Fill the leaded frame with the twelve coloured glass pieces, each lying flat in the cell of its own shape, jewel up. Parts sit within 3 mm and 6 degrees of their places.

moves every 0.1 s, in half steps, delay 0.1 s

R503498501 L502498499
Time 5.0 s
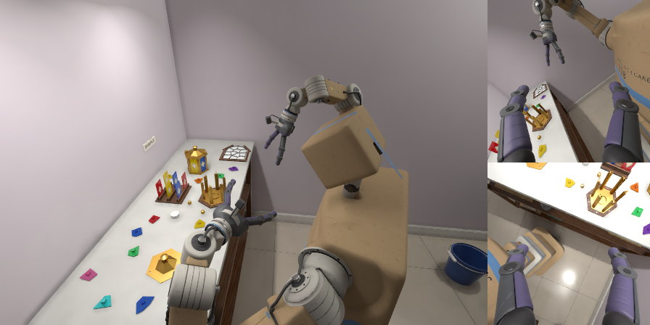C530 R528609459463592488477503597126t500426646i500574647e604561485 L506604382549511587577541452126t500575646i500426647e475640286

R502494499 L504494500
R503488498e492494502 L504488500e501488497
R503478498e490488506 L503478498e503476493
R503470501e490478506 L503470498e505468492
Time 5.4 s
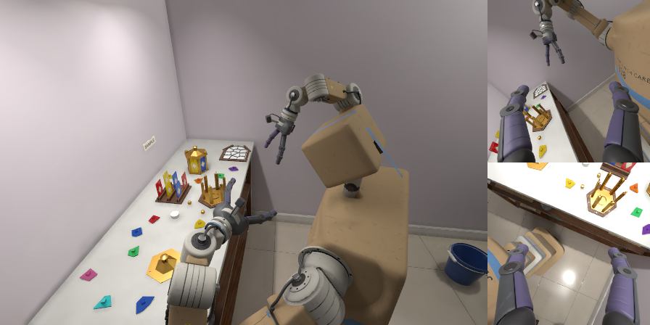C530 R528607459463592488477503597126t500426646i500574647e604561485 L506602382549511587577541452126t500575646i500426647e475639286

R503464501e491470505 L503464501e503460493
R504454500e492464502 L503454501e502452496
R503448498e490460499 L502448499e499450498
R502448499e491460496 L502448499e499450498
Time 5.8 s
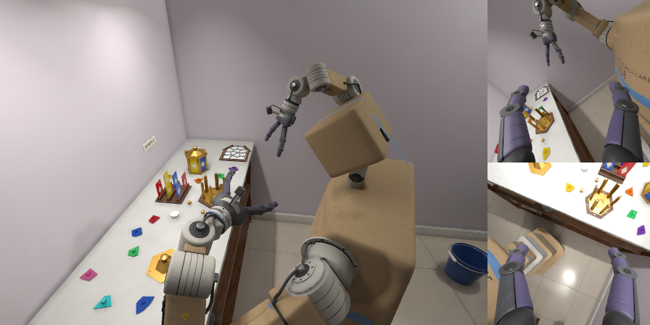C530 R528598459463592488477503597126t500426646i500574647e603554486 L507594382549511587577541451126t500575646i500426647e475630284

R502454499e493462500 L503452501e500454500
R503458501e494462501 L504456500e502456499
R503458501e496462500 L504458500e503458498
R503456501e496462500 L502458499e502458499
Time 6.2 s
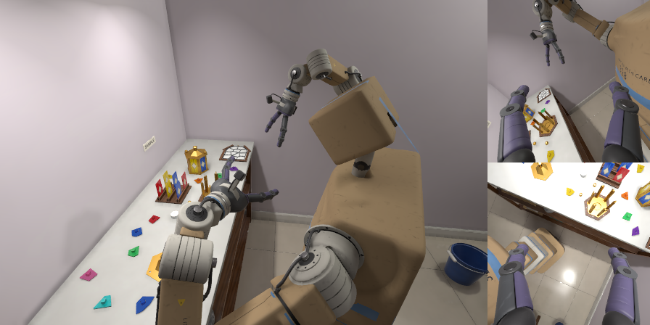C530 R528589459463592488477503597126t500426646i500574647e601545485 L507584382549511587577541451126t500575646i500426647e475620284

R502454499e497460499 L502454499e502456499
R502460499e498460501 L503458501e503458498
R503456501e499458498 L503454501e502454499
R503454501e499458498 L502454499e502456499
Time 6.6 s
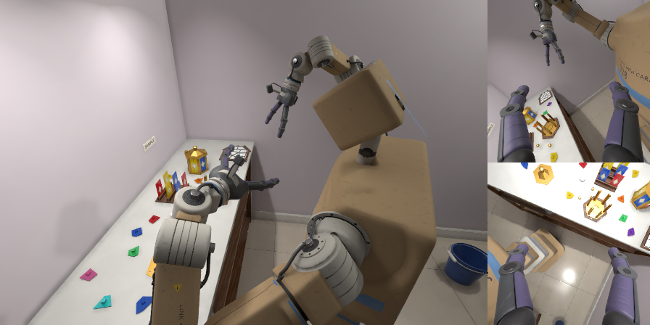C530 R528578459463592488477503597126t500426646i500574647e601534485 L506573382549511587577541451126t500575646i500426647e476608283

R503454498e499458498 L503456498e502456499
R503458498e498460501 L504458500e502458499
R503458501e498460501 L503458501e502458499
R503456501e498458501 L503456501e502456499
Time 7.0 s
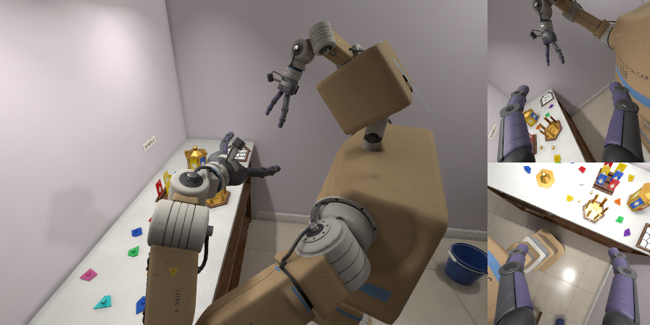C530 R528570459463592488477503597126t500426646i500574647e601527485 L507565382549511587577541451126t500575646i500426647e476600283

R502456499e497458499 L502454499e500456500
R502456499e497458499 L502454499e500456500
R504456500e497458499 L504456500e500456500
R504456500e497458499 L504456500e500456500
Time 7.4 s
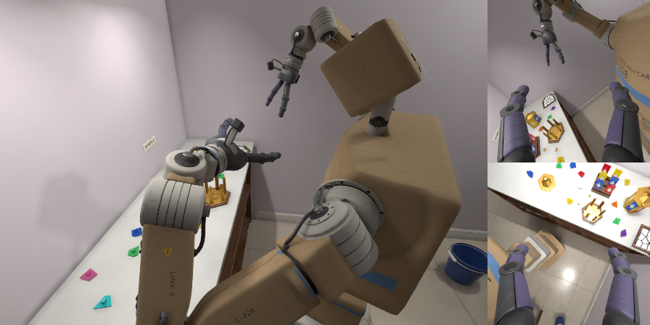C530 R528561459463592488477503597126t500426646i500574647e601517485 L506556382549511587577541451126t500575646i500426647e477591282

R503456501e497460499 L503456501e500458500
R503458501e497460499 L503456501e500458500
R502458499e497460499 L502456499e500458500
R503460498e498462501 L503460498e502460499
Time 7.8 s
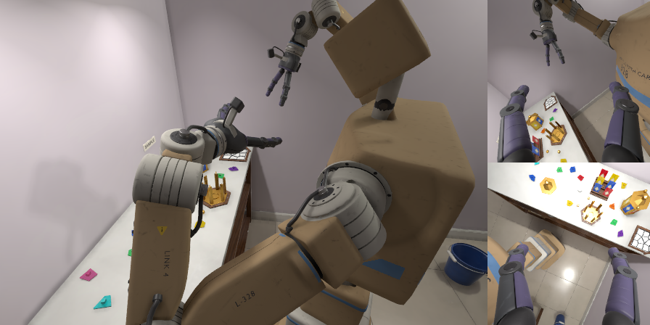C530 R528550459463592488477503597126t500426646i500574647e601506484 L506545382549511587577541451126t500575646i500426647e477578282

R504466500e499464505 L504468500e504464495
R503476501e499472505 L504476500e504472495
R503486501e498486504 L503486501e502484496
hold
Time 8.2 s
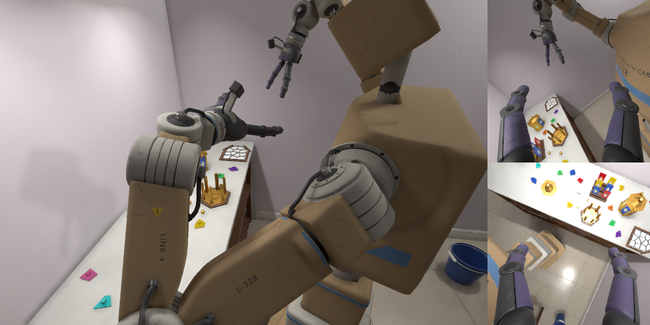C530 R528545459463592488477503597126t500426646i500574647e601500485 L506540382549511587577541452126t500575646i500426647e478573281

hold
L503496498
hold
hold
R517496490499504498500e509492492 Lt500491500i500510500
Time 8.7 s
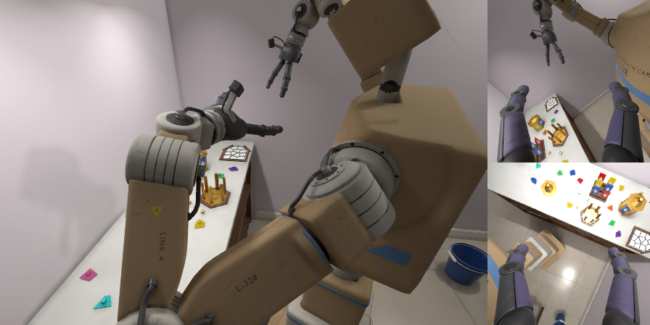C530 R528545459463592488477503597126t500426646i500574647e601500485 L506540382549511587577541451126t500575646i500426647e478572280

R534496479499508494500e522484487 Lt500488500i500512500
R553494468499510491500e531478481 Lt500489500i500511500
R568492459497514488500e539474476 Lt500492500i500511500
R578492451496518486500e549472468 Lt500493500i500511500
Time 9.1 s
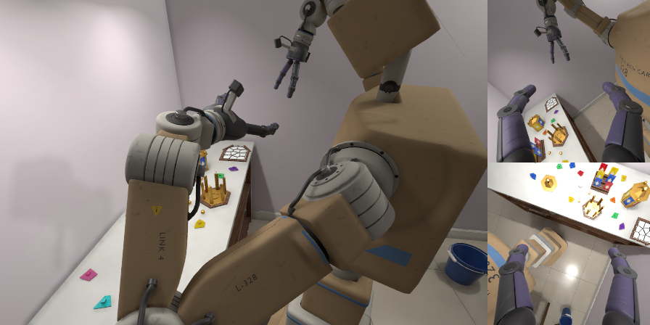C530 R536545454467594490484504599126t500426646i500574647e606497483 L506540382549511587577541451107t500562646i500438647e478572280

R579494450497518483500e544476469 Li500511500
R577496453497516483500e530484477 Lt500494500i500511500
R567494457498514485500 Lt500494500i500511500
R553494468498512489500 Lt500493500i500511500
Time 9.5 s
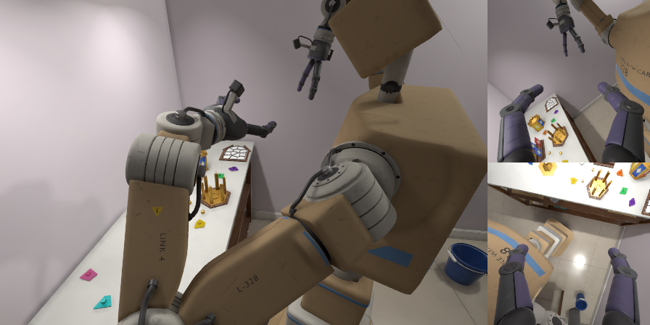C530 R555544443477597493499507600126t500426646i500574647e617492476 L506540382549511587577541451083t500553646i500454647e478572281

R536496478499508494500 Lt500492500i500511500
R519498489 Lt500492500i500512500
Lt500492500i500512500
R504498500499500498500 Lt500492500i500512500
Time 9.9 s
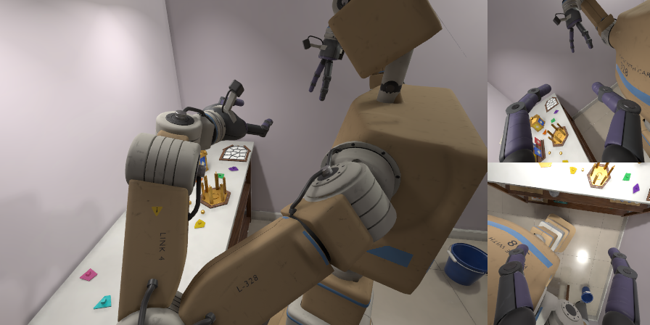C530 R559543440479598493503507600126t500426646i500574647e618492476 L506540382549511587577541451060t500544646i500467647e478572281

Lt500491500i500513500
Lt500488500i500507500
Lt500488500i500506500
L504496500t500487500i500504500
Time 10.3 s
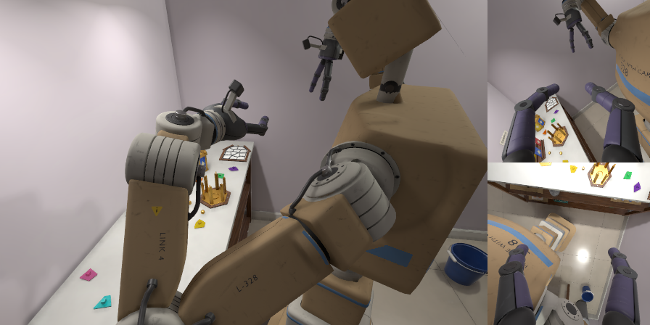C530 R559543440480598493503508600126t500426646i500574647e618492476 L506540382549511587577541452036t500531647i500478647e478572281

R504496500 L507494500t500498499i500504499
Lt500492497i500514495
R504496500 Lt500497499i500503499
Lt500490498i500511497
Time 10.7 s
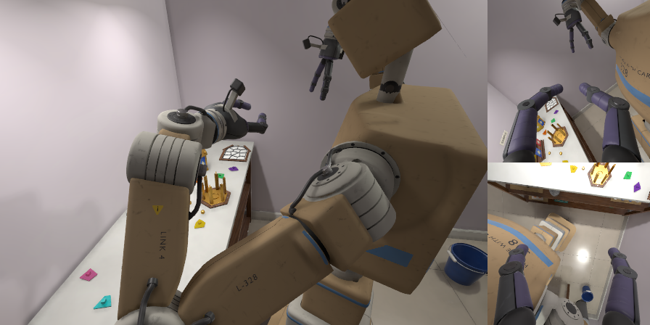C530 R559543440480598493503508600126t500426646i500574647e619491476 L507540382549511587577541452020t500523645i500486645e478572281

Lt500486496i500516493
Lt500502501i500496501 B500500498
Lt500504503i500488504 B499502492
B497505483
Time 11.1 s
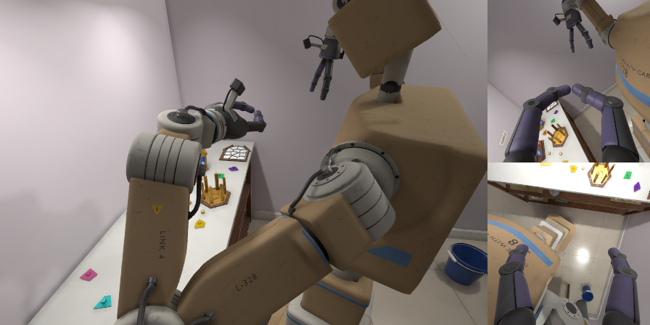C530 R560543440480598493504508600126t500426646i500574647e620491475 L507540382549511586577541451013t500518645i500489644e477572282

B496508473
R504498495 B495511462
B493514453
B492516446
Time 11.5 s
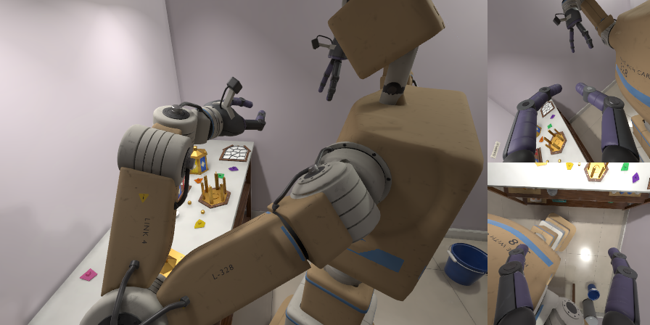C530 R567543436479598495515508599126t500426646i500574647e630491465 L508540385559511580571541442021t500519646i500481647e467572288

B492518438
B491520432
B490522428
B490523425
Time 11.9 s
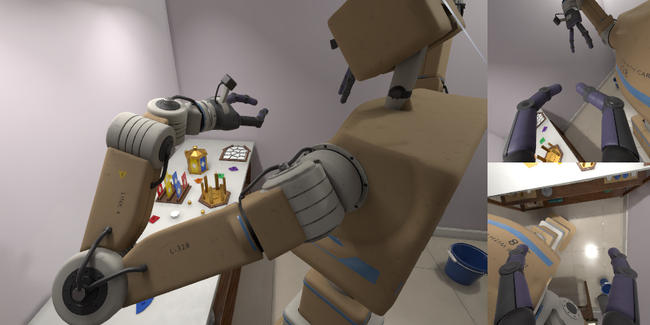C530 R578543429479598499532508594126t500426646i500574647e643491449 L510540389572511569560541431022t500519646i500481647e455572299

B490523421
B490523422
L502498499 B490523423
B490522426
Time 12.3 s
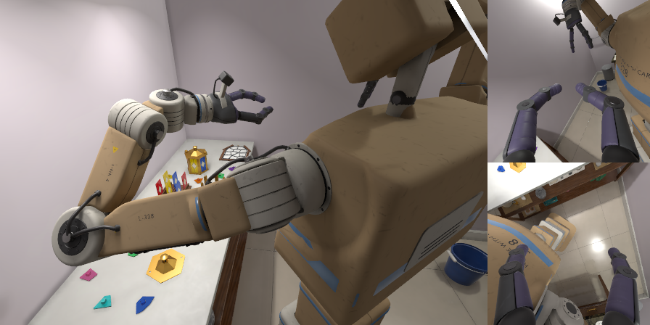C530 R591543415479598505556508582126t500426646i500574647e660491414 L515540395588511547539541417022t500519646i500481647e436572326

B491521428
B491520434
B492518441
B493516446
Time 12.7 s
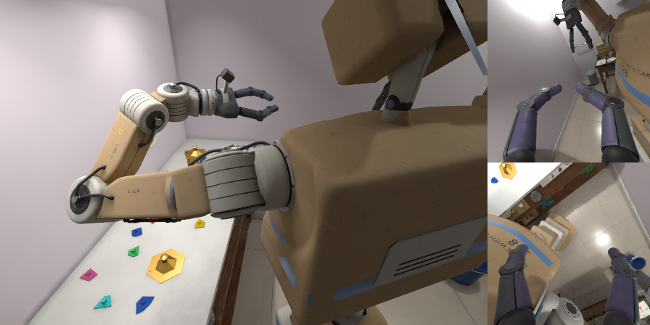C530 R597543404481598509570508571126t500426646i500574647e664491393 L519540398595511530523541412022t500519646i500481647e430572342

B494513455
B495510463
B496508473
B497505484
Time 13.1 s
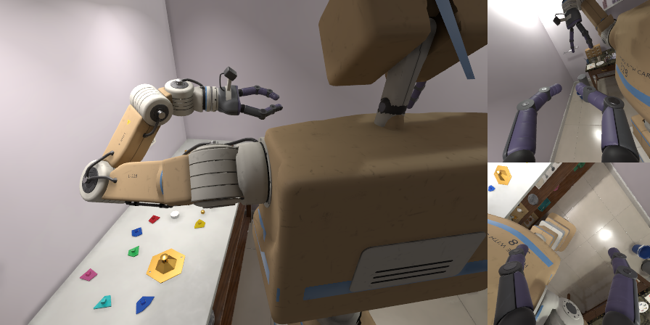C530 R600543395482598511579508560126t500426646i500574647e666491372 L522540400598511517511541409022t500519646i500481647e426572359

hold
hold
hold
hold
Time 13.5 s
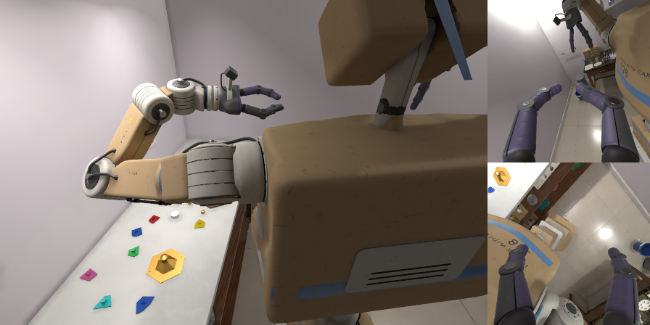C530 R601543395482598511580508559126t500426646i500574647e666491371 L523540400598511516510541409022t500519646i500481647e425572360

hold
L500500496
L489508493499498503500
L477520488496496505500
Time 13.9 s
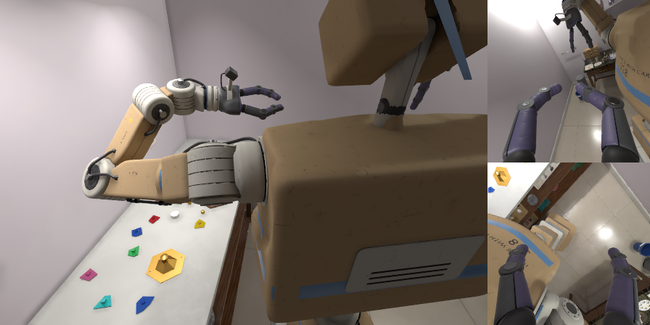C530 R601543395482598511580508560126t500426646i500574647e666491371 L522540400598511516510541409022t500519646i500481647e425572360

L460534484494494506500
L449546477492494510500
L441558472491492512500e486506411
L437568470490490515500e499524421
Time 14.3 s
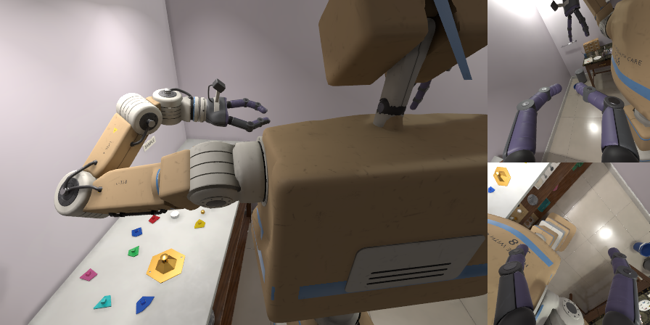C530 R601543394482598511580508560126t500426646i500574647e666491371 L510551396596519521513536408022t500519646i500481647e421573340

L439572469489490516500
L441576468488490514500
L444578469488490514500
L446578469486488515500e510512440
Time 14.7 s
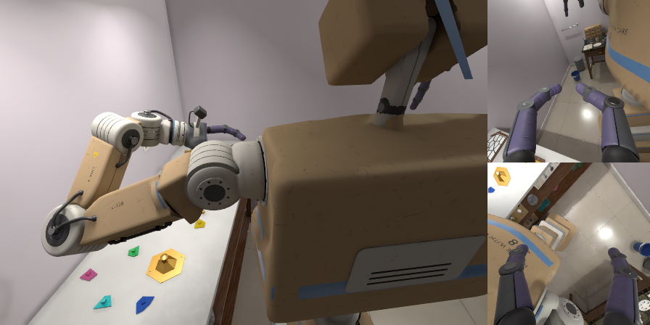C530 R601543395482598511580508559126t500426646i500574647e666491371 L496568389592530527517530406022t500519646i500481647e424582327

L449580470486488515500e505490427
L449582470487490517500e505478427
L448584473486490515500e505468434
L450582479486490515500e504462441
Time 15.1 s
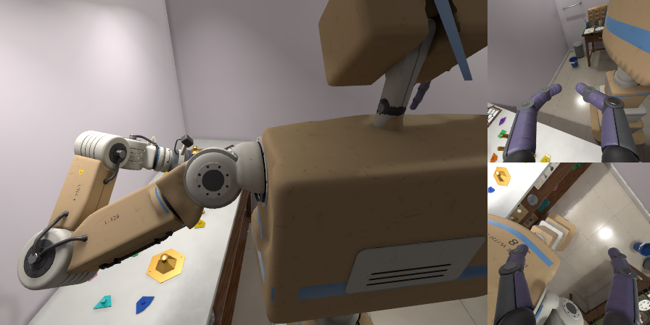C530 R601543394482598511580508560126t500426646i500574647e666491371 L486585384586541530522523405022t500519646i500481647e426581315

L450584479486488515500e502458450
L447584478486488515500e505472462
L447582478488490514500e504486479
L448580480488490514500e503492486
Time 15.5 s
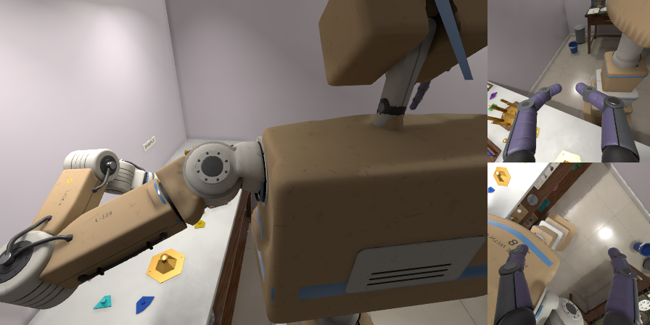C530 R601543395482598511580508560126t500426646i500574647e666491371 L474604380579552532528516405022t500519646i500481647e427574304

L446580481488490514500e502494492
L446578481488490512500e500490496
L444576480488490512500
L441578480489490513500
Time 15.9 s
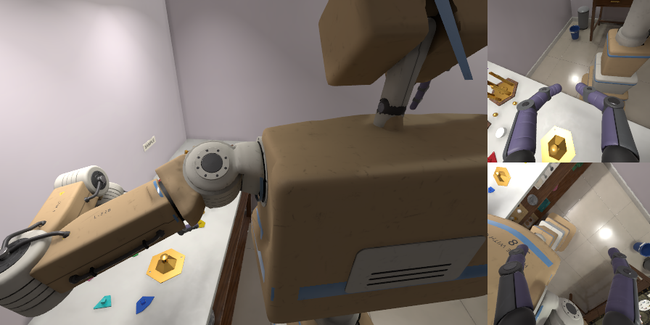C530 R601543395482598511580508559126t500426646i500574647e666491371 L459625375571562533534510407022t500519646i500481647e427571302

L438576479489490513500
L437574477488490512500
L439572476488492512500
L436572476490492511500
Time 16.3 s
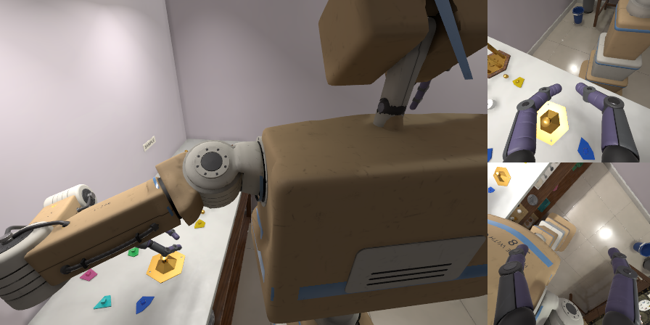C530 R601543394482598511580508559126t500426646i500574647e666491371 L445642371564570532540505408022t500519646i500481647e425570306

L435568474490492511500e490506530
L434570472490492511500e491512536
L436568471492492510500
L436564468492494510500
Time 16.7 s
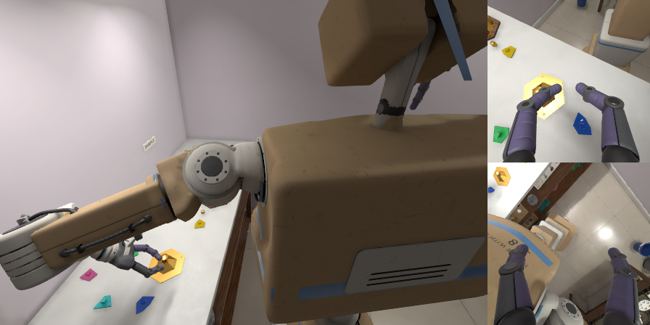C530 R601543394482598511580508560126t500426646i500574647e666492371 L432656366559575531544502410022t500519646i500481647e423571311

L445558470492494510500
L460544477494496509500
L478530483
L488518488498498504500
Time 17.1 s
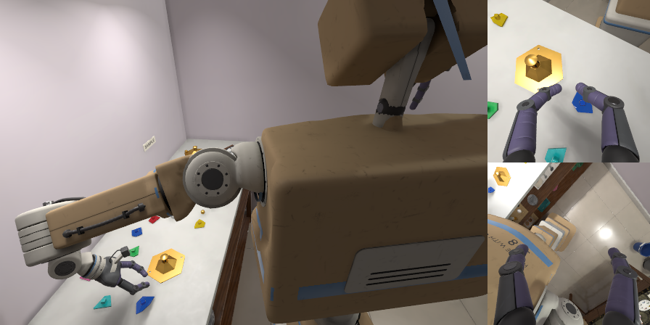C530 R601543395482598511580508560126t500426646i500574647e666492371 L420669360554579529547500412022t500519646i500481647e421573323

L496508493
L501502497
L503498498
hold
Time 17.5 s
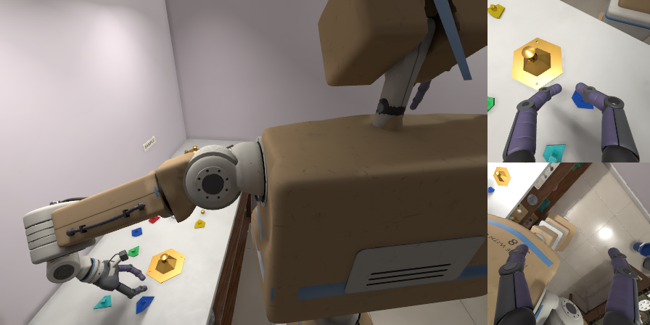C530 R601543394482598511580508560126t500426646i500574647e666492371 L419670360553580529548500412022t500519646i500481647e421574323

hold
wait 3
L503496501
hold
hold
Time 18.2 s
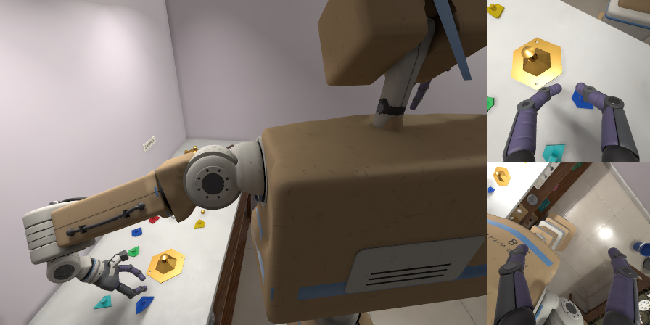C530 R601543394482598511580508559126t500426646i500574647e666492371 L419670360553580529548500412022t500519646i500481647e421574323

L503496498
hold
L504498495
L503512482
L504526467
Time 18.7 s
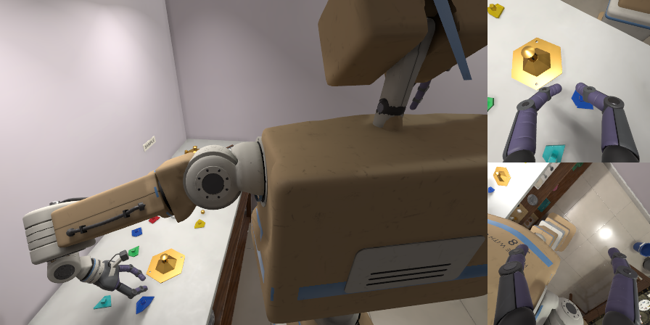C530 R601543395482598511580508559126t500426646i500574647e666491371 L420672358553580529548500412022t500519646i500481647e422575323

L504532460
L503532463
L503526477
L502522492t500494500i500505500
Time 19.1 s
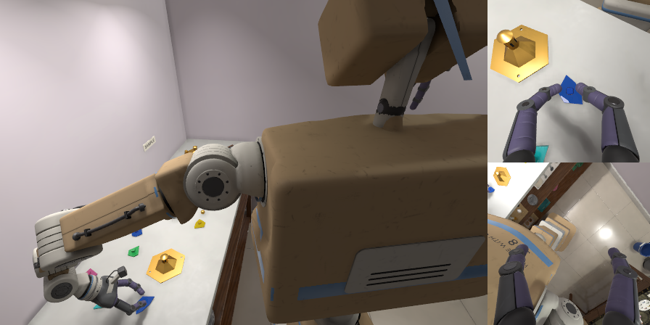C530 R601543394482598511580508560126t500426646i500574647e666492371 L420679351553580529548500412022t500519646i500481647e423580324

L502516499
L500508500t500494500i500505500
L502502499i500505500
Lt500498499i500505500
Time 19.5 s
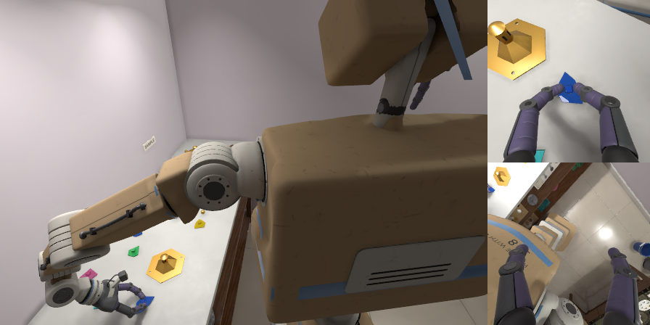C530 R601543395482598511580508559126t500426646i500574647e666491371 L420681352553580529548500412014t500516647i500485647e424583327

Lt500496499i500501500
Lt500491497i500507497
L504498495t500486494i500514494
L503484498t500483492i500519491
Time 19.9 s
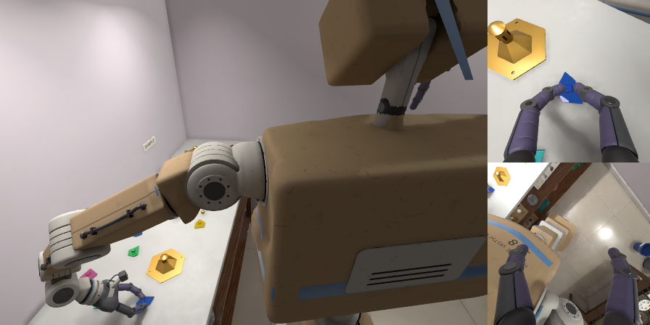C530 R601543395482598511580508559126t500426646i500574647e666491371 L420681352553580529548500412012t500515647i500487646e424583327

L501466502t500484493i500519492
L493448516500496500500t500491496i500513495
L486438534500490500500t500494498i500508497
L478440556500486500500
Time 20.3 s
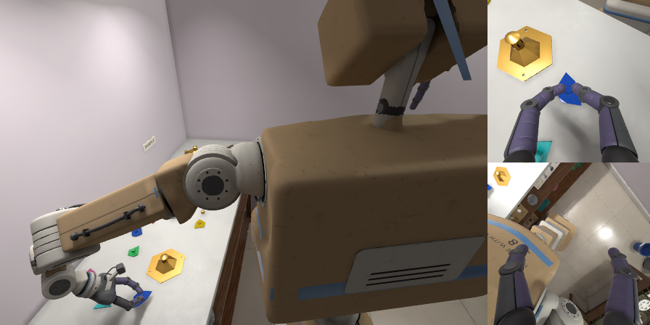C530 R600543394482598511580508560126t500426646i500574647e666491371 L418674354552580530550500414009t500512646i500487646e423578323

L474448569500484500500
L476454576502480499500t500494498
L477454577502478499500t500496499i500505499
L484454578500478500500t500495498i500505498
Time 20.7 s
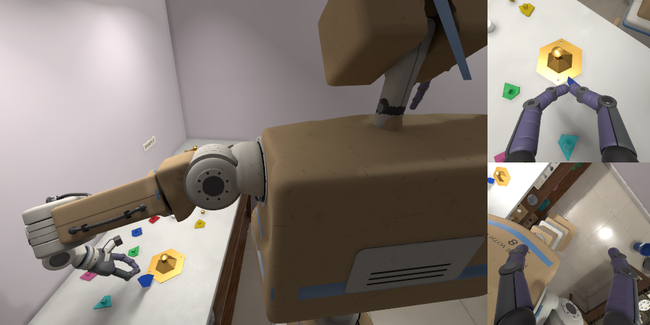C530 R601543395482598511580508559126t500426646i500574647e666491371 L412663370547580537562500421000t500508644i500493644e421573325

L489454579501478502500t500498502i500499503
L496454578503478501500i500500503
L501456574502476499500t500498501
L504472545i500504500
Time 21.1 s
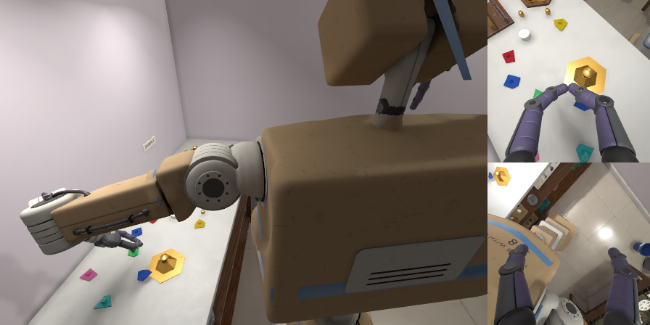C530 R601543394482598511580508559126t500426646i500574647e666492371 L409654388540580544574500433000t500507647i500492647e420572327

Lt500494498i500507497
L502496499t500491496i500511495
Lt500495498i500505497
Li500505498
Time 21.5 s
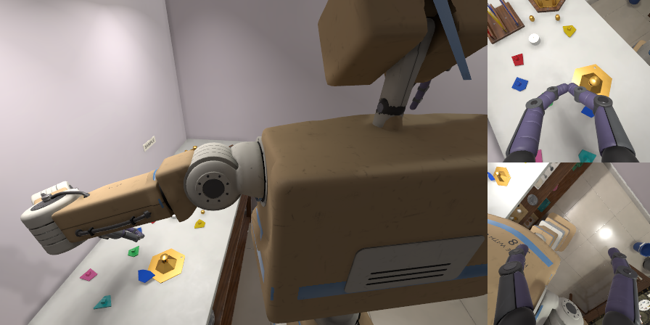C530 R601543394482598511580508559126t500426646i500574647e666491371 L409652392539580546576500436000t500505646i500493647e420572328

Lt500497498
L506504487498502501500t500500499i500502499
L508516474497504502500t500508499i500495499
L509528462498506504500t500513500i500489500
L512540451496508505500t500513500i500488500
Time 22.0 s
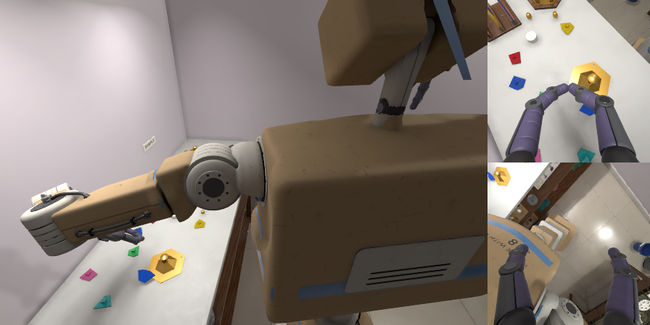C530 R601543395482598511580508559126t500426646i500574647e666492371 L410655388539581544575500434002t500510646i500491646e421573326

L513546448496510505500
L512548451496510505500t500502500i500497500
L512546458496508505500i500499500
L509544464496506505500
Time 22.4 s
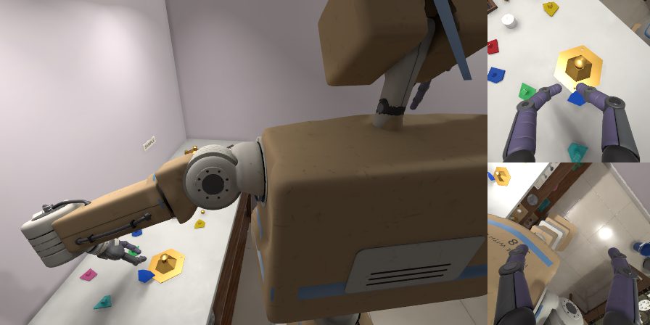C530 R601543394482598511580508560126t500426646i500574647e666492371 L412666378539583539570500429022t500520646i500481646e422577323

L508534474
L506520487499502503500
L505510492
L502504496498500501500
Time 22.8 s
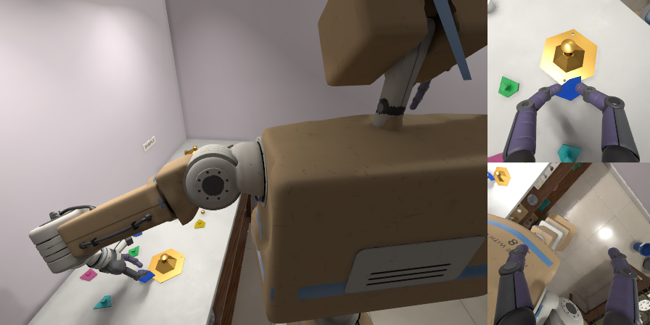C530 R601543395482598511580508559126t500426646i500574647e666492371 L413673373539585537568500427021t500519646i500481646e423580324

hold
hold
hold
L504508500
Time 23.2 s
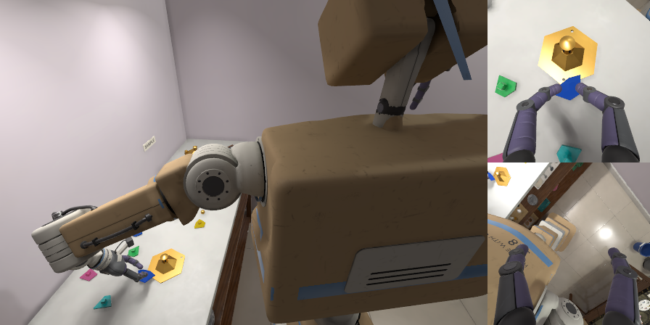C530 R601543395482598511580508559126t500426646i500574647e666492371 L413674373539585536568500427021t500519646i500481646e423580324

L504522500
L503526501
L503522501t500495500i500504500
L503518498
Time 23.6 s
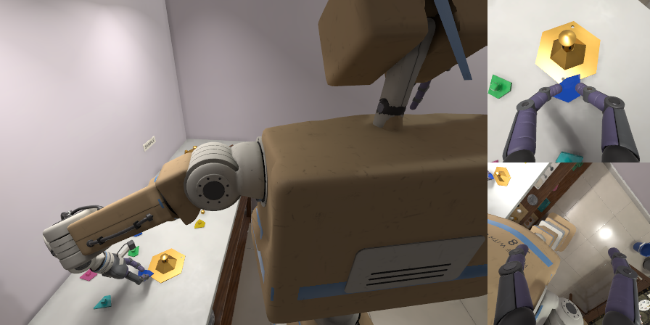C530 R601543394482598511580508559126t500426646i500574647e666491371 L413678374539585537568500427020t500519646i500483645e424583328

L505520497t500501500
Lt500501500i500502502
hold
Li500499503
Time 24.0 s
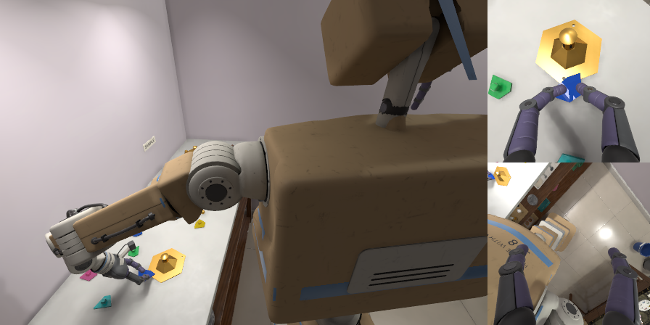C530 R601543394482598511580508559126t500426646i500574647e666491371 L413679374539584537568501427015t500520646i500489644e424584330

Li500499503
Li500499503
hold
Li500499503
Lt500496499i500498502
Lt500491497i500505499
Lt500486495i500511496
Lt500485495i500513495
Lt500488496
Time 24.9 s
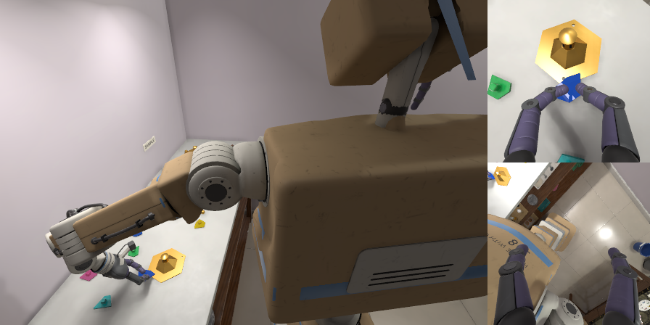C530 R601543394482598511580508560126t500426646i500574647e666491371 L413679374539585537568500427007t500518645i500495642e425584330

Lt500496499i500498502
Lt500503501i500486506
Lt500508502i500478508
Lt500509502i500476508
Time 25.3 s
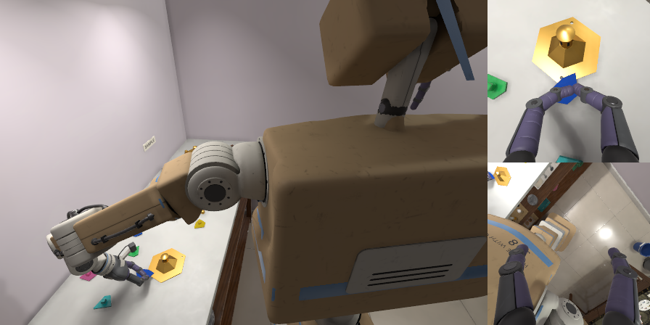C530 R601543394482598511580508560126t500426646i500574647e666491371 L414680373539585536568500427000t500514644i500501639e425584330

L502506499t500509502i500473509
Li500471509
Lt500501500i500468510
Lt500499500i500465510
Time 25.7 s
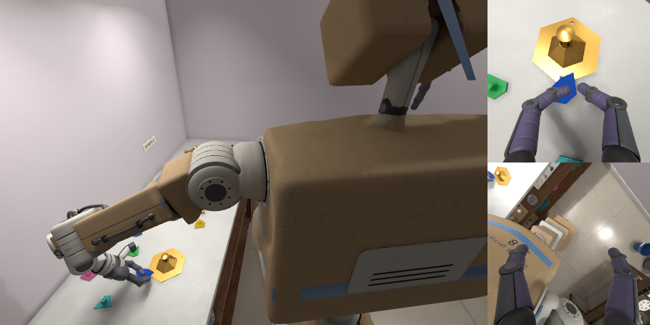C530 R601543394482598512580508560126t500426646i500574647e666491371 L414680373539585536568500427011t500523646i500495639e425584330

Li500464510
Li500463509
Lt500499500i500463509
Li500463508
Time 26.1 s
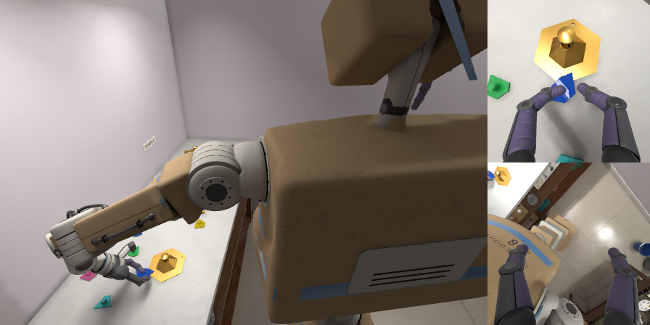C530 R601543394482598512580508560126t500426646i500574647e666491371 L413679373539585537568501427021t500522646i500485642e425584330

Li500464507
L502516496t500498500i500484506
L499494498t500497499i500518496
L500478493t500493498i500532493
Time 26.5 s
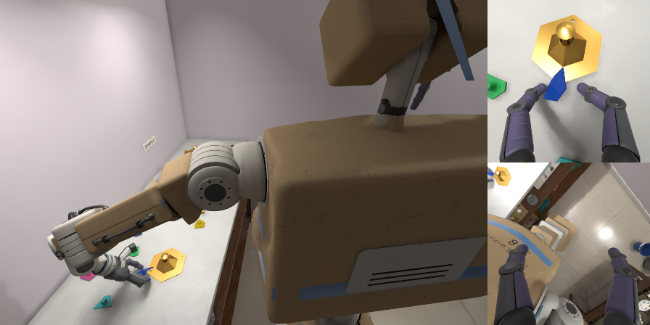C530 R600543395482598511580508560126t500426646i500574647e666491371 L413681373538585536568500427050t500521646i500455650e425585330

L501472490t500499500i500495497
L499472491t500501501i500491499
L499476494t500503501i500500501
L497478495i500512500
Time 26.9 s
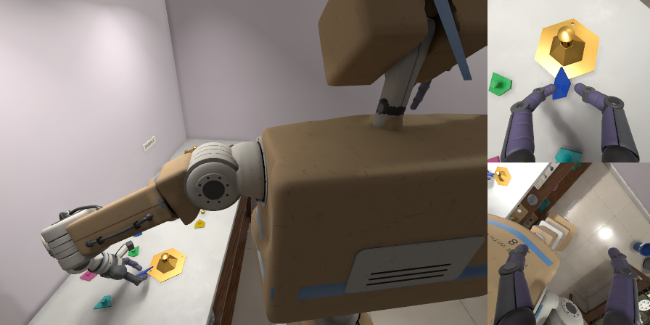C530 R601543394482598512580508559126t500426646i500574647e666492371 L412677372538585536568500427033t500518645i500468647e424582327

L498484497
L502490496t500497499i500504499
Lt500492497i500509496
Lt500499500i500504499
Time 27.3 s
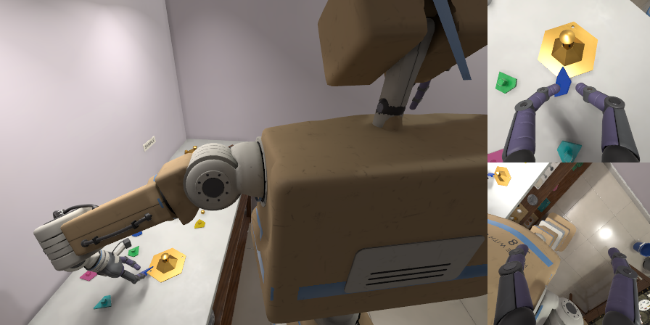C530 R600543395482598511580508559126t500426646i500574647e666492371 L411674372539585536568500427022t500518645i500479646e423580325

Lt500497499i500509498
Lt500505502i500498502
L502498499t500509501i500492502
L502504503
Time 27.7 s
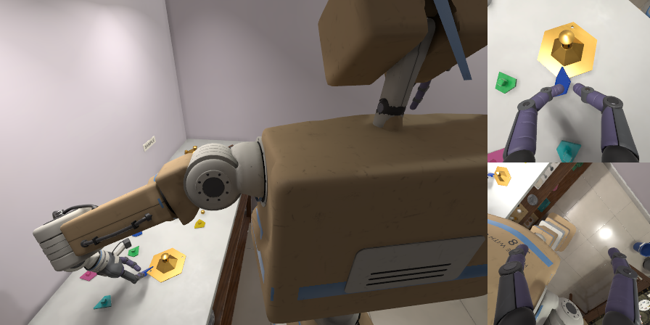C530 R601543395482598511580508559126t500426646i500574647e666491371 L411674372539585536568500427016t500517645i500484645e423580325

L502510508
L502514511
L502514511
L500510507
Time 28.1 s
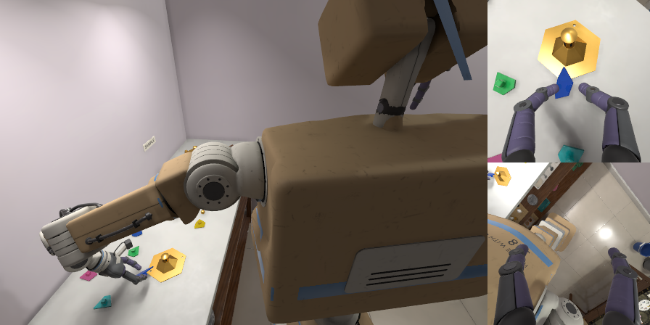C530 R601543395482598511580508559126t500426646i500574647e666491371 L411677374539585536568500427031t500524646i500476647e424583331

L502506503
L503502501
hold
hold
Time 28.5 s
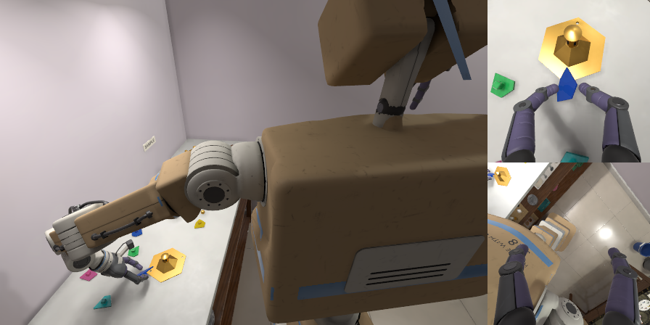C530 R601543395482598511580508559126t500426646i500574647e666492371 L411679375539585536568500427032t500524646i500476647e424584333

hold
L499496505
L496496512
L496492512
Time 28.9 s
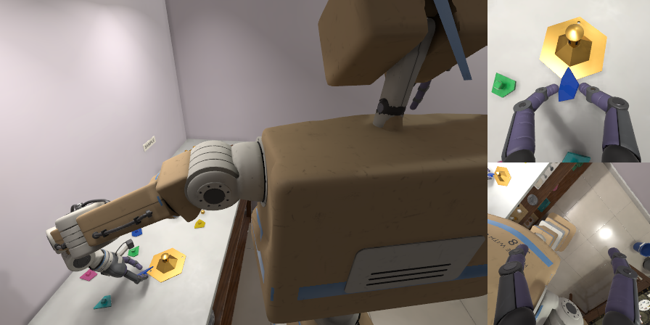C530 R601543394482598511580508559126t500426646i500574647e666492371 L411679376539585536568500427032t500524646i500476647e424584334

L496488509
L496484509
L496482509
L496486509
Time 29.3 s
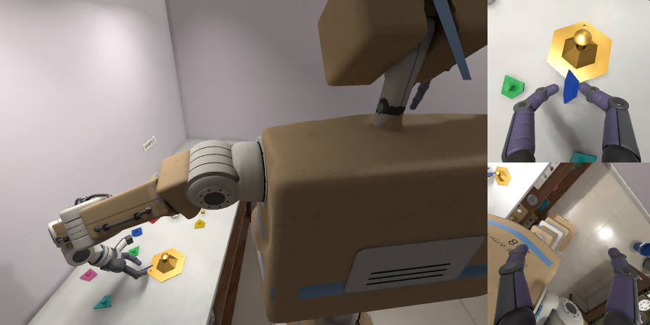C530 R601543395482598511580508559126t500426646i500574647e666491371 L409677378539585536568500427032t500524646i500476647e424583338

L496488512
L495490515
L495490515
L494492513
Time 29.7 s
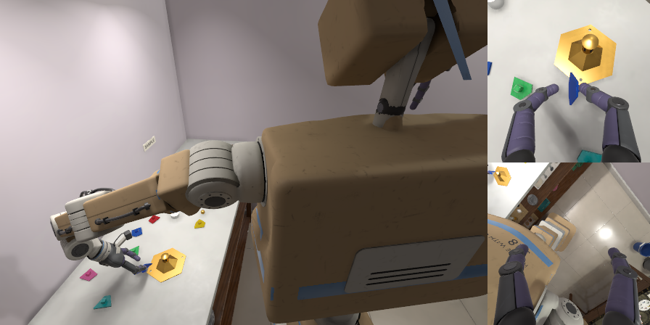C530 R601543395482598511580508559126t500426646i500574647e666492371 L407675382539585536568500427032t500524646i500476647e424582341

L494494513
L494494513
L496492509t500496500i500505500
L500492507
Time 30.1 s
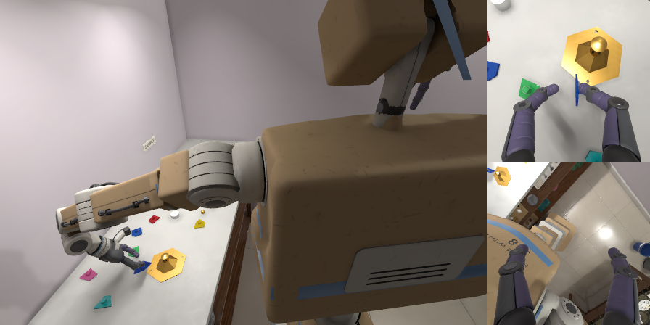C530 R601543395482598511580508559126t500426646i500574647e666492371 L405674385539585536568500427030t500524646i500477647e425581347

L499492503t500496500
L501492502t500497499i500506498
Lt500501500i500501500
Lt500500501
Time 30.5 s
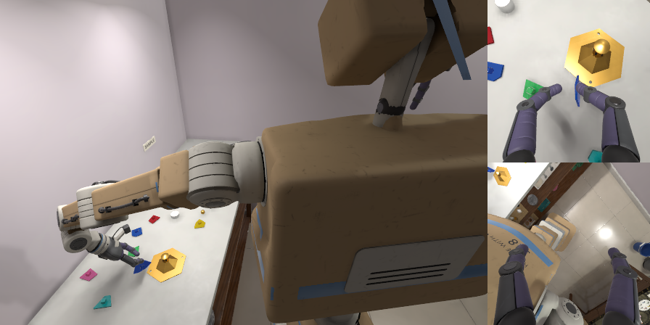C530 R601543395482598511580508559126t500426646i500574647e666492371 L405674386539585536568500427020t500519645i500482646e425581348

Lt500500501
hold
L502498499
L500500500
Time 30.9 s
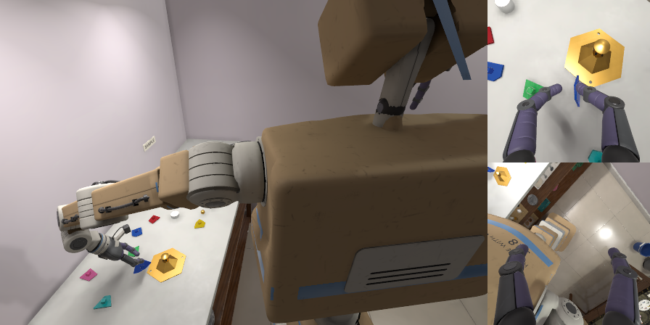C530 R601543394482598511580508559126t500426646i500574647e666492371 L405674386539585536568500427021t500520646i500482647e425581348

L499500503
L498498504
L498496504
L499494503
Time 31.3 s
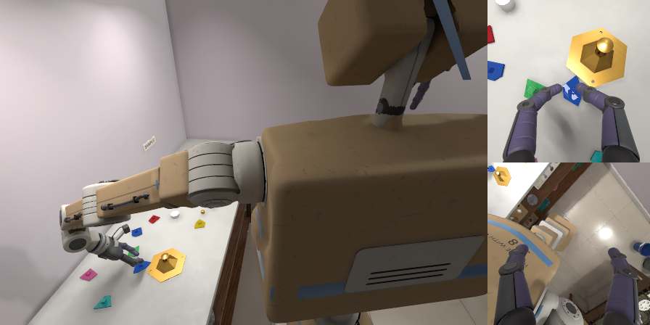C530 R601543395482598511580508559126t500426646i500574647e666492371 L404674387539585536568500427021t500520646i500482647e426582349

hold
L502492499
hold
hold
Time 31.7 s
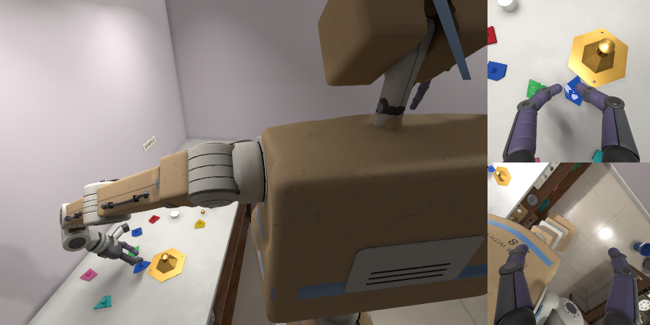C530 R601543395482598511580508559126t500426646i500574647e666492371 L403674387539585536568500427021t500520646i500482647e426581350

hold
L506490482
L507482465500502500500
L506478452
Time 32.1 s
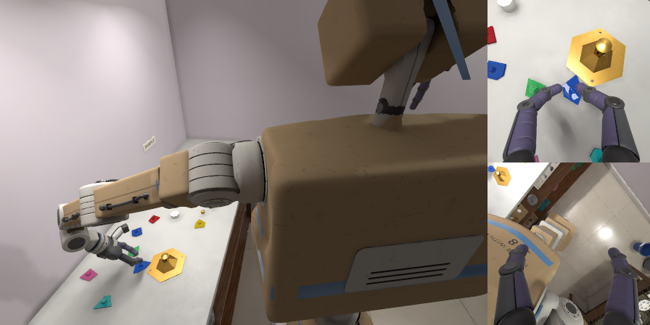C530 R601543395482598511580508559126t500426646i500574647e666492371 L404673385539585536568500427021t500520646i500482647e425581349

L507478446500504500500
L509478445
L512480446502504499500
L512484446502504499500
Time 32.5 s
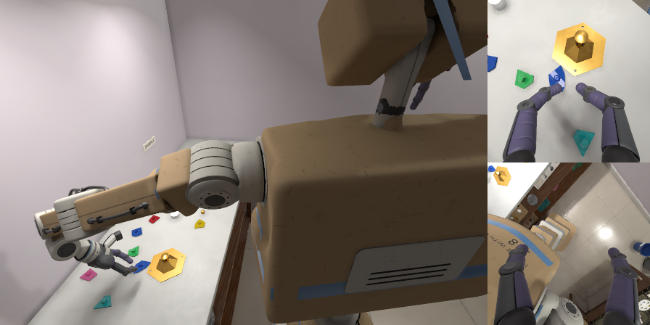C530 R601543394482598511580508560126t500426646i500574647e666492371 L404669372539585535566500425021t500520646i500482647e422578336

L514486450e498500454
L511488453500502500500e498496454
L509492464e499494463
L507494481500502500500e499494482
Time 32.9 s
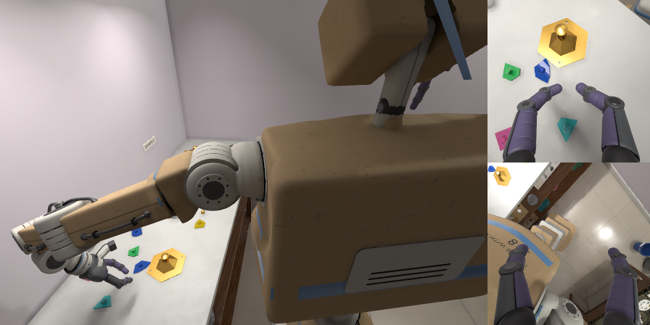C530 R601543394482598511580508559126t500426646i500574647e666491371 L406668363540585534565500424021t500520646i500482647e422577328

Le498496497
L503496498
hold
hold
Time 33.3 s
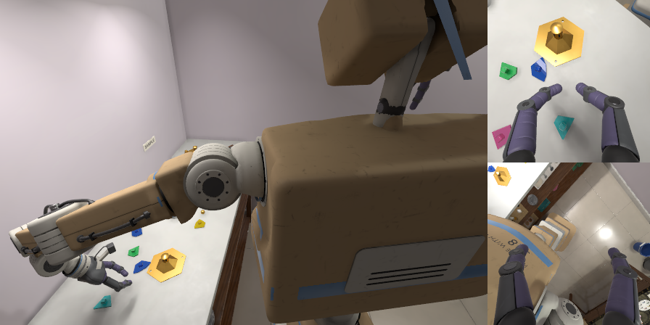C530 R601543395482598511580508559126t500426646i500574647e666491371 L406667362540585534564500423021t500520646i500482647e422577326

B500500499
B500504490
B500511475
B501517459
B502522446
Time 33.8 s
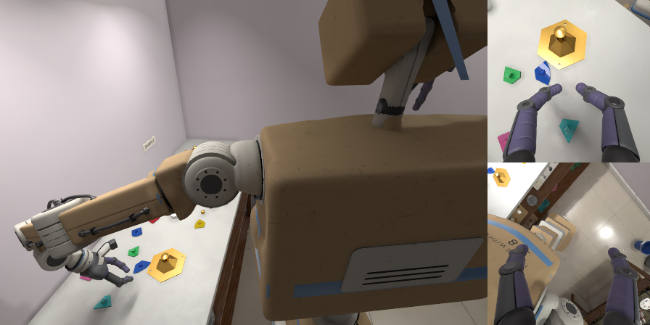C530 R601543393482598512582508556126t500426646i500574647e665491367 L406667367541585533562500421021t500520646i500482647e419577331

B502525438
B502525439
B502524443
B501519453
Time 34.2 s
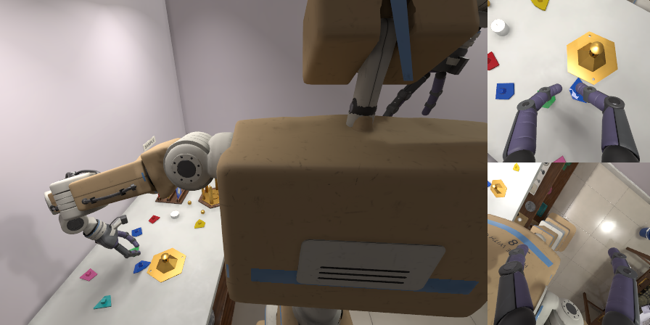C530 R599543385485598515591508541126t500426646i500574647e658491348 L402668394547585525547500412021t500520646i500482647e410577355

B501513468
B500506485
hold
hold
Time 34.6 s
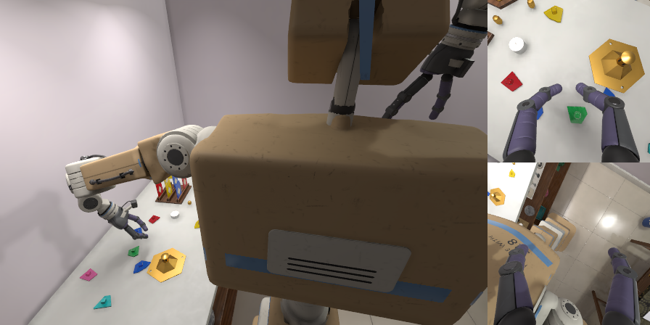C530 R598543380487598516595508532126t500426646i500574647e653492337 L403668410549585519537500407021t500520646i500482647e407577370

hold
hold
hold
hold
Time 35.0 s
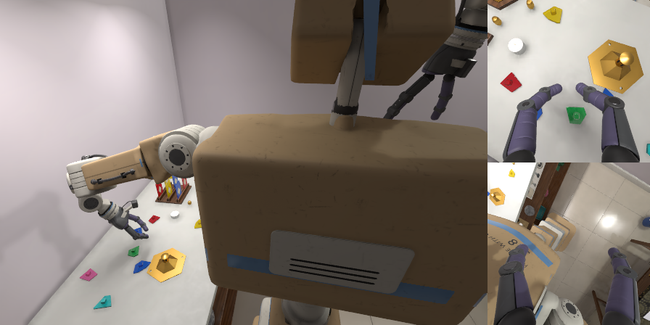C530 R598543380487598516595508532126t500426646i500574647e653491337 L403667409549585520537500407021t500520646i500482647e407577370

hold
hold
L502496480
L499496461e490496464
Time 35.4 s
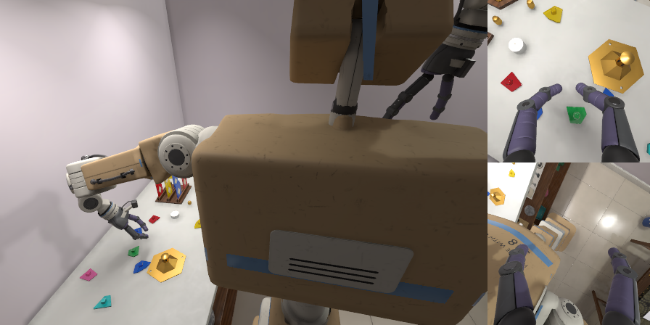C530 R598543380487598516595508532126t500426646i500574647e653491337 L403667409549585520537500407021t500520646i500482647e407577370

L497498448500502500500e489488455
L498500443e492492456
L500504439
L501508441500502500500
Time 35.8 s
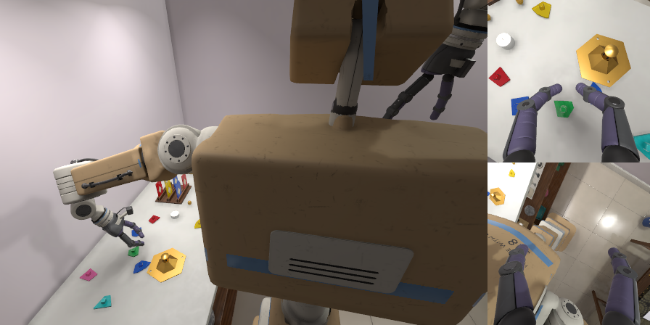C530 R598543380487598516595508532126t500426646i500574647e653492337 L402668399549585519537500407021t500520646i500482647e405575361

L502514442
L504518449
L503516463500502500500
L503512477
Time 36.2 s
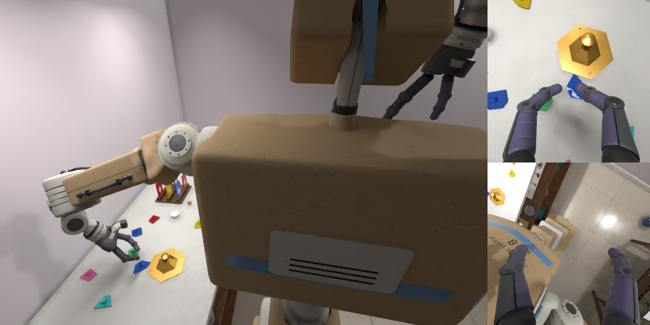C530 R598543380487598516595508532126t500426646i500574647e653491337 L403672386549585519536500407021t500520646i500482647e406577353

L502506492
L502502496
hold
hold
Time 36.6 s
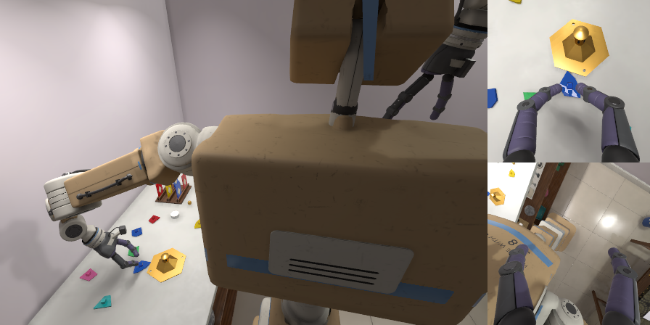C530 R598543380487598516595508532126t500426646i500574647e653491337 L403674385550585518535500406021t500520646i500482647e406578353

hold
L512512500
L517528501
L512530500
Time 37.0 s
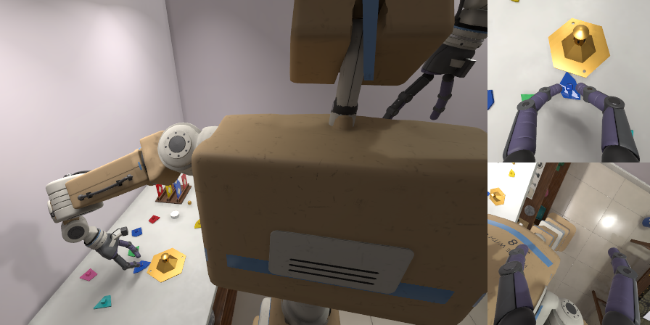C530 R598543380487598516595508532126t500426646i500574647e653491337 L404676385550585518535500406021t500520646i500482647e406579354

L503524498t500495500i500505500
L501516497
L501508497t500495500i500505500
Lt500495500i500505500
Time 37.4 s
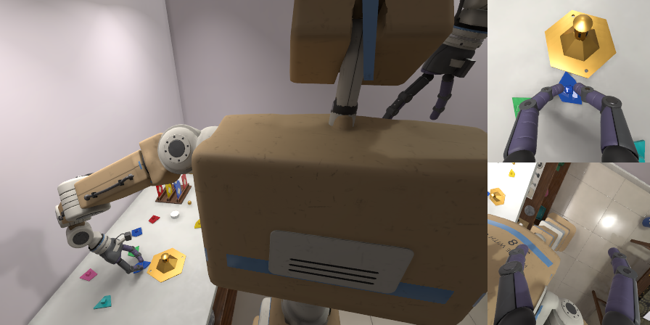C530 R598543380487598516595508532126t500426646i500574647e653491337 L405681385550585519535500406014t500516647i500485646e408583358

Lt500499499
Lt500497499i500500501
Lt500493497i500506498
L502500496t500487495i500513494
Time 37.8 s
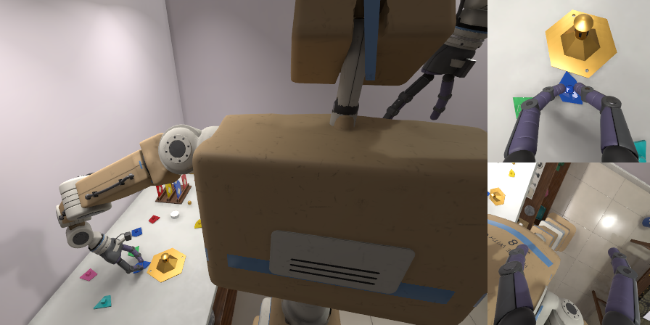C530 R598543380487598516595508532126t500426646i500574647e653491337 L405681385550585519535500406013t500516647i500487646e408583358

L502486496t500484493i500518492
L503466498500498500500
L502442508500494500500t500491496i500512495
L502424520500490500500t500494498i500507497
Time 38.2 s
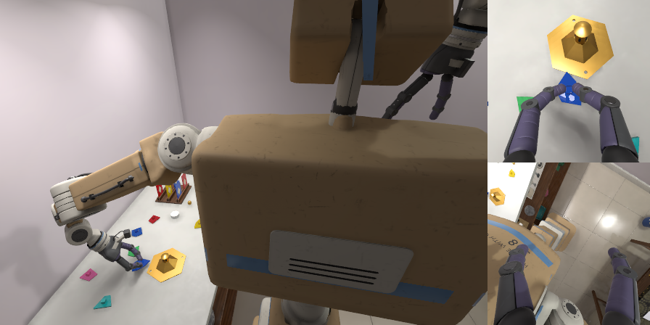C530 R598543380487598516595508532126t500426646i500574647e653491337 L405675386549585519537500407009t500513646i500488645e407579351

L504420533500486500500i500508497
L504422545502482499500t500492497i500510496
L504428549502480499500t500491496i500512495
L506430552502478499500t500489496i500514494
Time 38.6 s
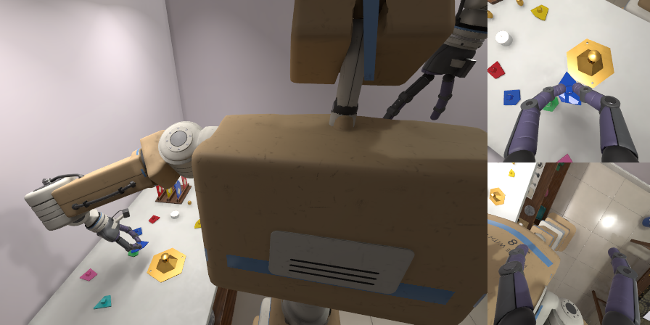C530 R598543380487598516595508532126t500426646i500574647e653491337 L405660394546585525547500412009t500514646i500488646e406575345

L507432554502478499500t500488495i500516493e497486490
L508432556502476499500t500487495i500518492e494482494
L512438554501476497500e497490499
L511446549501478497500
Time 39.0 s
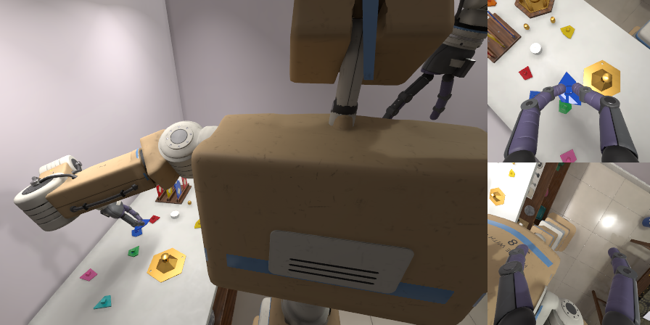C530 R598543380487598516595508532126t500426646i500574647e653491337 L405646406541585532561500421008t500513646i500488646e405572341

L509456539502484499500
L507470526500490500500t500490496i500515494
L506484513500494500500t500494497i500510496
Lt500495498i500508497
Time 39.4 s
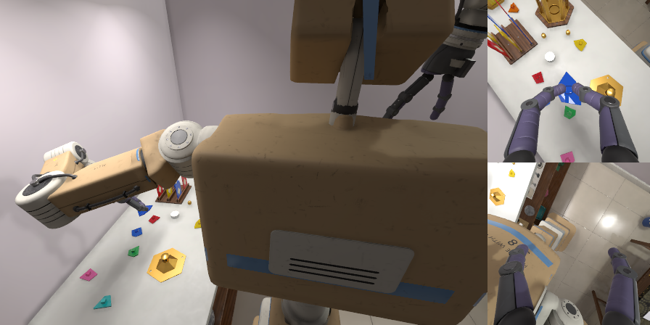C530 R598543380487598516595508532126t500426646i500574647e653491337 L407639414538585537570500428009t500513646i500488646e405572343

hold
hold
B501500500
B504499500
B508498500
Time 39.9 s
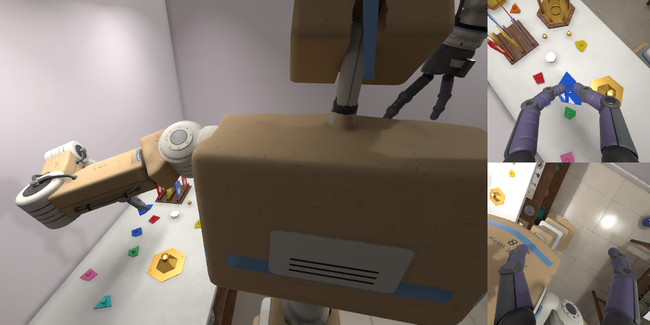C530 R598543380487598517595508532126t500426646i500574647e653491338 L407639414538585537570500429009t500514646i500488646e405572343

B511497500
B516496500
B520495501
B523494501
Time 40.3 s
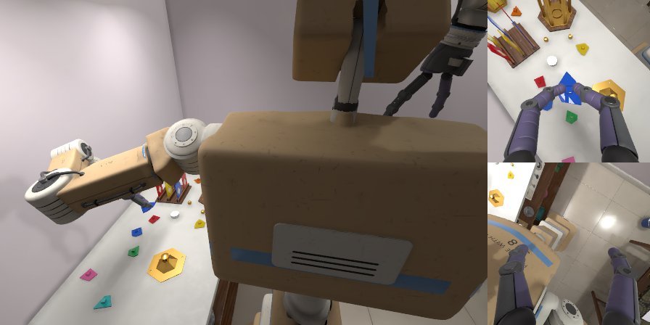C530 R600543384487598517595508532126t500426646i500574647e655491342 L409639419538585537570500429009t500514646i500488646e407572347

B526494501
B530493501
B534492501
B537491501
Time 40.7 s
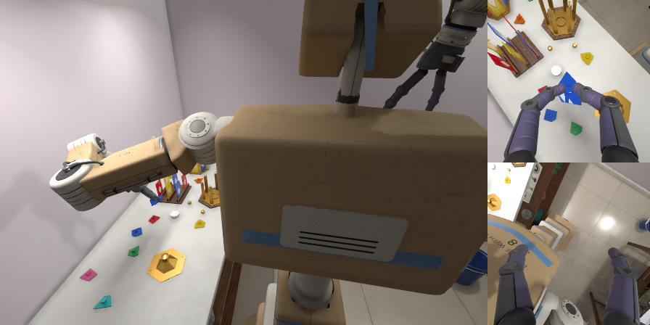C530 R606543397487598517594508532126t500426646i500574647e662491357 L414639431538585537570500429009t500514646i500488646e414572361

B540490501
B542489501
B546489501
B547489501
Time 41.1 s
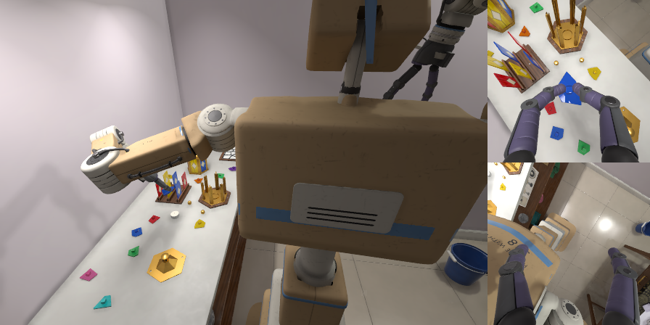C530 R612543412486598516594508532126t500426646i500574647e668491370 L421639445538585537570500429009t500514646i500488646e420572374

B549488501
B551487501
B551487501
L501496497 B553487501
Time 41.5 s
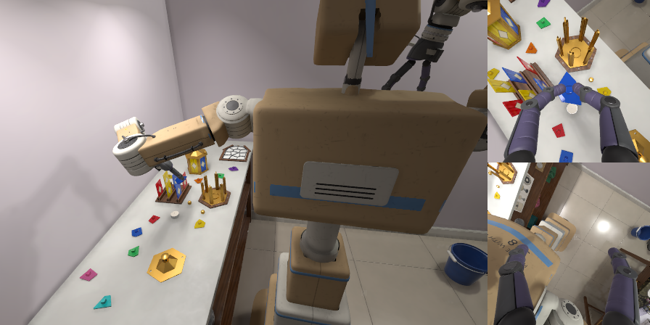C530 R621543433486598516594508533126t500426646i500574647e676491390 L430639465537585537571500429009t500514646i500488646e429572393

B554487501
B553487501
B553487502
B554487502
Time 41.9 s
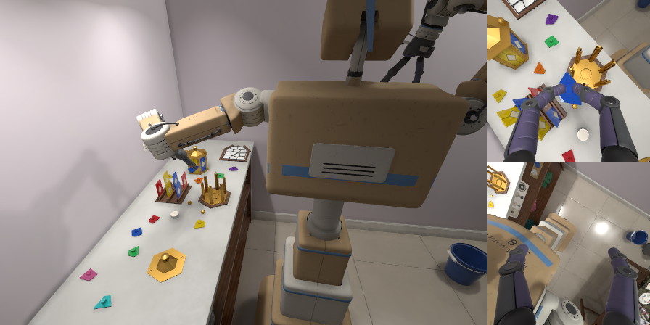C530 R631543455486598516594508533126t500426646i500574647e686491413 L439639487537585537571500429009t500514646i500488646e439572415

B552487501
B552487501
B550488501
B550488501
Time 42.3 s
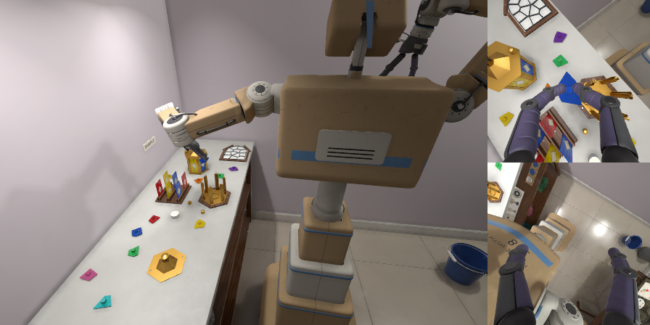C530 R642543480486598516594508533126t500426646i500574647e698491441 L450639511537585538571500430009t500514646i500488646e451572442

B546489501
B545489501
B543490501
B539491501
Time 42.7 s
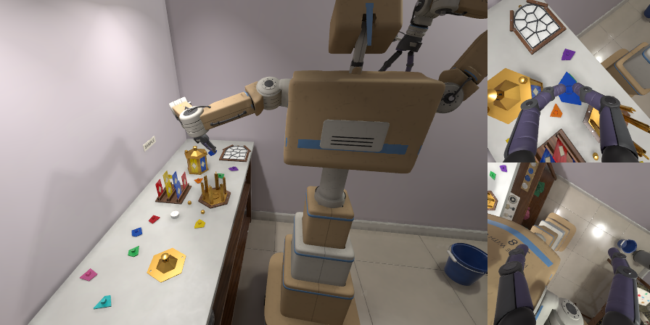C530 R649543497486598516594508534126t500426646i500574647e705491456 L457639528537585538571500430009t500514646i500488646e457572456

B537491501
B534491501
B531492501
B527494501
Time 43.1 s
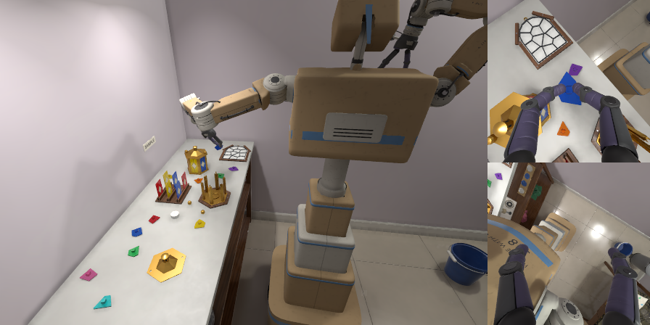C530 R656543515486598516594508534126t500426646i500574647e713491475 L464639545537585538572500430009t500514646i500488646e465572474

B524495501
B520495500
B516496500
B512497500
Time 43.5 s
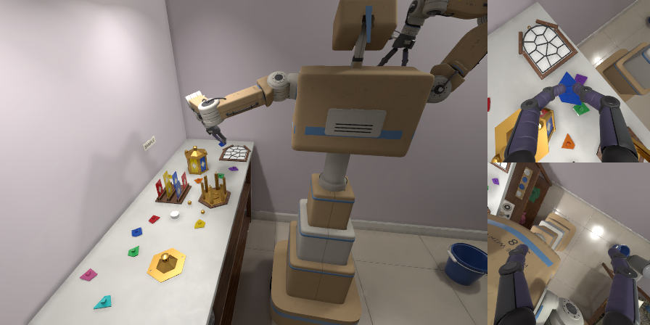C530 R660543524486598516594508534126t500426646i500574647e716491482 L468639553537585538572500430009t500514646i500488646e468572481

B508498500
B504499500
hold
hold
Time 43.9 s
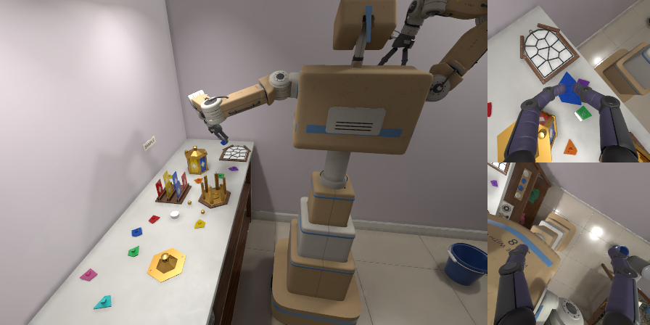C530 R662543527486598516594508534126t500426646i500574647e717491486 L469639557537585538572500430009t500514646i500488646e470572485

hold
hold
L503496501
L504498507500494500500
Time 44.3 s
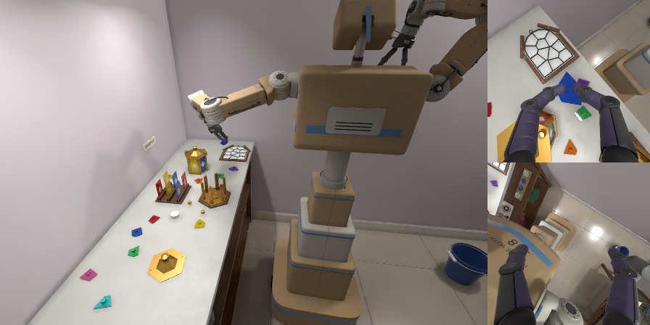C530 R661543527486598516594508534126t500426646i500574647e717491486 L469639557537585538572500430009t500514646i500488646e469572485

L506502517500488500500
L510506532500480500500
L512508542500472500500
L513510553503466501500i500509497
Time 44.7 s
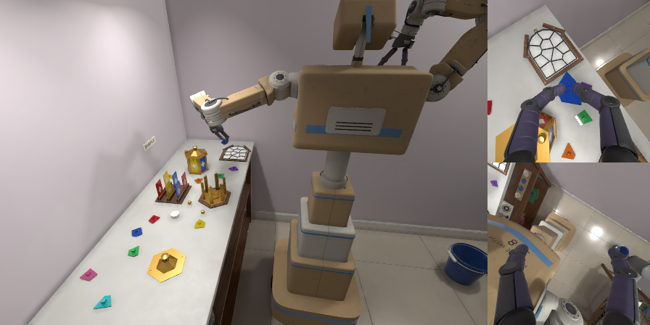C530 R661543527486598516594508534126t500426646i500574647e717491486 L470640562532585542579500439009t500514646i500488646e470576486

L517514560503464501500t500492497i500511495
L521518562500462500500t500491497i500513495
L522520564500462500500t500490496i500515493
L522522564501462502500t500488495i500517492
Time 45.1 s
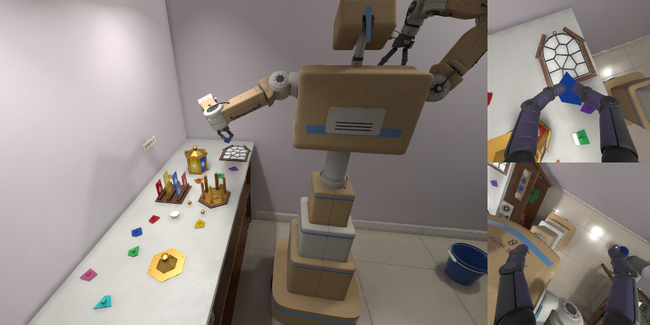C530 R662543527486598516594508534126t500426646i500574647e717491486 L474645576519585549593500464009t500514646i500488646e472582492

L524524563501462502500t500487495i500518492
L527528563503462501500
L529530564503462501500
L532534565500462500500e535552558
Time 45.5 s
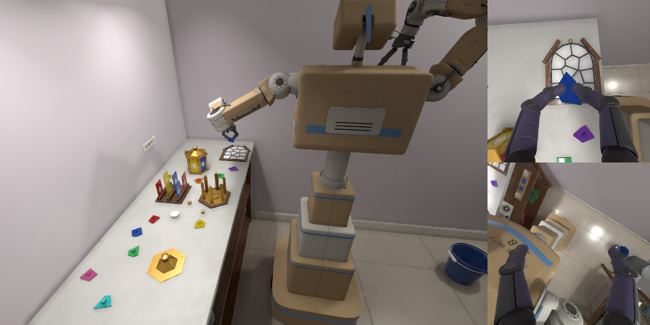C530 R661543527486598516594508534126t500426646i500574647e717491486 L478650589506585552599500488008t500513646i500488645e474587499

L532536565500462500500e558572561
L536536567503462501500e580584559
L539540565501462502500e593580556
L541544564501462502500e595566557
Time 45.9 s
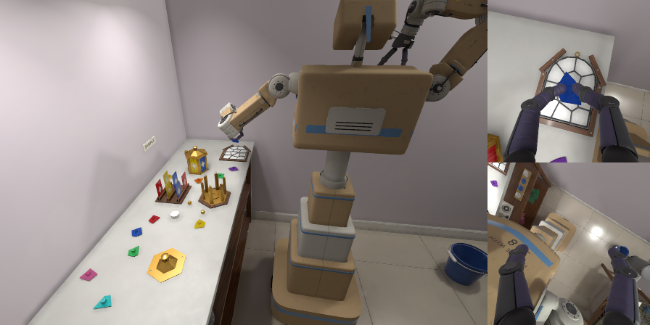C530 R661543527486598516594508534126t500426646i500574647e717491486 L485660606489585552598500521008t500513646i500488645e491605515

L541544560500464500500e585544551
L535546546500470500500e564526543
L525544529501480502500e539510533
L509532511502490503500
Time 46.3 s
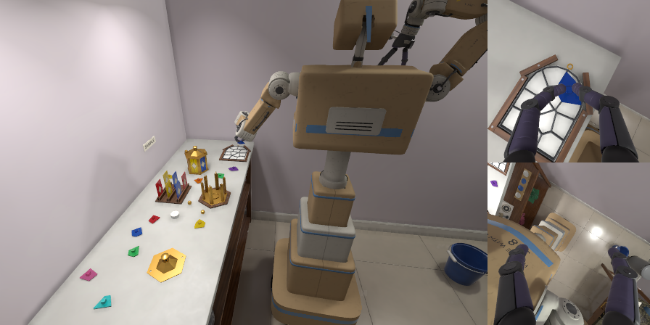C530 R662543527486598516594508534126t500426646i500574647e717491486 L492670619478585547590499544008t500513646i500488645e505611525

L501522502
L501510497t500490495i500516493
L501502497500500500500t500494497i500510496
Lt500495498i500508497
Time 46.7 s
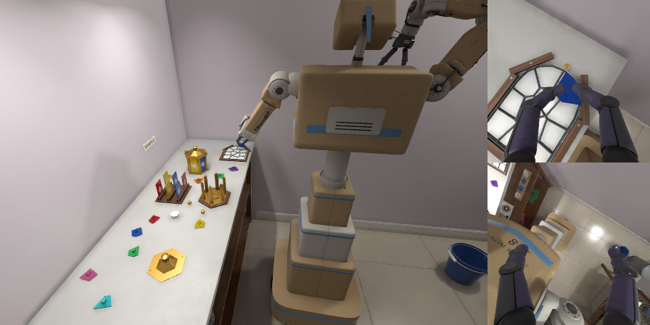C530 R662543527486598516594508534126t500426646i500574647e717491486 L493675620475585547589500546008t500513646i500488645e506611526

hold
hold
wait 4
L499498498
hold
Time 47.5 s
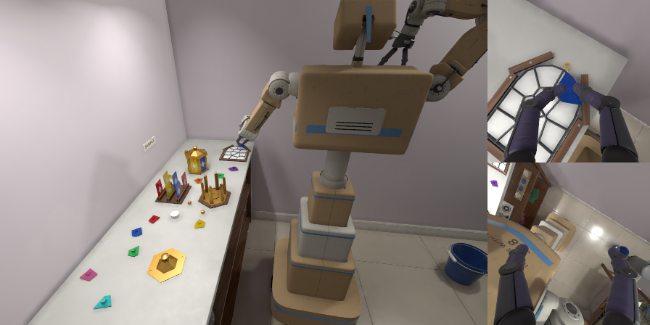C530 R662543527486598516594508534126t500426646i500574647e717491486 L493675620475585547589500546009t500514646i500488645e506611526

L501496497
hold
L501498497
L496508500500498500500
L490518503500496500500
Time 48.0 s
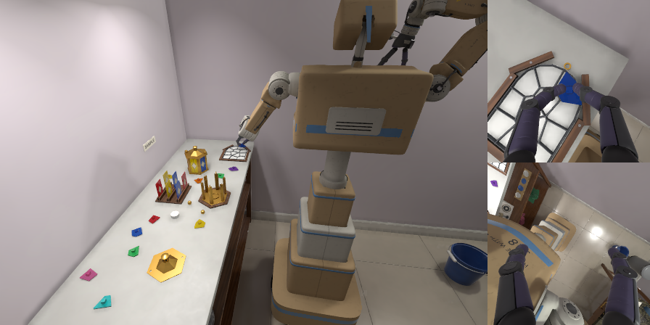C530 R662543527486598516594508534126t500426646i500574647e717491486 L493675620475585547589500546009t500514646i500488645e506611526

L492518502500496500500
L498512501
L501506497
L502504496t500495498i500506498
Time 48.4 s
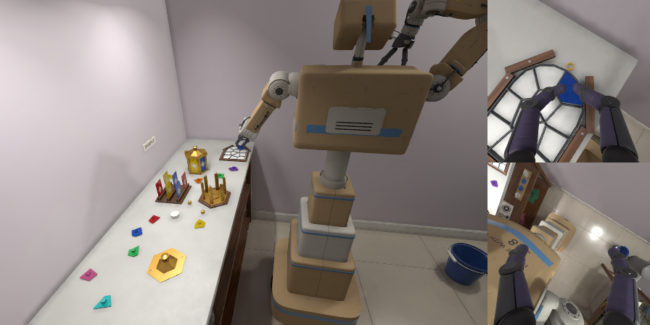C530 R662543527486598516594508534126t500426646i500574647e717491486 L491680621474585546588500548009t500514646i500488645e507611528

Lt500498499i500502499
Lt500501500i500499500
Lt500504500i500497500
Lt500505500i500497500
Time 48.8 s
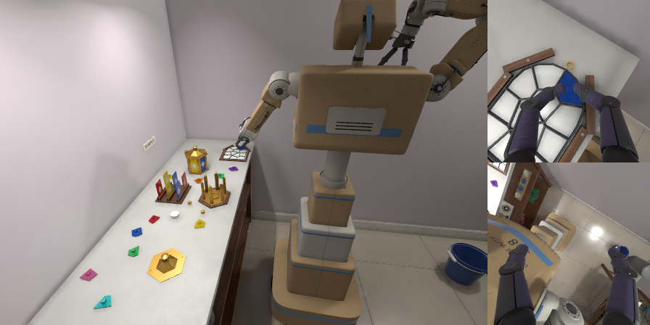C530 R662543527486598516594508534126t500426646i500574647e717491486 L491680620474585546588500548012t500515646i500487646e507611528

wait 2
Lt500503501
hold
Lt500503501
Lt500504501
hold
Lt500504501
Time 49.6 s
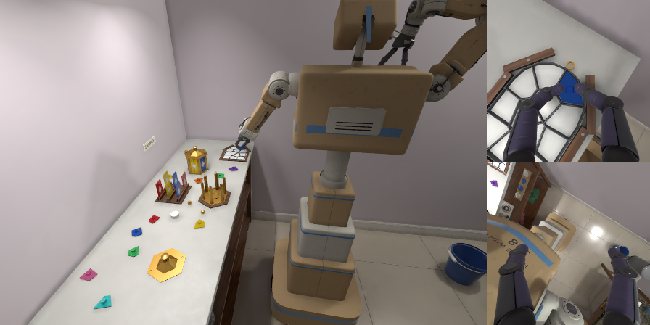C530 R662543527486598516594508534126t500426646i500574647e717491486 L491680620474585546588500548017t500518646i500484646e507611528

hold
L502496499e513506499
Le529516498
Le538518498
Lt500504502e539516499
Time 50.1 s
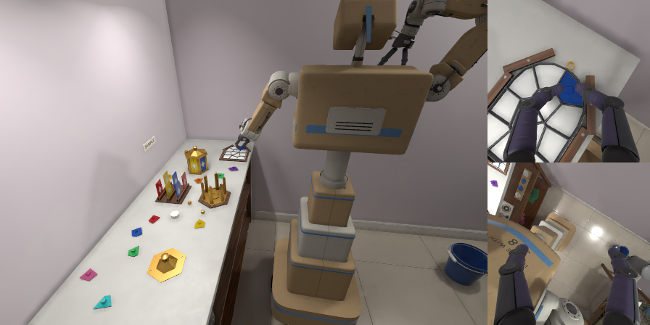C530 R662543527486598516594508534126t500426646i500574647e717491486 L491680621475585546588500548018t500519646i500484646e510613528

L501488497e529512498
L501472497e514508496
L489458490501496502500t500500499i500499500e498504489
L472446482501494502500t500498499
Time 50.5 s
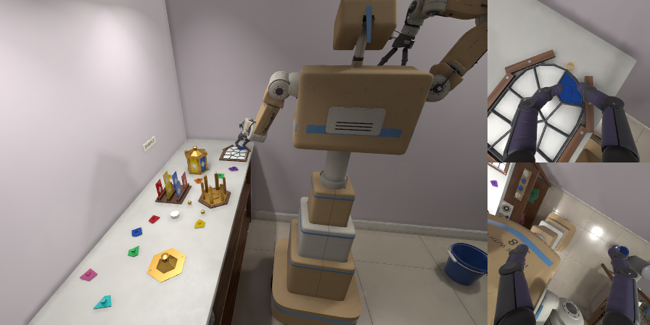C530 R662543527486598516594508534126t500426646i500574647e717491486 L491678621475585546588500548021t500522648i500484646e516615527

L449444470501488502500t500497499i500498501
L431450455503484501500
L421454447503482501500
L418454442502480503500
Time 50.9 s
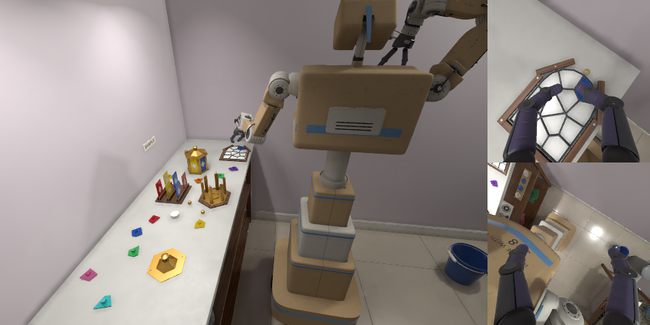C530 R662543527486598516594508534126t500426646i500574647e717491486 L481667614470584545583500555021t500520647i500482647e514617521

L424456441502480503500
L426454435502480503500
L430454430501480502500
L430454428501478502500
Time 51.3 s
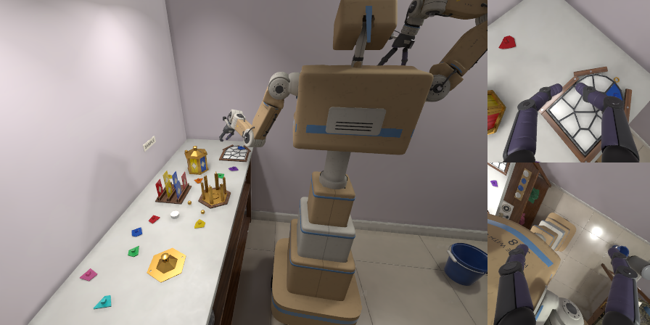C530 R662543527486598516594508534126t500426646i500574647e717491486 L463657601463583542574500567021t500519647i500482647e512618515

L435456427502478503500
L440454424502480503500
L442454420502480503500
L443452418500478504500
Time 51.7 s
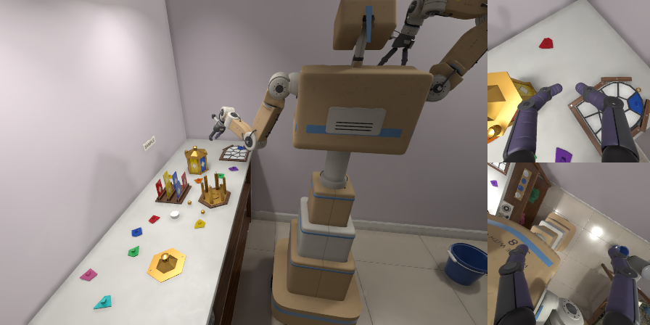C530 R662543527486598516594508534126t500426646i500574647e717491486 L447647583455581536562499579021t500519647i500482647e514619511

L449454416499478503500
L453454414501480502500
L457462414502480503500
L459474406500476504500
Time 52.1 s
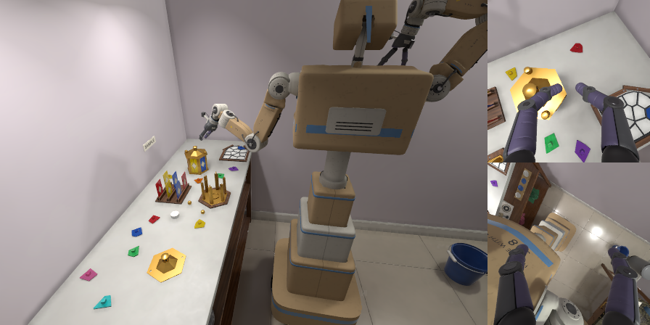C530 R662543527486598516594508534126t500426646i500574647e717491486 L437639566449580531551499586021t500519647i500482647e515620511

L463488401499476503500
L466496397500476504500
L471504398500478504500
L476514395500478504500
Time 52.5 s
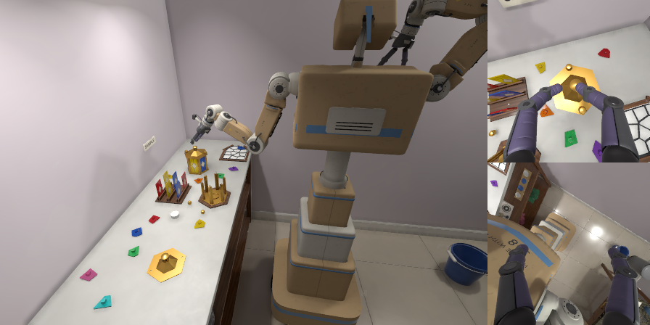C530 R662543527486598516594508534126t500426646i500574647e717491486 L428636545443579522535499594021t500519647i500482647e516621507

L483518395500476504500
L490522394499476503500
L492522395499476503500e518504464
L497522394500476504500e521504461
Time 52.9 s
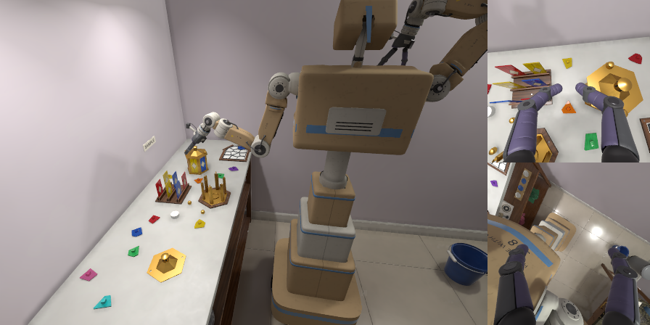C530 R662543527486598516594508534126t500426646i500574647e717491486 L424640522438577512519499598021t500519647i500482647e521622502

L504522395500478504500e525506468
L508522394499478503500e527506475
L514524396499476503500e530504477
L520522399499476503500e533502478
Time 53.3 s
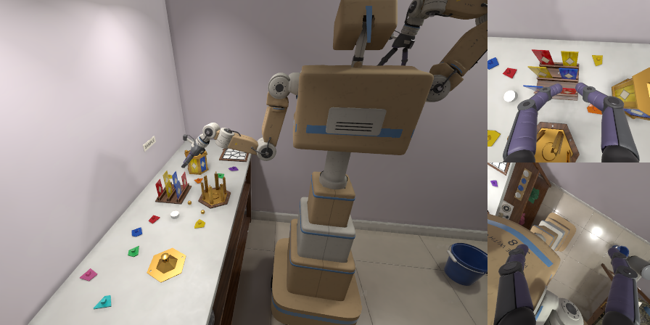C530 R662543527486598516594508534126t500426646i500574647e717491486 L424646496435576500499499600021t500519647i500482647e527623496

L525522398498476504500
L529524398498476504500e534502468
L535524399499476503500e535500469
L540524403499476503500
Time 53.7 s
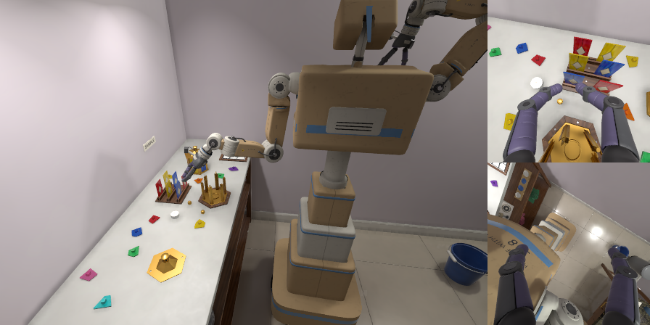C530 R662543527486598516594508534126t500426646i500574647e717491486 L430652473434574487481500598021t500519647i500482647e534624490

L543526409498476504500
L547534411498476504500
L547544420499478503500
L547556427499480503500
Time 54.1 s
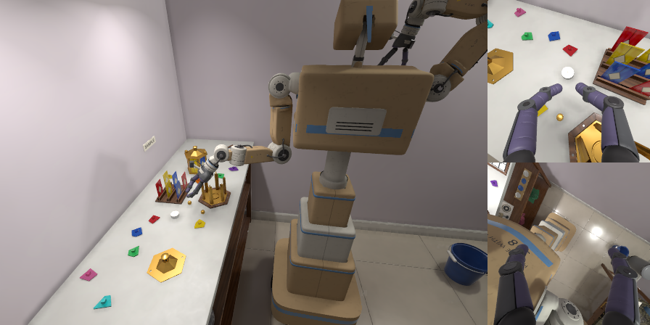C530 R662543527486598516594508534126t500426646i500574647e717491486 L438658455435572476466500594021t500519647i500482647e541623488

L544558438498482504500
L536548455498486501500
L525538471498490501500
L511524484
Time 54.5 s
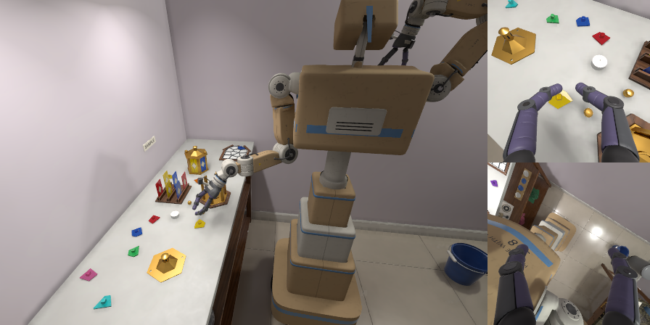C530 R662543527486598516594508534126t500426646i500574647e717491486 L449671441438571467453500588021t500519647i500482647e547622487

L505514492500498500500
hold
L500500500
hold
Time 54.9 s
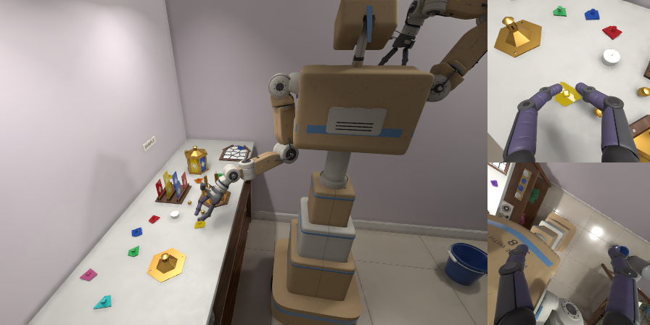C530 R662543527486598516594508534126t500426646i500574647e717491486 L450674439438571466452500587021t500519647i500482647e547622486

hold
hold
hold
L500500500
L499500503
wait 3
L505514492
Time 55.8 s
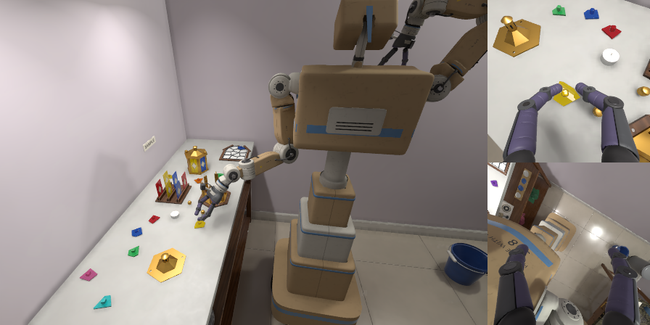C530 R662543527486598516594508534126t500426646i500574647e717491486 L450674440438571466452500588021t500519647i500482647e547623487

L511528487
L508528490
L502524496t500494500i500505500
L499516498
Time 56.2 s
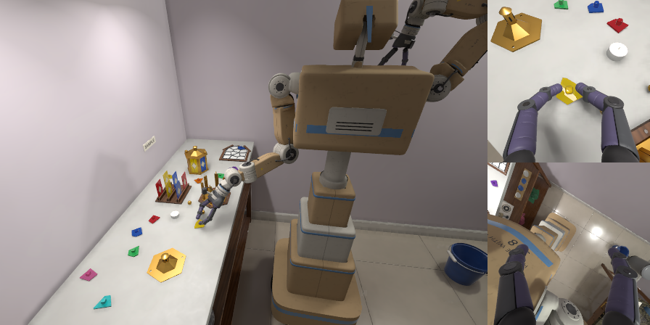C530 R662543527486598516594508534126t500426646i500574647e717491486 L451679438438571466452500587021t500519647i500482647e547622486

L500510500t500494500i500506500
Lt500496500i500506500
Lt500496498i500505498
Lt500492496i500512494
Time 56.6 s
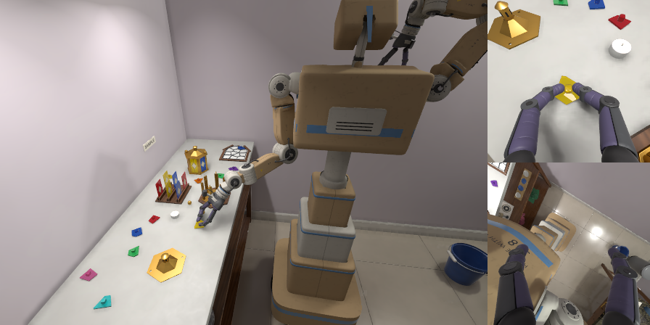C530 R662543527486598516594508534126t500426646i500574647e717491486 L451681438437570466452499588011t500514647i500486647e546622486

Lt500487494i500519491
L502502499t500487494i500519491
L503486501i500519491
L499468503
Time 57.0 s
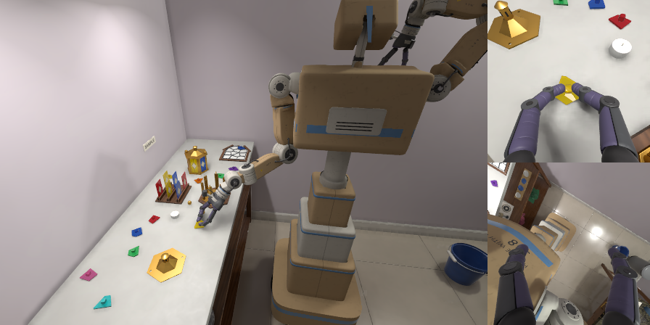C530 R662543527486598516594508534126t500426646i500574647e717491486 L451681438438571466452500588008t500512646i500487646e546622486

L488446512500502500500t500491497i500513495
L481432526500506500500t500495498i500508497
L469424545500510500500
L458426558500512500500t500493497i500511496
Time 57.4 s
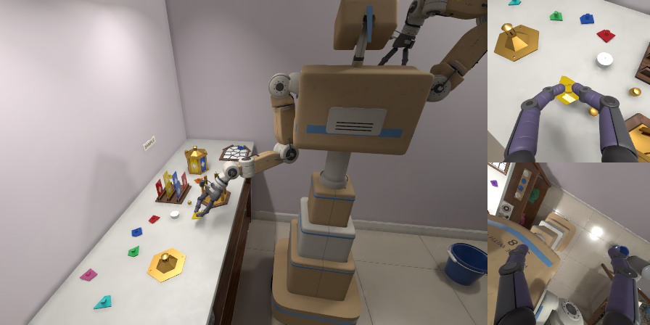C530 R662543527486598516594508534126t500426646i500574647e717491486 L447667444437571469455500589009t500513646i500487646e547623487

L455434569500514500500t500491497i500513495
L454444579500514500500t500490496i500515494
L456456585500516500500t500494498i500509497e474504507
L457462591500516500500e472502500
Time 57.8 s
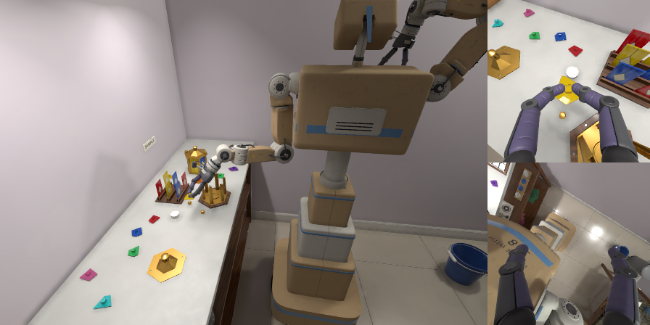C530 R662543527486598516594508534126t500426646i500574647e717491486 L438656459434571474464500593009t500513646i500487646e542623489

L461466594500516500500e472500496
L464466599501516502500e469498491
L470468600500516500500e464496482
L474468600500516500500e456492473
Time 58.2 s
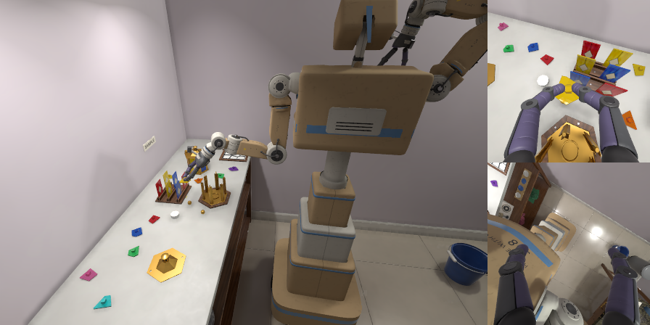C530 R662543527486598516594508534126t500426646i500574647e717491486 L429648480431570483475500597009t500513646i500487647e536623488

L480468601503516501500e446486465
L484468605503516501500e432480462
L492470603500516500500t500493497i500511495e422474468
L497470603502516499500t500492496i500513494e412464478
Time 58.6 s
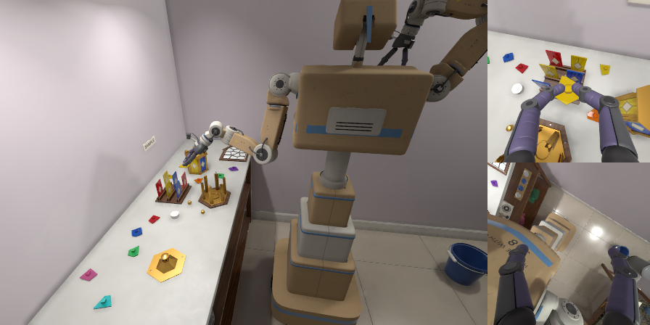C530 R662543527486598516594508534126t500426646i500574647e717491486 L425642503429570491487500599009t500513646i500487647e524620480

L501468607502516499500t500490496i500515494
L505470605502514499500t500489495i500516493
L509470604502514499500t500488495i500518492
L514470604502516499500t500487494i500519491
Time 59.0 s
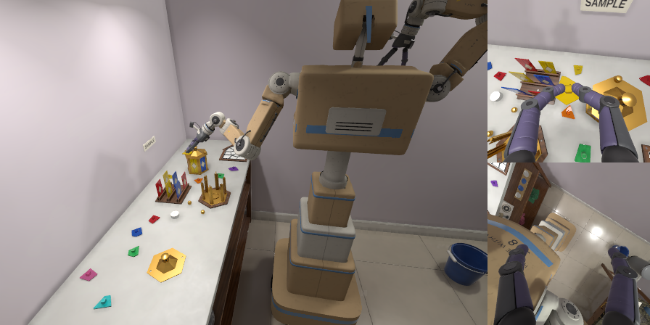C530 R661543527486598516594508534126t500426646i500574647e717491486 L425636526429570498497500600009t500512646i500487646e503611476

L521472604502516499500
L527476606502514499500
L529486602500514500500
L532498600502516499500
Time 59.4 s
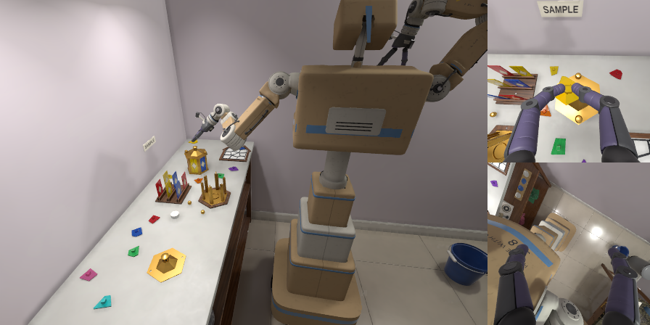C530 R661543527486598516594508534126t500426646i500574647e717491486 L429632549429570506508500600008t500512646i500487646e488603485

L537516597502516499500
L541532590502514499500
L543542586502514499500
L547546586502514499500
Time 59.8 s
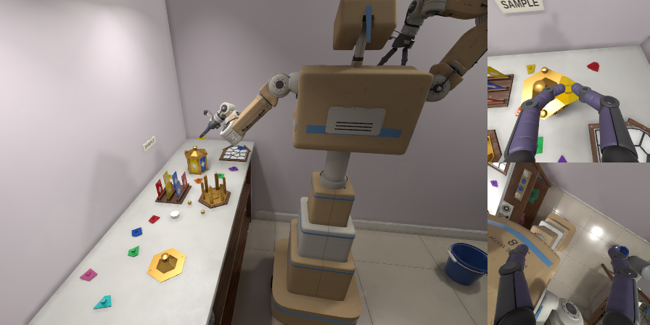C530 R662543527486598516594508534126t500426646i500574647e717491486 L438639573430570514520500598008t500512646i500487646e488605503

L551548581502514499500
L554548582502514499500
L559548581502514499500e543518556
L562548579502514499500e544516553
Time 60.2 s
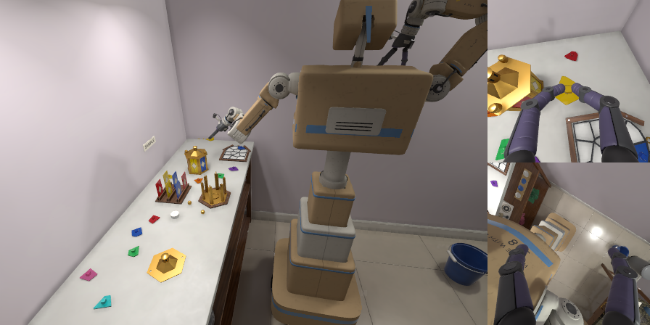C530 R662543527486598516594508534126t500426646i500574647e717491486 L447648589431570519527501596008t500512646i500487646e494608513

L566548574503514498500e549516554
L570548572503514498500e554512554
L571548571502514499500e556508555
L574548568502514499500e559504555
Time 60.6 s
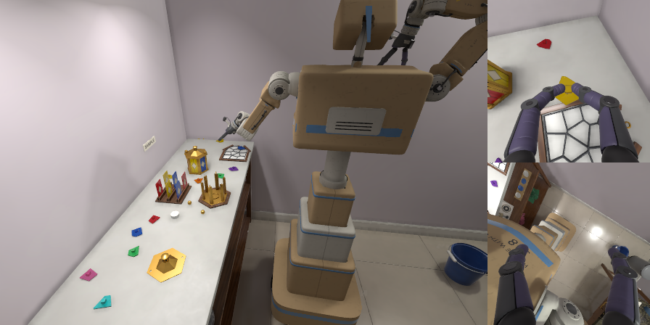C530 R662543527486598516594508534126t500426646i500574647e717491486 L460660606433570526536500593008t500512646i500487646e504610525

L576548564501514497500e561498554
L576548559501514497500
L560544541502510499500
L543540528502508499500
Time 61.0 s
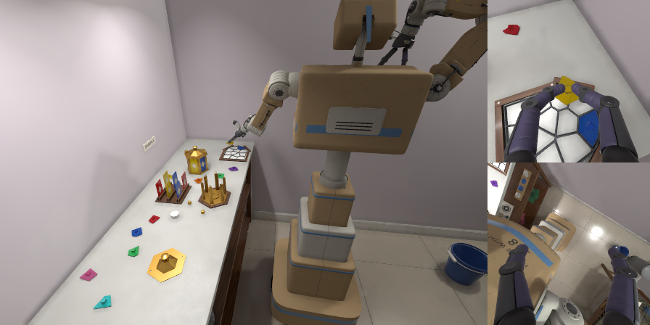C530 R662543527486598516594508534126t500426646i500574647e717491486 L476671620436570532545500590008t500512646i500487646e516610537

L522530513
L510520501
L503508498t500490496i500517493
L502500499t500494498i500511496
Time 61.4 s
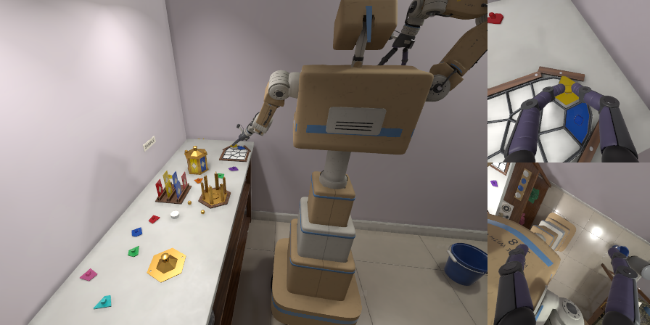C530 R662543527486598516594508534126t500426646i500574647e717491486 L480677623437570534547500588008t500512646i500487646e524608544

L501498497t500495499i500509497
Lt500495498
hold
hold
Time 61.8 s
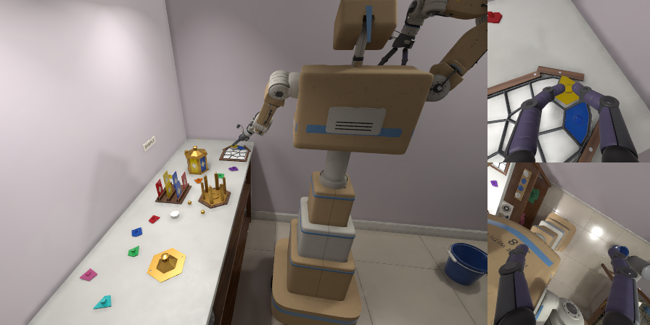C530 R662543527486598516594508534126t500426646i500574647e717491486 L480678623438571534547499588010t500513646i500487647e524608544

hold
hold
L501494495
hold
hold
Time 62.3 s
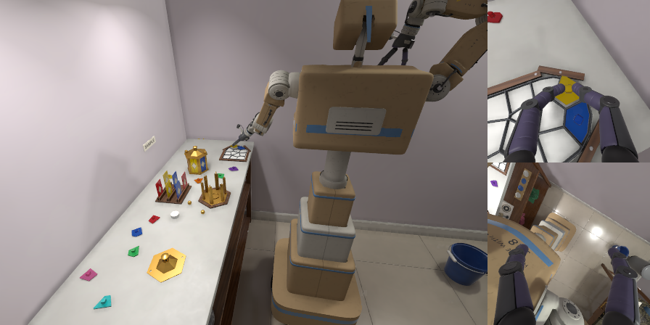C530 R662543527486598516594508534126t500426646i500574647e717491486 L480678622438571533547500588010t500513646i500487646e524608543

hold
L501500495
L504504491
L502506492
L502506496
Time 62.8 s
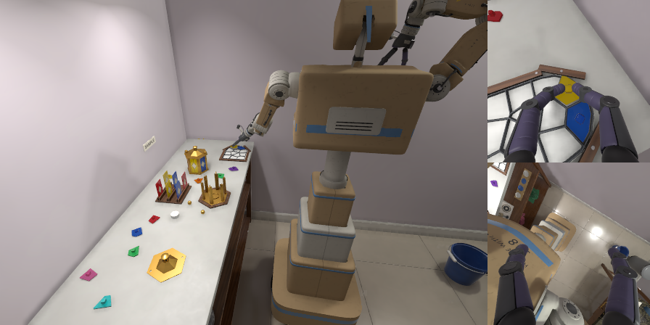C530 R662543527486598516594508534126t500426646i500574647e717491486 L480679622438571534547499588010t500513646i500487646e524608543

L501506497
L501504497t500495498i500507497
Lt500498499i500502499
L501498497t500501500i500499500
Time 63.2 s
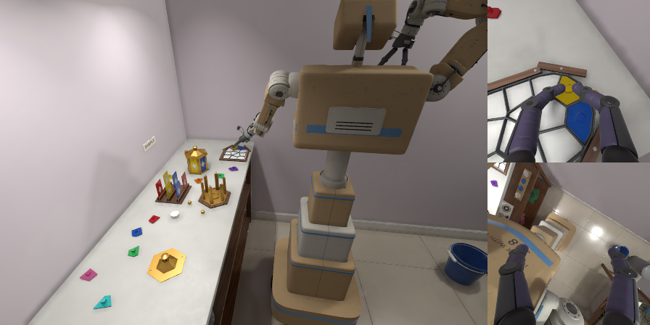C530 R662543527486598516594508534126t500426646i500574647e717491486 L480681622438571534547499588010t500513646i500487646e525608544

Lt500503500i500497500
Lt500505500i500495500
hold
hold
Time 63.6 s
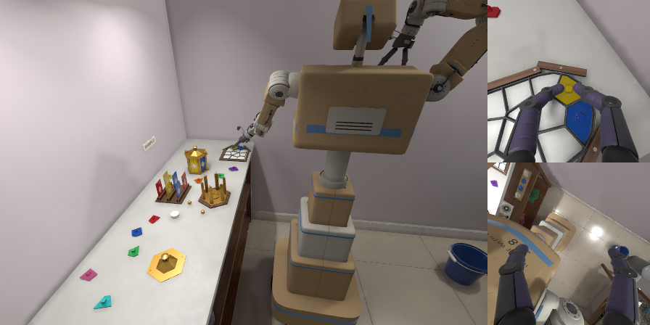C530 R662543527486598516594508534126t500426646i500574647e717491486 L480681622438571534547499588015t500516646i500484647e525608544

Li500499500
hold
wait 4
L501478497
L500460493500498500500
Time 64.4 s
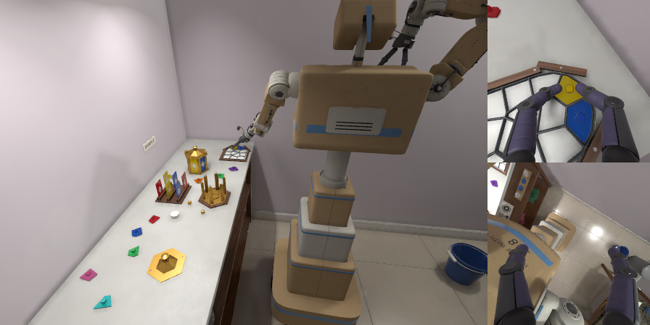C530 R662543527486598516594508534126t500426646i500574647e717491486 L480680622438571533547500588021t500519646i500482647e525608544

L496452474500492500500
L492450451499486498500e464516461
L490458426498478497500e460514457
L490472406497472495500e461510458
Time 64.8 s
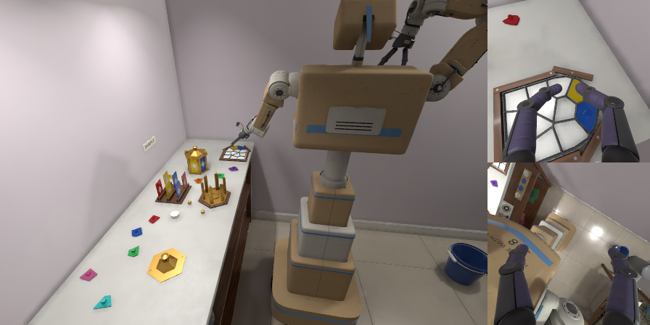C530 R662543527486598516594508534126t500426646i500574647e717491486 L479670614436571529540499592021t500519646i500482647e519611536

L493482399497470495500e460502466
L495486400498470497500e453492477
L497490399497468495500e436478483
L499496398497468495500e422464484
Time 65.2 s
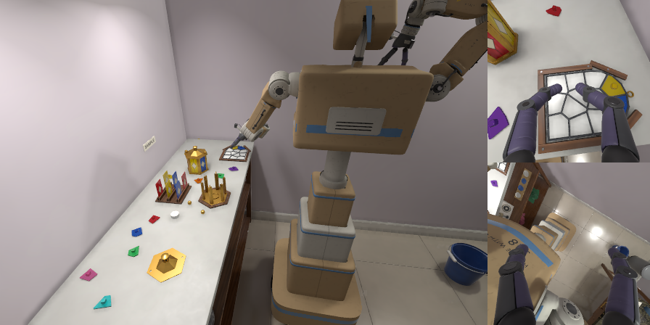C530 R662543527486598516594508534126t500426646i500574647e717491486 L478667593435575514520499598021t500519646i500482647e509612527

L502500398497468495500e429462480
L504504395499466494500e444468473
L509508396499466494500e458478469
L513512401499468494500e471486471
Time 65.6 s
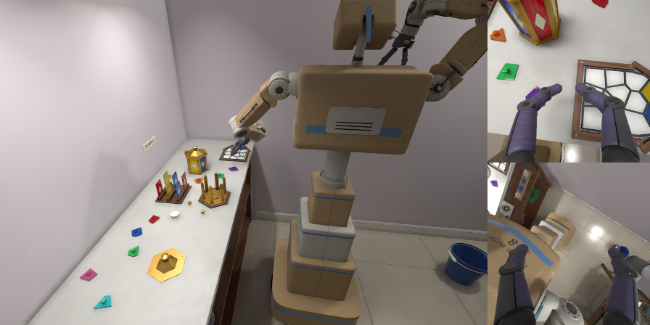C530 R662543527486598516594508534126t500426646i500574647e717491486 L479668570437578499497499600021t500519646i500482647e493605522

L511514418498472497500e484496470
L509514441498478497500e495504477
L507514461499486498500e503506489
L504512479500494500500
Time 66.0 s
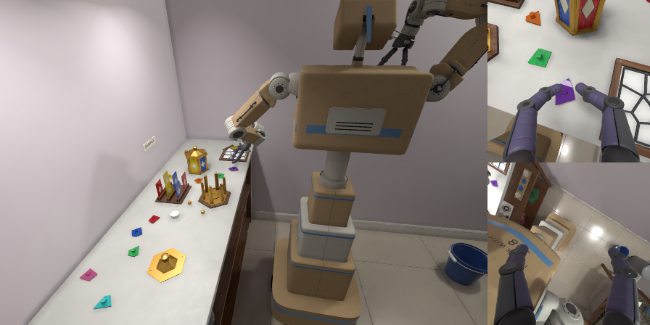C530 R662543527486598516594508534126t500426646i500574647e717491486 L482672553441580487478500598021t500519646i500482647e489603515

L501506490500496500500
L501500495
L501498497500500500500
hold
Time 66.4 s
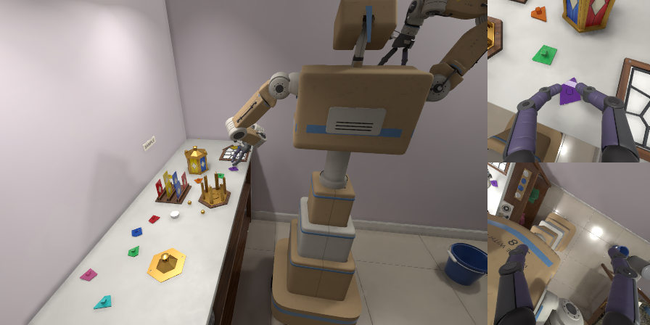C530 R662543527486598516594508534126t500426646i500574647e717491486 L482674552441580486477500597021t500519646i500482647e490604514

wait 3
L502498499
hold
hold
L504510500
L507524500
L506524499e527526486
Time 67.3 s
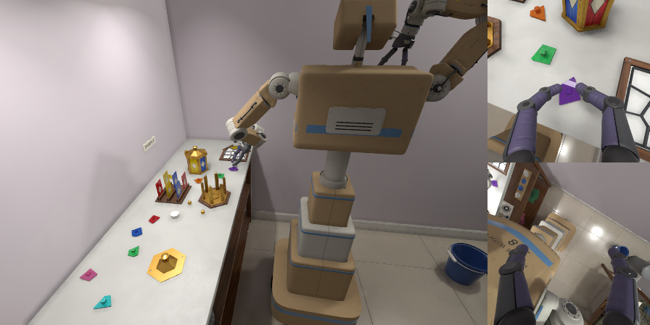C530 R662543527486598516594508534126t500426646i500574647e717491486 L482676553441580486477500597021t500519646i500482647e493607514

L502520499t500495500i500505500
L501514497
L501510497t500495500i500505500
Lt500495500i500505500
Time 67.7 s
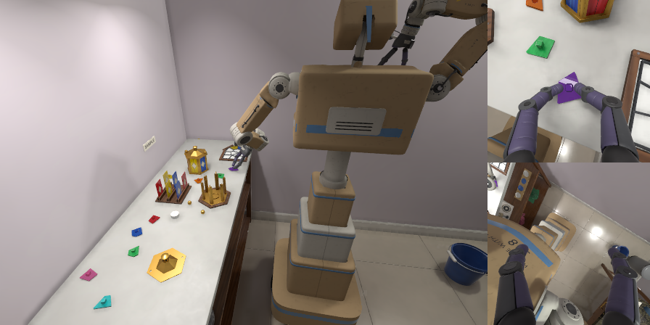C530 R662543527486598516594508534126t500426646i500574647e717491486 L483680553441580485477500597014t500515646i500485647e496610512

Lt500499499i500502499
Lt500494497i500509496
Lt500490495i500516493
L502494499t500487494i500519491
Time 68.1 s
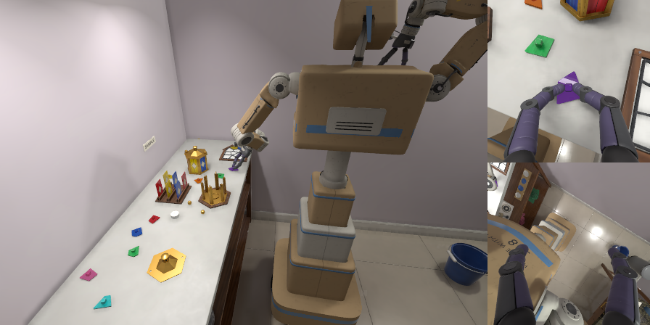C530 R662543527486598516594508534126t500426646i500574647e717491486 L483681553441580486477500597011t500514646i500487647e497610511

L502480499i500518492
L499464503500502500500
L489456516500510500500t500488495
L477456535500518500500
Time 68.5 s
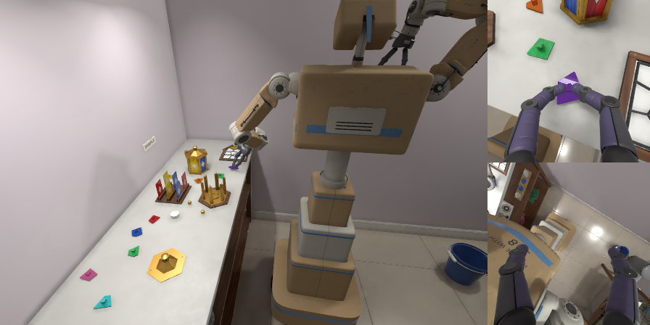C530 R662543527486598516594508534126t500426646i500574647e717491486 L483677553441580486477500597008t500513645i500488646e493608513

L469468554500526500500
L466480567500534500500
L468486571500538500500
L471490569500538500500
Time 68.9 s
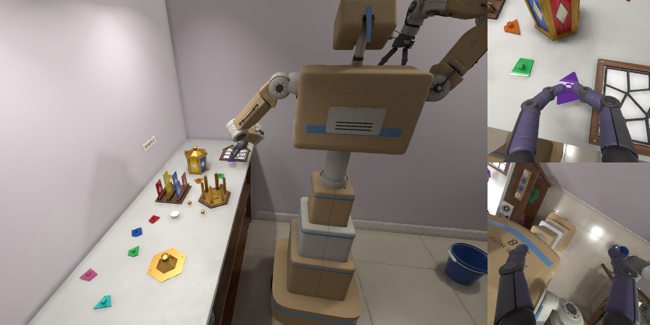C530 R662543527486598516594508534126t500426646i500574647e717491486 L476671565440580497496500600008t500513645i500488646e492607513

L476492568501540502500
L480492564501540502500
L485494560503538501500
L490494560503538501500
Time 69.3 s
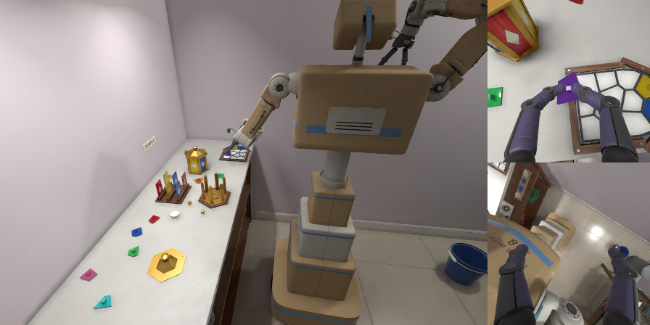C530 R662543527486598516594508534126t500426646i500574647e717491486 L471669581442580514525501597008t500513645i500488646e503614511

L496494556503538501500
L501494556503540501500
L505494551503540501500e521508504
L509496546503540501500
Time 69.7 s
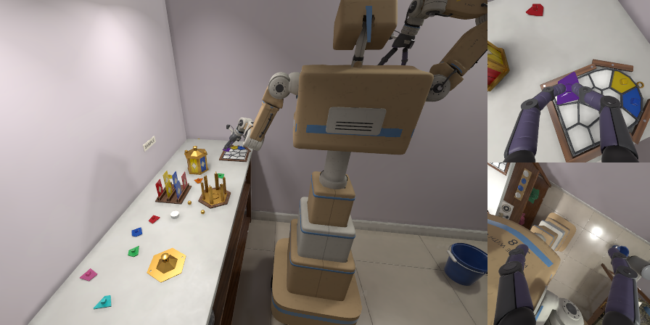C530 R662543527486598516594508534126t500426646i500574647e717491486 L469668596449580532554500584008t500513645i500488646e512618512

L513498544502540499500
L517498539502540499500
L521496534500538500500
L522498529500536500500
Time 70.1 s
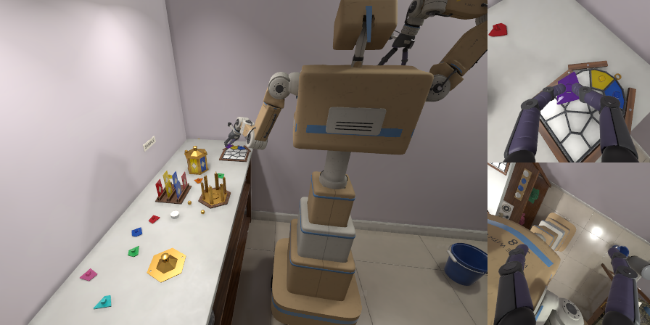C530 R662543527486598516594508534126t500426646i500574647e717491486 L472668606461580546576500565008t500513645i500488646e516619514

L524500525502538499500
L527500521502540499500
L530500515502538499500
L531500509502538499500e492498507
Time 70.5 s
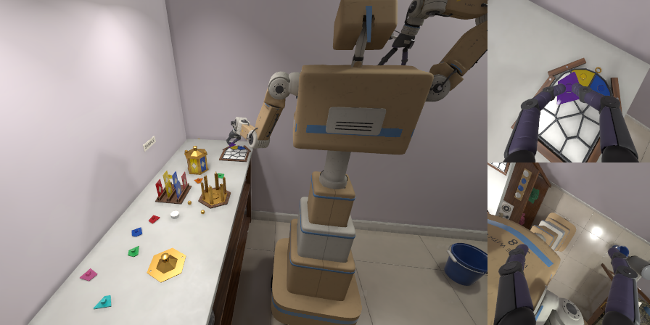C530 R662543527486598516594508534126t500426646i500574647e717491486 L477669611473580554590500544008t500513645i500488646e517619516

L530500503500538500500
L531502497500538500500
L535502493502538499500
L534502486499538498500
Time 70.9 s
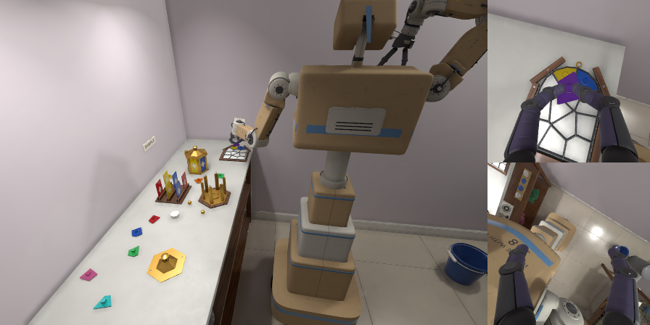C530 R662543527486598516594508534126t500426646i500574647e717491486 L484669613489580560599501517008t500513645i500487646e516619517

L532504480499538498500
L533506478500536500500
L528514476500530500500
L521520480499522498500
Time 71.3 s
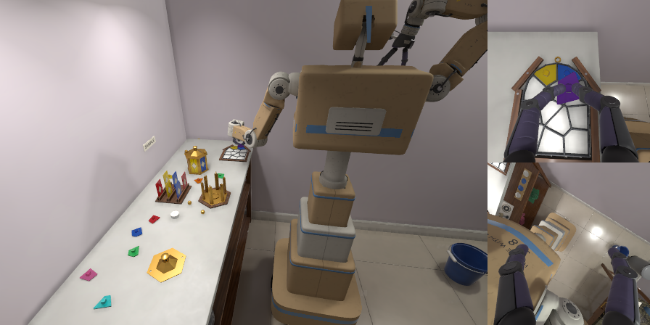C530 R662543527486598516594508534126t500426646i500574647e717491486 L492671609506580560599501489008t500513645i500487646e513618516

L512522488499514498500
L504516495
L501508497
L501502497
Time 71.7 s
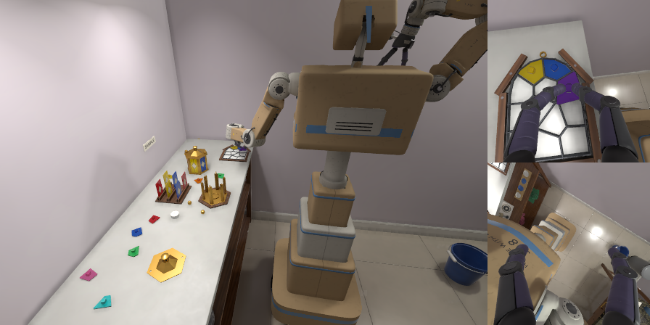C530 R662543527486598516594508534126t500426646i500574647e717491486 L495676607514580559597500477008t500513645i500487646e512617516

hold
hold
L501502502
L500508504
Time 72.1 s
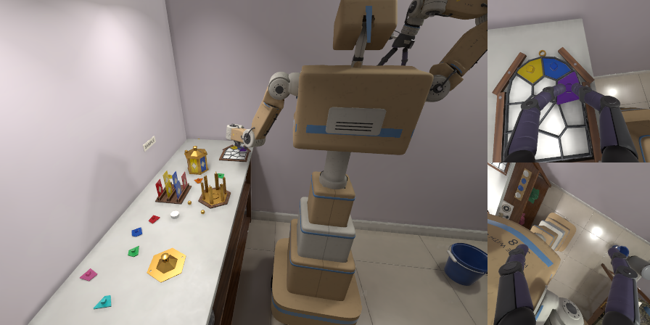C530 R662543527486598516594508534126t500426646i500574647e717491486 L495677607514580559597500477008t500513645i500487646e512617516

L499508503
L500508500
L502506499
L502502499t500491497i500514494
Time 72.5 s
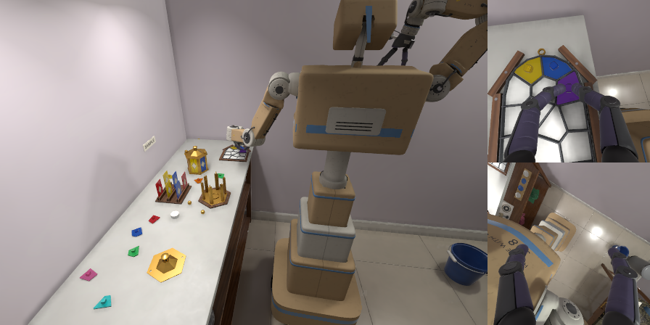C530 R662543527486598516594508534126t500426646i500574647e717491486 L495680608514580559597500478008t500513645i500488646e511617517

Lt500497499i500505498
L501498497t500501500i500499500
Lt500503500i500497500
Lt500503500i500496500
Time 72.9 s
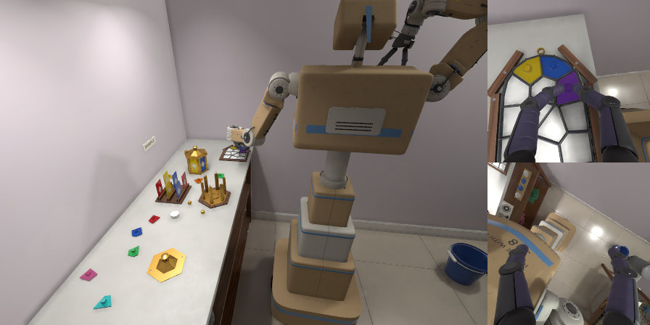C530 R662543527486598516594508534126t500426646i500574647e717491486 L495680608514580559597500477012t500515646i500486646e511617517

hold
Lt500502500
Lt500502500
Li500499500
hold
Lt500501500
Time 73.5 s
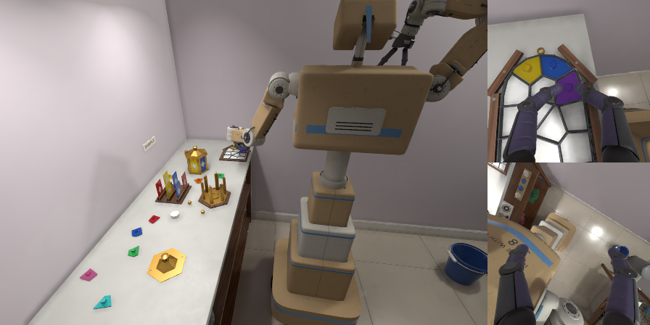C530 R662543527486598516594508534126t500426646i500574647e717491486 L495680608514580559597500478020t500519646i500482646e511617517

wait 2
L501480497
L499462494
L493452476
L482448455498498501500
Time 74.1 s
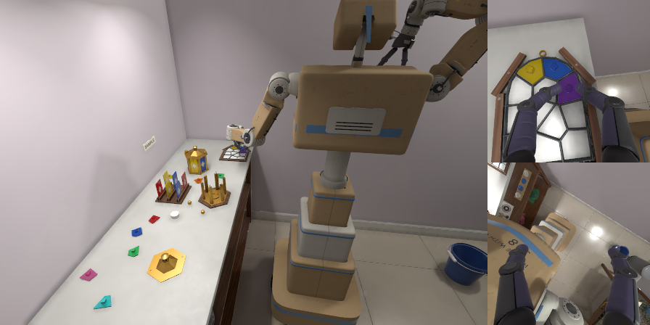C530 R662543527486598516594508534126t500426646i500574647e717491486 L495677607514580559597500478020t500519646i500482646e511617516

L470460432496496500500
L463472415494494501500
L461480409494494501500e464490433
L461486409495494499500e446478418
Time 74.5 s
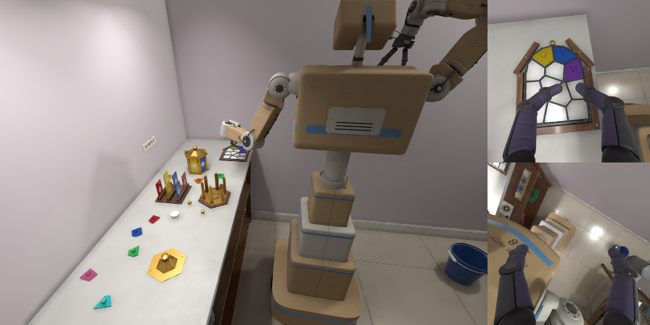C530 R662543527486598516594508534126t500426646i500574647e717491486 L488668591510582557598501482020t500519646i500482646e507617504

L459490406495494499500e444468412
L460492407494496501500e449460412
L461496409494496501500e457456414
L460500407495494499500e466454417
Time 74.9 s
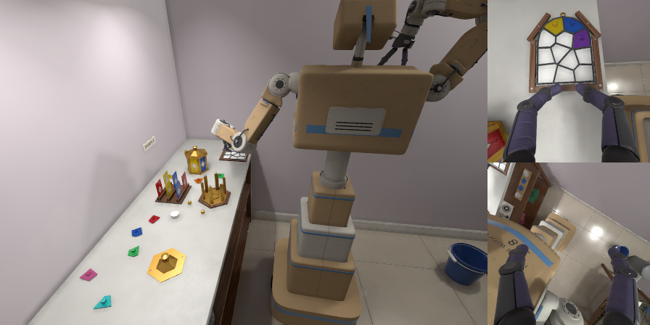C530 R661543527486598516594508534126t500426646i500574647e717491486 L479666571507584553599500486020t500519646i500482646e496609484

L460504407496494500500e480458425
L461506409494494501500
L462510411494494501500
L463514412496494500500
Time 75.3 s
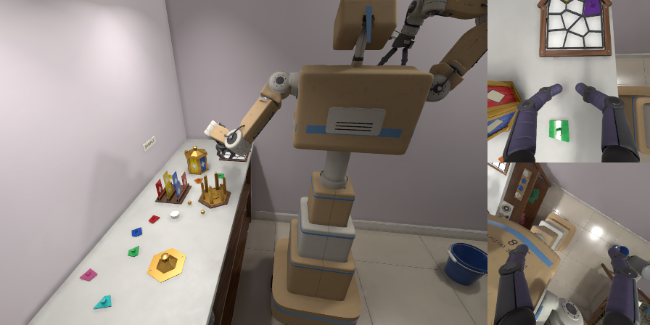C530 R661543527486598516594508534126t500426646i500574647e717491486 L471668553505586550599500490020t500519646i500482646e494603472

L469518425496494500500
L476518445496496500500
L485516464
L493512481498498501500
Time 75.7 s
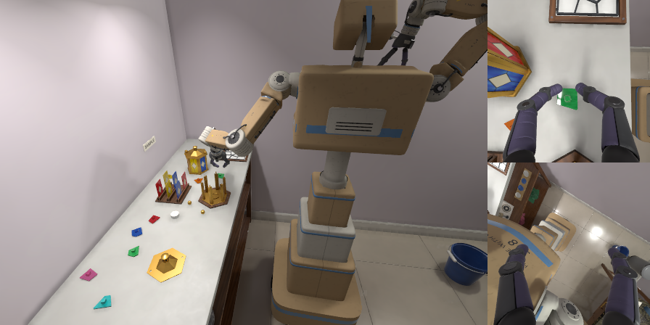C530 R661543527486598516594508534126t500426646i500574647e717491486 L463672536504588548600499494020t500519646i500482646e496599464

L498506492
L501500497
hold
hold
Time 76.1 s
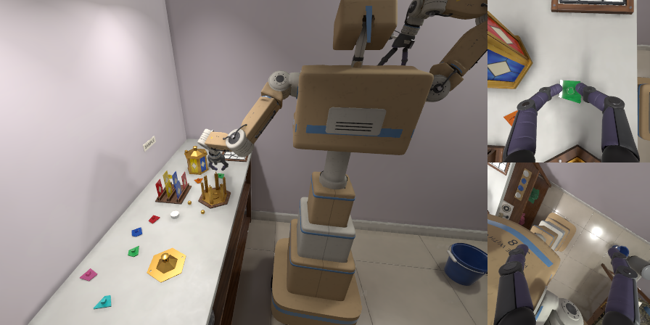C530 R661543527486598516594508534126t500426646i500574647e717491486 L462674534503588547600500495020t500519646i500482646e496600464

L505510492
L509522488
L508524490
L502520496t500495500i500504500
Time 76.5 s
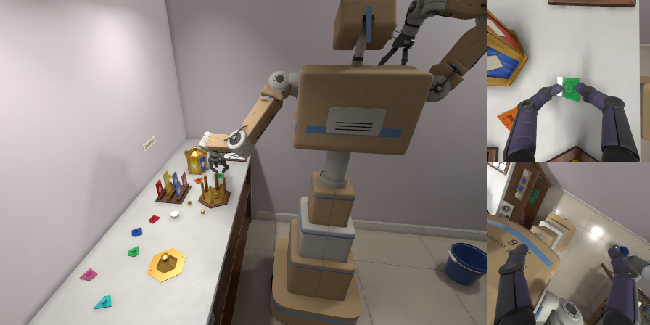C530 R661543527486598516594508534126t500426646i500574647e717491486 L463678533503588547600500495020t500519646i500482646e498601464

L501514497
L502508499t500495500i500504500
Lt500495500i500504500
Lt500495500i500499500
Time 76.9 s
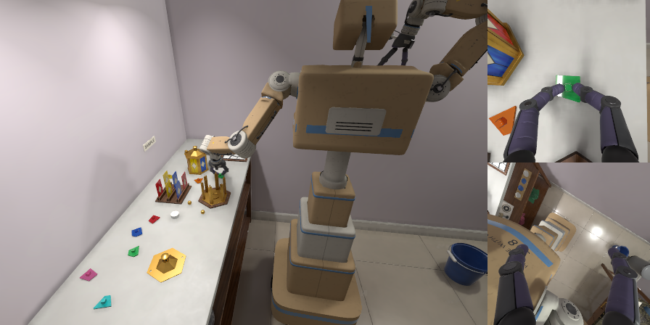C530 R661543527486598516594508534126t500426646i500574647e717491486 L463681532503588547600500495011t500513646i500485647e498602465

L500498500t500498499i500505498
L500498500t500494497i500513495
L500494500t500490494i500520491
L502480499t500488495
L503464501500498500500i500518492
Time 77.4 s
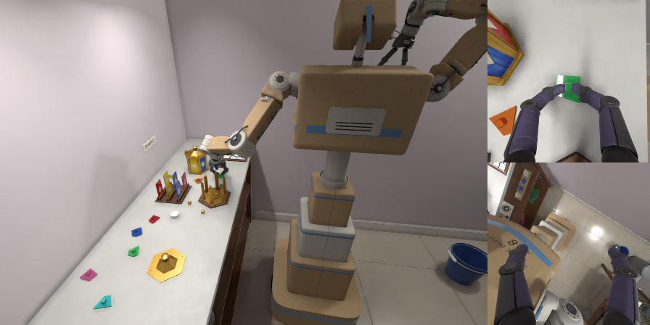C530 R661543527486598516594508534126t500426646i500574647e717491486 L463679533503588547600500495009t500512645i500487646e498601464

L505456511500490500500t500488495
L506456525500480500500
L508466537500472500500
L510480543500466500500
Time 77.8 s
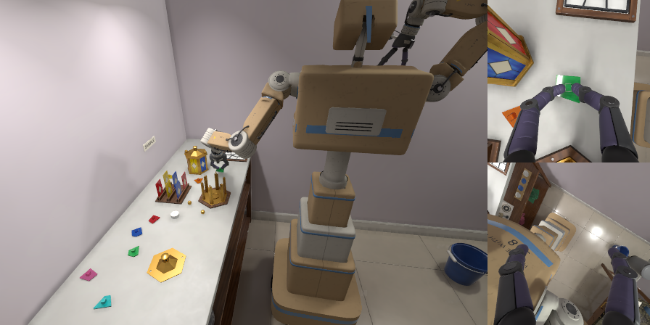C530 R661543527486598516594508534126t500426646i500574647e717491486 L464671538496588547600500508008t500512646i500487646e500602464

L509486546500464500500
L509488546500464500500
L509490546500462500500
L507490547501462502500
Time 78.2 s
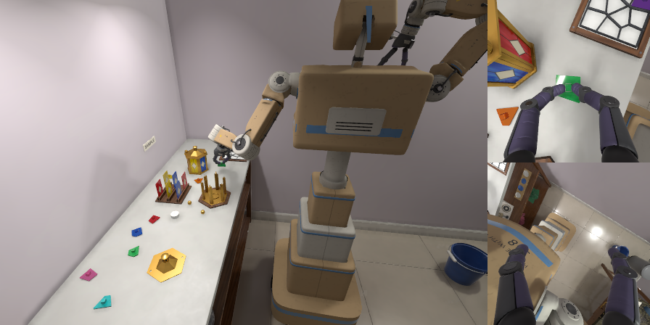C530 R662543527486598516594508534126t500426646i500574647e717491486 L465669548484588544593500536008t500512646i500487646e503608470

L510490548501464502500
L510492548500464500500
L508494544500464500500e532536557
L506496545501464502500e550540563
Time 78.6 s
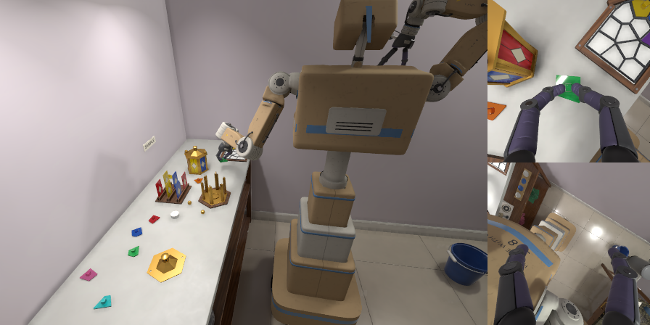C530 R662543527486598516594508534126t500426646i500574647e717491486 L466668558472588538580500560008t500512646i500487646e508615481

L507496547500464500500e547532558
L510496548500462500500e525518546
L509498546501464502500e497504530
L508498544501464502500e474494530
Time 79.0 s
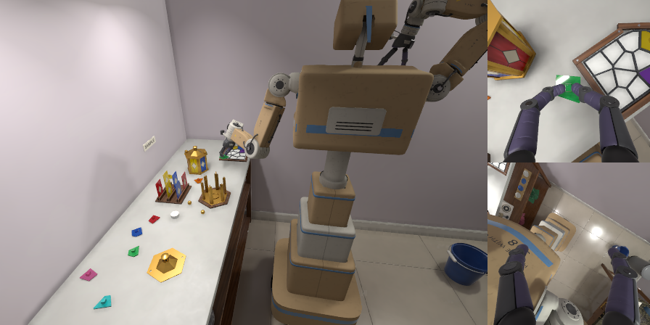C530 R662543527486598516594508534126t500426646i500574647e717491486 L468668569463588528560499580008t500512646i500487646e514620492

L505500544501464502500e463488539
L506502545501464502500e464486552
L506504545500464500500e470486563
L506504545500462500500e479486573
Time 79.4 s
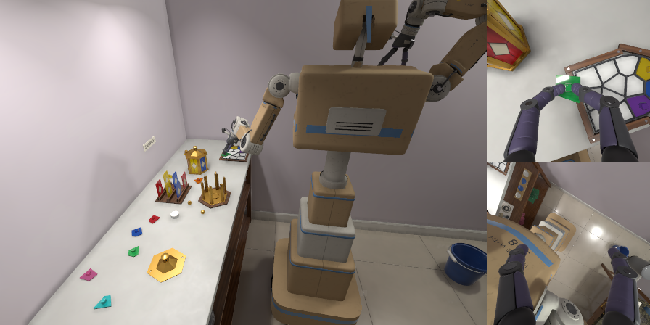C530 R662543527486598516594508534126t500426646i500574647e717491486 L469669578457588518539500592008t500512646i500487646e508618499

L506504545501464502500e491486578
L506506545501466502500
L504512537500470500500
L504520526500478500500
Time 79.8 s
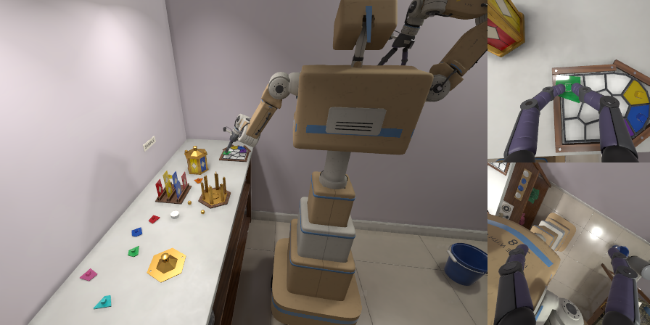C530 R662543527486598516594508534126t500426646i500574647e717491486 L470671588453588506513500599008t500512646i500487646e506615516

L503520512503488501500e520498537
L502514503
L503508501500500500500
L502502499
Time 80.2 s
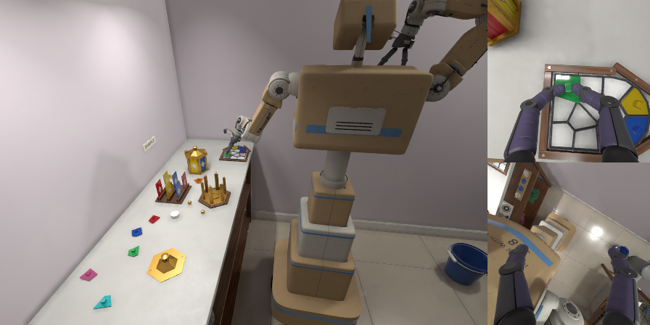C530 R662543527486598516594508534126t500426646i500574647e717491486 L470676591453588503505500600008t500512646i500487646e509614524

hold
hold
L499502494500496500500
L498508492500494500500
L499510494e513502511
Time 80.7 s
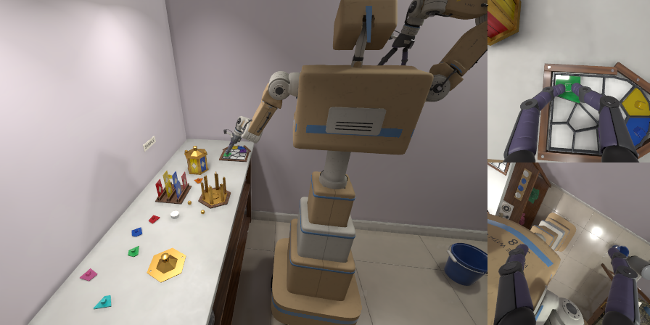C530 R662543527486598516594508534126t500426646i500574647e717491486 L470677591453588501504500600008t500512646i500487646e510614525

L501508497e515502510
L502506499
L501504497t500490496i500513495
L501502497t500497499i500505499
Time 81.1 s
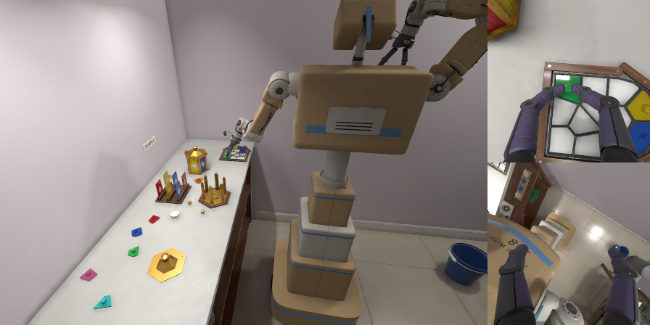C530 R662543527486598516594508534126t500426646i500574647e717491486 L470680590453588501502500600008t500512646i500487646e512614526

Lt500501500i500499500
Lt500503500i500497500
Lt500504500i500497500
hold
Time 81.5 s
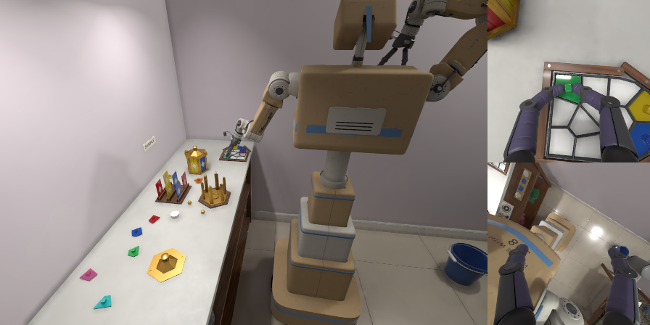C530 R662543527486598516594508534126t500426646i500574647e717491486 L470680590453588501502500600013t500515646i500485646e512614526

Lt500503500
Li500499500
Li500499500
Lt500501500i500499500
Li500499500
hold
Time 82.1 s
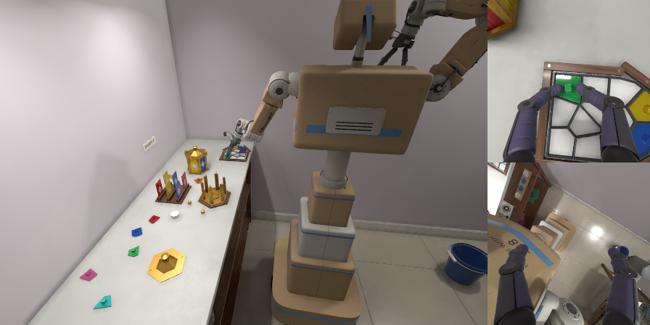C530 R662543527486598516594508534126t500426646i500574647e717491486 L470680590453588501502500600020t500519646i500482646e512614526

Li500499500
L501492497
L501478497
L499462494
L488446484501502502500
L477436474501504502500
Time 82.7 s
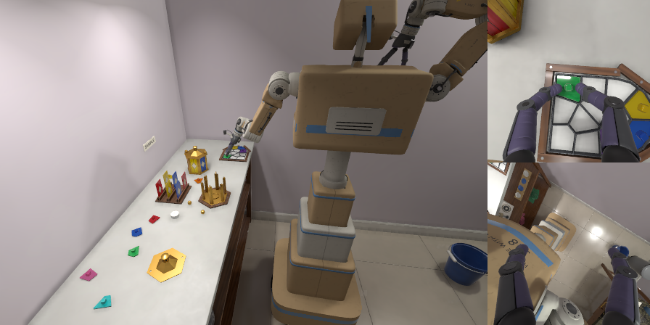C530 R662543527486598516594508534126t500426646i500574647e717491486 L469676590453588501502500600021t500519646i500482646e510614525

L465434458499506503500
L459438448500508504500
L460442442500508504500
L462442441499508505500
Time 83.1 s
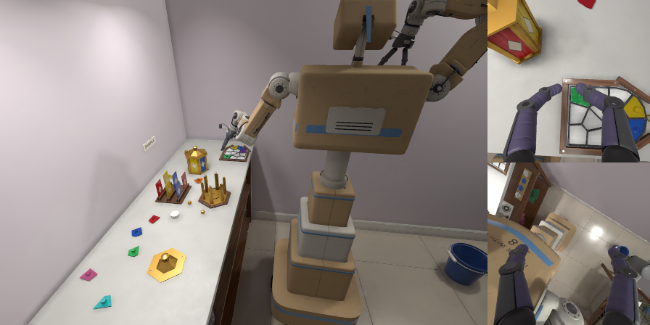C530 R662543527486598516594508534126t500426646i500574647e717491486 L462663582451587504507499600021t500519646i500482646e502613514

L463440438499510505500
L465440439500510504500
L470444434500510504500
L470448432500510507500
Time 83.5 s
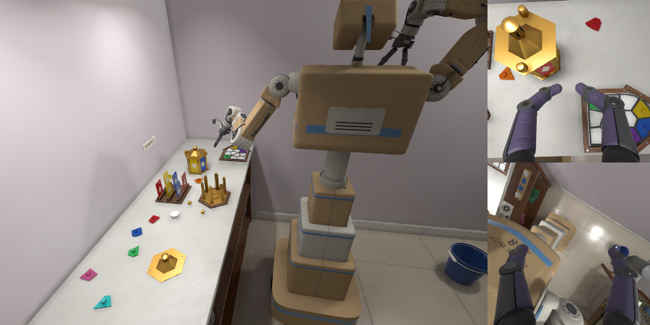C530 R662543527486598516594508534126t500426646i500574647e717491486 L453648567449585509516499599021t500519646i500481646e497612497

L474458429500510507500
L480468433501510506500
L485478444500508504500
L492486463498504504500
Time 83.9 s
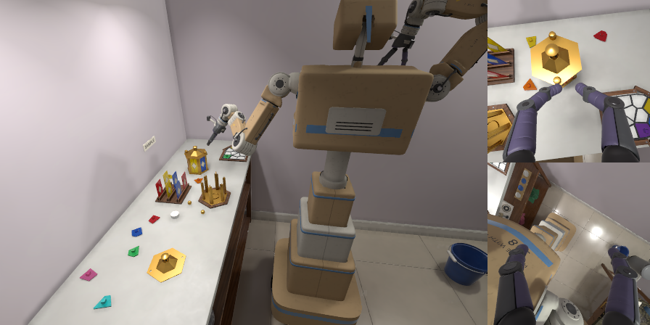C530 R662543527486598516594508534126t500426646i500574647e717491486 L448640553446583514524499597021t500519646i500481646e503614487

L496492479
hold
hold
L500496500501500502500
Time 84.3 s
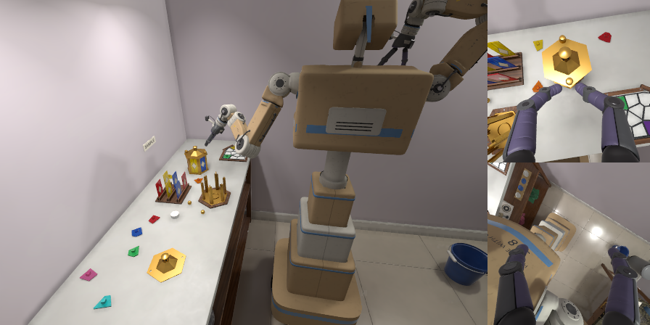C530 R662543527486598516594508534126t500426646i500574647e717491486 L447639549445583514525500597021t500519646i500481646e504614485

L501496497
hold
hold
B497503505
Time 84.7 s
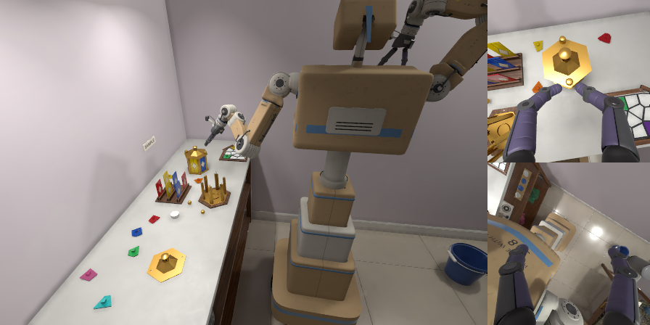C530 R662543527486598516594508534126t500426646i500574647e717491486 L447639549445582514525500597021t500519646i500481646e504614484

B490508515
B482513525
B476518533
B470523542
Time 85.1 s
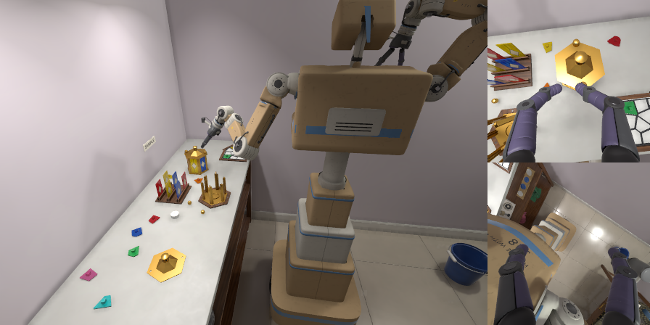C530 R657543526485598515592508538126t500426646i500574647e713491487 L441639539444582512521500598021t500519646i500481646e500614476

B464527551
L497500499 B461528554
B457531560
B457531561
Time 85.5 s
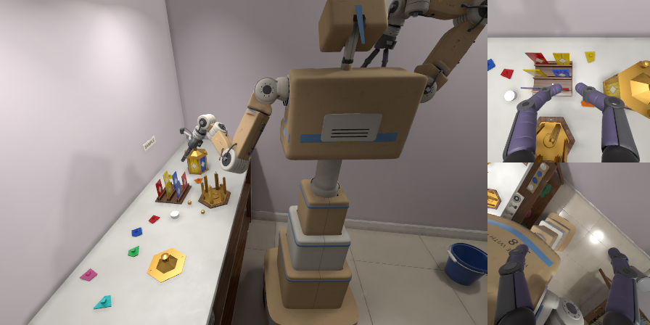C530 R636543519483598513586508551126t500426646i500574647e698491489 L421639500443582504506500600021t500519646i500481646e489614447

B456532561
B458531558
B460530556
B464526550
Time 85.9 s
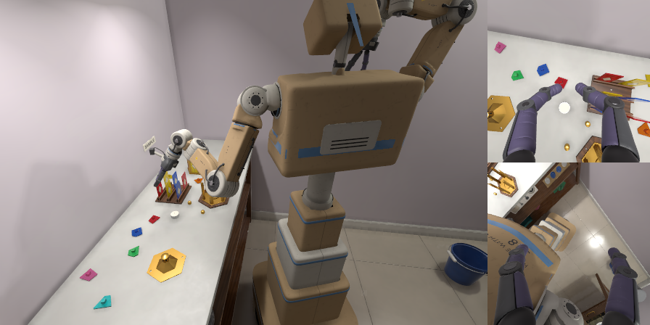C530 R610543505481598509573508568126t500426646i500574647e675491488 L403639442444582492486500599021t500519646i500481646e481614400

B468523545
B474519537
B481515527
B488510517
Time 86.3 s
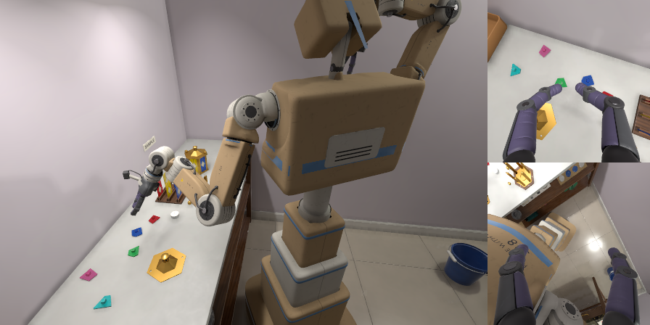C530 R596543493480598507564508576126t500426646i500574647e664491486 L399639405445582485473500596021t500519646i500481646e481614376

hold
hold
hold
hold
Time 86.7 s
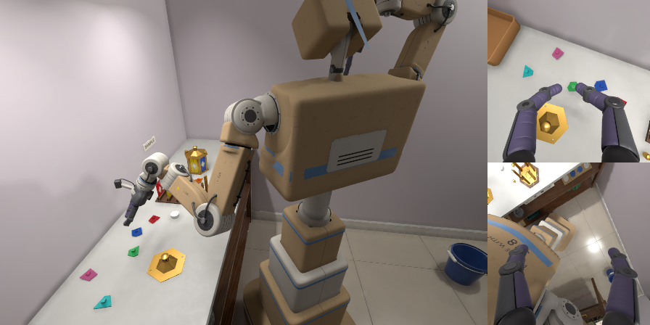C530 R594543492480598507562508578126t500426646i500574647e663491486 L399639400445582484471500596021t500519646i500481646e481614373

hold
hold
hold
hold
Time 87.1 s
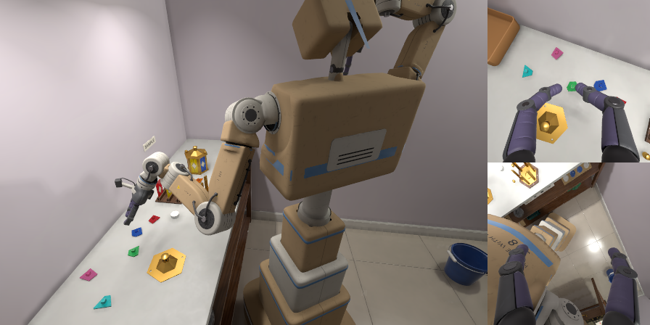C530 R594543492480598507562508578126t500426646i500574647e662491486 L399639400445582484471500596021t500519646i500481646e481614374

L507488489499502505500
L513480476496504512500
L515478467495504519500
L512480462494506525500
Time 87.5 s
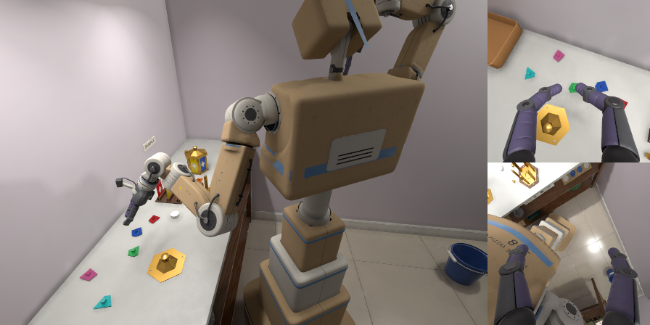C530 R594543492480598506562508578126t500426646i500574647e663491486 L400637396440578483473500596021t500519646i500481646e486612368

L508486455493508530500
L502492450493508535500e589500481
L496504444493508530500e596500493
L494520443496510524500e579492492
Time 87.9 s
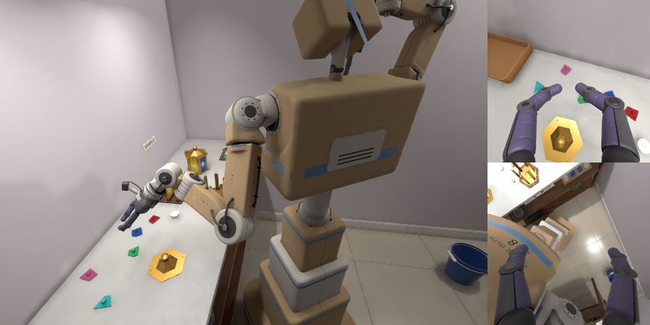C530 R594543492480598507562508578126t500426646i500574647e662491486 L401634388425564483478500597021t500519646i500481646e498612363

L492534444498510515500e550480479
L485552437499510503500e516468460
L478570429503512489500e485464453
L476580430504510479500e461466458
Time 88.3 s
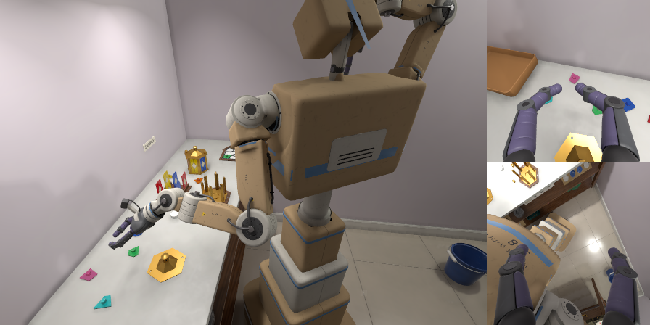C530 R594543492480598507562508578126t500426646i500574647e663491486 L397644373418556488486501599021t500519646i500481646e508606356

L477580435503508475500e448480476
L476578437503508475500e439488488
L476576442503506475500
L481564453501504483500
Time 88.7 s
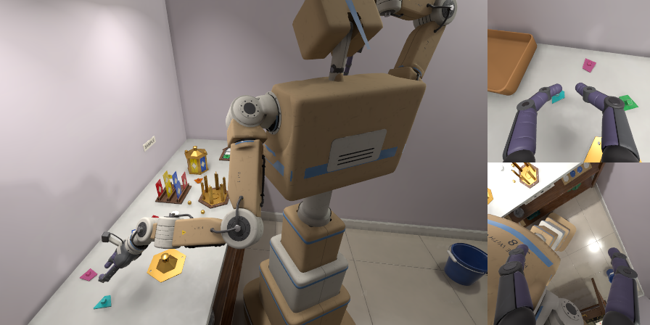C530 R594543492480598507562508578126t500426646i500574647e663491486 L393660361428569494492500600021t500519646i500481646e499603353

L485548467501502490500
L491530482500502496500
L499516491
L502506496499500498500
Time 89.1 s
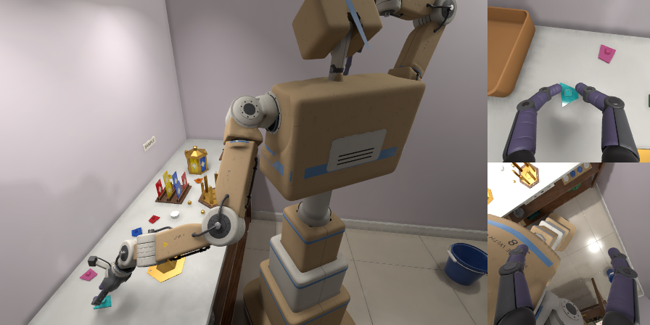C530 R594543492480598507562508578126t500426646i500574647e663491486 L389673353434575497494500600021t500519646i500481646e489602354

L502502499
hold
hold
hold
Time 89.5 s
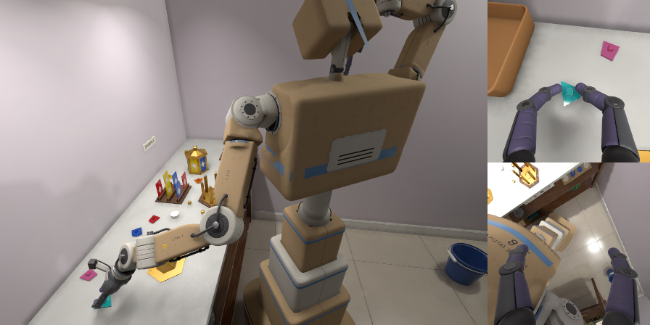C530 R594543492480598507562508578126t500426646i500574647e663491486 L389674352435576496494500600021t500519646i500481646e488603354

L503508501
L505520501
L505522501
L503520501t500495500i500505500
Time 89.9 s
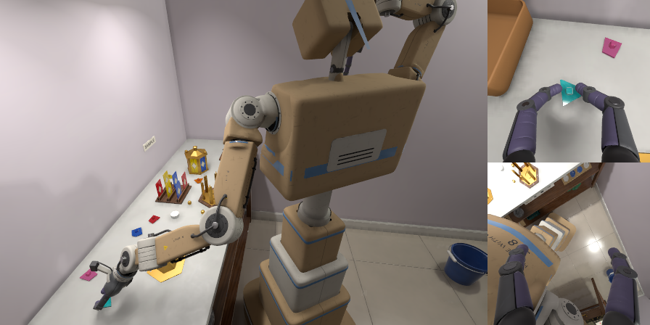C530 R594543492480598507562508578126t500426646i500574647e663491486 L389677353435576496494500600021t500519646i500481646e488603355

L503516501
L503508501
Lt500495500i500505500
Lt500500501i500501500
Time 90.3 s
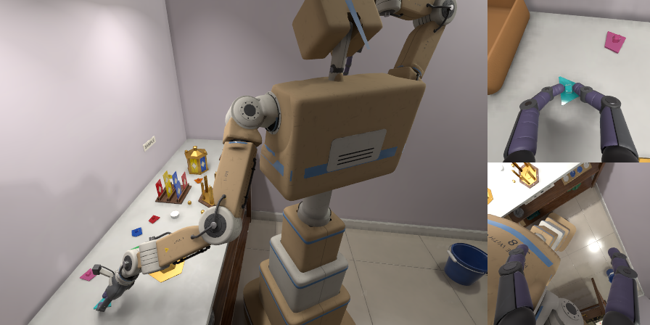C530 R594543492480598507562508578126t500426646i500574647e663491486 L390681353435576496494500600012t500514646i500485647e487605357

Lt500496498i500507497
L502498499t500491495i500515493
L502496499t500487494i500519491
L501480502
L500462504
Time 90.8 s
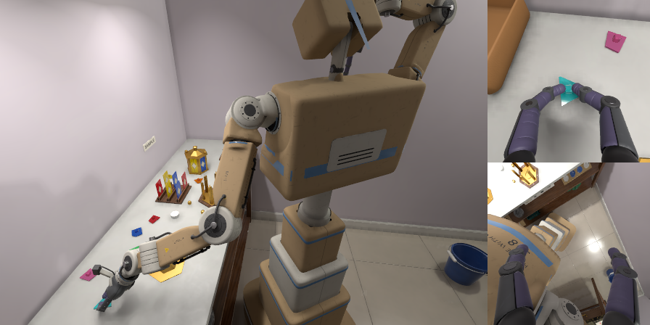C530 R594543492480598507562508578126t500426646i500574647e663491486 L390680353435576496494500600009t500513645i500487646e488604356

L499446517500506500500e507480477
L493436535500514500500
L489436556500522500500
L486440574500526500500
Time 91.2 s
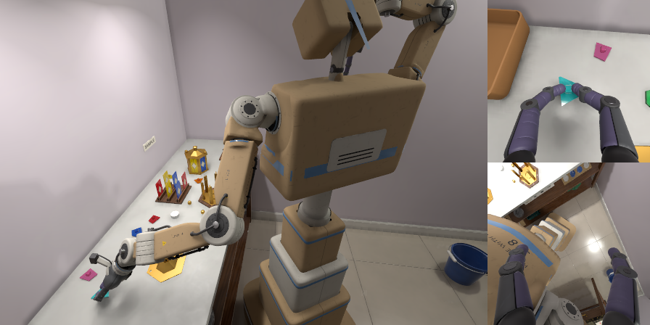C530 R594543492480598507562508578126t500426646i500574647e663491486 L388669358434575501501500600008t500512645i500487646e488600352

L486446581500528500500e478494499
L486448581500530500500e475500508
L487448587503532501500e469494507
L491450585503530501500
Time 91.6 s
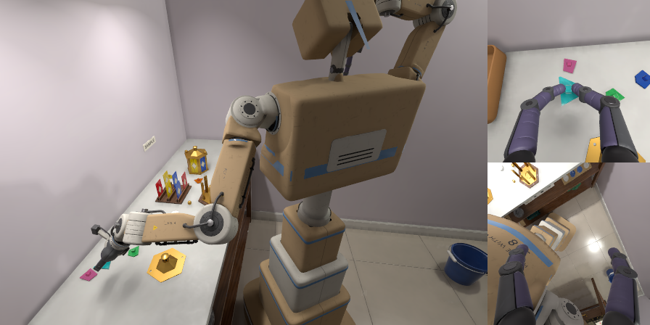C530 R594543492480598507562508578126t500426646i500574647e663491486 L385657377436575515523501597008t500512645i500487646e483599353

L495454587500532500500
L496456589500532500500
L498458590502532499500
L499458592502534499500
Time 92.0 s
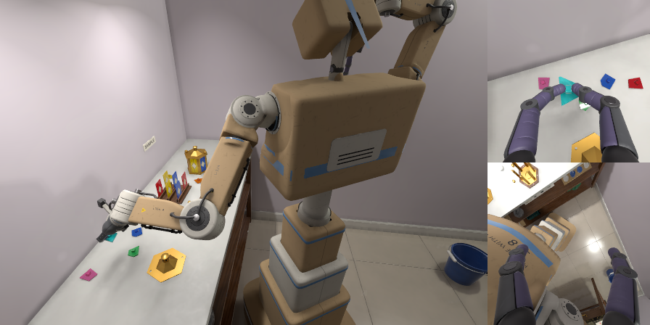C530 R594543492480598507562508578126t500426646i500574647e663491486 L383649394440575528543501591008t500512645i500487646e476597354

L503462590500534500500
L504466591500532500500
L507470592502532499500e446478523
L509472593502534499500e447474525
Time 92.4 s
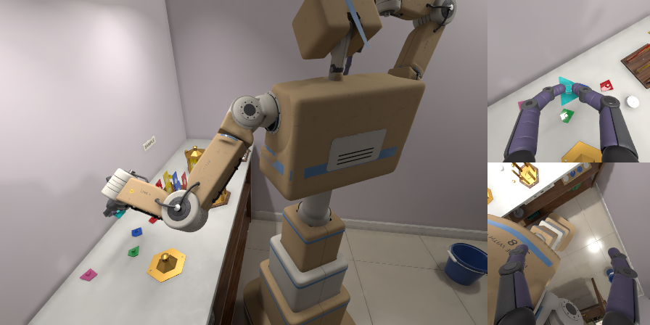C530 R594543492480598507562508578126t500426646i500574647e663491486 L383641417450575543566500575008t500512645i500487646e462592359

L511476584500532500500
L511478573500528500500
L511484552502520499500
L509490534502514499500
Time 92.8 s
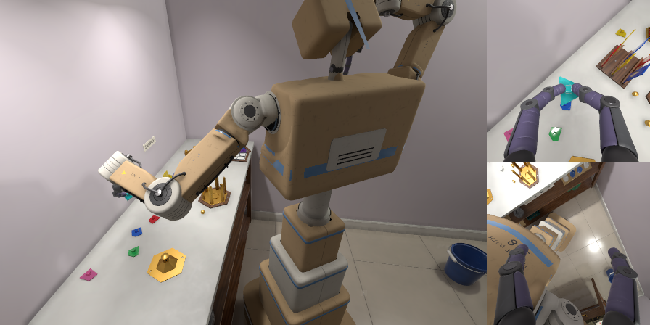C530 R594543492480598507562508578126t500426646i500574647e663491486 L385636435461576553581500559008t500512645i500487646e453588365

L506494517
hold
hold
hold
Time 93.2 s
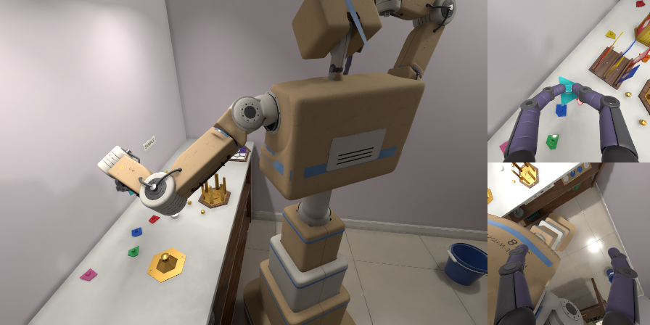C530 R594543492480598507562508578126t500426646i500574647e663491486 L386636439464576555583500555008t500512645i500487646e452588366

B502500497
B507501487
B515502472
B523503458
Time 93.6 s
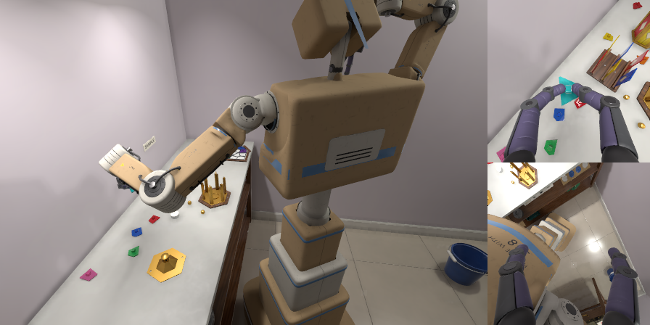C530 R595543492480598507565508576126t500426646i500574647e663491485 L386636445466575556585500553008t500512645i500487646e450588369

B529503448
B533503439
B537504432
B538504430
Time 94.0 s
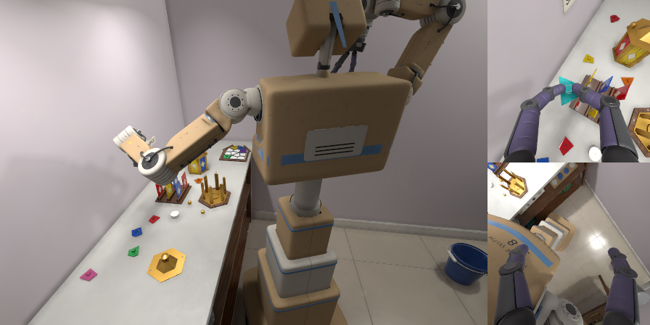C530 R601543501482598511578508562126t500426646i500574647e667491479 L386636496477576561594500535008t500512645i500487646e434588410

B539503429
B537503433
B533503440
B528503449
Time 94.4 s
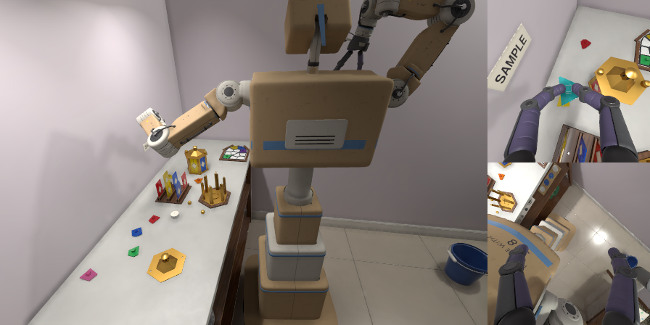C530 R608543508484598514588508546126t500426646i500574647e669491475 L396636541489576564598500518008t500512645i500487646e428588443

B521503462
B513502476
B505501490
L501494495
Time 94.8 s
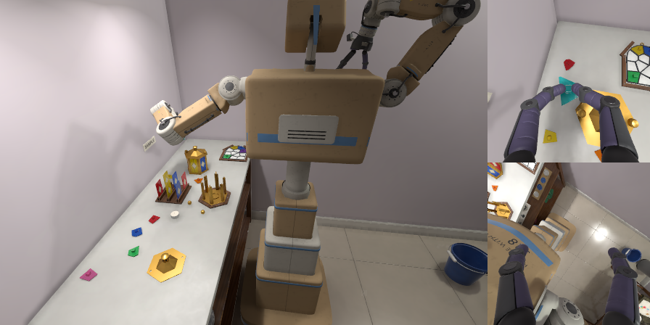C530 R612543510486598516592508537126t500426646i500574647e669491470 L405636565495576565600500507008t500512645i500487646e427588468

hold
hold
hold
hold
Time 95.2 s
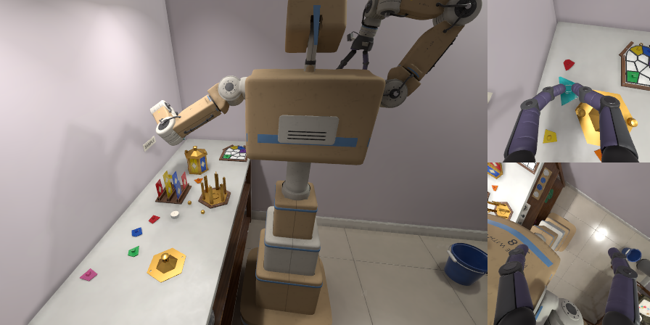C530 R612543510486598516592508537126t500426646i500574647e669491471 L405636565495576565600500507008t500512645i500487646e427587469

hold
hold
hold
hold
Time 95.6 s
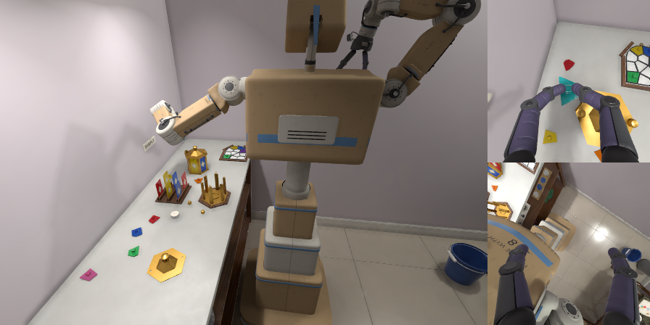C530 R612543510486598516592508537126t500426646i500574647e669491471 L405636564495576565600500507008t500512645i500487646e427588469

L516498507500506500500
L531500516500512500500
L549504527500520500500
L563508534500526500500
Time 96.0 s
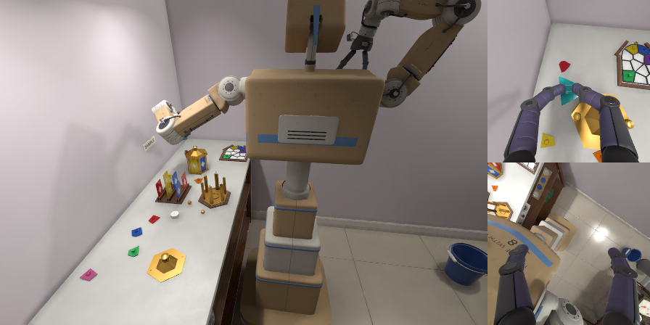C530 R612543510486598516592508537126t500426646i500574647e669491471 L409636567500576565600500501008t500512645i500487646e426587470

L575510539500532500500
L582514539502534499500
L584518538502534499500
L582524535500534500500
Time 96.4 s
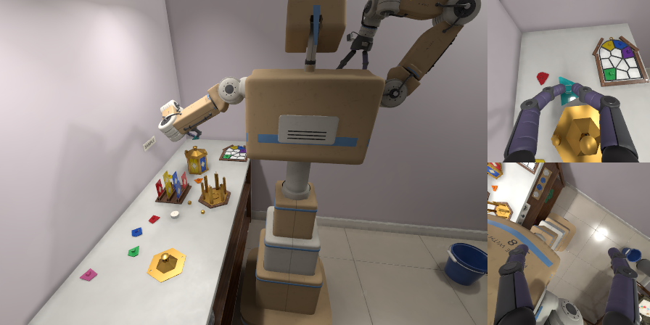C530 R612543510486598516592508537126t500426646i500574647e669491471 L428641577517576563597500475008t500512645i500487646e426588480

L583528534500534500500
L582528532502532499500
L585530528502532499500
L583532525500532500500
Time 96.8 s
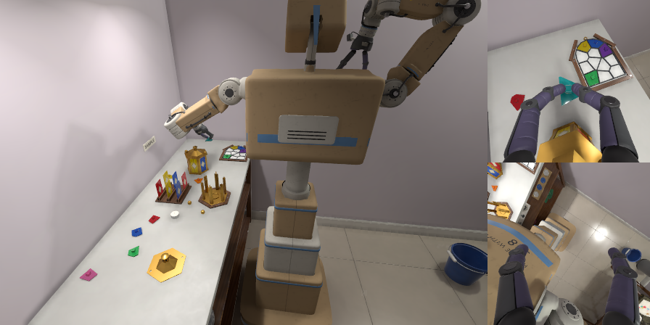C530 R612543510486598516592508537126t500426646i500574647e669491471 L445647584530576558589500454008t500512645i500487646e428590489

L582536523500532500500
L583538522500532500500
L584540519502530499500
L583542517502530499500
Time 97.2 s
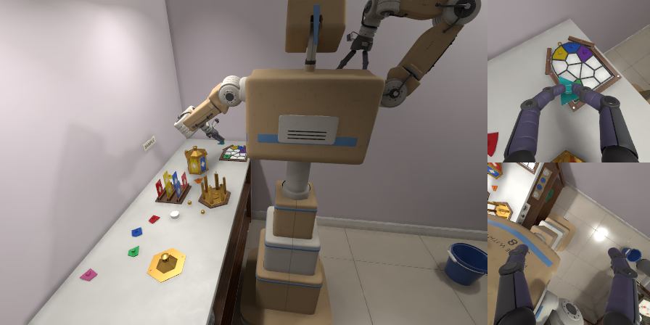C530 R612543510486598516592508537126t500426646i500574647e669491471 L465658590545575548573500432008t500512645i500487646e437595504

L582544516500530500500
L578546513500530500500
L561546508501524502500
L542542503501514502500
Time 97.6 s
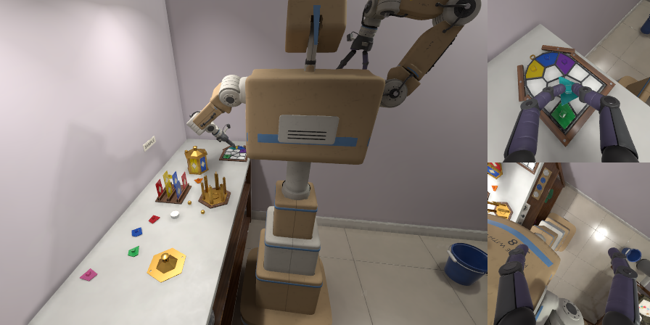C530 R612543510486598516592508537126t500426646i500574647e669491470 L482669594554575537557500418008t500512645i500487646e448597517

L521530499500506500500
L508518498500502500500
L503508498
L503502498
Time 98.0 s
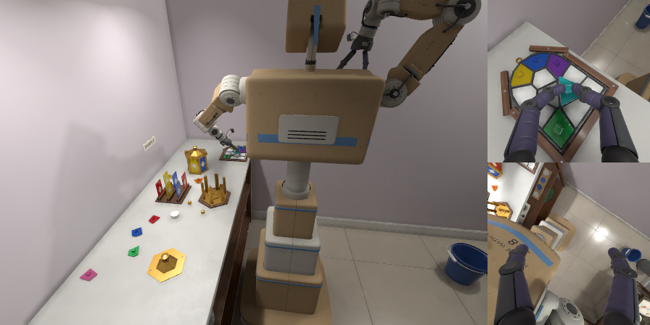C530 R612543510486598516592508537126t500426646i500574647e669491470 L484674594556575536554500416008t500512645i500487646e452597521

hold
L501498497
hold
hold
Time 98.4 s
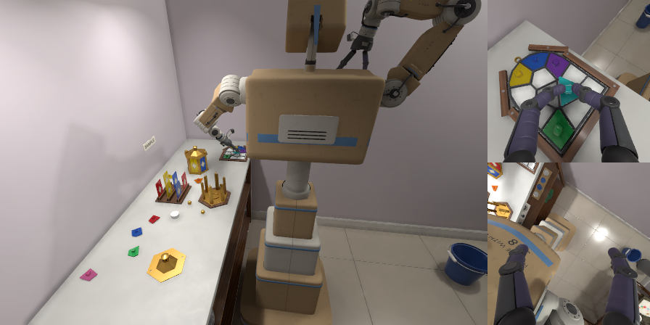C530 R612543510486598516592508537126t500426646i500574647e669491470 L485674594555575536554500416008t500512645i500487646e452597521

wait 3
L501494495
hold
L501496497
hold
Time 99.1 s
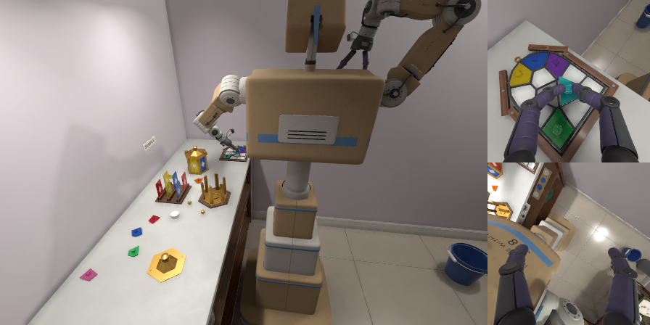C530 R612543510486598516592508537126t500426646i500574647e669491470 L484674594555575536554500416008t500512645i500487646e452597520

hold
L501510502
L499524505500498500500
L499520505
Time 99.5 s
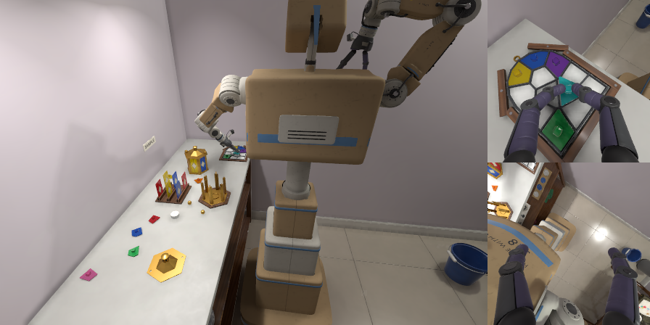C530 R612543510486598516592508537126t500426646i500574647e669491470 L484677595555575536555500416008t500512645i500487646e455596524

L500512500
L501506497
L502502496t500491496i500513495
Lt500497499i500505499
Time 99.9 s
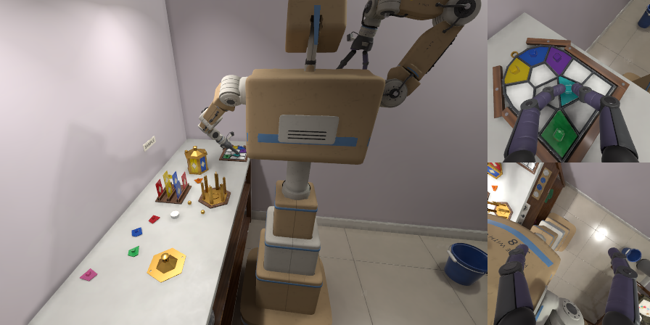C530 R612543510486598516592508537126t500426646i500574647e669491470 L484680595555575536555500416008t500512645i500487646e458595527

L501496497t500501500i500499500
L501496497t500503500i500497500
Lt500503500i500497500
hold
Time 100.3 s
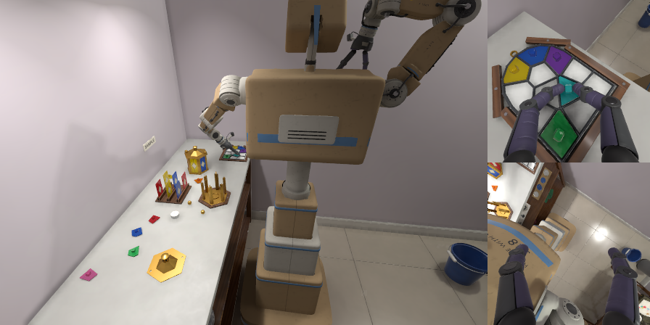C530 R612543510486598516592508537126t500426646i500574647e669491470 L484680595555575536555500416015t500516646i500484646e459595528

Lt500502500
Lt500502500i500498500
Lt500502500
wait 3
L501468495
L492440491500498500500
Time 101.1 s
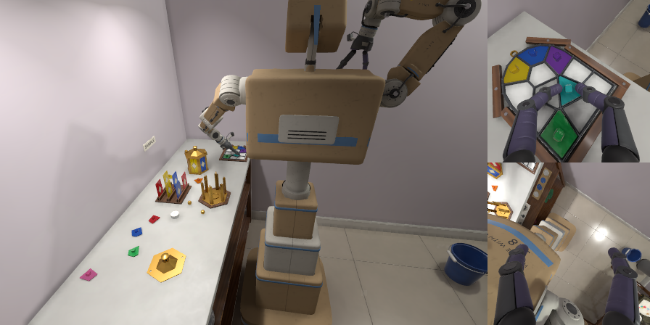C530 R612543510486598516592508537126t500426646i500574647e669491470 L484679595555575536555499416020t500518646i500482646e459595528

L462432472500494500500
L438434456502488499500
L428438447502486499500e427490418
L427442441501484497500
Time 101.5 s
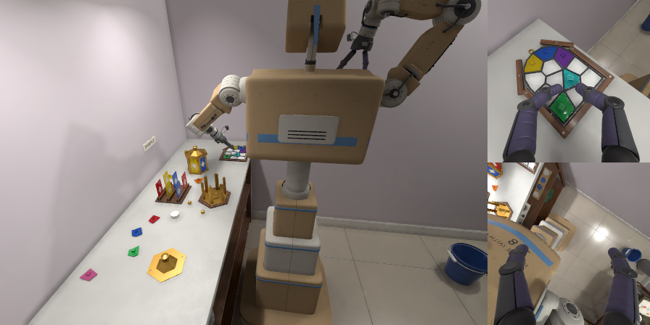C530 R612543510486598516592508537126t500426646i500574647e669491470 L474666589552575540561501421020t500518646i500482646e445598512

L429444440501482497500
L430444439501482497500
L431442437501480497500
L433442435501478497500
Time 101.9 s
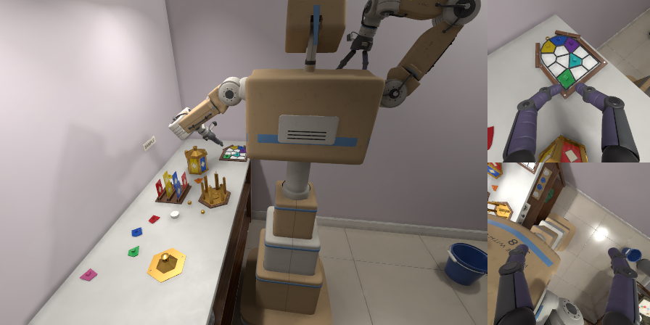C530 R612543510486598515592508537126t500426646i500574647e669491471 L455652574545575548573500431020t500518646i500482646e429591488

L435440434501478497500
L435440432502476499500
L440444431502474499500
L438450428501472497500
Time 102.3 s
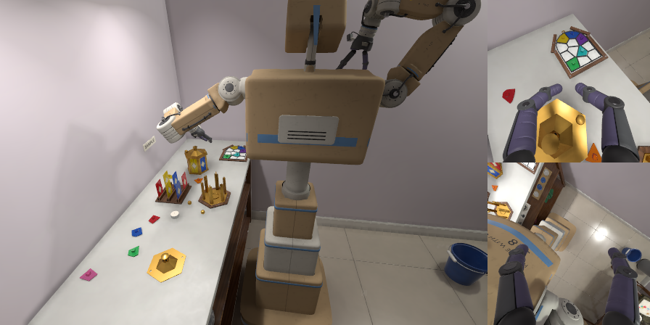C530 R612543510486598515592508537126t500426646i500574647e669491471 L442641562537574556583501444020t500518646i500482646e426587473

L436468422499470498500
L436488417499466498500
L435504413502464499500
L438514413502464499500
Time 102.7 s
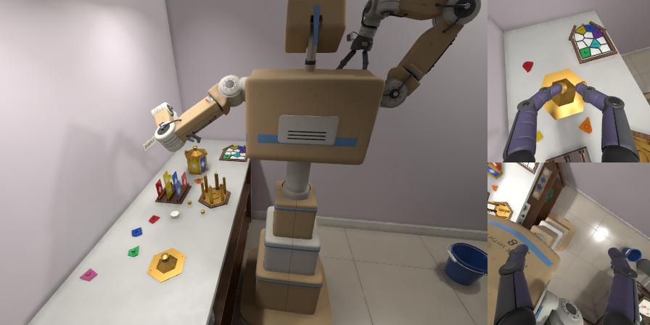C530 R612543510486598516592508537126t500426646i500574647e669491471 L426636543522574564595500468020t500518646i500482646e433588450

L441518414502462499500
L445518417500460500500
L449516419500462500500
L452516417500462500500
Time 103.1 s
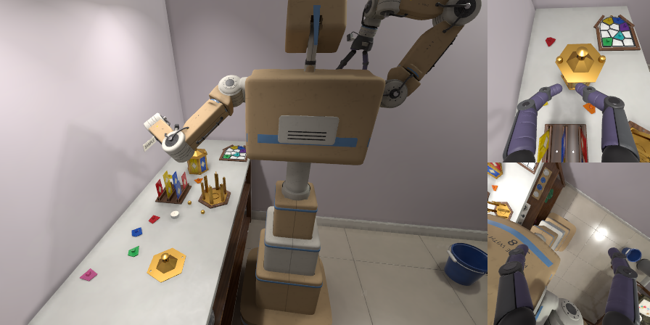C530 R612543510486598516592508537126t500426646i500574647e669491471 L414640527505573568600500493020t500518646i500482646e442590439

L454516416501462502500
L457514418501462502500
L459512417501462502500e560526480
L461514416500462500500e560528487
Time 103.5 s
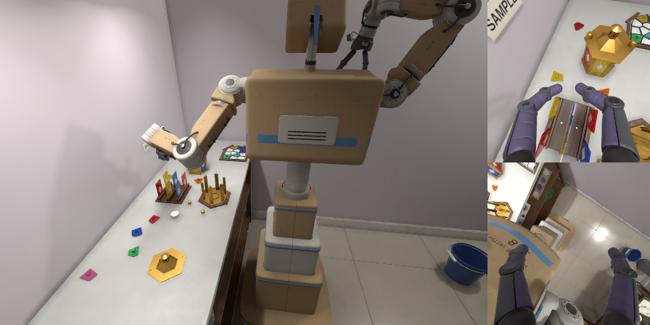C530 R612543510486598516592508537126t500426646i500574647e669491471 L403643508485573567598500521020t500518646i500482646e454592429

L464516414500460500500
L466514413501460502500
L469514411501462502500
L472512412500462500500
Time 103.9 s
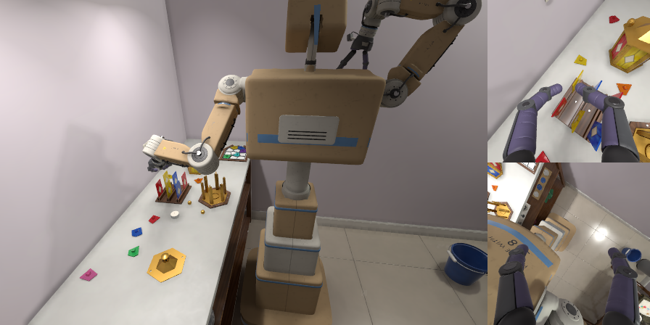C530 R612543509486598516592508537126t500426646i500574647e669491471 L394647486464572559585500552020t500518646i500482646e468596425

L476516410500462500500
L477520409499462503500
L481528404499462503500
L484530404501462502500
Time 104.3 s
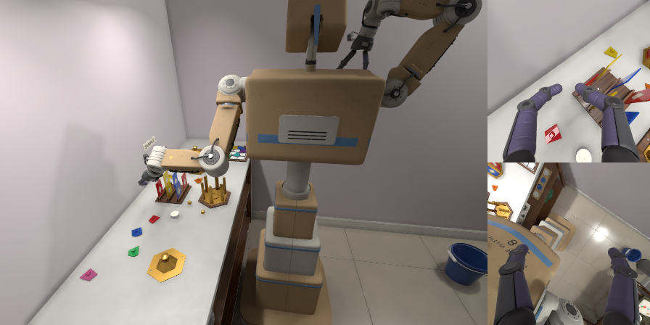C530 R612543509486598516592508537126t500426646i500574647e669491471 L388652465448572547567500574020t500518646i500482646e477597423

L489532401500462500500
L494530401498462501500
L498530401498462501500
L501530401498462501500
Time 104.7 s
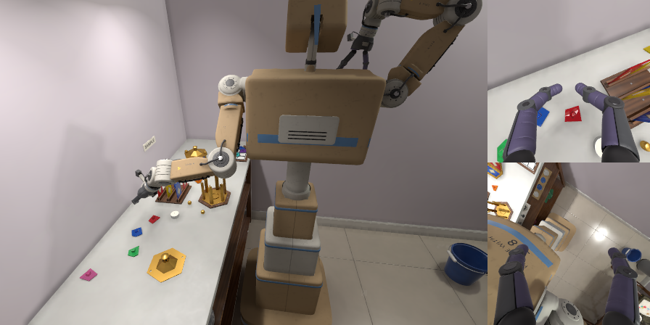C530 R612543509486598516592508537126t500426646i500574647e669491471 L386659446438571533547500588020t500518646i500482646e482599423

L505530401499462503500
L510530400501462502500
L514526400500462500500
L519526404498464501500
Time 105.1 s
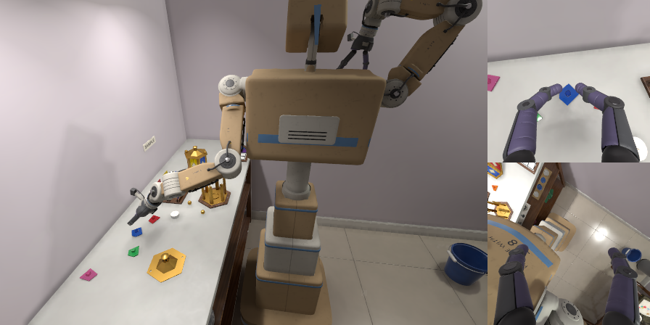C530 R612543509486598516592508537126t500426646i500574647e669491471 L388667420431571512516499599020t500518646i500482646e488601425

L517524417498470501500
L519522430498474501500
L513518452498482501500
L508514474499490498500
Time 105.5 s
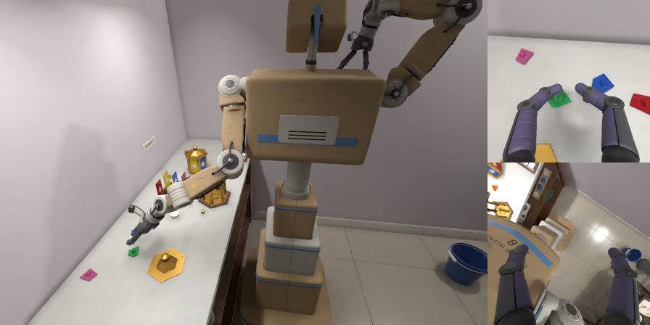C530 R612543509485598516592508537126t500426646i500574647e669491471 L392672404429570498498500600020t500518646i500482646e489602426

L503510489499494498500
hold
L500500500
hold
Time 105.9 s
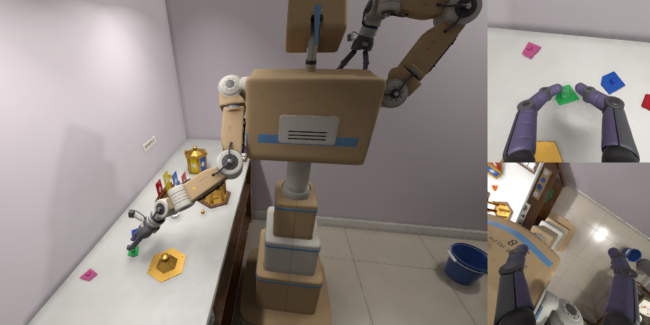C530 R612543509486598516592508537126t500426646i500574647e669491471 L392674402430571496495500600020t500518646i500482646e488602426

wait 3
L499498503
L499498505
hold
hold
L504512495
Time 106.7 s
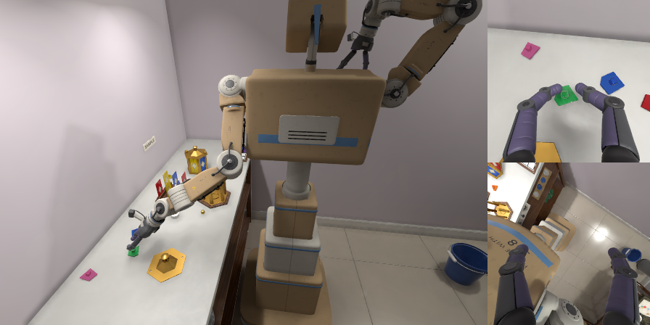C530 R612543509486598516592508537126t500426646i500574647e669491471 L392674403430571496495500600020t500518646i500482646e488602426

L507526489
L505526492
L503522498t500496500i500505500
L501516502
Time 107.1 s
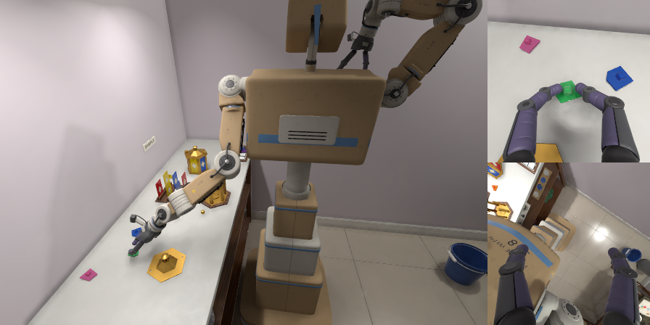C530 R612543509486598516592508537126t500426646i500574647e669491471 L393679401429571497495500600020t500518646i500482646e486603427

L501510502t500496500i500505500
Lt500496500i500505500
Lt500499500i500501499
L500498500t500496498i500508496
Lt500491496i500515493
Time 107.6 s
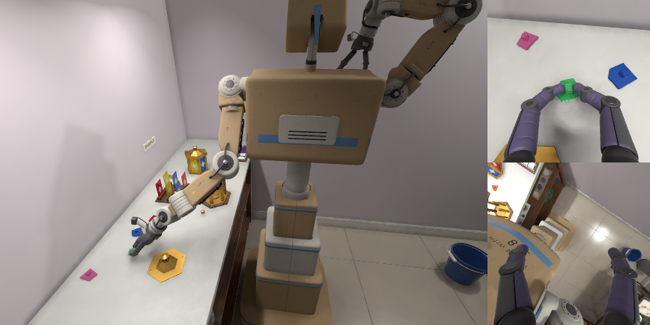C530 R612543509485598516592508537126t500426646i500574647e669491471 L393681402429571496495500600012t500514646i500486647e485604428

L500496500t500488495i500519492
L500480500
L500464504t500488495
L497452523500508500500
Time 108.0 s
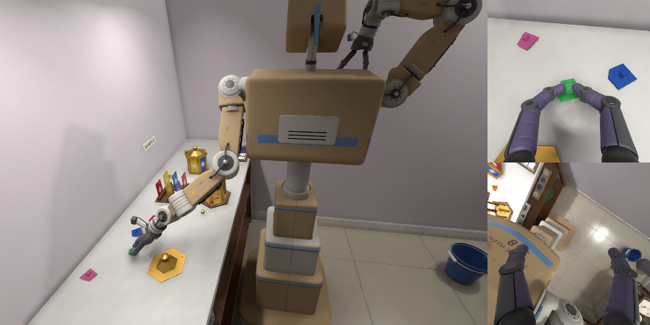C530 R612543509486598516592508537126t500426646i500574647e669491471 L393680401429571496495500600009t500513645i500488646e485603427

L493444546501514502500
L490450569501522502500
L490456588500530500500
L493460596500532500500
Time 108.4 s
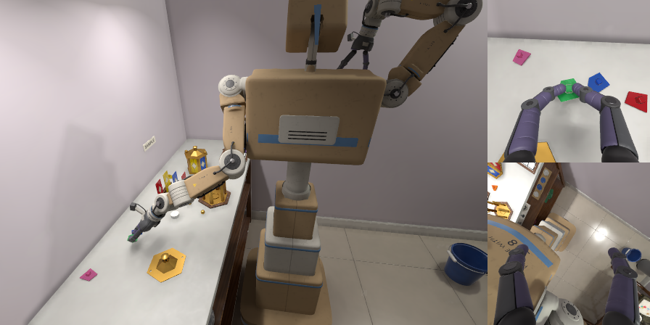C530 R612543509486598516592508537126t500426646i500574647e669491471 L391668414429571505508500600009t500513645i500488646e491601425

L498462597500532500500
L502462599502532499500
L505460597502534499500
L510460597501534502500
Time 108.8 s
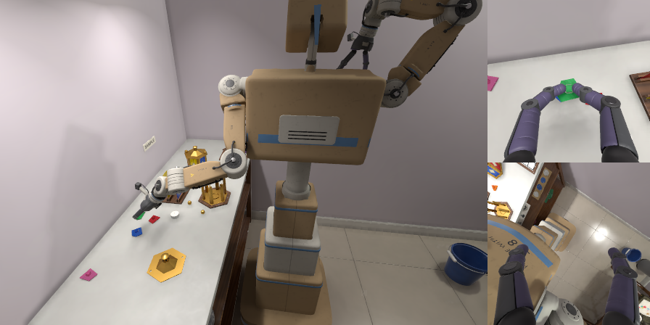C530 R612543509486598516592508537126t500426646i500574647e669491471 L391661433432571520528501596009t500513645i500488646e492600424

L513462595501532502500
L519460594502532499500
L524460593502534499500
L528460593500534500500
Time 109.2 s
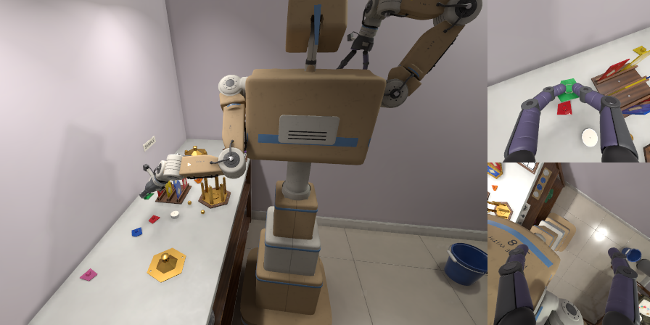C530 R612543509486598516592508537126t500426646i500574647e669491471 L394652454439571536551501586009t500513645i500488646e490599423

L531462594500534500500
L537472592502536499500
L541480590502536499500
L548484590502538499500
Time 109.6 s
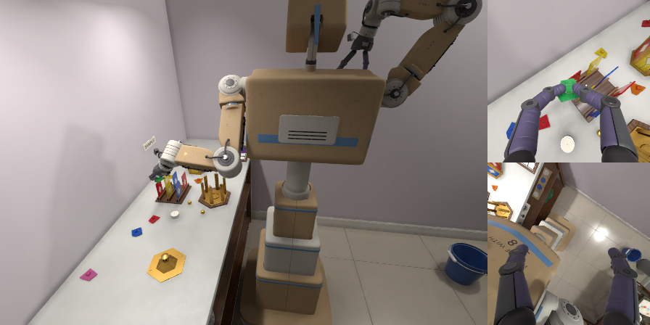C530 R612543509486598516592508537126t500426646i500574647e669491471 L402644478452571552574501568009t500513645i500488646e485597422

L551488588502538499500
L555490583502538499500e474510511
L562488584500540500500
L566488577500538500500
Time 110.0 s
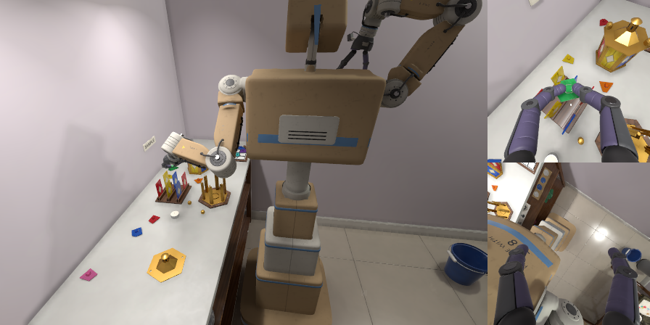C530 R612543509486598516592508537126t500426646i500574647e669491471 L413642495466571562588500547009t500513645i500488646e481598423

L568488569502536499500
L570488565502538499500
L572488561500538500500
L574488556500538500500
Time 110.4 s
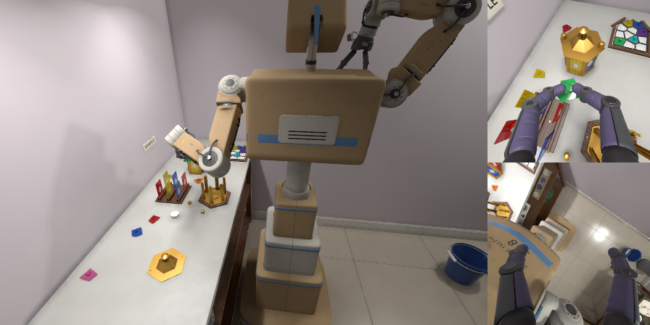C530 R612543510486598516592508537126t500426646i500574647e669491471 L428640512485571569598501520009t500513645i500488646e474600426

L573488551502538499500e453490507
L567490541501534497500e455486506
L558492530499528498500
L543492521500522500500
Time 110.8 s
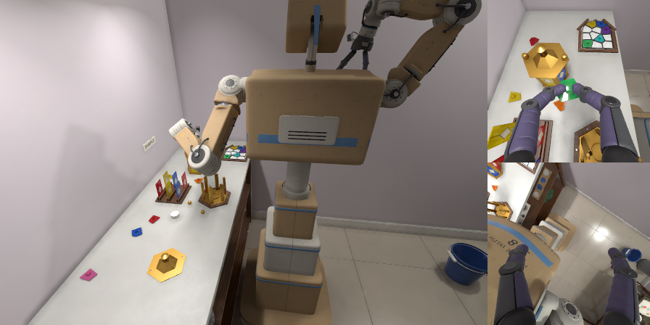C530 R612543510486598516592508537126t500426646i500574647e669491471 L444638523505571570600501493009t500513645i500488646e465599428

L529494513500514500500
L516496507
L505496501502502499500
hold
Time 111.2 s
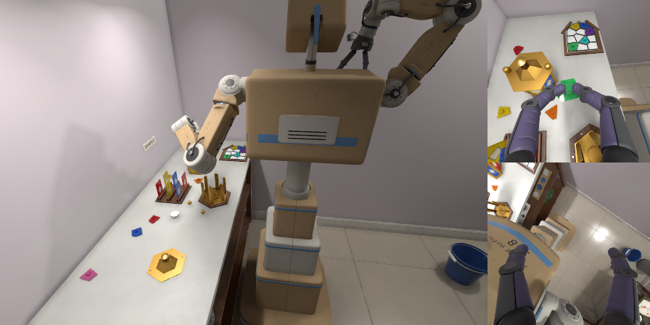C530 R612543510486598516592508537126t500426646i500574647e669491471 L452638526512571569598501482009t500513645i500488646e461599430

hold
hold
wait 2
L501498497
hold
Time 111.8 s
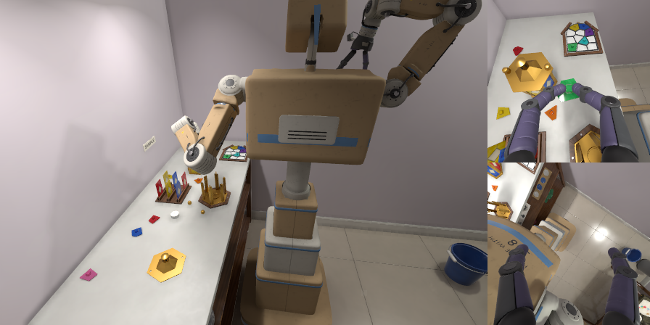C530 R612543510486598516592508537126t500426646i500574647e669491471 L451638526513571570598500481009t500513645i500488646e462599430

hold
hold
B503500500
B511500499
B521500498
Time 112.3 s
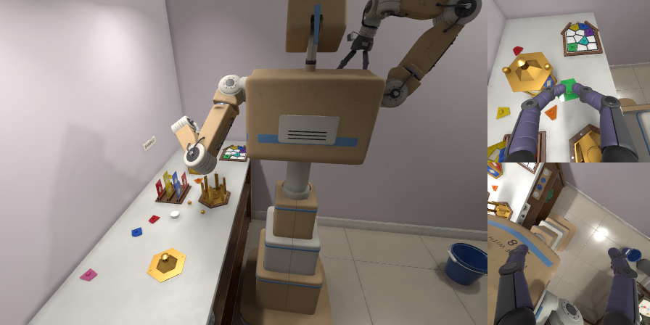C530 R612543510486598516592508537126t500426646i500574647e669491473 L452637527513571570598500481009t500513645i500488646e462599432

B531500497
B538500497
B543499496
B542499496
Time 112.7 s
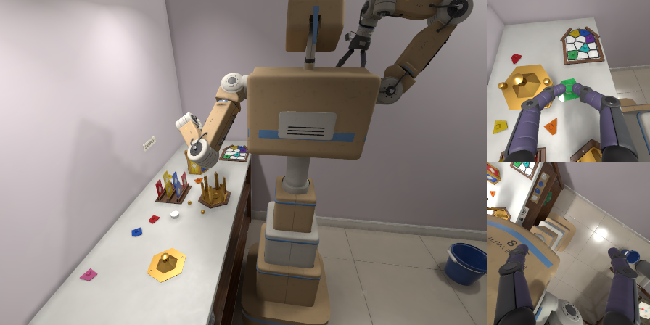C530 R614543522486598516593508537126t500426646i500574647e671491483 L454637540513571570598500481009t500513645i500488646e463599444

B541500496
B536500497
B526500498
B517500499
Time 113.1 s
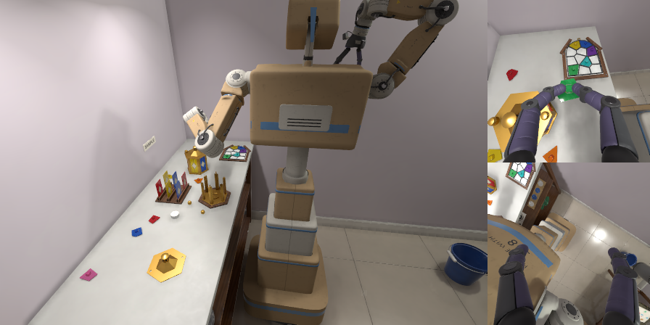C530 R618543541486598516593508535126t500426646i500574647e674491501 L457638561514571569598500480009t500513645i500488646e466599465

hold
hold
L502502511500506500500 B500500500
L505512532500512500500e460504531
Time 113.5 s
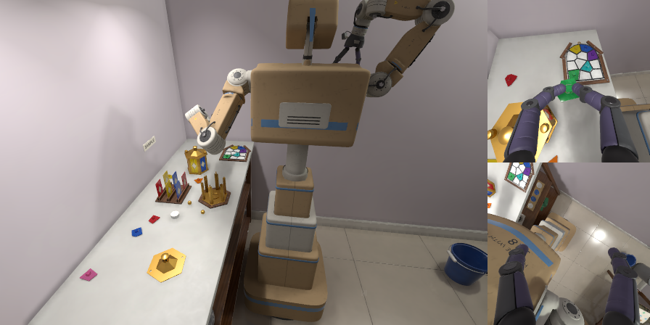C530 R618543543486598516593508535126t500426646i500574647e674491503 L458637563514571569598500479009t500513645i500488646e467598466

L509522558500520500500e445502545
L515530571500526500500e443512565
L523538577500528500500i500516493
L531544582500530500500
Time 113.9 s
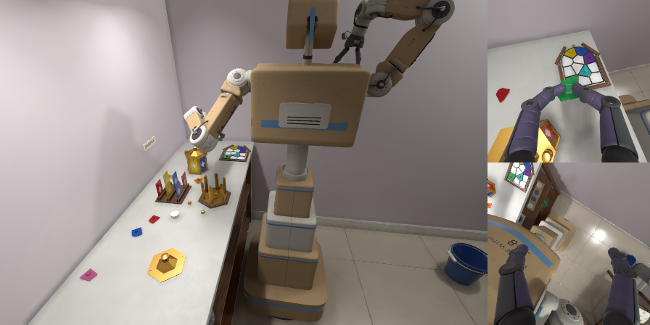C530 R618543544486598516593508535126t500426646i500574647e674491503 L460642574524570567594500465009t500513645i500488646e456600477

L535546581500528500500
L543548582501528502500
L548548576501526502500
L553550573500524500500
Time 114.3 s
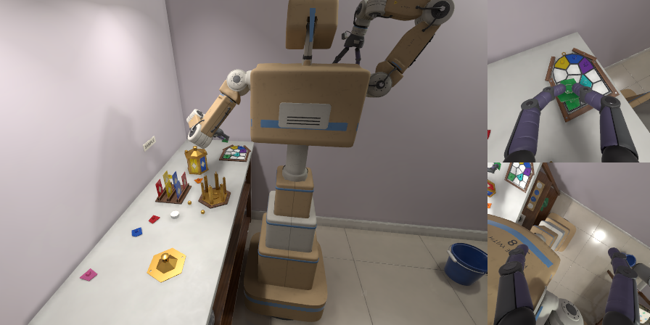C530 R618543544486598516593508535126t500426646i500574647e674491503 L468654593539570560584500446009t500513645i500488646e449606499

L557552566500524500500
L559554563500524500500
L546548545500516500500
L533542527501510502500
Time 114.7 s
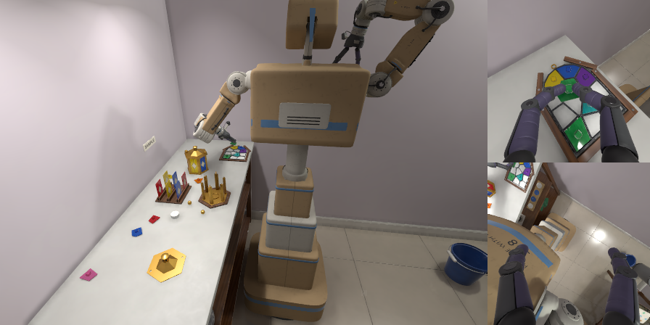C530 R618543544486598516593508535126t500426646i500574647e674491503 L480666608549570551572500431009t500513645i500488646e451609520

L518532510
L508518502
L503508498500500500500
L502502499
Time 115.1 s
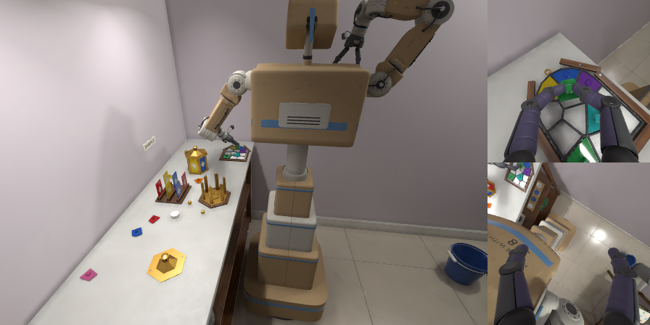C530 R618543543486598516593508535126t500426646i500574647e674491503 L484674612551571549569500428009t500513645i500488646e455611526

hold
hold
hold
hold
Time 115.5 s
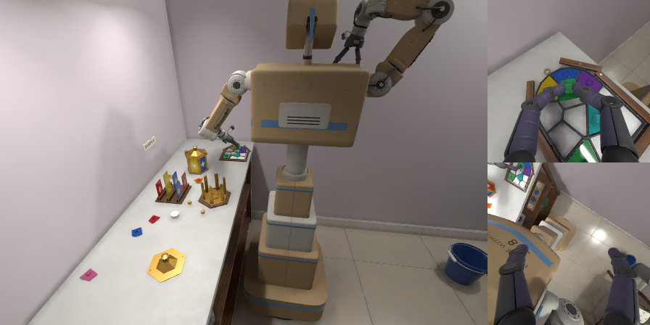C530 R618543544486598516593508535126t500426646i500574647e674491503 L484675612551571549569500427009t500513645i500488646e455611526

hold
hold
L502496496
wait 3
L497512490500496500500
L494524483500490500500
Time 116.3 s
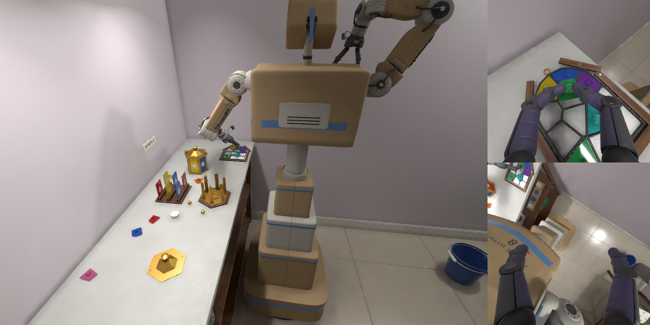C530 R618543544486598516593508535126t500426646i500574647e674491503 L485675612551570549569500428009t500513645i500488646e455611525

L496522486
L500512496
L502506499
L501504497t500491496i500512495
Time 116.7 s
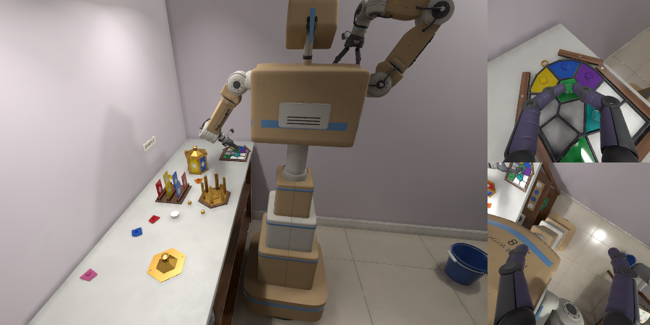C530 R618543543486598516593508535126t500426646i500574647e674491503 L484679610549570551572500431009t500513645i500488646e456612524

L501502497t500497499i500504499
Lt500501500i500499500
Lt500503500i500497500
Lt500504500i500497500
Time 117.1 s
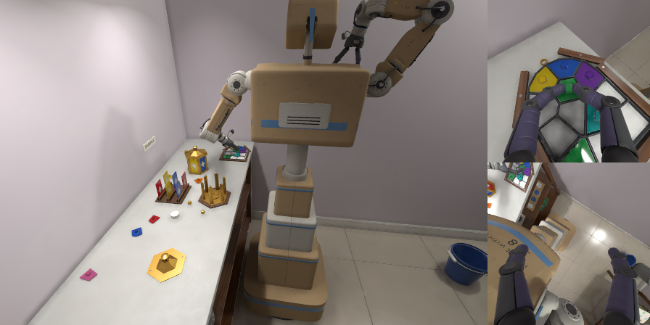C530 R618543544486598516593508535126t500426646i500574647e674491503 L484680610549570551572500431011t500514646i500487646e457613524

hold
Li500498500
Li500498500
Lt500501500
hold
Li500499500
hold
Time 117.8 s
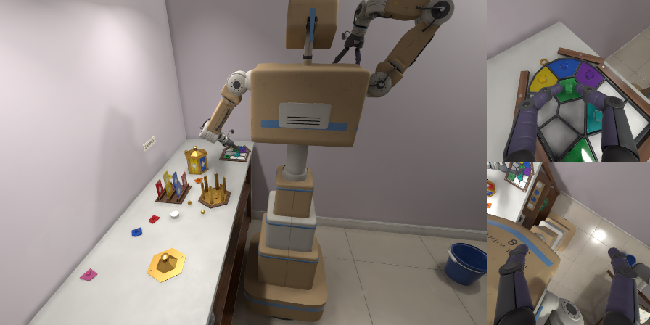C530 R618543544486598516593508535126t500426646i500574647e674491503 L484680610549571551572500431020t500519646i500482646e457613524

hold
L499480498
L496462498
L479450492497496502500
L458444488495490503500
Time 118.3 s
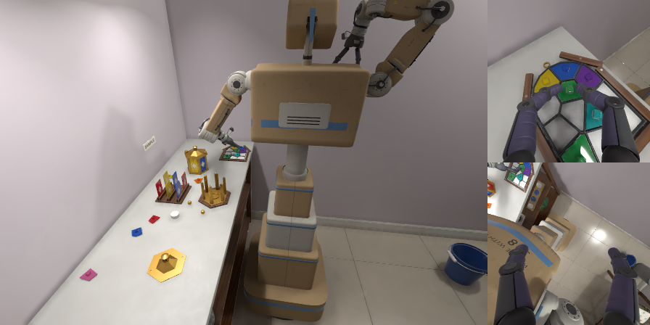C530 R618543544486598516593508535126t500426646i500574647e674491503 L483675610549571551572500431020t500519646i500482647e455612523

L434448479495486503500
L415454472494484506500
L408456467492482507500
L407458463491482505500
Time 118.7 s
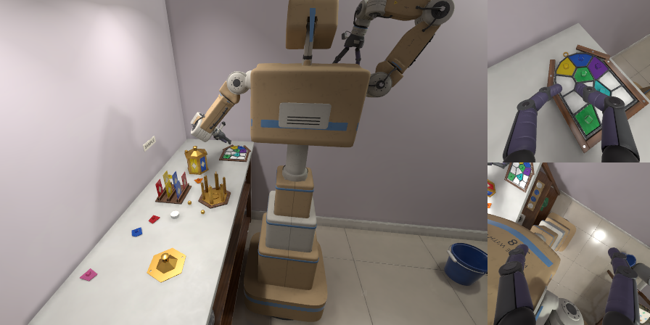C530 R618543543486598516593508535126t500426646i500574647e674491503 L466665605540575553580500440020t500519646i500482647e448607517

L410460459491482505500
L415460456491482505500
L416460450491482505500e464454463
L417460448491482505500e463446462
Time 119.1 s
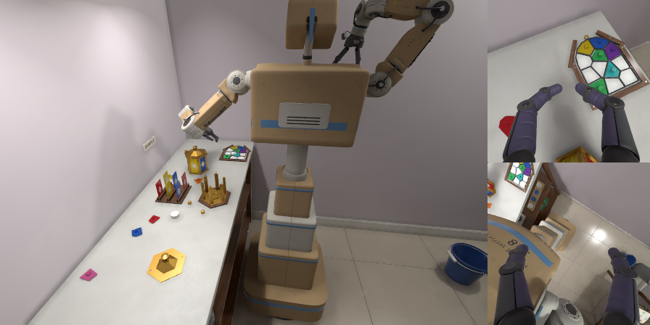C530 R618543544486598516593508535126t500426646i500574647e674491503 L443656594528580552588500453020t500519646i500482647e438597507

L416458443491482505500e463440459
L422460440491482505500e473448460
L425462438490484503500e480450463
L424462432490482503500e482448462
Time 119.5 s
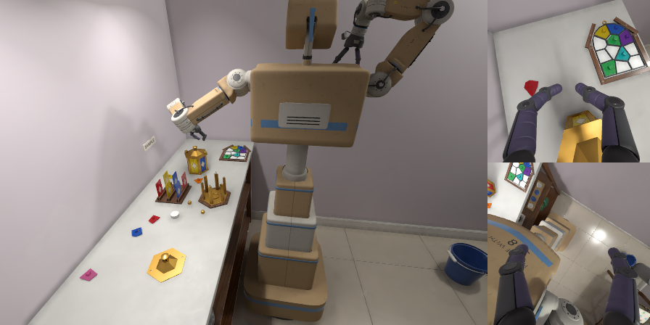C530 R618543543486598516593508535126t500426646i500574647e674491503 L427648583520584551593500464020t500519646i500482647e433588500

L428468427490482503500
L429476421490482503500
L431488418490482503500
L436498417490482503500
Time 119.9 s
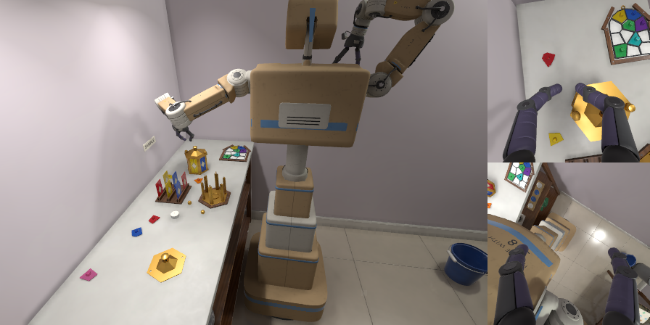C530 R618543543486598516593508535126t500426646i500574647e674491503 L409642565511588546598500478020t500519646i500482647e431578490

L438514413489482502500
L445530417489482502500
L454554425490484503500
L464574433492486502500
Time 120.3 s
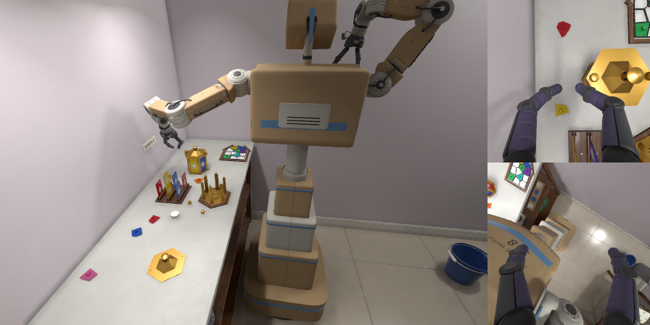C530 R618543543486598516593508535126t500426646i500574647e674491503 L396650547504591541600500491020t500519646i500482647e433576485

L470582439494488501500
L473580444494490501500
L481568453494492501500
L488552468495494503500
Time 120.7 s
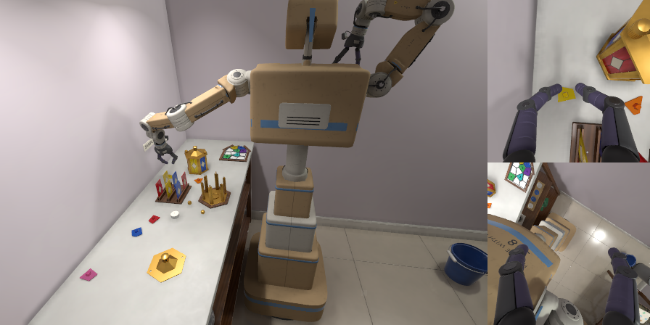C530 R618543543486598516593508535126t500426646i500574647e674491503 L390667535501593537600499499020t500519646i500482647e433581488

L493534481497496502500
L497520488
L500508496
L502502499
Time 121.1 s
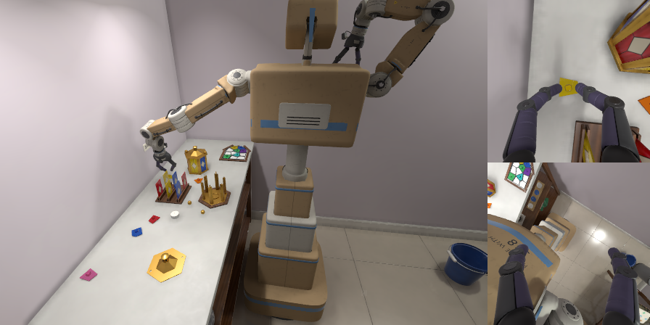C530 R618543543486598516593508535126t500426646i500574647e674491503 L389673532500593536600500500020t500519646i500482647e433583490

hold
hold
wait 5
L504510495
L505522492
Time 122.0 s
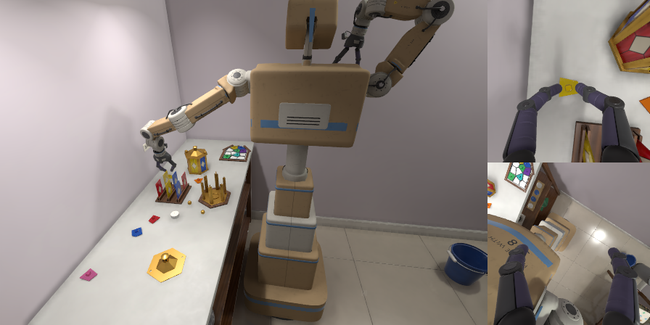C530 R618543543486598516593508535126t500426646i500574647e674491503 L389674532500593536600500500020t500519646i500482647e433583490

L502524496
L502522499t500496500i500505500
L502514499
L501508497t500496500i500505500
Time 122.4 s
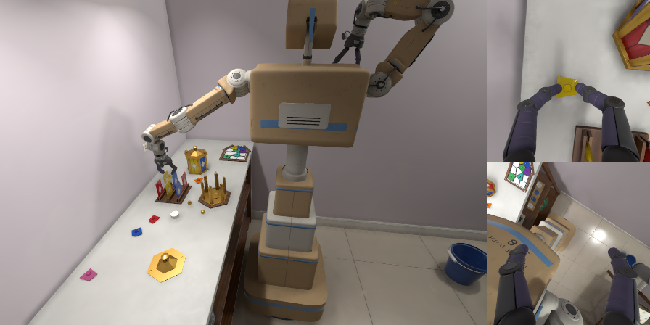C530 R618543543486598516593508535126t500426646i500574647e674491503 L389679531500593536600500500019t500518646i500482647e433585494

Lt500496500i500505500
Lt500501500i500505500
Lt500497499i500506498
Lt500492497i500513494
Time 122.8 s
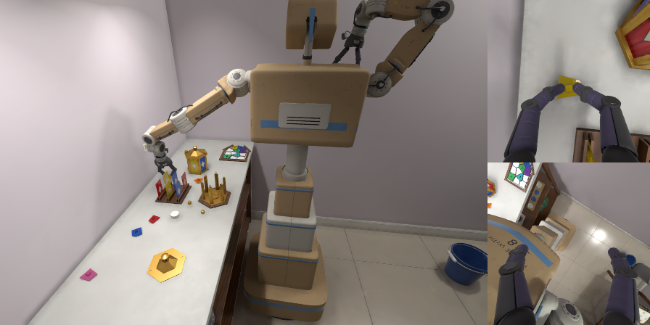C530 R618543543486598516593508535126t500426646i500574647e674491503 L389681531500593536600500500012t500516646i500487647e433586495

L503494501t500486494i500518491
L503480501
L502462503t500486495i500518492
L502444515t500487495
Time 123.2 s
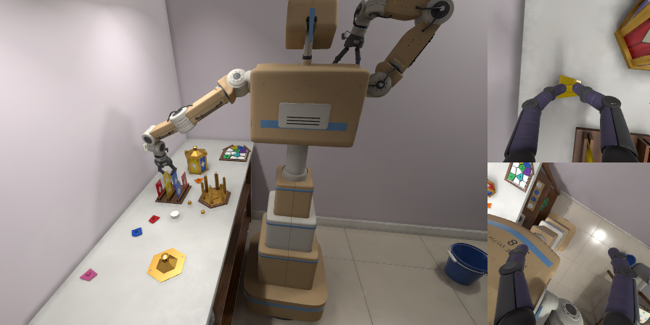C530 R618543543486598516593508535126t500426646i500574647e674491503 L389679531500593536600500500009t500514645i500489646e433585493

L505432532
L509426553500502500500
L512426570500504500500
L517430578
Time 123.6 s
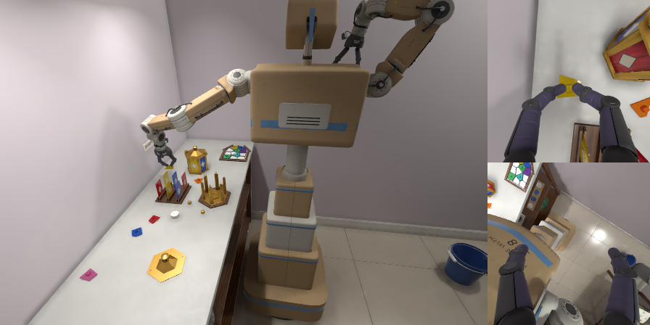C530 R618543543486598516593508535126t500426646i500574647e674491503 L390664541500594535600500499008t500513646i500488646e432580490

L522430583502504499500
L531444582502504499500
L539456588500504500500
L549476589500506500500
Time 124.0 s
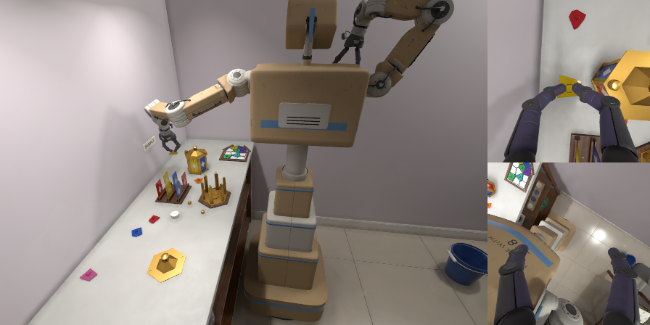C530 R618543543486598516593508535126t500426646i500574647e674491503 L394652556501593536600500497008t500513646i500488646e430578494

L557494587
L565506580502504499500
L572516576502506499500
L577522566502506499500
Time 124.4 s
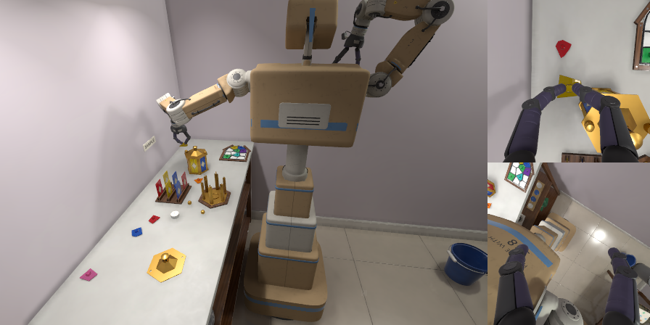C530 R618543544486598516593508535126t500426646i500574647e674491503 L406650576501594535600501494008t500513646i500488646e428580505

L584522557502506499500
L591522550502506499500
L594524543502504499500
L600524533501504497500e516526530
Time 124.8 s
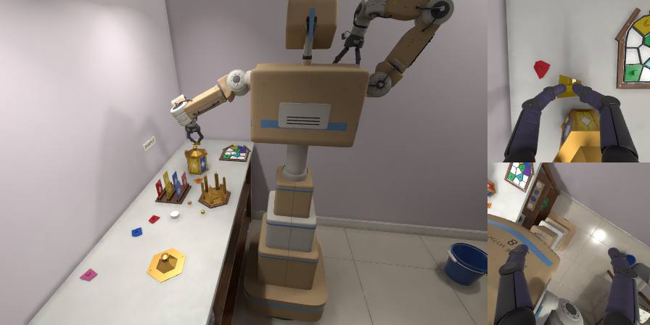C530 R618543544486598516593508535126t500426646i500574647e674491503 L426657591503594535599501490008t500513646i500488646e431586515

L602524525501506497500e518528526
L603524512500506500500
L604524502500506500500
L601524490502506499500
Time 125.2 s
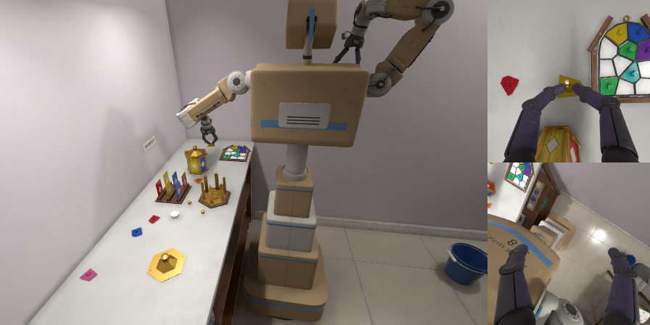C530 R618543544486598516593508535126t500426646i500574647e674491503 L446662596504594535599501486008t500513646i500488646e434591519

L600524479502506499500
L598524469502506499500
L592526463
L572530464499504498500
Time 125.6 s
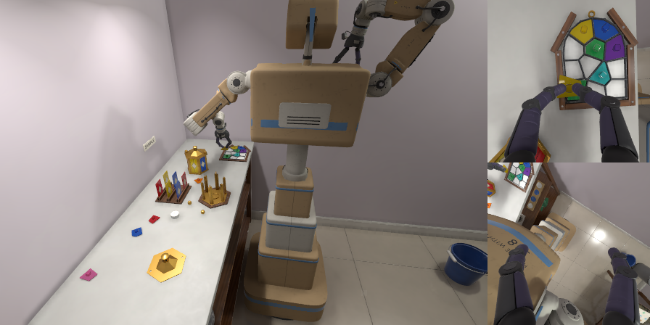C530 R618543544486598516593508535126t500426646i500574647e674491503 L468668593506593535598501482008t500513646i500488646e441600518

L546530472e538536470
L525526483e535530472
L508518490
L502508496
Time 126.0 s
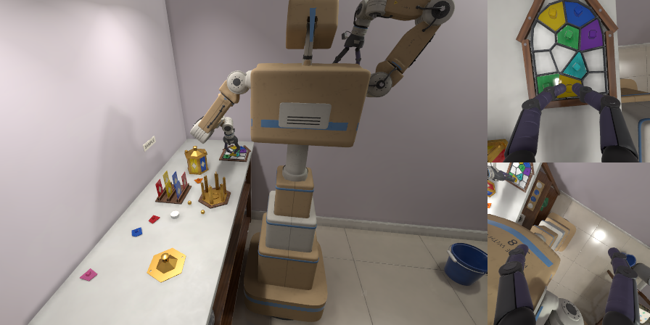C530 R618543543486598516593508535126t500426646i500574647e674491503 L479675587507594535598500481008t500513646i500488646e449608512

L501502497
hold
L501498497
hold
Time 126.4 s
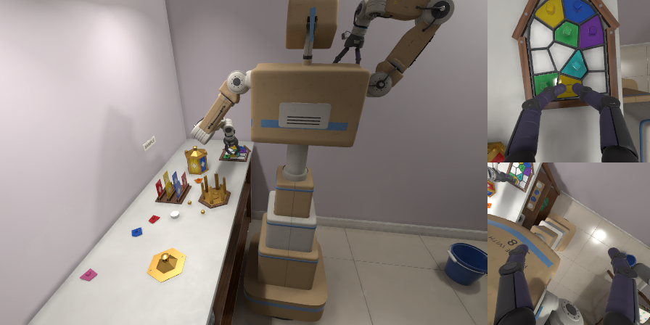C530 R618543544486598516593508535126t500426646i500574647e674491503 L479676587507594535598500481008t500513646i500488646e450608512

hold
hold
hold
L499498498
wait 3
L501502497500502500500
L500506496
L499508498
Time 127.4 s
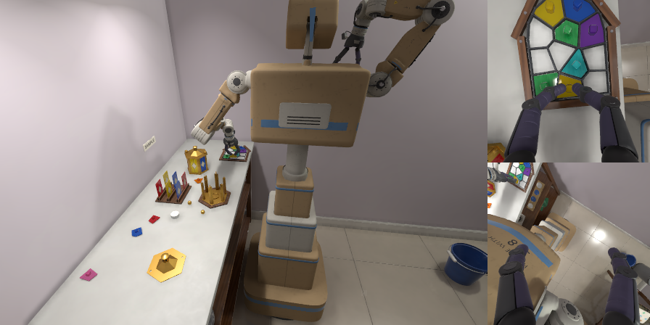C530 R618543544486598516593508535126t500426646i500574647e674491503 L479677586507594534598500480008t500513646i500488646e450608512

L502508499
L502506499
L501504497t500490496i500514494
Lt500497499i500505498
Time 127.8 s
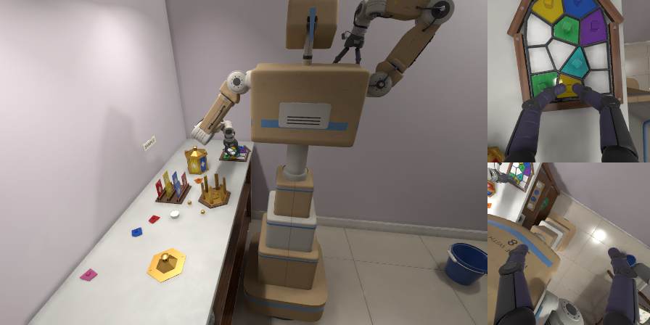C530 R618543544486598516593508535126t500426646i500574647e674491503 L479680586507594534598500480008t500513646i500488646e450609511

Lt500501500i500499500
Lt500503500i500497500
Lt500505500i500496500
hold
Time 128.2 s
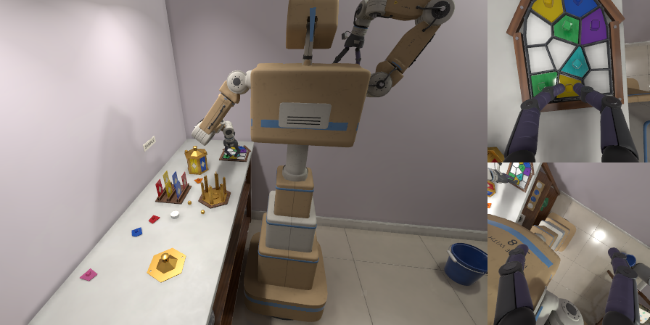C530 R618543544486598516593508535126t500426646i500574647e674491503 L479680586507594534598500480013t500516646i500486647e450609511

Lt500501500i500496500
Lt500500499
Lt500499500
Lt500501500
hold
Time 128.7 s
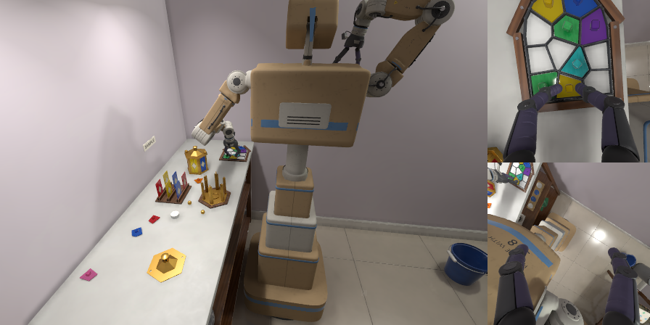C530 R618543544486598516593508535126t500426646i500574647e674491503 L479680586507594535598500480021t500519646i500482647e450609511

hold
L501480497
L499462494
L490454476501496502500
L482452455500490500500
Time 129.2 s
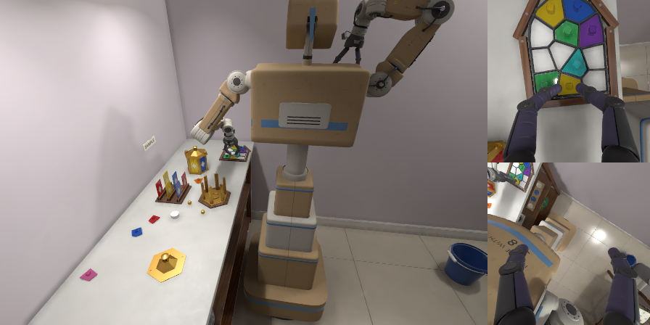C530 R618543544486598516593508535126t500426646i500574647e674491503 L479675585507593535598500480021t500519646i500481647e449608511

L477460432500484500500e501492436
L471472417500480500500e532508406
L469476411500476500500e542504395
L470478408500474500500e538484393
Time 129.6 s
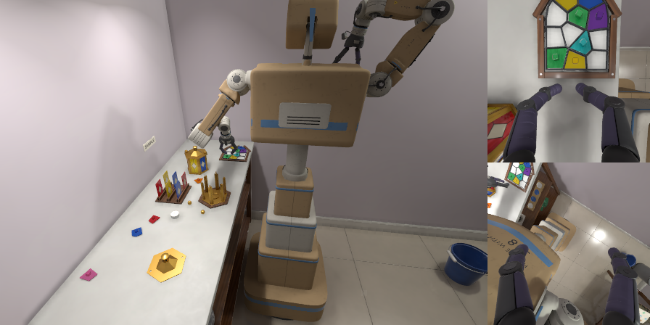C530 R618543543486598516593508535126t500426646i500574647e674491503 L473667570503593536600499493021t500519646i500481647e450606498

L474480411501474502500e540470392
L472480412501470502500e552464389
L470482415501468502500e565464400
L467484422501468502500e574464410
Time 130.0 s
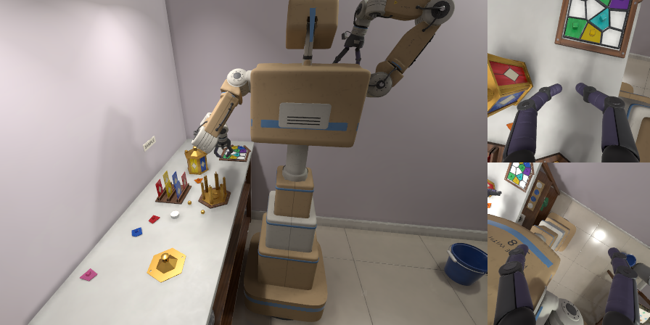C530 R618543543486598516593508535126t500426646i500574647e674491503 L466663551495593537599500514021t500519646i500481647e459600474

L460488431503466501500e572462430
L454490439503466501500e574474448
L442494444501466502500e578498471
L437500447501468502500e570516492
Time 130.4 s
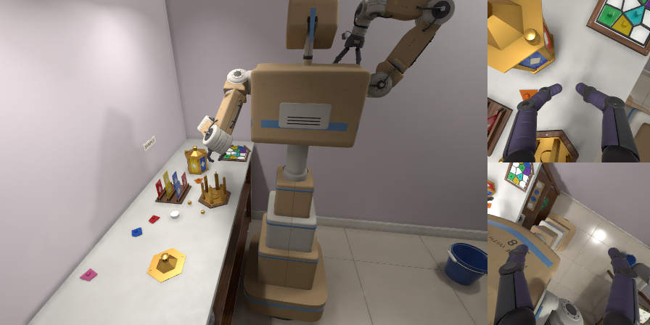C530 R618543543486598516593508535126t500426646i500574647e674491503 L456661536486592535592499539021t500519646i500481647e474593458

L431504448501470502500e557524505
L427506449501472502500e537520510
L438508456500476500500e515508505
L451512466498482501500
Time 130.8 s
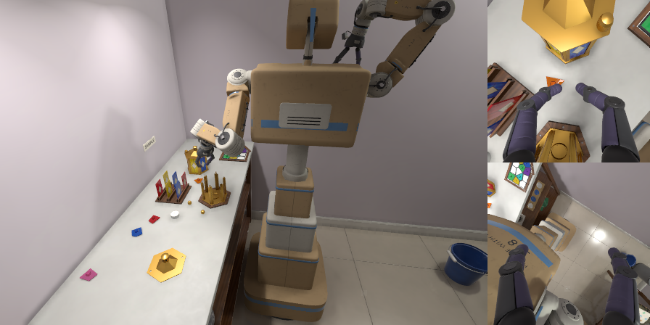C530 R618543543486598516593508535126t500426646i500574647e674491503 L440662524478592532581499559021t500519646i500481647e487596457

L468512478499488503500
L482508490
L493504497
L497502499
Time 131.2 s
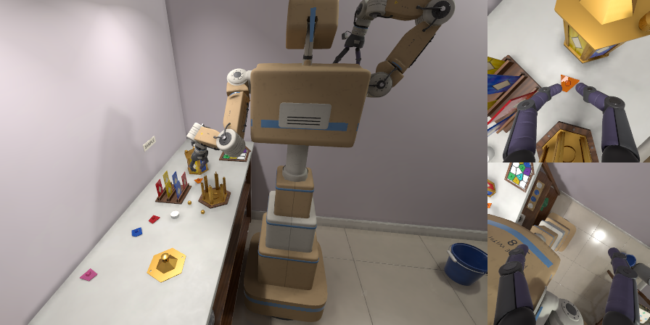C530 R618543543486598516593508535126t500426646i500574647e674491503 L435664520475592531577500563021t500519646i500481647e487597458

L500500500500498500500
hold
hold
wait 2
L501498502
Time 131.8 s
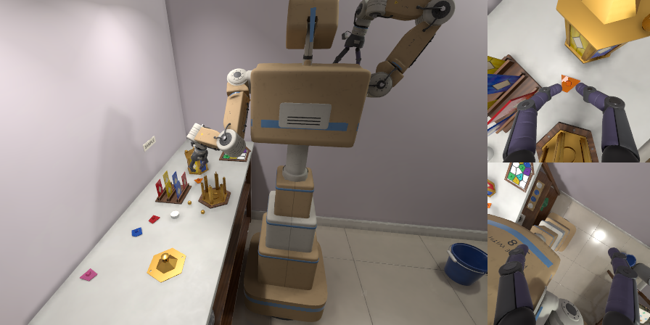C530 R618543543486598516593508535126t500426646i500574647e674491503 L435665520475592530577500564021t500519646i500481647e488597458

hold
hold
hold
L498514501
L497530502
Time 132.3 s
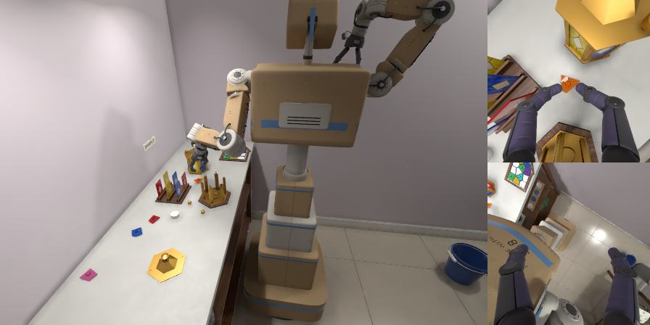C530 R618543543486598516593508535126t500426646i500574647e674491503 L435665520475592531577500564021t500519646i500481647e487597458

L498534501
L498534501
L498536501
L498534501
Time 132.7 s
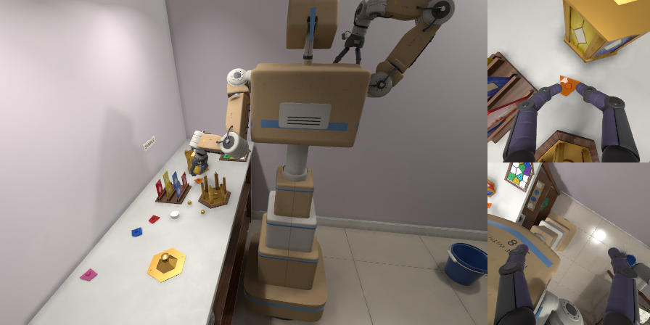C530 R618543543486598516593508535126t500426646i500574647e674491503 L434673521475592531577499564021t500519646i500481647e490601461

L498528501
L500524500t500496500i500505500
L502516499
L500510500t500496500i500505500
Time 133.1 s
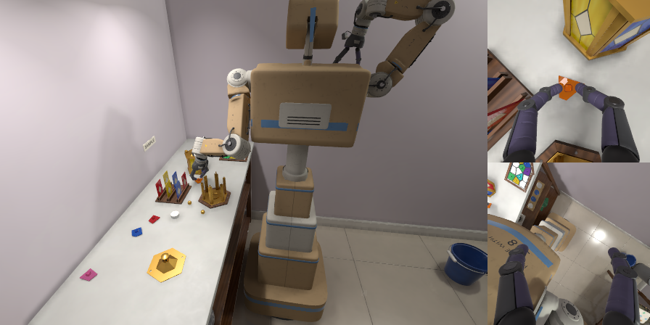C530 R618543543486598516593508535126t500426646i500574647e674491503 L434680521475592531577499564015t500517646i500484647e493604464

L500504500t500496500i500506500
Lt500496500i500506500
Lt500498499i500504498
Lt500494497i500511495
L500496500t500489495i500517491
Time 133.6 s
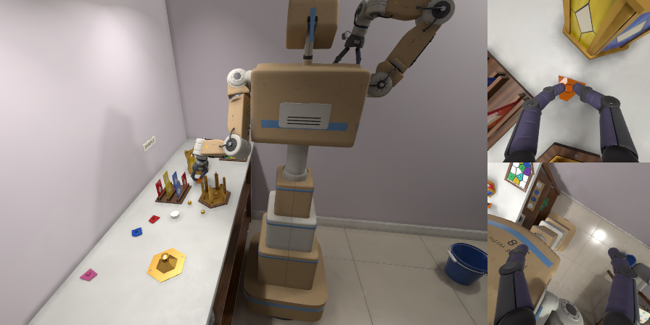C530 R618543543486598516593508535126t500426646i500574647e674491503 L434681521475592531577500564011t500514646i500487648e493604465

L500482500t500487494i500518491
L503464501500502500500i500518492
L516456504500512500500
L530456507500520500500t500488495
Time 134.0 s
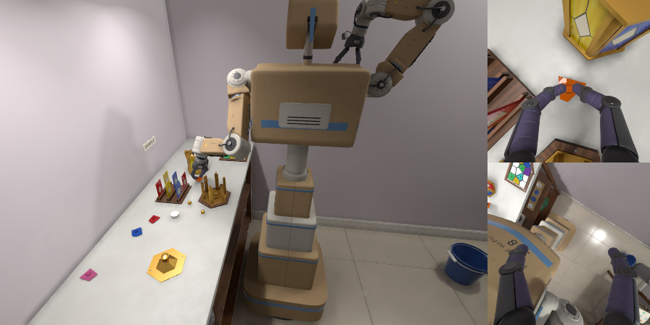C530 R618543543486598516593508535126t500426646i500574647e674491503 L435676522475592531578500563008t500514645i500488646e492602462

L541468513500528500500
L548482513499534498500
L550488514501536497500
L549490512502536499500
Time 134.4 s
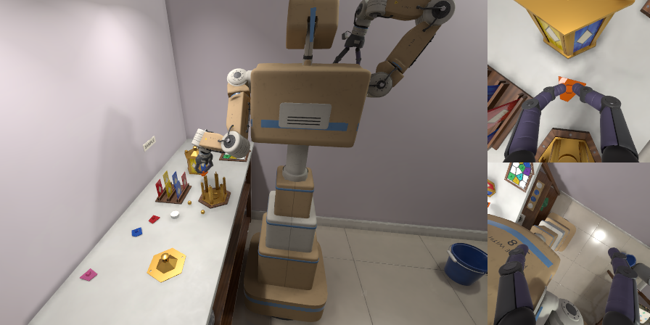C530 R618543543486598516593508535126t500426646i500574647e674491503 L443670524481592534588500547008t500514645i500488646e492599459

L546492510500536500500
L545492508500536500500
L539492507502536499500
L536492506502536499500
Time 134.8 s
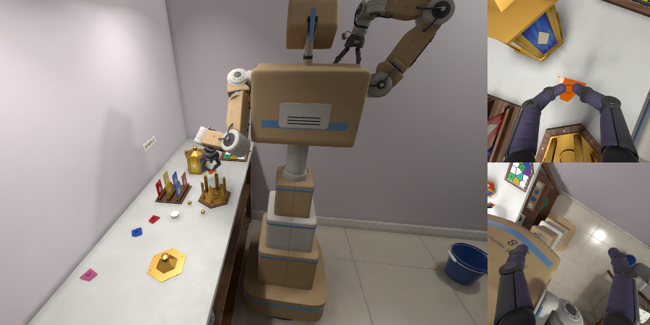C530 R618543543486598516593508535126t500426646i500574647e674491503 L454668527493592539598500518008t500514645i500488646e492596457

L535492507499536498500
L534492505499536498500
L529492506502536499500
L526494505502536499500
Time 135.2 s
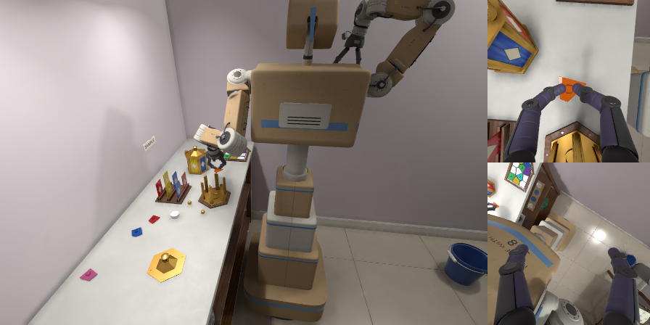C530 R618543543486598516593508535126t500426646i500574647e674491503 L462667528503592539600500494008t500514645i500488646e488595456

L524494504500536500500
L522494505500534500500e470504509
L520496506499536498500e464504510
L517496509500536500500e451492508
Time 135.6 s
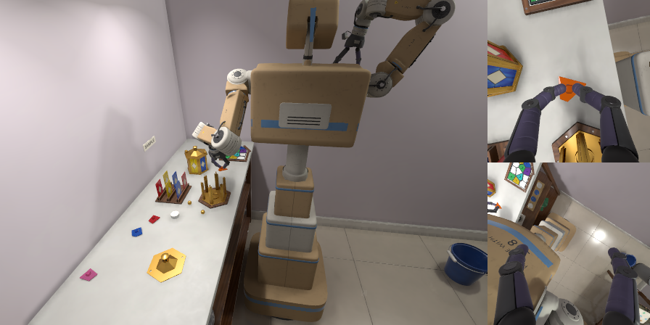C530 R618543543486598516593508535126t500426646i500574647e674491503 L468666529514592537593500464008t500514645i500488646e480595457

L514496508500536500500e441484507
L514496508500536500500e442488512
L512496509499536498500e439488518
L509496511499536498500e435486523
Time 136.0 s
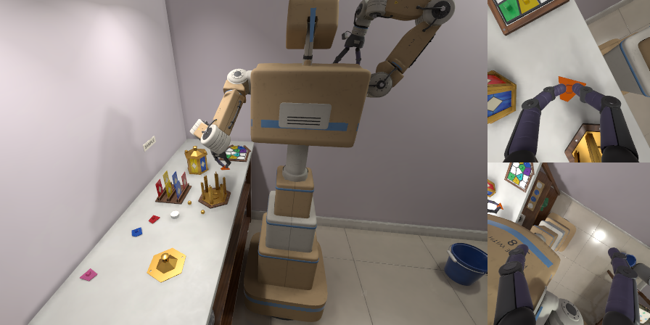C530 R618543543486598516593508535126t500426646i500574647e674491503 L472666531524592531580500439008t500514645i500488646e467592460

L506496513500534500500e439490527
L505498516502536499500e438490533
L504498519502536499500e436488541
L504498519500536500500e439490546
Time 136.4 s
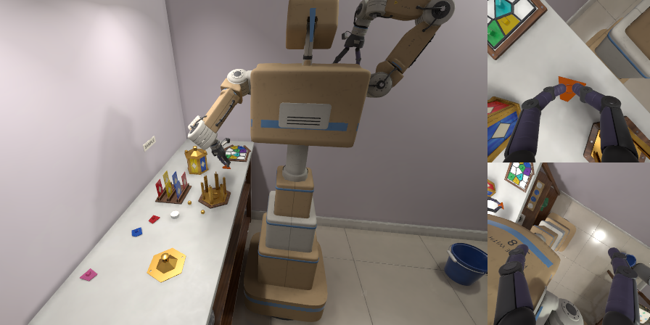C530 R618543543486598516593508535126t500426646i500574647e674491503 L473666534532592524560500420008t500514645i500488646e453589467

L504498521500536500500e442490551
L503498524500536500500e442488559
L499500526500534500500e448490564
L498500527499534498500e450488568
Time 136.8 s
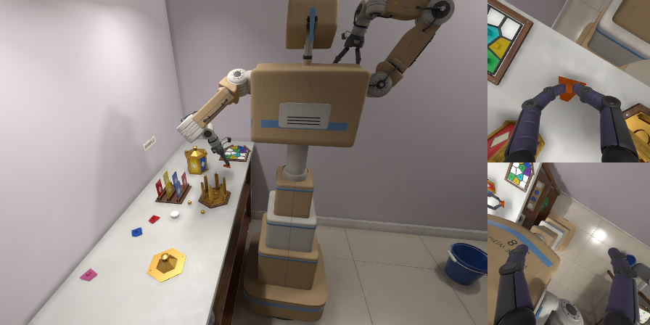C530 R618543543486598516593508535126t500426646i500574647e674491503 L473666538536592515539500408008t500514645i500488646e444587477

L497500525500532500500e454484567
L498500524500528500500e466490560
L500498519502520499500e480496545
L500498512500512500500
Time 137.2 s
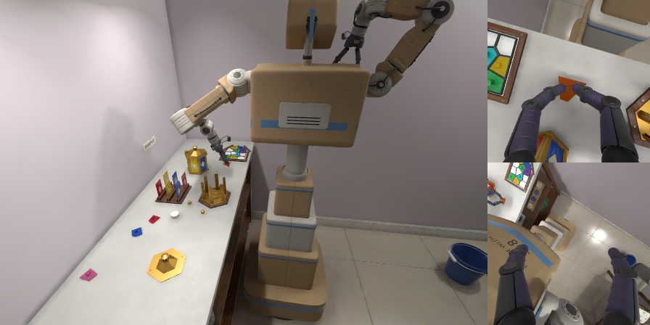C530 R618543544486598516593508535126t500426646i500574647e674491503 L473667544539592506516499401008t500514645i500488646e434585491

L500498504500506500500
hold
hold
hold
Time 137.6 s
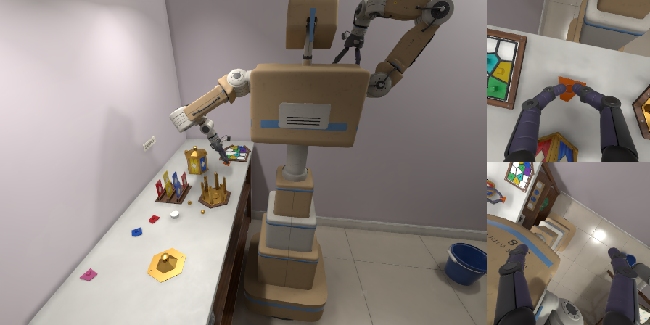C530 R618543543486598516593508535126t500426646i500574647e674491503 L472667545540592504510500401008t500514645i500488646e433585495

hold
L503498498
L504498495
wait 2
L502496499
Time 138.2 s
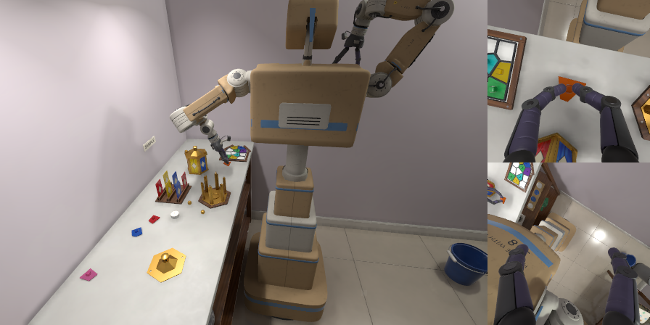C530 R618543543486598516593508535126t500426646i500574647e674491503 L473667545540592504510500401008t500514645i500488646e433585494

hold
B503500500
B510500500
B520500500
B529500500
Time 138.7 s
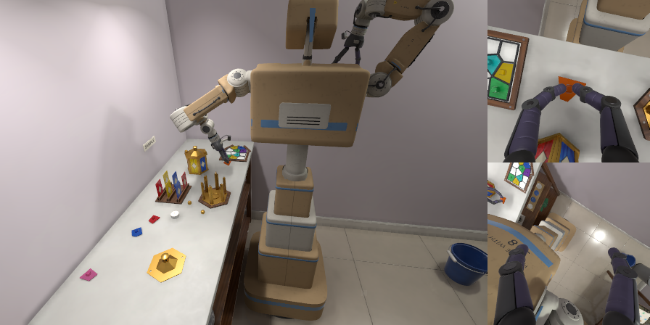C530 R618543545486598516593507535126t500426646i500574647e674491505 L473667547540592504510500401008t500514645i500488646e433585496

B537499500
B541499500
B543500500
B542500500
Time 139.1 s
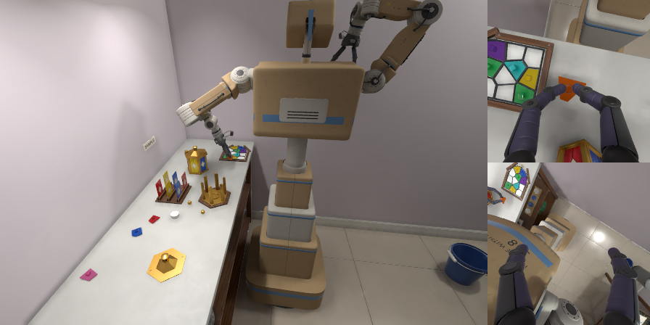C530 R621543563486598516593508535126t500426646i500574647e677491520 L476667565540592504510500401008t500514645i500488646e436585512

B537499500
B531499500
B522500500
B511500500
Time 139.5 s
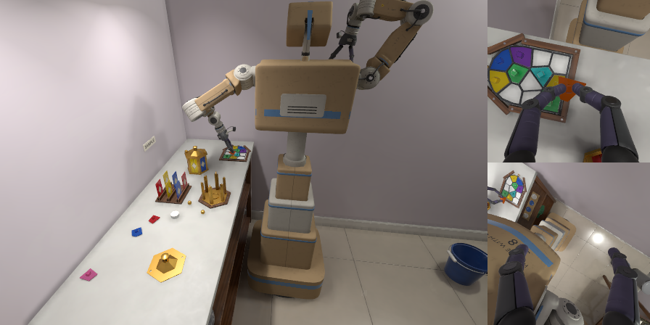C530 R624543579486598516593508535126t500426646i500574647e680491536 L479667580540592504510499401008t500514645i500488646e438585528

hold
hold
hold
hold
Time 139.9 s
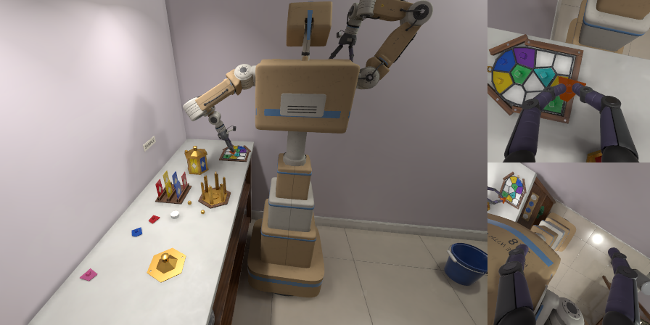C530 R624543579486598516593508535126t500426646i500574647e680491539 L479667581540592504510500401008t500514645i500488646e439585530

hold
hold
hold
hold
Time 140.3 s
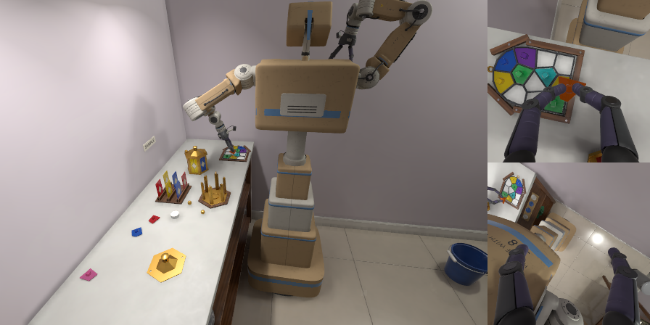C530 R624543580486598516593508535126t500426646i500574647e680491539 L479667581540592504510500401008t500514645i500488646e439585531

L502496503500506500500
L503496512500512500500e484488535
L502496522500520500500e477478554
L503494528500526500500e479482566
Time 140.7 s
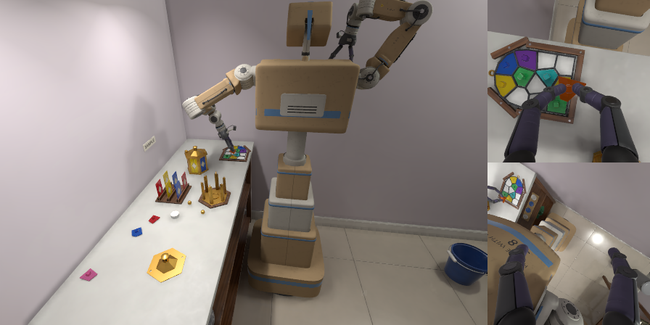C530 R624543579486598516593508535126t500426646i500574647e680491539 L479667583540592501504499400008t500514645i500488646e437584534

L504496533500530500500e482482574
L503498531500530500500e486480577
L501498532500530500500e496490570
L501498532500530500500e506502564
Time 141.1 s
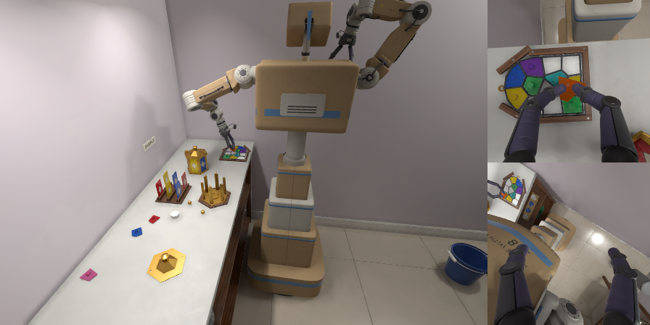C530 R624543580486598516593508535126t500426646i500574647e680491539 L479667590539592492481499402008t500514645i500488646e433580550

L503500531500530500500e510508559
L503502531503532501500e516516558
L503504531503532501500e522520555
L504508533500530500500e525520557
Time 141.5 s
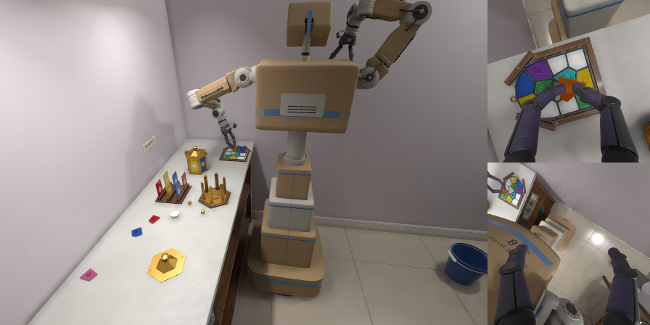C530 R624543580486598516593508535126t500426646i500574647e680491539 L479668597536592484459500409008t500514645i500488646e435581563

L505516527500526500500e527520556
L504522521501520502500e523516542
L502520511501512502500e517510527
L502516503e510508513
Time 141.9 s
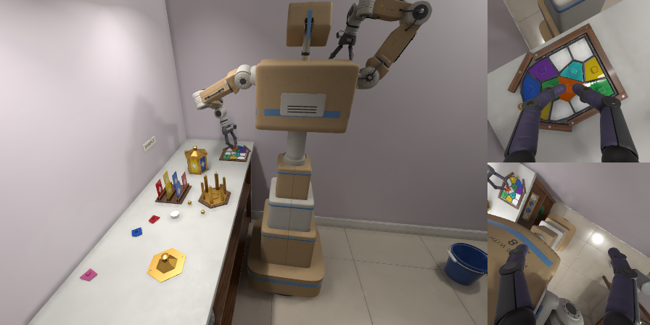C530 R624543580486598516593508535126t500426646i500574647e680491539 L479673603533592477443500418008t500514645i500488646e441586575

L502508499e504502507
L502502496e500496504
L502498499
hold
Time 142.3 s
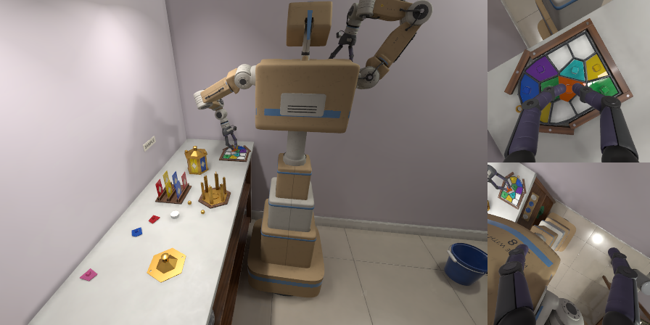C530 R624543580486598516593508535126t500426646i500574647e680491539 L479674603532592477443500418008t500514645i500488646e442585576

hold
hold
L498510497500498500500
L497524495500494500500e500500504
L498520497
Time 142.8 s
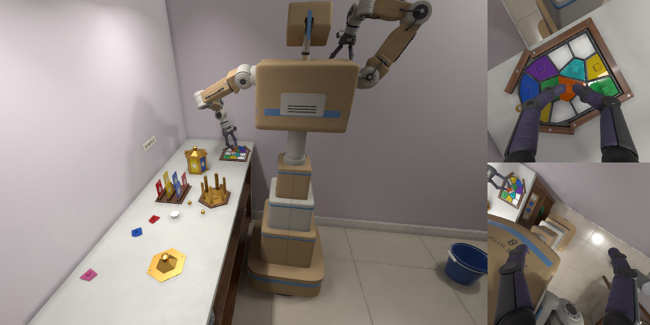C530 R624543580486598516593508535126t500426646i500574647e680491539 L479676603533592477444500417008t500514645i500488646e442586576

L499512498
L502506499
L503504498t500491496i500513494
L501502497t500497499i500505499
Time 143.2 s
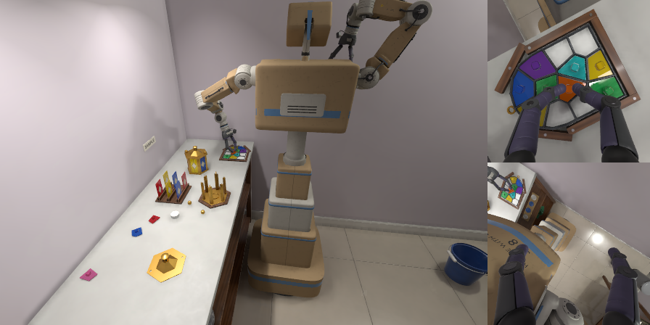C530 R624543580486598516593508535126t500426646i500574647e680491539 L479679603533592478445500417008t500514645i500488646e442586577

Lt500501500i500499500
Lt500503500i500497500
Lt500504500i500496500
L503496498
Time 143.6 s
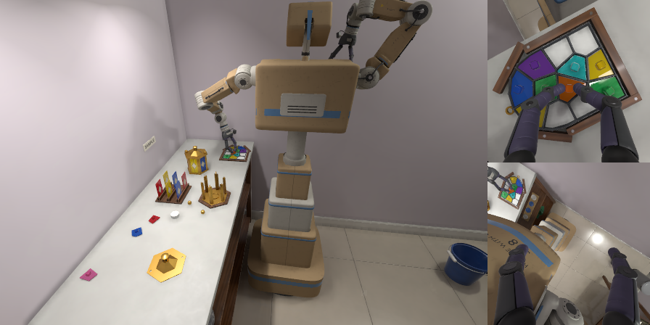C530 R624543580486598516593508535126t500426646i500574647e680491539 L479680603533592478445500417013t500516646i500486647e442587577

Lt500501500i500497500
Li500498500
Lt500500501i500498500
hold
Lt500501500
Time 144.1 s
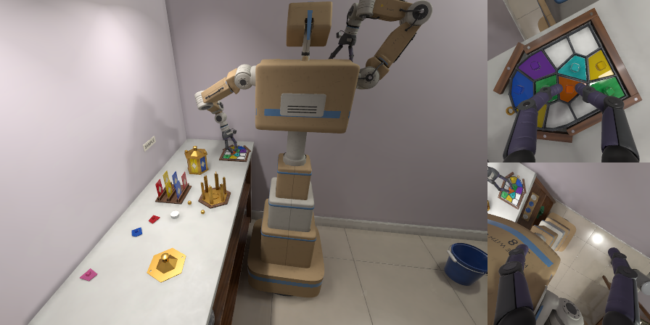C530 R624543580486598516593508535126t500426646i500574647e680491539 L479680603533592478445500417019t500518646i500482647e442587577

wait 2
L501480497
L500462500500496500500
L500456507500488500500
L501458513499480498500e484468500
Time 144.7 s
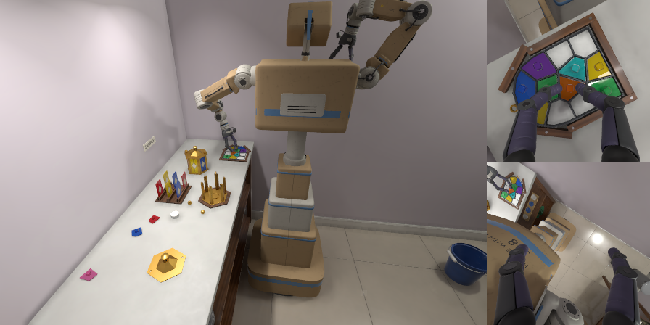C530 R624543580486598516593508535126t500426646i500574647e680491539 L479676603533592478446500416021t500519646i500482647e441584576

L499470522499472498500
L498482527499466498500
L496490528501464497500
L494490529501466497500
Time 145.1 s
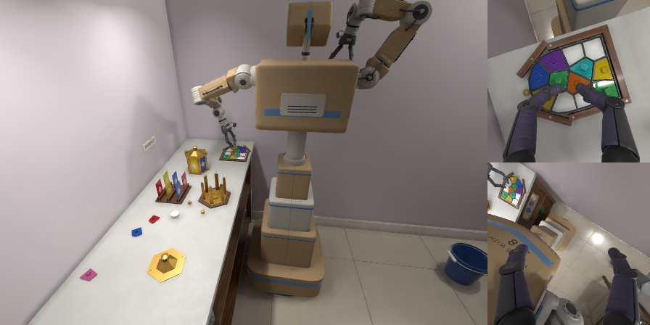C530 R624543580486598516593508535126t500426646i500574647e680491539 L479670608538591485464499407021t500519646i500482647e438579575

L493490527500466496500
L493492527501464497500
L492492529501464497500
L487492529501464497500
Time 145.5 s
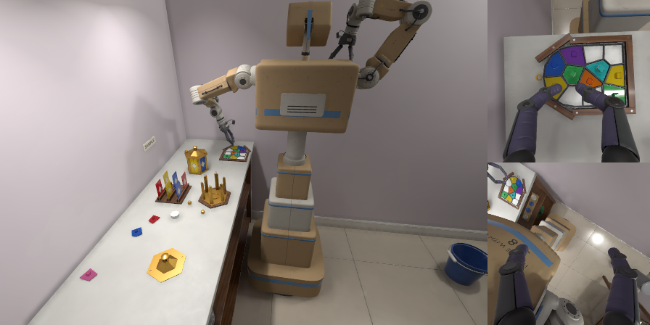C530 R624543580486598516593508535126t500426646i500574647e680491539 L477669617543590497494500400021t500519646i500482647e436578573

L486492527501466497500
L486492527502466499500
L482492525502464499500
L480494524501464497500
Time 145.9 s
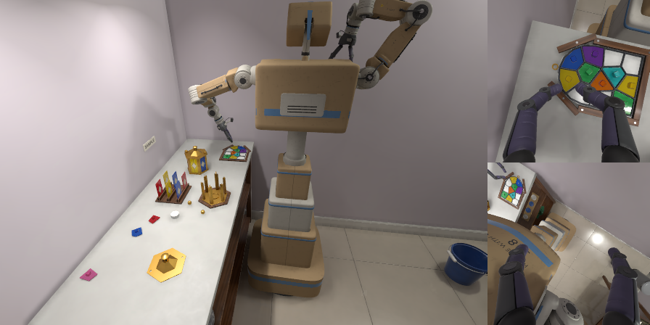C530 R624543580486598516593508535126t500426646i500574647e680491539 L473668623544589509520500402021t500519646i500482647e435577570

L478494525501464497500
L477494523502464499500
L476494522503466498500
L475494520503464498500
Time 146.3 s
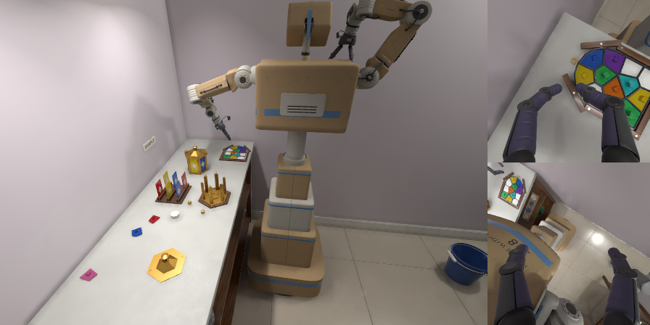C530 R624543580486598516593508535126t500426646i500574647e680491539 L468667629542589519543499410021t500519646i500482647e434576568

L472494519502464499500
L469494519502464499500
L469496514503466498500
L468496512503464498500
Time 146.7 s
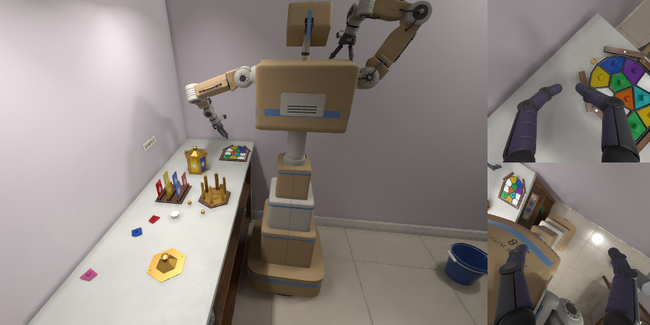C530 R624543580486598516593508535126t500426646i500574647e680491539 L462667634536588531566500425021t500519646i500482647e433574566

L465496512502464499500
L464496510503464501500
L465496507504466500500
L461496505504464500500
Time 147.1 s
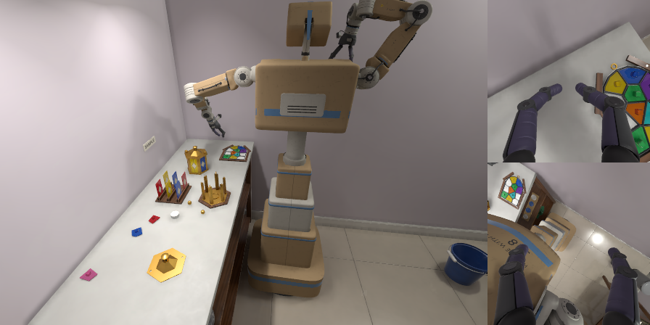C530 R624543580486598516593508535126t500426646i500574647e680491539 L452666637526587543586500449021t500519646i500482647e432572562

L462498502503466501500
L462498499503466501500
L461498498504464500500e499508479
L459498494504464500500e502516473
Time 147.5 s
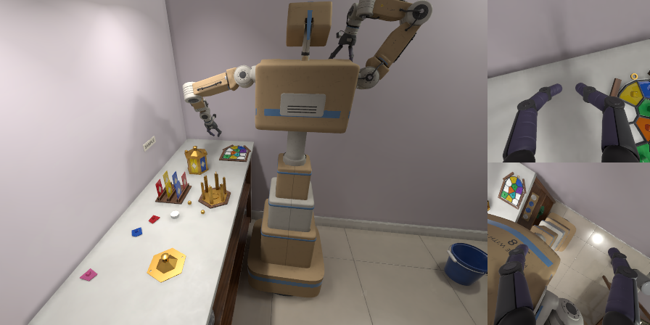C530 R624543580486598516593508535126t500426646i500574647e680491539 L444666639516586549595500469021t500519646i500482647e431572560

L459498490503464501500e505522469
L459498487503464501500e506526468
L460500484503464501500e508528467
L461500482503464501500e511532468
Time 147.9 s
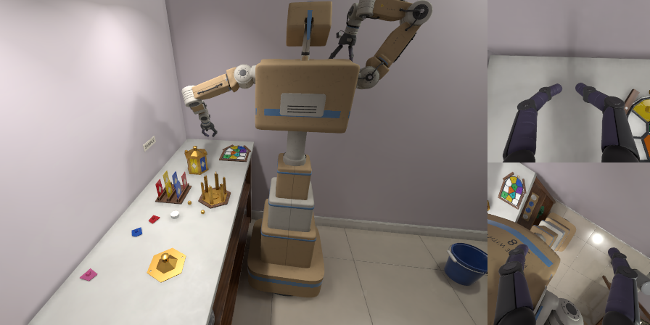C530 R624543580486598516593508535126t500426646i500574647e680491539 L433667637500584554600500500021t500519646i500482647e432577551

L460500480503464501500e514534466
L460500477503466501500e517536466
L462502472502466503500e521538466
L464502471502464503500e524536467
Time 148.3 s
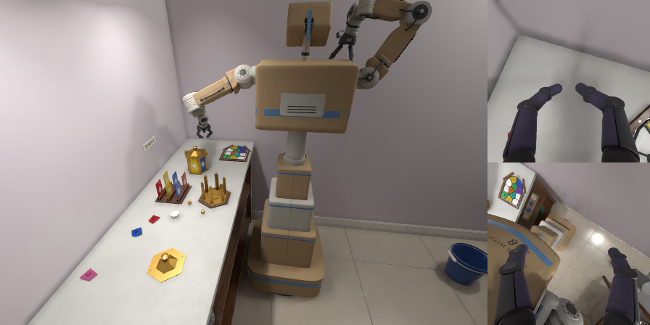C530 R624543580486598516593508535126t500426646i500574647e680491539 L424668632486583553596499527021t500519646i500482647e436585544

L464500468504464502500e525536468
L467502464504464502500e528538469
L470502462501464502500e531538470
L469502460501464502500e535538472
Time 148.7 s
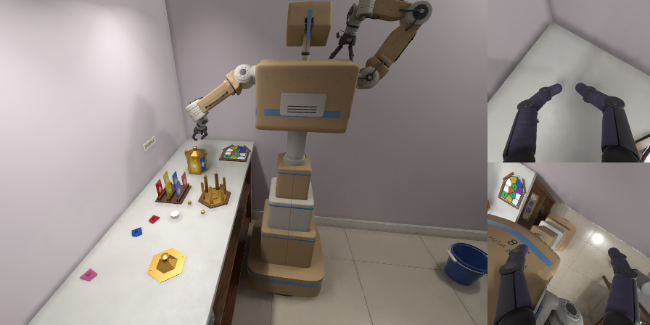C530 R624543580486598516593508535126t500426646i500574647e680491539 L415669625471582549585500552021t500519646i500482647e442593537

L473502460502468503500e534536475
L478502464502470503500e533534478
L485500472501478502500e528526485
L491500477501484502500e522518489
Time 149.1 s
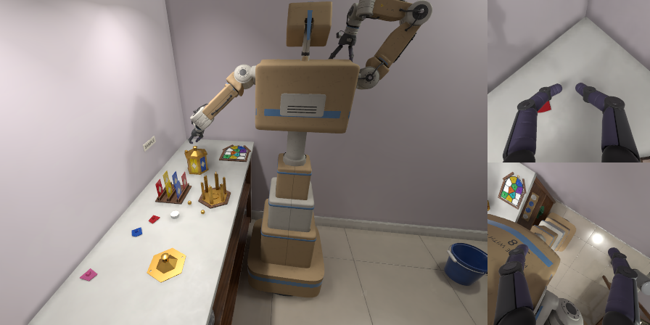C530 R624543580486598516593508535126t500426646i500574647e680491539 L409670617459581541571500571021t500519646i500482647e449600532

Le513510494
L500496496
hold
hold
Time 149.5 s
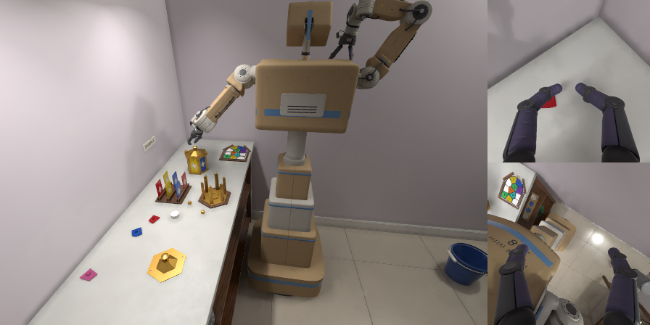C530 R624543580486598516593508535126t500426646i500574647e680491539 L408670615457581539567500574021t500519646i500482647e451601531

hold
hold
L502496499
hold
L502496499
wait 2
L498496489500492500500
L492498479501486502500e518514491
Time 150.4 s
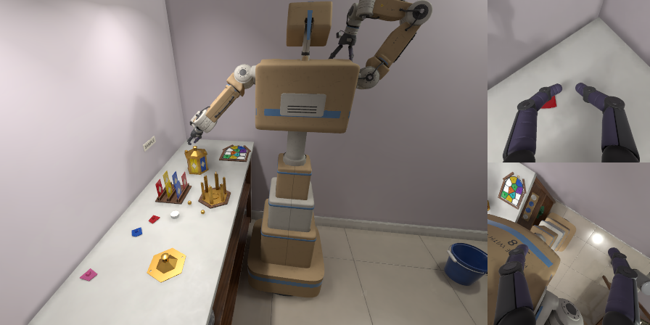C530 R624543580486598516593508535126t500426646i500574647e680491539 L408670614456581538566500576021t500519646i500482647e451601531

L489500467501478502500e530522484
L487504456501472502500e536526483
L490504460501474502500e537526487
L491506466501478502500e534522491
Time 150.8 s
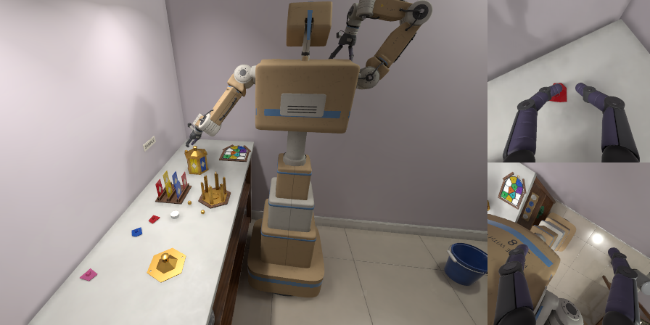C530 R624543580486598516593508535126t500426646i500574647e680491539 L405671607450581531553500585021t500519646i500482647e456605529

L494508475501486502500e525516494
L498508485501492502500e517512497
L499504491501494502500e513508502
Le511506503
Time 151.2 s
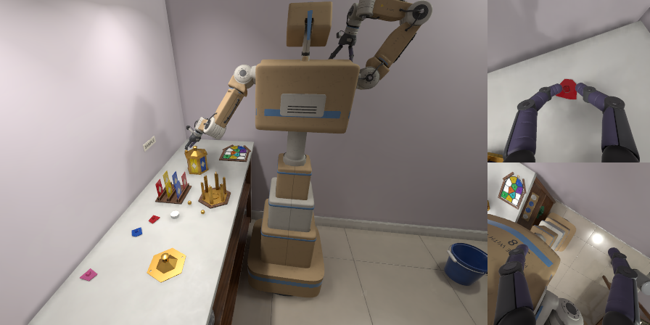C530 R624543580486598516593508535126t500426646i500574647e680491539 L404673603446580527544500590021t500519646i500482647e462609527

hold
hold
hold
L497512495e509508506
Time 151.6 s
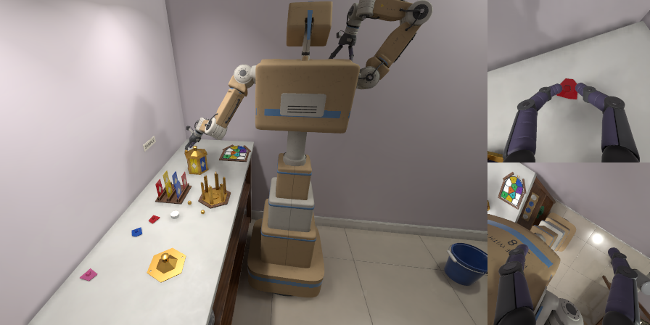C530 R624543580486598516593508535126t500426646i500574647e680491539 L404673602446580526543500590021t500519646i500482647e463610528

L493524492e516514511
L495526496e512512512
L499520498t500496500i500505500
L502514499
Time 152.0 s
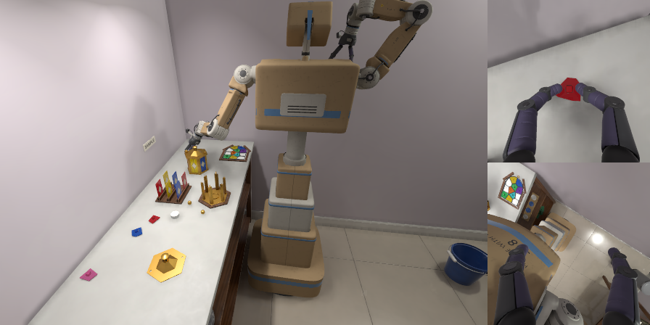C530 R624543580486598516593508535126t500426646i500574647e680491539 L402679602446580526543500590019t500518646i500482647e466612530

L502508499t500496500i500505500
L502502499t500496500i500505500
Lt500496500i500505500
Lt500498499i500505498
L501498497t500494497i500513494
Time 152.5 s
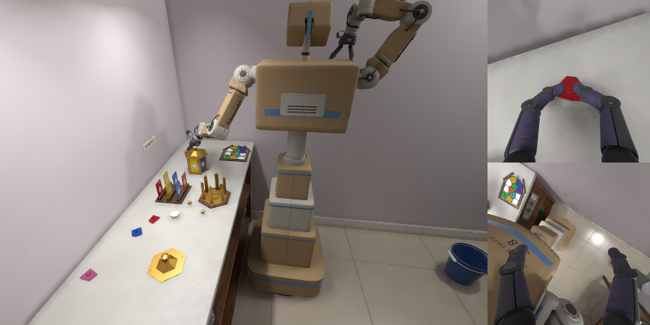C530 R624543580486598516593508535126t500426646i500574647e680491539 L402681602446580526544500590010t500514646i500487647e466612530

Lt500489494i500519490
Lt500488494
L502488499t500487495i500518492
L502472499
L507458500500506500500e513504490
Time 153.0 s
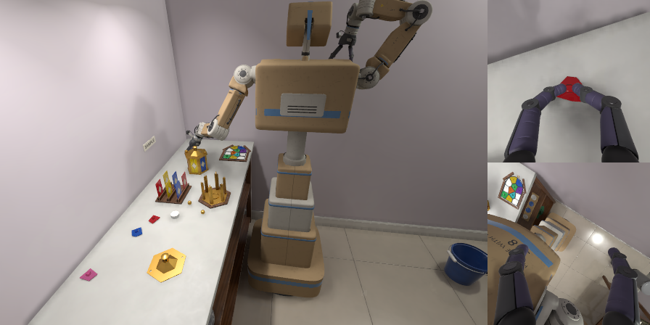C530 R624543580486598516593508535126t500426646i500574647e680491539 L402680602446580526544500590008t500514645i500489646e466612530

L515454502500516500500t500488495e519506486
L523458507500526500500
L530472507500532500500
L532486506500536500500
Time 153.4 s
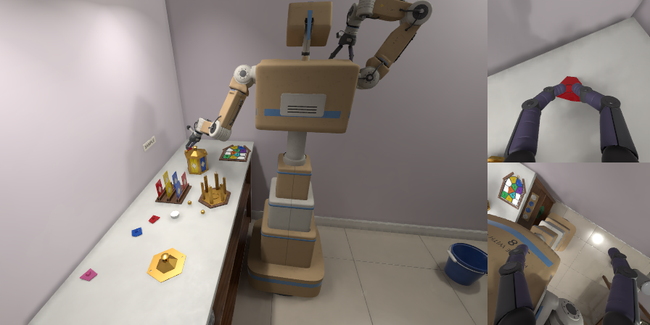C530 R624543580486598516593508535126t500426646i500574647e680491539 L406671603450580534556500583008t500513645i500488646e469612526

L533492508500538500500
L533492508500538500500
L534492510500536500500
L533492508502536499500e477480486
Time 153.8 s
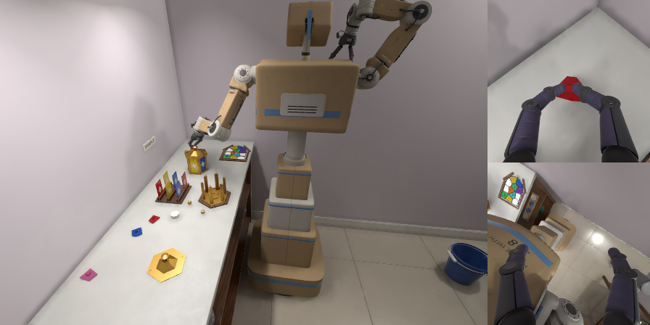C530 R624543580486598516593508535126t500426646i500574647e680491539 L414670606461580546577501564008t500513645i500488646e467610522

L531492509502538499500
L532492506499538498500
L531492505499536498500
L532492506502536499500
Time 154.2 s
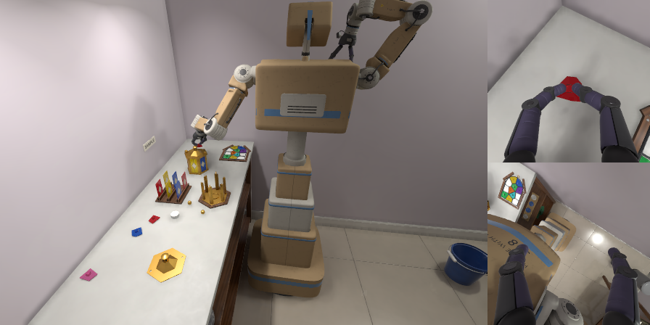C530 R624543580486598516593508535126t500426646i500574647e680491539 L420669608474580554590500543008t500513645i500488646e463606520

L530492507500538500500
L532494506500538500500
L532494506500538500500
L534494505500538500500
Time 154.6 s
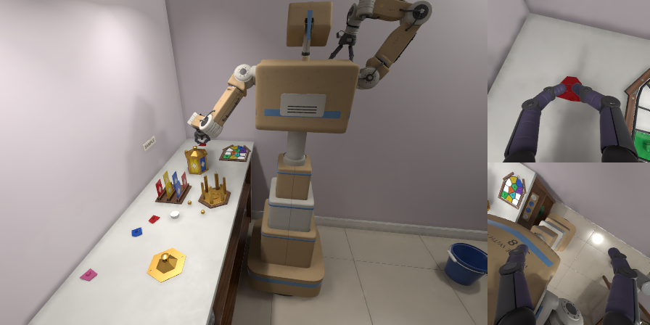C530 R624543580486598516593508535126t500426646i500574647e680491539 L427668610490580559599500516008t500513645i500488646e458602520

L534494505502536499500
L531494505500536500500
L531496505500538500500
L533496504499538498500
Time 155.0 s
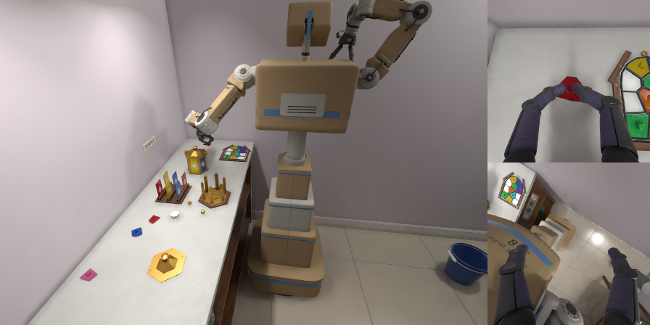C530 R624543580486598516593508535126t500426646i500574647e680491539 L435667611507580560599501488008t500513645i500488646e453599522

L531496505499536498500
L531498505500536500500
L533498504500538500500
L532498502500538500500e469474533
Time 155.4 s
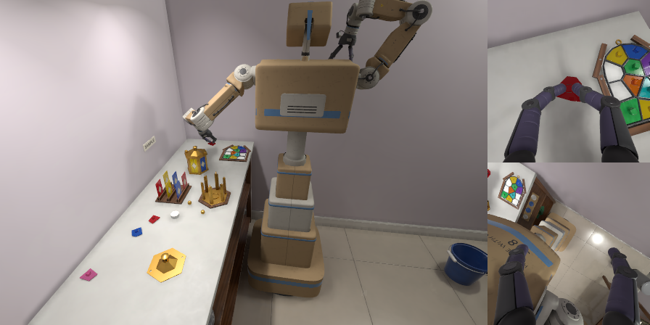C530 R624543580486598516593508535126t500426646i500574647e680491539 L443667613526580554590500457008t500513645i500488646e446595529

L530498503500536500500e470472535
L532498502500536500500e474480539
L533498504500536500500
L532500502500536500500
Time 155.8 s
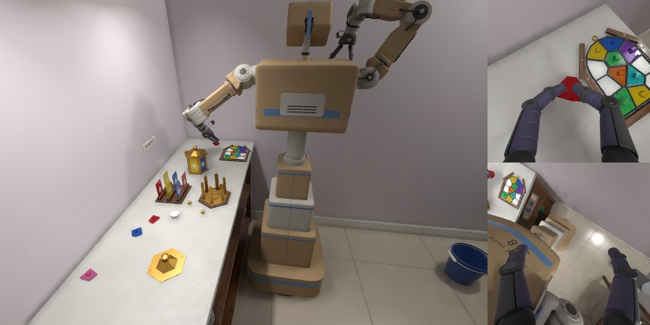C530 R624543580486598516593508535126t500426646i500574647e680491539 L449668613538580546577500436008t500513645i500488646e441590535

L533500501500538500500
L532500499499538498500
L531500500499536498500
L531502500500536500500
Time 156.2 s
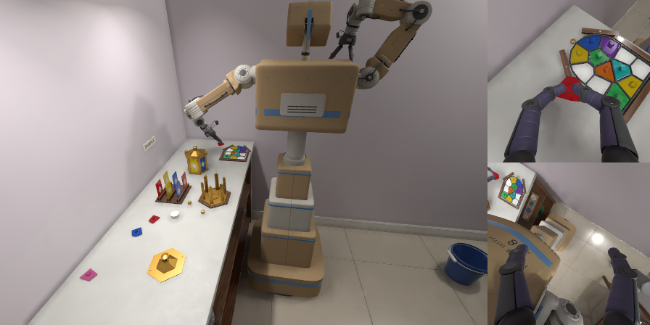C530 R624543580486598516593508535126t500426646i500574647e680491539 L456668614550580533556500417008t500513645i500488646e438588545

L532502499500538500500
L532502499500538500500
L531502500500536500500
L531502500500536500500
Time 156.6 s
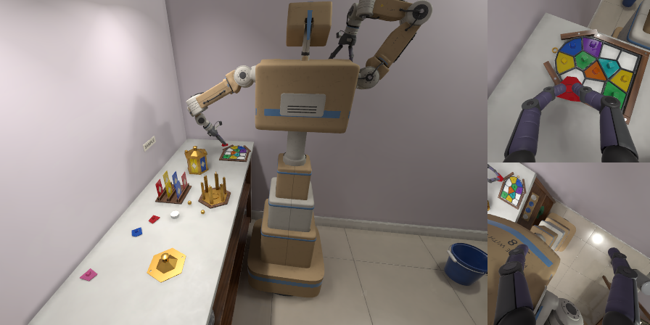C530 R624543580486598516593508535126t500426646i500574647e680491539 L463670614557580518530500405008t500513645i500488646e437586557

L532504499500538500500e510492562
L528510497500532500500e511492557
L521518496500524500500e516502546
L516520495500516500500e517510536
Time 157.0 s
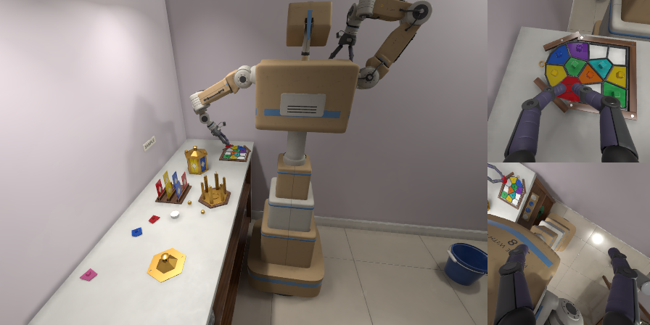C530 R624543580486598516593508535126t500426646i500574647e680491539 L470672614561580501502500400008t500513645i500488646e440586571

L508518498499510503500
L503512498
L503506498
L502500496500500500500
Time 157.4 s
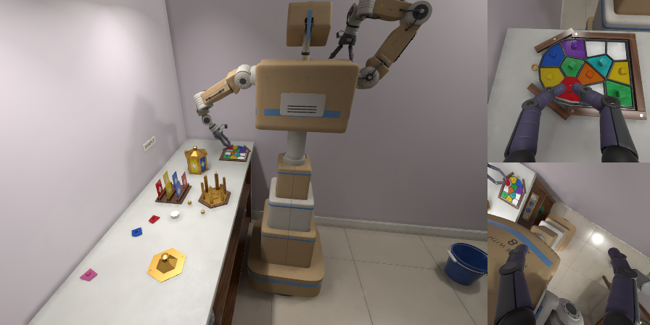C530 R624543580486598516593508535126t500426646i500574647e680491539 L471676614560580497495500400008t500513645i500488646e442587575

hold
hold
L500502500
L497506502
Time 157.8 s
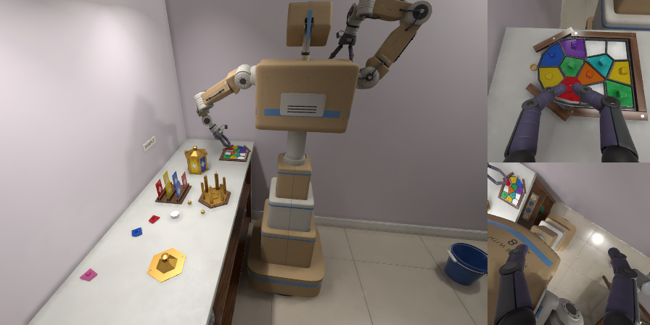C530 R624543580486598516593508535126t500426646i500574647e680491539 L471677614560580497495500400008t500513645i500488646e443588576

L498508501
L502508499
L501508497
L501504497t500491496i500514494
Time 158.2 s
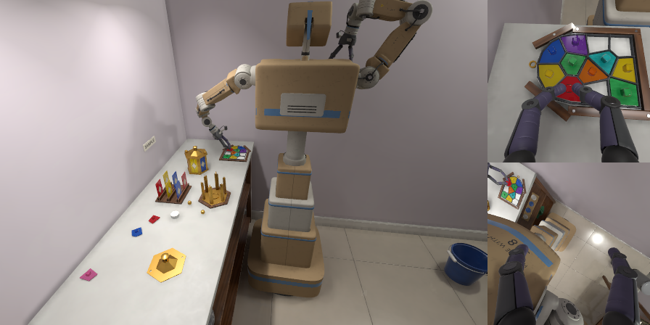C530 R624543580486598516593508535126t500426646i500574647e680491539 L471680614560580497495500400008t500513645i500488646e445589578

L502500499t500497499i500505498
Lt500501500i500499500
Lt500503500i500497500
Lt500504500i500496500
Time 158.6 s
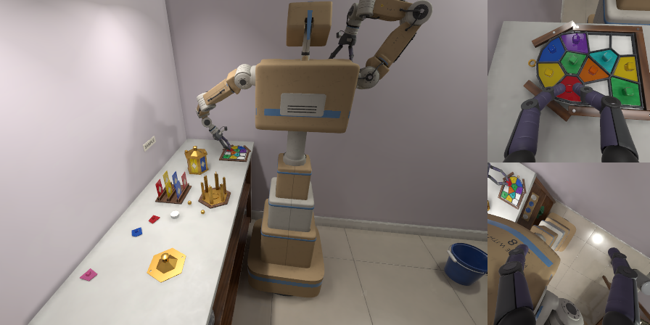C530 R624543580486598516593508535126t500426646i500574647e680491539 L471680614560580497495500400011t500515646i500487647e445589579

L502498496
Lt500501500i500497500
Lt500501500i500498500
Li500498500
hold
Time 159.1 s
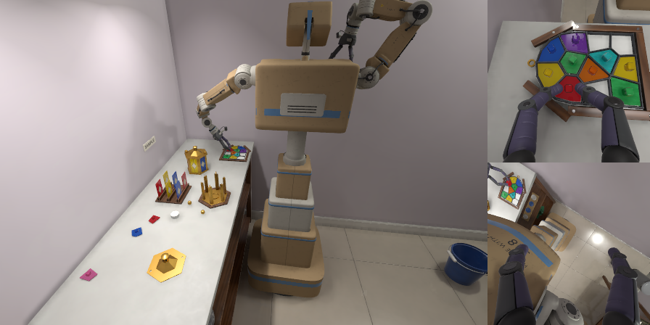C530 R624543580486598516593508535126t500426646i500574647e680491539 L471680614560580497495500400020t500519646i500482647e445589578

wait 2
L502478499
L499460498500498500500e472472477
L497442499500490500500
L494428501501482497500
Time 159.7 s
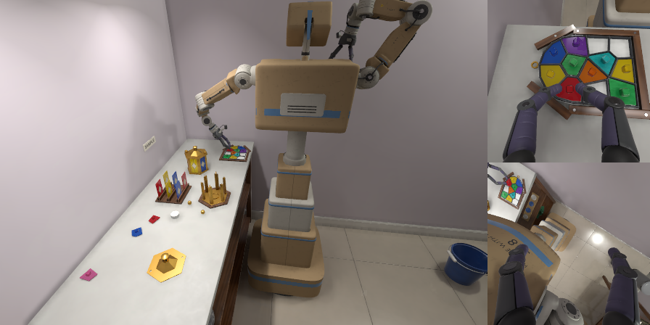C530 R624543580486598516593508535126t500426646i500574647e680491539 L470676614560580497496500400020t500519646i500482647e442587576

L490422506501476497500
L486424508501474497500
L484422512501472497500
L482420513502474496500e476446461
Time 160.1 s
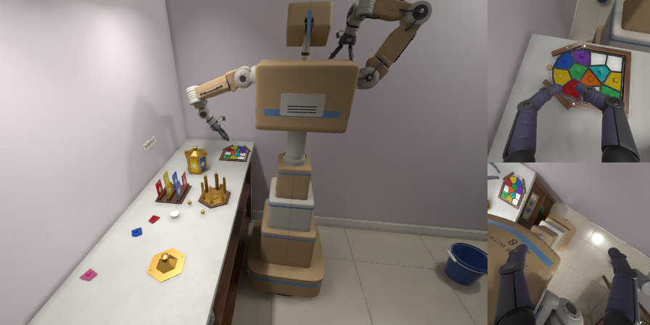C530 R624543580486598516593508535126t500426646i500574647e680491539 L467659617560580509515500401020t500519646i500482647e431571563

L484422512501478495500
L482426513500482496500
L485444509501488497500
L490462503
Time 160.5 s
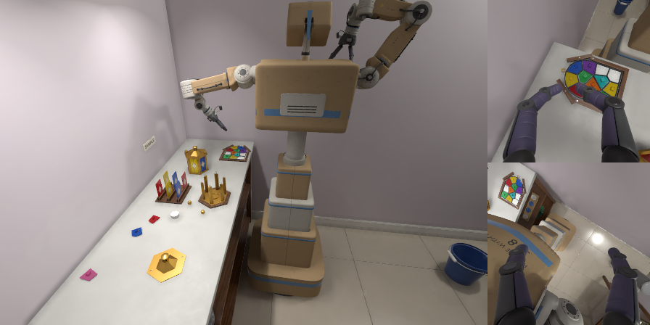C530 R624543580486598516593508535126t500426646i500574647e680491539 L464644620560578518529500404020t500519646i500482647e430567558

L496478500e499494498
L499492498500498500500e499494498
hold
hold
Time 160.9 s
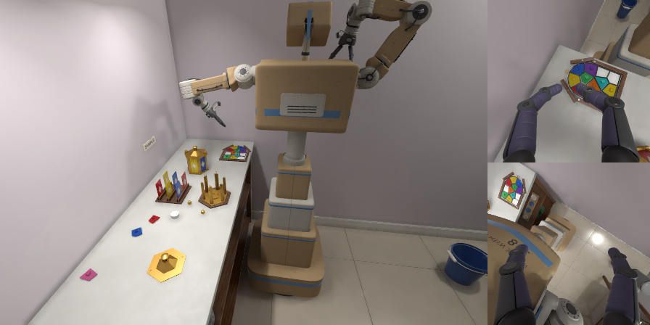C530 R624543580486598516593508535126t500426646i500574647e680491539 L462639621559578520532500405020t500519646i500482647e429566556

hold
hold
B498500500
B493500502
B486500504
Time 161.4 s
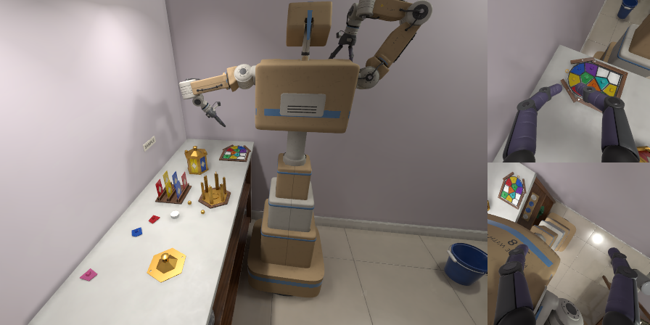C530 R624543580486598516593508535126t500426646i500574647e680491539 L462640621559578520532500405020t500519646i500482647e429566556

B479500505
B471500507
B464500509
B457500510
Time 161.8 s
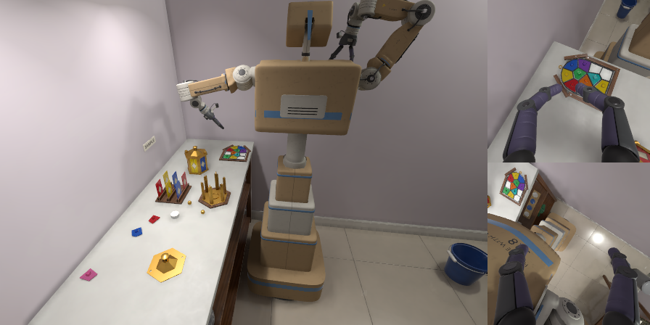C530 R622543572486598516593508537126t500426646i500574647e679491532 L459640611559578521534500406020t500519646i500482647e428567544

B453500511
B447500513
B441500515
B438500515
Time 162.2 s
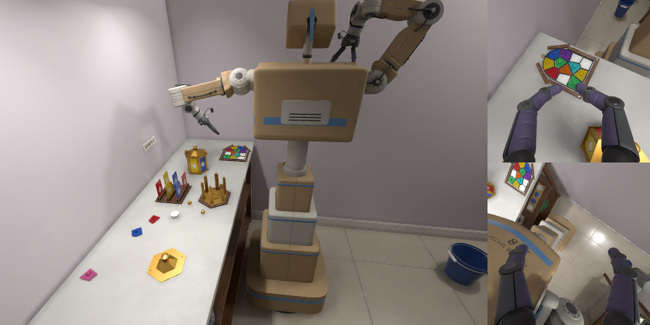C530 R617543553485598515591508540126t500426646i500574647e676491515 L454640586558578523537500407020t500519646i500482647e424567519

B435499516
L503496498 B432499517
B431500517
B431500517
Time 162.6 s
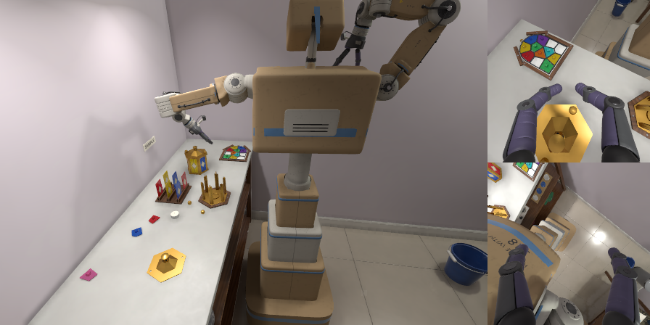C530 R613543526484598514589508545126t500426646i500574647e673491492 L448640551557578526542500409020t500519646i500482647e422567483

B428499518
B430499517
B431500517
B435500516
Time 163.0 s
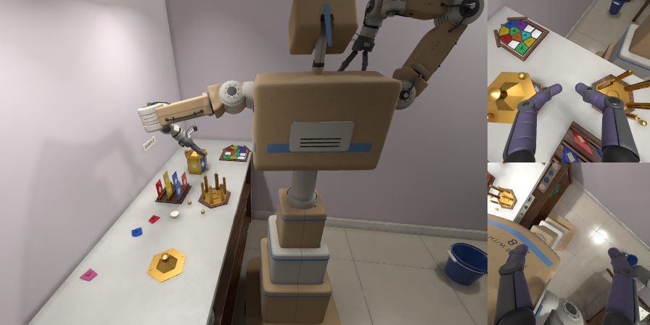C530 R609543494484598514586508550126t500426646i500574647e671491461 L443640510555578529547500412020t500519646i500482647e420566436

B437499516
B441499515
B446500513
B450500512
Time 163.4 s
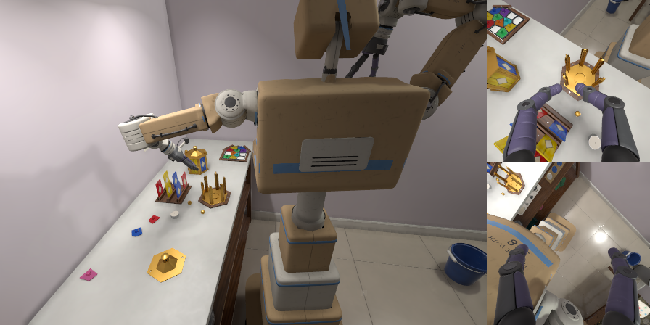C530 R607543472483598513584508553126t500426646i500574647e670491444 L440639481554578532551500414020t500519646i500482647e421566411

B457500510
B463500509
B470500507
B477500506
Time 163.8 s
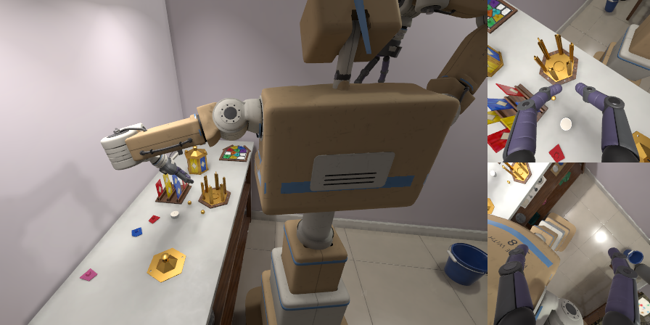C530 R606543454483598512582508556126t500426646i500574647e671491428 L440639457553578534554500416020t500519646i500482647e423566386

B485500504
B492500502
hold
hold
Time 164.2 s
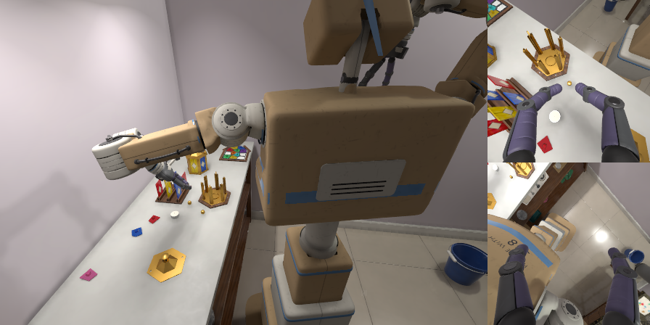C530 R606543447482598512582508557126t500426646i500574647e671491422 L439639448553578534555500416020t500519646i500482647e423566377

hold
hold
hold
L495500496500494500500
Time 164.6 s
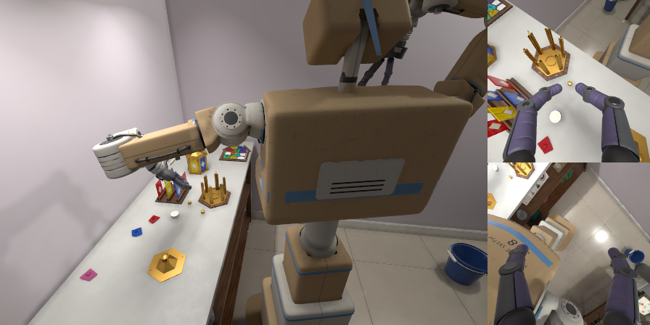C530 R606543448482598512582508557126t500426646i500574647e671491422 L439640448553578534555500416020t500519646i500482647e423566377

L486504497502488499500
L476510496502480499500
L468516494502474499500
L460522492502468499500
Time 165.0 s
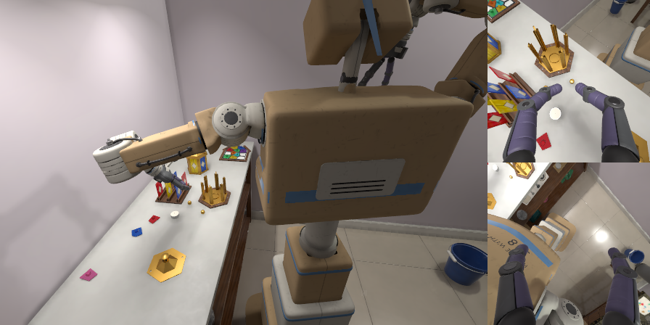C530 R606543448482598512582508557126t500426646i500574647e671491422 L436641448550577539562500421020t500519646i500482647e425569375

L456524494503464498500
L454528493503462498500
L455528495502462499500
L454532493502462499500
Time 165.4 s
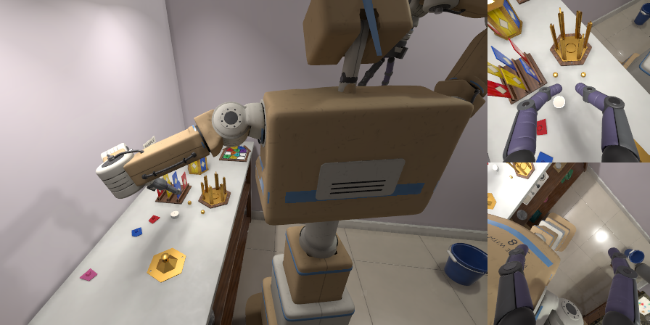C530 R606543447482598512582508557126t500426646i500574647e671491422 L426647447540575552580500440020t500519646i500482647e428576369

L455534495504462500500
L456534494504462500500
L455536495503462501500
L455538495503462501500
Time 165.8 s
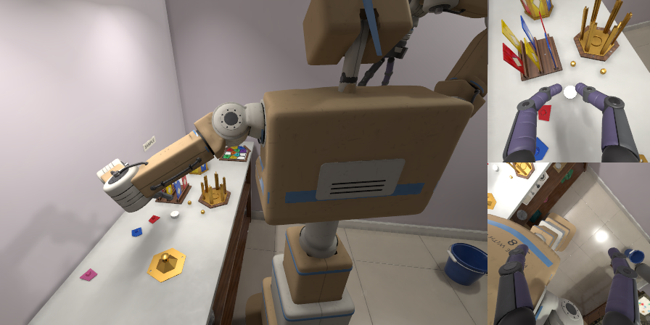C530 R606543448482598512582508557126t500426646i500574647e671491422 L415655446524574563594499465020t500519646i500482647e433583365

L455540495504462500500
L455540495505462501500
L457542495504464502500
L465540496501468502500
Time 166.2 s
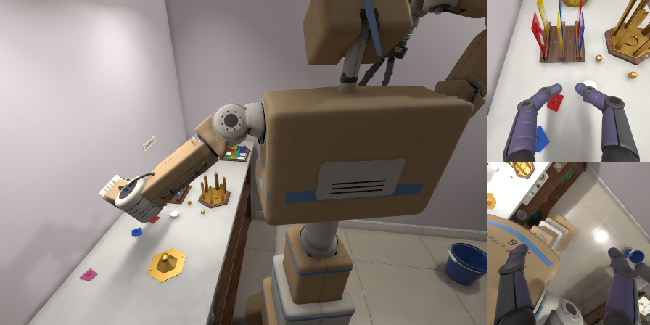C530 R606543448482598512582508557126t500426646i500574647e671491422 L404664446506572570600499493020t500519646i500482647e438591364

L475532497501476502500
L485524498501484502500
L492514498501492502500
L497506499
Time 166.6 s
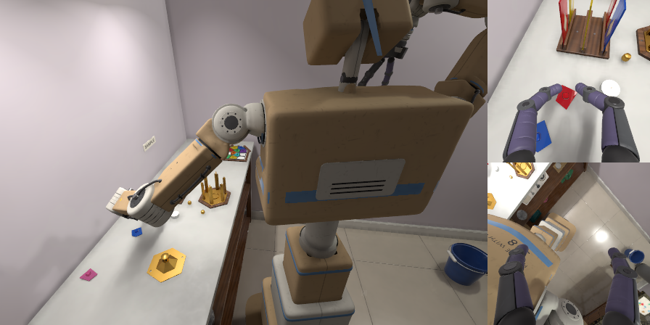C530 R606543448482598512582508557126t500426646i500574647e671491422 L397673446492571570599500512020t500519646i500482647e442597367

L501502497500498500500
hold
hold
hold
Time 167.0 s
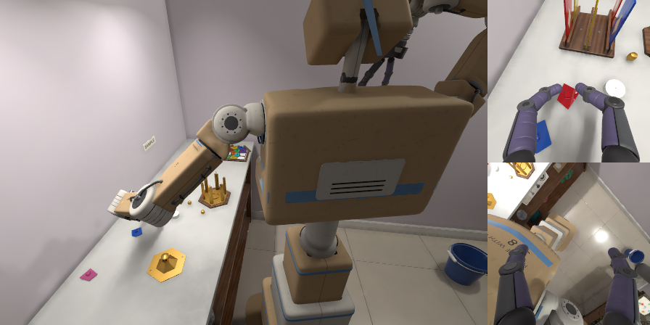C530 R606543448482598512582508557126t500426646i500574647e671491422 L397674445491571570599500513020t500519646i500482647e442598367

L500508493
L497520488
L499524491
L501520497t500496500i500505500
L502514499
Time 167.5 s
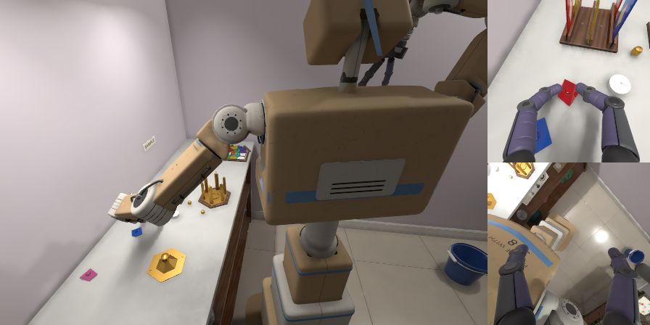C530 R606543448482598512582508557126t500426646i500574647e671491422 L396679444491571570599500513020t500519646i500482647e442599370

L502508496t500496500i500505500
Lt500496500i500505500
L502498499t500496500i500502500
Lt500498499i500504498
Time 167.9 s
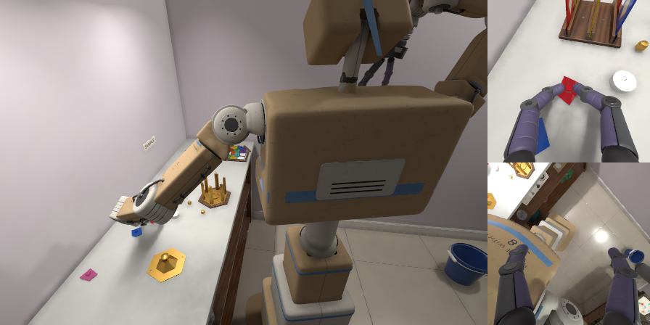C530 R606543448482598512582508557126t500426646i500574647e671491422 L396681444491571570599500513011t500514646i500486647e442599371

Lt500494497i500512495
Lt500489495i500519491
Lt500488495i500519491
L503486498t500488495
L503470498i500518492
L501452506500498500500
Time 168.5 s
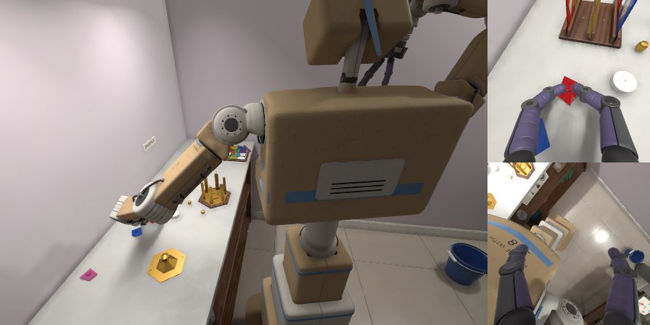C530 R606543448482598512582508557126t500426646i500574647e671491422 L396679444491571570599500513008t500513645i500488646e442599369

L498436520500494500500e496484474
L495424538500488500500e497488483
L494422555501482502500e497496499
L495422566501478502500
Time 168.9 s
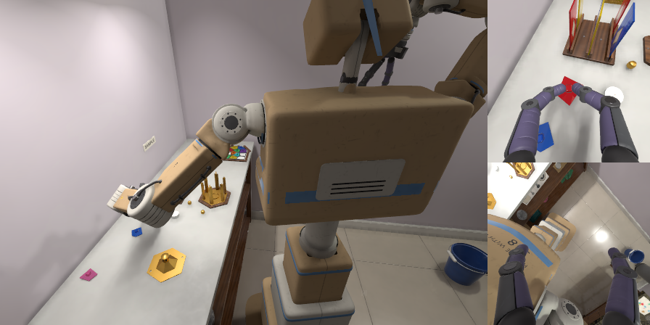C530 R606543447482598512582508557126t500426646i500574647e671491422 L395665450486571569598500520008t500513645i500488646e442597366

L497420568502476499500
L503422571502474499500
L508430575500474500500
L513442579500470500500
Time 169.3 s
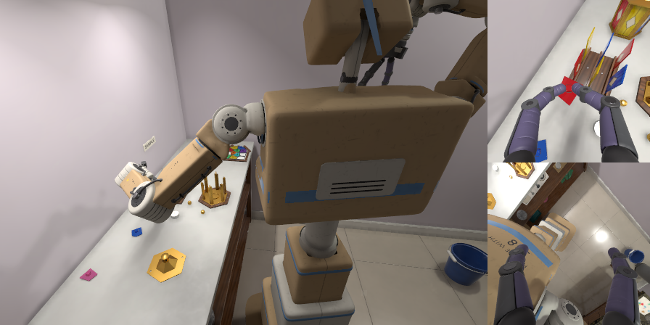C530 R606543448482598512582508557126t500426646i500574647e671491422 L394649466473571565592500538008t500513645i500488646e440598374

L519454582501466502500e514532581
L530462580501466502500e541552594
L538462578501464502500e557552601
L548464571500464500500e552536593
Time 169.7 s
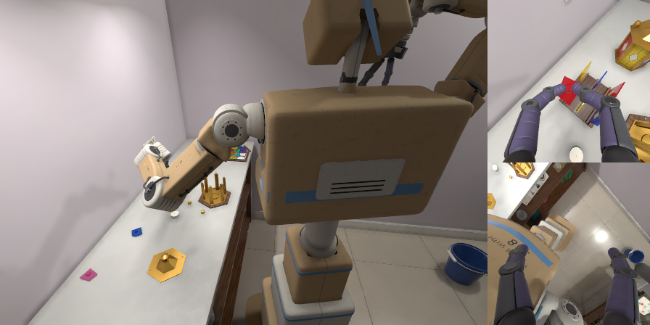C530 R606543448483598512582508557126t500426646i500574647e671491422 L397641482460571558582500557008t500513645i500488646e444604388

L557466564500464500500e527510575
L558468554500466500500e505490562
L557470540500470500500e494478555
L549476527501476502500e492478545
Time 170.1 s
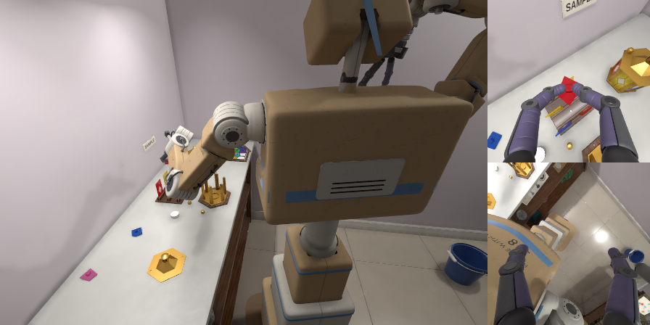C530 R606543448482598512582508557126t500426646i500574647e671491422 L410633498445571544562500579008t500513645i500488646e450606408

L535482516501484502500
L521488508500490500500
hold
L503496498
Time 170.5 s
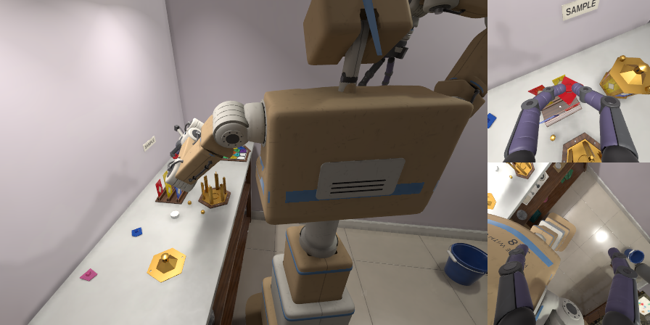C530 R606543448482598512582508557126t500426646i500574647e671491422 L416630501440571537552500585008t500513645i500488646e449604413

hold
hold
hold
B500500499
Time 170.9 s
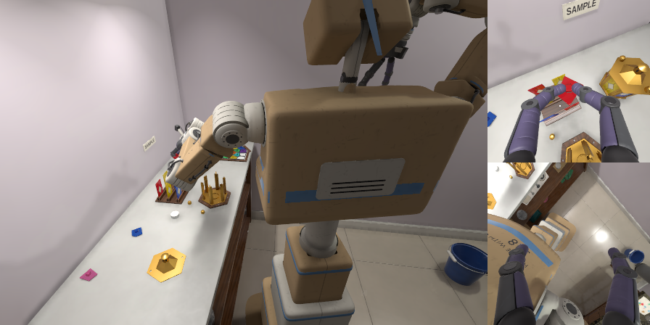C530 R606543448482598512582508557126t500426646i500574647e671491422 L416630501440571537552500585008t500513645i500488646e449604413

B504500492
B511499480
B519499465
B525498452
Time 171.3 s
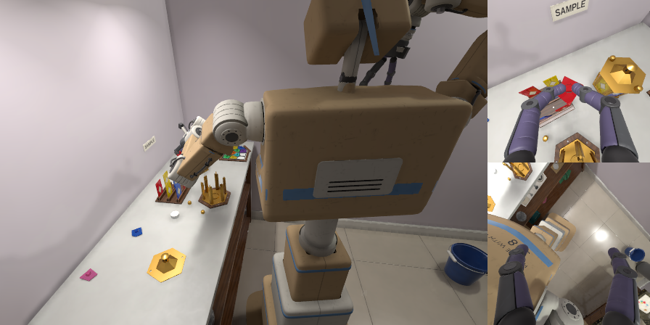C530 R609543449483598513585508552126t500426646i500574647e672491420 L423630513442571541557500582008t500513645i500488646e451604424

B531497441
B534497435
B537497430
B538496427
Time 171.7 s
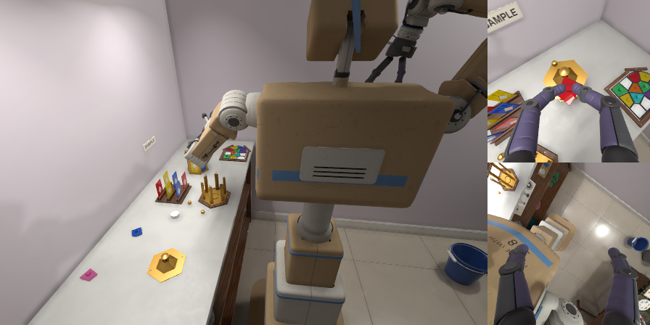C530 R620543454486598516594508535126t500426646i500574647e677491413 L450630554451571551572500569008t500513645i500488646e460604461

B536496431
B533497437
B530497444
B524498455
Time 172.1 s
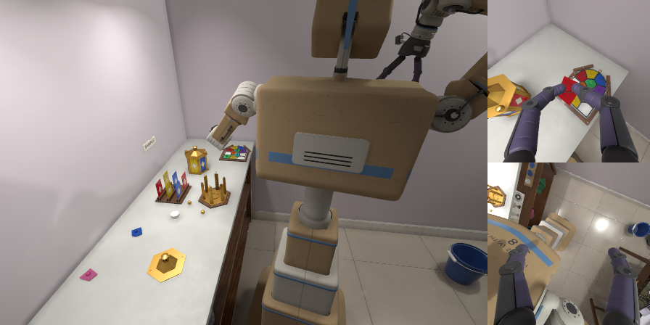C530 R633543457489598518598508516126t500426646i500574647e680491405 L485631588462571560584500554008t500513645i500488646e476604494

B516499469
B509500483
hold
hold
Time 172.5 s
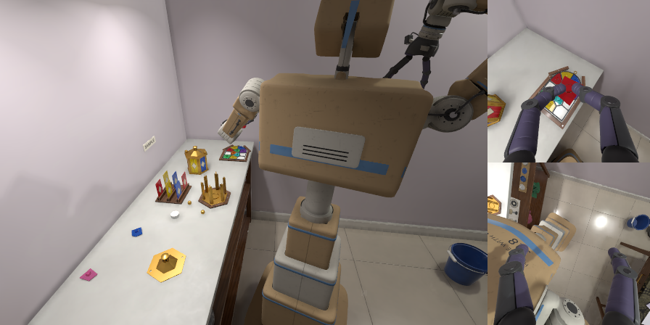C530 R637543457490598519599508510126t500426646i500574647e680491403 L497630597466571562587500548008t500513645i500488646e482604504

hold
hold
hold
hold
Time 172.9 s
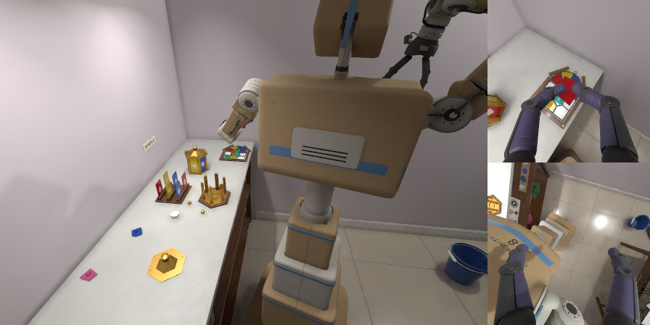C530 R636543457491598519599508510126t500426646i500574647e680491403 L497630597466571562587500548008t500513645i500488646e482604504

hold
hold
L500514496
L498534497
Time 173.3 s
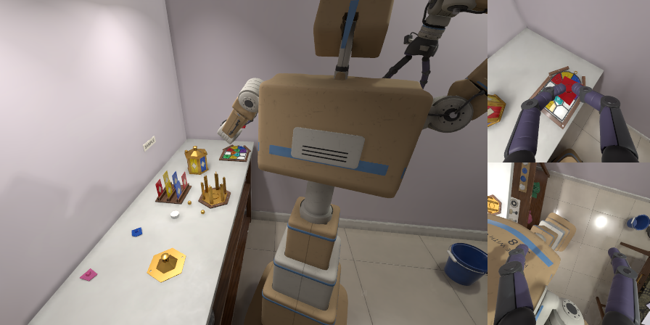C530 R636543457491598519599508510126t500426646i500574647e680491403 L497632597466571562587500549008t500513645i500488646e482604504

L498554497
L498572497e507512489
L497584495e515518486
L496590493t500487494i500517493e522520487
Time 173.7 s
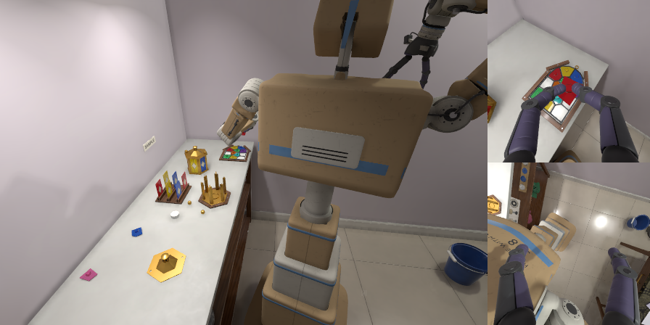C530 R636543457491598519599508510126t500426646i500574647e680491403 L496645597466571562587500549008t500513645i500488646e482605502

L496594493
L499592494
L500576496
L500562496
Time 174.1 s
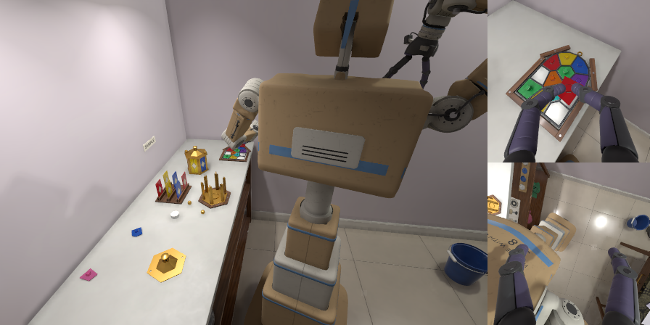C530 R636543457491598519599508510126t500426646i500574647e680491403 L495666596466571562587500549008t500512645i500487646e487609500

L500538496
L501520497
L501510497
Le511504498
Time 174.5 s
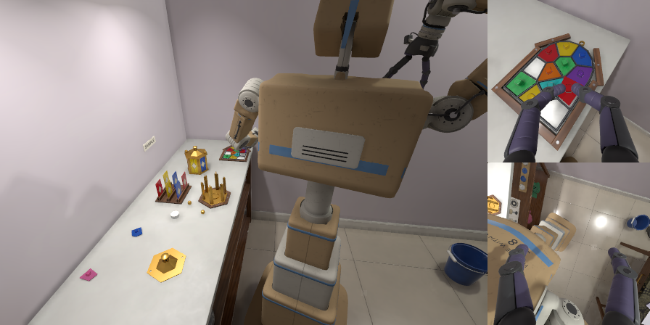C530 R636543457491598519599508510126t500426646i500574647e680491403 L495674596466571562587500549008t500512645i500487646e492610500

hold
L501498497
hold
hold
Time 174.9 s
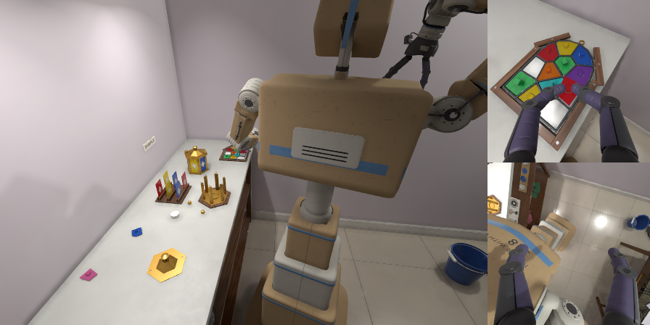C530 R636543457491598519599508510126t500426646i500574647e680491403 L495675596466571562587500548008t500512645i500487646e493611500

L501510497500498500500
L501522495500496500500
L502518496
L502510496
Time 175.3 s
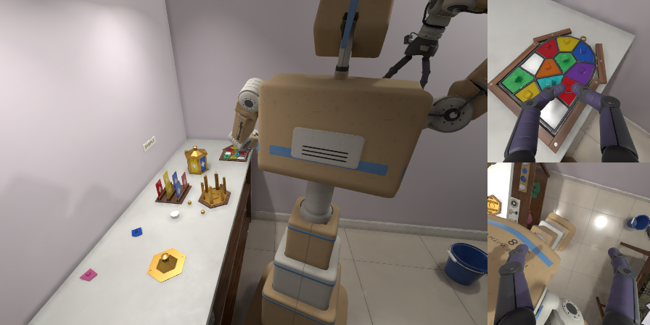C530 R636543457491598519599508510126t500426646i500574647e680491403 L495678596465571561587500550008t500512645i500487646e495611500

L501506497
L499506498t500491496i500514494
Lt500497499i500505499
Lt500501500i500499500
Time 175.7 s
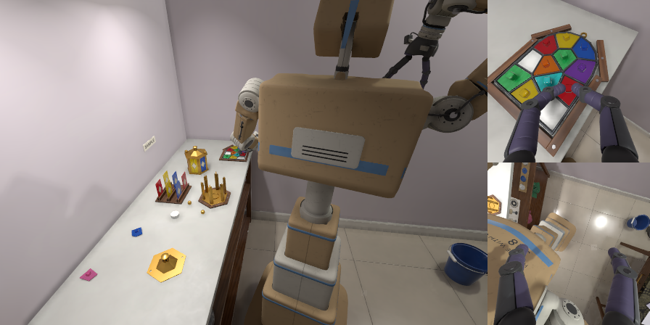C530 R636543457491598519599508510126t500426646i500574647e680491403 L495680596465571561587500550009t500513645i500487646e497611501

Lt500503500i500497500
Lt500504500i500496500
hold
Lt500501500i500497500
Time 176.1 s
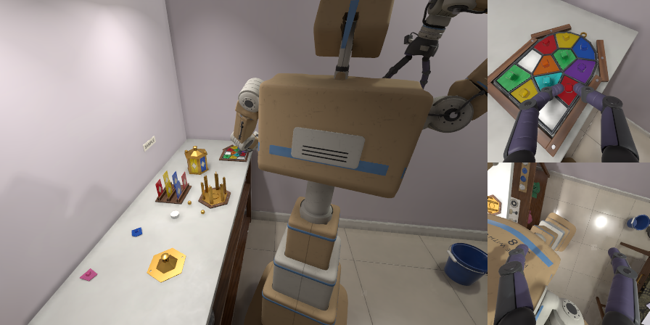C530 R636543457491598519599508510126t500426646i500574647e680491403 L496680596465571561587500550018t500517645i500482647e498611501

Lt500501500
hold
Lt500501501
Lt500501501
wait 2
L500480496
L497460495
L479446489500496500500
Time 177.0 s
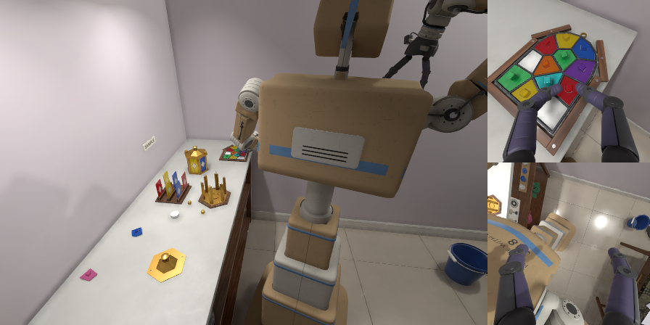C530 R636543457491598519599508510126t500426646i500574647e680491403 L496679596465571561587500550020t500519646i500482647e496611501

L461438479500490500500
L441440468501486502500
L424448460500482500500e437492470
L418450454500480500500
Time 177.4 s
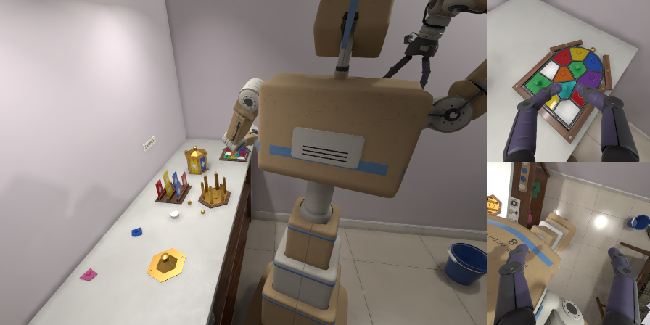C530 R636543457490598519599508510126t500426646i500574647e680491403 L488667592461571559583500555020t500519646i500482647e487611495

L418448449500480500500
L418448447500480500500
L422450444501482502500
L423450442501482502500
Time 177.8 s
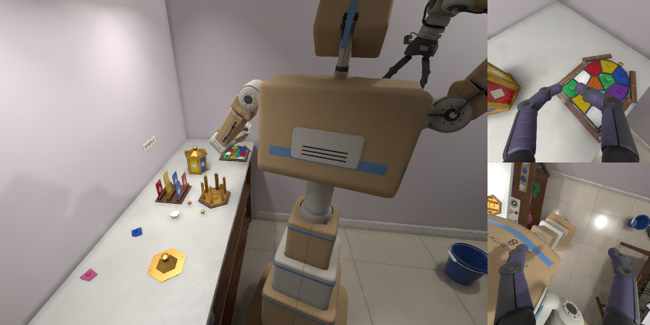C530 R636543457491598519599508510126t500426646i500574647e680491403 L469656581454571553575499567020t500519646i500482647e474610487

L424450441500480500500
L428452439498480501500
L428452436499480503500
L429450433501480502500
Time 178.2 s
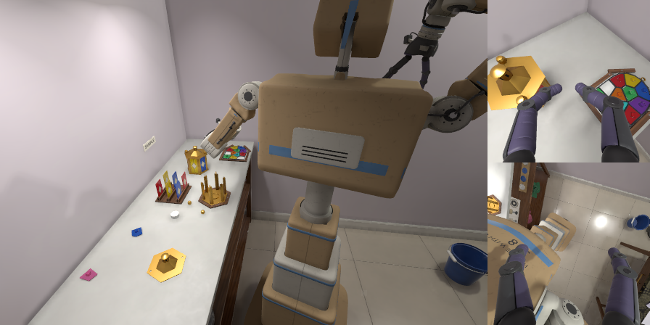C530 R636543457491598519599508510126t500426646i500574647e680491404 L451644566446571545564499577020t500519646i500482647e464607474

L430454430500480500500
L429466426498478501500
L430478423498478501500
L430490419499478503500
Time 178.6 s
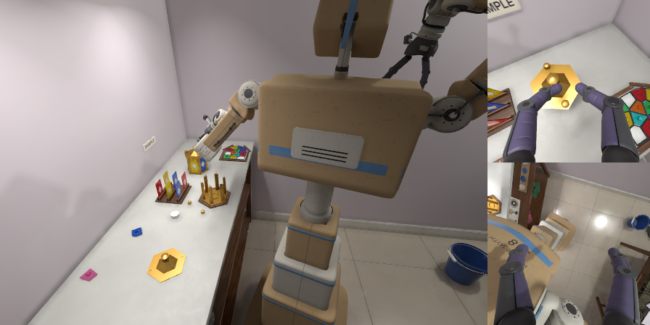C530 R636543457491598519599508510126t500426646i500574647e680491404 L437637553441571538554499584020t500519646i500482647e461606466

L433502417499478503500
L435510416500478500500
L435514413500478500500
L439516411499480503500
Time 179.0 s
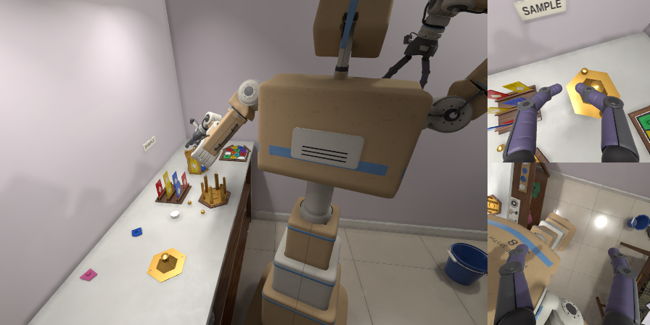C530 R636543457491598519599508510126t500426646i500574647e680491404 L421637532435571527538499593020t500519646i500482647e465608451

L443516410499480503500
L447518408500480500500e540514455
L448518407500480500500e544516461
L452516405501480502500e544516473
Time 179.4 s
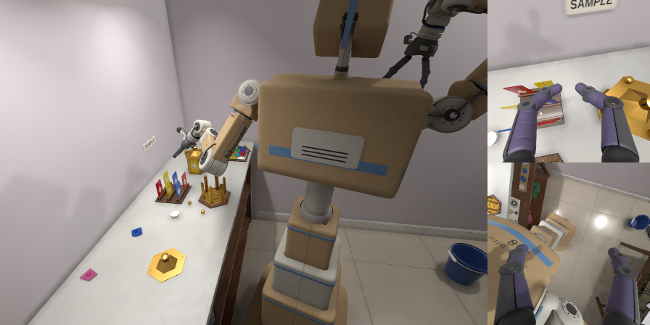C530 R636543457491598519599508510126t500426646i500574647e680491404 L410641515432571518525500597020t500519646i500482647e472611443

L455518403499478503500e545518482
L458516404498480501500e539514488
L459516401500480500500
L463516403501480502500
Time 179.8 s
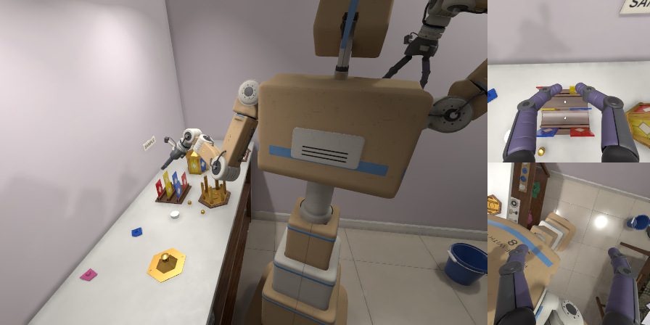C530 R636543457491598519599508510126t500426646i500574647e680491404 L399645494430571507510500599020t500519646i500482647e483616439

L466518401499478503500
L469524402498478501500e515502491
L472530400500480500500e514502492
L476538402500480500500
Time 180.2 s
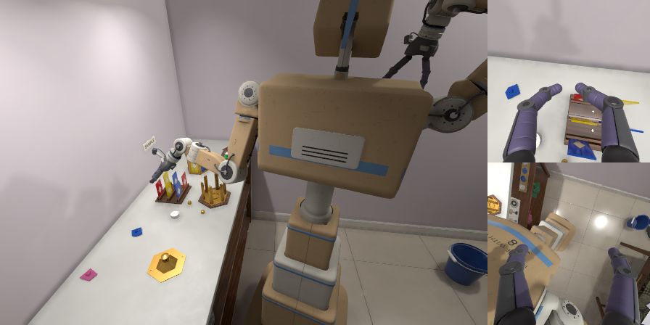C530 R636543457491598519599508510126t500426646i500574647e680491404 L392650472429571496495500600020t500519646i500482647e490618439

L480542405500480500500
L483544407498480501500
L485544406498480501500e499494487
L487544405500480500500e494494487
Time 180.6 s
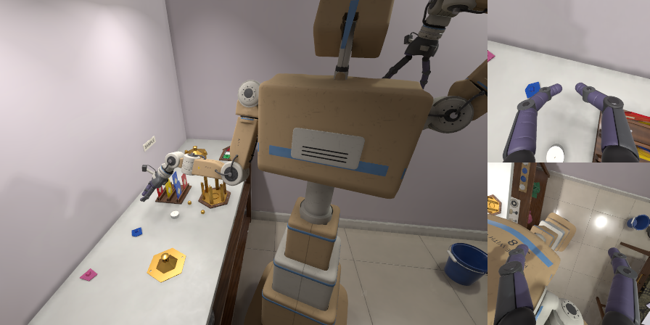C530 R636543457491598519599508510126t500426646i500574647e680491404 L386661448431571485478500598020t500519646i500482647e491618437

L491544407500482500500e492494491
L495538426500484500500e491494494
L496532444498488501500
L498522466498492501500
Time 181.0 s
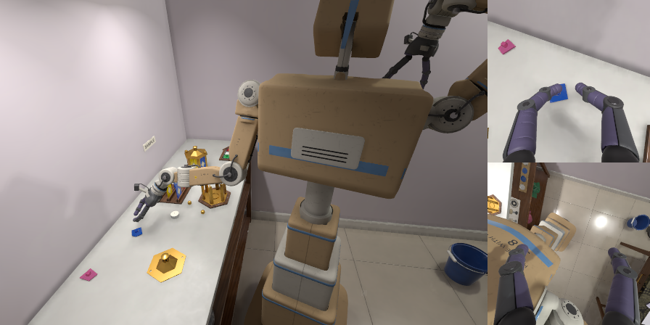C530 R636543457491598519599508510126t500426646i500574647e680491404 L385671430434571476466500594020t500519646i500482647e489617436

L501514483
L500506493
L501502497
hold
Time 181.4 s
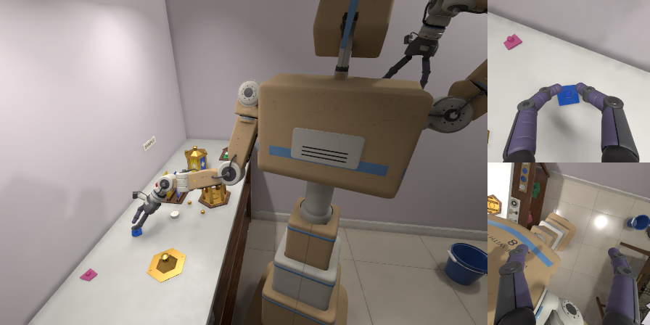C530 R636543457491598519599508510126t500426646i500574647e680491404 L384674427434571474464500593020t500519646i500482647e489616436

hold
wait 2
L501498502
hold
hold
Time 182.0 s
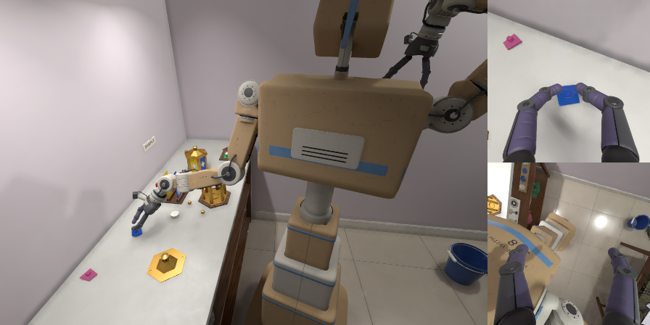C530 R636543457491598519599508510126t500426646i500574647e680491404 L384674427434571474464500593020t500519646i500482647e489616436

hold
L506510499
L510522497
L508524498
L504520500t500494500i500505500
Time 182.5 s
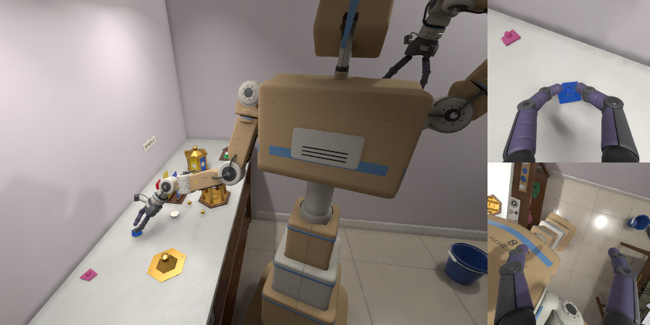C530 R636543457491598519599508510126t500426646i500574647e680491404 L385678426434571474464500593020t500519646i500482647e489617437

L503516501
L500510500t500494500i500505500
Lt500494500i500505500
Lt500496498i500505498
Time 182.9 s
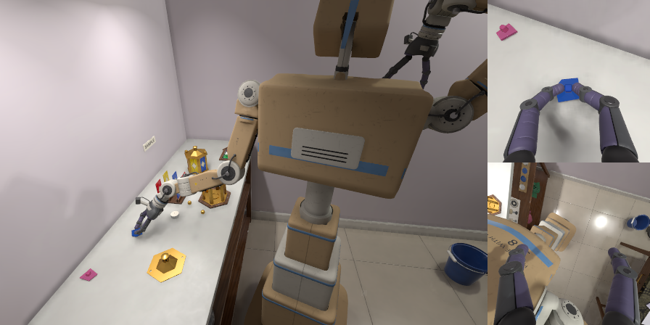C530 R636543457491598519599508510126t500426646i500574647e680491404 L386681426434571474464500593011t500513647i500485647e488617438

L502498499t500492496i500513495
Lt500488493i500520490
L500496500t500487494
L500480500t500487494i500520491
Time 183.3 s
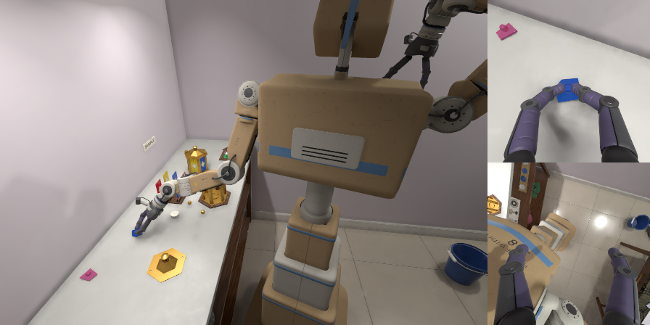C530 R636543457491598519599508510126t500426646i500574647e680491404 L386681426434571474464500593008t500512646i500487646e488617438

L502462503
L508446516501508502500
L512436532501516502500
L520436556500524500500e532500480
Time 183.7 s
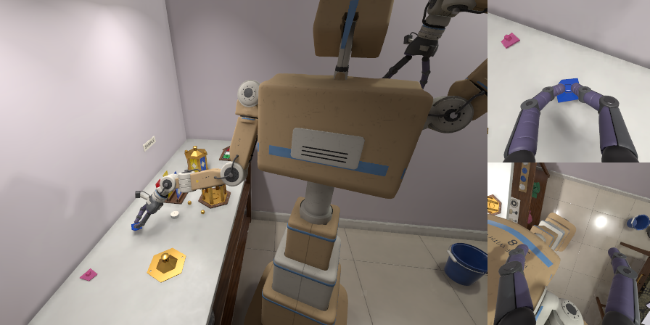C530 R636543457491598519599508510126t500426646i500574647e680491404 L387672429433570477468500595008t500512646i500487646e491617436

L524440574500532500500
L526442582500534500500
L527444584500534500500
L530446585502534499500
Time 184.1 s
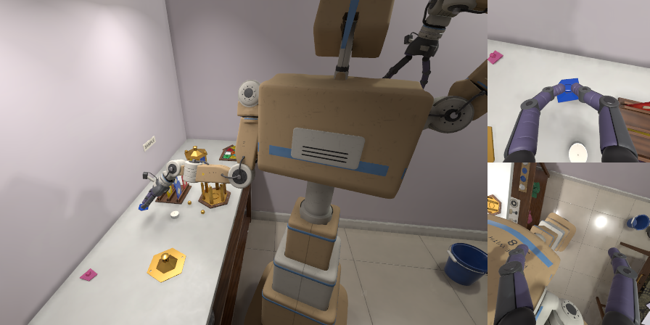C530 R636543457491598519599508510126t500426646i500574647e680491404 L393658448429570495493500600008t500512646i500487646e499618434

L533450585502534499500e509506511
L533450590500534500500e502506515
L534454587502532499500e494508525
L538462589502532499500e490508530
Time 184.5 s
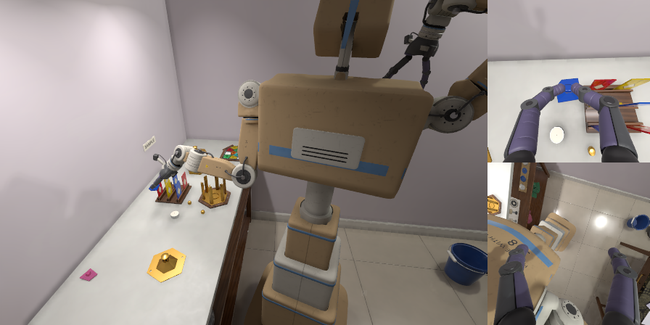C530 R636543457491598519599508510126t500426646i500574647e680491404 L400647468430570512518500598008t500512646i500487646e501619437

L540474593502532499500e489508528
L543482593502534499500
L545488594502534499500
L547490593502532499500
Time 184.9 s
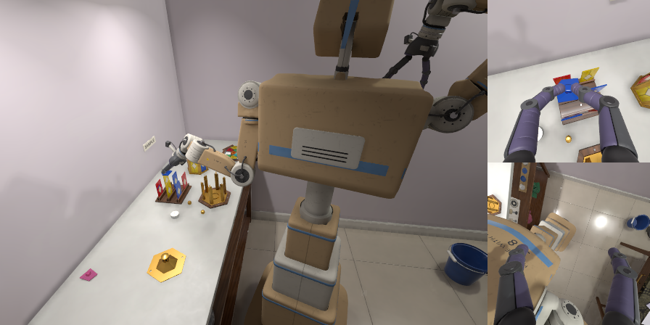C530 R636543457491598519599508510126t500426646i500574647e680491404 L408642486434570527538500592008t500512646i500487646e499621442

L552490593502532499500
L554490593502534499500
L554490589502534499500
L556488588500532500500e468496512
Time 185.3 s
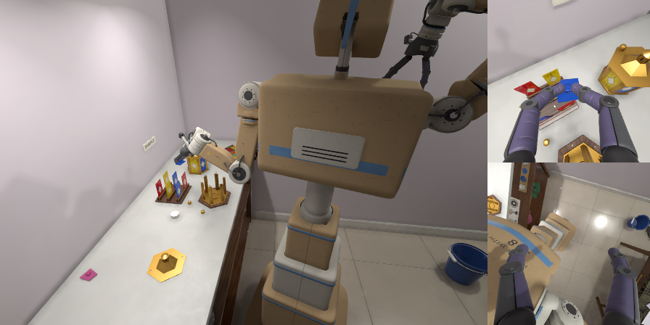C530 R636543457491598519599508510126t500426646i500574647e680491404 L421640509444570544562500579008t500512646i500487646e497622449

L557488587500532500500e451488492
L559488586501532497500e444486492
L560490580501532497500e446482500
L566492582502534499500e455484511
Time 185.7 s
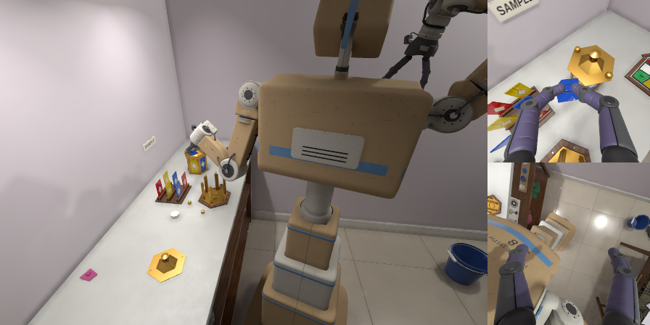C530 R636543457491598519599508510126t500426646i500574647e680491404 L435638528455570555578501562008t500512646i500487646e486619449

L567496579502532499500e468492524
L568502578502532499500
L567510576502532499500
L568524573500532500500
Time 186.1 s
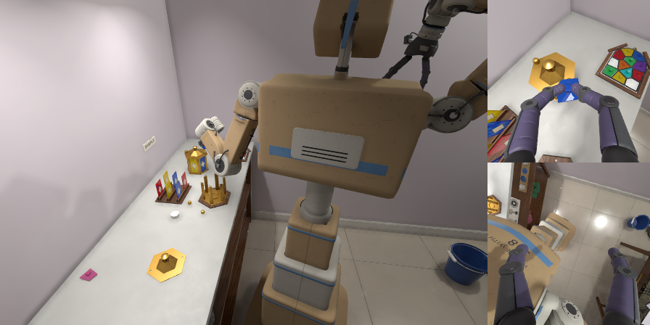C530 R636543457491598519599508510126t500426646i500574647e680491404 L450639546470570565591500542008t500512646i500487646e484619456

L566536567500532500500
L567544565502532499500e514504512
L567546560502530499500e499500510
L565550557502530499500e498498520
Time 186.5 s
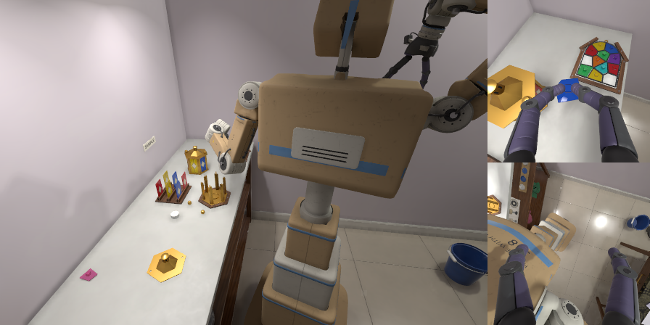C530 R636543457491598519599508510126t500426646i500574647e680491404 L463647560484571569597500522008t500512646i500487646e487621460

L566552558502532499500e500500531
L565550557503532501500
L569552556501534502500
R501498497 L568554555500534500500
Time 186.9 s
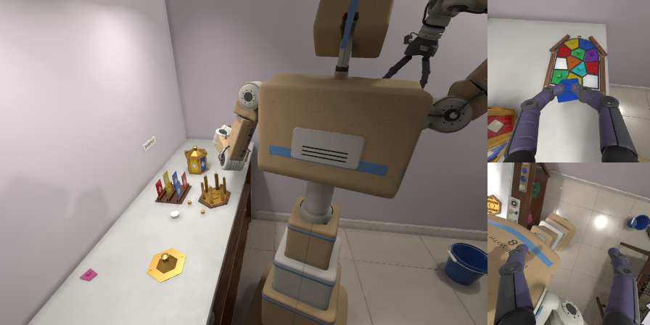C530 R636543457491598519599508510126t500426646i500574647e680491404 L478659573501570571600500498008t500512646i500487646e487620466

L563554550502534499500
L546550538502526499500
L531546524500518500500
L515532510
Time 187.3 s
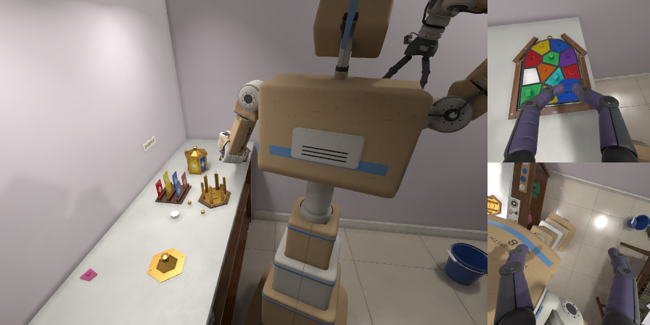C530 R636543458491598519599508510126t500426646i500574647e680491404 L491672584517570569597500476008t500512646i500487646e487619478

L505518501
L501508497
L501502497
hold
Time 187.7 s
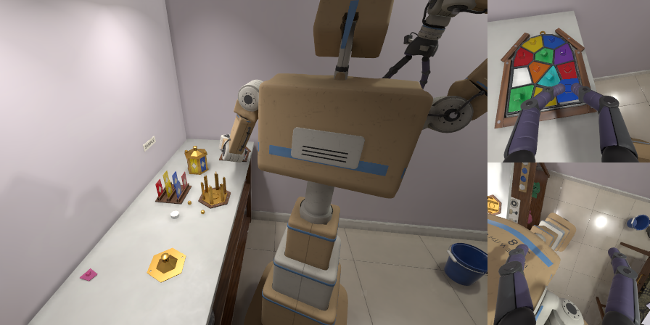C530 R636543457491598519599508510126t500426646i500574647e680491403 L492676584518570569597500474008t500512646i500487646e488618481

L501498497500502500500
hold
hold
hold
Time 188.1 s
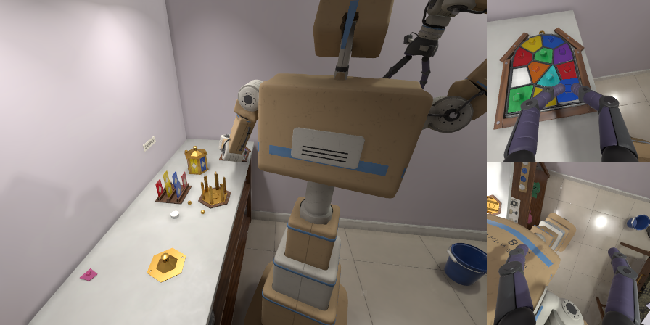C530 R636543457491598519599508510126t500426646i500574647e680491404 L492676584519571568596500473008t500512646i500487646e487618481

hold
L501496497
L500494496
hold
L501496497
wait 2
L502506499
L503514498
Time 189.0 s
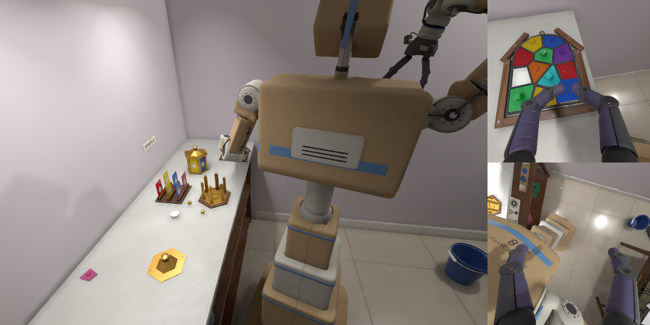C530 R636543457491598519599508510126t500426646i500574647e680491404 L492676584519571568596500473008t500512646i500487646e487618481

L503512498
L501508497
L501506497500498500500
L501504497t500491496i500515493
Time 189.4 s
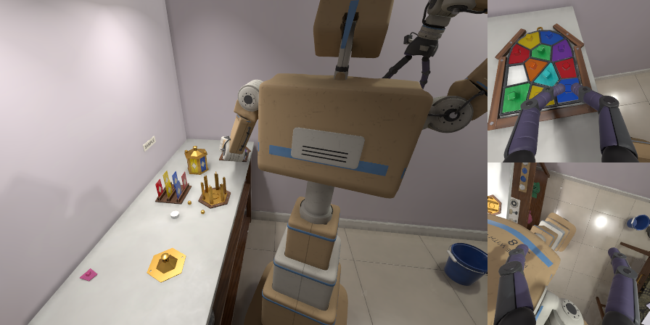C530 R636543457491598519599508510126t500426646i500574647e680491404 L492679584519571568596500473008t500512646i500487646e488618481

Lt500497499i500505498
Lt500501500i500499500
Lt500503500i500497500
Lt500504500i500496500
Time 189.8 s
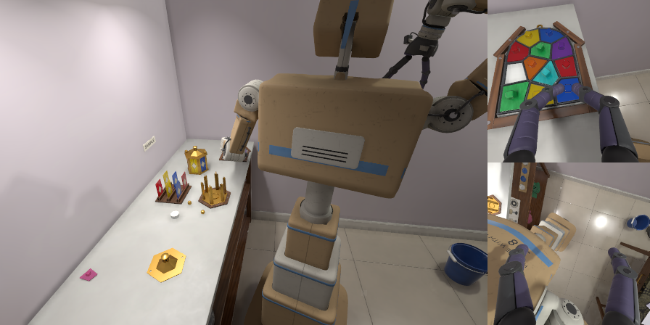C530 R636543457491598519599508510126t500426646i500574647e680491404 L492680584518571568597500474012t500513646i500485647e488618481

hold
Lt500503500i500498500
Lt500502500
Lt500502500
hold
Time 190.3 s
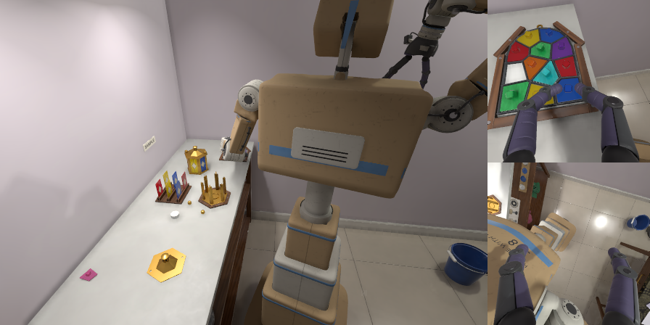C530 R636543457491598519599508510126t500426646i500574647e680491404 L492680584518571568597500474020t500519646i500482647e488618481

hold
L499480498
L498460497
L488444491500494500500
L474432483500484500500
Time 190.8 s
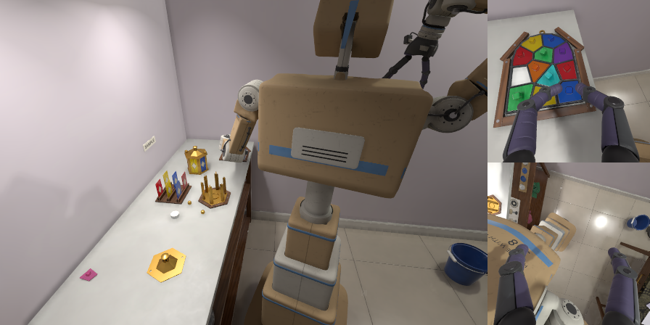C530 R636543457491598519599508510126t500426646i500574647e680491404 L492675584518571569597500475020t500519646i500482647e488618480

L460428473500476500500
L450432465497470499500
L446436460497468499500e497504469
L447440459497468499500e498502473
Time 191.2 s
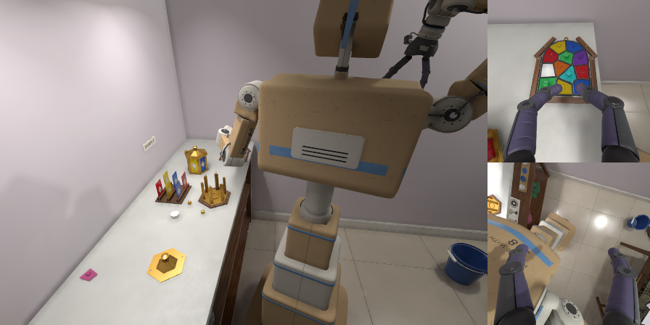C530 R636543457491598519599508510126t500426646i500574647e680491404 L480659577502572570600500497020t500519646i500482647e487620471

L446442458497466499500
L447446455497466499500
L449450451497466499500
L451454450497466499500
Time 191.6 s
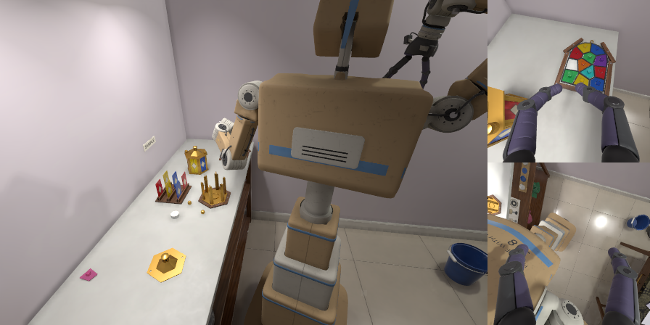C530 R636543457491598519599508510126t500426646i500574647e680491404 L468647567485573567598499522020t500519646i500482647e490621467

L455460453497468499500
L462468457497472499500
L474476469497480499500
L482482478497486499500
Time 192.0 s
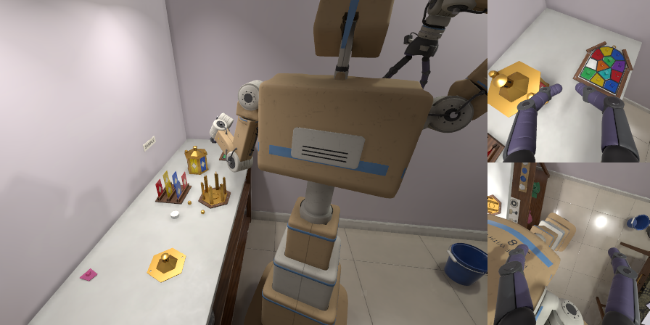C530 R636543457491598519599508510126t500426646i500574647e680491404 L460641558473574562591499540020t500519646i500482647e495622468

L492490486
hold
hold
hold
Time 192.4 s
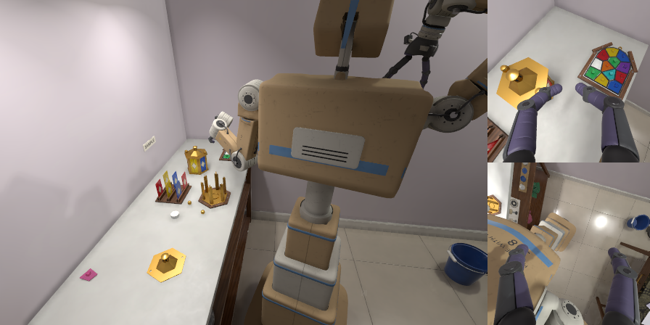C530 R636543457491598519599508510126t500426646i500574647e680491404 L458640556471574560590500544020t500519646i500482647e500623472

B497501502
B488502509
B474504518
B462507526
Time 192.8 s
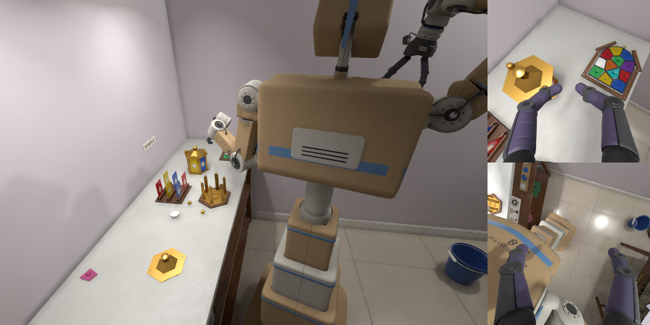C530 R633543455490598518599508512126t500426646i500574647e677491401 L452640549469575559588500547020t500519646i500482647e496623465

B452508533
L495494496 B445509539
B441509541
B440510542
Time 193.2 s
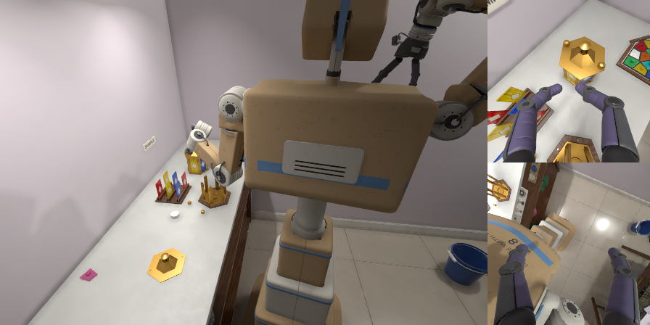C530 R618543442488598518597508522126t500426646i500574647e670491396 L429640519463574556583499555020t500519646i500482647e484623445

B444509540
B449508535
B459507528
B472505520
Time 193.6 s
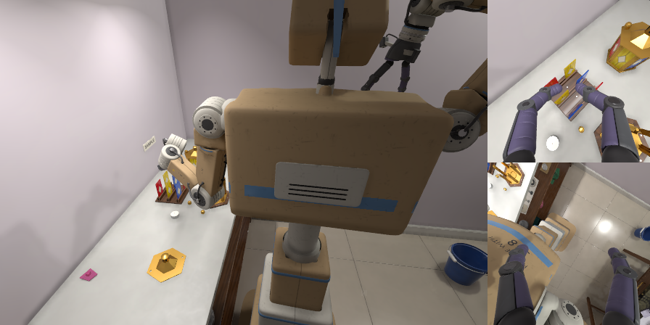C530 R603543425486598516594507534126t500426646i500574647e659491385 L406639478457574551576499565020t500519646i500482647e467623408

B484503512
hold
hold
hold
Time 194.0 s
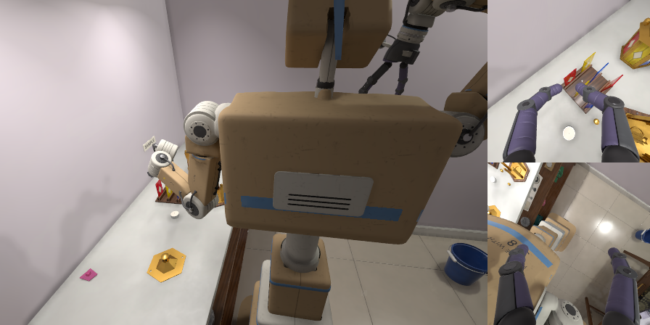C530 R601543424486598516593508536126t500426646i500574647e657491384 L403639471456574550575499567020t500519646i500482647e465622402

hold
hold
L490496487500494500500
L481498484500488500500
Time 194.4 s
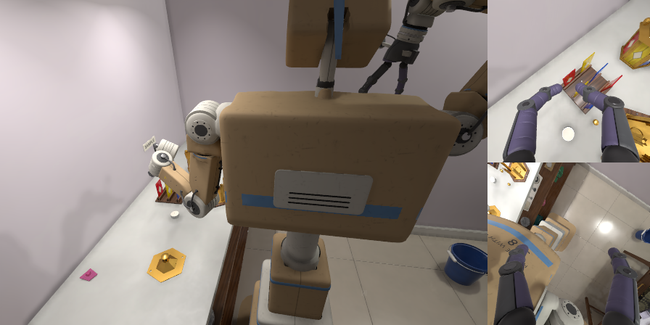C530 R601543424486598516593508536126t500426646i500574647e657491384 L402639471455575549573500568020t500519646i500482647e464622401

L470500474499480498500
L460502466499474498500
L454502458499470498500
L452502452499466498500
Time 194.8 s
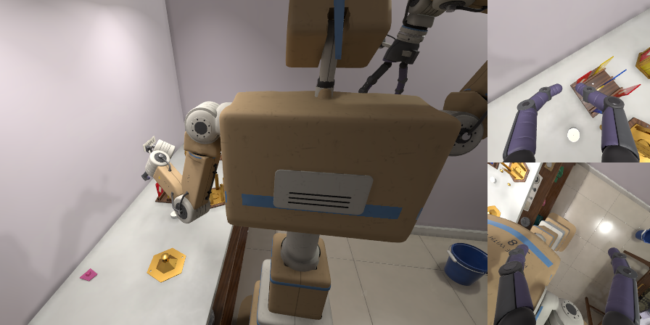C530 R601543424486598516593508536126t500426646i500574647e657491384 L395641466449576541562499579020t500519646i500482647e458621394

L453504449499464498500
L454504448499464498500
L456504447499464498500
L457506444499464498500
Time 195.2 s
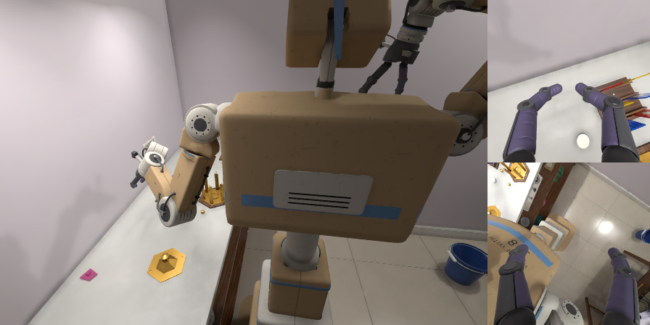C530 R601543424486598516593508536126t500426646i500574647e657491384 L383642453441577523535499594020t500519646i500482647e448617384

L461508444499464498500
L465508442499464498500
L468508443499464498500
L466510441499464498500e483486480
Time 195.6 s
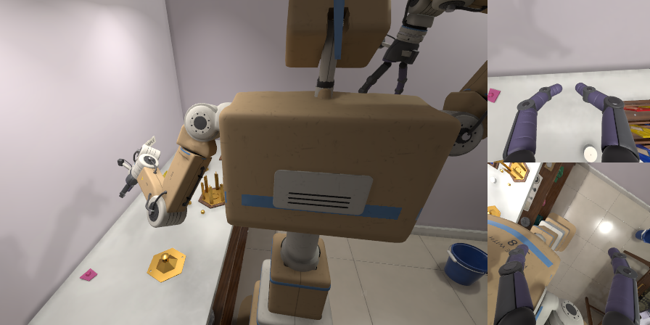C530 R601543424486598516593508536126t500426646i500574647e657491384 L374645440438578506508499600020t500519646i500482647e442614380

L470512439498464497500e486488481
L475512440499464498500e485486486
L477512439501464497500e484486489
L477514439501464497500
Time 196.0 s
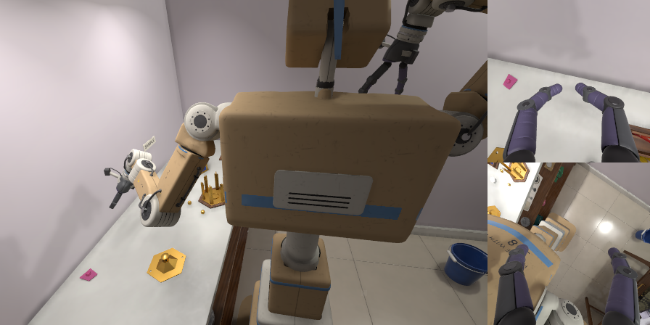C530 R601543424486598516593508536126t500426646i500574647e657491384 L368649427441580489481499598020t500519646i500482647e440611377

L483516440499466498500
L483516440499464498500
L484516439501464497500
L488516442502464499500
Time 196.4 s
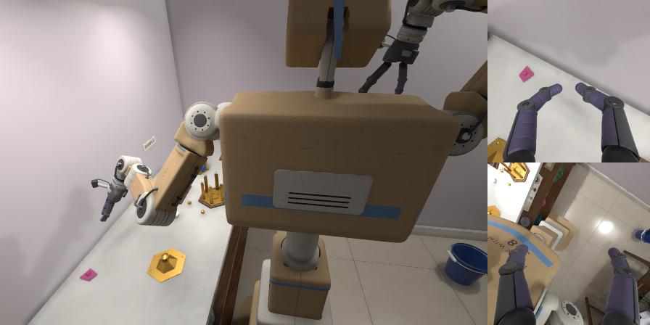C530 R601543424486598516593508536126t500426646i500574647e657491384 L364652415447581476458500591020t500519646i500482647e438610377

L490518441502464499500
L491520442501466497500
L494520443501464497500e489498516
L494520443502464499500e488498519
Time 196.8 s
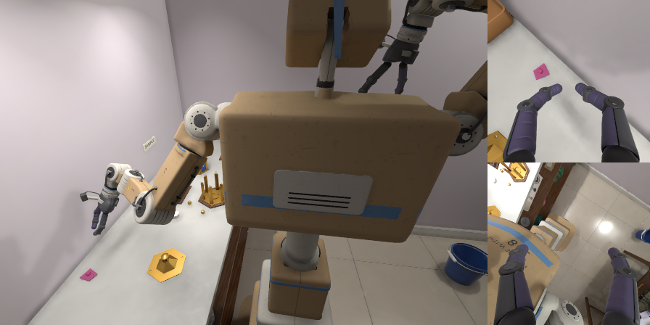C530 R601543424486598516593508536126t500426646i500574647e657491384 L362658400458583462432500574020t500519646i500482647e436609379

L497522445502466499500e491498520
L497522445502464499500
L498522447502464499500
L501524448502466499500
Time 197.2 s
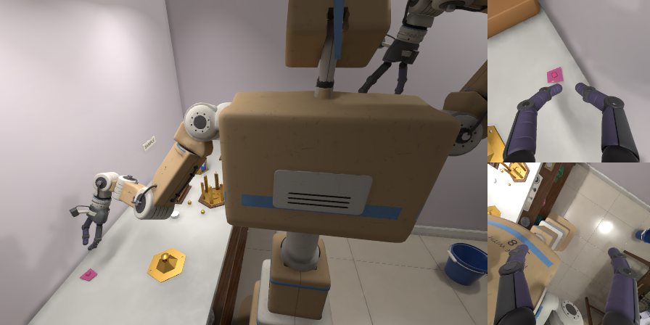C530 R601543424486598516593508536126t500426646i500574647e657491384 L361664388471584454415500553020t500519646i500482647e434609383

L502526450502464499500
L502526452502466499500e481492542
L501524460502470499500
L503520470500478500500
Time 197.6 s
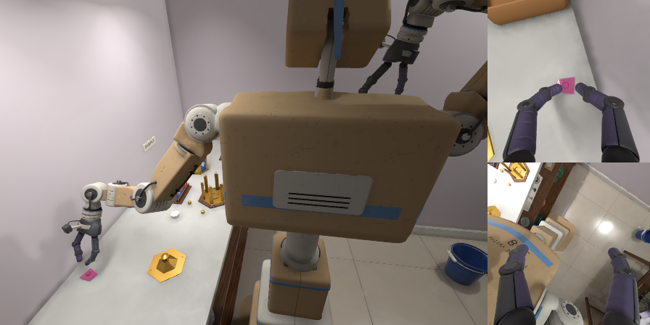C530 R600543424486598516593508536126t500426646i500574647e657491384 L361670378485585450404500529020t500519646i500482647e431607391

L504516479500486500500
L503514486500492500500e492492521
Le494494518
L501500497
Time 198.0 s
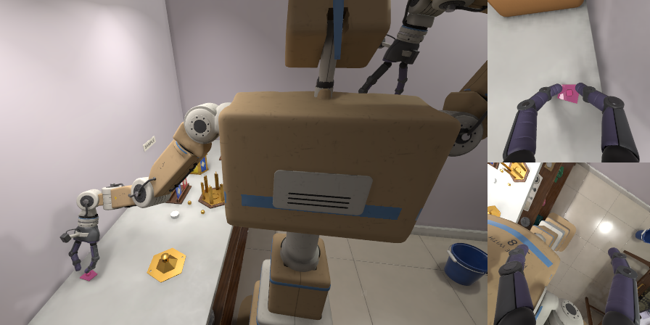C530 R601543424486598516593508536126t500426646i500574647e657491384 L362674375489585449403500522020t500519646i500482647e429606394

hold
L502498499
hold
L503498498500498500500
hold
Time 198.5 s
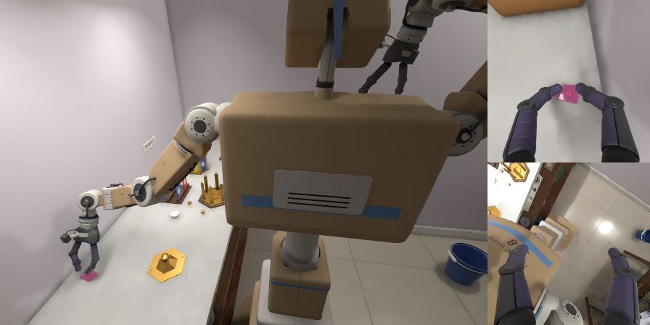C530 R601543424486598516593508536126t500426646i500574647e657491384 L362674375489585448402500522020t500519646i500482647e429606395

L502496499
L502498499
L503508505
L506518510
L504520507e497496523
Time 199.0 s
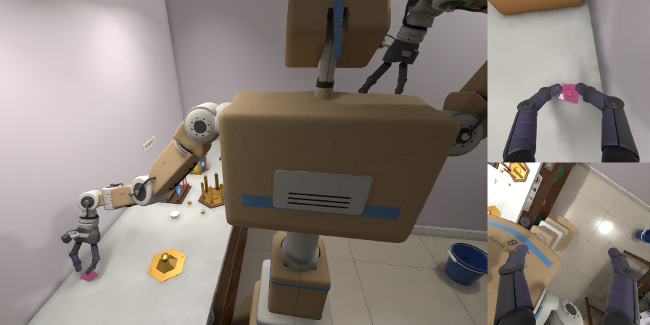C530 R601543424486598516593508536126t500426646i500574647e657491384 L362676376489585448402500522020t500519646i500482647e429605397

L501520502t500495500i500505500e495492522
L502514499e495492515
L502508499t500495500i500505500
L502504499t500495500i500505500
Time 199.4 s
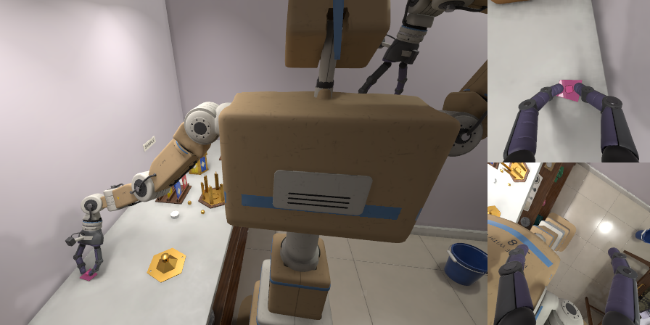C530 R600543424486598516593508536126t500426646i500574647e657491384 L362680377489585448402500522014t500515646i500485647e428604400

Lt500498499i500503499
Lt500494497i500510496
Lt500489495i500517492
Lt500487494i500519491
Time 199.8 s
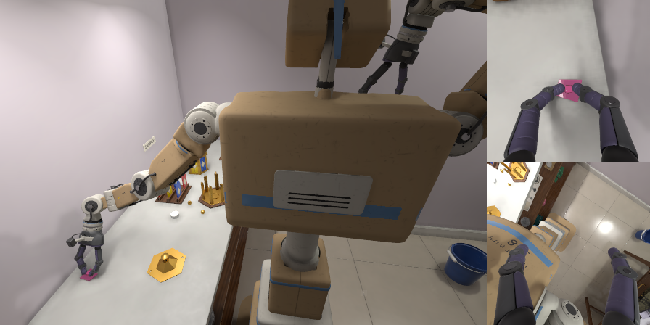C530 R601543424486598516593508536126t500426646i500574647e657491384 L362681377489585448402500522010t500513646i500487646e427604400

hold
L503486498
L502470499t500488495
L500456504501506502500
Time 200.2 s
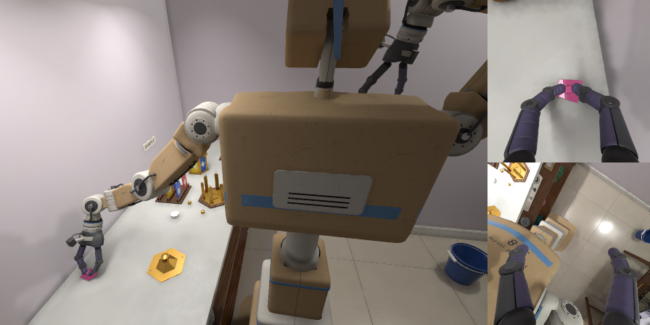C530 R600543424486598516593508536126t500426646i500574647e657491384 L362679377489585448402500522008t500512645i500487646e428605399

L502446515500516500500
L503450528500524500500
L502460541500530500500
L502468546500534500500
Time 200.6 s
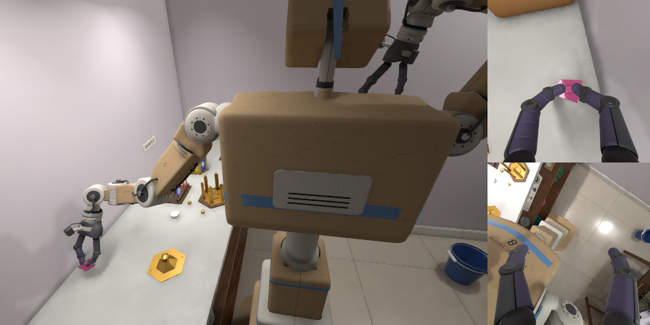C530 R601543424486598516593508536126t500426646i500574647e657491384 L362670381483585450405499532008t500512645i500487646e431608395

L503472547500536500500
L505474546499536498500
L505474546500536500500
L505474546500536500500
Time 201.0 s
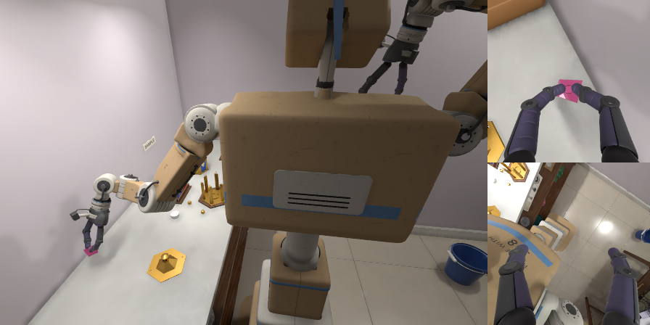C530 R601543424486598516593508536126t500426646i500574647e657491384 L362664392470585456417500556008t500512645i500487646e434610390

L506476545500534500500
L506476545500536500500
L506476545500536500500
L506478545500536500500
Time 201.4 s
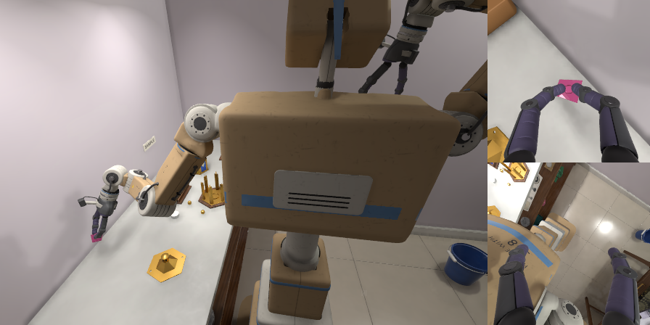C530 R601543424486598516593508536126t500426646i500574647e657491384 L363659403459585466436500577008t500512645i500487646e436610386

L507480547502536499500
L507480547502536499500
L508480544501536502500
L508480544501536502500
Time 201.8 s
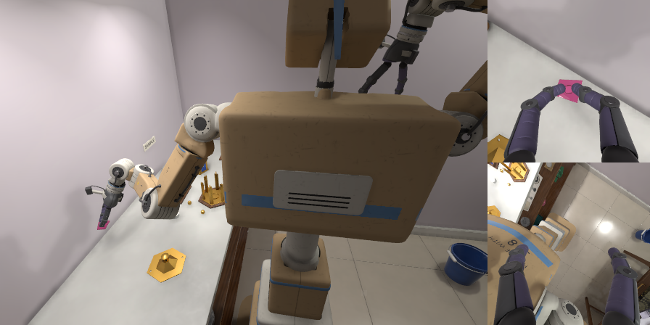C530 R601543424486598516593508536126t500426646i500574647e657491384 L364655414452585478459500591008t500512645i500487646e438612385

L509480546500534500500
L511484545500534500500
L511484545502536499500
L513484544502536499500
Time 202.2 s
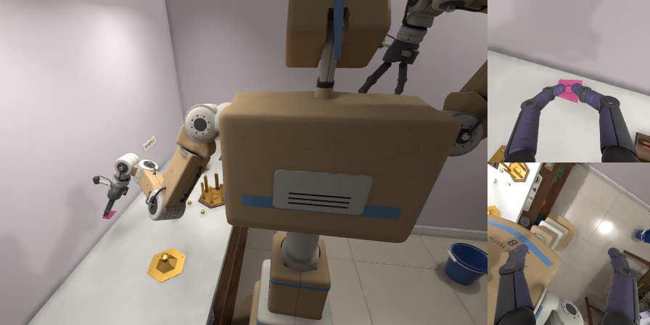C530 R600543424486598516593508536126t500426646i500574647e657491384 L365652424448585491485501599008t500512645i500487646e442615388

L513486544501536502500
L513488544501536502500
L514488546501536502500
L515488545500536500500
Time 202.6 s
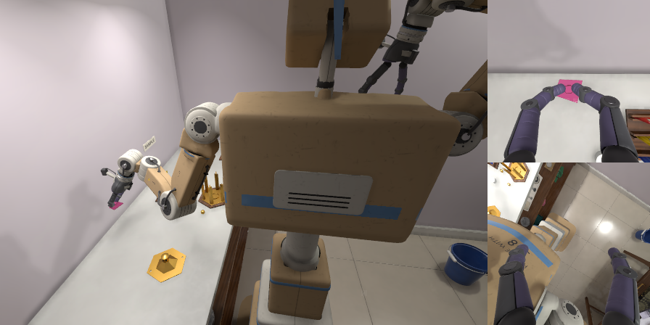C530 R601543424486598516593508536126t500426646i500574647e657491384 L368650437448585508516500599008t500512645i500487646e450619397

L515488545500536500500
L514490543502534499500
L514490543503536501500
L517492543501536502500
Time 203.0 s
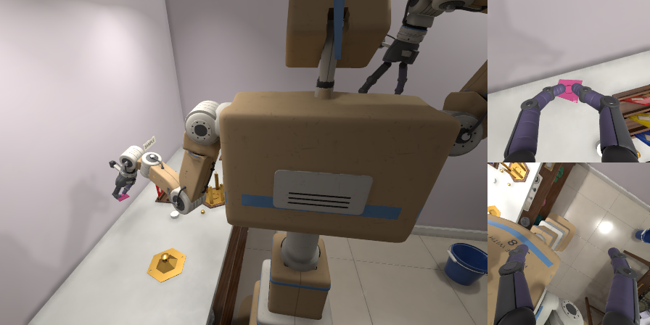C530 R601543424486598516593508536126t500426646i500574647e657491384 L371648447452585522542500591008t500512645i500487646e456620408

L515492545500534500500
L515494540500534500500
L515496536500530500500
L512496528500524500500
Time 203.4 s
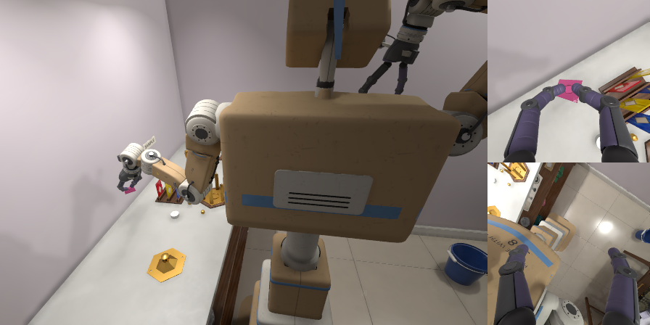C530 R601543424486598516593508536126t500426646i500574647e657491384 L374647456458585533562500578008t500512645i500487646e458618416

L509494518500516500500
L506496510502510499500
hold
hold
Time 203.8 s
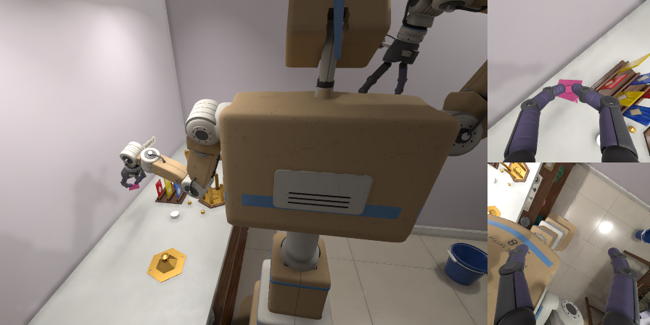C530 R601543424486598516593508536126t500426646i500574647e657491384 L376647462464585538572500569008t500512645i500487646e459617421

L501496497
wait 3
L500496496
hold
hold
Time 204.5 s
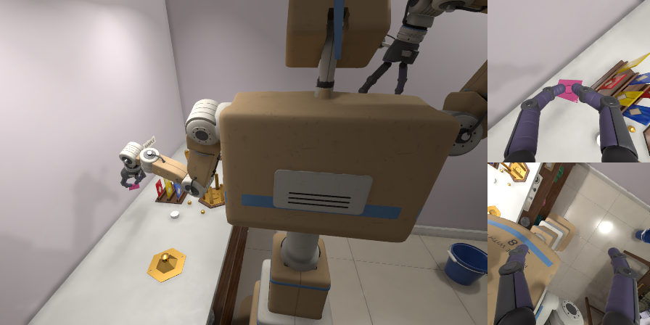C530 R601543424486598516593508536126t500426646i500574647e657491384 L375647461464585539573499569008t500512645i500487646e459616421

hold
B501500500
B504500500
B508500500
L503498501498500501500 B513500501
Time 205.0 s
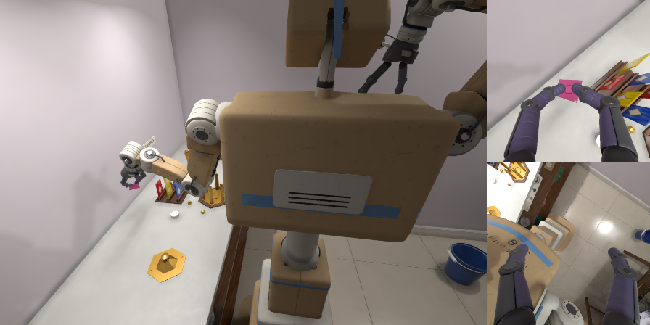C530 R601543425486598516593508536126t500426646i500574647e657491385 L376647462464585539573499569008t500512645i500487646e459616422

B518500501
B523500500
B527500500
L502496499 B530500501
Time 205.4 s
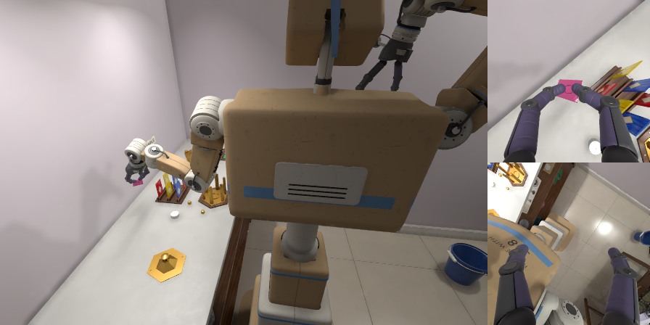C530 R602543434486598516593508536126t500426646i500574647e658491392 L377647471464585538572500569008t500512645i500487646e460617429

B534500501
B538500500
B540500500
B543499501
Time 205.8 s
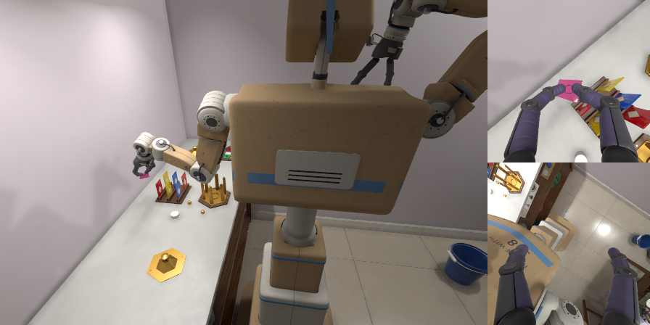C530 R604543449486598516593508536126t500426646i500574647e660491407 L379647486463585538572500569008t500512645i500487646e462617443

B545499501
B547500501
B549500501
B549500501
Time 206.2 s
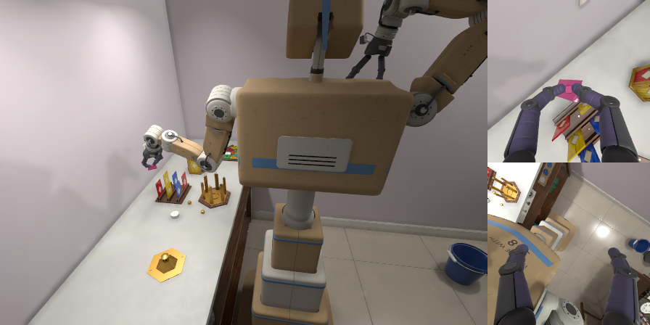C530 R607543469486598516593508536126t500426646i500574647e663491427 L382647505463585538572500569008t500512645i500487646e465617462

B550500501
B551500501
B551500501
B549500501
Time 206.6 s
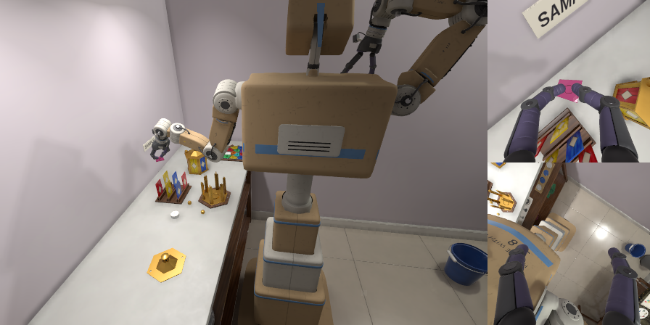C530 R610543491486598516593508537126t500426646i500574647e666491449 L384647527463585538572500569008t500512645i500487646e468617484

B548500501
B547499501
B545499501
B542500501
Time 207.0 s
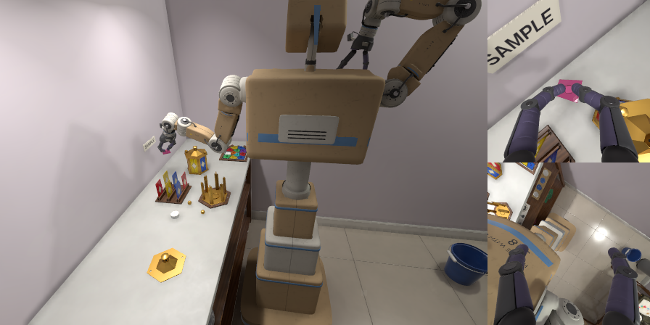C530 R613543513486598516593508537126t500426646i500574647e669491471 L387647547463585538572500570008t500512645i500487646e471617505

B541500501
B538500500
B534500500
B530500501
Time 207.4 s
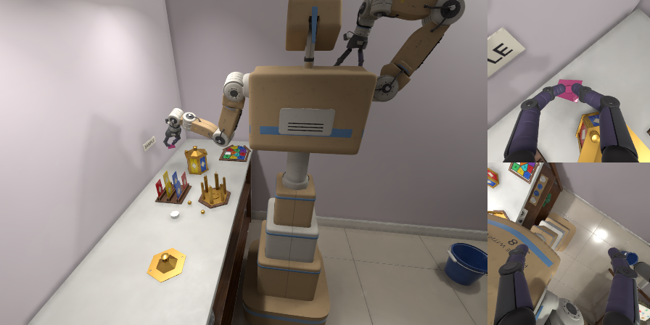C530 R615543530486598516593508537126t500426646i500574647e672491488 L389647564463585538572500570008t500512645i500487646e473617523

B527500501
B522500500
B518500500
B513500500
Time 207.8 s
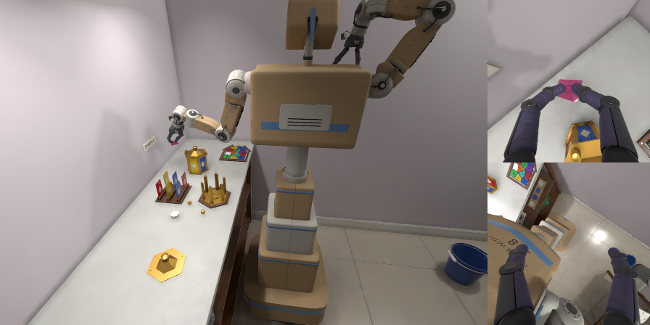C530 R616543541486598516592508537126t500426646i500574647e673491500 L391647575463585538571500570008t500512645i500487646e475617534

B509500500
hold
hold
hold
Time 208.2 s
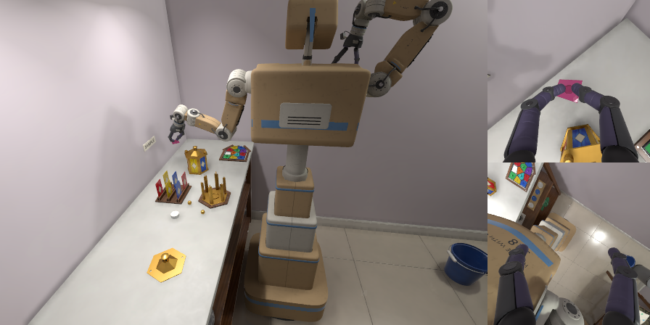C530 R617543544486598516592508537126t500426646i500574647e674491505 L391647578463585538571500570008t500512645i500487646e475617538

L508496505500506500500
L515498514500512500500
L523498523500520500500
L529496529500528500500
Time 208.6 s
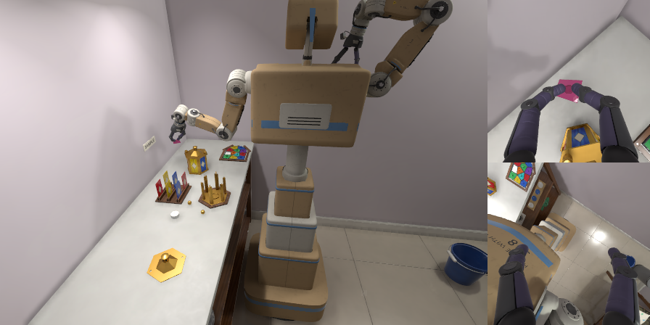C530 R617543544486598516592508537126t500426646i500574647e674491505 L393647580465585540576500565008t500512645i500487646e476616539

L536498532500532500500
L540500532500534500500
L543500532502536499500
L543500532502534499500
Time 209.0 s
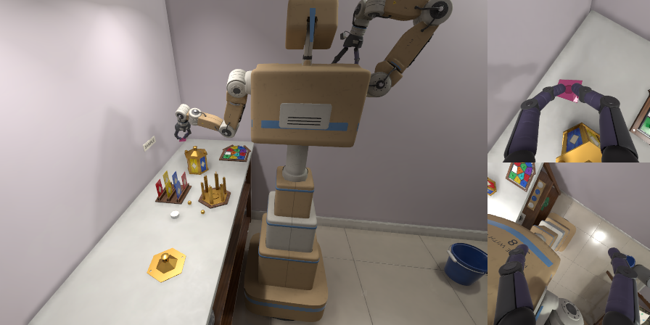C530 R617543544486598516592508537126t500426646i500574647e674491505 L401648588476585547590500544008t500512645i500487646e479614545

L544500530500534500500
L547502528500536500500
L547504523500536500500
L547504523500536500500
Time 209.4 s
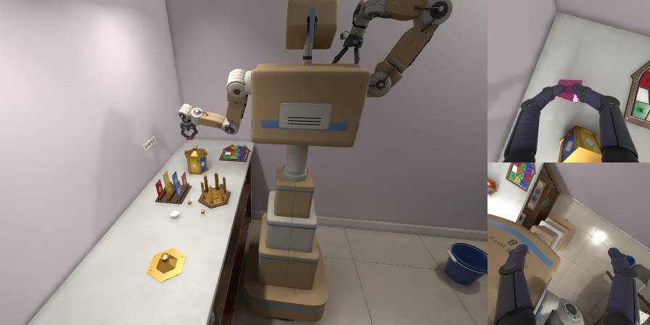C530 R617543544486598516592508537126t500426646i500574647e674491505 L411649595490585552598500519008t500512645i500487646e482612551

L548504522502536499500
L546504519502534499500
L548506518500536500500
L547508516500536500500
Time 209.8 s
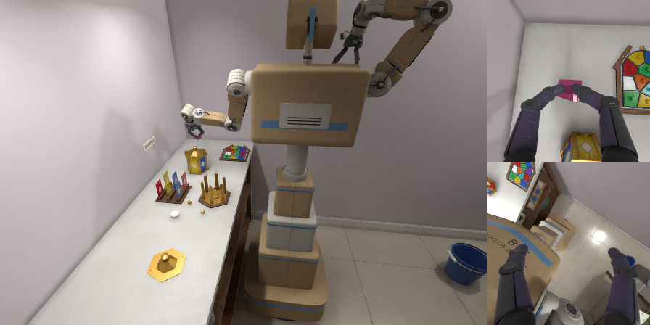C530 R617543544486598516592508537126t500426646i500574647e674491505 L424651601506585553599501488008t500512645i500487646e485610555

L548508513500536500500
L549510512499536498500t500489496i500519491
L547510509499536498500
L546510507500536500500
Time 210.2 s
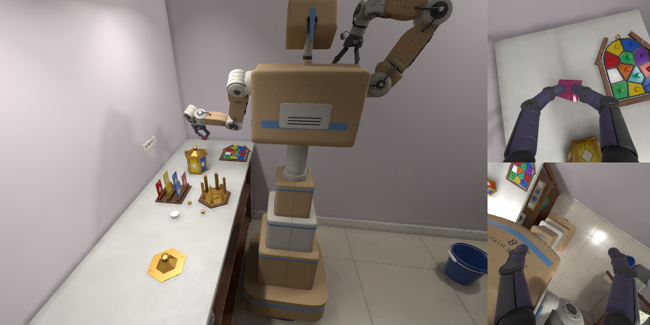C530 R617543544486598516592508537126t500426646i500574647e674491505 L433653603518585549594500465008t500513646i500487646e487609556

L547510504502536499500
L546512503502536499500
L545514501500534500500
L545514501500536500500
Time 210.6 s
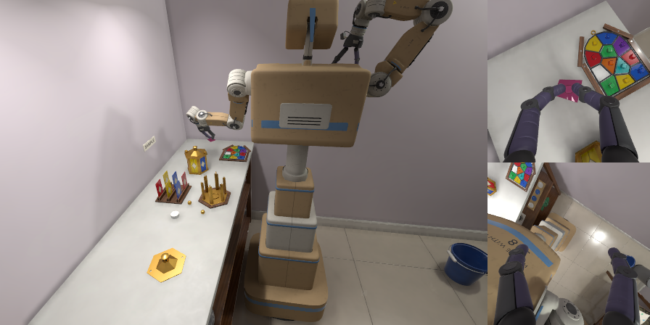C530 R617543544486598516592508537126t500426646i500574647e674491505 L443657605531585543581500441008t500513646i500487646e488608557

L544516499500536500500
L543516497500536500500
L542516496500534500500
L541516494500534500500
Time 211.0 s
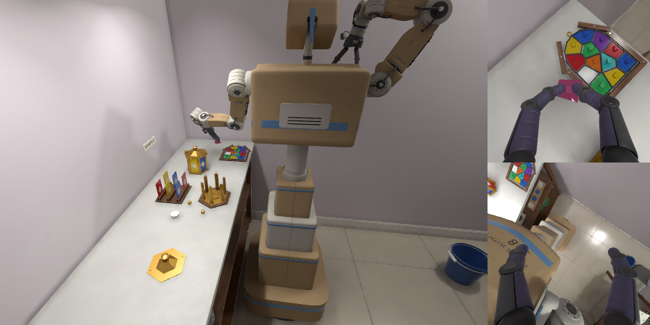C530 R617543544486598516592508537126t500426646i500574647e674491505 L453661605541585532561500421008t500513646i500487646e489609557

L537518492500536500500
L534518491500536500500
L534520491500536500500
L534522491499534498500
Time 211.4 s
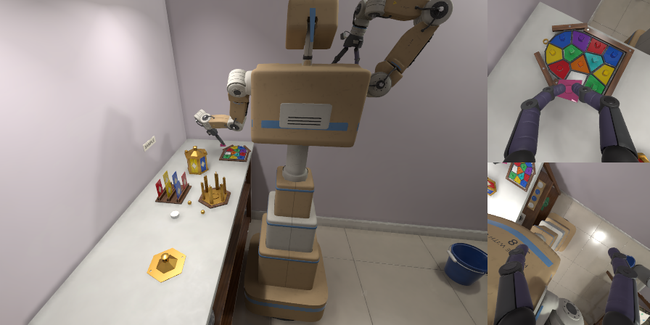C530 R617543544486598516592508537126t500426646i500574647e674491505 L462666603548585520537500407008t500513646i500487646e489609556

L527526491502526499500
L518530491502520499500
L511526495500512500500
L503518498
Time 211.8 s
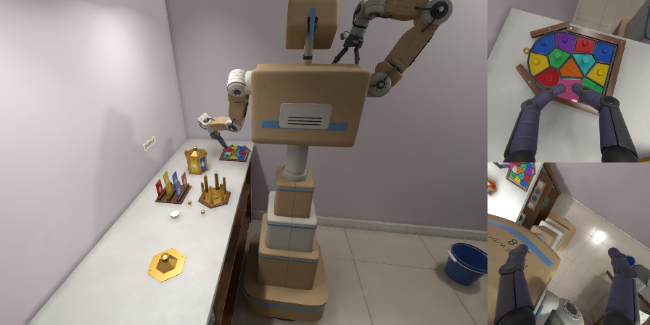C530 R617543544486598516592508537126t500426646i500574647e674491505 L467672601552585510519500402008t500513646i500487646e487610554

L501508497
L501502497
hold
hold
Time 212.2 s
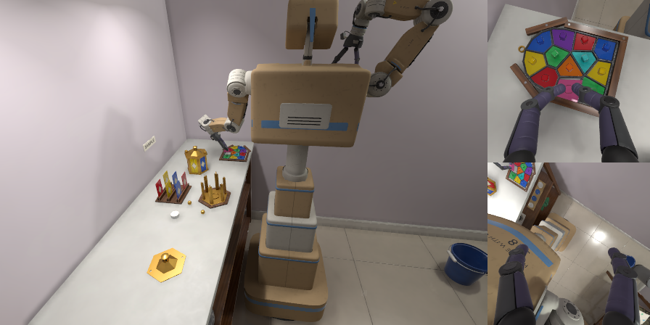C530 R617543544486598516592508537126t500426646i500574647e674491505 L467675601552585510519500402008t500513646i500487646e485611553

hold
hold
L502496499
L501496502
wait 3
L508510498
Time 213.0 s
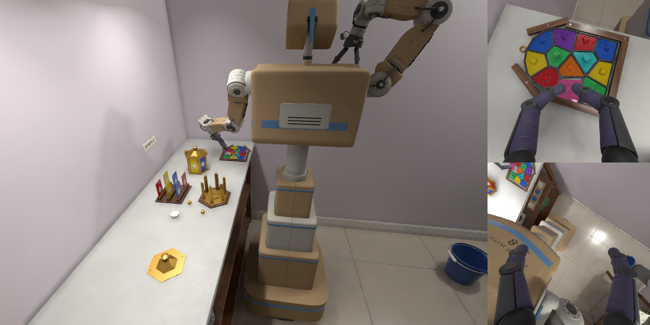C530 R617543544486598516592508537126t500426646i500574647e674491505 L467675602552585510519500402008t500513646i500487646e485611553

L512522497
L508520498
L503512498
L501508497
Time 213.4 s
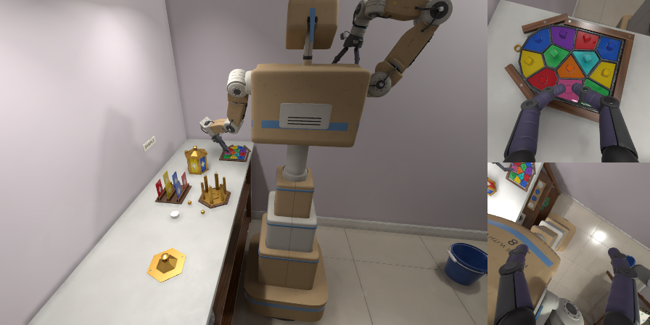C530 R617543544486598516592508537126t500426646i500574647e674491505 L469679602552585510519500402008t500513646i500487646e484612552

L501506497t500491496i500514494
Lt500497499i500505498
Lt500501500i500499500
Lt500503500i500497500
Lt500504500i500496500
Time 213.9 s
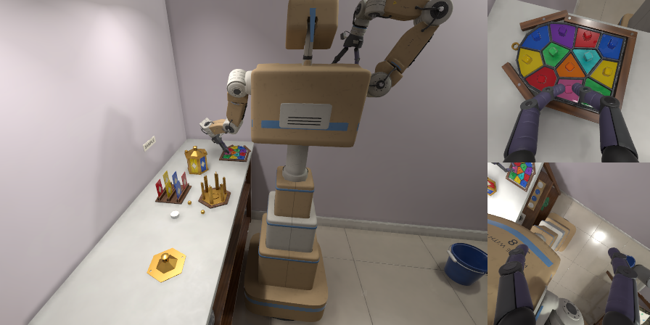C530 R617543544486598516592508537126t500426646i500574647e674491505 L469680602552585510519500402011t500514646i500486646e484612551

hold
Lt500503500
hold
Li500499500
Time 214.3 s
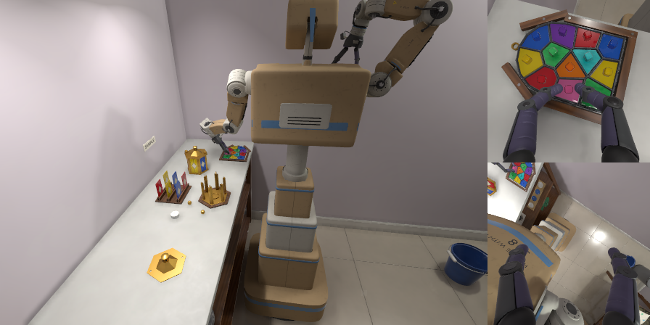C530 R617543544486598516592508537126t500426646i500574647e674491505 L469680602552585510519500402020t500519646i500482646e484612551

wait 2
L499480498
L497462499
L493454497
L487454494
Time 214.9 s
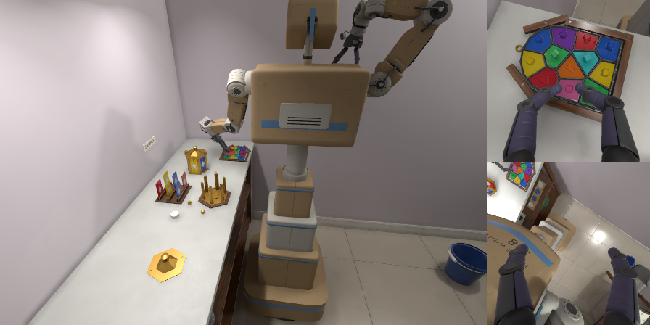C530 R617543544486598516592508537126t500426646i500574647e674491505 L468676602552585510519500402020t500519646i500482646e485611552

L475460494
L467464492
L467470492
L473478493t500506500i500494500
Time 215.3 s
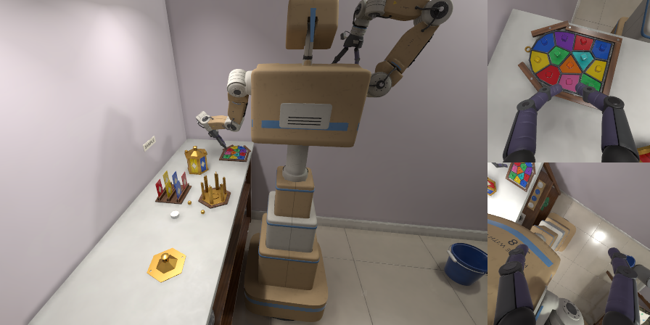C530 R617543544486598516592508537126t500426646i500574647e674491505 L462667601552585510519500402020t500519646i500482646e484609555

L482486494t500512500i500488500
L492492495t500511500
hold
hold
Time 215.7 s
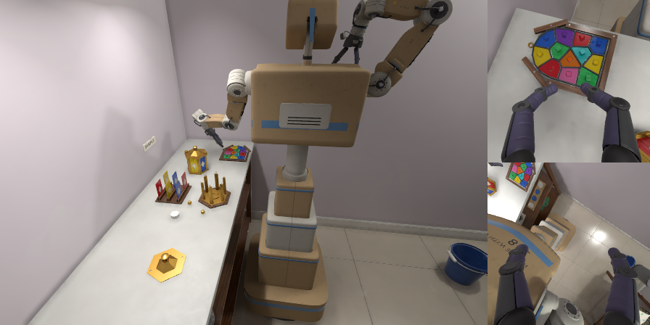C530 R617543544486598516592508537126t500426646i500574647e674491505 L459665600552585510519500402041t500530646i500472646e482608556

hold
hold
hold
hold
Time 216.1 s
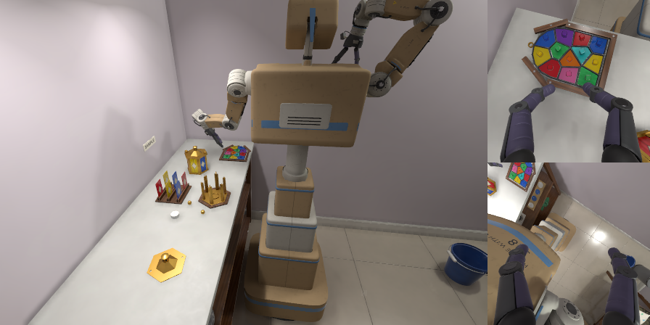C530 R617543544486598516592508537126t500426646i500574647e674491505 L459665600552585510519500402044t500531646i500470646e482608556

hold
hold
hold
hold
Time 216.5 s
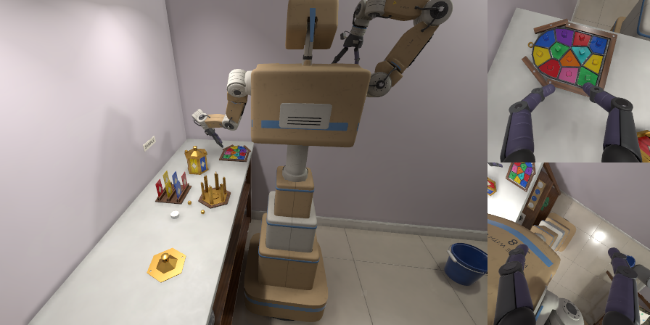C530 R617543544486598516592508537126t500426646i500574647e674491505 L459665600552585510519500402044t500531646i500470646e482608556

done
